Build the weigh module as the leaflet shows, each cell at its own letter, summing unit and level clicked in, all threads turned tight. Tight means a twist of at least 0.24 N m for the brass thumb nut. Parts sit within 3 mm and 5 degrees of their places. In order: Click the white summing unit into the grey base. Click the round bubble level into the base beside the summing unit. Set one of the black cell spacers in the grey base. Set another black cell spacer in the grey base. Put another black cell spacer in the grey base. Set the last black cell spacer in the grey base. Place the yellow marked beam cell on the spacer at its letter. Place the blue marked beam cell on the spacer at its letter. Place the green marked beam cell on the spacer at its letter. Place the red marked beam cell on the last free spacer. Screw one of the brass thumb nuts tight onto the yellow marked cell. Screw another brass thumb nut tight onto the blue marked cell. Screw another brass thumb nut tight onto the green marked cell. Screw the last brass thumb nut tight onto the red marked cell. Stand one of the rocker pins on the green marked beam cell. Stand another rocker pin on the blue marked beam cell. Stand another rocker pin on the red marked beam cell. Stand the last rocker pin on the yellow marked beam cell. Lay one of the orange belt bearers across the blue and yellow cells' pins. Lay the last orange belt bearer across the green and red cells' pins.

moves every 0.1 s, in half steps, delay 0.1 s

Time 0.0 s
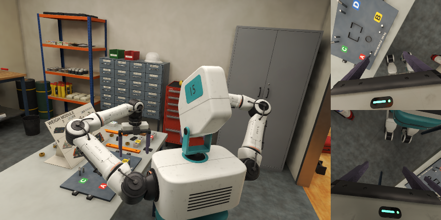C519 R546627506500600500406500466128e619573497 L468647496500600500594500534128e419592441

hold
Re500510510
Re497526525
Re494536535
Re493538537
Re490538535
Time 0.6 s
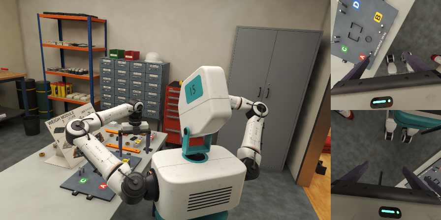C519 R546627506500600500406500466128e619577501 L468647496500600500594500534128e419592441

Re488540533
Re485540531
hold
Re494512508
hold
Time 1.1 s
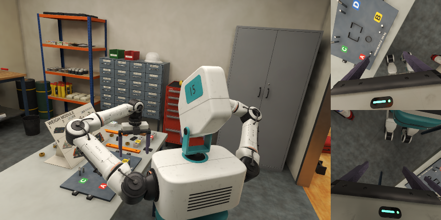C519 R546627506500600500406500466128e616587509 L468647496500600500594500534128e419592441

hold
hold
hold
R500492500e500492500 L500492500e500492500
R500478500e500476500 L500478500e500476500
R500462500e500462500 L500462500e500462500
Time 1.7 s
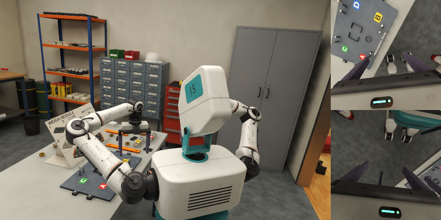C519 R546626506500600500406500466128e616587510 L468645496500600500594500534128e419592441

R500452500e498456499 L500452500e500456500
R500450500e498456499 L500450500e502456501
R500454500e498458499 L500454500e500458500
R500466500e502462501 L500466500e498462499
R500484500e503474502 L500484500e497474500
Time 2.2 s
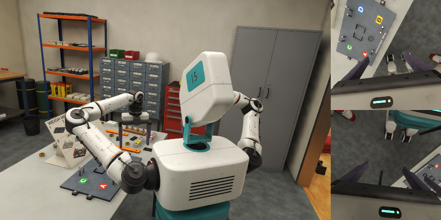C519 R546613506500600500406500466128e615575509 L468633496500600500594500534128e420581441

hold
hold
hold
hold
hold
B503500495
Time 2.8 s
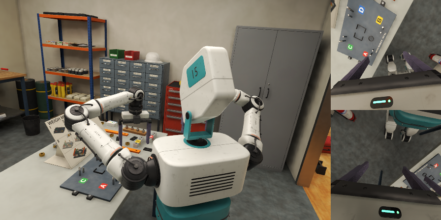C519 R546612506500600500406500466128e616572510 L468632496500600500594500534128e419577441

B509500484
B517500470
L502500504 B524499457
B530498447
R502500501 B535498438
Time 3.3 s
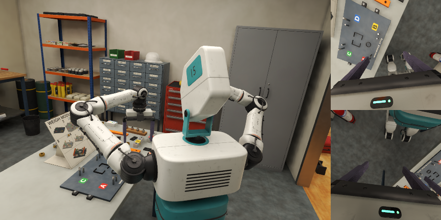C519 R551612512500600500403500474128e621572509 L473632508500600500597500526128e420577457

R503500500 B539498431
B541497427
L502500501 B542497425
B542497426
B539497430
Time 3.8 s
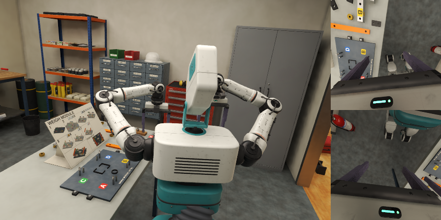C519 R572612526500600500400500500128e639572506 L496632543500600500600500500128e431577507

B536498436
B531499444
L498500499 B525499454
B519499467
B512499480
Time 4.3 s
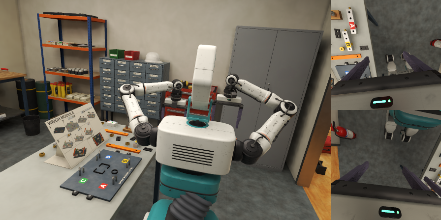C519 R593612535500600500403500523128e654572499 L523632568500600500597500477128e451577548

R497498500 B505500493
L496498499 B507500503
B517500511
L500502503 B530501518
R503504507 B542501524
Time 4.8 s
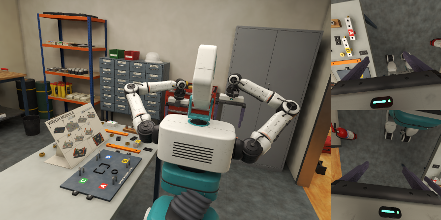C519 R596612538500600500403500525128e656572503 L526631574500600500597500475128e455577556

R499502504 B552501528
L499500502 B558502532
B562502535
B564502537
B564502536
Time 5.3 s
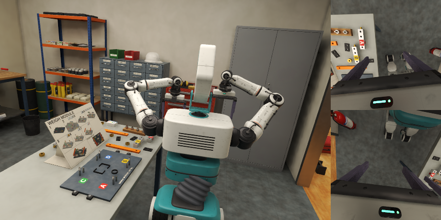C519 R593612573500600500401500514128e656572543 L520632600500600500599500486128e451577574

B561502534
B555502532
B548502528
B539501522
B528500516
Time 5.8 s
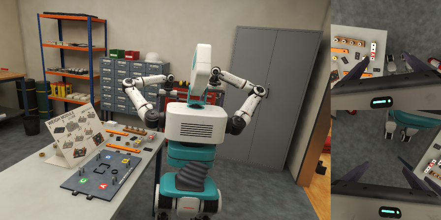C519 R585612610500600500400500501128e652572588 L509632628500600500600500499128e443577593

B515500509
B505500504
B499500504
B499500508
B500500514
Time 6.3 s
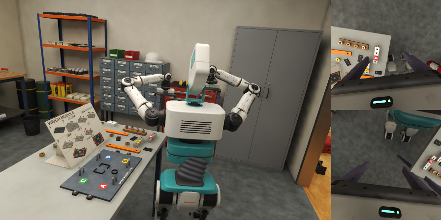C519 R582612619500600500400500498128e649572600 L505632634500600500600500502128e441577597

B501500520
B500500525
B500500530
B500500535
B501500540
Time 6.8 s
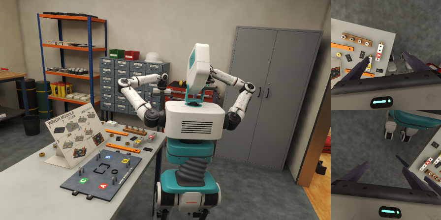C519 R575612621500600500401500490128e644572608 L497632630500600500599500510128e436577588

B501500544
L498500499 B500500549
R498500499 B500500553
R498500499 B500500558
B500500561
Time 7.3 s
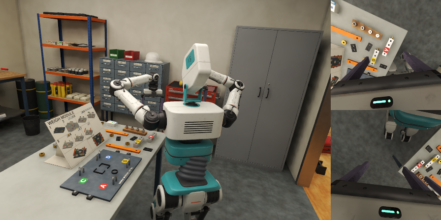C519 R559612625500600500404500473128e629572624 L481632620500600500596500527128e428578568

B500500565
B500500568
B500500571
B500500574
B500500577
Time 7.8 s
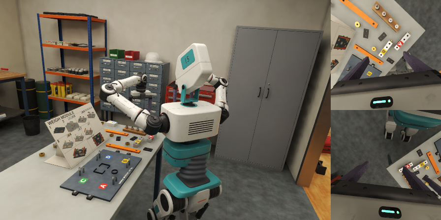C519 R535612625500600500414500450128e603572641 L461632600500600500586500551128e423578537

L498500499 B500500579
B500500581
B500500583
R498500499 B500500584
B500500584
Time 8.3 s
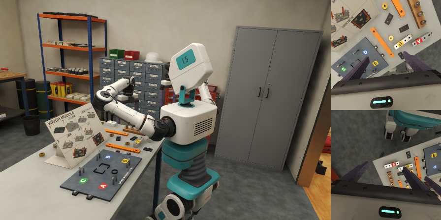C519 R508612617500600500433500426128e568572653 L445632571500600500567500574128e428578499

B500500585
B500500586
B500500586
B500500585
B500500585
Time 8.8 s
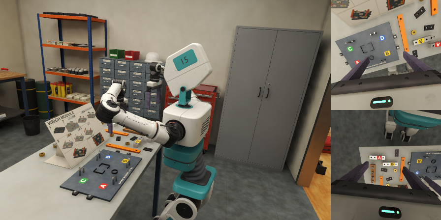C519 R483612599500600500460500408128e528572653 L438632536500600500540500592128e445578462

B500500584
B500500582
B500500580
B500500579
B500500577
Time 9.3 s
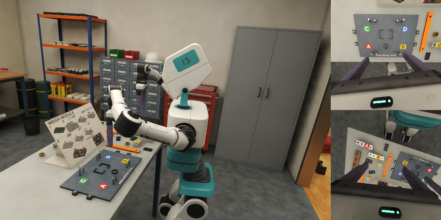C519 R465612576500600500491500400128e492572640 L442632501500600500509500600128e472578433

B500500574
B500500571
B500500568
B500500564
B500500560
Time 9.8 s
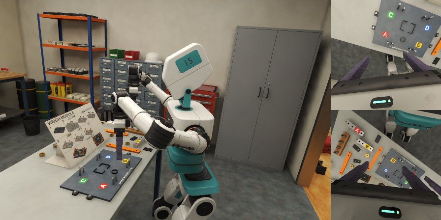C519 R457612551500600500519500402128e464572621 L455632473500600500481500598128e502578416

R500500503 B500500557
L499500502 B500500553
B500500548
B500500544
B500500539
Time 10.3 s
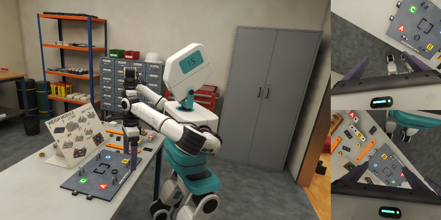C519 R455612532500600500539500408128e448572602 L469632455500600500461500592128e528578409

B500500534
B500500529
B500500525
L499500502 B500500519
B500500514
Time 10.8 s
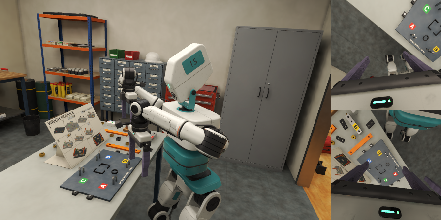C519 R456612520500600500550500413128e440572588 L480632446500600500450500587128e543578408

R499500502 B500500508
B500500503
hold
hold
R490512517500514500460e508494530 L518492498
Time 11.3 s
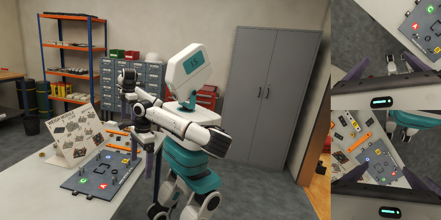C519 R456612518500600500553500415128e438572585 L482632444500600500447500585128e546578408

R479528539500532500460e511500557 L541480498
R468540561500548500460e507520576 L567466496
R459550574500558500500e504538587 L582460495
R456558582500562500461e509548590 L592456492
R455560583500564500500e515552589 L596454493
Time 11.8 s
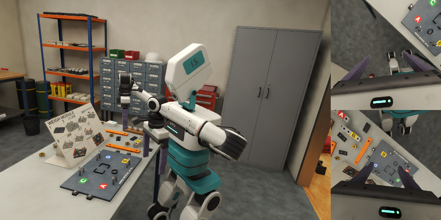C519 R448622532500600500516500401088e440576601 L498624443499600500447500585128e558577405

R455558583500566500500e521554584 L599454492
R458558583502566501500e527556579 L596454493
R459556581502564501500e531556569 L589458493
R458550579502560501500e535554564 L582462492e566498511
R459548581502562501500 L565470495e568484519
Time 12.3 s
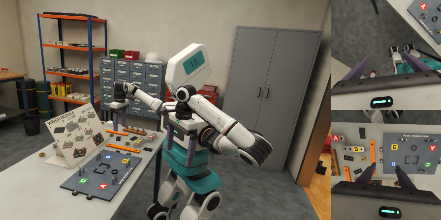C519 R436638555500600499456500410074e447592624 L523612441499600500447500585128e577579404

R461548585500564500500 L548478498e556482521
R461546585500566500500 L527486500e534488514
R460544587503566500500
R463540586503566500500
R464536588502566501500
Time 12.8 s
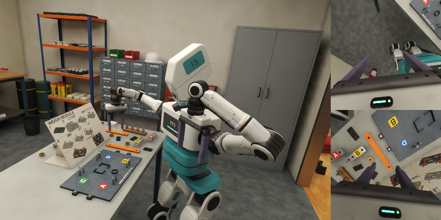C519 R426651578501600500412500453074e459606639 L531608440500600500447500585128e590576408

R466532589502566501500
R467528587502566501500 L501500498
R467526587502566501500
R469522588502566501500
R470520589502566501500
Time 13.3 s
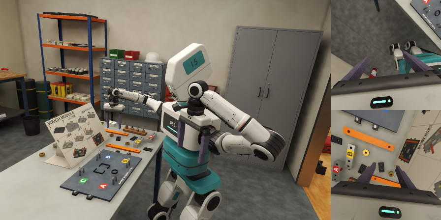C519 R417659602501600500401501514074e471615647 L532608440500600500447500585128e589576408

R470518589502566501500
R471518588502566501500
R471518588502566501500
R473518589502564501500e510510503
R473518589502566501500
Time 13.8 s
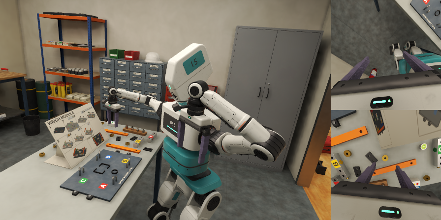C519 R409664627501600500429501570074e477618649 L532608440500600500447500585128e589576408

R473518589502566501500
R473518589502566501500
R472516591502566501500
R472518591502566501500
R473518589502564501500
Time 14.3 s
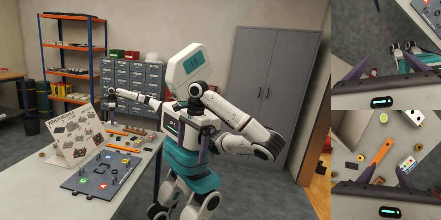C519 R402669652501600499484501599074e476617649 L532608440500600500447500585128e589576408

R475516586502562501500
R479514574502554501500
R482510559503542502500
R487506535503524502500
R493502513502508501500
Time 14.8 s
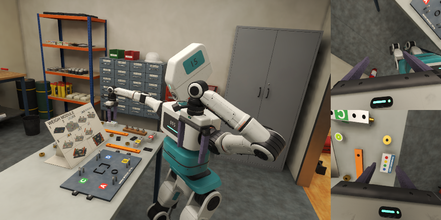C519 R398673672500600499534501594074e468612645 L532608440500600500447500585128e589576408

hold
hold
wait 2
R498500499
hold
R498500499
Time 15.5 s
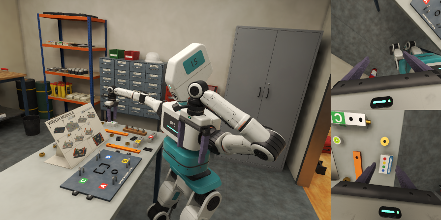C519 R397673672500600500535500594074e467612644 L532608440500600500447500585128e589576408

hold
hold
R501520498
R501540498
R500542500
R499534502500502500500
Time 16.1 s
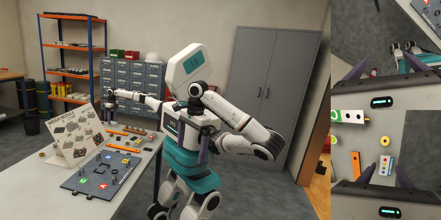C519 R397679672500600500534500594074e467612645 L532608440500600500447500585128e589576408

R500518500
R500506500
hold
R500500500
R500500500500500500463
R500500500
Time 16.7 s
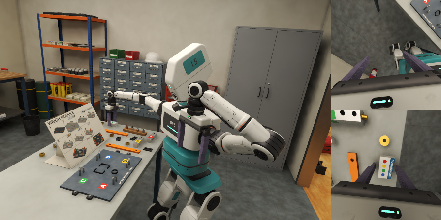C519 R397682672500600500535500594074e467612644 L532608440500600500447500585128e589576408

hold
hold
hold
hold
R501496498500498500500
R502476494500494500500e506506502
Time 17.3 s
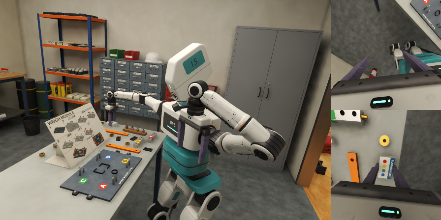C519 R397682672500600500535500594049e467612644 L532608440500600500447500585128e589576408

R508456486500490500500e513512507
R523448457500480500500 L500500500
R541454429500474500500
R556468412500470500500
R560484403498468499500
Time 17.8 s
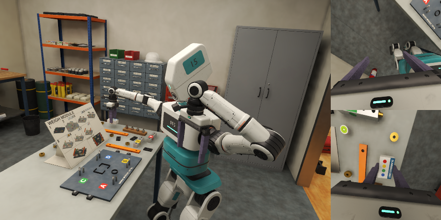C519 R402672663499600501522499598049e475617648 L531608440500600500447500585128e589576408

R562496397497468498500e556502518
R563500395498468496500e548488515
R563500395498468496500e541484512
R561500394497466498500e531492508
R556502390497466498500e515500503
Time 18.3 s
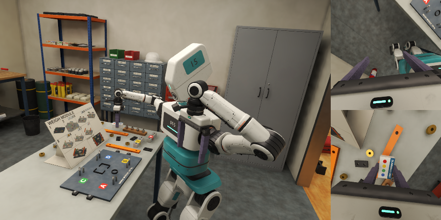C519 R418670636499600502492498600049e490617653 L531608440500600500447500585128e589576408

R550500389497468498500e500504500
R546500388497468498500e485498497
R540500383497466498500e466492493
R532502380498466496500e444486489
R525502380500468497500e427482482
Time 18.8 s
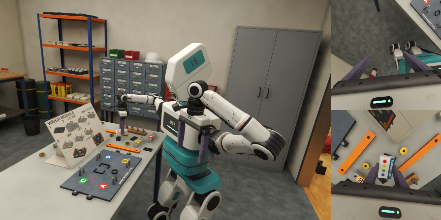C519 R431670607499600501462499592049e488617653 L532608440500600500447500585128e589576408

R519500378498468499500
R511498378498468499500
R503500379497468498500
R496502379497466498500
R487500380498466499500e399470418
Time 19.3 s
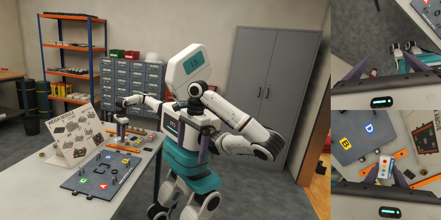C519 R434670574500600501436499577049e464610642 L531608440500600500447500585128e589576408

R482498381500468500500e406466408
R478500383497468500500
R475500384497468500500
R473500383497468500500
R473500383499468502500
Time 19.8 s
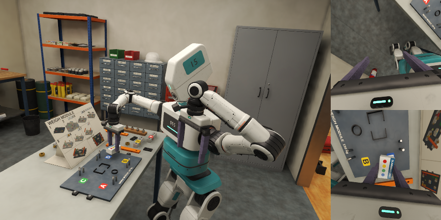C519 R429670542500600501415500553049e439603616 L531608440500600500447500585128e589576408

R474502385499468502500
R475506394497472500500
R479514416497480500500
R486522443499488502500
R491516471
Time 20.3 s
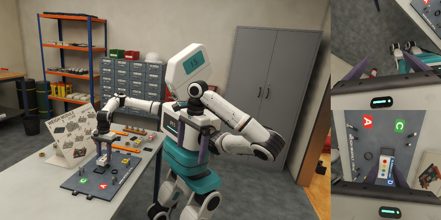C519 R423671514500600500404500529049e429602588 L531608440500600500447500585128e589576408

hold
hold
hold
hold
hold
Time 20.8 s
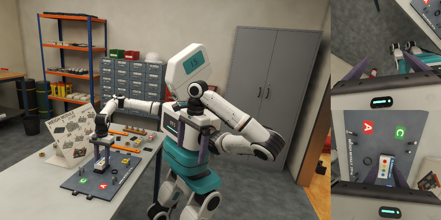C519 R422673510500600500404500527049e429603585 L531608440500600500447500585128e589576408

R498504503511500508500
R495510507520500514500e499484460
R498514503516502512500
R500514500
R505510493498500499500
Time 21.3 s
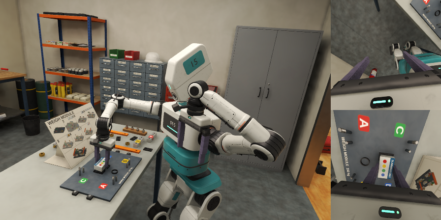C519 R421676511492599510404490528049e429601579 L532608440500600500447500585128e589576408

R507504487493498495500
R504506491489500492500
R501510498485500487500
R501508498488500489500
R501504498
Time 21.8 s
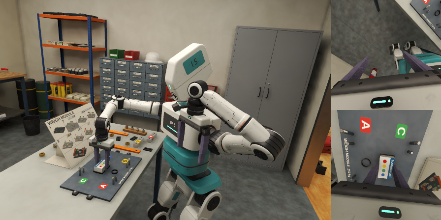C519 R422678510500600502404499528049e428604582 L531608440500600500447500585128e589576408

hold
hold
R501508498
R500516500
R500520500
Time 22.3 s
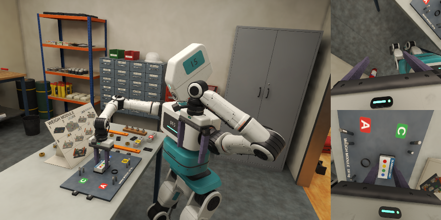C519 R422679510500600502404500528049e428604583 L532608440500600500447500585128e589576408

R500528500
R500530500
hold
hold
R500536500
R500542500
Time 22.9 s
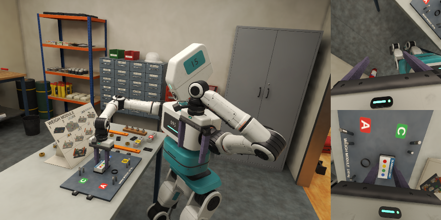C519 R422679510500600501404499528049e428605584 L532608440500600500447500585128e589576408

R501542498
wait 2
R501530498
R501518498
R501506498
R501496498
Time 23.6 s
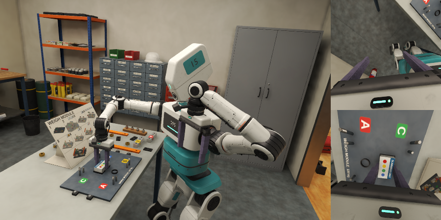C519 R422679510500600501404500528049e428605584 L532608440500600500447500585128e589576408

R501494498
hold
hold
hold
R500498500500500500500
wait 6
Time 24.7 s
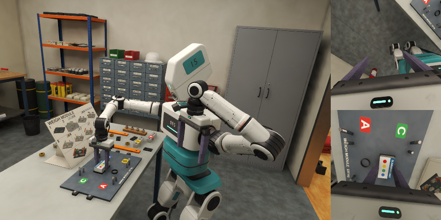C519 R422679510500600501404500528049e428605584 L531608440500600500447500585128e589576408

hold
R500500500500500500514
hold
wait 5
R500484500
R500458500503500500489
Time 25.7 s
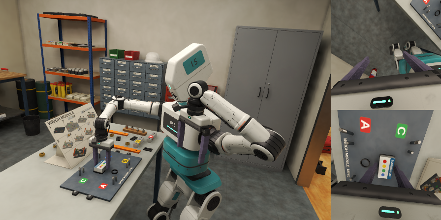C519 R422679510500600501404500528063e428605584 L531608440500600500447500585128e589576408

R499446519500516500500
R495450551499540502500
R493462579496556502500
R491472587494564501500
R490482589496566499500
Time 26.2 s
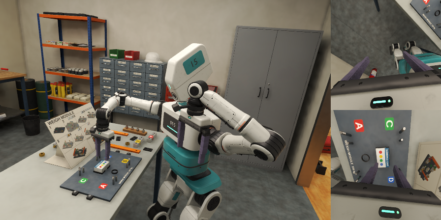C519 R421667520499600499414499551052e431601595 L531608440500600500447500585128e589576408

R490486589497564500500
R490486589497564500500
R490486589496566499500
R490488589494566498500
R490490589494564498500
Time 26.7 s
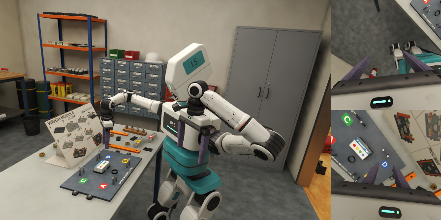C519 R418663544497600496460503592052e441603619 L531608440500600500447500585128e589576408

R490490589494564498500
R491488587494566498500
R490488586495566497500
R489490588493564495500
R490490589493564495500
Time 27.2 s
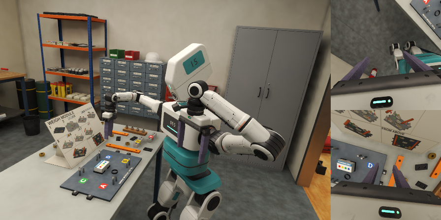C519 R416660568495599491521510597052e457608638 L532608440500600500447500585128e589576408

R490488589493564495500
R490488589493564495500e555522530
R489490588492564494500e550528523
R487494587492564494500e546524521
R487496587492564494500
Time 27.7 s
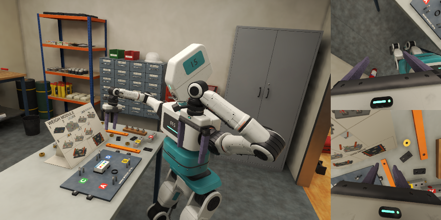C519 R413657593493599487574514566052e473614647 L532608440500600500447500585128e589576408

R485500586493564493500
R481506585491564491500
R470518579491562491500
R456534572492560494500
R436542558493554493500e480496493
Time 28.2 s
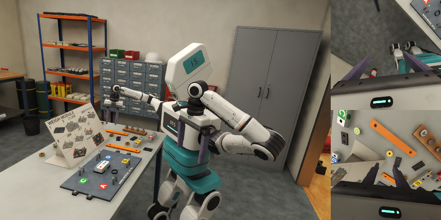C519 R408658616491598483599511510052e481616651 L532608440500600500447500585128e589576408

R416542541495546494500e450490481
R403540529495538497500
R398536523495534497500
R399534521495530497500
R400532517497528498500
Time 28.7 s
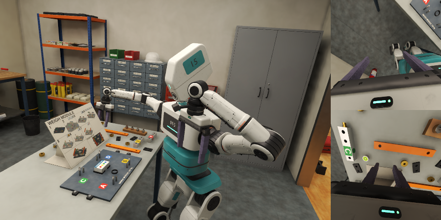C519 R386669628490597480595504468052e468612645 L531608440500600500447500585128e589576408

R410528512498524499500
R425522508498518499500
R448514504500512500500
R474506501
hold
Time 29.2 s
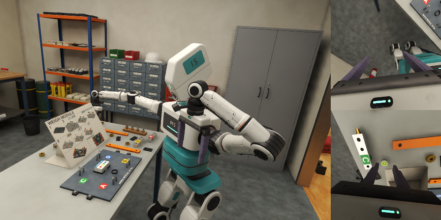C519 R365676631489597479586499449052e446608626 L531608440500600500447500585128e589576408

R498500499
hold
R497508498
R497520498
R498528496
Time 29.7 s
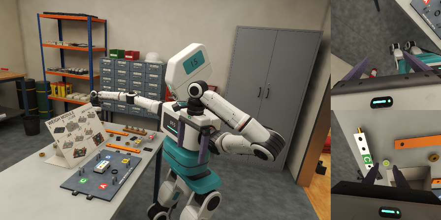C519 R364676631488597480586500449052e445608625 L531608440500600500447500585128e589576408

R500528497
R500520500
R500510500
hold
hold
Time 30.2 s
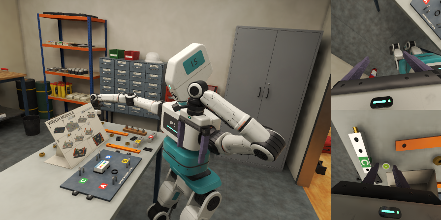C519 R364682631488597480586500449052e444610625 L531608440500600500447500585128e589576408

hold
hold
hold
R502500501
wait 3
R500500500498500499463
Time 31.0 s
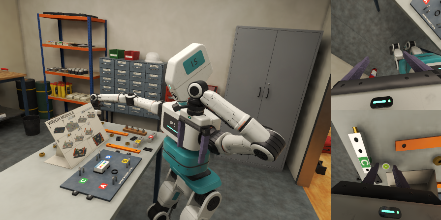C519 R364682631488597480586500449052e445610625 L531608440500600500447500585128e589576408

hold
R500500500500500500500
hold
hold
hold
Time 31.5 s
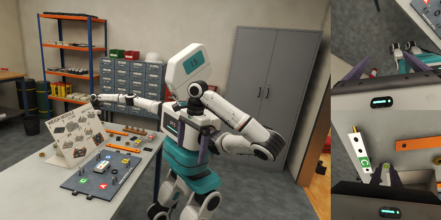C519 R364682631488597479586500449026e444610625 L531608440500600500447500585128e589576408

R503490500
R510470500
R524452500
R548446498
R568448497
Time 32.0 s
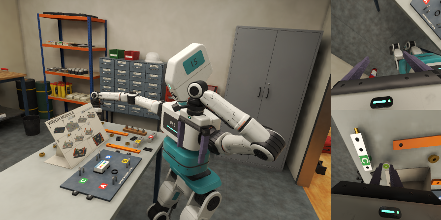C519 R366676631488597480586500449026e448608629 L531608440500600500447500585128e589576408

R585452495
R597458491
R603472483
R603486473500494497500e582540537
R597494454500482497500
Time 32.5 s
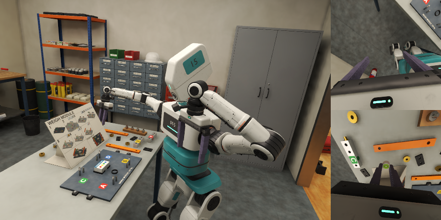C519 R389664629487597480586501448026e472613647 L532608440500600500447500585128e589576408

R590500436501470496500
R580502422503460495500
R570500412504450498500e510504503
R565500406502444497500e494502498
R560502403501442496500e477492494
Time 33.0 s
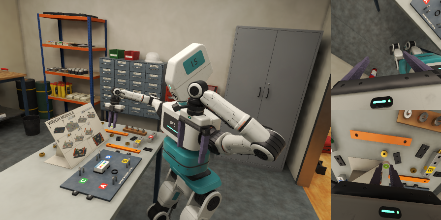C519 R412664611493598481597502475026e484619651 L532608440500600500447500585128e589576408

R560502403501440496500e470488491
R559500404501440496500e464486489
R557498403498440496500e457486484
R557500403495442497500
R553502402495448497500
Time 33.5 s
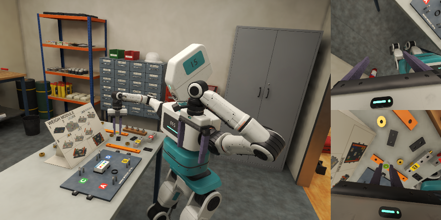C519 R428664585506598482595500530026e476616649 L532608440500600500447500585128e589576408

R547506401495454497500
R537506396495462497500
R530508396494470498500
R523510393494480498500
R515514393496488499500
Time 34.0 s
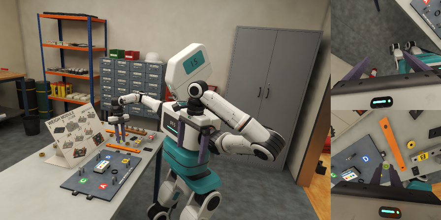C519 R439665558515597483576499565026e458608638 L531608440500600500447500585128e589576408

R506516391498494499500
R502518391e432468409
R500518390497500500500
R499516391
R499516391
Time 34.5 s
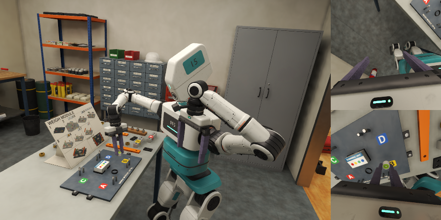C519 R442669529517597484571499570026e438600615 L531608440500600500447500585128e589576408

R497516397
R499514416
R499510436
R499504467
R498500489
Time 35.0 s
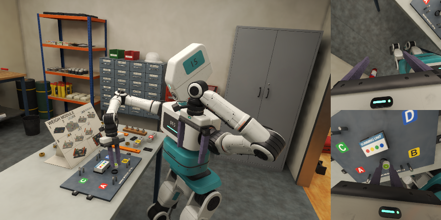C519 R442673505517597483571500570026e430599591 L531608440500600500447500585128e589576408

hold
hold
R496512499492500511500
R495520497486500520500
R498520499488500513500
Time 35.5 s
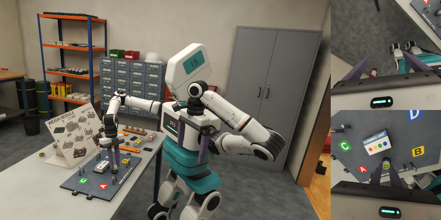C519 R442674503513597480571504570026e430599591 L531608440500600500447500585128e589576408

R502514501
R505510503501500498500
R505506506505500496500
R502506504511500488500
R498508499516500484500
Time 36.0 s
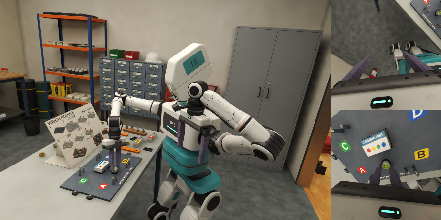C519 R442678504509597476571511569026e430601594 L531608440500600500447500585128e589576408

R498508499513500489500
hold
hold
R499508502
R498514499
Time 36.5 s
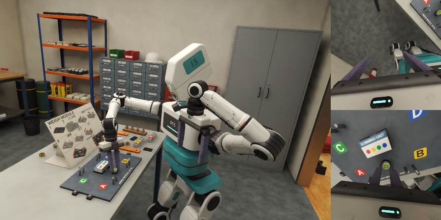C519 R442679504516597484571500570026e429601589 L532608440500600500447500585128e589576408

R497520500
R499526502
Re500502497
hold
hold
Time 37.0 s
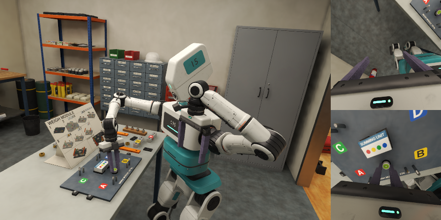C519 R442679503516597483571500570026e429601589 L532608440500600500447500585128e589576408

R499518502
R499510502
R499504502
R499498502
R499496502
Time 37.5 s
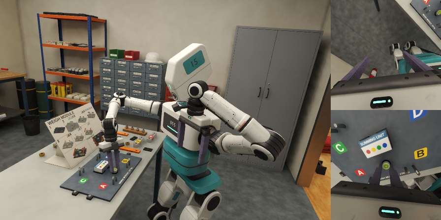C519 R442679503516597483571500570026e429601589 L531608440500600500447500585128e589576408

hold
hold
R500500500500500500500
hold
hold
hold
R500500500500500500515
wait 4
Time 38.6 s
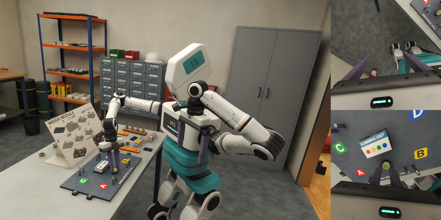C519 R442679503516597483571500570032e429601589 L531608440500600500447500585128e589576408

hold
R499490504502498501507
R497468510500492503500
R495456531498480506500
R493464571499462509500
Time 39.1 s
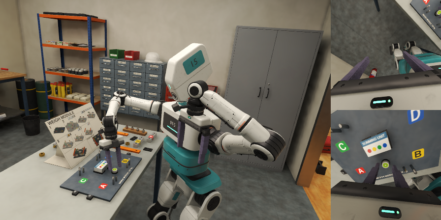C519 R442675505515598484568501573048e430599590 L531608440500600500447500585128e589576408

R493476603497450510500
R491492619496444512500
R490500623499442512500
R492504625499442512500
R495506624500442510500
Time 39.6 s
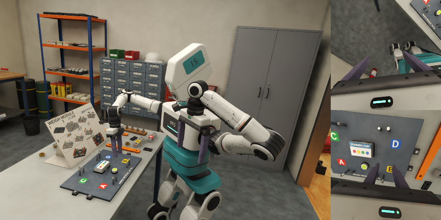C519 R439671534511599488525509596048e438601615 L531608440500600500447500585128e589576408

R499506625502442511500
R503506626502442511500
R509506625503440510500
R516506625504440508500
R519504624504440508500e618546565
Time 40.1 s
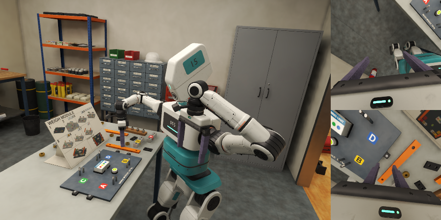C519 R441672568506600493470509595048e461610641 L531608440500600500447500585128e589576408

R525504624504442508500
R529506621503442507500
R531508621505442506500e633508527
R531512618505442506500e636486516
R527518606507448505500e614490503
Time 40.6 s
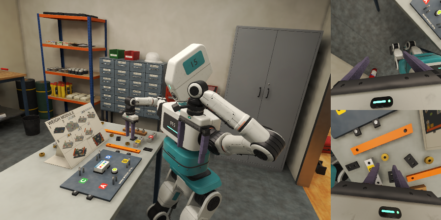C519 R448674601502600497425503566048e497619654 L531608440500600500447500585128e589576408

R520526578505462503500
R511530547503478502500
R505518521503490500500
R501504506
hold
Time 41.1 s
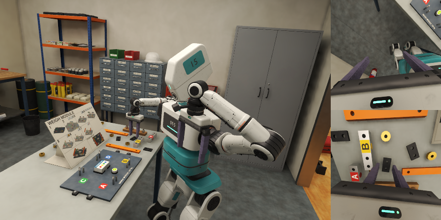C519 R452679616500600500411500545048e517618654 L531608440500600500447500585128e589576408

hold
R497514500
R496526502
R497528500
R500524500
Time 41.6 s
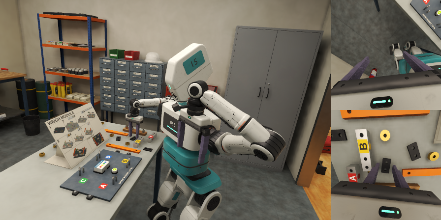C519 R452683616500600500411500545048e517618654 L531608440500600500447500585128e589576408

R500514500
Re503506500
hold
hold
R501500498502500501471
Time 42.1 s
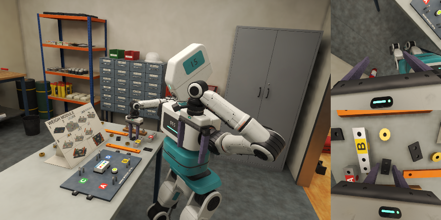C519 R452685616500600500411500545048e517618654 L531608440500600500447500585128e589576408

hold
R500500500500500500500
hold
hold
hold
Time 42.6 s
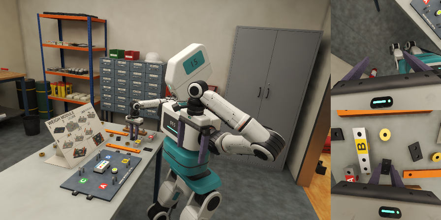C519 R452685616500600500411500545032e517618654 L531608440500600500447500585128e589576408

R498496499
R499476494
R496456485500498500500
R488446455500496500500e452502505
R479448423500496500500
R471460403500496500500
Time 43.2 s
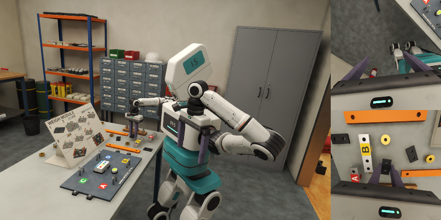C519 R450677612500600500410500544032e512618654 L532608440500600500447500585128e589576408

R472476391498496499500
R471486386498494499500
R470490385
R467490385499496502500
R463488387499494502500
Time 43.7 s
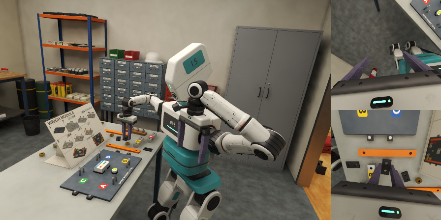C519 R442670583500600501408500540032e476612649 L531608440500600500447500585128e589576408

R460488388
R457490388497496500500
R456490390499494502500
R452488392499494502500e425478399
R448488394499494502500e437478399
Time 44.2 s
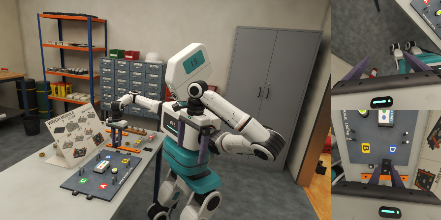C519 R431668552500600501407500536032e445606625 L531608440500600500447500585128e589576408

R444488396e449482399
R440490398499496502500e459484399
R437490399499494502500
R435488399499494502500
R435490402499494502500
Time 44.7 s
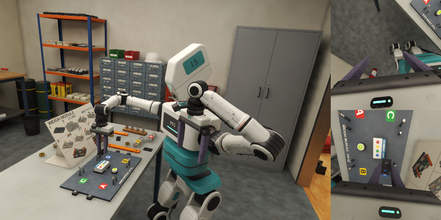C519 R416665524501600501405500532032e431601596 L531608440500600500447500585128e589576408

R436492405498494503500
R439496410498496503500
R451506428
R463516452499498502500
R479514478
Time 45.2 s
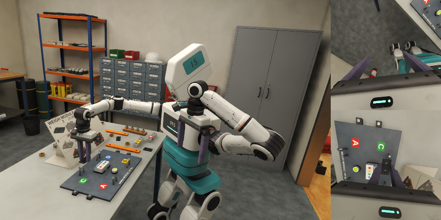C519 R401664499501600501404501529032e429601568 L531608440500600500447500585128e589576408

R491504496499498502500
hold
R499498502
R500500500
R500508500502500501500
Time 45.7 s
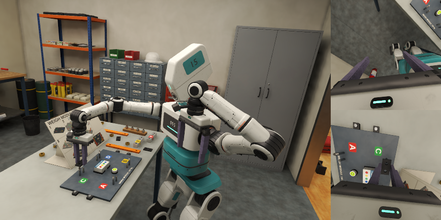C519 R398666496500600500404500527032e430602564 L531608440500600500447500585128e589576408

R499516502
R499516502
R498514499502500501500
R501514498509500504500
R502516497514500508500
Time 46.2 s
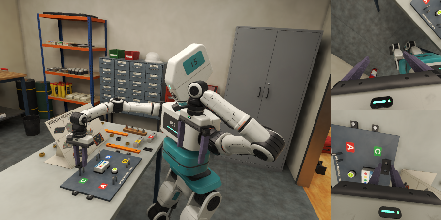C519 R398669496499600501404499527032e429604564 L531608440500600500447500585128e589576408

R502520497510500507500
R502522497
R501528498493500495500
R500534500487500491500
R499534502487500493500
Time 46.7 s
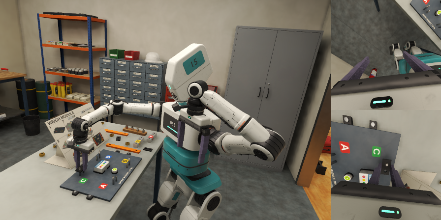C519 R398675496496600507404494527032e430605560 L531608440500600500447500585128e589576408

R499530502
R500520500498500499500
R500512500
hold
R500502500
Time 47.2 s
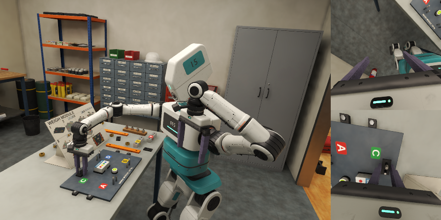C519 R398682496499600501404499528032e429610564 L531608440500600500447500585128e589576408

R500500500
hold
R500500500500500500513
R500498500
hold
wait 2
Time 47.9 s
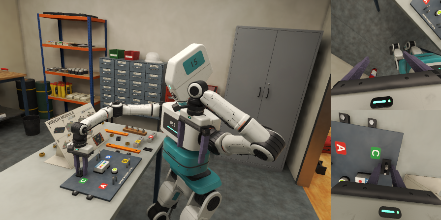C519 R398682496499600501404499528045e429610564 L531608440500600500447500585128e589576408

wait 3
R500494500
R500476500
R502454501500500500511
R502432511500498500500
R505420528500496500500
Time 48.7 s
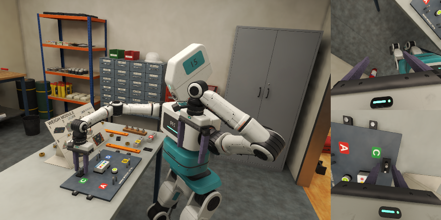C519 R398677496499600501404499527045e429607564 L531608440500600500447500585128e589576408

R513440564500494500500
R522472597501490498500
R524494614501488498500e504494618
R525502616501488498500e512498617
R526506615501488498500
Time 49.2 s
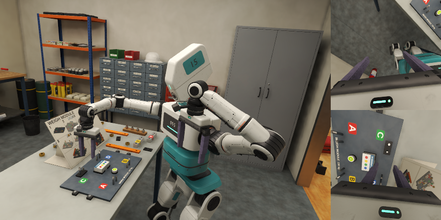C519 R402664515499600501402499520056e429601585 L531608440500600500447500585128e589576408

R526508615500488497500
R525510616500490497500
R525510616501490498500
R526508615503488500500
R526508615501488498500
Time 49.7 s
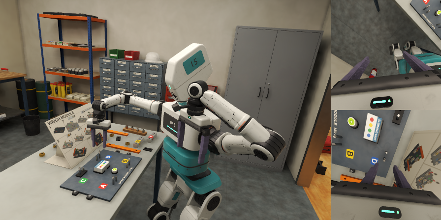C519 R409666546499600500401499510056e438604616 L531608440500600500447500585128e589576408

R526508615501488498500
R526508615501488498500
R524506614501490498500
R524506614501490498500
R524508614501488498500
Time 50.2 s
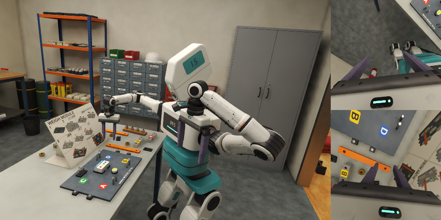C519 R416668577499600499400499499056e459609639 L531608440500600500447500585128e589576408

R524512614501488498500e587520543
R524522608503490500500
R520532596503490500500
R515540568501492498500
R509544536
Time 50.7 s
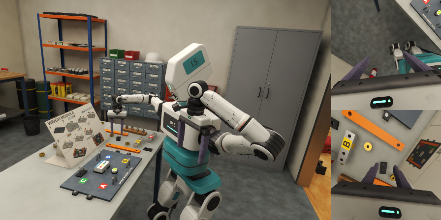C519 R423673607499600500401499489056e483614651 L532608440500600500447500585128e589576408

R502530514502498501500
hold
R500500500
hold
R500502500
R498514499
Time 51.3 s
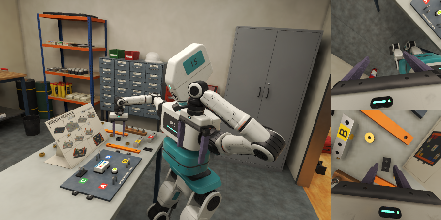C519 R424679611499600500401499486056e487614653 L531608440500600500447500585128e589576408

R498526499
R497528500e498506499
R500524500
R498514499498500499500
R500504500
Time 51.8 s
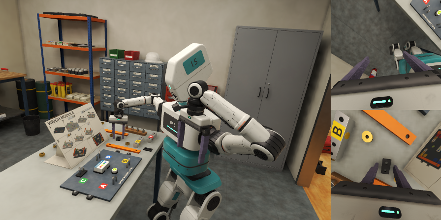C519 R423684611499600500401499486056e487614652 L531608440500600500447500585128e589576408

hold
hold
R500500500500500500464
hold
hold
hold
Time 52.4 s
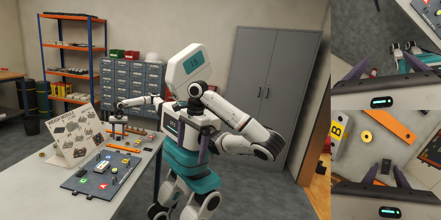C519 R423685611500600500401500486054e486614652 L531608440500600500447500585128e589576408

hold
hold
R501488498
R503466492500502500500
R505450472500506500500
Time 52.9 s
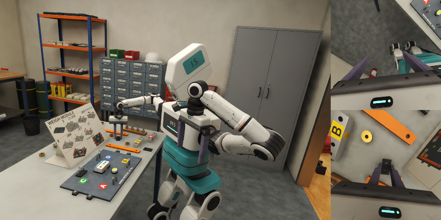C519 R423684611500600500401500486032e486614652 L531608440500600500447500585128e589576408

R510444438500508500500
R515452410500510500500
R519468395500510500500
R522480388501510498500
R521486385500510500500
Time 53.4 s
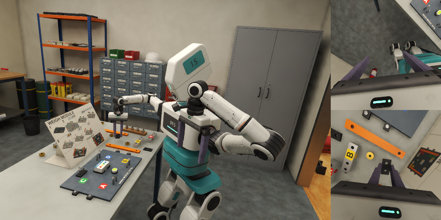C519 R427672593500600500400500494032e476612649 L531608440500600500447500585128e589576408

R521490385498510499500
R521490385498510499500
R521490385497510500500e414480428 Le502500501
R521490385497512500500e419478420
R521488385498512499500e423472408
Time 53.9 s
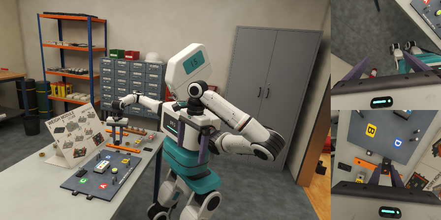C519 R432669562500600501400500503032e452608633 L531608440500600500447500585128e589576408

R521490385498510499500e430474398
R518488385499510502500e439478392
R520488384499510502500
R521490385497510500500
R521490385497510500500
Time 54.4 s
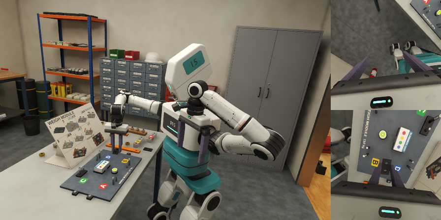C519 R438666530500600501401500513032e433601604 L531608440500600500447500585128e589576408

R521490385497510500500
R521490385500510500500
R520492386500510500500e502482384
R520494389497510500500
R516500406497508500500
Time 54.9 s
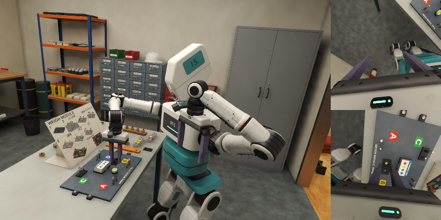C519 R444664499501600501403500523032e429597572 L531608440500600500447500585128e589576408

R511512429497506500500
R506516457
R500508483
hold
hold
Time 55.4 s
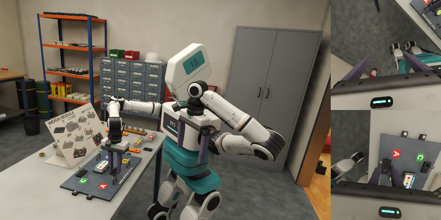C519 R446666482500600500404500528032e432598556 L531608440500600500447500585128e589576408

hold
R502510501502500501500
R500518503503500500500
R499520502
R498514499501500498500
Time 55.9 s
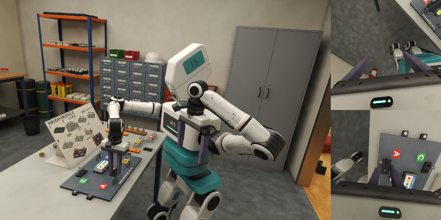C519 R447668482500600501404500527032e432599556 L531608440500600500447500585128e589576408

R497514498505500493500
R497516498508500486500
R497520498505500489500
R496522499
R498528499496500509500
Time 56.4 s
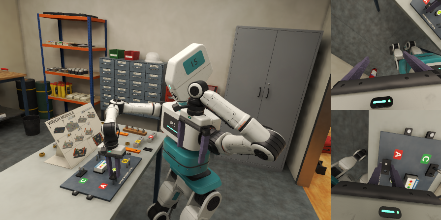C519 R446672482508600505404507527032e432603553 L532608440500600500447500585128e589576408

R502534501492500514500
R502534501495500511500
R502528501497500505500
R500520500
R500514500500500500500
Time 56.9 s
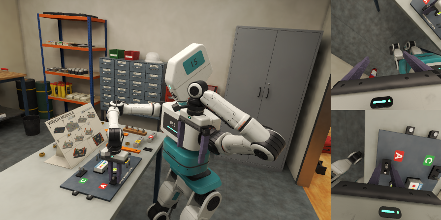C519 R446680482500600501404500527032e431605555 L531608440500600500447500585128e589576408

hold
hold
hold
R502502501500500500513
hold
hold
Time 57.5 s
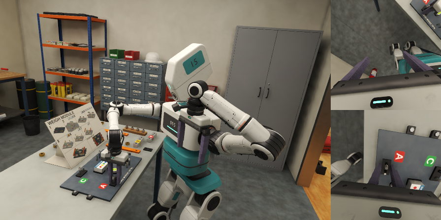C519 R446682482500600501404500527032e431606555 L531608440500600500447500585128e589576408

hold
hold
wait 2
R498498499
R498484499
R500464500
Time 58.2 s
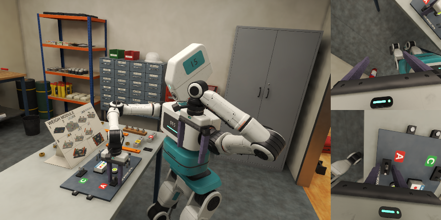C519 R446682482500600501404500527045e431606555 L531608440500600500447500585128e589576408

R500440510500498500511
R498418523
R494426553500494500500
R490454589501490498500
R486482613501488498500
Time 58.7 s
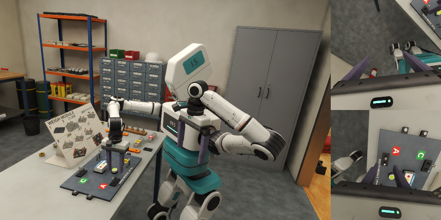C519 R446666488500600500403500525056e430599561 L532608440500600500447500585128e589576408

R484496622500488500500
R486500623502488501500e505502620
R487502621503488500500e516504622
R487504621501488498500e527512623
R486504623501488498500
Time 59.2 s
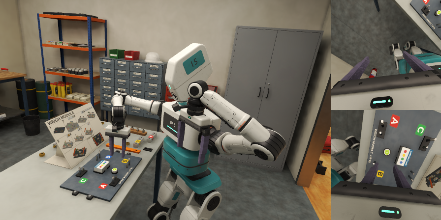C519 R442663520499600500401499514056e431599594 L531608440500600500447500585128e590576408

R486502623503488500500
R487504624503488500500
R486504623501488498500
R486502623501488498500
R486502623503488500500
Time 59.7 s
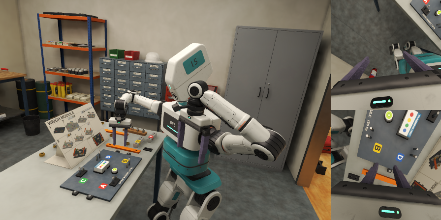C519 R438664553500600499400500503056e447605628 L531608440500600500447500585128e590576408

R487502621503488500500
R485504620502490501500
R484508619502490501500e600530552
R488514602503490500500e579528534
R491522575503492500500
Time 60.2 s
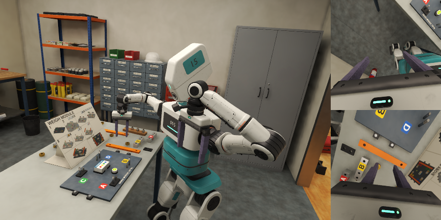C519 R435665586500600499400500492056e475612648 L532608440500600500447500585128e590576408

R495520545
hold
hold
R498500499
R500500500500500500500
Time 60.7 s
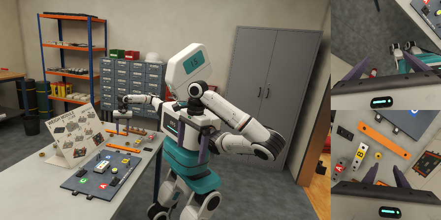C519 R434668596500600500401500489056e483615651 L531608440500600500447500585128e590576408

hold
hold
B499500502
B495500509
R500500500 B489500519
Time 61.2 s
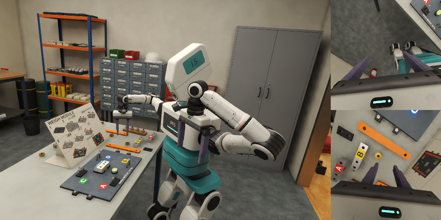C519 R434668596500600500401500488056e483615651 L532608440500600500447500585128e590576408

B483500529
R500500500 B477499537
L503500500 B472499546
R500500500 B468498554
R501498498 B464498561
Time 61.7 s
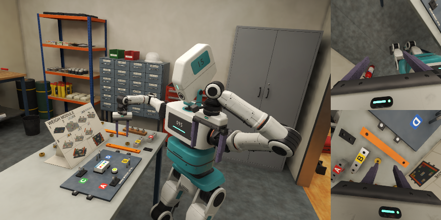C519 R435669588500600500403500477056e478615648 L551608444500600500438500578128e613576419

B460498567
B457497572
B455497576
B453497579
L502500501 B452496580
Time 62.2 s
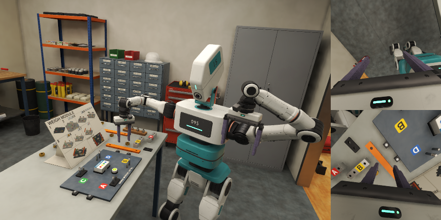C519 R442668571500600500412500452056e467615640 L591608462500600500420500559128e657576454

R500500500 B452496580
B453496579
B455497577
B457497574
B459497570
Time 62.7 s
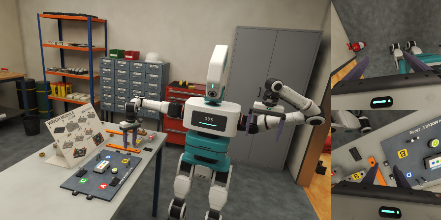C519 R455668554500600500430500428056e458615628 L630608495500600500406500533128e695576507

B462498564
B466498557
L498500499 B470498550
L497500498 B475499542
B481500533
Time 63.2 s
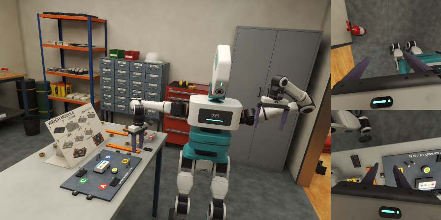C519 R468668544500600500449500414056e454615617 L652608528500600500400500510128e713576554

R500500500 B487500523
B492500514
R497502500 L497500498 B495500506
B491500504
R499500502 B479500509
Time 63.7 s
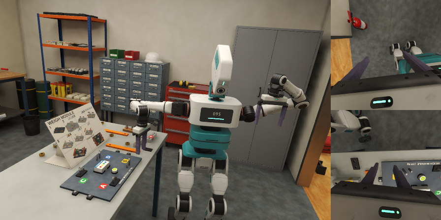C519 R473668542500600500456500410056e453615613 L657608540500600500400500502128e716576571

B465499517
L503498507 B453499522
B445499526
R501500498 B439499529
L500500503 B438498530
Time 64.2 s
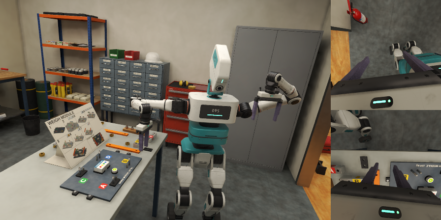C519 R477668554500600500462500408056e453615624 L661608564500600500400500495128e717576599

B439498529
B444499526
B452499523
R500500500 B462499518
L499500494 B474499512
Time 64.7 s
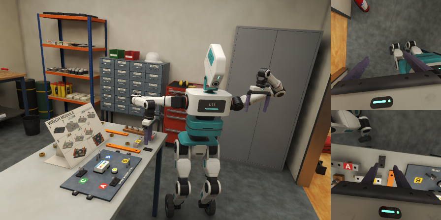C519 R482668575500600500472500404056e450615641 L664608604500600500401500485128e716576644

B488500506
hold
hold
hold
hold
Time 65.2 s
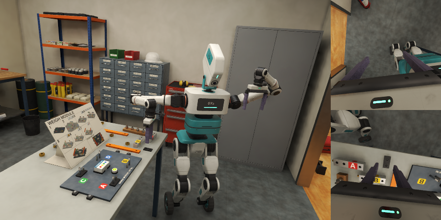C519 R482668579500600500474500403056e450615645 L664608612500600500402500483128e715576654

R499500502
hold
hold
R500522497
R497544493
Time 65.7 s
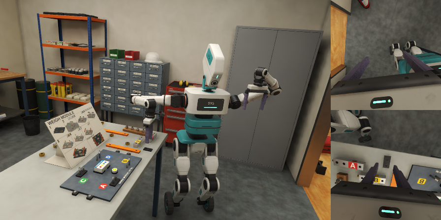C519 R482669579500600500474500403056e450615645 L664608612500600500402500483128e715576654

R499558494
R500560497
R500552500
R500538500
R500520500
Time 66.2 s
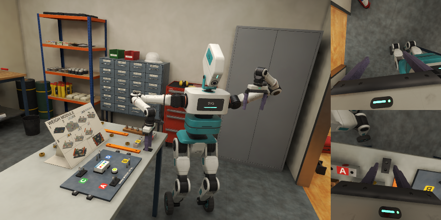C519 R482684578500600500474500403056e449613646 L664608612500600500402500483128e715576654

R500506500
hold
hold
R500500500500500500464
hold
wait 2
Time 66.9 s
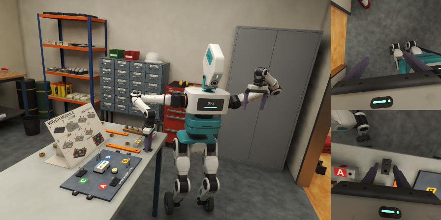C519 R482685578500600500474500403047e449613646 L664608612500600500402500483128e715576654

hold
hold
R500488497500506500500
R499466494500518500500e500506497
R490448476500536500500e498508482
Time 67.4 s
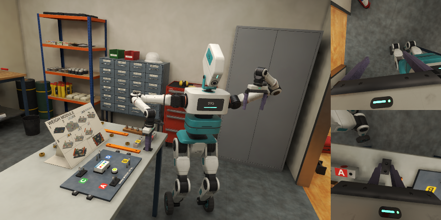C519 R482683578500600500470500404032e449613646 L664608612500600500402500483128e715576654

R477440449500554500500
R468446425500566500500
R462460409500570500500
R458470404500572500500
R457476402499574502500
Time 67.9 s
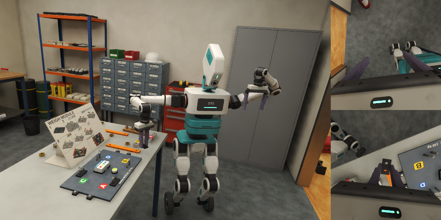C519 R474670560501600501424501435032e449612633 L664608612500600500402500483128e715576654

R458480401498574503500
R457480398498572503500
R456482400499572502500
R455486401499572502500e538478416
R460494415498562503500e538476426
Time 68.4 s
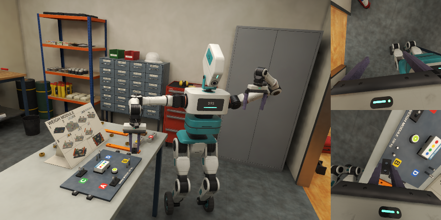C519 R463664533502600501400502498032e455607609 L664608612500600500402500483128e715576654

R471506435498544503500e532490444
R481512462498526503500e521498468
R490508483
R496500495497502500500
hold
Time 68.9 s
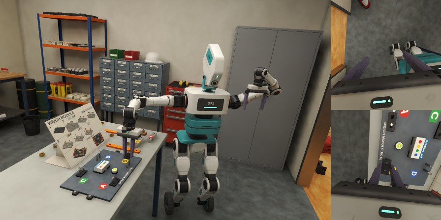C519 R457665521500600500404500528032e462604596 L664608612500600500402500483128e715576654

R499500502500500500500
R500506500
R501518498503500500500
R501522498
R501516498
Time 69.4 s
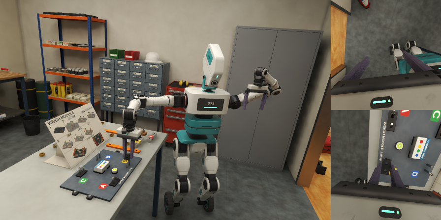C519 R457668521501600501404501528032e462605596 L664608612500600500402500483128e715576654

R499512502497500498500
R497516505487500493500
R497520505486500492500
R498520503
R498526503504500501500
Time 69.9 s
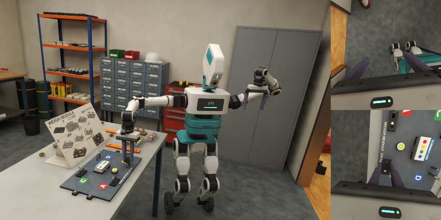C519 R457672521505600493404507528032e459607601 L664608612500600500402500483128e715576654

R499532502513500507500
R500534500514500508500
R500532500508500506500
R500526500503500502500
R500516500
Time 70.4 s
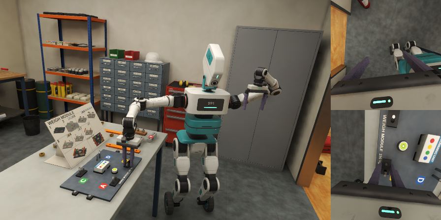C519 R457681521501600501404501528032e462608596 L664608612500600500402500483128e715576654

R500508500
hold
R500502500
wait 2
R500502500500500500513
hold
R500500500
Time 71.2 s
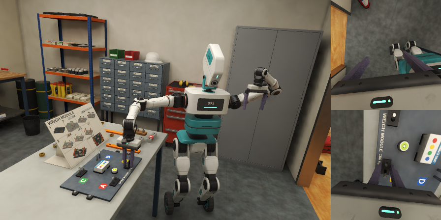C519 R457682521500600501404500528032e462609595 L664608612500600500402500483128e715576654

hold
hold
hold
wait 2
R500486500
R500464500
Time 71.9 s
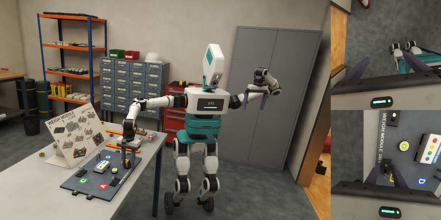C519 R457682521501600501404500528045e462609595 L664608612500600500402500483128e715576654

R497440505497500500511
R493420517494500501500
R481424543490498503500
R468456578484498506500
R461486600479500505500
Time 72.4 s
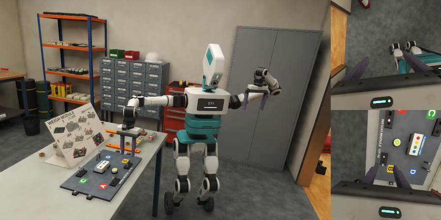C519 R454665527499600494404500527056e458606603 L664608612500600500402500483128e715576654

R459502606479500505500
R466514589482498504500
R475524566488498503500e494528594
R485522538494500501500e499520556
R495512514497500500500
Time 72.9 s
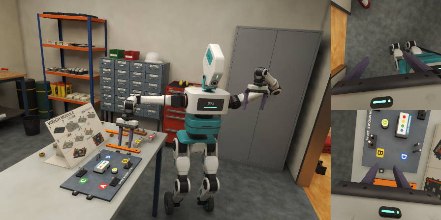C519 R446667551494597478404500526056e449613638 L664608612500600500402500483128e715576654

R500504503500500500500
hold
hold
B499500503
B496500512
B490500524
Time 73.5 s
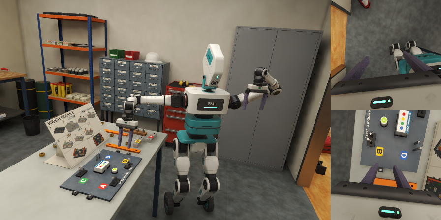C519 R446668551494597477404500526056e449614641 L664608612500600500402500482128e715576654

R500498500 B484499537
R500498500 B480499548
L500500503 B476499558
R503500500 B473499565
B470498571
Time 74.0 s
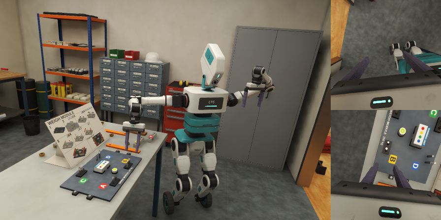C519 R462668540498597477401500511056e452614629 L668608633500600500405500468128e713576683

R500500500 B469498575
L499498502 B468498576
B469498574
L500500500 B471498571
R500500500 B473498566
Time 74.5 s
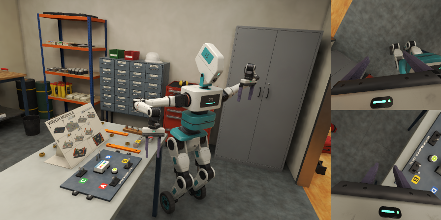C519 R495668527504597477401500484056e461614610 L668608674500600500418500443128e697576734

B476498558
B480499549
R498500499 B484499538
R498500499 B489500526
R497500500 L500500497 B495500513
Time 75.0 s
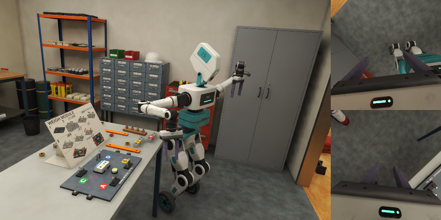C519 R522668523509597478407500463056e471614597 L660608703500600500431500427128e676576767

R497502500 L501500496 B495500503
R498502499 B485500499
B470500499
B456500500
B446500501
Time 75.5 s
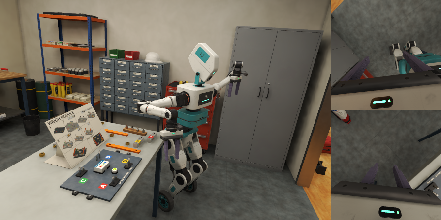C519 R519668527509597479408500462056e467614600 L654608709500600500433500426128e669576774

B442500501
B442500500
B447500500
B456500500
B469500500
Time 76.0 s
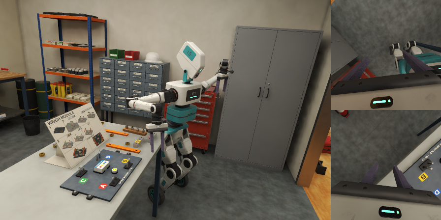C519 R497668548509597478408500461056e445614621 L631608730500600500433500426128e646576795

B483500500
B496500496
B501500485
B502500469
R496500502 B500500454
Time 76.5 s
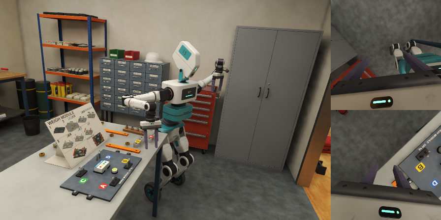C519 R487668554509597478407500463056e436614628 L625608734500600500432500427128e641576799

R494500501 B499500442
R497500500 L500500497 B499500434
B500500431
B500500432
R500500500 B500500437
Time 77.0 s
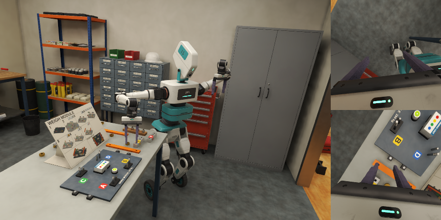C519 R450668568504597477401500484056e417614652 L625608713500600500417500443128e654576773

B500500447
B500500460
R503500500 L502500501 B500500475
R504500498 B500500490
L500500503
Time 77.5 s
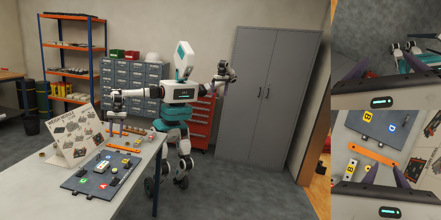C519 R423668585500597476400501502056e406614674 L621608697500600500409500459128e661576750

R501500498
hold
L500500500
hold
hold
R495492521
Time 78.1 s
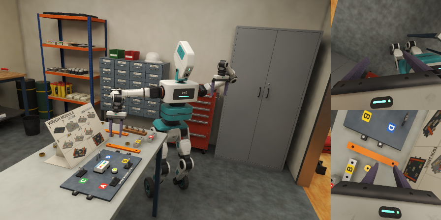C519 R424668585500597476400500502056e406614673 L621608697500600500409500459128e661576750

R486484544
R477474570
R473468586e494522577
R471466595e499526580
R470466597e503522581
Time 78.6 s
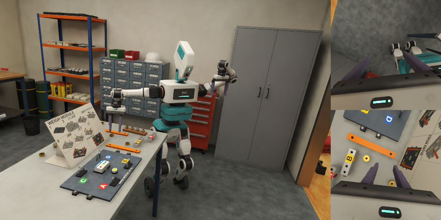C519 R419663599499597476400500502056e404617686 L621608697500600500409500459128e661576750

R463470596e507508589
R452474591500500500500e512494593
R435486577498500499500e516500580
R418500559496498499500e517510562
R404512542496498499500e516518543
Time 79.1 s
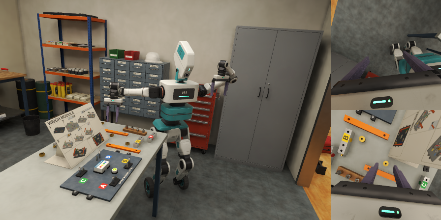C519 R407656623500597475400500502056e407620710 L621608697500600500409500459128e661576750

R399518531494500501500
R398522525493500503500
R398522525493500503500
R396522521494500501500e499508494
R397528513494500501500e494508481
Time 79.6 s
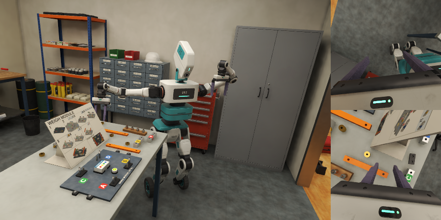C519 R380660633500595469400501501056e410623717 L621608697500600500409500459128e661576750

R405538488494500501500e488504462
R414544463496500502500e483498441
R425550444e482498423
R438552436e485496415
R453542439e489496419
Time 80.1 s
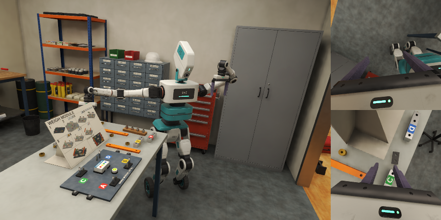C519 R356671628501594465400501501056e407623704 L621608697500600500409500459128e661576750

R465530453
R480516473
hold
hold
hold
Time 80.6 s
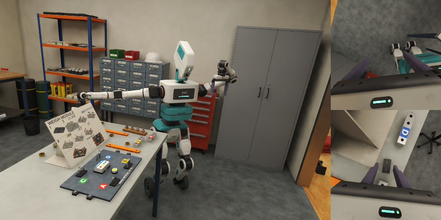C519 R348678619500594465400501501056e405622690 L621608697500600500409500459128e661576750

R496514495
R493528493
R495528494
R500522497499500502500
R501514498
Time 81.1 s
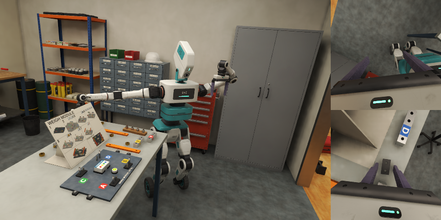C519 R347682618500594465400500501056e405623689 L621608697500600500409500459128e661576750

R500504500
hold
hold
R500500500500500500464
hold
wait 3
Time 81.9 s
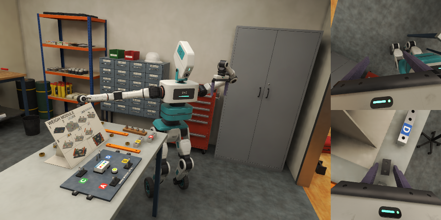C519 R347684618499593465400500501050e405624689 L621608697500600500409500459128e661576750

hold
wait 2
R502496501
R502478504
R509456511
R528444533
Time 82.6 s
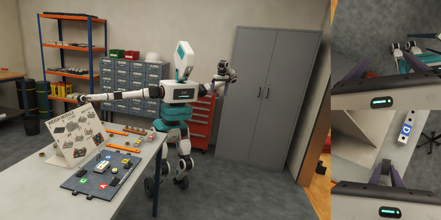C519 R347682618499594465400500501032e405623690 L621608697500600500409500459128e661576750

R546440555e508506582
R558442571e515510592
R565446571502500497500e520504586
R575450564512502497500e517490566
R585452553525504496500e506470536
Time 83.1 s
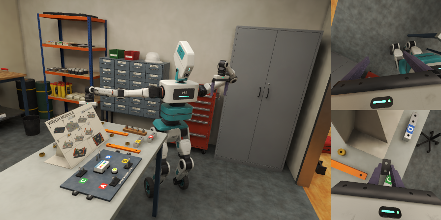C519 R359667632498594465400499501032e408624711 L621608697500600500409500459128e661576750

R592454544535508496500
R597458533542510496500e492424497
R598468504537508497500e491404479
R597482474525506496500e491410461
R592496448512504497500e491446451
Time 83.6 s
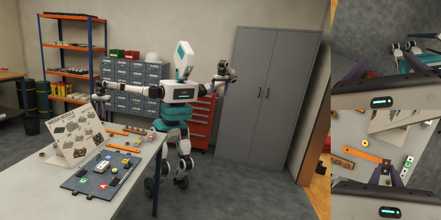C519 R384655642499600494400499508032e408608714 L621608697500600500409500459128e661576750

R581504435e488484445
R565504441
R548504453
R526502474
hold
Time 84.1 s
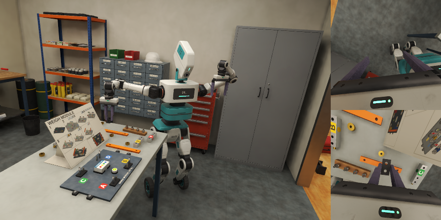C519 R403656627500600500401500510032e405601701 L621608697500600500409500459128e661576750

hold
hold
B500500501
B500500511
B500500529
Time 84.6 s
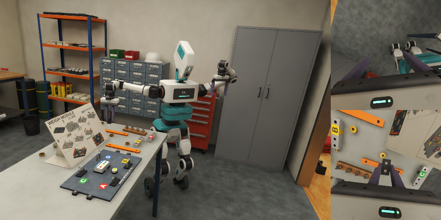C519 R404656626500600500400500510032e405601701 L621608697500600500409500459128e661576750

R503500500 B500500545
R504498498 L502500501 B500500552
B500500548
B500500535
B500500517
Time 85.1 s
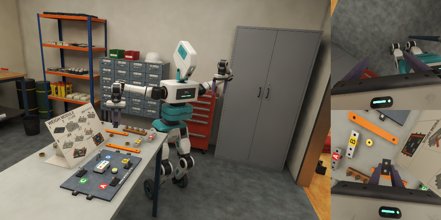C519 R422655608500600500400500494032e411601681 L624608711500600500416500446128e656576770

R496500502 L498500499
hold
R500500500
hold
hold
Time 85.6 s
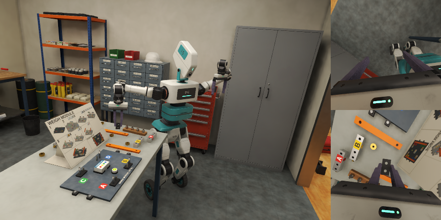C519 R425656605500600500400500492032e412601678 L625608714500600500418500443128e654576773

hold
R496500478497504500500
R491502451493506503500
R485506425490510503500
R480508407486514502500
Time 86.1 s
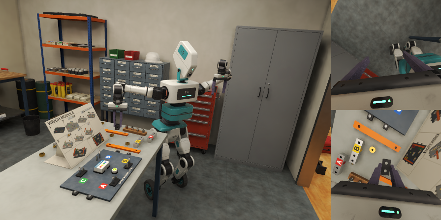C519 R424656600499600498400499494032e412601674 L625608714500600500418500443128e654576773

R478508393483516503500
R477506388482516504500
R477506385482516504500e520520428
R477508385480516503500
R477508385479518502500
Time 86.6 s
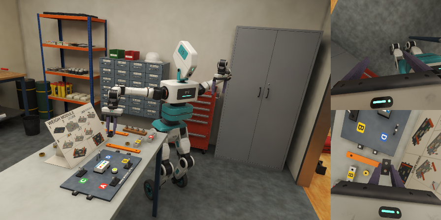C519 R418658571496599485400497508032e416603656 L625608714500600500418500443128e654576773

R477508385480518503500
R477508388482516502500
R479512396482514502500
R483518421484512501500
R488522447489508502500
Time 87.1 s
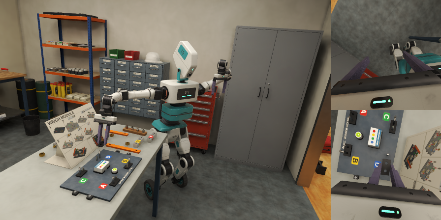C519 R412661542492595470403499524032e426608636 L625608714500600500418500443128e654576773

R493514473
hold
hold
hold
R496508499
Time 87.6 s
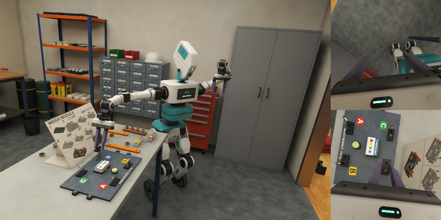C519 R410665534490594466404500527032e430609631 L625608714500600500418500443128e654576773

R492518497500502500500
R494520498
R497514500498500499500
R499512502492500494500
R497516505486500492500
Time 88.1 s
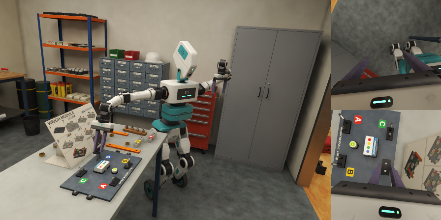C519 R409668534490593466404500528032e430610631 L625608714500600500418500443128e654576773

R498520506489500495500
R498522503
R499528502509500504500
R501532498517500507500
R501534498513500507500
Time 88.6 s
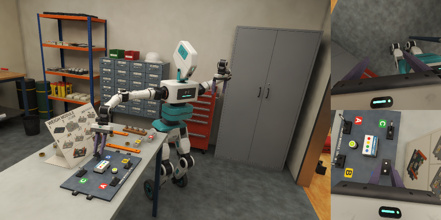C519 R409674534493592461404505527032e427609635 L625608714500600500418500443128e654576773

R501530498
R500520500
R500512500
hold
hold
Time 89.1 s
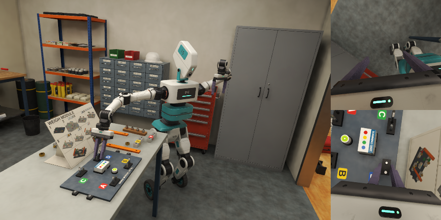C519 R409681534491593466404500528032e430611631 L625608714500600500418500443128e654576773

hold
R501500498500500500514
R501500498
R502498501
hold
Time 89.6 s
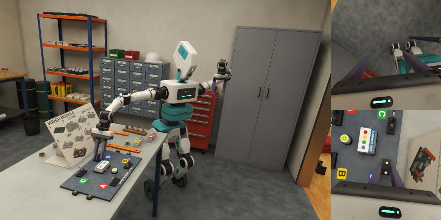C519 R409681534491594466404500528032e430612630 L625608714500600500418500443128e654576773

hold
hold
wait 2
R498488499
R498468499
R504444505503500500511
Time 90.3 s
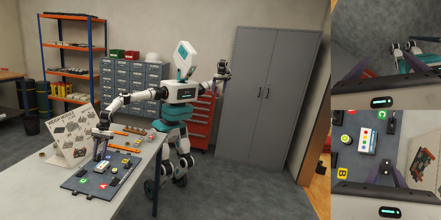C519 R409680534491594466404500528046e430611631 L625608714500600500418500443128e654576773

R511422513506500499500
R528428533508500499500
R553458563512500497500
R570486585516500494500
R577504592519500494500
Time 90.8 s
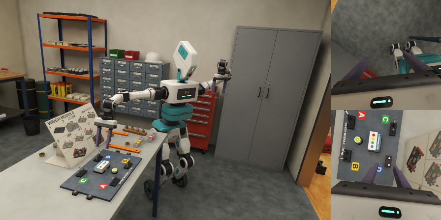C519 R416664541492595471404500528057e427608635 L625608714500600500418500443128e654576773

R580512592522500494500e476492537
R580514592522500494500e482496532
R580512592520500492500e485496528
R580514594520500492500
R580514594520500492500
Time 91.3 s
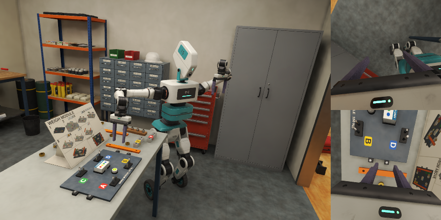C519 R436666566496599488404500528057e420605646 L625608714500600500418500443128e654576773

R580514594522500494500
R578514590522502494500
R575516588520502492500
R564520575517500493500
R548526557513500495500e498504503
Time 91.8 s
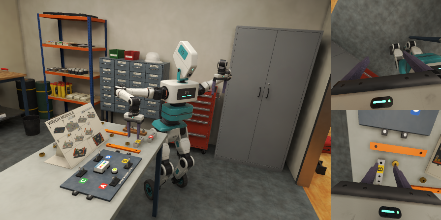C519 R457669590501600505404500528057e418603651 L625608714500600500418500443128e654576773

R530524534510500497500e498510499
R514512515e500502500
Re500498500
hold
R501500498
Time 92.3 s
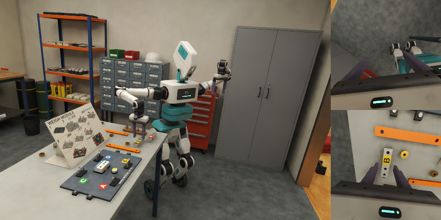C519 R464673598503599511404500528057e418604651 L625608714500600500418500443128e654576773

hold
hold
R499520502
R499540502
R499544502
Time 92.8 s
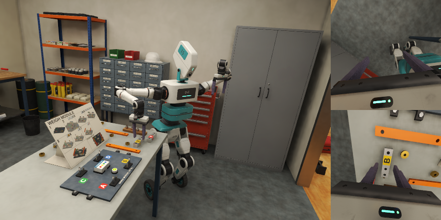C519 R464675598503599511404500528057e418604651 L625608714500600500418500443128e654576773

R500534500
R498520499
hold
hold
hold
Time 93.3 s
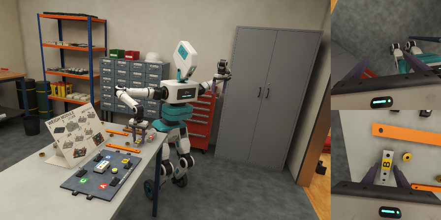C519 R464682598503599512404500528057e418604651 L625608714500600500418500443128e654576773

R500498500498500499463
hold
hold
hold
hold
hold
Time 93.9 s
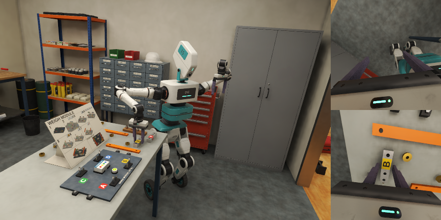C519 R464682598504599511404501528038e418603651 L625608714500600500418500443128e654576773

hold
hold
R500492500500494500500
R501480498498484499500
R500464490497468498500
R500456480495448497500
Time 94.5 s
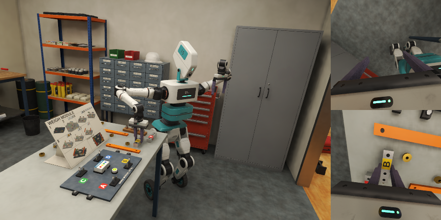C519 R464680598503599511403501523032e418603651 L625608714500600500418500443128e654576773

R499456467493436495500
R499462457493432495500
R497470449493430495500
R497476446492428497500
R498480444492428497500
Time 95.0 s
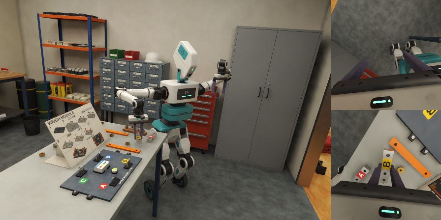C519 R463670588502600507406505466032e420605646 L625608714500600500418500443128e654576773

R499484443494430498500
R496486443493430500500
R496488443493428500500
R496488443494428501500
R498488442493428503500
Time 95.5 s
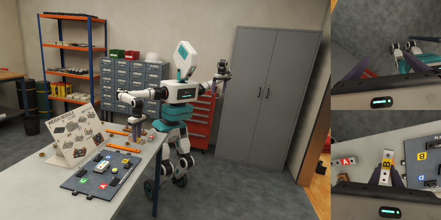C519 R462666573501600502448502414032e425608637 L625608714500600500418500443128e654576773

R498488442493428503500
R498488442493428503500
R498488442493428503500e529504467
R498488442495428504500e531500468
R498488442494428505500e534500466
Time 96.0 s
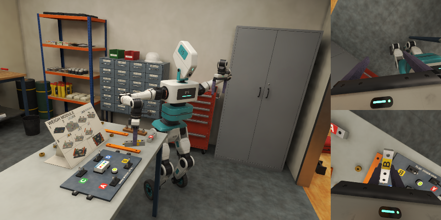C519 R461664557500600497514497401032e433610627 L625608714500600500418500443128e654576773

R498488442495428507500e536502467
R496488443495430507500e541498468
R498488442494430508500
R499492443494430508500
R498496444494430508500
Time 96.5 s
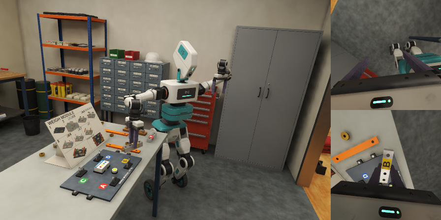C519 R460661541498600492572496431032e444610618 L625608714500600500418500443128e654576773

R498500452497440508500
R498508462497456508500
R499510474497474505500
hold
hold
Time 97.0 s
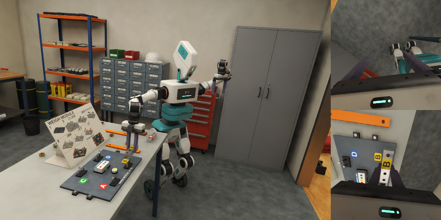C519 R460662529497599489596500472032e456609611 L625608714500600500418500443128e654576773

hold
hold
R502508501
R502518501
R500518500
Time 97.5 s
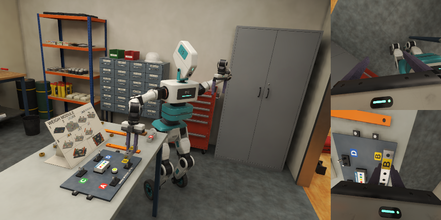C519 R460663529497599488596500472032e455609611 L625608714500600500418500443128e654576773

R500512500498498499500
R499514502494498498500
R497518505489500495500
R498518506
R499516504
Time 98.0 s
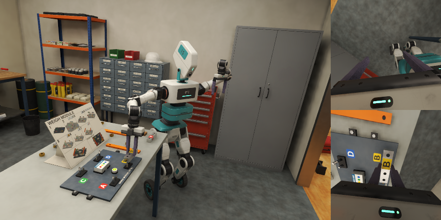C519 R460669530499599484596497473032e450612614 L625608714500600500418500443128e654576773

R502520501506500502500
R502524501509500504500
R503522500509500504500
R503518500
R503512500502500501500
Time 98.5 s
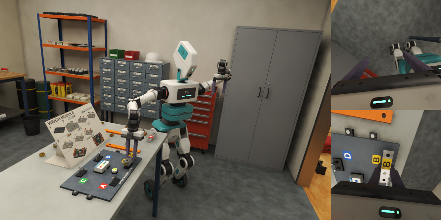C519 R460675529498599487596499473032e453614613 L625608714500600500418500443128e654576773

R500508500
R500504500
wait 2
R500502500500500500514
hold
R500500500
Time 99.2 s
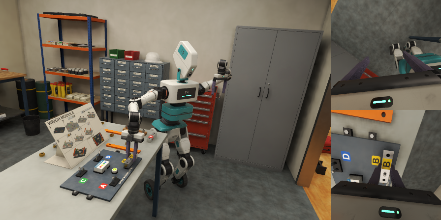C519 R460677529497599488596500473032e454614612 L625608714500600500418500443128e654576773

hold
hold
hold
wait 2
R500496500
R500480500
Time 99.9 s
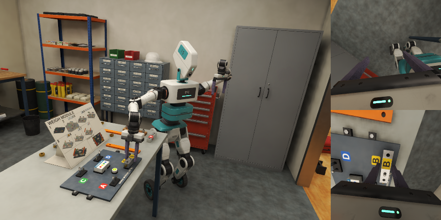C519 R460677529497599488596499473046e454614612 L625608714500600500418500443128e654576773

R502460501500502500511
R511442505498516499500
R522438511498534496500
R543454523495550494500
R560476533493560493500
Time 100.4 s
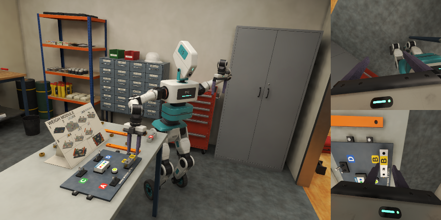C519 R463664531497599486590497457056e453611613 L625608714500600500418500443128e654576773

R569494537493564490500
R572504537494564488500
R569510537495562487500
R564512534495558487500
R547516527495548489500
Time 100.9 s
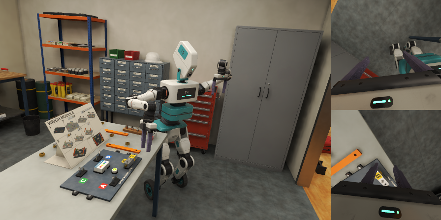C519 R482664541497598481551486415057e447612616 L625608714500600500418500443128e654576773

R532522518497534493500
R516516509
R506506502501504498500
hold
hold
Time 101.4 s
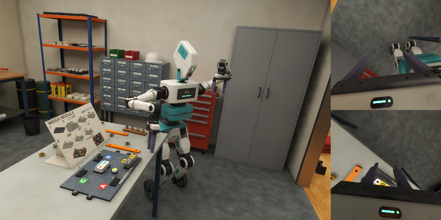C519 R488667544496598480531483407057e446614617 L625608714500600500418500443128e654576773

hold
B500500507
B500500520
B500500535
R503498500 B500500548
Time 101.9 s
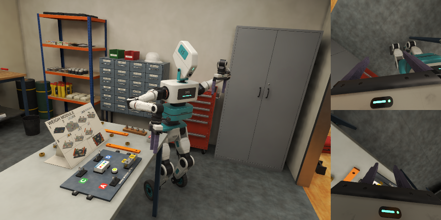C519 R495667542498598480535483408057e449614615 L625608717500600500420500440128e653576776

R504500501 L500500503 B500500558
B500500566
R502500501 B500500571
B500500572
B500500571
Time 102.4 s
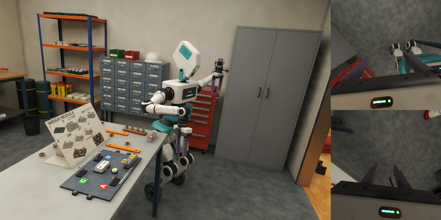C519 R540667539502598481556483419057e476614599 L624608740500600500436500423128e639576802

B500500567
B500500560
B500500550
R498500499 B500500539
B500500525
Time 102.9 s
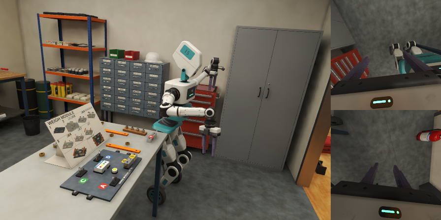C519 R582667546506598481573483434057e508614589 L619608761500600500455500411128e617576826

R497500498 L501500498 B499500511
B494500502
B483500499
R497498500 B469500499
B456500499
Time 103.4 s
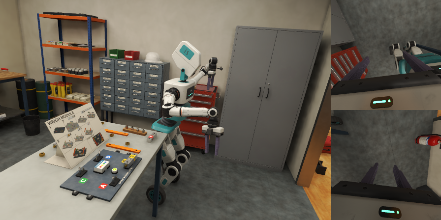C519 R583667549507598482575483436057e511614590 L614608765500600500458500409128e610576831

B447500500
B441500500
B439500500
B439500499
B443500499
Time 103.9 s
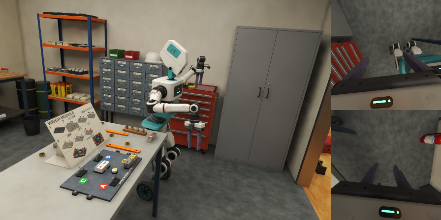C519 R555667562507598482575483436057e485614602 L586608778500600500458500409128e584576843

B449500500
B459500500
B471500500
R503502500500500500500 B484500500
B495500497
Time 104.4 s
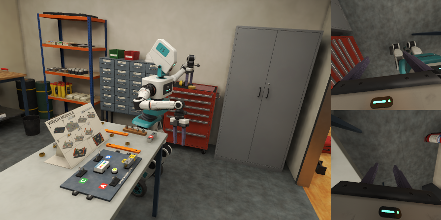C519 R533667572507598481575482436057e462614612 L565608787500600500458500409128e561576853

B501500489
B502500477
R497500498 L500500497 B500500464
B499500452
R496500499 B499500443
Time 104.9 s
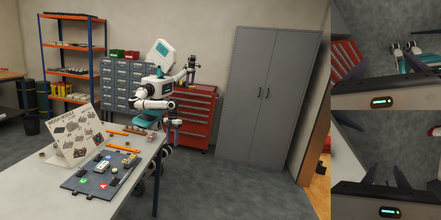C519 R518667567506598481569482430057e452614614 L568608780500600500451500413128e567576848

B500500435
L501500498 B500500429
R500500500500502500500 B500500425
R497500500 B500500424
B500500426
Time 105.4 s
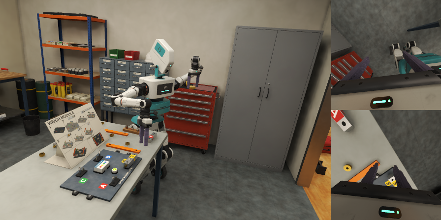C519 R469667563500598480548482414057e418614626 L572608755500600500430500429128e588575823

B500500429
R503500500 B500500435
B500500442
B500500452
B500500463
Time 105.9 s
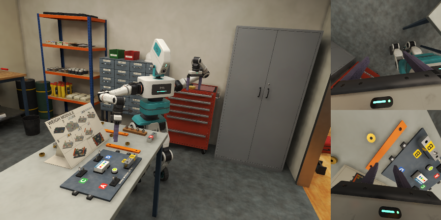C519 R423667572496598480525482405057e388614645 L571608732500600500414500448128e603575792

R503500500 B500500475
L500500503 B500500488
R503500500500498500500
hold
hold
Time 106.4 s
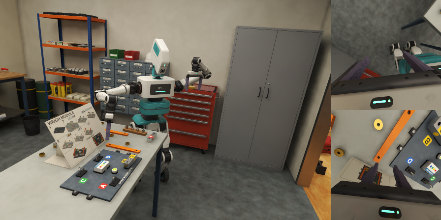C519 R413667575495598481520482404057e380614653 L569608727500600500411500454128e606576782

R500500500
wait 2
R500494514498514496500
R499488532496530495500
R499482549494546491500
R500478559494556488500
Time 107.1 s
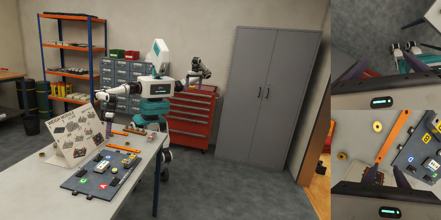C519 R413666578495598480509480402057e378613655 L569608727500600500411500454128e606576782

R498476565492562487500
R499476566490564486500
R499476566492564484500
R498476568493564483500
R495476568493564483500
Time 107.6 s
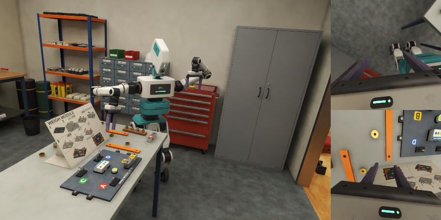C519 R413659596493596474453474416057e367610667 L569608727500600500411500454128e606576782

R494478567493564483500
R487482567491564481500
R479488566491564481500
R470494562492562480500e472486573
R460498555492562480500
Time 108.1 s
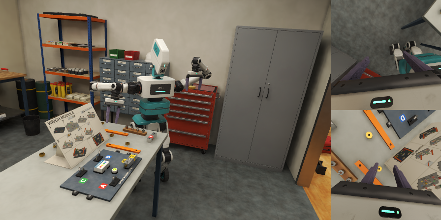C519 R410654614493595470410480461057e359604683 L569608727500600500411500454128e606576782

R451500541492562480500
R439500530492560480500
R420500526493548483500
R401500528495532489500e495500600
R393500526499516494500
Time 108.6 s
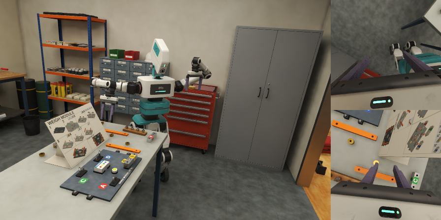C519 R395654625493594466401497514057e354601707 L569608727500600500411500454128e606576782

R393506522500506497500
R394518510500502500500
R396530497e503512530
R404544480
R411554466
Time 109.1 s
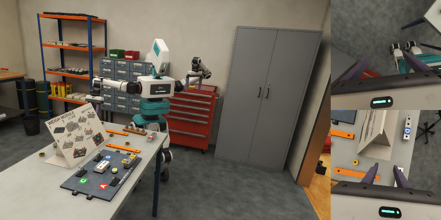C519 R366657629493594466402501522057e355603725 L569608727500600500411500454128e606576782

R420554450
R428550436
R438540421e494516422
R448528408e499516408
R457516398e506514399
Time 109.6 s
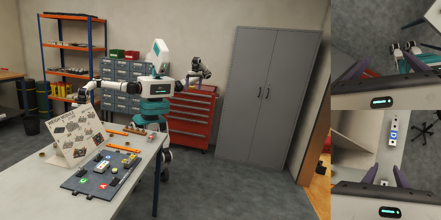C519 R344671615493594466402501522057e353606713 L569608727500600500411500454128e606576782

R465506394
R472500391
R475498394
R481498410
R489496430
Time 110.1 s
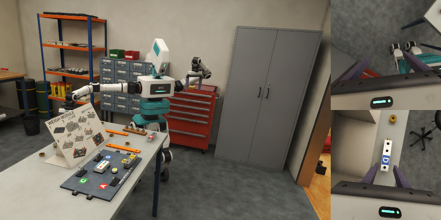C519 R334673588493594466402501522057e359608683 L569608727500600500411500454128e606575782

R496496460
hold
hold
R501500498
hold
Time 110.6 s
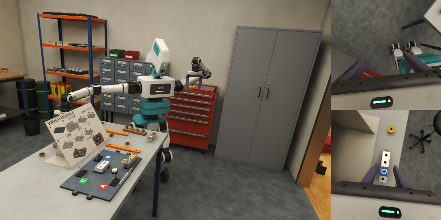C519 R332672579493594466402500522057e364609672 L569608727500600500411500454128e606575782

R501504498
R506520499
R509538501
R506542502
R502534501
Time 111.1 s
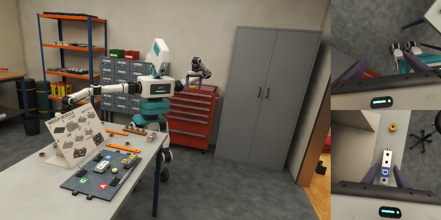C519 R333678579492594466402500522057e364609672 L569608727500600500411500454128e606575782

R500520500
hold
R500500500
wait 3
R500500500499500502463
hold
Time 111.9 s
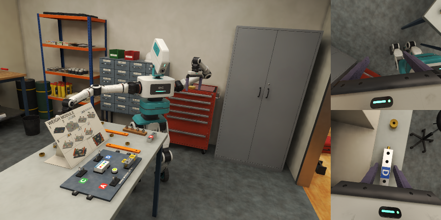C519 R333681579492594466402500522057e364610672 L569608727500600500411500454128e606575782

R500500500500500500500
hold
hold
R500500500
R502488504
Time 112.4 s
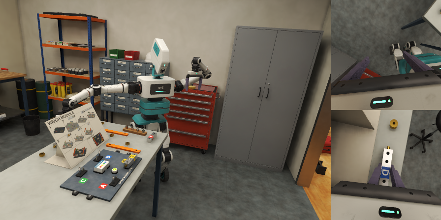C519 R333682579492593465402500522032e364610672 L569608727500600500411500454128e606575782

R503468512
R509454536
R520452568
R527460596501500498500e458494610
R531474611505500496500
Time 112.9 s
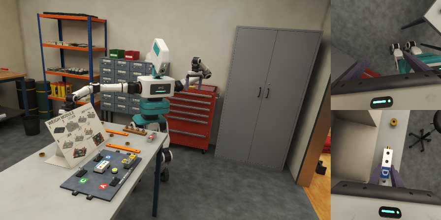C519 R336673589491593466403499522032e359607683 L569608727500600500411500454128e606575782

R533486615508500496500
R534490618510502497500
R537490617510502497500
R542490616510500497500e501492594
R551490611511500495500e507494586
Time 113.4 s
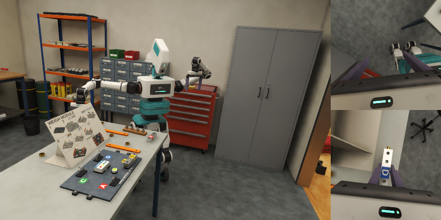C519 R345669620492596472403499523032e353604712 L569608727500600500411500454128e606576782

R563490604511500495500e511494577
R579490589511500495500e512492563
R596492569511500495500e509488536
R608496545510500497500e503490507
R617496522507500497500e496490478
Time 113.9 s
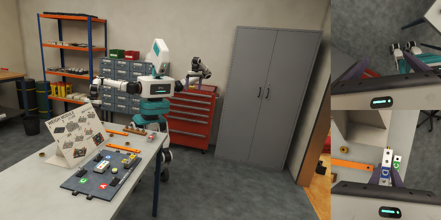C519 R366667644495598480403500524032e356602731 L569608727500600500411500454128e606575782

R619498502504500498500e491492447
R619498485e488498420
R619498475501500498500e488504400
R617500471e496508382
R612500464e508514368
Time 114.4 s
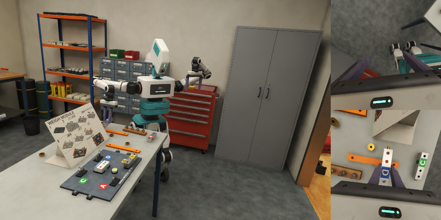C519 R398667641495598483403499524032e354601715 L569608727500600500411500454128e606576782

R609498455500502497500
R602494440497502498500
R589492424493502500500
R571492408490500503500
R547490393489500502500
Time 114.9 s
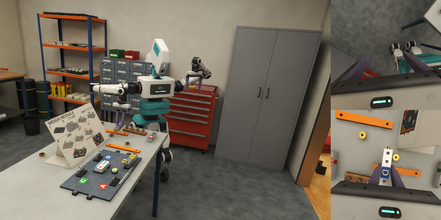C519 R424666625494598480403500526032e361607678 L569608727500600500411500454128e606576782

R521488385490500500500
R498486383490500500500
R481486383490500503500
R472486381490500503500e529502467
R466486382489500502500e529498469
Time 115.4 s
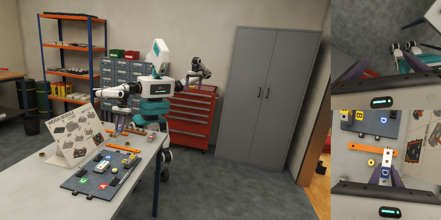C519 R426663594492596473403500526032e373612660 L569608727500600500411500454128e606576782

R465484381488500503500e531500471
R463484383488500503500
R465484384
R466486387494500501500
R467490392
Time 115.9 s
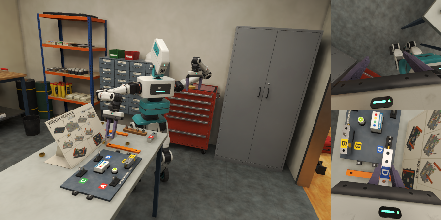C519 R418661562491594467404500527032e384612649 L569608727500600500411500454128e606576782

R470496405
R476506426
R481510452
R487504476
hold
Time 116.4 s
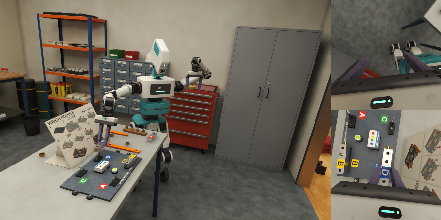C519 R412662543491594467404500527032e403611639 L569608727500600500411500454128e606576782

hold
hold
hold
R498506499497502500500
R497514500
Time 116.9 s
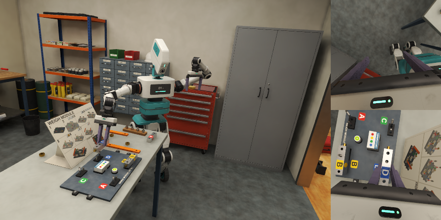C519 R412662543491593466404500527032e404611639 L569608727500600500411500454128e606576782

R497516500
R500512500498500499500
R499514502494500498500
R497516505489500495500
R495518507
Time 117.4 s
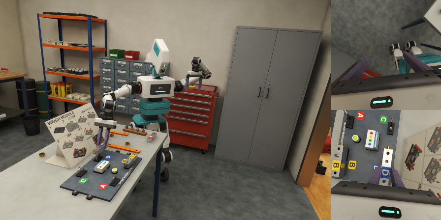C519 R411667543491592462404502527032e400613640 L570608727500600500411500454128e606576782

R498518503
R500522500505500503500
R500524500508500506500
R501522498507500505500
R501518498505500503500
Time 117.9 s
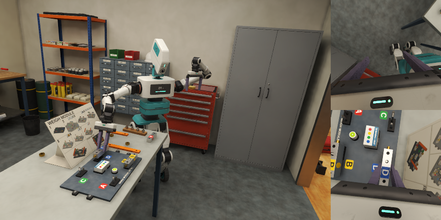C519 R411674543491592463404501527032e399616641 L569608727500600500411500454128e606576782

R501514498
R501508498
R500502500
hold
hold
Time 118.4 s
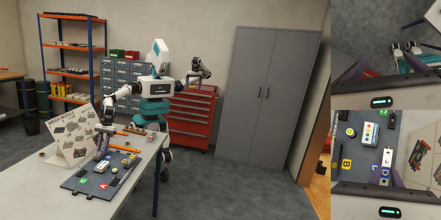C519 R411677543490593465404500527032e402617640 L569608727500600500411500454128e606576782

R500500500500500500514
R500498500
hold
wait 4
R500500500
R500488500
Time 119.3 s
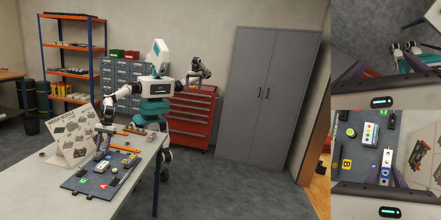C519 R412676542490593465404500527046e402617640 L569608727500600500411500454128e606576782

R500466500
R501446513500500500511
R501430533
R500438559
R500460586
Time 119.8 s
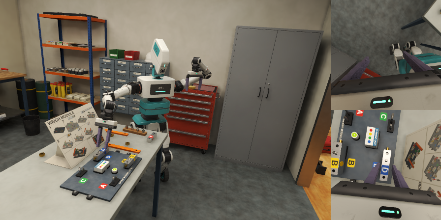C519 R412666546490593464404500527046e398613641 L570608727500600500411500454128e606576782

R499480605
R500486610
R502488610
R502488610
R501488612
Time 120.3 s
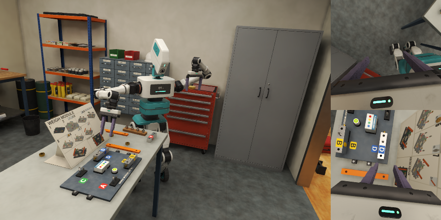C519 R412658572490592463404500527057e376612657 L569608727500600500411500454128e606576782

R501488612
R500488610
R498490609
R487492607
R473496603e460486587
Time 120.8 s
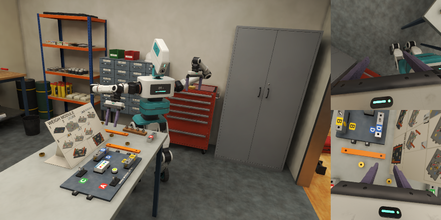C519 R412654602490592463404500527057e363607674 L569608727500600500411500454128e606576782

R449504592e461492605
R427512571
R410520554
R402524540
R399526531
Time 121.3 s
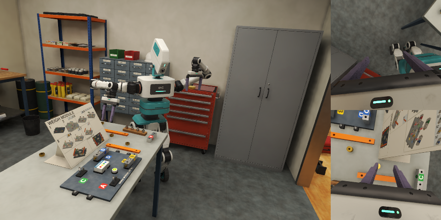C519 R396656624490593464404500527057e354604704 L569608727500600500411500454128e606575782

R399528528
R401530535507500497500e508508575
R405532543515500496500
R411538552525502493500
R419544562536502491500
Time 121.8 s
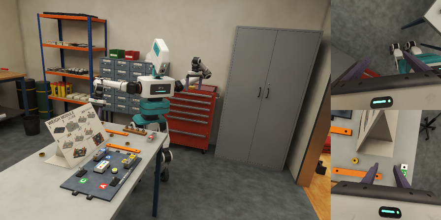C519 R369664634492595469404501527057e355604727 L569608727500600500411500454128e606576782

R433542563539500491500e497492483
R450534553535500493500
R470520535523500495500
R486508517511500498500
hold
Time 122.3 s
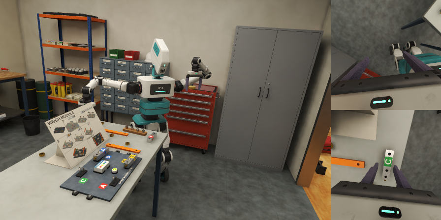C519 R353673648501600498404501528057e355601724 L569608727500600500411500454128e606576782

hold
hold
hold
R500520500
R497538500502500501500
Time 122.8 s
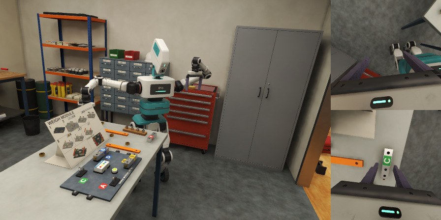C519 R353674648500600500404500528057e355601724 L569608727500600500411500454128e606576782

R497542500
R498534499
R500518500
R500506500
hold
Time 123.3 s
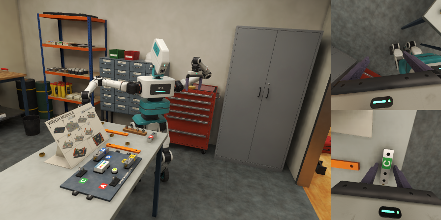C519 R352682648500600500404500528057e354602722 L569608727500600500411500454128e606576782

hold
R500500500500500500463
hold
hold
hold
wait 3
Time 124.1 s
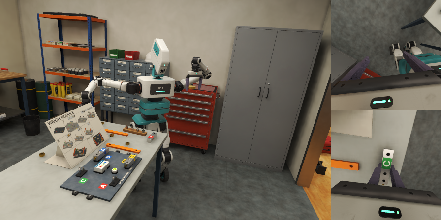C519 R352682649500600500404500528032e354602722 L569608727500600500411500454128e606576782

hold
R500496500
R503478502500494500500e501502506
R507454505500486500500e502500511
R520430517500476500500e504494525
R535414530500466500500
R550414543500460500500
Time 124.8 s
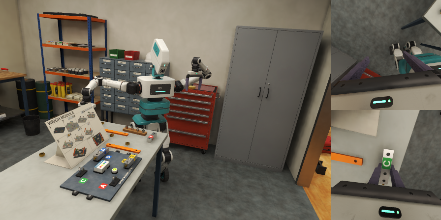C519 R354674650500600500402500517032e355602725 L569608727500600500411500454128e606575782

R562422554501458498500
R567430558501458498500e513496547
R565440557501460498500e512504538
R553460546501468498500
R540480534501478498500
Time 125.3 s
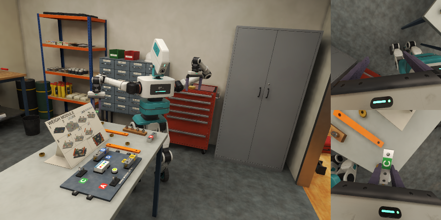C519 R370654664499600499402499479032e358599737 L569608727500600500411500454128e606576782

R522492518
R508498506
R502498501500500500500
hold
R500498500 B500500501
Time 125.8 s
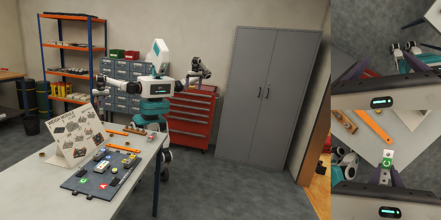C519 R376651668500600500405500470032e360599740 L569608727500600500411500454128e606576782

B500500507
B500500518
B500500532
R501498498 B500500544
L500500503 B500500555
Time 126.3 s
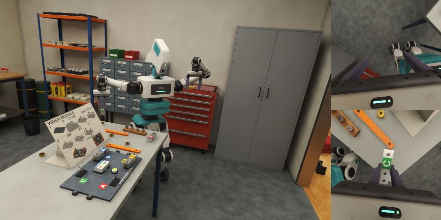C519 R380651663500600500406500465032e360599734 L570608732500600500414500449128e604576789

R501498498 B500500563
R503498500500498500500 B500500570
B500500573
B500500575
B500500574
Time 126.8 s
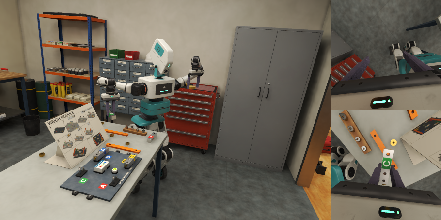C519 R404651641500600500418500442032e368599705 L572608755500600500429500430128e591576818

B500500570
B500500564
B500500556
B500500546
B500500534
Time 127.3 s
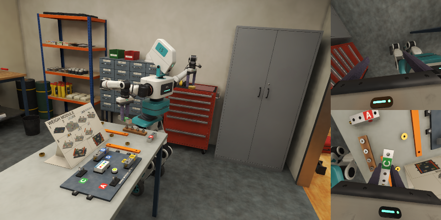C519 R434651626500600500435500424032e383599679 L568608778500600500449500414128e570576845

R497498500 B500500521
L501500498 B501500509
R497498500500502500500 B506500500
B516500496
B528500495
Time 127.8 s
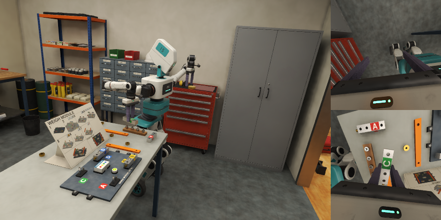C519 R443651623500600500441500420032e389599672 L566608784500600500455500411128e564576850

B539500494
B548500492
B555499491
B560499490
B564499489
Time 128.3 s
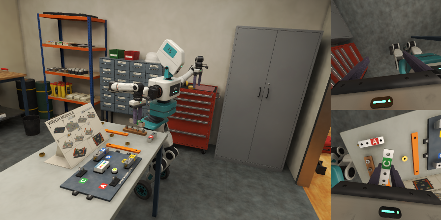C519 R459651614500600500438500421032e406599664 L587608771500600500452500412128e587576838

B565500489
B564500489
B561499489
B556499490
B549500492
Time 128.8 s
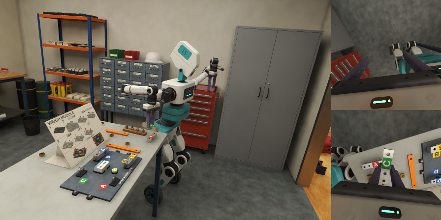C519 R485651598500600500435500424032e433599651 L619608750500600500449500414128e621576817

B541500493
B531500495
B519500497
B508500498
B504500497
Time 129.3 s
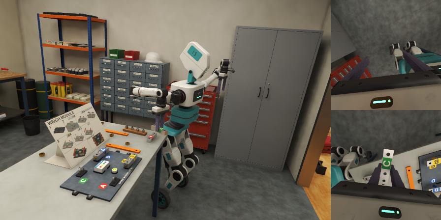C519 R500651589499600500433500426032e449599643 L637608737500600500447500415128e641576804

B507500492
B514499486
B522499480
B528500474
R500498500 B534500468
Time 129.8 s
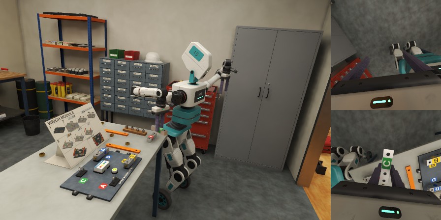C519 R499651588500600500430500428032e451599643 L642608731500600500443500417128e649576797

B540499463
B545498458
L502500497 B549497453
R500498500 B554497449
B558497445
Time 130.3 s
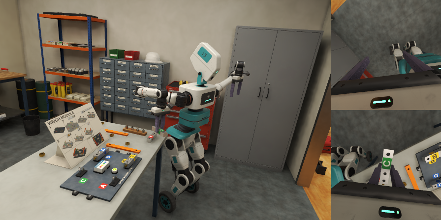C519 R499651583500600500421500439032e460599645 L662608703500600500432500427128e678576768

R500498500 L501502498 B561497441
B564496438
L498500499 B567496435
B570496433
B572496432
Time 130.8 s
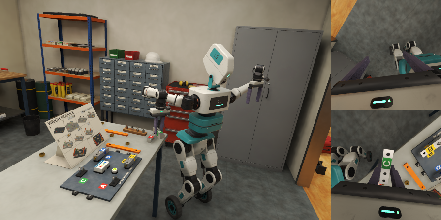C519 R498651576500600500409500459032e474599646 L684608656500600500417500444128e714576715

B572495431
B572495431
B572495431
B572496431
B571496432
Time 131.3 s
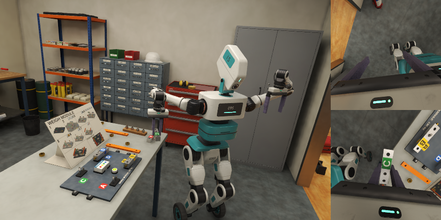C519 R495651568500600500401500484032e490599641 L695608596500600500405500468128e740575646

B569496434
B567496437
B564496439
B560497442
B556497446
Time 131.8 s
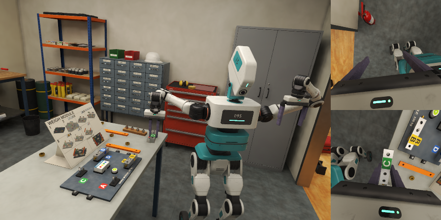C519 R490651561500600500400500509032e503599634 L691608540500600500400500492128e746575576

B552497450
B547498455
B542499460
B537499465
R500498500 B532499470
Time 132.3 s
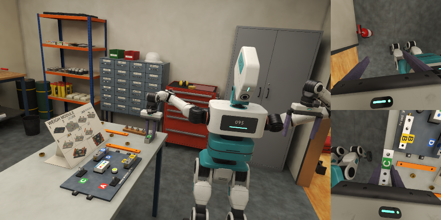C519 R485651558500600500404500527032e511599626 L679608499500600500401500510128e740575525

B525499475
R500498500 B519500481
L502500504 B513500488
L503500502 B506500494
B503500496
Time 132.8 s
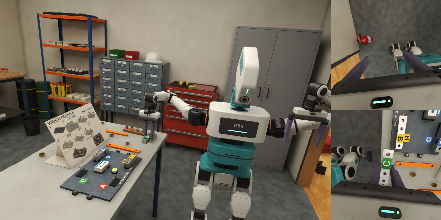C519 R482651556500600500406500535032e515599622 L671608482500600500402500519128e734575502

R502498501 B505500491
B511500482
B517500473
R498498499 B523499464
R499498502 B528499456
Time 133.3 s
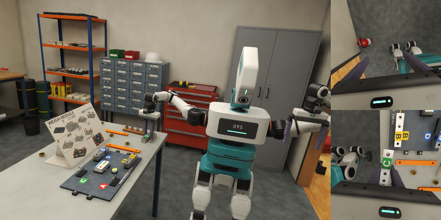C519 R482651558500600500408500540032e517599623 L666608474500600500403500524128e730576492

L498500499 B532499448
B535498441
B539497435
B543497431
R500498500 L498500499 B545497427
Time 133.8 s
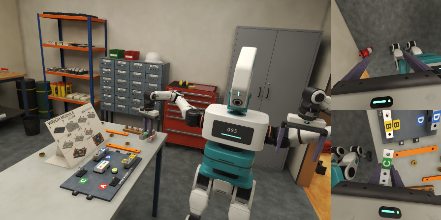C519 R480651569500600500418500558032e528599624 L643608448500600500410500543128e709576452

B547497423
B548497420
B549496419
B549496419
B549496420
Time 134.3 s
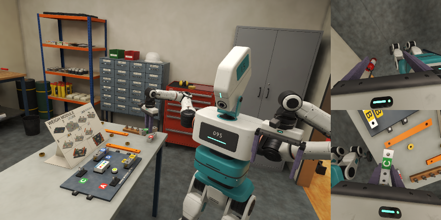C519 R481651583500600500439500579032e543599622 L602608420500600500426500568128e666575404

B547497422
B545497425
B543497429
B541497433
B537498439
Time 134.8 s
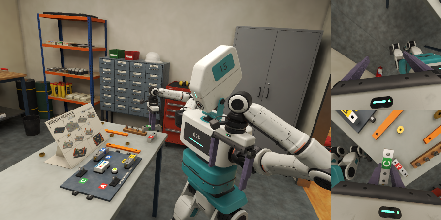C519 R486651596500600500464500593032e557599616 L555608405500600500449500586128e612575372

B533498446
B528499453
B524499461
R500498500 B519500469
B513500478
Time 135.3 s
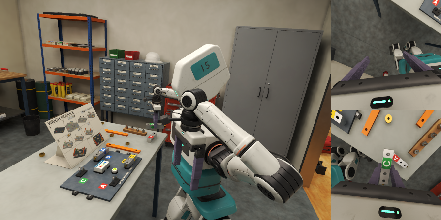C519 R491651604500600500483500599032e565599609 L521608404500600500467500594128e571575359

R500498500 L503500500 B507500487
R500498500
hold
hold
hold
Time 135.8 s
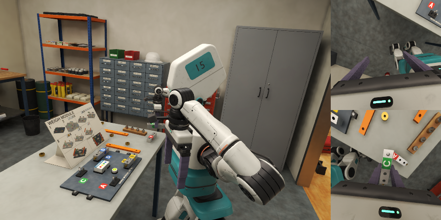C519 R492651606500600500488500599032e566599608 L514608404500600500471500596128e561576358

hold
R486498482500494500500
R468500459500488500500
R449502437500482500500
R437504420500478500500
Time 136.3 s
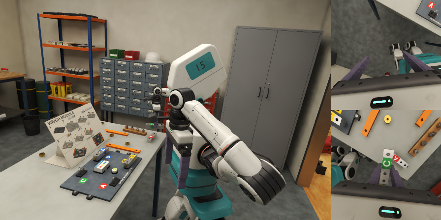C519 R489651602500600501483499599032e562598610 L514608404500600500471500596128e562576358

R428504412500476500500e388502543
R426504408497474500500
R426504408497472500500
R426504408499474502500
R424504406499474502500
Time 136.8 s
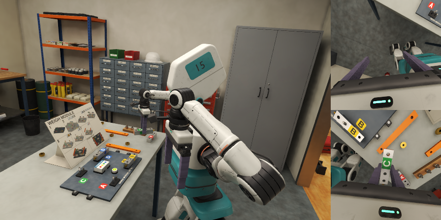C519 R470653578501600500461500592032e531598620 L514608404500600500471500596128e562576358

R424504406499474502500
R424504406499474502500
R424504406499472502500
R424504406499472502500e369544428
R426506405500474500500e387526424
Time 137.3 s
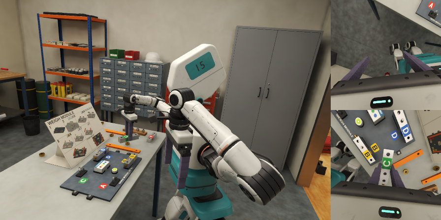C519 R449655553500600500439500580032e489611612 L514608404500600500471500596128e562576358

R426504405499474502500e404500421
R427504406499472502500e420480426
R426504408499472502500e430466425
R423502408499474502500e436474417
R423502408498474503500e441488411
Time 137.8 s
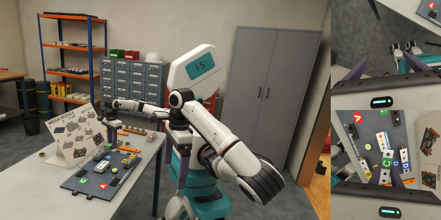C519 R429657528501600501421501562032e463611590 L514608404500600500471500596128e562576358

R423504408498472503500e448496404
R423504408499472502500e456494397
R424506406499474502500e464488393 Le501500498
R426508410498474503500
R429510417499474504500
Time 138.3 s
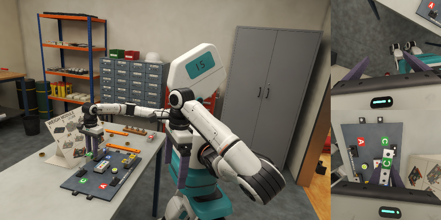C519 R409658502502600500409501541032e449608562 L514608404500600500471500596128e562575358

R443516435498482503500
R461520455499490502500
R480514480
R492504497500498503500
hold
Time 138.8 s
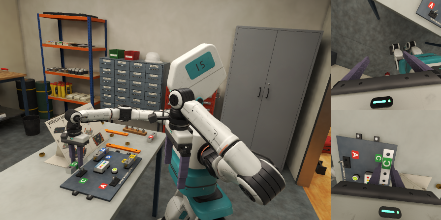C519 R396663487501600500404501527032e447607541 L514608404500600500471500596128e562575358

hold
R498506499
R498516499
R499516502
R499512502
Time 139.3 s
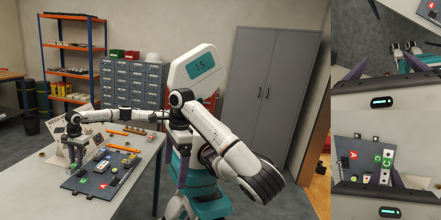C519 R396665487500600500404500527032e447608541 L514608404500600500471500596128e562575358

R502512497505500503500
R505518493508500506500
R503520495507500505500
R501520496
R500520497495500497500
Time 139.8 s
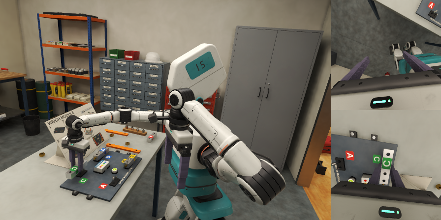C519 R396670487497600505404496527032e447610540 L514608404500600500471500596128e562575358

R498522499491500496500
R500522500492500497500
R500520500494500498500
R500514500
R500508500
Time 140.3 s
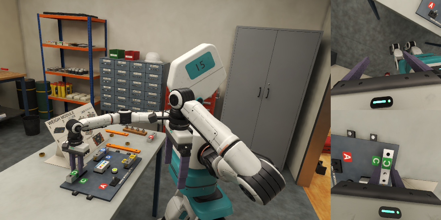C519 R396676487499600500404499527032e447614542 L514608404500600500471500596128e562575358

hold
hold
hold
R500500500500500500514
R500498500
hold
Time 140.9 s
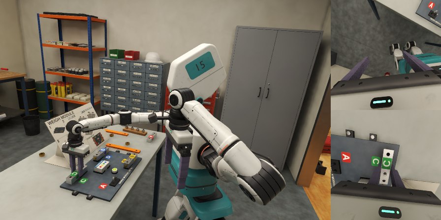C519 R396677487499600500404500527032e447614543 L514608404500600500471500596128e562575358

hold
hold
hold
hold
R499500502
R499488502
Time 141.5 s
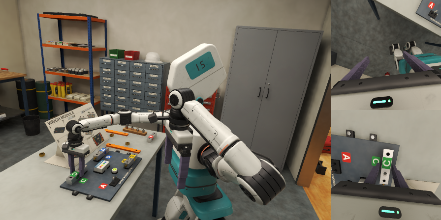C519 R396677487499600500404499527046e447614543 L514608404500600500471500596128e562575358

R500466500
R507448510498500499511
R521436530
R536444556497500500500
R553468577496500502500
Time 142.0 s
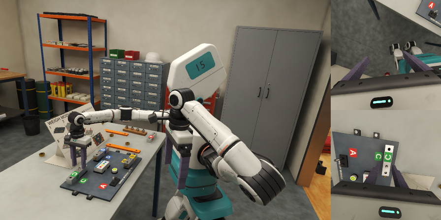C519 R399665491499600499404500527046e447610547 L514608404500600500471500596128e562575358

R561492593494502501500
R564504595496502499500
R564506595496502499500
R567508595496500499500
R566508597496500499500
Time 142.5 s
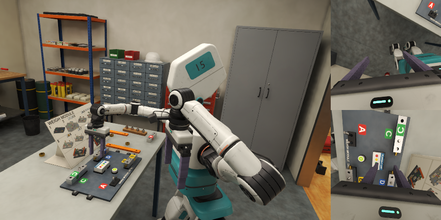C519 R415663516497600494404498529057e456612579 L514608404500600500471500596128e562575358

R566508597497502498500
R564506595497502498500
R566506597496500499500
R564506595496500499500
R564506595496502499500
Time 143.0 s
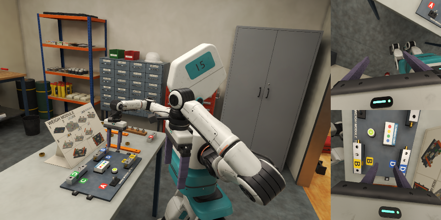C519 R433665542495599490404499529057e478611605 L514608404500600500471500596128e562575357

R564506595496502499500
R564506595496500499500
R564506595496500499500e630478532
R564506595496502499500e628484518
R564504595496502499500e626488507
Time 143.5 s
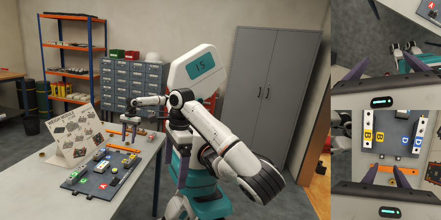C519 R451666568495599485405499530057e513605620 L514608404500600500471500596128e562576358

R564504595496502499500
R564506595497502500500
R563506597497500500500
R563506594496500499500e585500477
R563506594496500499500e574506476
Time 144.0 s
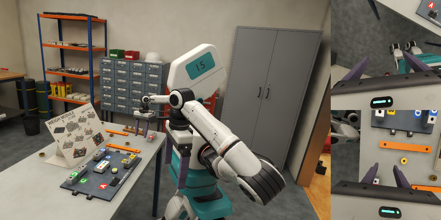C519 R468668594493598481405500532057e545602618 L514608404500600500471500596128e562576358

R563506594497500500500e562506475
R562510591497502500500e554506477
R553516577e533508484
R536522556500500500500
R522522535
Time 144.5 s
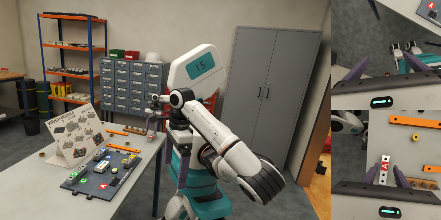C519 R484671617492597477405500533057e561604611 L514608404500600500471500596128e562576358

hold
hold
hold
R500500500500500500500
R500504500
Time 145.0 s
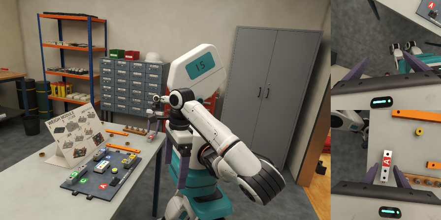C519 R486673620492597477405500532057e562605611 L514608404500600500471500596128e562576358

R500520500
R497536500
R497538500
R499532502
R500518500
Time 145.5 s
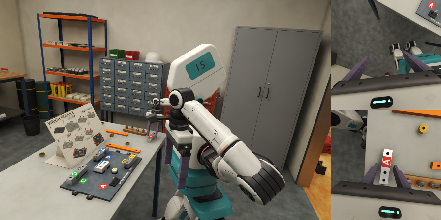C519 R486680620492597477405500532057e561606611 L514608404500600500471500596128e562576358

R500506500
hold
R500500500
R500500500500500500463
hold
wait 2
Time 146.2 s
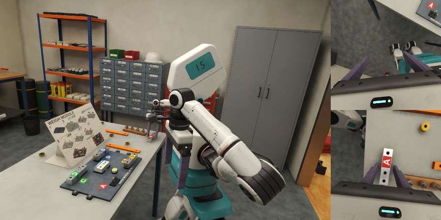C519 R486681620492597477405500532046e561606611 L514608404500600500471500596128e562576358

hold
hold
R501496498
R499478494
R495456487e504494498
R484446461
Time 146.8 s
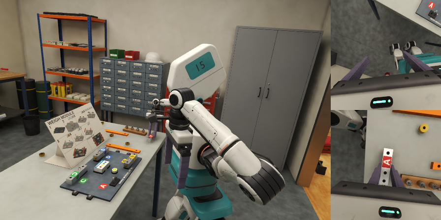C519 R485679620492597477405500532032e562606611 L514608404500600500471500596128e562576358

R470444432
R461458410500498500500
R456474400e467498516
R455484394
R454488393
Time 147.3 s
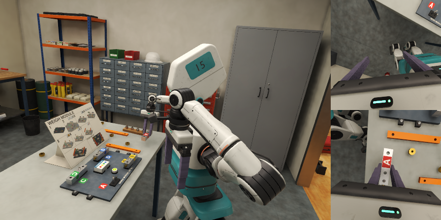C519 R476668598493597478405500532032e557603613 L514608404500600500471500596128e562575358

R455490394497498500500
R455490394
R457490393e413506521
R459490392499498502500e398514515
R462488392e388516508
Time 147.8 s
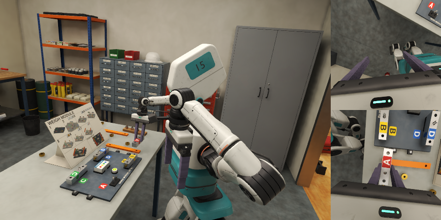C519 R464666569493597478405500531032e538602619 L514608404500600500471500596128e562576358

R465488391
R468490391
R472490389
R472488389
R473488387497498500500
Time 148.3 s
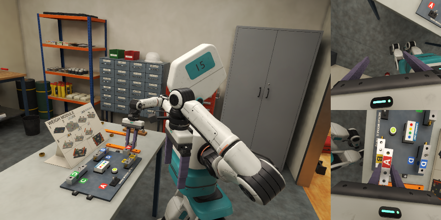C519 R455663539493597478405500530032e504607618 L514608404500600500471500596128e562575358

R477490388
R480490387500498500500
R481488386e391506412
R482488384
R484488385499498502500
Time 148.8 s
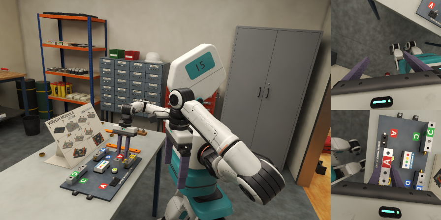C519 R449661508494597478404500529032e470612598 L514608404500600500471500596128e562575358

R486490386
R484494388
R486498396497498500500
R488506420
R492514445
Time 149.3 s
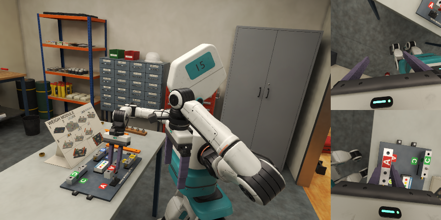C519 R445660479494597478404500527032e451612569 L514608404500600500471500596128e562575358

R495512472
hold
hold
hold
R502508501
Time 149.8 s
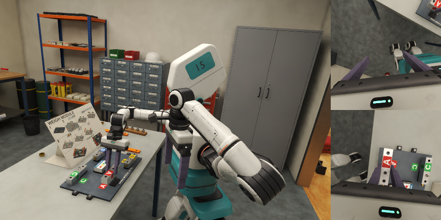C519 R444662474494597477404500527032e449613562 L514608404500600500471500596128e562576358

R502518501
R500518503
R500514500502500501500
R502514497505500503500
R505518493509500504500
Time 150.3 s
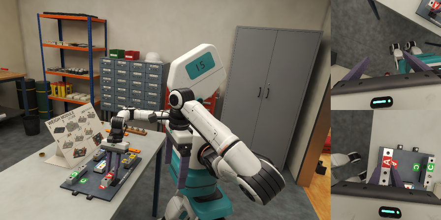C519 R444666474493597478404499527032e450615563 L514608404500600500471500596128e562576358

R503518495507500505500
R502520497
R501522498495500497500
R502522501492500494500
R500522503491500496500
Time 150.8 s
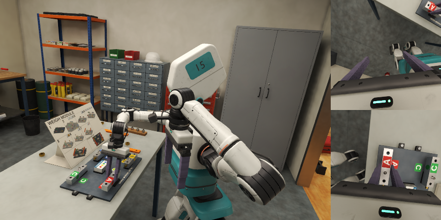C519 R444672474492598481404497527032e449617560 L514608404500600500471500596128e562576358

R500520503e506510516
R499514502498500499500e503504507
R500508500e500500503
R500504500
hold
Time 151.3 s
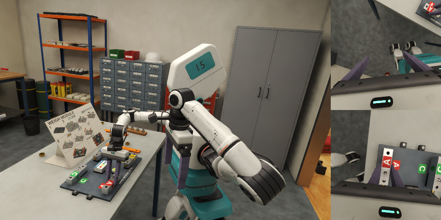C519 R444677474493597477404500527032e450619564 L514608404500600500471500596128e562576358

hold
R500500500500500500513
hold
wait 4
R500498500
hold
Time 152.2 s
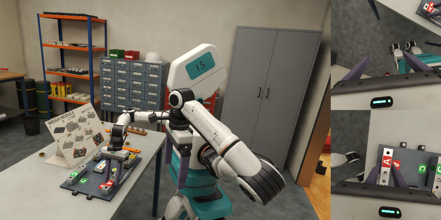C519 R444677474494597477404500527045e450619564 L514608404500600500471500596128e562576358

R500486500
R500466500
R500448514500498500510
R500438542503496500500
R500450576506494499500
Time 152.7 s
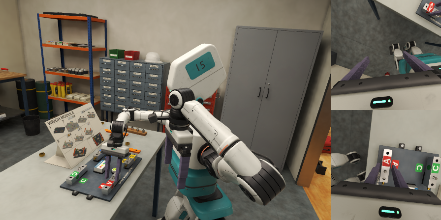C519 R444670475493597477404500527045e450616565 L514608404500600500471500596128e562576358

R501478602508494499500
R499500618508494499500
R500510620508492499500
R501512622508492499500
R500512620508492499500
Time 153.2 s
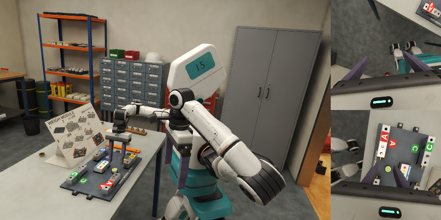C519 R444664502495598483402499521055e460613586 L514608404500600500471500596128e562576358

R500514620508492499500
R500514620508492499500
R500512620508492499500
R500512620508494499500
R500512620508494499500
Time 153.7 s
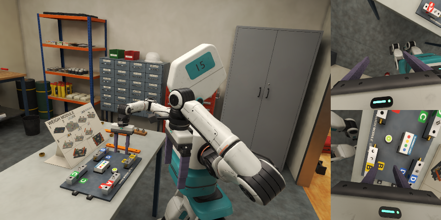C519 R444667535497599489401498513055e482612608 L514608404500600500471500596128e562576358

R500512620508492499500
R500514620508492499500
R500514620508492499500
R499514618508492499500e559490518
R499516615508492499500e551496512
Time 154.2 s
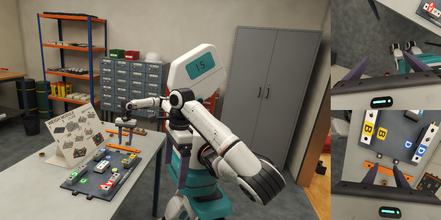C519 R444671568499600495400499506055e504607618 L514608404500600500471500596128e562576358

R498520599507494497500
R499526573506496499500
R501524543
R502512518
hold
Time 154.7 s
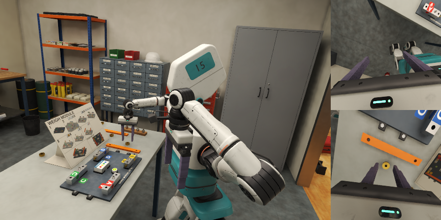C519 R444677591500600499400500502055e514605620 L514608404500600500471500596128e562576358

hold
hold
hold
R497518498
R497534498
R498538499
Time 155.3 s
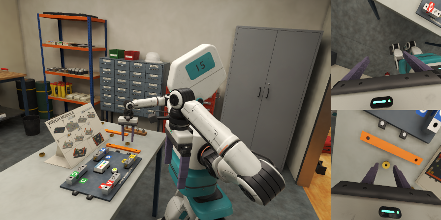C519 R444678591500600500400500502055e514605620 L514608404500600500471500596128e562576358

R498530499500498500500
R500518500
R500506500500500500500
hold
hold
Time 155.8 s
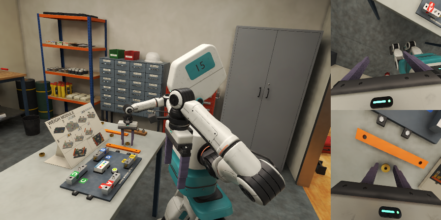C519 R444685591500600500400500501055e512605620 L514608404500600500471500596128e562576358

R500500500500500500464
hold
hold
hold
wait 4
R500488497500494500500
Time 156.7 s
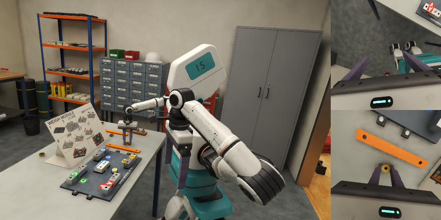C519 R444685591500600500400500501031e512605620 L514608404500600500471500596128e562576358

R502468494500484500500
R506450477500466500500
R511442451500448500500
R515448427501436498500
R519462412501430498500
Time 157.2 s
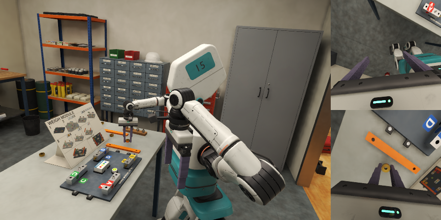C519 R445676586500600500403500477031e512605620 L514608404500600500471500596128e562576358

R520472406498428499500
R522478405498428499500
R521482402498428499500
R522484400498428499500
R522484400498428499500
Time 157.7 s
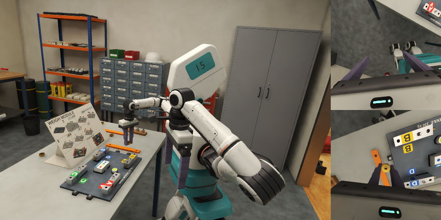C519 R450668560500600500439500421031e499608617 L514608404500600500471500596128e561576358

R521484402500428500500e416508459
R521486402500428500500e416502449 Le501498498
R522490405498430499500e416500442
R519498418498442499500e431508445
R514506439498458499500
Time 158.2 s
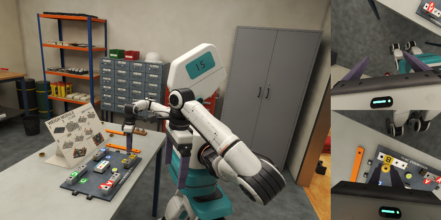C519 R456664533500600501503501400031e477610604 L514608404500600500471500596128e562576358

R510512463498474499500
R503508482
hold
hold
hold
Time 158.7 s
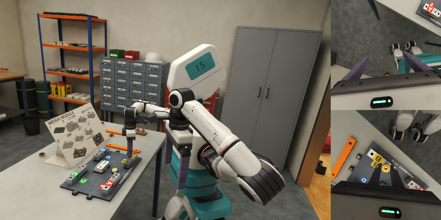C519 R458666524500600500525500403031e469612597 L514608404500600500471500596128e561576358

R500510500
R500520500
R500524500
R500520500499498502500
R500514500
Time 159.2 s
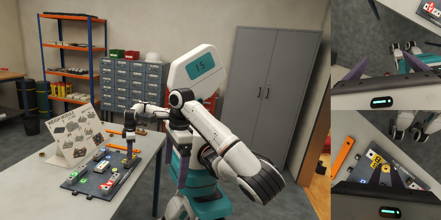C519 R458670524500600500524500403031e469613598 L514608404500600500471500596128e562576358

R500508500
R500504500
hold
hold
R500500500500550500500
R500500500500598500500
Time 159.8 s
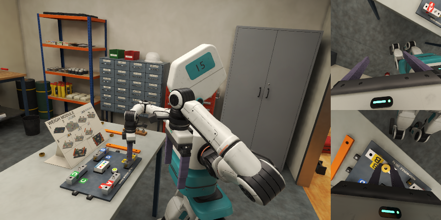C519 R458671524500600500521500402031e470614598 L514608404500600500471500596128e562576358

R500502500500614500500
R500502500500614500500e500498500
R500502500500614500500
R500502500500616500500
R500500500500616500500
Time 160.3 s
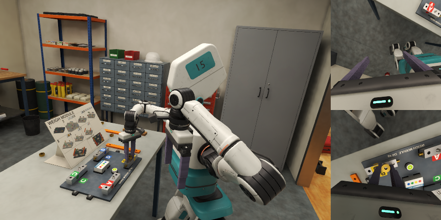C519 R458671524500600500425500434031e470614598 L514608404500600500471500596128e562575358

R500500500500616500500e498494496
R500500500500616500500
R500500500500616500500
R500500500500614500500
R500500500500614500500
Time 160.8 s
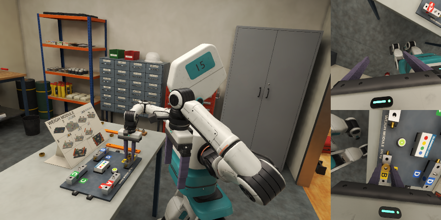C519 R458671524500600500407500536031e469614598 L514608404500600500471500596128e562576358

R500500500500616500500
R500500500500616500500e500494500
R500500500500616500500
R500500500500616500500
R500500500500616500500
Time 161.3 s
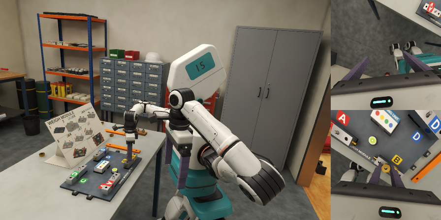C519 R458671524500600500489500599031e470614598 L514608404500600500471500596128e561576358

R500500500500614500500
R500500500500614500500e502494504
R500502500500616500510
R500502500500618500509
R500502500500600500500
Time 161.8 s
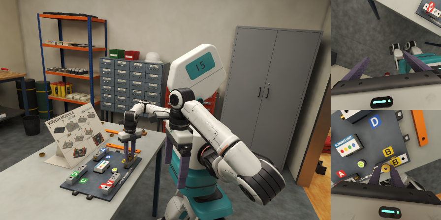C519 R458671524500600500582500557031e470613598 L514608404500600500471500596128e562576358

R500502500500518500500
R500500500500432500500
R500500500500392500500
R500500500500384500500e498496496
R500500500500382500500
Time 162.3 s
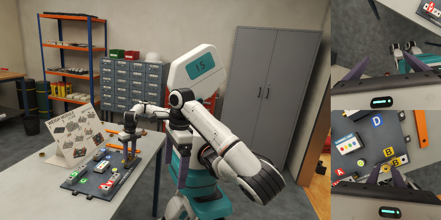C519 R458672524500600500564500576040e470614598 L514608404500600500471500596128e562576358

R501500498500382500500
R500500500500382500500
R500500500499382502500
R500500500499384502500e501496498
R500500500500384500500
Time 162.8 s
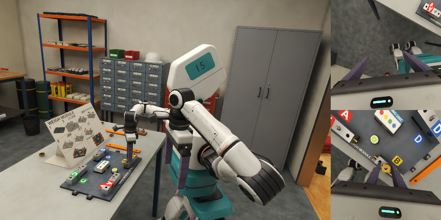C519 R458672524500600500460500592040e470614598 L514608404500600500471500596128e561576358

R500500500500382500500
R500500500500382500500
R500500500500384500500
R500500500500384500500e500496497
R500500500500382500500
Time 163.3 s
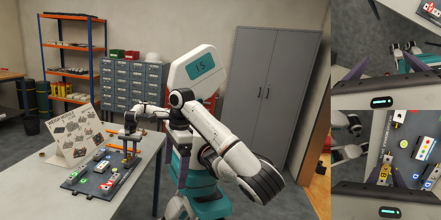C519 R458672524500600500400500507040e470615598 L514608404500600500471500596128e561576358

R500500500500382500500
R500500500500384500500
R500500500500384500500
R500500500500382500500e500496497
R500500500500382500500
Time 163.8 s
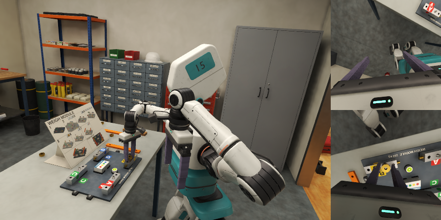C519 R458672524500600500449500414040e470615598 L514608404500600500471500596128e562576358

R500500500500384500500
R500500500502384501500
R500500500502382501500
R500500500500382500479e500496500
R500500500500384500500
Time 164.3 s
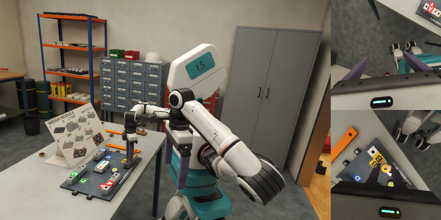C519 R458672524500600500554500416040e470615598 L514608404500600500471500596128e562576358

R500500500500392500500
R500500500500432500500
R500500500500476500500
R500500500500496500500
hold
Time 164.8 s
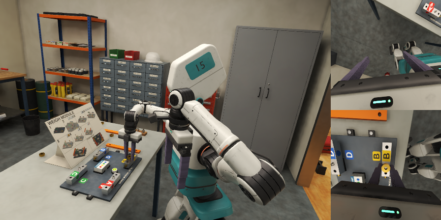C519 R458672524500600500593500463031e470615598 L514608404500600500471500596128e562576358

hold
hold
R500500500500548500500
R500500500500598500500
R500500500500616500500
R500500500500616500500e498494496
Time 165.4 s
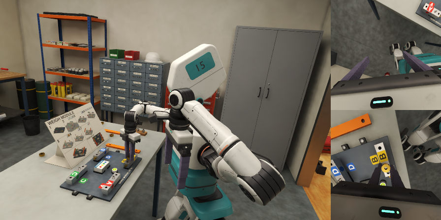C519 R458672524500600500567500426031e470615598 L514608404500600500471500596128e562576358

R500500500500618500500
R500500500500618500500
R500500500500616500500
R500500500500618500500
R500500500500618500500e500492500
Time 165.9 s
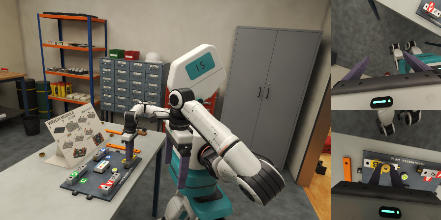C519 R458672524500600500464500407031e470615598 L514608404500600500471500596128e561576358

R500500500500616500500
R500500500500616500500
R500500500500618500500
R500500500500618500500
R500500500500618500500
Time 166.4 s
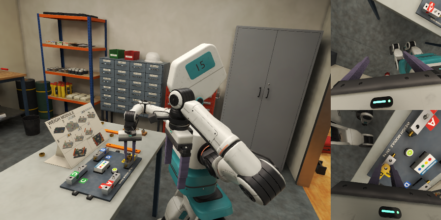C519 R458672524500600500401500489031e470614598 L514608404500600500471500596128e562575358

R500500500500618500500
R500500500500618500500e500494500
R500500500500616500500
R500500500500616500500
R500500500500618500500
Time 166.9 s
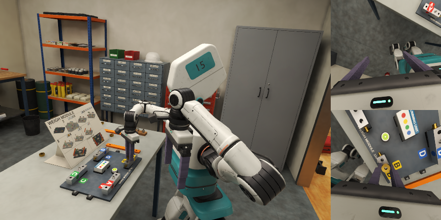C519 R458672524500600500445500584031e470614598 L514608404500600500471500596128e562576358

R500500500500618500500
R500500500500618500500
R500500500500618500500e500494500
R500500500500616500500
R500500500500616500510
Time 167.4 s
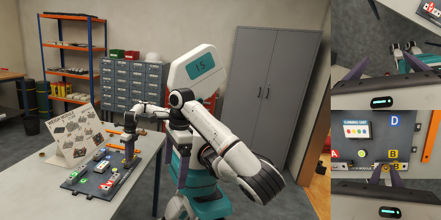C519 R458672524500600500550500586031e470614598 L514608404500600500471500596128e561576358

R500500500500618500509
R500500500500602500500
R500500500500520500500
R500500500500432500500e500496500
R500500500500390500500
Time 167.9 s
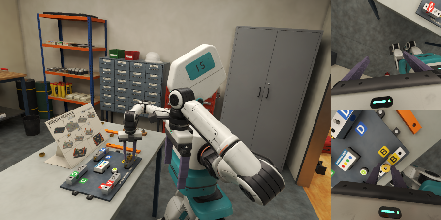C519 R458672524500600500590500543040e470614598 L514608404500600500471500596128e561576358

R500500500500384500500
R500500500500382500500
R500498500500382500500
R500498500500382500500e500496503
R500500500500384500500
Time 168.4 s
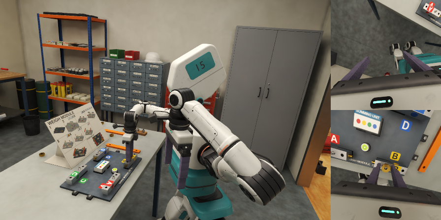C519 R458672524500600500504500600040e470614598 L514608404500600500471500596128e562576358

R500500500499384502500
R500500500500382500500
R500500500500382500500
R500500500500384500500
R500500500500384500500e500494503
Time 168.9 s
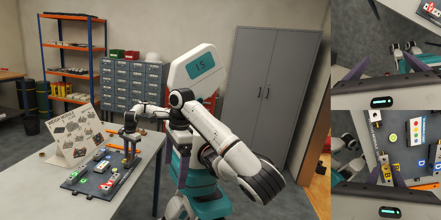C519 R458672524500600500413500548040e470614598 L514608404500600500471500596128e562575357

R500500500500382500500
R500500500500382500500
R500500500500384500500
R500500500500384500500
R500500500500382500500
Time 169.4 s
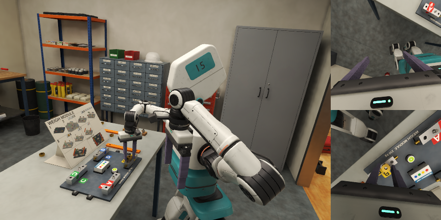C519 R458672524500600500417500444040e470614598 L514608404500600500471500596128e561576358

R500500500501382498500e498498499
R500500500501384498500
R500500500500384500500
R500500500500382500500
R500500500500382500500
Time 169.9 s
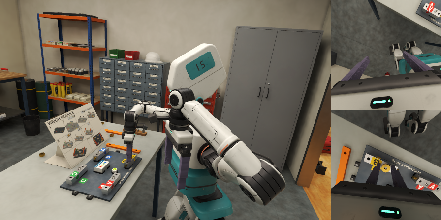C519 R458672524500600500512500401040e470615598 L514608404500600500471500596128e562575358

R500500500500384500479e500496503
R500500500500384500500
R500498500500390500500
R500500500500432500500
R500500500500476500500
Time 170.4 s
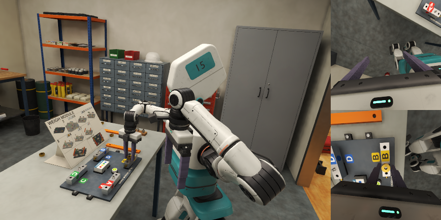C519 R458671524500600500591500460032e470615598 L514608404500600500471500596128e562576358

hold
hold
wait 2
R500502500500548500500
R500502500500598500500
R500502500500616500500e500496497
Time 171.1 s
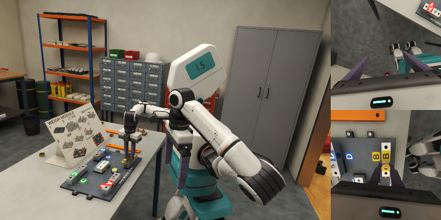C519 R458672524500600500587500451031e470615598 L514608404500600500471500596128e562576358

R500502500500618500500
R500502500500618500500
R500502500500616500500
R500502500500616500500
R500502500500618500500e500494500
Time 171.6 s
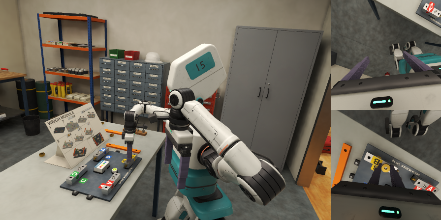C519 R458672524500600500497500400031e470615598 L514608404500600500471500596128e562576358

R500502500500618500500
R500502500500618500500
R500502500500616500500
R500502500500616500500
R500502500500618500500
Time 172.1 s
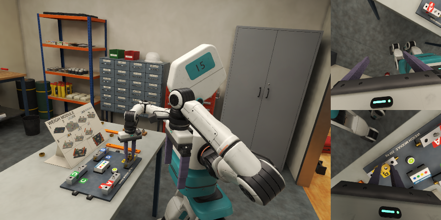C519 R458672524500600500409500458031e470614598 L514608404500600500471500596128e561576358

R500502500500618500500e500494500
R500502500500618500500
R500502500500618500500
R500502500500616500500
R500502500500616500500
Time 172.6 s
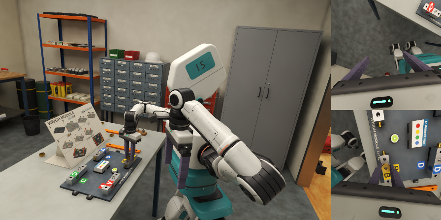C519 R458672524500600500422500562031e470614598 L514608404500600500471500596128e562576358

R500502500500618500500
R500502500500618500500e500496503
R500502500500616500500
R500502500500616500500
R501502498500618500500
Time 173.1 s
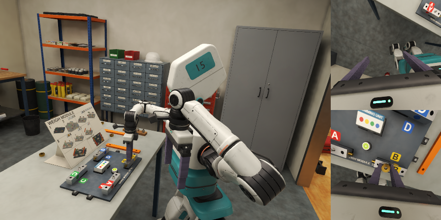C519 R458672524500600500519500598031e470614598 L514608404500600500471500596128e562576358

R501502498500618500510
R501502498500616500509e500498503
R501502498500602500500
R500502500500524500500
R500500500500438500500
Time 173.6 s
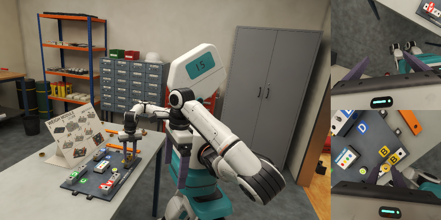C519 R458672524500600500595500532041e470614598 L514608404500600500471500596128e562575358

R500498500500398500500
R500498500500392500500
R500498500500392500500e500494503
R500498500500390500500
R500498500500390500500
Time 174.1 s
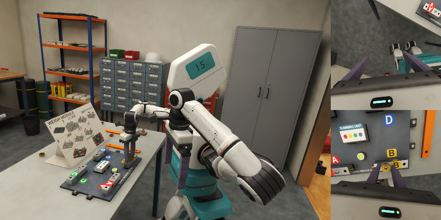C519 R458672524500600500542500591040e469614598 L514608404500600500471500596128e562576358

R500500500500392500500
R500500500500392500500
R500500500500392500500
R500500500500392500500e502498501
R500500500500392500500
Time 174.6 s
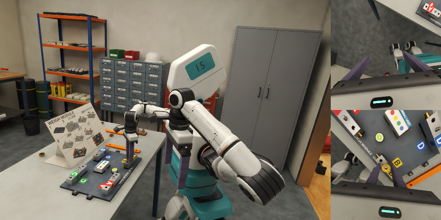C519 R458672524500600500445500583040e470614598 L514608404500600500471500596128e561576358

R498500499500392500500
R500500500500390500500
R500500500501390498500e499496502
R500500500501392498500
R500500500500392500500
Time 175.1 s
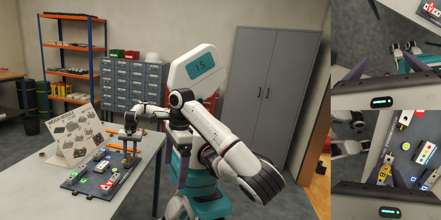C519 R458672524500600500400500496040e470614598 L514608404500600500471500596128e562576358

R500500500500392500500
R500500500500392500500
R500500500500392500500
R500500500500390500500e502496504
R500500500500390500500
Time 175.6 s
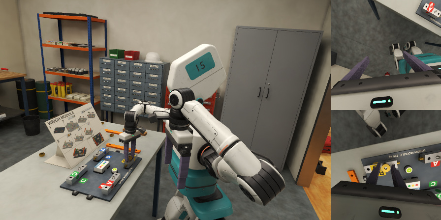C519 R458672524500600500451500413040e470615598 L514608404500600500471500596128e561576358

R500500500501392498500
R500500500501392498500
R500500500500392500500
R500500500500392500479
R500500500500392500500e500494503
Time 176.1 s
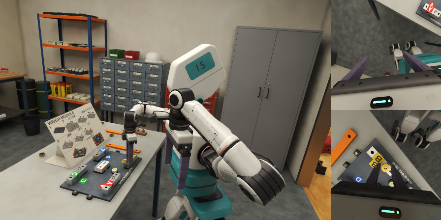C519 R458672524500600500549500413040e470615598 L514608404500600500471500596128e562576358

R500500500500398500500
R500500500500436500500
hold
R500500500499496502500
hold
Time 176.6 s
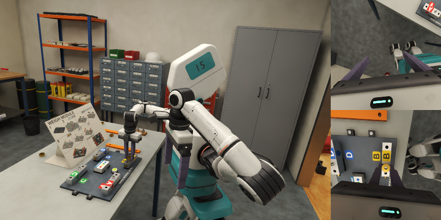C519 R458672524500600500593500464029e470614598 L514608404500600500471500596128e562576358

R500500500500500500500
hold
hold
R500500500500550500500
R500500500500598500500
R500500500500616500500
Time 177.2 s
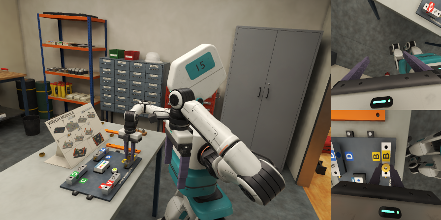C519 R458672524500600500587500451029e470614598 L514608404500600500471500596128e562576358

R500500500500618500500
R500500500500618500500e500496500
R500500500500616500500
R500500500500616500500
R500500500500618500500
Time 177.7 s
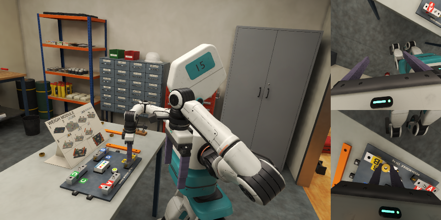C519 R458672524500600500497500400029e470614598 L514608404500600500471500596128e562576358

R500500500500618500500
R500500500500618500500e500494500
R500500500500618500500
R500500500500618500500
R500500500500616500500
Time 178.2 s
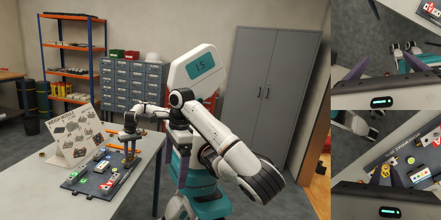C519 R458672524500600500409500458029e470614598 L514608404500600500471500596128e562575358

R500500500500616500500
R500500500500618500500
R500500500500618500500e500494500
R500500500500618500500
R500500500500618500500
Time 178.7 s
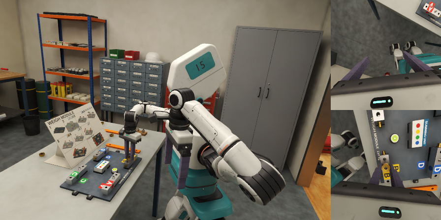C519 R458672524500600500421500562029e470614598 L514608404500600500471500596128e562575358

R500500500500616500500
R500500500500616500500
R500500500500618500500e500496503
R500500500500618500500
R500500500500618500500
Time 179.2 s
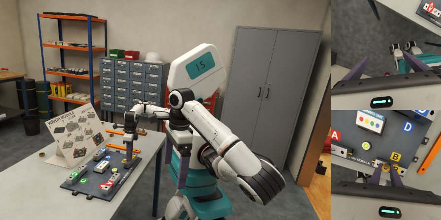C519 R458672524500600500519500598029e470614598 L514608404500600500471500596128e562576358

R500500500500618500511
R500500500500616500500
R500500500500602500500e500494500
R500500500500524500500
R500500500500438500500
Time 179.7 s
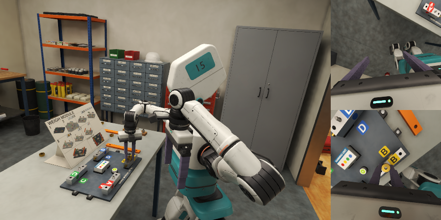C519 R458672524500600500595500531029e470614598 L514608404500600500471500596128e561576358

R500500500500398500500
R500500500500392500500
R500500500500392500500
R500498500500392500500
R500498500500390500500e500496500
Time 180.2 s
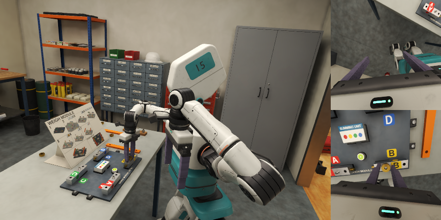C519 R458672524500600500543500590040e470614598 L514608404500600500471500596128e562576358

R500500500500390500500
R500500500500392500500
R500500500500392500500
R500500500500392500500
R500500500500392500500e500496500
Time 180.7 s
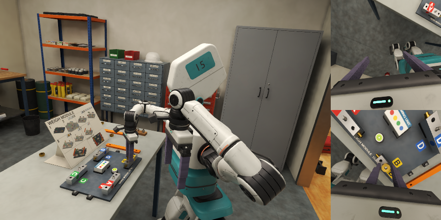C519 R458672524500600500445500584040e470614598 L514608404500600500471500596128e562575357

R500500500500390500500
R500500500500390500500
R500500500500392500500
R500500500500392500500
R500500500500392500500
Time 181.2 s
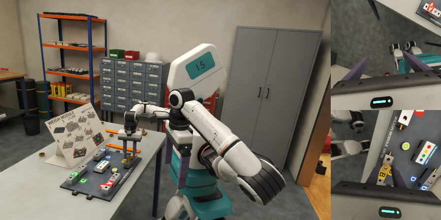C519 R458672524500600500400500497040e470614598 L514608404500600500471500596128e562575358

R500500500500392500500e500496497
R500500500500392500500
R500500500500392500500
R500500500501392498500
R500500500501390498500
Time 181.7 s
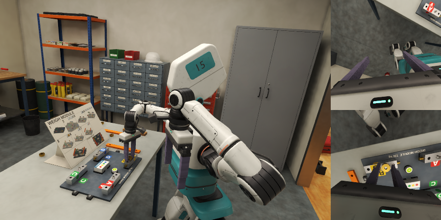C519 R458672524500600500450500413040e470614598 L514608404500600500471500596128e562575358

R500500500500390500500e500496500
R500500500500392500500
R500500500500392500500
R500500500500392500479
R500500500500392500500
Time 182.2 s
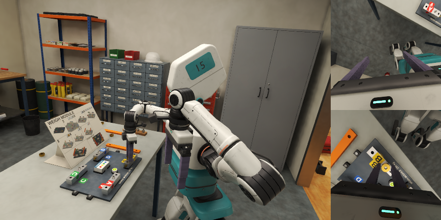C519 R458672524500600500548500412040e470615598 L514608404500600500471500596128e562576358

R500500500500398500500
R500500500500436500500
hold
R500500500500496500500
hold
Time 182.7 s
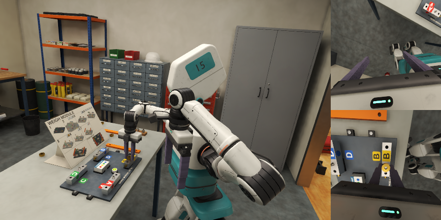C519 R458672524500600500593500463029e470615598 L514608404500600500471500596128e562576358

hold
hold
R500500500500548500500e500492500
R500500500500594500500
R500500500500610500500
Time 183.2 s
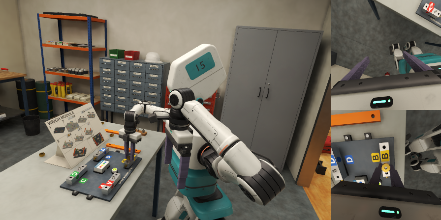C519 R458672524500600500582500443029e470615598 L514608404500600500471500596128e562576358

R500500500500610500500
R500500500500612500500
R500500500500612500500
R500500500500612500500e500494500
R500500500500612500500
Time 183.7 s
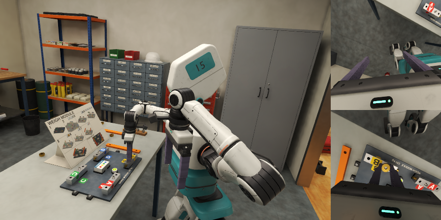C519 R458672524500600500492500400029e470615598 L514608404500600500471500596128e562576358

R500500500500612500500
R500500500500610500500
R500500500500610500500
R500500500500612500500
R500500500500612500500e500494500
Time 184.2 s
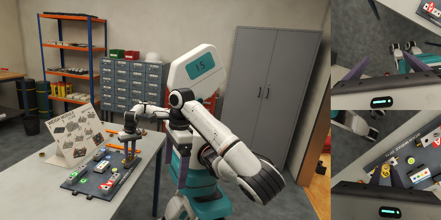C519 R458672524500600500410500457029e470615598 L514608404500600500471500596128e562576358

R500500500500612500500
R500500500500612500500
R500500500500612500500
R500500500500612500500
R500500500500608500500
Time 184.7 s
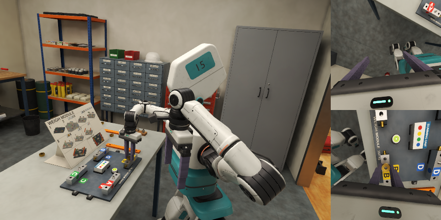C519 R458672524500600500418500557029e470614598 L514608404500600500471500596128e562575358

R500500500500588500500e500494503
R500500500500566500500
R500500500500556500500
R500500500500554500500
R500500500500554500500
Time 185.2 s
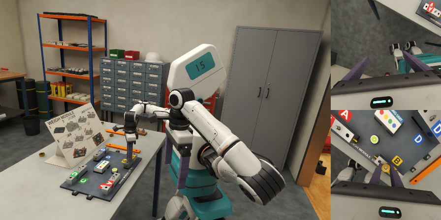C519 R458672524500600500475500597029e470614598 L514608404500600500471500596128e561576358

R500500500500554500500
R500500500500554500500
R500500500500556500500
R500500500500558500500
R500500500500482500500
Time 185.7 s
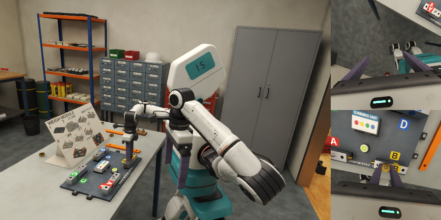C519 R458672524500600500524500597029e470614598 L514608404500600500471500596128e562576358

hold
hold
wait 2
R500500500500502500500
R500500500500506500500
hold
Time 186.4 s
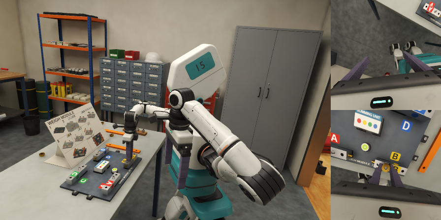C519 R458672524500600500513500599029e470615598 L514608404500600500471500596128e562576358

hold
R500500500500504500515
hold
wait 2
R500500500500504500500
hold
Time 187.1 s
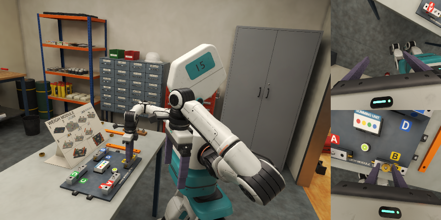C519 R458672524500600500515500599044e470615598 L514608404500600500471500596128e562576358

R500496500500500500500
R499478504500496500500
R497458515500492500511
R484460550500482500500
R471476585500470500500
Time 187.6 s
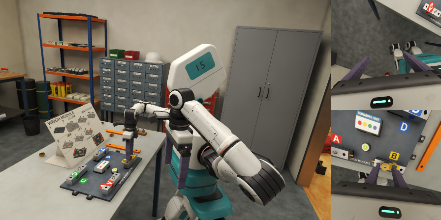C519 R458667526500600500513500599044e470613599 L514608404500600500471500596128e562576358

R465492608500464500500
R463504614500462500500
R461510612500462500500
R460512611502462501500
R455514611502462501500
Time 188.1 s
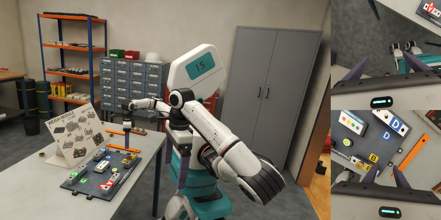C519 R449665553500600499481501598055e492609614 L514608404500600500471500596128e562576358

R452514608502460501500
R446512606502460501500
R441512603502460501500
R436512599502462501500
R430512598502462501500
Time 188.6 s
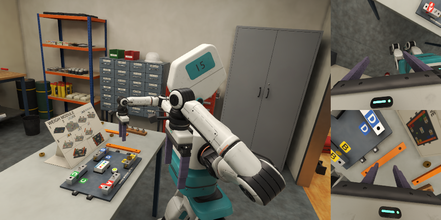C519 R435669583500600499448501585055e502607617 L514608404500600500471500596128e562576358

R425514594502460501500
R423514590502460501500
R424516588502462501500
R429518582502464501500e438510470
R443524562503472502500e447504472
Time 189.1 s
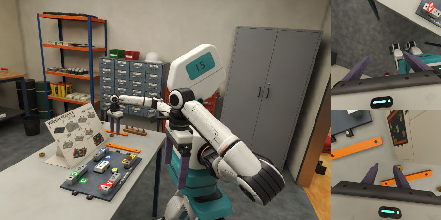C519 R416672609501600499421502562055e490611613 L514608404500600500471500596128e562576358

R460524542503482502500
R479518519
hold
hold
R498498499
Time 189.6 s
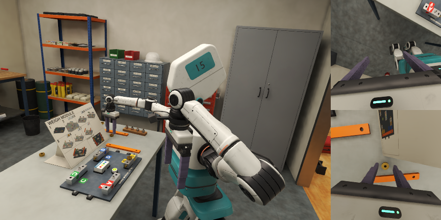C519 R407677619501600500413501550055e481612608 L514608404500600500471500596128e562576358

R499502502
R502518504
R507532505499502502500
R505536503
R502530501
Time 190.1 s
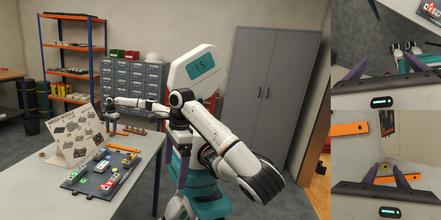C519 R408681620500600500414500551055e482613608 L514608404500600500471500596128e562576358

R498518499
hold
R501500498
hold
R500500500
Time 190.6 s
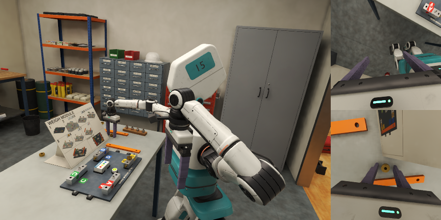C519 R408685620500600500414500551055e483614608 L514608404500600500471500596128e562576358

R500500500500500500464
hold
hold
hold
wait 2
R500496500
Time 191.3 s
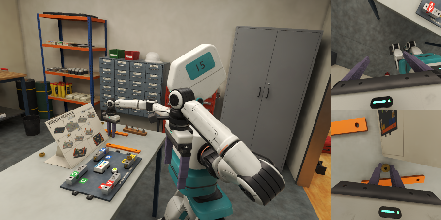C519 R408685620500600500414500551031e483614608 L514608404500600500471500596128e562576358

R500476500500490500500
R506454499500476500500
R527444490502456501500
R547446475500440500500
R539460439500432497500
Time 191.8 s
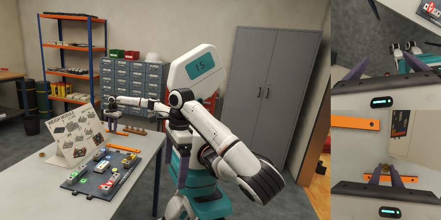C519 R412675618499600501404499528031e486612611 L514608404500600500471500596128e561576358

R518476402500428497500
R504486385501428498500
R497486384498428499500
R494484385498428499500
R491484385498428499500
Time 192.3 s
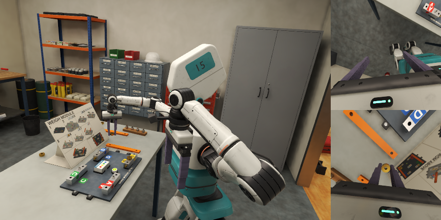C519 R415669592499600500408500462031e489611612 L514608404500600500471500596128e561576358

R491484385498428499500
R488484386498428499500e447500464
R488484386500428500500
R490486387500428500500
R490488390500430500500
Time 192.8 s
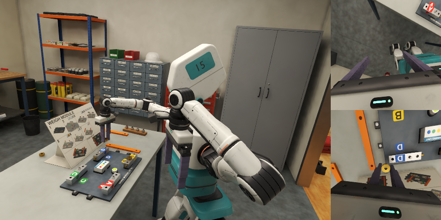C519 R413665560500600500453500412031e475612603 L514608404500600500471500596128e562575358

R490492394500434500500
R492504415500450500500
R495514442498468499500
R498512472497484500500
hold
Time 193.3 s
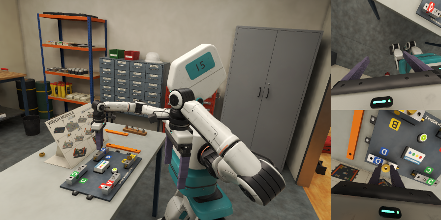C519 R410665538500600500498500400031e463613590 L514608404500600500471500596128e562576358

R500500500
hold
hold
R500508500
R498518499
R497522500
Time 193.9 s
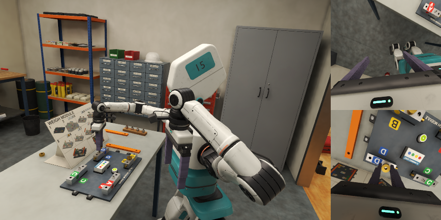C519 R410666538500600500499500400031e463614590 L514608404500600500471500596128e562576358

R499520502
R502516501
R500512500
hold
hold
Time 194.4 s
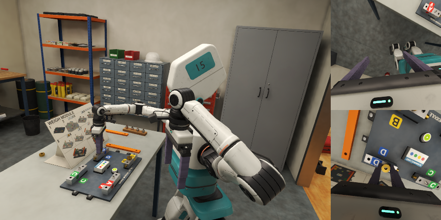C519 R410671538500600500499500400031e463615590 L514608404500600500471500596128e562576358

R498502499500548500500
R498502499500594500500
R498502499500612500500e498494499
R498502499500614500500
R498502499500614500500
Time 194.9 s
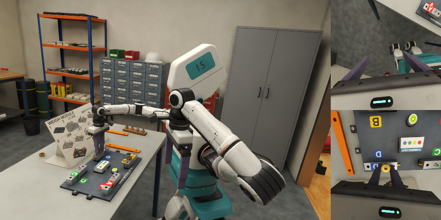C519 R410671538500600500446500416031e463615590 L514608404500600500471500596128e562576358

R498502499500614500500
R498502499500614500500
R498502499499614502500
R498502499499614502500
R498502499500614500500
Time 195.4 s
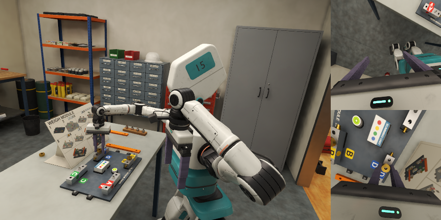C519 R410671538500600500400500507031e463616590 L514608404500600500471500596128e562576358

R498502499500614500500
R498502499499614502500
R498502499499614502500
R498502499500614500500
R498502499500614500500
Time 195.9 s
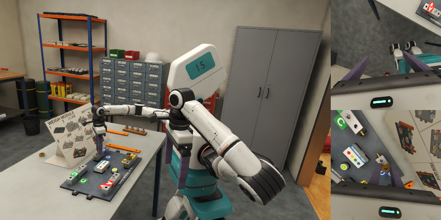C519 R410671538500600500458500591031e463617589 L514608404500600500471500596128e562576358

R498502499502614501500e498496499
R498502499502614501500
R498502499500614500500
R500502500500614500500
R498502499502614501500
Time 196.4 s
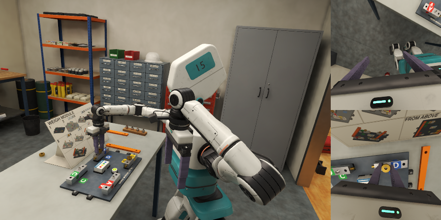C519 R410671538501600500560500580031e463617589 L514608404500600500471500596128e561576358

R498502499500614500500
R498502499500614500510
R498502499500614500509
R498502499500598500500
R498502499500518500500
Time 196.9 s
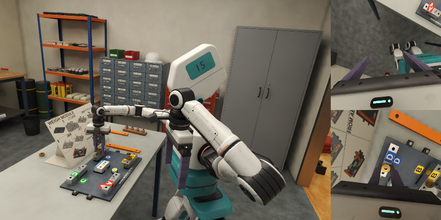C519 R410671538501600500599499486031e463618589 L514608404500600500471500596128e562576358

R500500500500432500500
R500500500500390500500
R500500500500384500500e500488503
R500502500500384500500
R500500500499382502500
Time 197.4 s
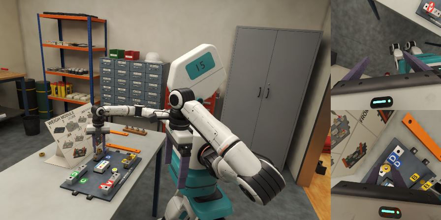C519 R410672538501600500594499535040e463618589 L514608404500600500471500596128e562576358

R500500500499382502500
R500500500500384500500
R500500500500384500500
R500500500500382500500
R500500500500382500500
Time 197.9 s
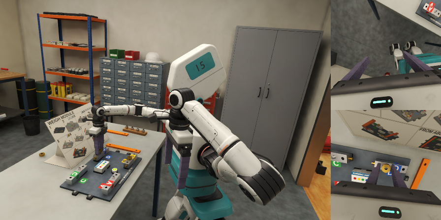C519 R410672538500600500512500599040e463617590 L514608404500600500471500596128e562576358

R500500500500382500500
R500500500500384500500
R500500500500384500500
R500500500500382500500
R500500500500382500500
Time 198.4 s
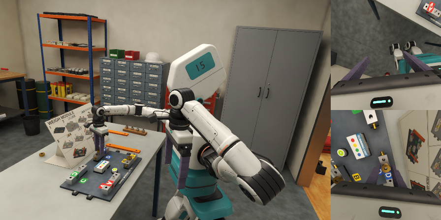C519 R410672538500600500417500555040e463617590 L514608404500600500471500596128e562576358

R500500500500384500500
R500500500500384500500e500488503
R500500500500382500500
R500500500500382500500
R500500500501384498500
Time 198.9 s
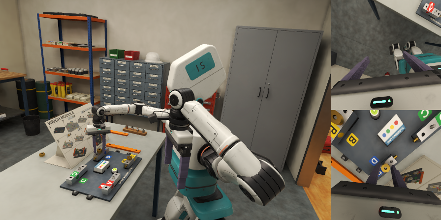C519 R410672538500600500413500451040e463615590 L514608404500600500471500596128e561576358

R500500500501384498500
R501500498500382500500
R500500500500382500479
R500500500500384500500
R500500500500392500500
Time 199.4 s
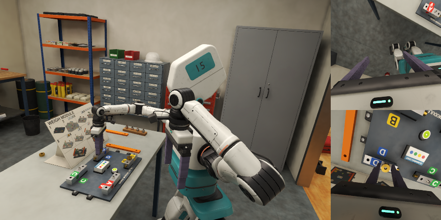C519 R410672538500600500505500400040e463615590 L514608404500600500471500596128e561576358

R500500500500432500500
R500500500500474500500
hold
hold
hold
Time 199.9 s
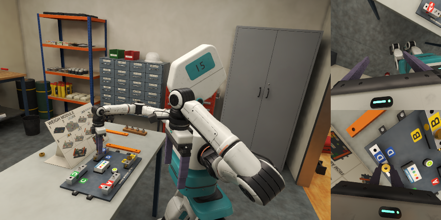C519 R410672538500600500554500416029e463615590 L514608404500600500471500596128e561576358

hold
R500500500500550500500
R500500500500598500500
R500500500500616500500
R500500500500618500500
R501500498500618500500e500498500
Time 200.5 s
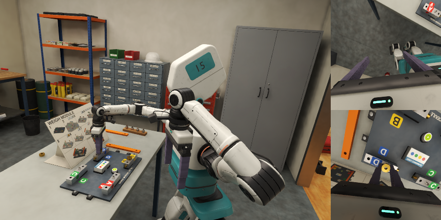C519 R410672538500600500488500401029e463615590 L514608404500600500471500596128e561576358

R501500498500618500500
R501500498500616500500
R501500498500616500500
R500500497500618500500
R500500497500618500500
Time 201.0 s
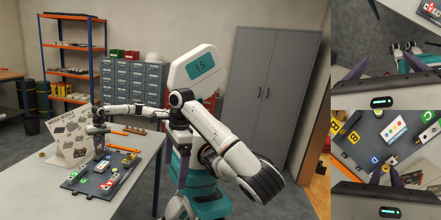C519 R410672538500600500406500465029e463616590 L514608404500600500471500596128e561576358

R500500497500618500500
R500500497500618500500e500498500
R500500497500616500500
R500500497500616500500
R497500498500618500500
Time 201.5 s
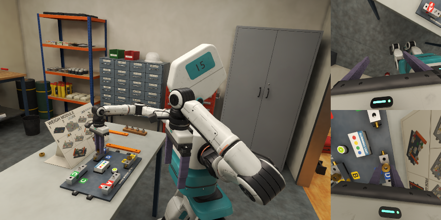C519 R410672538500600500427500568029e463616590 L514608404500600500471500596128e562576358

R497500498500618500500
R497500498502618501500
R497500498502618501500
R498500499500618500500
R497500500502618501500e498496499
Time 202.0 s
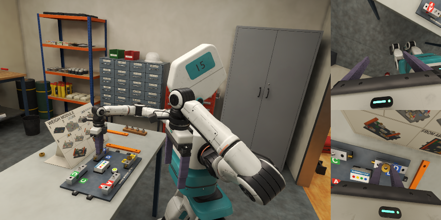C519 R410672538500600500528500596029e463618590 L514608404500600500471500596128e562576358

R497500500502618501500
R497500500500618500500
R497500500500616500500
R497500500502616501511
R497500500500618500500
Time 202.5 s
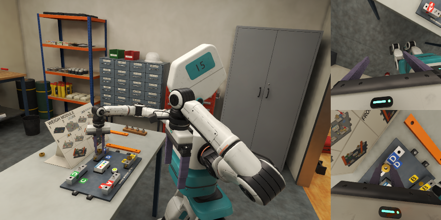C519 R410672538500600500598500519029e463618590 L514608404500600500471500596128e562576358

R499500502500602500500
R500500500500520500500
R500502500500432500500
R500500500500392500500
R500498500500384500500
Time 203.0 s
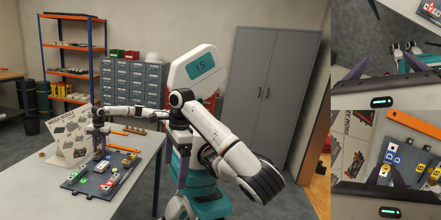C519 R410672538500600500600500502040e463619589 L514608404500600500471500596128e561576358

R500498500500382500500
R499500502500382500500e500490503
R499500502500384500500
R500498500500384500500
R500500500500382500500
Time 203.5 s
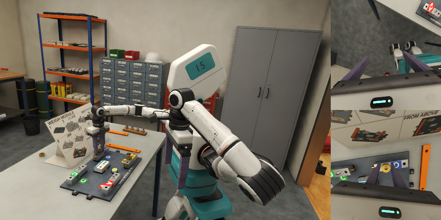C519 R410672538500600500544500590040e463617590 L514608404500600500471500596128e561576358

R500500500500382500500
R500500500500384500500
R500500500500384500500
R500500500500382500500
R500500500500382500500
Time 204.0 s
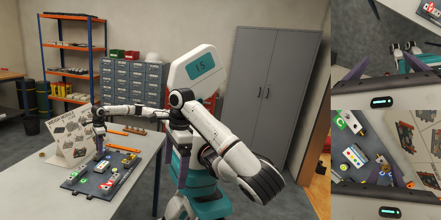C519 R410672538500600500440500580040e463617590 L514608404500600500471500596128e561576358

R500500500500384500500
R500500500500384500500
R500500500500382500500e502490504
R500500500500382500500
R500500500500384500500
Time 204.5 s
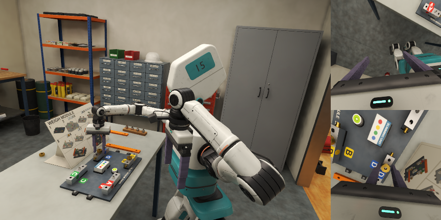C519 R410672538500600500402500483040e463616590 L514608404500600500471500596128e561576358

R500500500501384498500
R500500500501382498500
R501500498500382500500
R500500500500384500500
R500500500500384500479
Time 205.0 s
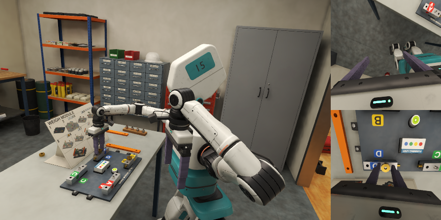C519 R410672538500600500471500404040e463615590 L514608404500600500471500596128e561576358

R500500500501382498500
R500500500501390498500
R500500500500432500500
R500500500500476500500
R500500500500496500500
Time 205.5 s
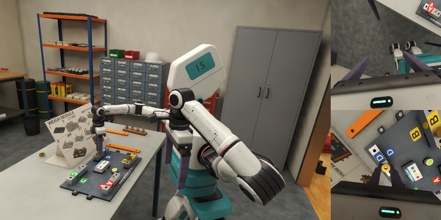C519 R410672538500600500553500415031e463615590 L514608404500600500471500596128e561576358

hold
hold
hold
R500500500500550500500
R500500500500598500500
R500500500500616500500e500498500
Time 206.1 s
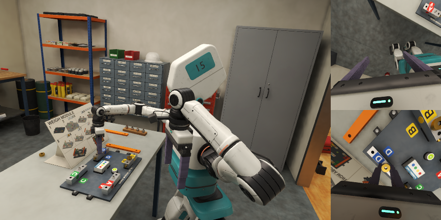C519 R410672538500600500530500405031e463615590 L514608404500600500471500596128e562576358

R500500500500616500500
R501500498500616500500
R501500498502618501500
R501500498502618501500
R500500497500616500500
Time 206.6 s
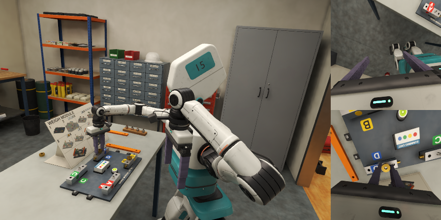C519 R410672538500600500429500430031e463616590 L514608404500600500471500596128e562576358

R500500497499616502500
R500500497499618502500e502496504
R500500497499618502500
R500500497499616502500
R500500497499616502500
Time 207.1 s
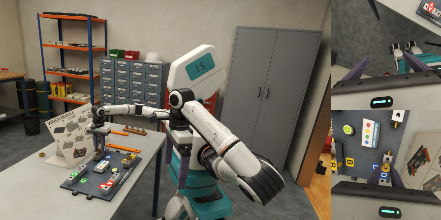C519 R410672538500600500405500531031e463616590 L514608404500600500471500596128e561576358

R500500497499618502500
R497500498499618502500
R497500498500616503500
R497500498502616501500
R498500499500618500500
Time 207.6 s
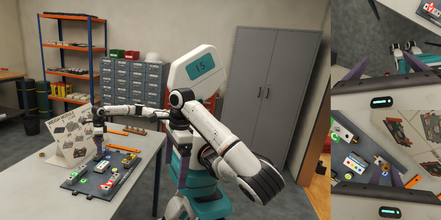C519 R410672538500600500484500599031e463617590 L514608404500600500471500596128e561576358

R498500499502618501500
R498500499502618501500
R498500499502618501500e500494500
R497500500502616501500
R497500500500616500500
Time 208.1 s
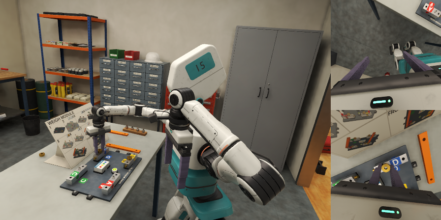C519 R410672538500600500581500559031e463617590 L514608404500600500471500596128e561576358

R497500500500618500510
R498500499502618501500
R500500500502602501500
R500500500500524500500
R499500502500440500500
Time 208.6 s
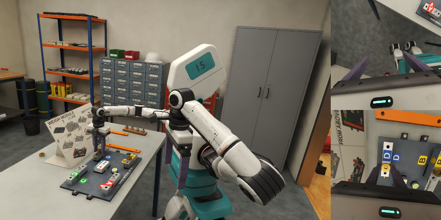C519 R410672538500600501594500467041e463618589 L514608404500600500471500596128e562576358

R499500502500398500500
R500498500500390500500
R500498500500392500500
R500498500500392500500
R502500501500390500500
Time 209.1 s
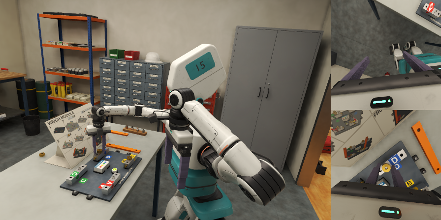C519 R410672538500600500583500556041e463618589 L514608404500600500471500596128e561576358

R502500501500390500500
R500500500501392498500
R500500500501392498500
R500502500500392500500
R500500500500392500500e502492504
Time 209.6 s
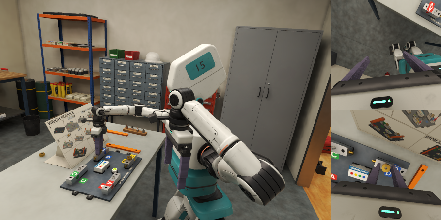C519 R410672538500600500495500600041e463617589 L514608404500600500471500596128e562576358

R500500500500392500500
R498498499500392500500
R500500500500390500500
R500500500500390500500
R500500500500392500500
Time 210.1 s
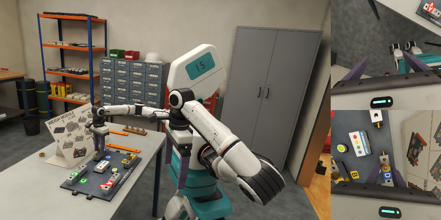C519 R410672538500600500412499548041e463616590 L514608404500600500471500596128e561576358

R500500500501392498500
R500500500501392498500
R500500500500392500500
R500500500500392500500
R500500500500390500500
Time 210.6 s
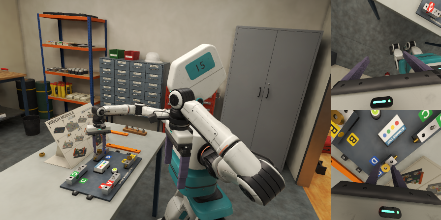C519 R410672538500600500413500450041e463616590 L514608404500600500471500596128e561576358

R500500500501390498500e498492499
R500500500501392498500
R500500500500392500500
R500502500500392500478
R500500500500392500500
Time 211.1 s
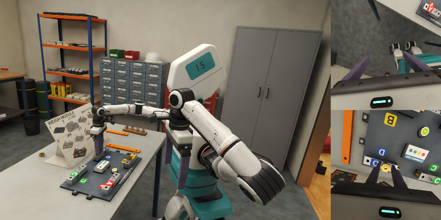C519 R410672538500600500497500400041e463615590 L514608404500600500471500596128e562576358

R500500500501398498500
R500500500500436500500
R500500500500478500500
hold
hold
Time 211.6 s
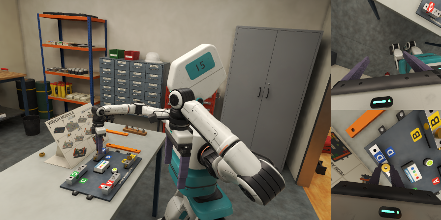C519 R410672538500600500553500415031e463615590 L514608404500600500471500596128e561576358

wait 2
R500500500500548500500
R500500500500598500500
R500500500500616500500
R501500498500616500500
R501500498500616500500e498494499
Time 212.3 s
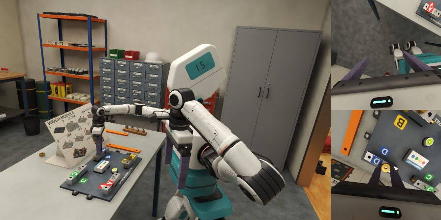C519 R410672538500600500499500400031e463615590 L514608404500600500471500596128e561576358

R501500498500616500500
R501500498500618500500
R501500498500618500500
R500500497500616500500
R500500497500616500500
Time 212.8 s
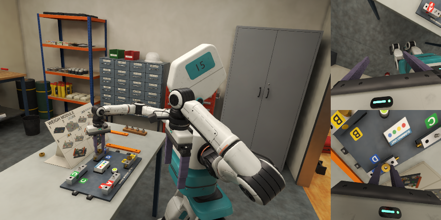C519 R410672538500600500410500456031e463615590 L514608404500600500471500596128e562576358

R500500497500618500500
R500500497500618500500
R500500497500616500500
R498500496500616500500
R497500498500618500500
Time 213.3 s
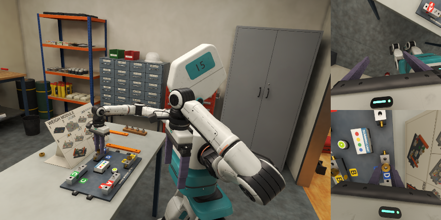C519 R410672538500600500420500560031e463617590 L514608404500600500471500596128e562576358

R497500498500618503500e498496499
R497500498500618503500
R497500498500618503500
R497500498500616503500
R498500499502616501500
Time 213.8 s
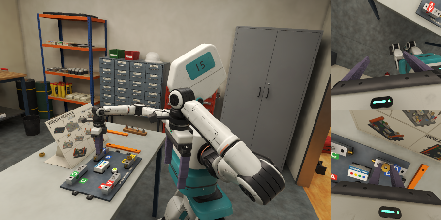C519 R410672538501600500517500599031e463617590 L514608404500600500471500596128e562576358

R497500500500618500500
R497500500500618500500
R497500500500618500500
R497500500502618501510
R497500500502616501500e500498500
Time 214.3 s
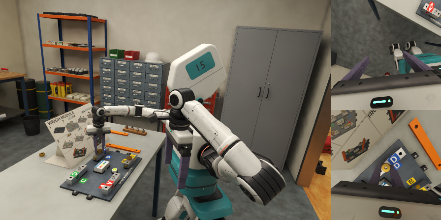C519 R410672538500600500595500530031e463618589 L514608404500600500471500596128e562576358

R499500502500600500500
R500500500500520500500
R500500500500432500500
R500500500500390500500
R500498500500384500500
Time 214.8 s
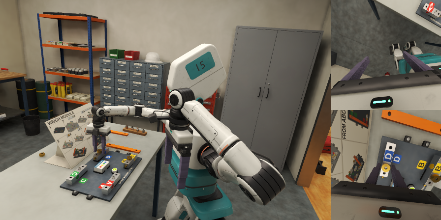C519 R410672538500600500600500492041e463618589 L514608404500600500471500596128e562576358

R500498500500384500500
R500498500500382500500
R500500500500382500500
R500500500500384500500
R500500500500384500500
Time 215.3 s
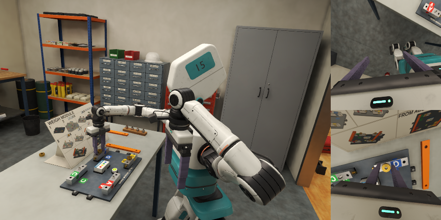C519 R410672538500600500553500585041e463618589 L514608404500600500471500596128e562576358

R500500500500382500500
R500500500500382500500
R500500500500384500500e500490503
R500500500500384500500
R500500500500382500500
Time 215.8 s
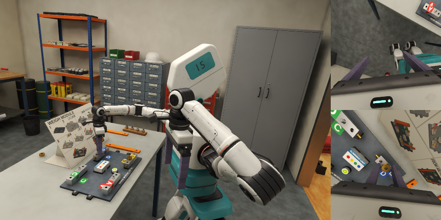C519 R410672538500600500449500586041e463616590 L514608404500600500471500596128e562576358

R500500500500382500500
R500500500500384500500
R500500500501384498500
R500500500501382498500
R500500500500382500500
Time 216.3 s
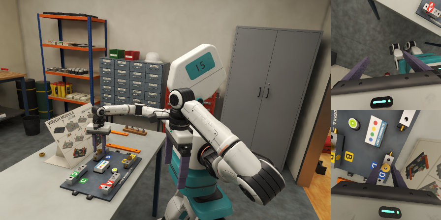C519 R410672538500600500400500493041e463616590 L514608404500600500471500596128e562576358

R500500500500384500500
R500500500500384500500
R500500500500382500500
R500500500500382500500
R500500500500382500478e498494499
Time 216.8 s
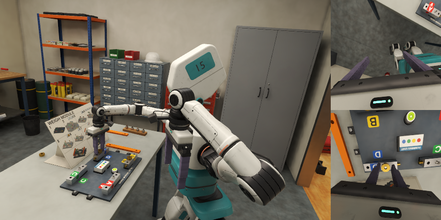C519 R410672538500600500461500408041e463616590 L514608404500600500471500596128e562576358

R500500500501384498500
R500500500500392500500
R500500500500432500500
R500500500500476500500
hold
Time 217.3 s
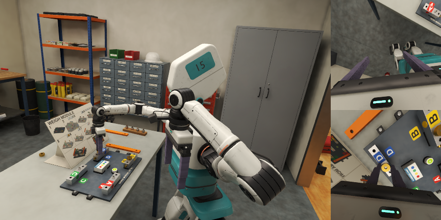C519 R410672538500600500552500415031e463615590 L514608404500600500471500596128e562576358

hold
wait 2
R500500500500546500500
R500500500500594500500
R500500500500612500500
R500500500500612500500
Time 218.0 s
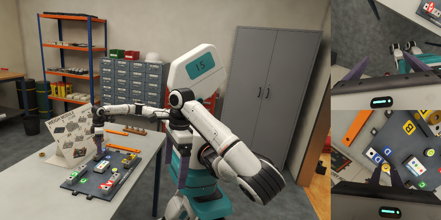C519 R410672538500600500522500402030e463615590 L514608404500600500471500596128e562576358

R501500498500612500500e498496499
R501500498500614500500
R501500498500614500500
R501500498500612500500
R500500497500612500500
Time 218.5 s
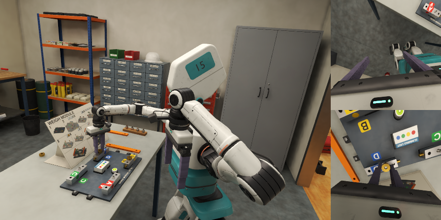C519 R410672538500600500425500433030e463615590 L514608404500600500471500596128e562576358

R500500497500614500500
R500500497500614500500
R500500497500612500500
R500500497500612500500
R500500497499614502500e498498499
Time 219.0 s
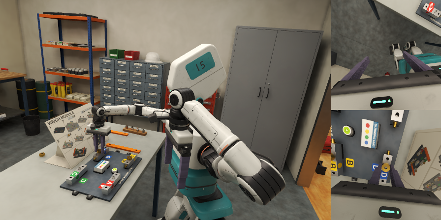C519 R410672538500600501405500532030e463617590 L514608404500600500471500596128e562576358

R500500500499614502500
R500500500499608502500
R500500500499588502500
R500500500500566500500
R500500500500556500500
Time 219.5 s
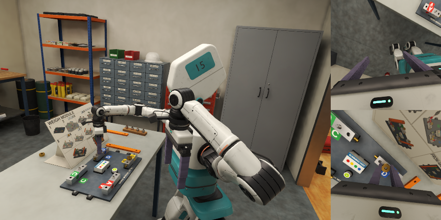C519 R410672538500600500474500597029e463617590 L514608404500600500471500596128e562576358

R500500500500554500500
R501500498500554500500
R501500498502554501500
R501500498502554501500
R501500498500552500500
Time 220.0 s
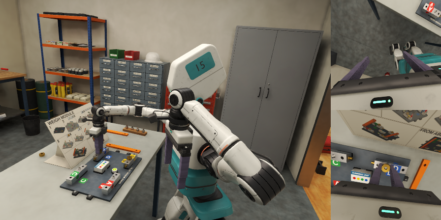C519 R410672538500600500526500597029e463618589 L514608404500600500471500596128e562576358

R501500498500552500500
R501500498500554500500e498496499
R501500498500554500500
R500500497500552500500
R500500497502552501500
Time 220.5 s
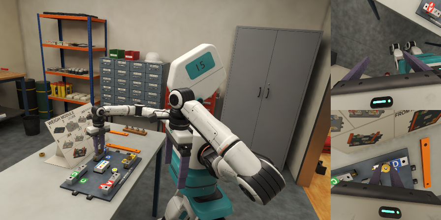C519 R410672538500600500569500572029e463617590 L514608404500600500471500596128e562576358

R500500497502554501500
R500500497500554500500
R500500497500554500500
R500500497500556500500
R500500500500492500500
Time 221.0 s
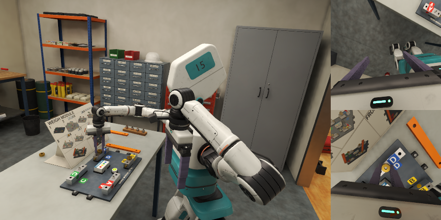C519 R410672538500600500595500532029e463618589 L514608404500600500471500596128e562576358

hold
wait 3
R499500502500500500500
R499500502500504500500
R499500502500506500500
hold
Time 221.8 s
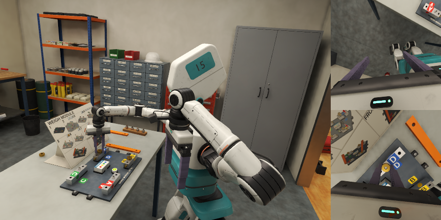C519 R410672538500600500594500533029e463618589 L514608404500600500471500596128e562576358

hold
R499500502500504500515
hold
hold
hold
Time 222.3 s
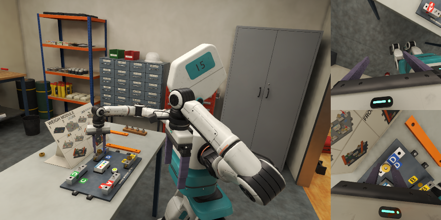C519 R410672538500600500595500532044e463618589 L514608404500600500471500596128e562576358

R501496498
R503478500500502500500
R505460506500506500512
R522454531500514500500
R542462558500520500500
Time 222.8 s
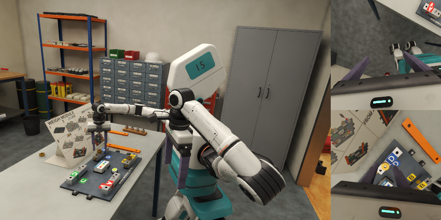C519 R411666539500600500596500528056e463617590 L514608404500600500471500596128e562576358

R554476576500524500500
R556494580498524499500
R546508563498520499500
R531516542500514500500
R516512522501506498500
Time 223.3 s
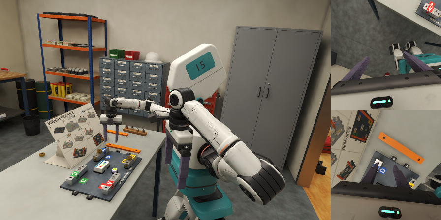C519 R424663557499600500600501508056e478613605 L514608404500600500471500596128e562576358

hold
hold
hold
B500500504
B500500517
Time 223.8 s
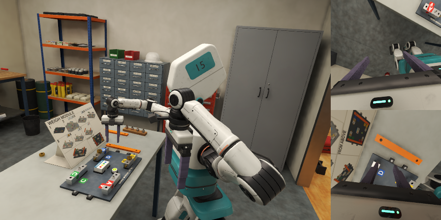C519 R425664559500600500600500507056e481613607 L514608404500600500471500596128e562576358

B500500535
R500500497 L501500498 B500500551
R500500497 B500500561
L503500500 B500500563
R498500499 B500500559
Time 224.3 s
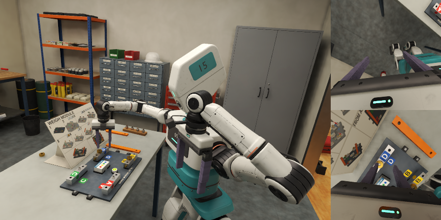C519 R415664536500600500597500524056e464613595 L529608399500600500455500590128e580576360

L500500500 B500500550
R500500500 B500500535
R500500503 B500500516
B504500508
R499500504 L497500500 B512500514
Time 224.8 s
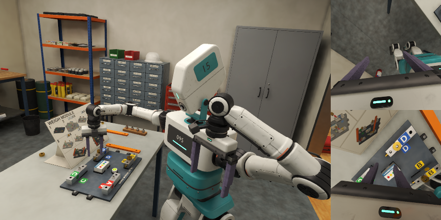C519 R410664517500600500593500536056e448613579 L541608396500600500444500583128e601576366

R498500499 B522500528
L498502496 B531501541
R499502494 B539502553
B546503562
B551503568
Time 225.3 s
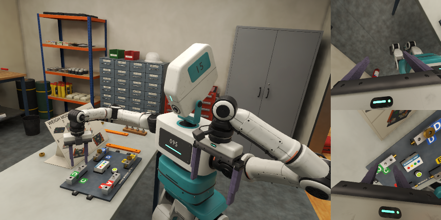C519 R395664487500600500587500549056e428613559 L543608386500600500432500574128e604576364

B554504572
B556504575
L503500500 B556504575
B553504572
B549503566
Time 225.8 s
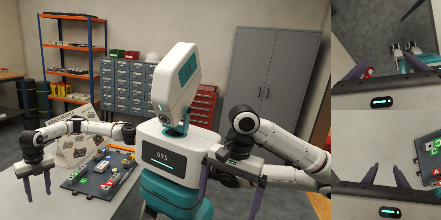C519 R380664423500600500570500571056e392613502 L549608366500600500415500552128e615576363

B544502559
B537502550
L499500502 B528502539
R500498503 B519501527
B510500513
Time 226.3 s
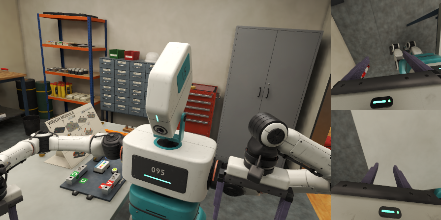C519 R380664377500600501555499584056e376613453 L557608354500600500406500535128e622576364

R498500506 L499498502
R499500504
hold
hold
hold
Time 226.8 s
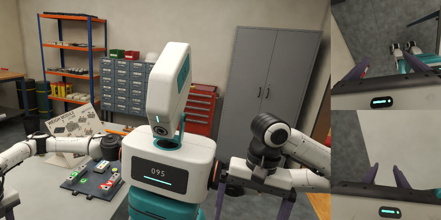C519 R380664375500600500554500584056e375613448 L557608354500600500406500534128e623576364

hold
R498500503
R486500522503504500500
R470502545506510499500
R453504572507514500500
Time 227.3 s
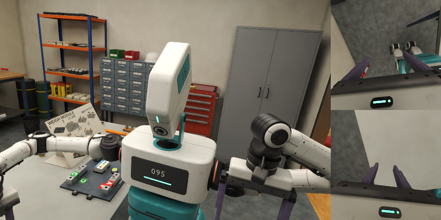C519 R378664378500600501556499583056e375613450 L557608354500600500406500534128e623576364

R442506591512518501500
R435504601513520502500
R433506604513520502500
R431506606513522502500
R433506607512522504500
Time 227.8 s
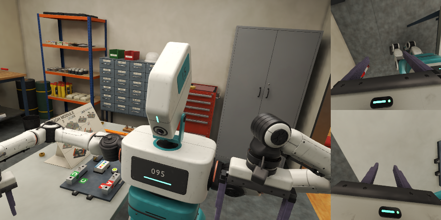C519 R361666404500599512570491571056e378608467 L557608354500600500406500534128e623576364

R435504608512520504500
R436504609514520505500
R440506612514520505500e519486538
R444506612514520505500
R448504613513520507500
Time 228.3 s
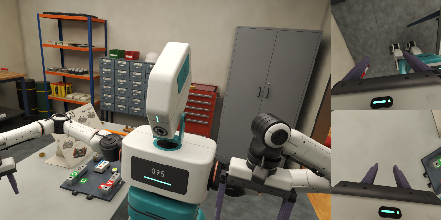C519 R344668434501597523582486555056e384603481 L557608354500600500406500534128e623576364

R453504617514520508500
R457504619514520508500
R459506618513520507500e520488527
R465506620513520507500e520494527
R469504623514520508500
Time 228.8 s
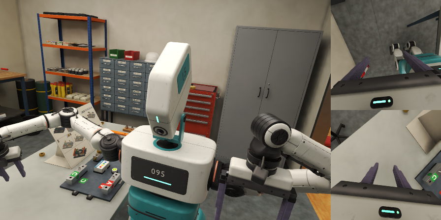C519 R332669466501594534592486536056e389598490 L557608354500600500406500534128e623576364

R473504623513520509500
R479504622513518509500
R482504625515518510500
R483504623515518510500e514498515
R485504624512518511500e510506514
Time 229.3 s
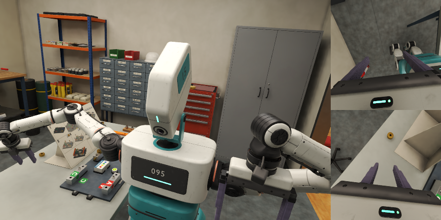C519 R326670501501589546598490517056e394595495 L557608354500600500406500534128e623576364

R485504624512518511500
R486506623513518512500
R486510613513516512500
R487518587510510507500
R490524559507506505500
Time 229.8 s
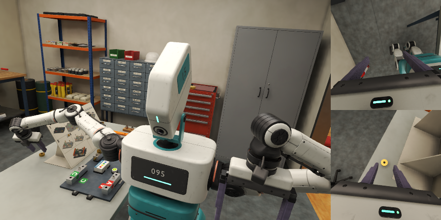C519 R323672533501583555600498500056e395597496 L557608354500600500406500534128e623576364

R495518528
hold
R498500499
hold
hold
R498518499
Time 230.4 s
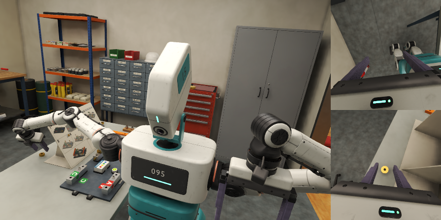C519 R322675539501582557600500498056e393599495 L557608354500600500406500534128e623576364

R498536499
R498540499
R498532499
R498518499e500516500
Re503508502
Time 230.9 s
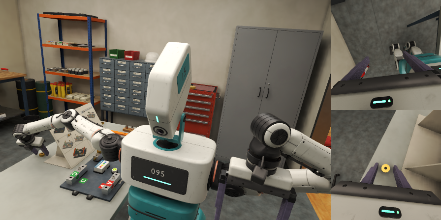C519 R321683539501582557600500498056e391603493 L557608354500600500406500534128e623576364

R502500501
hold
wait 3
R502500501
hold
hold
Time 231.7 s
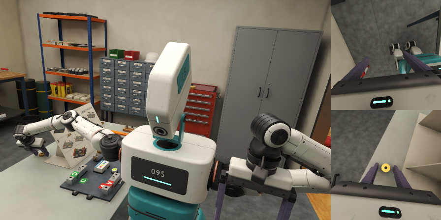C519 R322683539501582557600500498056e392604494 L557608354500600500406500534128e623576364

hold
R500500500500500500463
hold
hold
hold
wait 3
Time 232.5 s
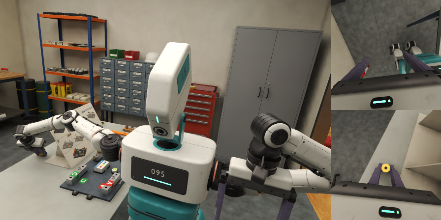C519 R322683539501582557600500498031e392603494 L557608354500600500406500534128e623576364

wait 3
R500494500
R498486499
R500478500
R500474500
R502470494498496499500
R501464478495490494500
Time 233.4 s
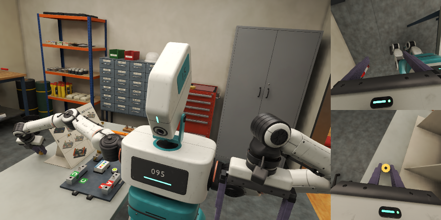C519 R321679539501582557600500498031e392602494 L557608354500600500406500534128e623576364

R503464451494484488500
R505472415492476484500
R508480393488470482500e508486506
R511488382487468481500
R517492380487468481500
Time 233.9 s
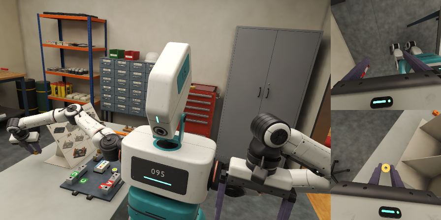C519 R322671522500586551598489517031e395596496 L557608354500600500406500534128e623576364

R529494381487468481500
R543494385486466482500
R552494390484466484500e512498514
R558494392486466485500e511504513
R560496393486466485500
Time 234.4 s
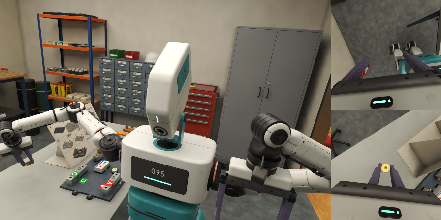C519 R331669490500592540585479549031e397593497 L557608354500600500406500534128e623576364

R564494393486464485500
R569494394486464485500
R571494398486464485500e497510500
R572494399487464488500e494514498
R573494398485464490500e489514492
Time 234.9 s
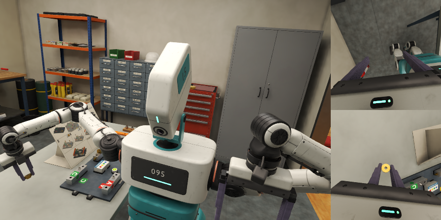C519 R349667462500596529560477576031e398594499 L557608354500600500406500534128e623576364

R577494400487464488500e483514486
R576494402485464490500e480516480
R576494402487464491500e475518477
R577492400486462492500e468520465
R577492400486462492500
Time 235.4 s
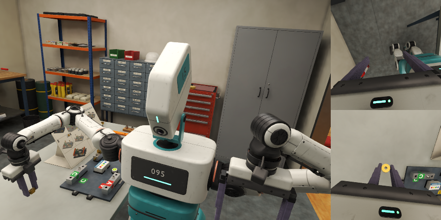C519 R369665435499598518528483594031e393598494 L557608354500600500406500534128e623576364

R576494402487462493500
R576494402486462495500
R574494403486464495500
R574496408487464498500
R564504421488470499500
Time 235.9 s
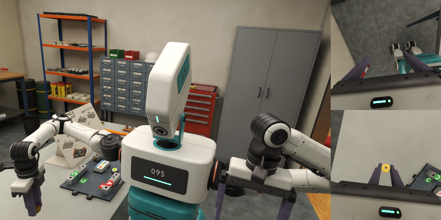C519 R389663408500600506492494600031e382604479 L557608354500600500406500534128e623576364

R546514439491480499500
R528516464497490498500
hold
R502502497
hold
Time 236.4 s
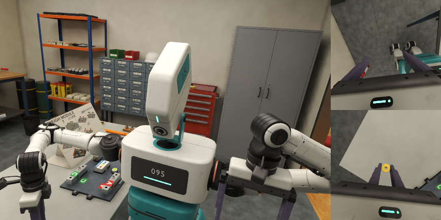C519 R400666394500600500476500597031e377609465 L557608354500600500406500534128e623576364

hold
B497500500
B491500500
B482500500
B472500499
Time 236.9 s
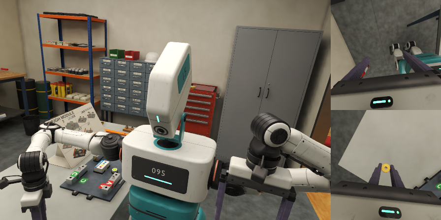C519 R401666396500600500476500597031e377609466 L558608356500600500406500534128e624576366

B463500499
R500498503497500500500 B455500499
B448500499
B442500499
B438500499
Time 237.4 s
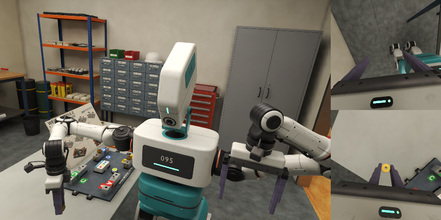C519 R409666419500600499476501597031e385609487 L566608378500600500406500534128e631576385

B434500499
B432500499
B432500499
B433500499
B434500499
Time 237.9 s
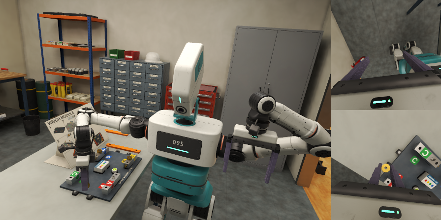C519 R421666454500600499477501597031e397609522 L578608412500600500406500535128e643576419

B438500499
B443500499
B449500499
B456500499
B464500499
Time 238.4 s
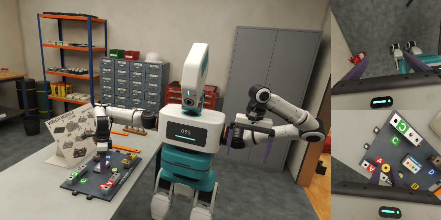C519 R432665484500600499477501597031e409609553 L589608442500600500406500535128e654576449

B472500499
B482500500
B492500500
B498500496
R500502497503500500500 B500500486
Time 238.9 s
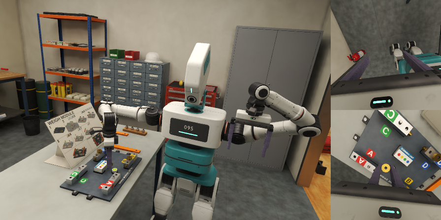C519 R436665495500600499477501597031e414609566 L593608452500600500406500535128e658576461

R498500499 B500500474
R499500502 B500500462
L498500499 B500500451
R500500503 B500500442
B500500435
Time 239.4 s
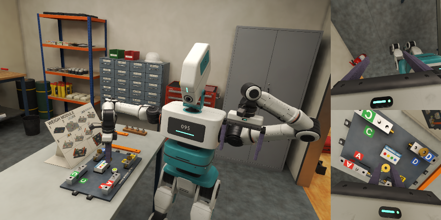C519 R431666510500600500490500600031e418609580 L581608446500600500412500547128e649576449

L499500502 B499500429
B499500425
B500500423
B500500424
B500500426
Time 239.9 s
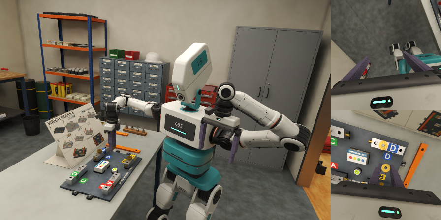C519 R429666544500600500518500598031e435609614 L555608441500600500428500570128e623575426

B500500431
B500500438
B500500446
B500500456
B500500467
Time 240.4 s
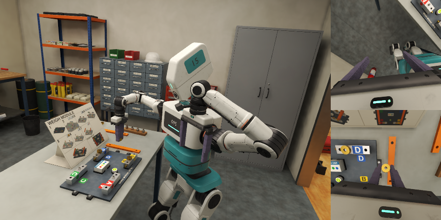C519 R435666572500600500541500591031e459609640 L533608443500600500447500585128e593575411

L501500498 B500500479
R498498499 B500500490
R500498497 L503500500
R500500497
hold
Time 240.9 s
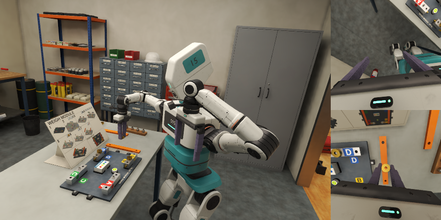C519 R437665578500600500546500589031e466609646 L528608444500600500452500588128e584576408

hold
hold
R495498479499496504500
R489496453501494508500
R482496428501490513500
R476496409500486517500
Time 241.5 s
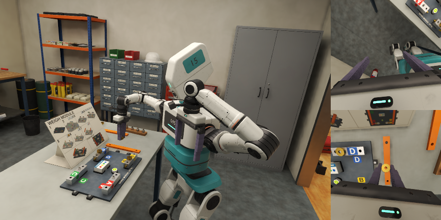C519 R436665573497600500544501590031e461611643 L528608444500600500452500588128e584576408

R473494397500486520500
R472494391502486521500
R469494389502484521500e433508391
R465494391502484521500e446480397
R457492395504484522500e457470402
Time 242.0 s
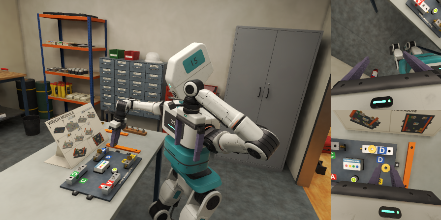C519 R428664545480598501531505595031e441617617 L528608444500600500452500588128e584576408

R451492396504484522500e467468402
R445494399503484520500e476468409
R440494402505484521500e483474414
R436492405504484522500e490486414
R432492407504486522500
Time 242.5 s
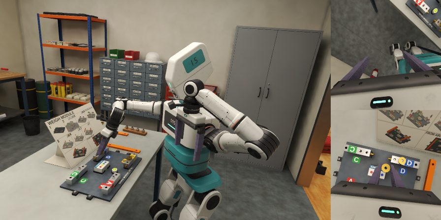C519 R414662518461592502516505599031e432609591 L528608444500600500452500588128e584576408

R431496411506486522500
R435502419506486519500
R449510437504490515500
R464516457503494510500
R482514480501496506500
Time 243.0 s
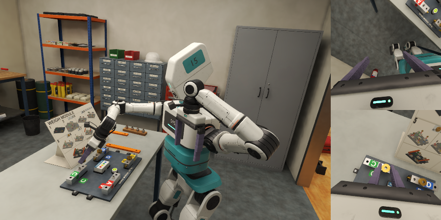C519 R398662495445584502504500600031e432609569 L528608443500600500452500588128e584576408

R493506495
hold
hold
hold
hold
hold
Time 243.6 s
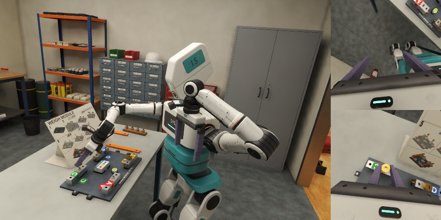C519 R396664492443582501502500600031e433609567 L528608444500600500452500588128e584576408

R497500500
hold
R500500500
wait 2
R503510500
R503522500
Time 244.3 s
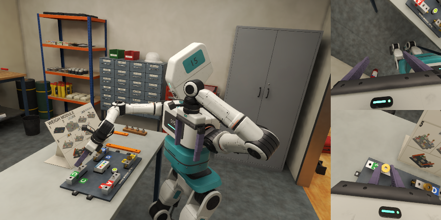C519 R395664492443582501502500600031e433609567 L528608444500600500452500588128e584576408

R503524500
R501520498
R500516500
R500510500
hold
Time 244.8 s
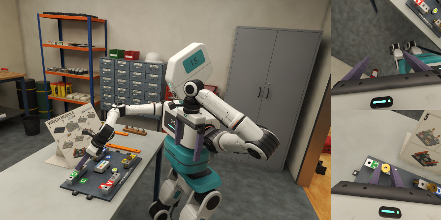C519 R396669492443582501502500600031e433612567 L528608444500600500452500588128e584576408

hold
R500502500501500498512
hold
hold
hold
hold
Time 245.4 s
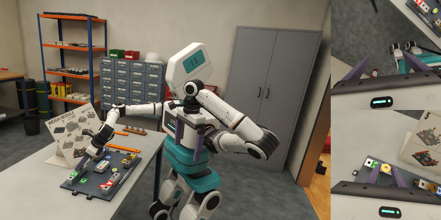C519 R396670492444583501502500600043e433612566 L528608444500600500452500588128e584576408

R500500500
R500502500498500489500
R503506500499500467500
R502508501499500453500
R504508498500500448500
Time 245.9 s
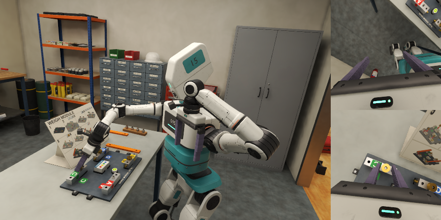C519 R396671492458591501502500600043e433612566 L528608444500600500452500588128e584576408

R506506499498500447500
R506504499498500447500
R504502501502474460497
R503500500501428481500
R499500502501396496500
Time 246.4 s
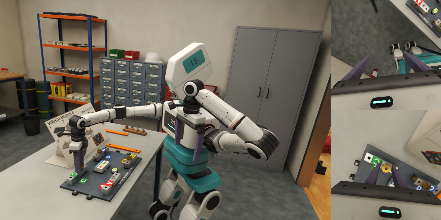C519 R397672492500600500487500599043e436612557 L528608443500600500452500588128e584576408

R498500503500386500500
R497500500499386502500
R498500499499386502500
R500500500500386500500
R500500500500384500500
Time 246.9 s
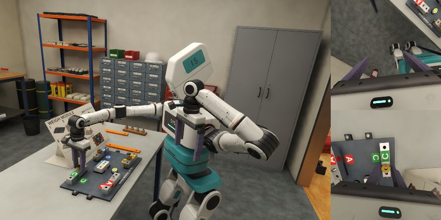C519 R397672492500600500407500537040e436611557 L528608444500600500452500588128e584576408

R500500500500384500500
R499500502500386500500
R500500500500386500500
R500500500500384500500
R500500500500384500500
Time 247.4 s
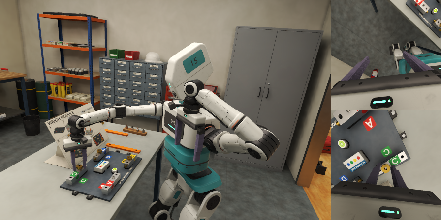C519 R397672492500600500424500435040e436610557 L528608444500600500452500588128e584576408

R500500500500386500500
R500500500500386500500
R500500500500386500500
R500500500500386500479
R500500500500384500500
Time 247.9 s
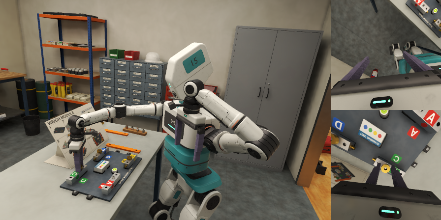C519 R397672492500600500521500402040e436609557 L528608444500600500452500588128e584576408

R500500500500410500500
R500500500500456500500
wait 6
R501500498
hold
hold
R501500498500546500500
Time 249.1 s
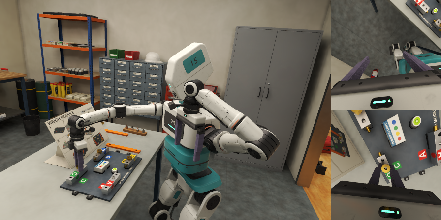C519 R397672492501600500566500425031e436609556 L528608444500600500452500588128e584576408

R501500498500594500500
R501500498500614500500
R501500498500616500500
R501500498500616500500
R501500498500618500500
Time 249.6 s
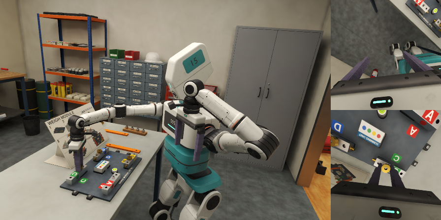C519 R397672492500600500495500400031e436609557 L528608444500600500452500588128e584576408

R501500498500618500500
R501500498500616500500
R502500497500616500500
R502500497500618500500
R502500497500618500500
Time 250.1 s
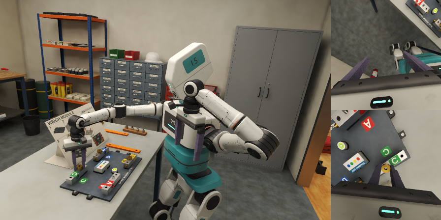C519 R397672492500600500410500457031e436610557 L528608444500600500452500588128e584576408

R502500497500616500500
R502500497500616500500
R502500497500616500500
R502500497500616500500
R502500497500616500500
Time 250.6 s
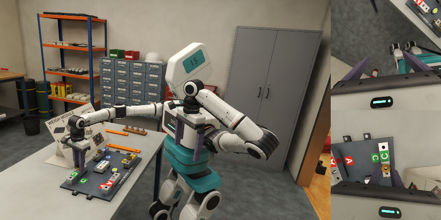C519 R397672492500600500420500560031e436610556 L528608444500600500452500588128e584576408

R502500497500618500500
R502500497500618500500
R502500497500616500500e503510500
R502500497500616500500
R502500497500616500500
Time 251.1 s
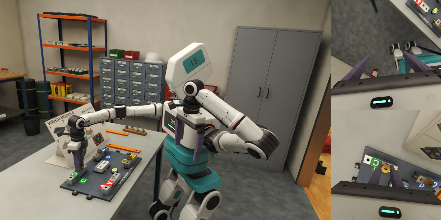C519 R397672492500600500515500599031e436611556 L528608444500600500452500588128e584576408

R502500497500618500500
R502500497500618500500
R502500497500616500510
R502500497500616500509
R502500497500600500500
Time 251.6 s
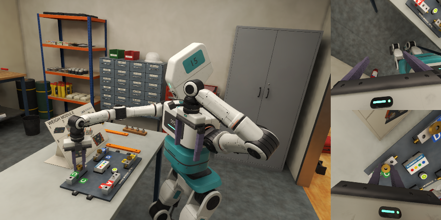C519 R397672492500600500594500533031e436612556 L528608444500600500452500588128e584576408

R502500497500520500500
R500500503500434500500
R499500502500392500500
R499498502500384500500
R499498502500382500500
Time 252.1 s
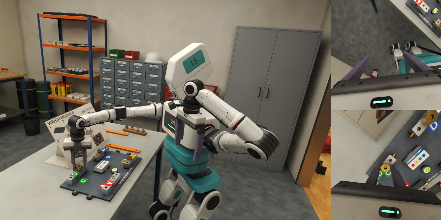C519 R398672492500600500593500538040e436612556 L528608444500600500452500588128e584576408

R499498502500382500500
R500500500500384500500
R500500500500384500500
R500500500500382500500
R498500499500382500500
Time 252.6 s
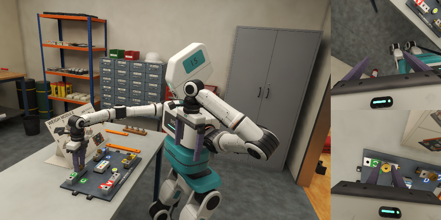C519 R398672492500600500509499600040e436611556 L528608444500600500452500588128e584576408

R500500500500384500500
R500500500498384499500
R500500500498382499500
R500500500500382500500
R500500500500382500500
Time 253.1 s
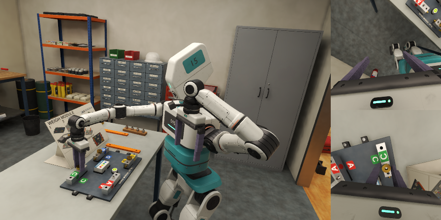C519 R397672492500600500415500553040e436610556 L528608444500600500452500588128e584576408

R500500500500384500500
R500500500500384500500
R500500500500382500500
R500500500500382500500
R500500500500384500500
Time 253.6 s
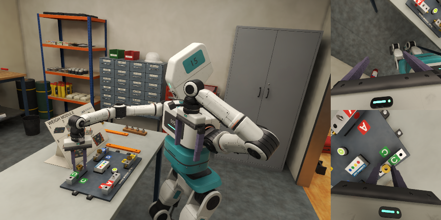C519 R398672492500600500415500448040e436610557 L528608444500600500452500588128e584576408

R500500500500384500500
R500498500500382500500
R500498500500382500500
R500500500500384500479
R500502500500384500500
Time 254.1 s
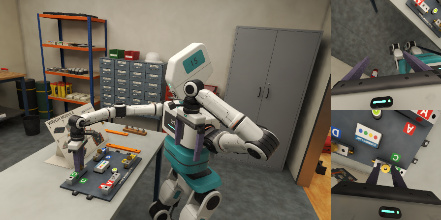C519 R398672492500600500508500400040e435609557 L528608444500600500452500588128e584576408

R500500500500390500500
R500500500502432501500
R500500500502476501500
hold
hold
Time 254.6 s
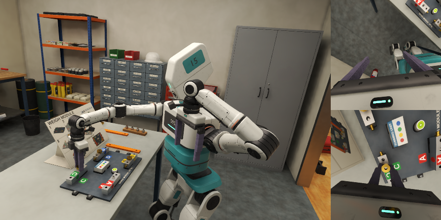C519 R397672492500600500573500432030e436609557 L528608444500600500452500588128e584576408

hold
hold
R502500497500550500500
R502500497500598500500
R502500497500616500500
R504500498500618500500
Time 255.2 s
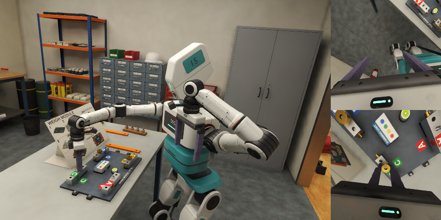C519 R397672492500600500536500407030e436609557 L528608444500600500452500588128e584576408

R504500498498620499500
R504500498498620499500
R502500497500618500500
R502500497500618500500
R502500497499620502500
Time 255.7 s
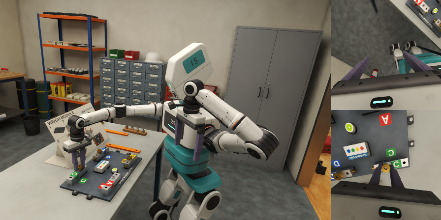C519 R397672492500600501433501426029e436609556 L528608444500600500452500588128e584576408

R502500497499620502500
R502500497499620502500
R502500497499620502500
R502500497499618502500
R502500497499618502500e500510500
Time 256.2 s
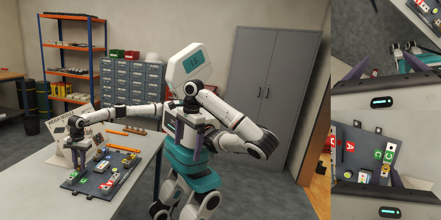C519 R397672492501600500404500526029e436610556 L528608444500600500452500588128e584576408

R502500497499620502500
R502500497500620500500
R502500497500618500500
R502500497500618500500
R501500498500620500500
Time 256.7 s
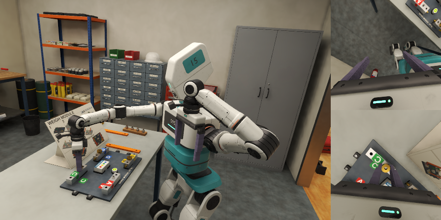C519 R397672492500600500479500598029e436611556 L528608444500600500452500588128e584576408

R501500498500620500500
R501500498500620500500
R502500497500618500500
R501500498500618500500
R501500498500618500511
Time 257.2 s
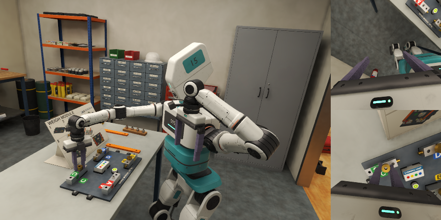C519 R397672492500600500578500562029e436612556 L528608444500600500452500588128e584576408

R501500498500618500500
R501500498500600500500
R503500500500518500500
R502502501501432498500
R499500502500392500500
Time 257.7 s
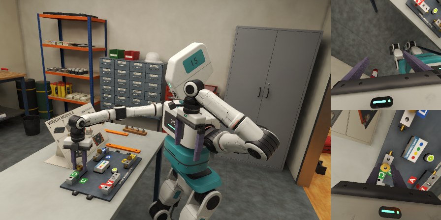C519 R398672492500600500600500507040e436612556 L528608444500600500452500588128e584576408

R500498500500384500500
R499498502500382500500
R500498500500382500500
R498498499500384500500
R498500499500384500500
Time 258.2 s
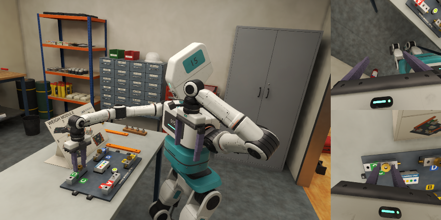C519 R398672492500600500540500592040e436611556 L528608444500600500452500588128e584576408

R500500500500382500500
R500500500500382500500
R500500500500384500500
R500500500500384500500
R500500500500382500500
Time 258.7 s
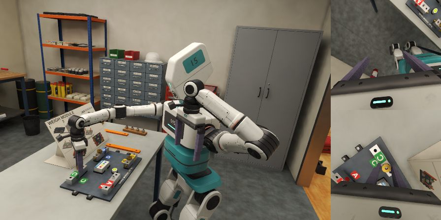C519 R398672492500600500437500578040e436610556 L528608444500600500452500588128e584576408

R500500500500382500500
R500500500498384499500
R500500500498384499500
R500500500500382500500
R500500500500382500500
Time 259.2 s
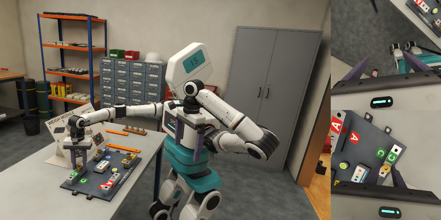C519 R398672492500600500402500479040e436610557 L528608444500600500452500588128e584576408

R500500500500384500500
R500500500500384500500
R500500500500382500500
R500500500500382500500
R500500500500384500500
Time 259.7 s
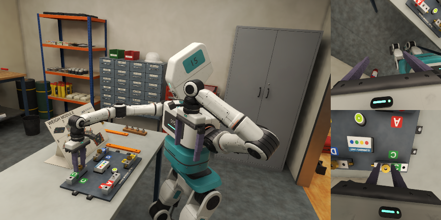C519 R398672492500600500475500403040e436609557 L528608444500600500452500588128e584576408

R500500500502384501479
R500500500502382501500
R500500500500390500500
R500500500500432500500
R500500500500476500500
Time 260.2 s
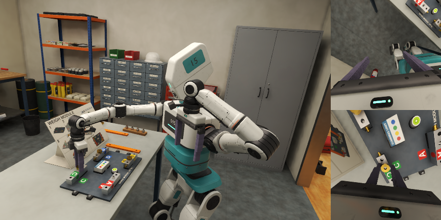C519 R397672492500600500570500429031e436609557 L528608444500600500452500588128e584576408

hold
hold
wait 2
R502500497500550500500
R502500497500598500500
R502500497500616500500
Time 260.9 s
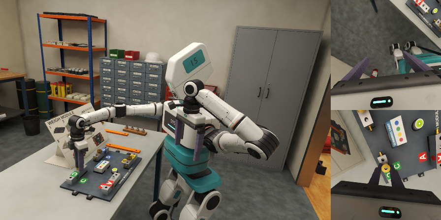C519 R397672492500600500563500422031e436609557 L528608444500600500452500588128e584576408

R501500498500618500500
R501500498500620500500
R501500498500620500500
R501500498500618500500
R501500498500616500500
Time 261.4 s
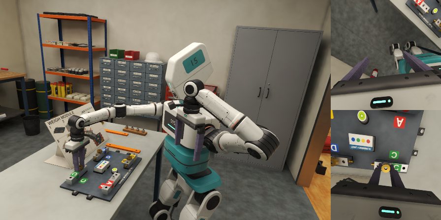C519 R397672492500600500460500409031e436609556 L528608444500600500452500588128e584576408

R501500498499616502500
R501500498499618502500
R501500498500618500500
R501500498500616500500e500510500 Le500500500
R503500500499616502500
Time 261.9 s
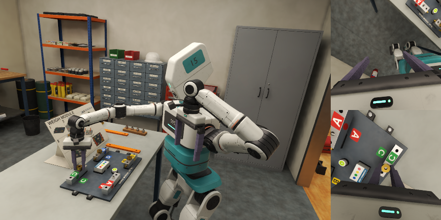C519 R397672492500600500400500495031e436609556 L528608444500600500452500588128e584576408

R503500500499618502500
R503500500500618500500
R503500500500616500500
R504500498500616500500
R504500498500618500500
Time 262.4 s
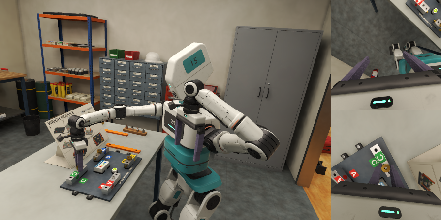C519 R397672492500600500450500586030e436611557 L528608444500600500452500588128e584576408

R504500498500618500500
R504500498500616500500
R504500498498616499500
R504500498498616499500
R504500498500618500500
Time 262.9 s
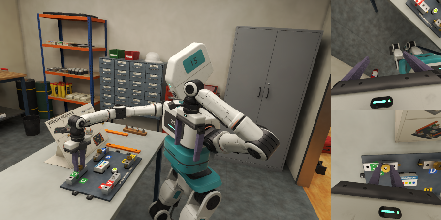C519 R397672492500600500554500584030e436612556 L528608444500600500452500588128e584576408

R502500497500618500510
R502500497498616499500
R502500497497600500500
R500502500500520500500
R499500502500432500500
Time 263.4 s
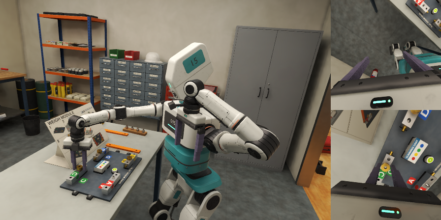C519 R398672492500600500600500495040e436612556 L528608444500600500452500588128e584576408

R499498502500390500500
R499498502500384500500
R500500500500384500500
R500498500500382500500
R500498500500382500500
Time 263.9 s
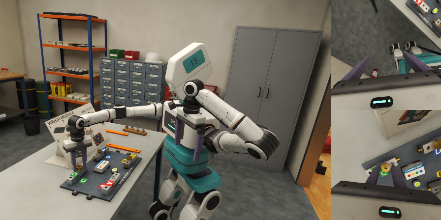C519 R398672492500600500568500574040e436612556 L528608444500600500452500588128e584576408

R500500500500384500500
R500500500500384500500
R500500500500382500500
R500500500500382500500
R500500500500384500500
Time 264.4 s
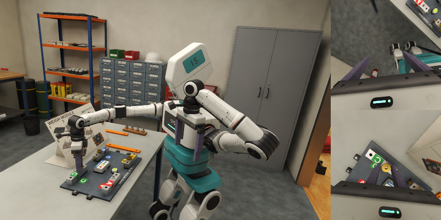C519 R398672492500600500465500594040e436610556 L528608444500600500452500588128e584576408

R500500500500384500500
R500500500500382500500
R500500500500382500500
R500500500498384499500
R500500500500384500500
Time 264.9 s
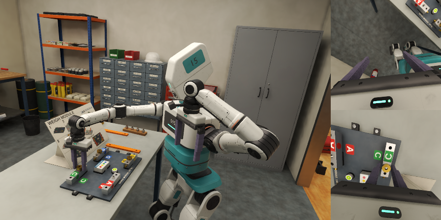C519 R398672492500600500401500511040e436610556 L528608444500600500452500588128e584576408

R500500500500382500500
R500500500500382500500
R500500500500384500500
R500500500500384500500
R500500500501382498500
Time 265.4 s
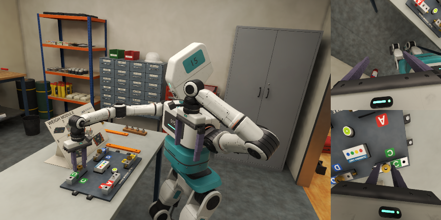C519 R398672492500600500445500417040e435609557 L528608444500600500452500588128e584576408

R500500500500382500500
R500500500500384500478
R499500502502384501500
R501500498500390500500
R501500498500432500500
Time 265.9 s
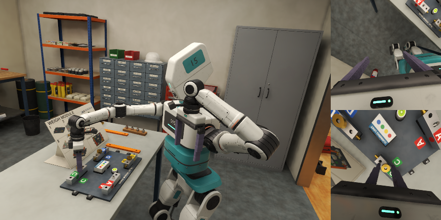C519 R397672492500600500549500413040e436609557 L528608444500600500452500588128e584576408

R500500500500476500500
hold
hold
hold
hold
R502500497500550500500
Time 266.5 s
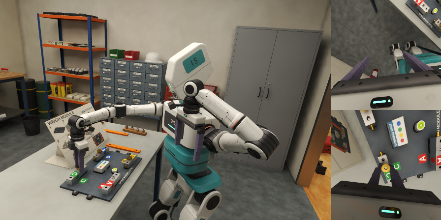C519 R397672492500600500573500432031e436609557 L528608444500600500452500588128e584576408

R502500497500598500500
R502500497500616500500
R501500498500618500500
R501500498500620500500
R501500498500620500500
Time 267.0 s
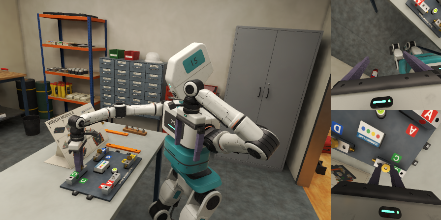C519 R397672492500600500492500400031e436609557 L528608444500600500452500588128e584576408

R501500498500618500500
R501500498500616500500
R501500498500616500500
R501500498500618500500
R501500498500618500500e500510500 Le500500500
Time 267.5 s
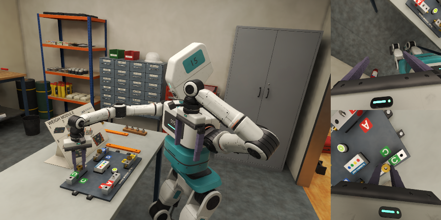C519 R397672492500600500408500462031e436609556 L528608444500600500452500588128e584576408

R501500498500618500500
R503500500500618500500
R503500500500616500500
R503500500500616500500
R503500500500618500500
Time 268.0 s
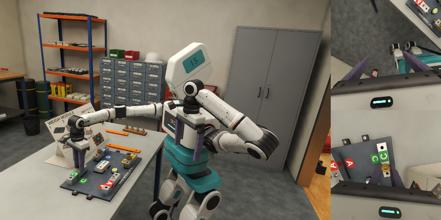C519 R397672492500600500424500565031e436611556 L528608444500600500452500588128e584576408

R503500500500618500500
R504500498500616500500
R504500498500616500500
R504500498500618500500
R504500498500618500500
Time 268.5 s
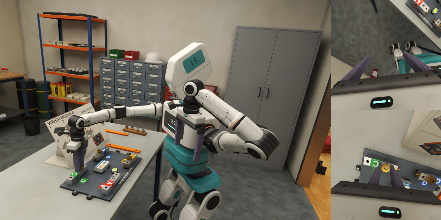C519 R397672492500600500524500597031e436611557 L528608444500600500452500588128e584576408

R504500498500616500500
R504500498500616500500
R502500497500616500510
R502500497500618500509
R502500497500602500500
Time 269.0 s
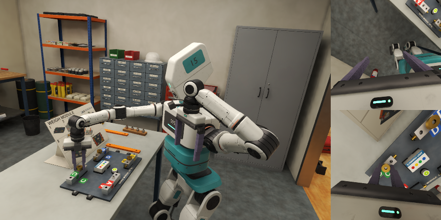C519 R397672492500600500597500523031e436612556 L528608444500600500452500588128e584576408

R502500497500520500500
R502500497498434499500
R500500500500392500500
R498498503500386500500
R499498502500386500500
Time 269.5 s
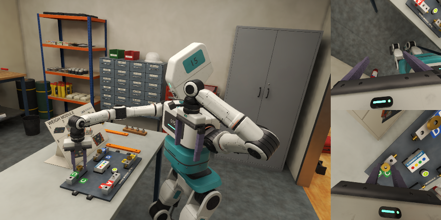C519 R398672492500600500588500547040e436612556 L528608444500600500452500588128e584576408

R500498500500386500500
R500498500500384500500
R500500500500384500500
R500500500500386500500
R500500500500386500500
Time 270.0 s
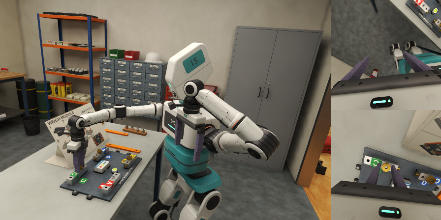C519 R398672492500600500501500600040e436611556 L528608444500600500452500588128e584576408

R500500500500384500500
R499500502500384500500
R499500502500386500500
R500500500500386500500
R501500498500386500500
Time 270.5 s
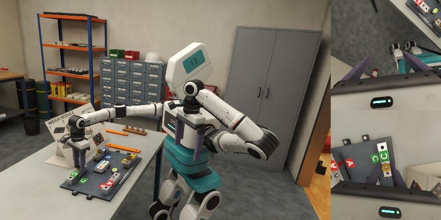C519 R398672492500600500412500548040e436610557 L528608444500600500452500588128e584576408

R500500500500386500500
R500500500501384498500
R500500500501384498500
R501500498500386500500
R500500500500386500500
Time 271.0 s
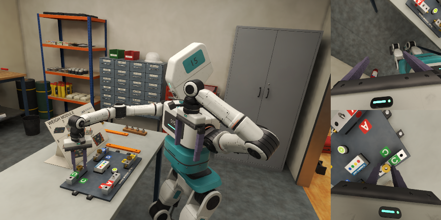C519 R398672492500600500416500445040e436609556 L528608444500600500452500588128e584576408

R499500502500384500500
R498500499500384500500
R498500499500386500500
R501500498501386498479
R502500501501386498500
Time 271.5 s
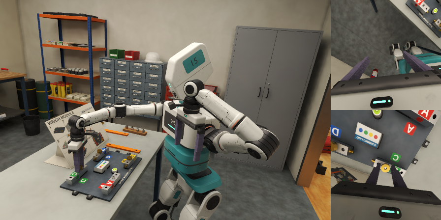C519 R397672492500600500509500400040e436609557 L528608444500600500452500588128e584576408

R500500500500394500500
R500500497497432500500
hold
R501500496500496500500
hold
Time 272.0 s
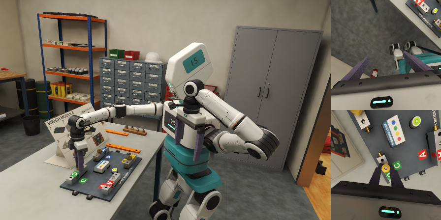C519 R397672492500600501565500424029e436609557 L528608444500600500452500588128e584576408

hold
hold
R501500496499546502500
R501500496499594502500
R501500496499612502500
R500500497499612502500
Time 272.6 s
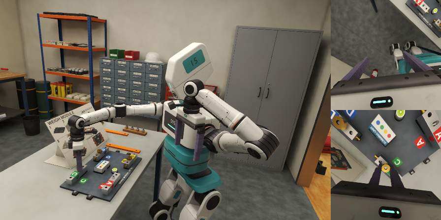C519 R397672492500600501528501404029e436609556 L528608444500600500452500588128e584576408

R500500497499612502500
R500500497499614502500
R501500498499612502500
R501500498499610502500
R501500498499610502500
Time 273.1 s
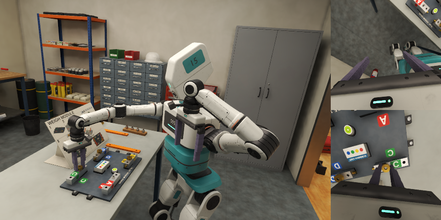C519 R397672492501600500431501428029e436609556 L528608444500600500452500588128e584576408

R501500498500610500500
R501500498502612501500
R503500500502612501500
R503500500502610501500e499510502 Le500500500
R503500500500606500500
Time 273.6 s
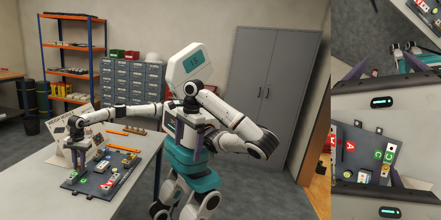C519 R397672492500600500403500524029e436609556 L528608444500600500452500588128e584576408

R503500500500586500500
R503500500502566501500
R503500500502556501500
R503500500500552500500
R503500500502552501500
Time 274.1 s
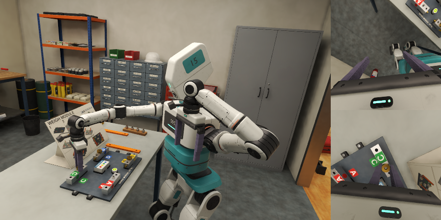C519 R397672492500600500442500581029e436611556 L528608444500600500452500588128e584576408

R504500498502552501500
R504500498500552500500
R504500498500552500500
R504500498500552500500
R504500498500552500500
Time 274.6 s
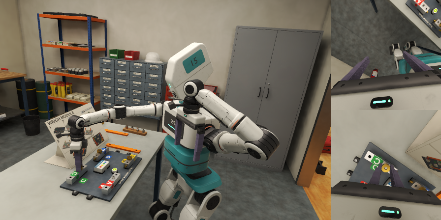C519 R397672492500600500487500599029e436611556 L528608444500600500452500588128e584576408

R504500498500554500500
R504500498500554500500
R504500498500552500500
R504500498500552500500
R504500498500554500500
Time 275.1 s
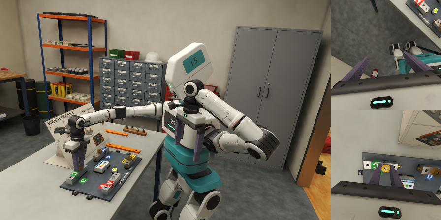C519 R397672492500600500536500593029e436611557 L528608444500600500452500588128e584576408

R500500500500500500500
hold
hold
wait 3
R500500500500500500500
R500500500500504500500
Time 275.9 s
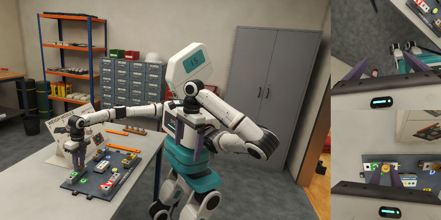C519 R397672492500600500542500591029e436611557 L528608444500600500452500588128e584576408

R500500500500506500500
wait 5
R499500502
hold
hold
R499500502500502500515
hold
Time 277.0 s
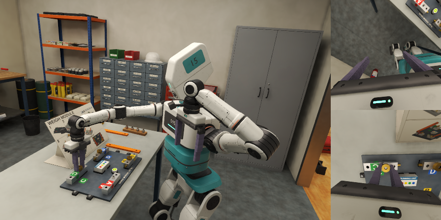C519 R397672492500600500543500590029e436612557 L528608444500600500452500588128e584576408

hold
hold
hold
hold
R502488501
R501466506
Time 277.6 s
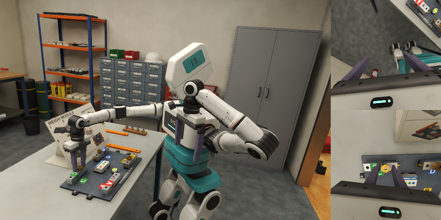C519 R397672493500600500544500590044e436612557 L528608444500600500452500588128e584576408

R509456529500502503511
R524464566
R532478597502500501500
R538492611503500502500
R542502614503502502500
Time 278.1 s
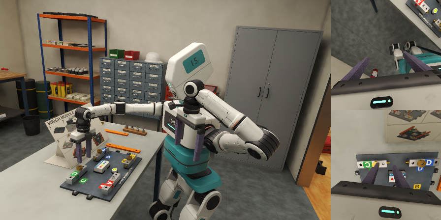C519 R401664505498600500544501590055e432609573 L528608444500600500452500588128e584576408

R542506614
R540506615503500500500
R540508615503500502500
R539508614503502502500
R536508614504502501500
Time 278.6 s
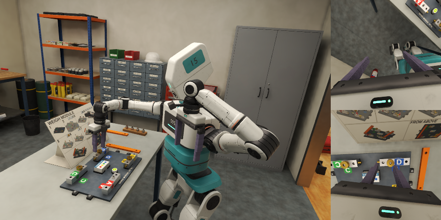C519 R412665536494600502545501589055e435612606 L528608444500600500452500588128e584576408

R532508617504502501500
R525508619
R518506619503500502500
R510506620503500502500
R501506619503502502500
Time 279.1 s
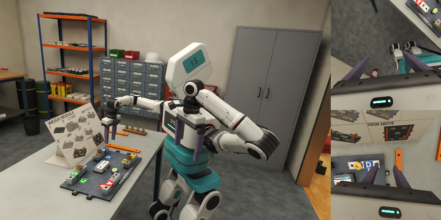C519 R420666567491599504546500589055e452611634 L528608444500600500452500588128e584576408

R494508619503502502500
R483508616503502502500
R475508617503502502500
R467506614502500504500
R460506611502500504500e550494523
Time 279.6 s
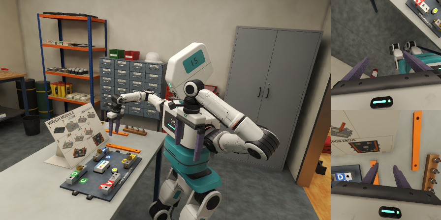C519 R417668600488599506547500588055e475607651 L528608444500600500452500588128e584576408

R451506610504502505500e531498512
R443506607e515498506
R441506603504502505500e502502501
R434506598
R430504598504500505500
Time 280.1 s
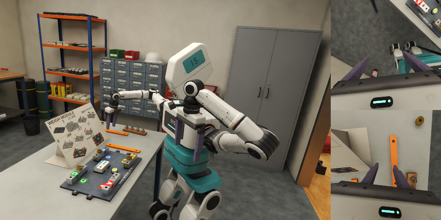C519 R403670629485599508548500588055e482606654 L528608444500600500452500588128e584576408

R428506596504500505500
R430506595504502505500
R428506596504502505500
R432506591504500505500
R436508582504500505500
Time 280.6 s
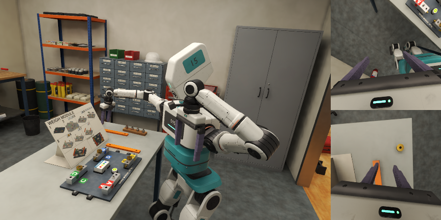C519 R385671657482598510549500587055e472608650 L528608444500600500452500588128e584576408

R442512571
R453520555
R466524540503500502500
R482514519
hold
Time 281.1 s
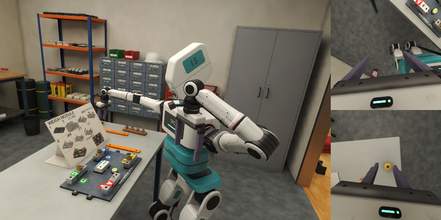C519 R372676675480597511549500587055e454612637 L528608444500600500452500588128e584576408

R496500499
hold
hold
hold
R503502500
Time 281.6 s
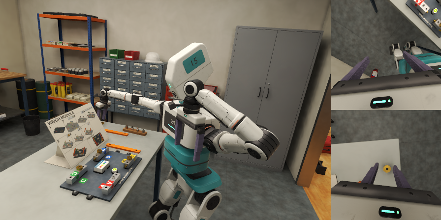C519 R371676675480597512549500587055e453612635 L528608444500600500452500588128e584576408

R512516501499504502500
R522530501499506502500
R519536501
R507534500
R501520498
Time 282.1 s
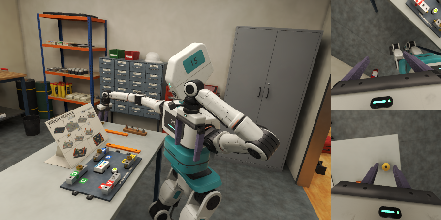C519 R375682676479597512552500586055e459613641 L528608444500600500452500588128e584576408

hold
hold
R500500500
R500500500500500500464
hold
hold
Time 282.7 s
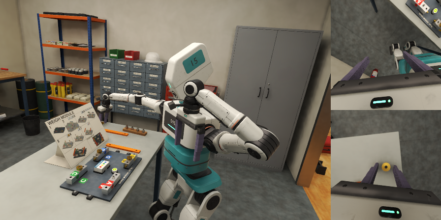C519 R375684675479597512552501586055e459613641 L528608444500600500452500588128e584576408

hold
hold
hold
R500496500
R502478497501494498500
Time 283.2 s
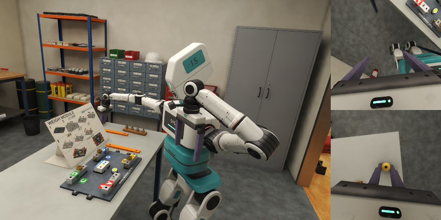C519 R375684675479597512552500586031e459613641 L528608444500600500452500588128e584576408

R509456487502486497500
R530448465502474494500
R551452443501464491500
R566466425503458490500
R576480412503456490500e570482540
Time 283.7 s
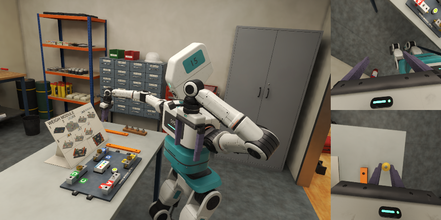C519 R382673666481598510531496595031e467609647 L528608444500600500452500588128e584576408

R578490406501454488500e559488530
R577494403499454487500e546492521
R568494399499454487500
R561496394498454489500
R555496389498454489500
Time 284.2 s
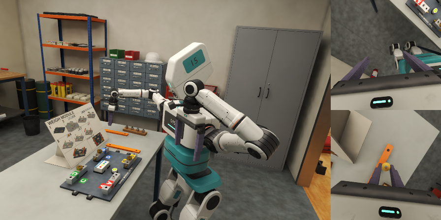C519 R402670640487599506489492599031e483605655 L528608444500600500452500588128e584576408

R550496389500452490500
R546496385499452492500
R541494384497454490500
R538494385497454490500
R537494384496454492500
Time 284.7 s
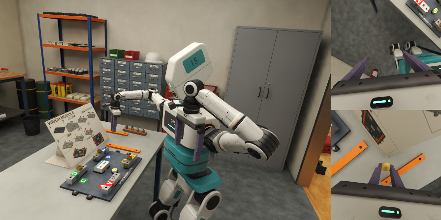C519 R414669610493600501447495585031e481605654 L528608444500600500452500588128e584576408

R534494384496454495500
R532494383496454495500
R530494383495452494500
R528494385495454494500
R527492384493454495500e425514439
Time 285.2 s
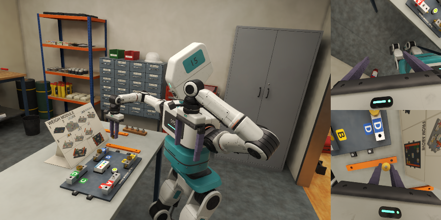C519 R423667578499600497416501553031e465609645 L528608444500600500452500588128e584576408

R526492381493454495500e427508433
R525492383494454498500
R526494385494454498500
R526494385492454497500
R525494383491454496500
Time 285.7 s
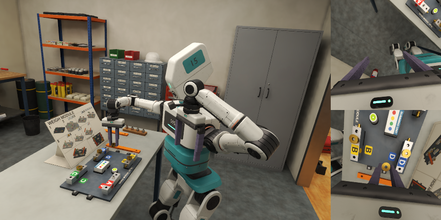C519 R430665547505600493401505512031e445612626 L528608444500600500452500588128e584576408

R525492383490456497500
R525492383490456500500
R525492383490454500500
R527494384490454500500
R526494385487456501500
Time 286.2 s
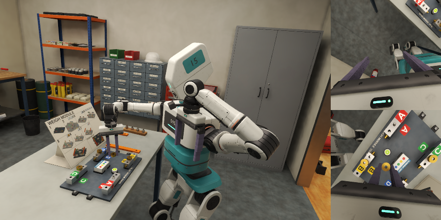C519 R437663514511599488405507469031e433615598 L528608444500600500452500588128e584576408

R524494384487456501500
R524496387487456501500
R524500391489460502500
R519510412490472503500
R512518439493484503500
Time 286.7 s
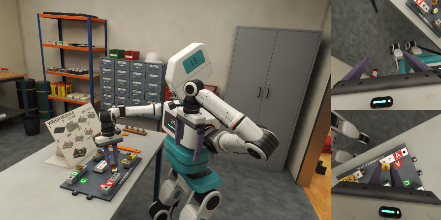C519 R444663484516597484425502434031e433615570 L528608443500600500452500588128e584576408

R505514469
hold
hold
hold
R500510503
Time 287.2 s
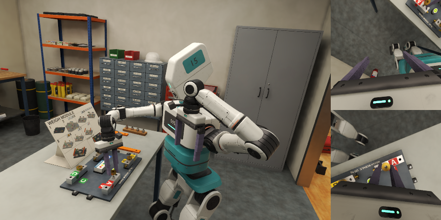C519 R445665478516597483428499431031e434616563 L528608444500600500452500588128e584576408

R502518504501500498500
R502522504
R500520503
R499514502
R500508500
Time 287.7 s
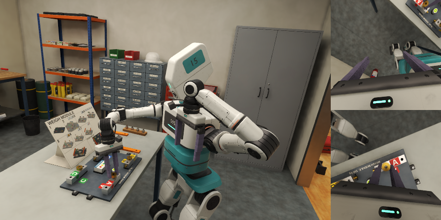C519 R445670479517597483428500431031e434619564 L528608444500600500452500588128e584576408

R500504500
hold
hold
R500502500500500500510
hold
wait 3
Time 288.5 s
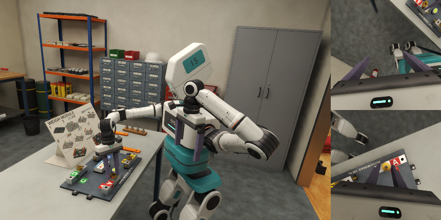C519 R445671479517597483428500431041e434619564 L528608444500600500452500588128e584576408

R500500500
R500500500500478503500
R500502500504440505500
R501502498506414509500
R500502497505404511500
R500502500502402511500
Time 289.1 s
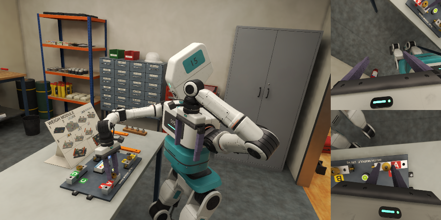C519 R445671479518598492459500409041e435617558 L528608444500600500452500588128e584576408

R500502500500404510500
R500500500499404512500
R501500498496404512500
R501502498493404510500
R500502500493404507500
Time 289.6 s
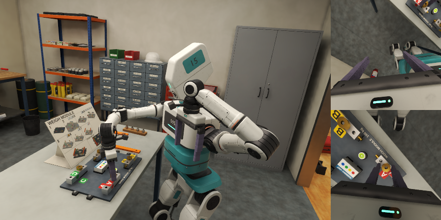C519 R445671479508600505547500412041e438614550 L528608444500600500452500588128e584576408

R500502500493404507478
R500502500491404506500
R500502500493426503500
R499500502497464500500
hold
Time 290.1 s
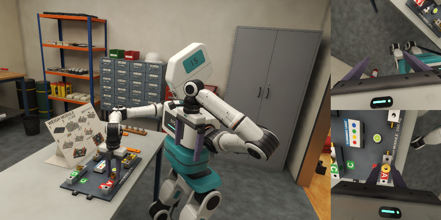C519 R445672479500600500597500477041e437613553 L528608444500600500452500588128e584576408

hold
hold
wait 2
R500500500500548500500
R500500500500596500500
R500500500500614500500
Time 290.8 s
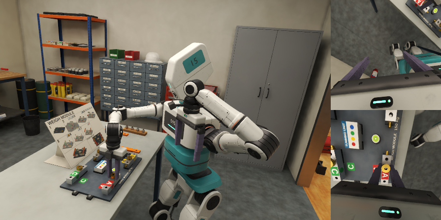C519 R445672479500600500590500457031e437613553 L528608444500600500452500588128e584576408

R500500500500616500500
R500500500500616500500
R500500500500614500500
R500500500500614500500
R500500500500616500500
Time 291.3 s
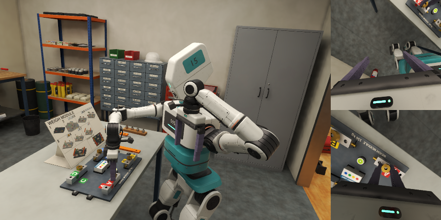C519 R445672479500600500505500400031e437614553 L528608444500600500452500588128e584576408

R500500500500616500500
R500500500500616500500
R500500500500616500500
R500500500500616500500
R500500500500614500500e502514497
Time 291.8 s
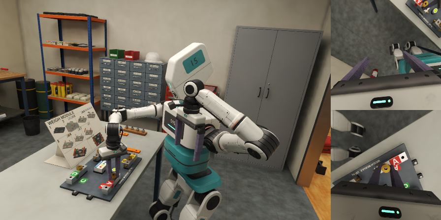C519 R445672479500600500414500449031e437615553 L528608444500600500452500588128e584576408

R500500500500614500500
R500500500500616500500
R500500500500616500500
R500500500500616500500
R500500500500616500500
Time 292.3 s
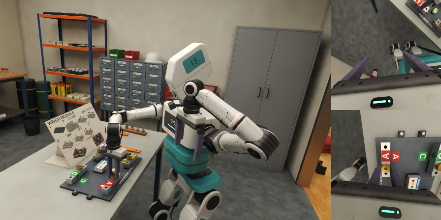C519 R445672479500600500414500552031e438618552 L528608444500600500452500588128e584576408

R500500500500616500500e498488503
R500500500500616500500
R500500500500616500500
R500500500500614500500
R500500500500614500500
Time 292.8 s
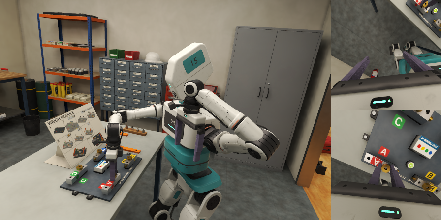C519 R445672479500600500506500600031e438617552 L528608444500600500452500588128e584576408

R500500500500616500510
R500500500500616500509
R500500500500600500500
R500500500500518500500
R500500500500432500500
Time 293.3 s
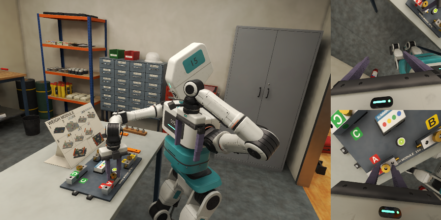C519 R445672479500600500584500554040e438619552 L528608444500600500452500588128e584576408

R499500502500392500500
R499498502500384500500
R500498500500382500500
R500498500500382500500
R500500500500382500500
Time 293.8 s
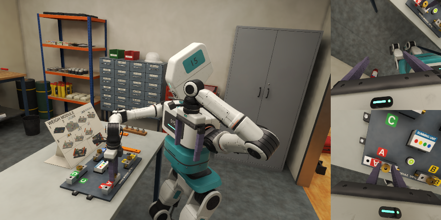C519 R445672479500600500499500600040e438617552 L528608444500600500452500588128e584576408

R500500500500382500500
R501500498500382500500
R500500500500384500500
R500500500500384500500
R500500500500382500500
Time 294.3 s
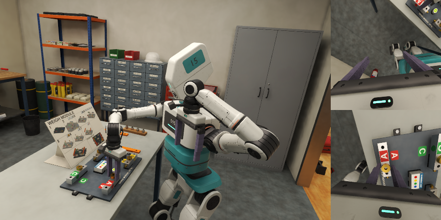C519 R445672479500600500411500545040e437615553 L528608444500600500452500588128e584576408

R500498500500382500500
R500498500500384500500
R500500500500384500500
R500502500500382500500
R500500500500382500500
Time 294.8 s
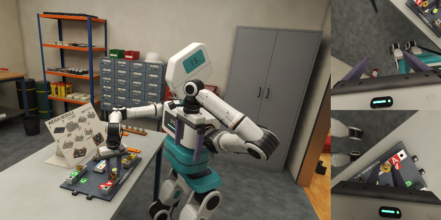C519 R445672479500600500420500441040e437613553 L528608444500600500452500588128e584576408

R500500500500384500500
R500500500500384500500
R500500500502382501500
R500500500502382501500
R500500500501384498500
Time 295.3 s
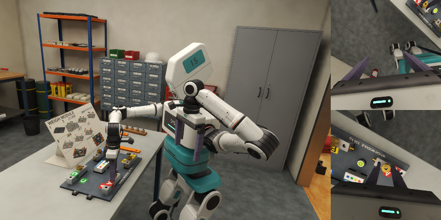C519 R445672479500600500517500401040e437612553 L528608444500600500452500588128e584576408

R500500500501384498500
R500500500500382500479
R500500500499382502500
R500500500500392500500
R500500500500432500500
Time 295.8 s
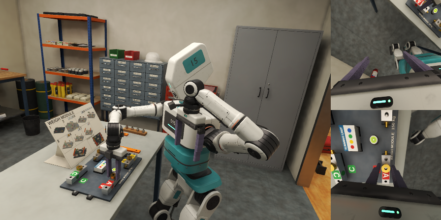C519 R445672479500600500595500470038e437611553 L528608444500600500452500588128e584576408

hold
R500500500500496500500
hold
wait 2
R500500500500550500500
R500500500500598500500
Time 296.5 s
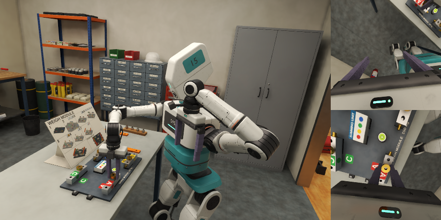C519 R445672479500600500599500489031e437611553 L528608444500600500452500588128e584576408

R500500500500616500500
R500500500500616500500
R500500500500616500500
R500500500500618500500e501512498
R500500500500618500500
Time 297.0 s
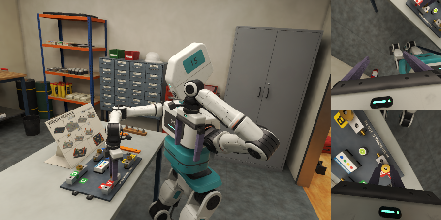C519 R445672479500600500544500410031e437611553 L528608444500600500452500588128e584576408

R500500500500616500500
R500500500500616500500
R500500500500618500500
R500500500500618500500
R500500500500618500500
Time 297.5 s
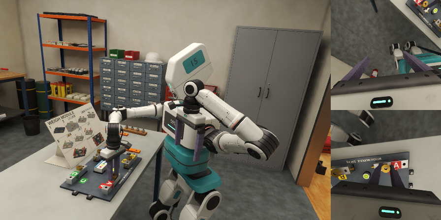C519 R445672479500600500439500420031e437613553 L528608444500600500452500588128e584576408

R500500500500618500500
R500500500500616500500
R500500500500616500500
R500500500500618500500
R500500500500618500500
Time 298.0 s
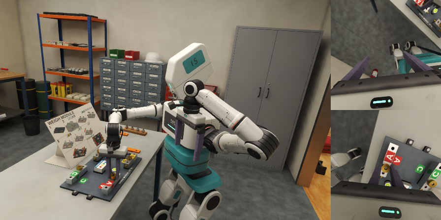C519 R445672479500600500402500518031e437614553 L528608444500600500452500588128e584576408

R500500500500616500500
R500500500500616500500
R500500500500618500500
R500500500500618500500
R500500500500618500500e502514501
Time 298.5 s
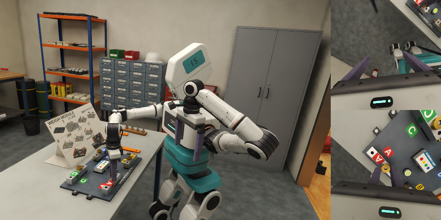C519 R445672479500600500471500596031e437615553 L528608444500600500452500588128e584576408

R500500500500618500500
R500500500500616500510
R500500500500616500500
R500500500500602500500
R500500500500524500500
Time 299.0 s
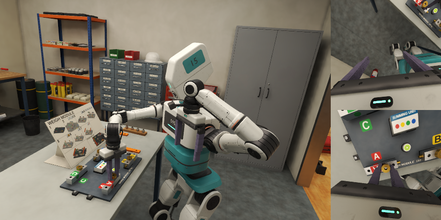C519 R445672479500600500572500569031e438618552 L528608444500600500452500588128e584576408

R500500500500438500500
R500500500500398500500
R500498500500392500500
R500498500500392500500
R500498500500392500500
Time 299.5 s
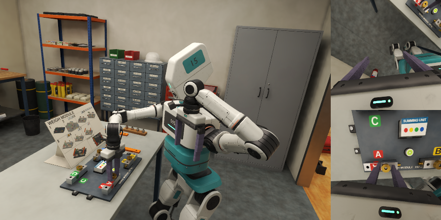C519 R445672479500600500537500593041e438617552 L528608444500600500452500588128e584576408

R500500500500392500500
R500500500500392500500
R500500500500390500500
R500500500500390500500
R500500500500392500500
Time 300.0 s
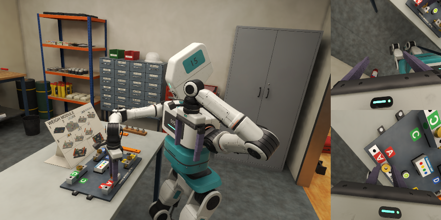C519 R445672479500600500440500580041e437615552 L528608444500600500452500588128e584576408

R500500500500392500500
R500500500498392499500
R500500500498392499500
R500500500500392500500
R500500500502390501500
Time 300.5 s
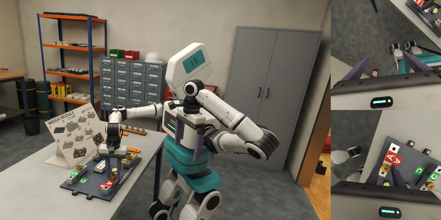C519 R445672479500600500400500491041e437614553 L528608444500600500452500588128e584576408

R500500500500390500500
R500500500500392500500
R500500500500392500500
R500500500500392500500
R500500500500392500500
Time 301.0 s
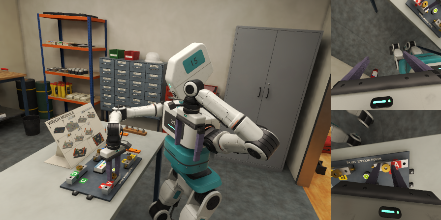C519 R445672479500600500456500410041e437612553 L528608444500600500452500588128e584576408

R500500500500390500500
R500500500500390500500
R500500500502392501500
R500500500502392501500
R500498500500392500478
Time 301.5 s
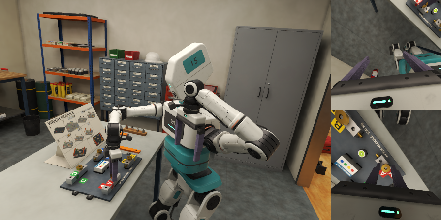C519 R445672479500600500554500416041e437611553 L528608444500600500452500588128e584576408

R500500500500392500500
R500500500500398500500
R500500500500436500500
R500500500500478500500
hold
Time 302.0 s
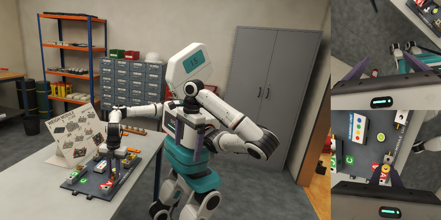C519 R445672479500600500599500488029e437611553 L528608444500600500452500588128e584576408

hold
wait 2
R500500500500548500500
R500500500500598500500
R500500500500616500500
R500500500500616500500
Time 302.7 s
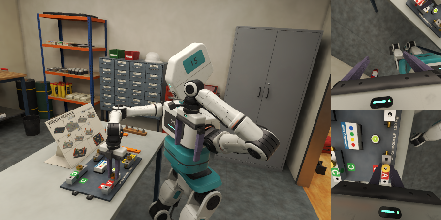C519 R445672479500600500589500455029e437611553 L528608444500600500452500588128e584576408

R500500500500616500500
R500500500500618500500e501510498
R500500500500618500500
R500500500500618500500
R500500500500618500500
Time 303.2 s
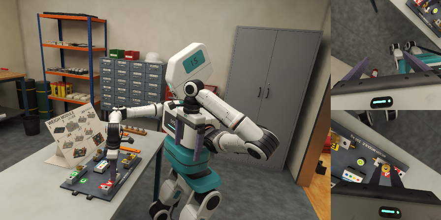C519 R445672479500600500501500400029e437612553 L528608444500600500452500588128e584576408

R500500500500616500500
R500500500500616500500
R500500500500618500500
R500500500500618500500
R500500500499616502500
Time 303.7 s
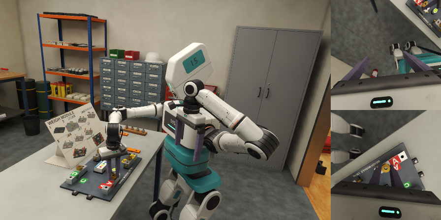C519 R445672479500600500411500454029e437613553 L528608444500600500452500588128e584576408

R500500500499616502500
R500500500500618500500
R500500500500618500500
R500500500499616502500
R500500500500616500500
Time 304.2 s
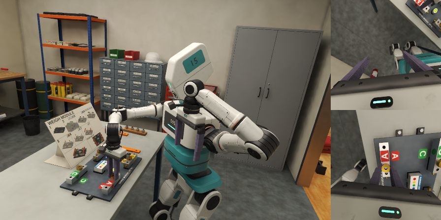C519 R445672479500600500418500558029e437614553 L528608444500600500452500588128e584576408

R500500500500618500500e502514497
R500500500500618500500
R500500500500618500500
R500500500500618500500
R500500500500616500511
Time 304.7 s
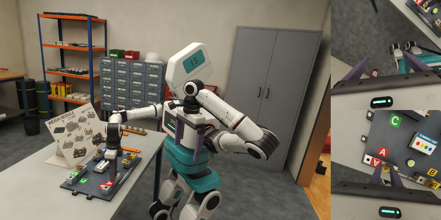C519 R445672479500600500515500599029e438617553 L528608444500600500452500588128e584576408

R500500500500616500500
R500500500500602500500
R500500500500520500500
R500500500500432500500
R500500500502390501500
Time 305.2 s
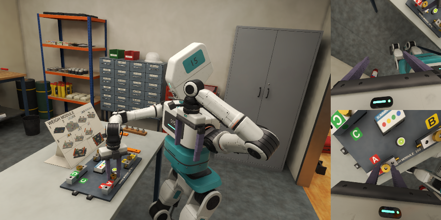C519 R445672479500600500581500559040e438619552 L528608444500600500452500588128e584576408

R500498500500384500500
R500498500500384500500
R499498502500382500500
R500498500500382500500
R500500500500382500500
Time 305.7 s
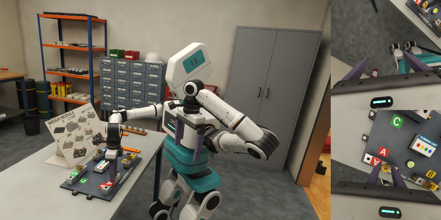C519 R445672479500600500488500599040e437616553 L528608444500600500452500588128e584576408

R500502500500382500500
R500500500500384500500
R500500500500384500500
R500500500500382500500
R500500500500382500500
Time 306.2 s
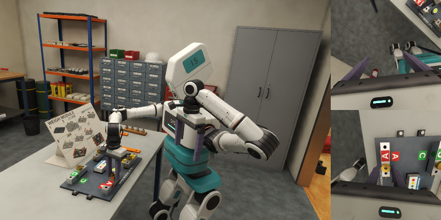C519 R445672479500600500406500534040e437614553 L528608444500600500452500588128e584576408

R500500500500384500500
R500500500500384500500
R500500500500382500500
R500500500500382500500
R500500500500384500500
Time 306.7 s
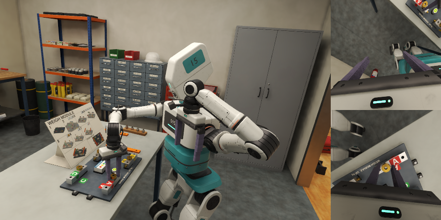C519 R445672479500600500427500431040e437612553 L528608444500600500452500588128e584576408

R500500500500384500500
R500500500502382501500
R500500500502382501500
R500498500501384498500
R500498500501384498500
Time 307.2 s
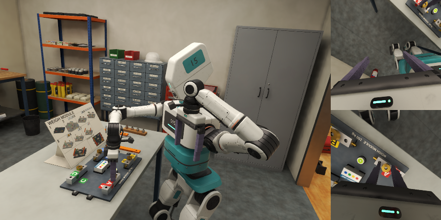C519 R445672479500600500528500404040e437611553 L528608444500600500452500588128e584576408

R500500500500382500479
R500502500500382500500
R500500500500392500500
R500500500500432500500
hold
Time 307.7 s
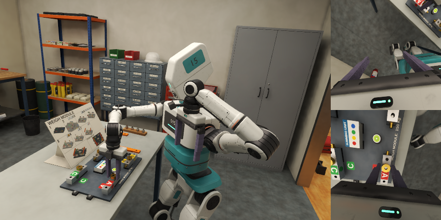C519 R445672479500600500598500479036e437611553 L528608444500600500452500588128e584576408

hold
hold
hold
hold
R500500500500548500500
R500500500500598500500
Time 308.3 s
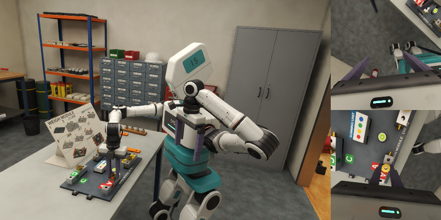C519 R445672479501600500599499485029e437610553 L528608444500600500452500588128e584576408

R500500500500616500500
R500500500500616500500
R500500500502616501500e502512497
R500500500502618501500
R500500500500618500500
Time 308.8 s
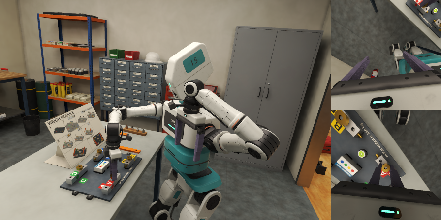C519 R445672479500600500534500406029e437612553 L528608444500600500452500588128e584575408

R500500500500616500500
R500500500500616500500
R500500500500618500500
R500500500500618500500
R500500500500618500500
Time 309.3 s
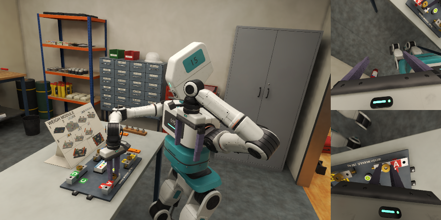C519 R445672479500600500431500427029e437613553 L528608444500600500452500588128e584575408

R500500500500618500500
R500500500500616500500
R500500500500616500500
R500500500500618500500
R500500500500618500500
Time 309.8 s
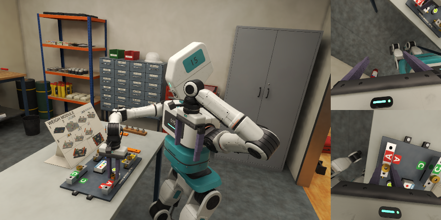C519 R445672479500600500404500528029e437615553 L528608444500600500452500588128e584575408

R500500500500618500500
R500500500500618500500
R500500500500616500500
R500500500500616500500
R500500500500618500500
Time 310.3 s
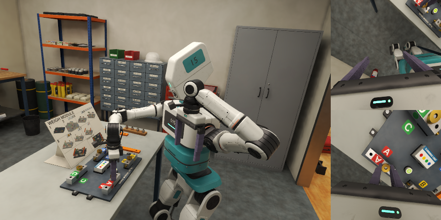C519 R445672479500600500481500598029e438616552 L528608444500600500452500588128e584575408

R500500500500618500500
R500500500500618500511
R500500500500618500500
R500500500499602502500
R500500500499520502500
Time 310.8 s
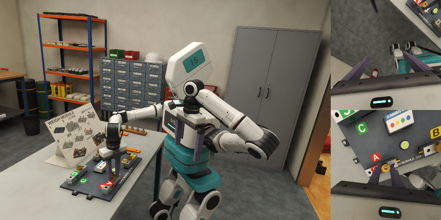C519 R445672479500600500579500562040e438618552 L528608444500600500452500588128e584575408

R500502500500434500500
R500500500501392498500
R500498500500384500500
R500498500500384500500
R499500502500386500500
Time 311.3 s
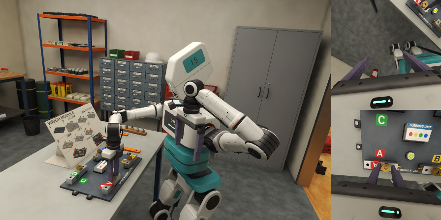C519 R445672479500600500522500598040e438617552 L528608444500600500452500588128e584575408

R500500500500386500500
R500498500500384500500
R500498500500384500500
R500500500500386500500
R500500500500386500500
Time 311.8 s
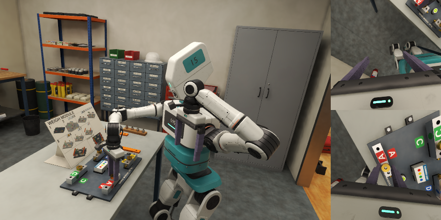C519 R445672479500600500424500565040e437614553 L528608444500600500452500588128e584575408

R500500500500386500500
R500500500500386500500
R500500500500384500500
R500500500500384500500
R500500500500386500500
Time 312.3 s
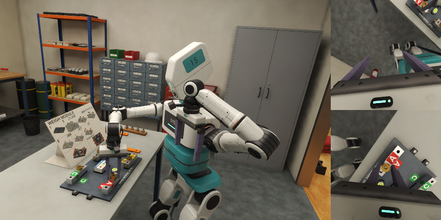C519 R445672479500600500407500464040e437613553 L528608444500600500452500588128e584575408

R500500500500386500500
R500500500500384500500
R500500500500384500500
R500500500500386500500
R500500500502386501500e502504494
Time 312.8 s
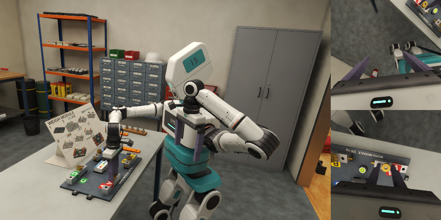C519 R445672479500600499488499401040e437612553 L528608444500600500452500588128e584575408

R500500500502386501500
R501500498501386498500
R500500500500384500479
R500500500500384500500
R500500500500394500500
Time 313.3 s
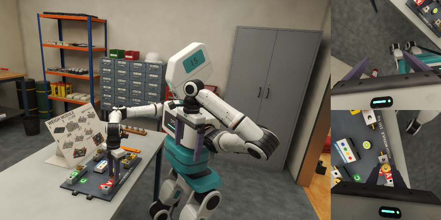C519 R445672479500600500582500442040e437612553 L528608444500600500452500588128e584576408

R500500500500434500500
R500500500500476500500
hold
hold
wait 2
R500500500500546500500
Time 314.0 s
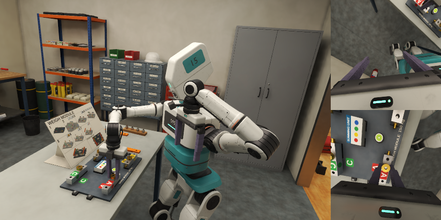C519 R445672479500600500598500479031e437611553 L528608444500600500452500588128e584576408

R500500500500592500500
R500500500500610500500
R500500500500610500500
R500500500500610500500
R500500500500610500500
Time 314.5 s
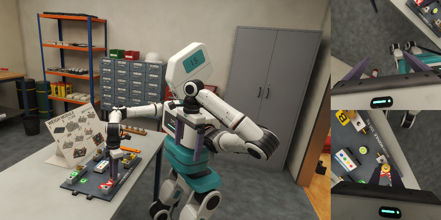C519 R445672479500600500549500413031e437612553 L528608444500600500452500588128e584576408

R500500500500612500500
R500500500500612500500
R500500500500610500500
R500500500500610500500
R500500500500612500500
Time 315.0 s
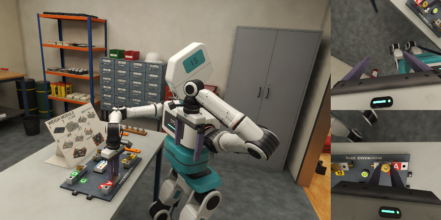C519 R445672479500600500449500414031e437612553 L528608444500600500452500588128e584576408

R500500500500612500500
R500500500500610500500
R500500500500606500500
R500500500500586500500
R500500500500566500500
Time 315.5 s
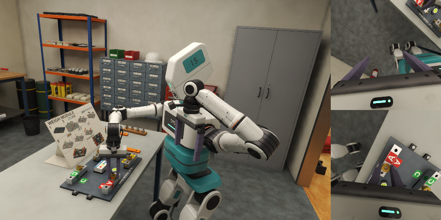C519 R445672479500600500400500497031e437613553 L528608444500600500452500588128e584576408

R500500500500556500500
R500500500500554500500
R500500500500552500500
R500500500500552500500
R500500500500552500500e501510498
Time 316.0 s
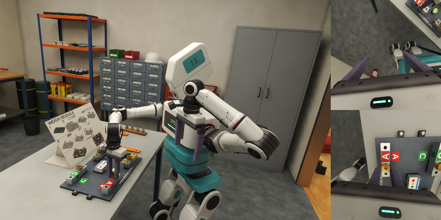C519 R445672479500600500412500547031e437614553 L528608444500600500452500588128e584576408

R500500500500554500500
R500500500500554500500
R500500500500554500500
R500500500500556500500
R500500500500554500500
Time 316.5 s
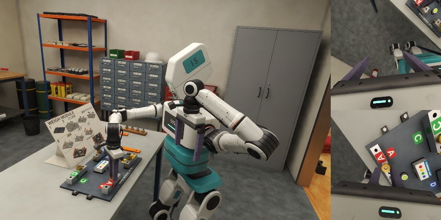C519 R445672479500600500445500583032e437615553 L528608444500600500452500588128e584576408

R500500500500540500500
R500500500500526500500
R500500500500518500500
R500500500500516500500
R500500500500516500500
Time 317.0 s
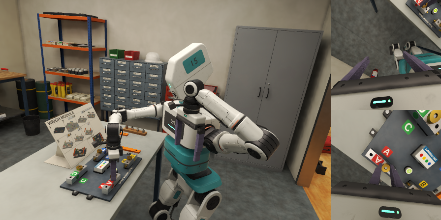C519 R445672479500600500472500596029e437616553 L528608444500600500452500588128e584576408

R500500500500522500500
R500500500500496500500
R500500500500488500500
hold
hold
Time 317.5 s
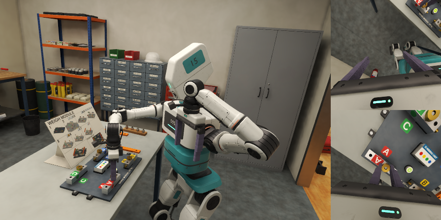C519 R445672479500600500475500597029e437616553 L528608444500600500452500588128e584576408

hold
R500500500500502500500
R500500500500506500500
hold
hold
R500500500500504500515
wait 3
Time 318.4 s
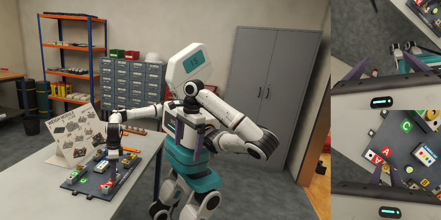C519 R445672479500600500476500597039e437616553 L528608444500600500452500588128e584576408

R500496500
R499478504
R497458515499502502496
R489456549e481462548
R483466586500500503500e472466583
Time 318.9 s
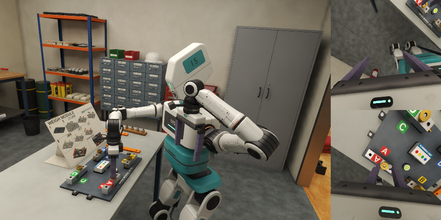C519 R445666481499600499478500598044e437614554 L528608443500600500452500588128e584576408

R476480609499500504500e474484605
R476492616500500503500
R475498617502500504500
R477502619502502504500
R477502619500502503500
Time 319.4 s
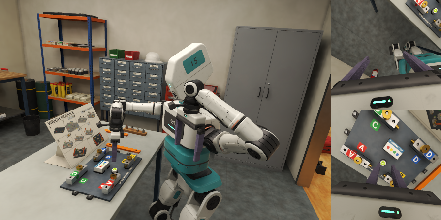C519 R439662511495600498478500598040e431610581 L528608444500600500452500588128e584576408

R475502620500500503500
R478502620502500504500
R479502618502500504500
R481500619501500506500
R484500619
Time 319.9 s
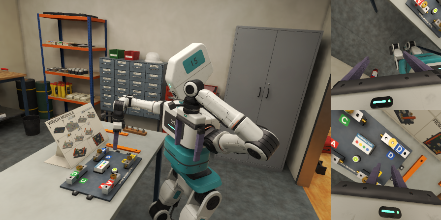C519 R433663543491600498479500598040e439611615 L528608444500600500452500588128e584576408

R487502618500502503500
R488502617499502504500
R491502619
R493500620501500506500
R493500620501502506500
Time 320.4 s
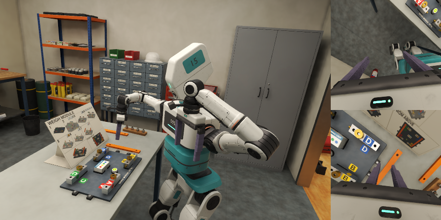C519 R429663575487599497479501598040e463609644 L528608444500600500452500588128e584576408

R495500620501502506500
R498500619e615492543
R501500619499500504500
R501500619499500504500
R503502620502500504500
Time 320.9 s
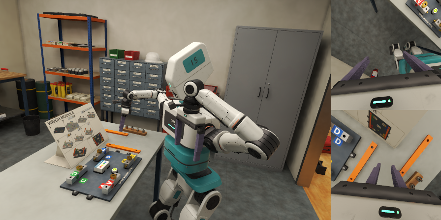C519 R429663608482598496480501598040e496606658 L528608444500600500452500588128e584575408

R501500619501502506500
R504502618499502504500e572508500
R503504616499500504500
R502508607501500506500
R503516586
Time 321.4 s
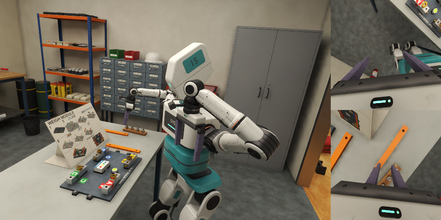C519 R430664640478597495481501598040e517606659 L528608444500600500452500588128e584576408

R501520560
R501514530
hold
R500500500
hold
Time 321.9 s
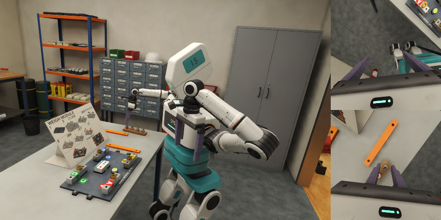C519 R430667651477597495481500598040e521606658 L528608444500600500452500588128e584576408

R500502500
R506516499e503510500
R513530499500502500500
R510540500
R504546501
R500540500
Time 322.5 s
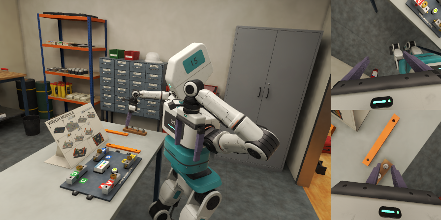C519 R432673651477597496482500598040e523608658 L528608444500600500452500588128e584576408

R500530500
R500516500
hold
hold
R500498500500502500473
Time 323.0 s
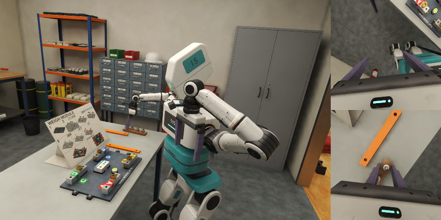C519 R432679651477597496482500598040e523608658 L528608444500600500452500588128e584576408

hold
R500500500500500500500
hold
hold
hold
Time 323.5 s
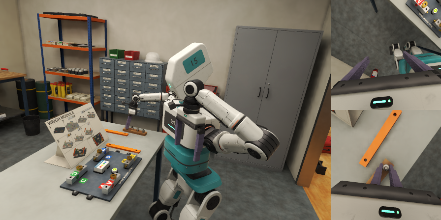C519 R432679651476597496482500598023e523608658 L528608444500600500452500588128e584576408

R500496500
R500476500e503504500
R499454494
R491440464
R484438430
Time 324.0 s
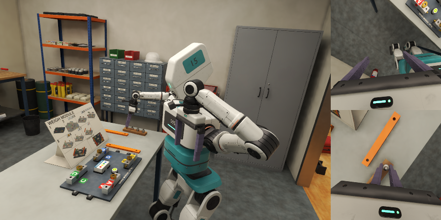C519 R432673650476597496483500598023e523608658 L528608444500600500452500588128e584576408

R479448406500498500500e455490505
R477458395e440498504
R476466389e427500502
R474470388498498499500
R474470388
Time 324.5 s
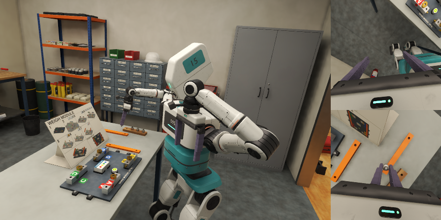C519 R426660623477597496482499598023e510606659 L528608444500600500452500588128e584576408

R476470386
R476472386499498502500
R473474387
R473476387
R474480385
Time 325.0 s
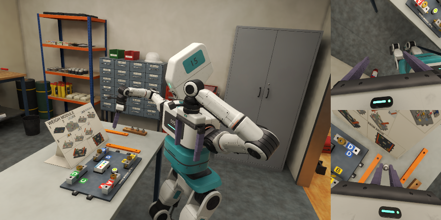C519 R418652592476597496480500598023e481606654 L528608444500600500452500588128e584576408

R475484384500498500500
R475488384
R473492383e408502412 Le500500500
R473496383499498502500
R472498384
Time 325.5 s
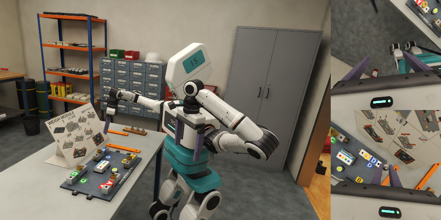C519 R411649560477597496479499598023e451609633 L528608444500600500452500588128e584576408

R475502384497498500500
R475506384
R474510385499498502500
R474514385
R474516385499498502500
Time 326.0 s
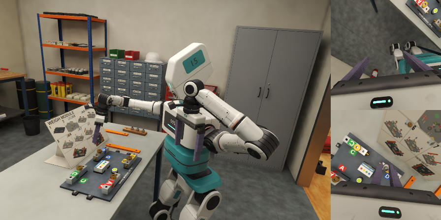C519 R404651529477597495478499598023e435609604 L528608444500600500452500588128e584576408

R474520385
R472522384
R472522384499496502500
R474520385
R473522390
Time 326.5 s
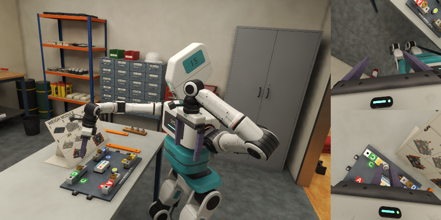C519 R397656497478597496477499597023e432609574 L528608444500600500452500588128e584576408

R475526398
R479530419498498503500
R485530445
R491520474
R495508494
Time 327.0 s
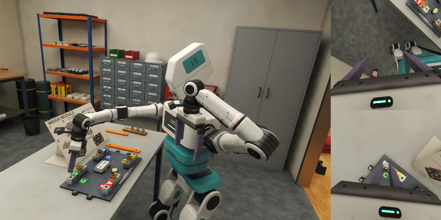C519 R393664475477597495476499597023e440609547 L528608443500600500452500588128e584576408

hold
hold
R500510500
R500520500
R500522500
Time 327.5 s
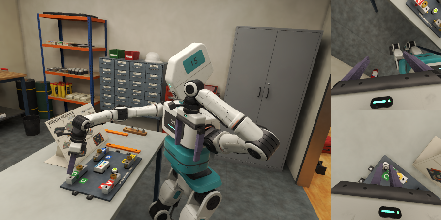C519 R392666475477597494476500597023e440609547 L528608444500600500452500588128e584576408

R500522500
R500524500
R500524500
R500514500
hold
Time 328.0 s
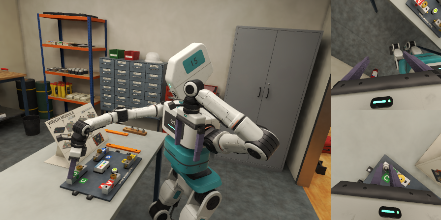C519 R392672475477597494476500597023e440613547 L528608444500600500452500588128e584576408

hold
R500500500498500499514
hold
R500498500500500500500
hold
hold
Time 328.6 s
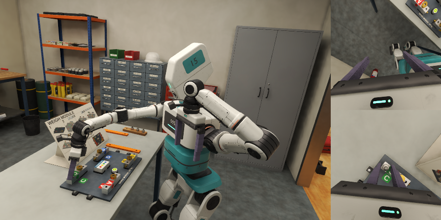C519 R392672475477597494476501597037e440613547 L528608444500600500452500588128e584576408

hold
R500488500
R500466500
R507448515500500500503
R515438540501500498500
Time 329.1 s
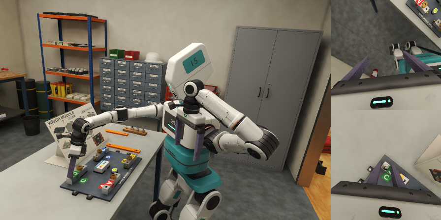C519 R392667475477597494476500597037e440611547 L528608444500600500452500588128e584576408

R524448569501502496500
R532472592501502496500
R539494607502502494500
R543502612
R543504612502502494500
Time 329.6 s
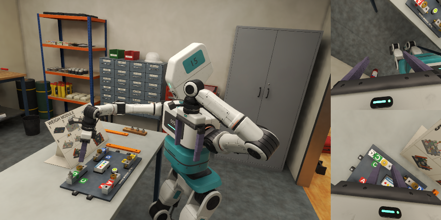C519 R400658498479598494477501597040e432610569 L528608444500600500452500588128e584576408

R544508613503502492500
R543506612503500492500
R543506612503500492500
R543506612501502491500
R543508612
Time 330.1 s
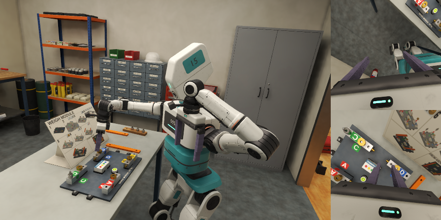C519 R412659528484599495478501597040e434613599 L528608444500600500452500588128e584576408

R543506612502502494500
R543506612503502492500
R543504612503502492500
R543506612
R543506612502502494500
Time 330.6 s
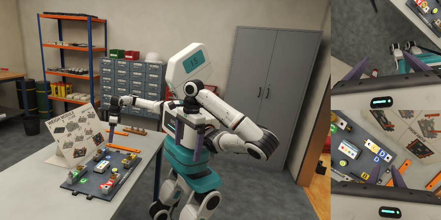C519 R424660558488599497479501598040e447613628 L528608444500600500452500588128e584576408

R543506612503502492500
R541504611
R541504611502500494500
R542504609502502494500e621478557
R542504609502502494500
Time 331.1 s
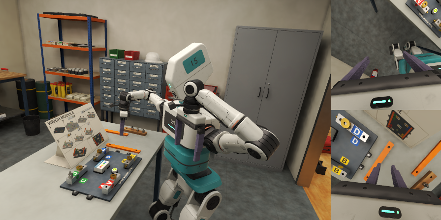C519 R435662588492600498480501598040e476606652 L528608444500600500452500588128e584576408

R541504611502502494500
R541504611
R541504611503502495500
R541504611503502495500e602496499
R541506608502500494500e588504494
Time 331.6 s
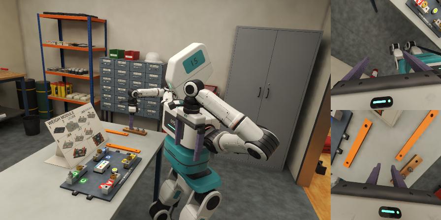C519 R447663618497600499482501598040e510601659 L528608444500600500452500588128e584576408

R539510607502500494500
R534516591
R524522566
R514520539
R506510516
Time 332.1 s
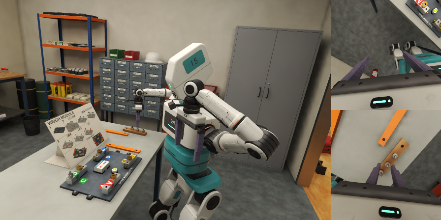C519 R455667641500600499482501598040e529601656 L528608444500600500452500588128e584576408

hold
hold
R500500500501500498500
R500502500
R498516499
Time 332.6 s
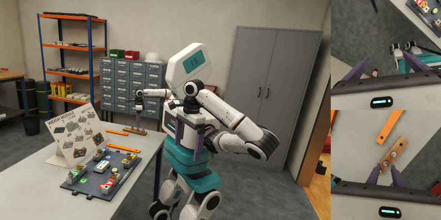C519 R456668642500600500482500598040e530601656 L528608444500600500452500588128e584576408

R498530499
R500542500e499512502
R500546500e499514502
R500538500
R502526501
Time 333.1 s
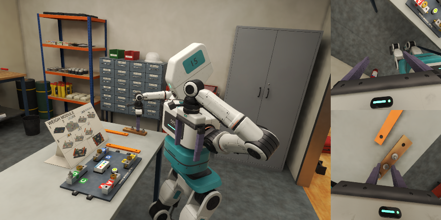C519 R456677642500600500482500598040e529603656 L528608444500600500452500588128e584576408

R500514500
hold
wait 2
R502500501500500500473
hold
hold
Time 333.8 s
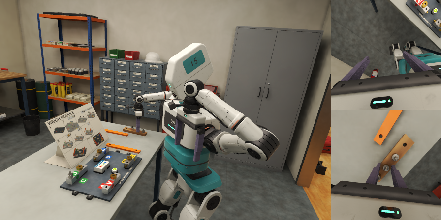C519 R456680642500600500482500598040e529603656 L528608444500600500452500588128e584576408

hold
hold
hold
R498486499
R498462499
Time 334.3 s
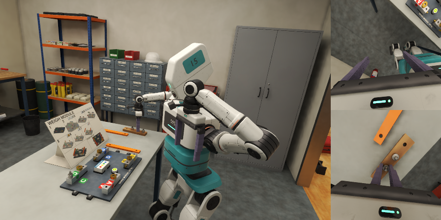C519 R456680642500600500482500598023e529603656 L528608444500600500452500588128e584576408

R489448477
R473446441e459496510
R460458412500498500500e425500512
R451474396e403504512
R449484389500498500500e387508507
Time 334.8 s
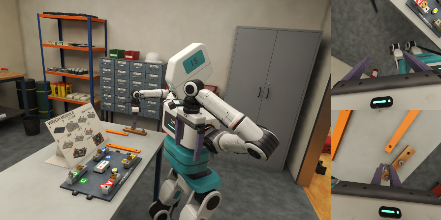C519 R449667628500600500481500598023e521602658 L528608444500600500452500588128e584576408

R449490389500496500500
R447490388
R450492388497498500500
R448490387497498500500
R449490389
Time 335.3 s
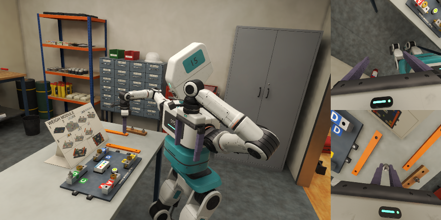C519 R435665598501600500479500598023e487604656 L528608444500600500452500588128e584576408

R447490388499498502500
R447492388499496502500
R449492389
R450494391499498502500
R457502405e432508419
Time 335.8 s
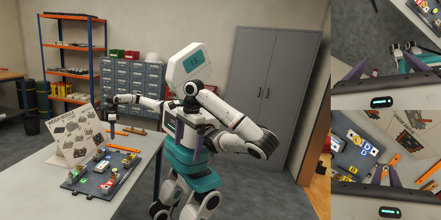C519 R421662568501600500477500597023e454611637 L528608444500600500452500588128e584576408

R469514431499498502500
R480516459499498502500
R493508483
R500502497
hold
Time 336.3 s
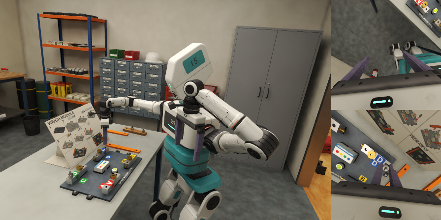C519 R415665554500600500476500597023e443613622 L528608444500600500452500588128e584576408

hold
R500510500
R502520501
R502522501
R500522500
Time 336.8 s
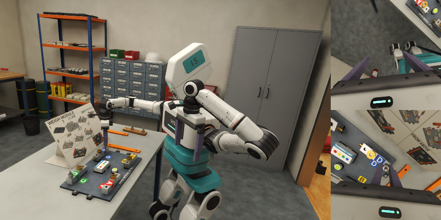C519 R415668555500600500476500597023e443614623 L528608444500600500452500588128e584576408

R500522500
R500524500
R500516500
hold
hold
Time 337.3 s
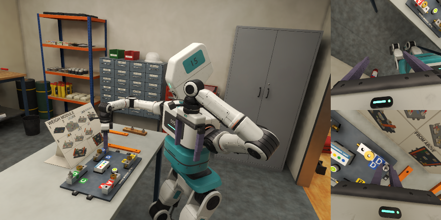C519 R415672555500600500476500597023e444616623 L528608444500600500452500588128e584576408

R500502500500500500514
R500500500
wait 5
R500498500
R500488500
R500468500
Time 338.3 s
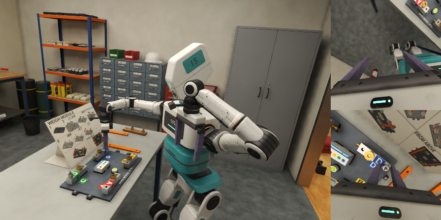C519 R415672555500600500476500597037e444615624 L528608444500600500452500588128e584576408

R503450512500500500503
R510440534
R519448563501502498500
R527472589
R533494605500502500500
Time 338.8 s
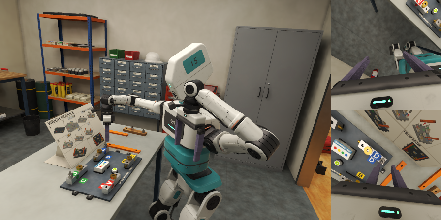C519 R417660562500600500477500597040e447612628 L528608443500600500452500588128e584576408

R535504609500502500500
R533506608501502498500
R532506607501502498500
R532506609
R535506609500502500500e605484546
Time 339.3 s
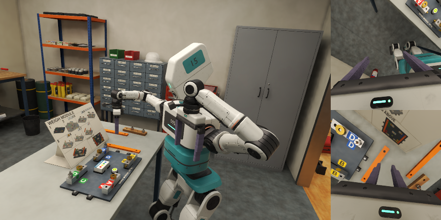C519 R426660591500600500478500598040e471607650 L528608444500600500452500588128e584576408

R533506608500504500500
R532508607
R533508608
R533508608503502500500
R532508607e578498504
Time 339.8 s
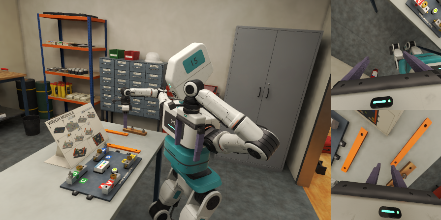C519 R436662621500600499480501598040e500603659 L528608444500600500452500588128e584576408

R531512604501502498500
R527518586500502500500
R519522563
R510520537
R504510515
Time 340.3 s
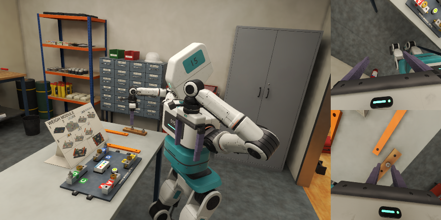C519 R443666645500600499482501598040e517602659 L528608444500600500452500588128e584576408

hold
hold
hold
hold
R500516497
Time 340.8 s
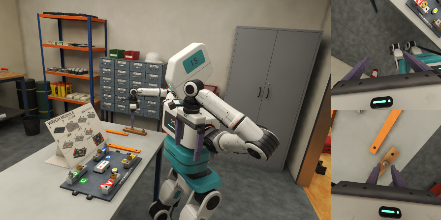C519 R444667647500600500482500598040e518602658 L528608444500600500452500588128e584576408

R500534497
R501544498500502500500e497512500
R500546500
R500538500500500500500
R500528500
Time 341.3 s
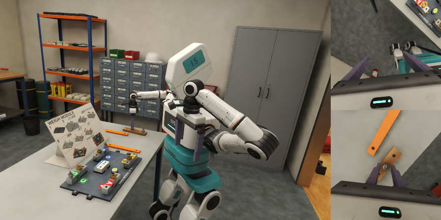C519 R444677647500600500483500598040e518604659 L528608444500600500452500588128e584576408

R500514500
hold
hold
R500500500500500500473
hold
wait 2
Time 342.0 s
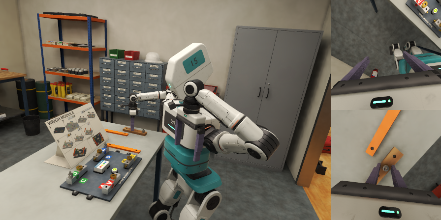C519 R444680647500600500482500598040e518604659 L528608444500600500452500588128e584576408

hold
hold
R501496498
R501476498
R500452493
R499438460
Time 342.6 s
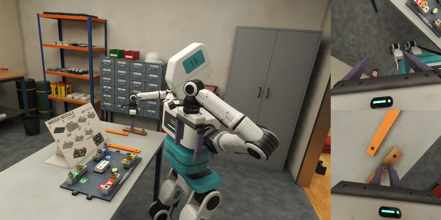C519 R444678647500600500482500598023e518604659 L528608444500600500452500588128e584576408

R499438426e479500502
R498448400500498500500e462502502
R497460387e447502502
R500468384e430506499
R498468383498498499500
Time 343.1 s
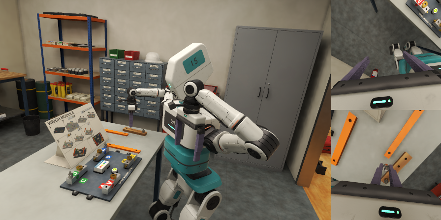C519 R443663626500600501482499598023e511603659 L528608444500600500452500587128e584576408

R497470380
R497472380
R496472382
R499474381498498499500
R499478381
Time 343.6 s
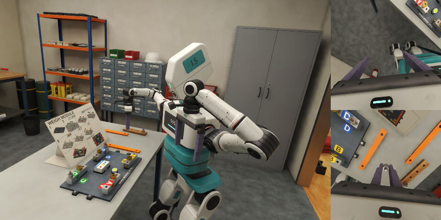C519 R443655594500600501481499598023e483605655 L528608444500600500452500588128e584576408

R497482380
R497484377e378516403
R497488377e392508390
R497492377499498502500e412492390 Le500502500
R500496377e433468395 Le502502501
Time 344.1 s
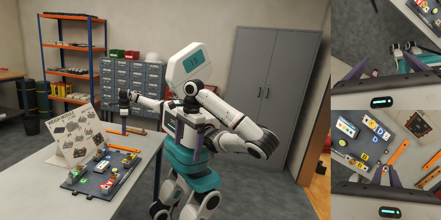C519 R442650561501600501480499598023e449609630 L528608444500600500452500588128e584576408

R500498377497498500500e449454397
R497502377e458466394
R497508377497498500500e466482389
R497512377
R497514377
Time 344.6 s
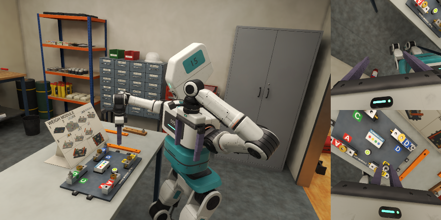C519 R441650528501600501478499598023e434602600 L528608444500600500452500588128e584576408

R499518378497498500500
R496520379
R496522379
R496522379497498500500
R497524380
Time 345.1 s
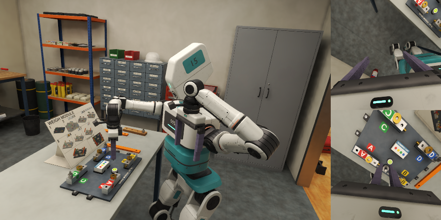C519 R441655495501600501477499597023e433601568 L528608444500600500452500588128e584576408

R496526382
R496528389
R496530413499498502500
R496530440
R497522470
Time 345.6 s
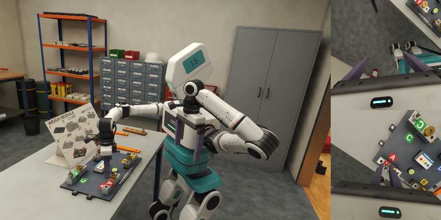C519 R441662466501600502476499597023e444603539 L528608443500600500452500588128e584576408

hold
R497500500497500500500
hold
hold
R502510501
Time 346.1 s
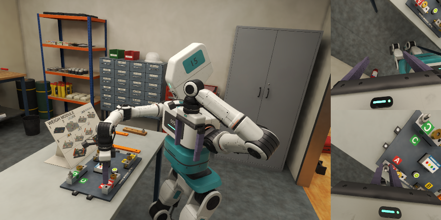C519 R440665462500600500476500597023e446604536 L528608444500600500452500588128e584576408

R503520500
R503522500
R500520500
R500524500
R500524500498500499500
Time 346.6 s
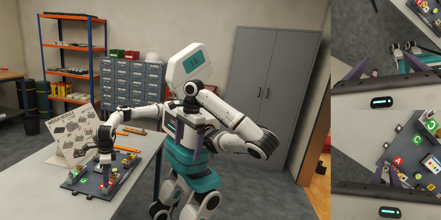C519 R441669462500600500476500597023e446607536 L528608444500600500452500588128e584576408

R500516500
hold
hold
hold
R500500500500500500514
hold
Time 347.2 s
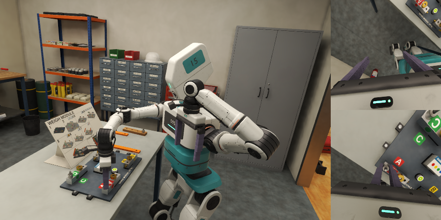C519 R441672462500600500476500597023e446608537 L528608444500600500452500588128e584576408

hold
hold
hold
R500498500
R500486500
R500466500
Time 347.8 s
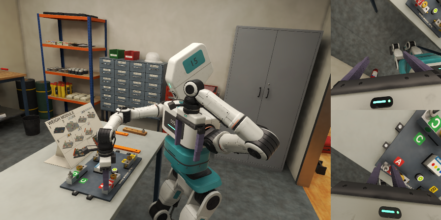C519 R441672462500600500476500597037e446608537 L528608444500600500452500588128e584576408

R501448516501500498503
R504438542
R505448572
R507472601501502498500
R509490615
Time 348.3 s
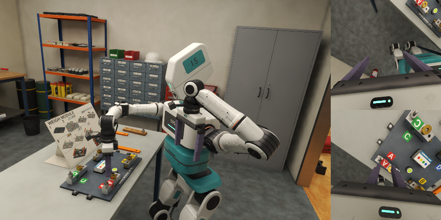C519 R441659473501600500476500597040e441602545 L528608444500600500452500588128e585576408

R508500619501502496500
R510504620
R510506620503502495500
R510506620
R510506620
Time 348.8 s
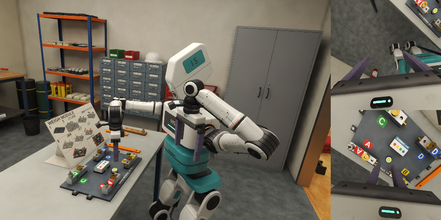C519 R444659505503600500478501598040e432604576 L528608444500600500452500588128e585576408

R510506620502500497500
R511504619503502495500
R511504619503502495500
R510506620
R510506620502500497500
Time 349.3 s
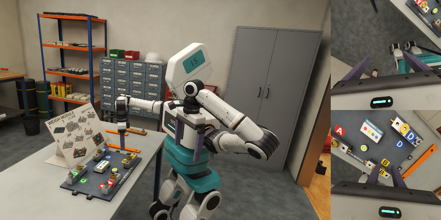C519 R446660537505600500479501598040e436607607 L528608444500600500452500588128e585576408

R511504619501502496500
R513504620502502497500
R514504618503500495500
R514504618
R515504619502502497500
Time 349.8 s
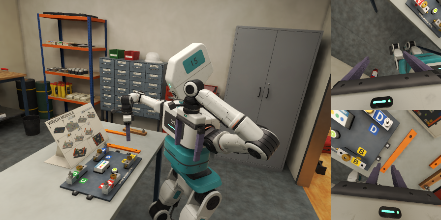C519 R450661569507600501480501598040e456608639 L528608444500600500452500588128e585576408

R517504618
R518504616502502497500e626502558
R520504616e626510544
R526504615e633490527
R532504614502502497500e636460516
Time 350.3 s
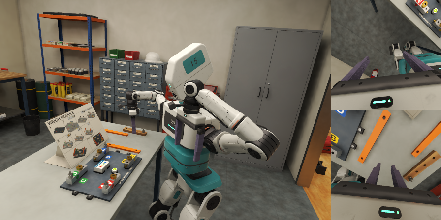C519 R455662601509600501481501598040e491609657 L528608444500600500452500588128e584576408

R534502613e630442500
R536504612
R539508607503500500500
R534514591501500498500
R525522567
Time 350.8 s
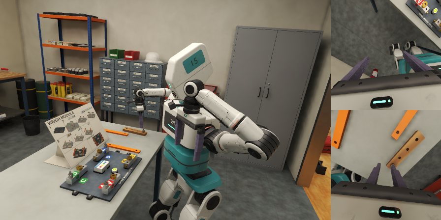C519 R465664631511599501483501598040e526600657 L528608444500600500452500588128e585576408

R515520540
R507510515503500500500
hold
hold
R500500500
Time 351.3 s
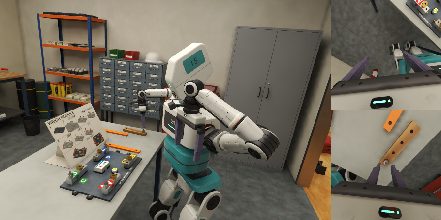C519 R468667638512599502482500598040e533600655 L528608444500600500452500588128e585576408

R500508500e494508501
R497524500e496508502
R496538499e493510503
R498546499
R498542499
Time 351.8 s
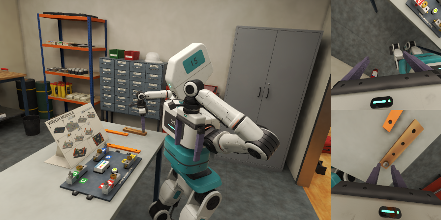C519 R467673638512599502482500598040e532601655 L528608444500600500452500588128e585576408

R500534500
R500522500
hold
hold
hold
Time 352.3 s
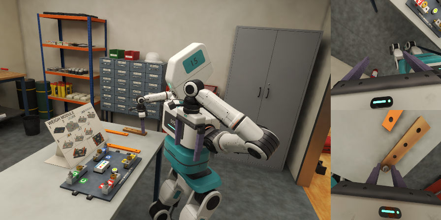C519 R467679638512599502482500598040e531602656 L528608444500600500452500588128e585576408

R500500500500500500473
hold
hold
hold
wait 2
R500486500
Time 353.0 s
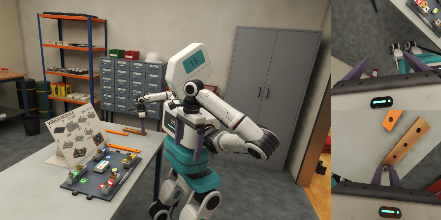C519 R467679638512599502482500598023e531602656 L528608444500600500452500588128e585576408

R500466500
R491452481e490496503
R477448449e460500511
R464456420501498498500e424500517
R456472404e401500518
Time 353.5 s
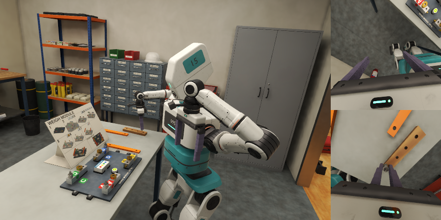C519 R464669631511599503482499598023e528601656 L528608444500600500452500588128e584576408

R453484397498496499500e384506510
R455490394e378510501
R460492390e375516492
R469492389499498502500
R480492387
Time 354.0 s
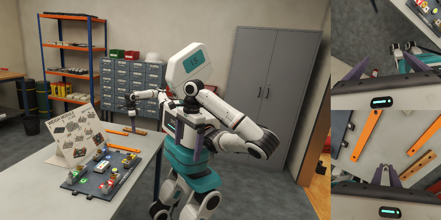C519 R452665602512599503480499598023e496603658 L528608444500600500452500588128e585575408

R491492385497498500500
R504490385
R516492386498498499500
R526492388
R533492388500498500500
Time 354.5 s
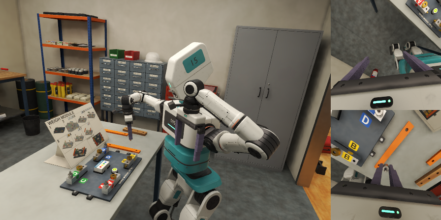C519 R453663571512599503478500597023e463609644 L528608444500600500452500588128e585575408

R538494392
R539496395497498500500
R532504410498498499500
R525514434
R515516462
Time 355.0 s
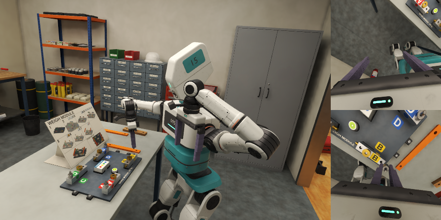C519 R462663544512599504476499597023e439614615 L528608443500600500452500588128e585575408

R506508485497500500500
hold
hold
hold
R500512500
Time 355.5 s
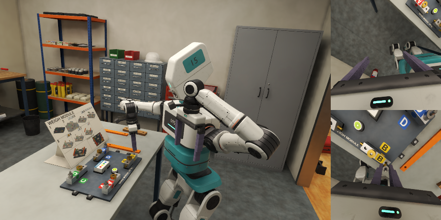C519 R463664541512599503476500597023e437615610 L528608444500600500452500588128e585575408

R497522500
R497524500
R500522500
R500522500e502500501
R500522500
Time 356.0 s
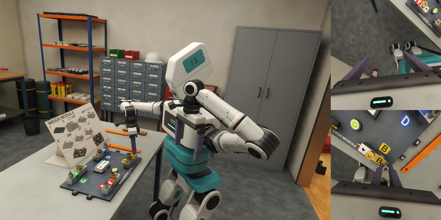C519 R463670541512599503476500597023e438617611 L528608444500600500452500587128e585575408

R500514500
hold
hold
R500502500500500500514
hold
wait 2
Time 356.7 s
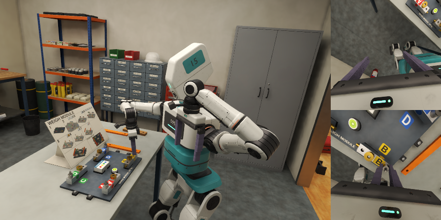C519 R463672541511599503476500597023e438617611 L528608444500600500452500588128e584576408

hold
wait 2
R500498500
R500494500
R500478500
R498462503500502500517
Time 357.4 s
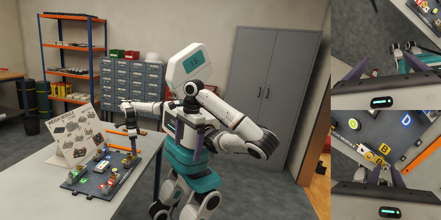C519 R463671541512599503476500597037e438617611 L528608444500600500452500588128e584576408

R486450520500510503500
R471452541502518504500
R455478563501526506500
R443508582501532508500
R440526590501534508500
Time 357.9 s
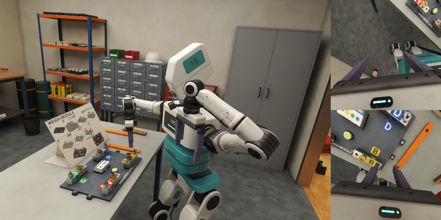C519 R455662552508600502491499600054e442612621 L528608443500600500452500588128e584576408

R440534587501534508500
R443542580501534508500
R449548572500532507500
R465550549500524507500
R481546526501516506500
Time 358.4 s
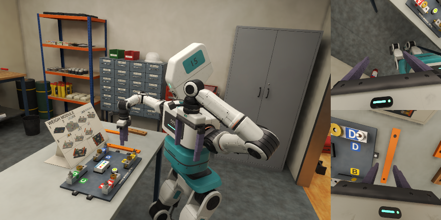C519 R440673573502600500523500597054e462611643 L528608444500600500452500588128e585576408

R493528510
hold
hold
R501500498
hold
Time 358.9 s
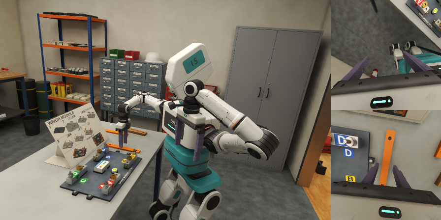C519 R439678576500600500527500596054e465610646 L528608444500600500452500588128e584576408

hold
R500516500
R500530500
R500532500
R498526499
R501516498
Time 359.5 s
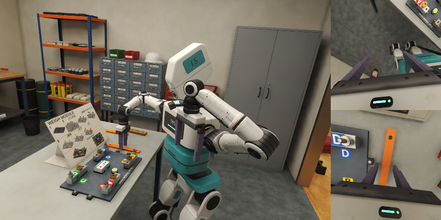C519 R439683575500600501527499596054e465611645 L528608444500600500452500588128e584576408

hold
hold
hold
R499500502500502500464
hold
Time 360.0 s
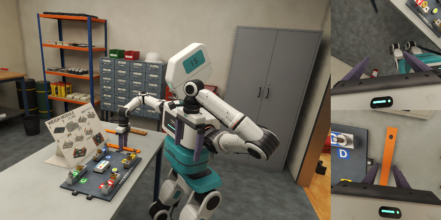C519 R439685575500600500527500596054e465611645 L528608444500600500452500588128e584576408

R500500500
hold
hold
hold
R500488500
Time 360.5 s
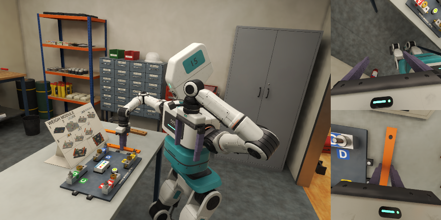C519 R439685575500600500528500596030e465611645 L528608444500600500452500588128e584576408

R500470497
R500448490
R500428476
R500422456
R501430434e435502446
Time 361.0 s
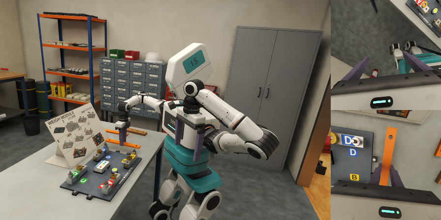C519 R439672572500600500528500596030e463611644 L528608444500600500452500588128e584576408

R500442421
R499454416
R500470424497498500500
R499488440
R500498463
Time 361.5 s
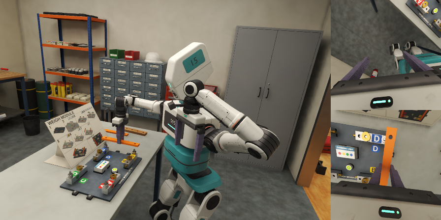C519 R439660551500600500527500596030e445612625 L528608443500600500452500588128e585575408

R502500484
hold
hold
hold
R500510500502502501500
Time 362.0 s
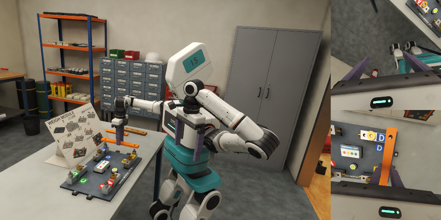C519 R439660548500600499527501596030e442613621 L528608444500600500452500588128e585575408

R500520500
R500522500
R498520499
R500522500
R500522500
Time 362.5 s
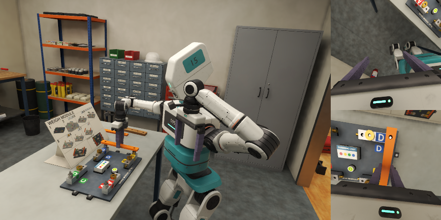C519 R439666548499600500528500596030e442614621 L528608444500600500452500588128e585575408

R500514500
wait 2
R500502500500500500514
hold
R500500500
hold
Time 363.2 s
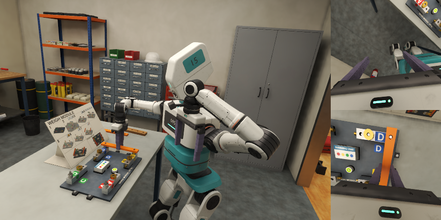C519 R439668548500600500528500596030e443615621 L528608444500600500452500588128e585575408

hold
hold
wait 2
R499490502500500500511
R497470508
R491464530
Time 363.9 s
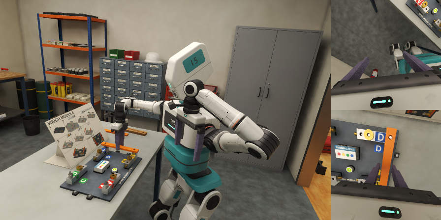C519 R439666548500600500528500596044e443615621 L528608444500600500452500588128e585575408

R477474567
R467490594
R463504606
R462514611
R461518612
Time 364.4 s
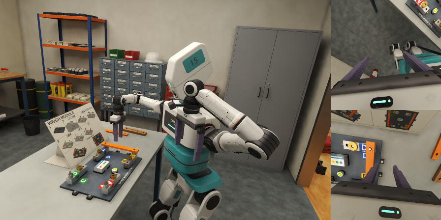C519 R431663570500600500528500596055e455611637 L528608444500600500452500588128e585575408

R462518611
R462518611e566486545
R462518611e559490535
R461518610e550492526
R461518610
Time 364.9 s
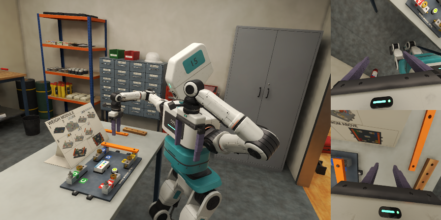C519 R421668600500600500528500596055e474607651 L528608444500600500452500588128e585576408

R461518610
R464520609
R463524606
R468528593
R478532565
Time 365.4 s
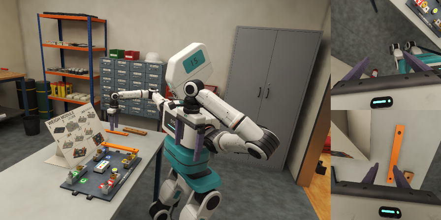C519 R411674630500600500528500596055e482605654 L528608444500600500452500588128e585576408

R486528537
R492514514
hold
hold
hold
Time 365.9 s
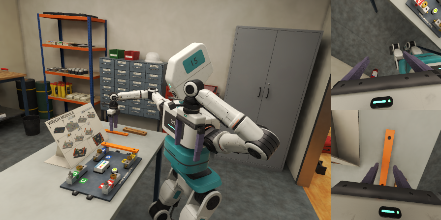C519 R409678637500600500528500596055e482604654 L528608444500600500452500588128e585576408

hold
hold
R500500497
hold
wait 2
R500516500
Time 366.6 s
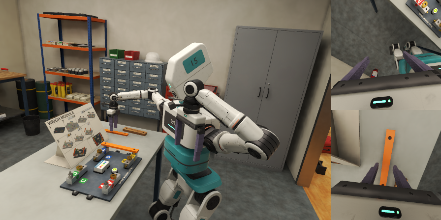C519 R408678637500600500528500596055e482604654 L528608444500600500452500588128e585576408

R498530499
R498532499
R499526502
R502516501
hold
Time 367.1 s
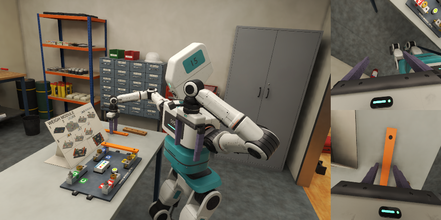C519 R408685637500600500528500596055e481605654 L528608444500600500452500588128e585576408

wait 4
R499498502
hold
hold
hold
R500500500498498499463
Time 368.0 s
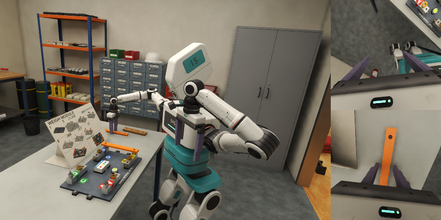C519 R408685637500600500528500596055e481605654 L528608444500600500452500588128e585576408

hold
R500500500500500500500
hold
R499500502
hold
R501488498
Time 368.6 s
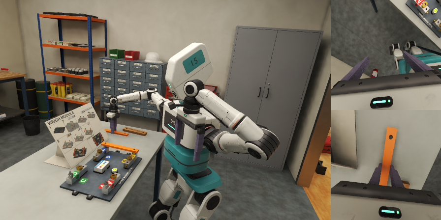C519 R408685637500600500527500596030e480605654 L528608444500600500452500588128e585576408

R506466495
R521450481e521498508
R548446458e533498512
R566450442
R574454435
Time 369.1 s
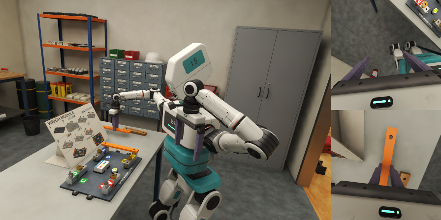C519 R415675631499600500527500596030e485604655 L528608444500600500452500588128e584576408

R576458432
R575460430
R563462422e504504501
R538464409e466514493
R515468397
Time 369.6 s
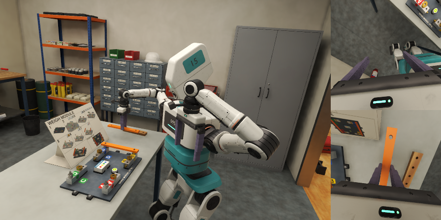C519 R433664611499600500528500596030e494602657 L528608444500600500452500588128e584576408

R501472392
R499474391
R498474393
R495476393
R494478392
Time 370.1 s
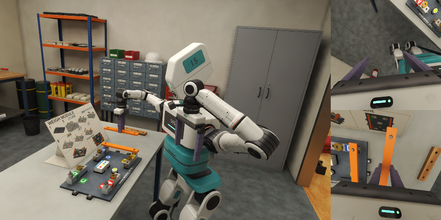C519 R434656582500600500527500596030e470607649 L528608444500600500452500588128e585576408

R491484393
R486492392
R485498391e426500408
R485500391e439478410 Le502500501
R484498392e450472408
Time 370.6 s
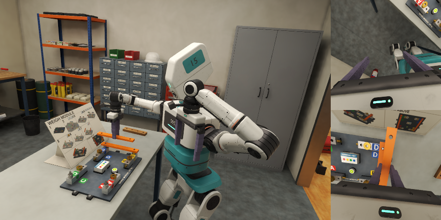C519 R430654553501600500528499596030e445611625 L528608444500600500452500588128e585575408

R485498391e459470409
R485500391e466472407
R484498392e473482404
R484498392e481486400
R484500392
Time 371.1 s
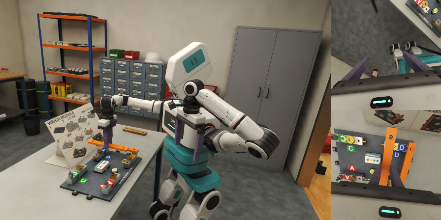C519 R426654523501600501528499596030e433604598 L528608444500600500452500588128e585575408

R482498391
R482496391
R484502392
R481508393
R480516394
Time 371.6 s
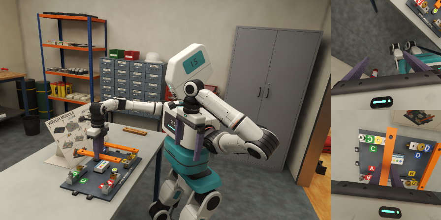C519 R422654494501600501528499596030e433602569 L528608444500600500452500588128e585576409

R479520396
R482522408
R484520427
R488512452
R492504480
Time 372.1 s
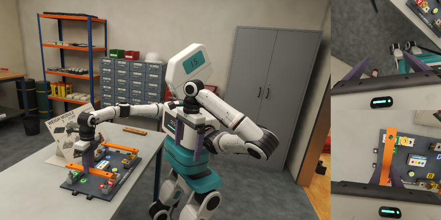C519 R417659470501600501528499596030e444602541 L528608443500600500452500588128e584576409

hold
hold
hold
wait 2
R502500501
hold
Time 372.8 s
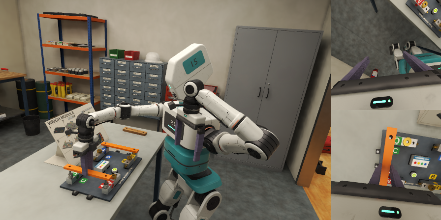C519 R417660469500600500527500596030e446602537 L528608444500600500452500588128e585576409

hold
hold
R501510498
R501520498
R501522498
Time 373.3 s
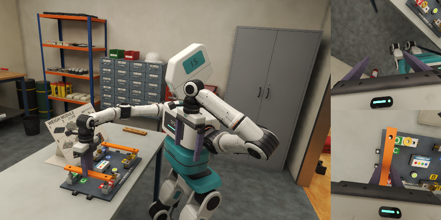C519 R417662469500600500527500596030e445603538 L528608444500600500452500588128e585576409

R500520500
R500522500
R500522500
R500514500
hold
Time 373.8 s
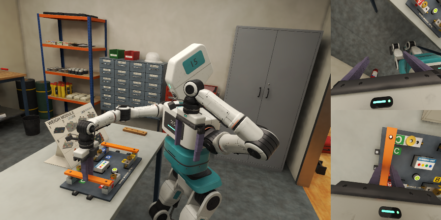C519 R417668468500600500527500596030e445606538 L528608444500600500452500588128e585576409

hold
R500500500501500498514
hold
R500500500500500500500
hold
hold
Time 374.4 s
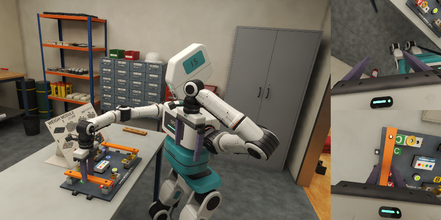C519 R417668468500600500527500596044e445606538 L528608444500600500452500588128e585576409

hold
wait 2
R500490500
R500472500
R503450502
R505430506
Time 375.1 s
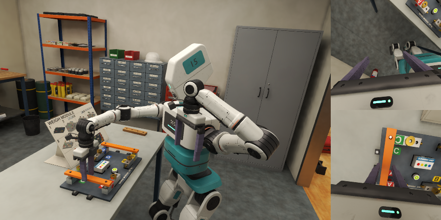C519 R417665468501600500527500596044e445605538 L528608444500600500452500588128e585576409

R513422517
R523426529
R533438543
R542450555e468472568
R549464562e471468575
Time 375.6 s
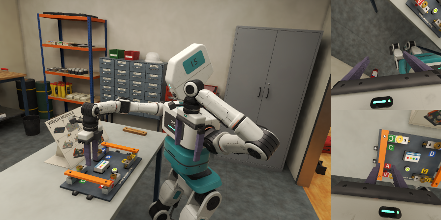C519 R422646474500600500527500596044e442596545 L528608444500600500452500588128e585576408

R552472565e478462575
R548480559e486470564
R539484548
R527490531
hold
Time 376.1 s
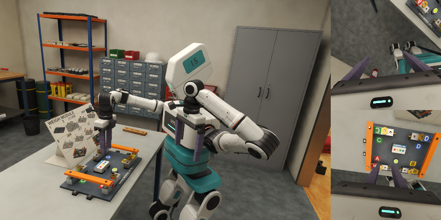C519 R434639490499600500527501596044e437588564 L528608444500600500452500587128e585576408

R502500504
hold
hold
hold
hold
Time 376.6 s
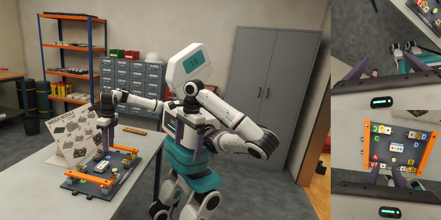C519 R436638492500600500527500596044e436588565 L528608444500600500452500588128e585576408

hold
hold
hold
hold
hold
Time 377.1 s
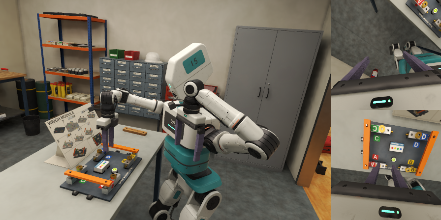C519 R436638492500600500527500596044e436588565 L528608444500600500452500588128e585576408

hold
hold
hold
hold
hold
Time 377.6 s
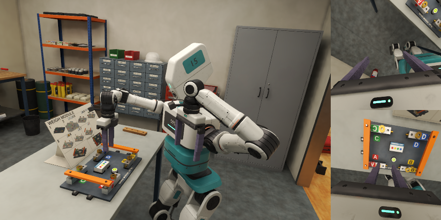C519 R436638492500600500527500596044e436588565 L528608444500600500452500588128e585576408

done
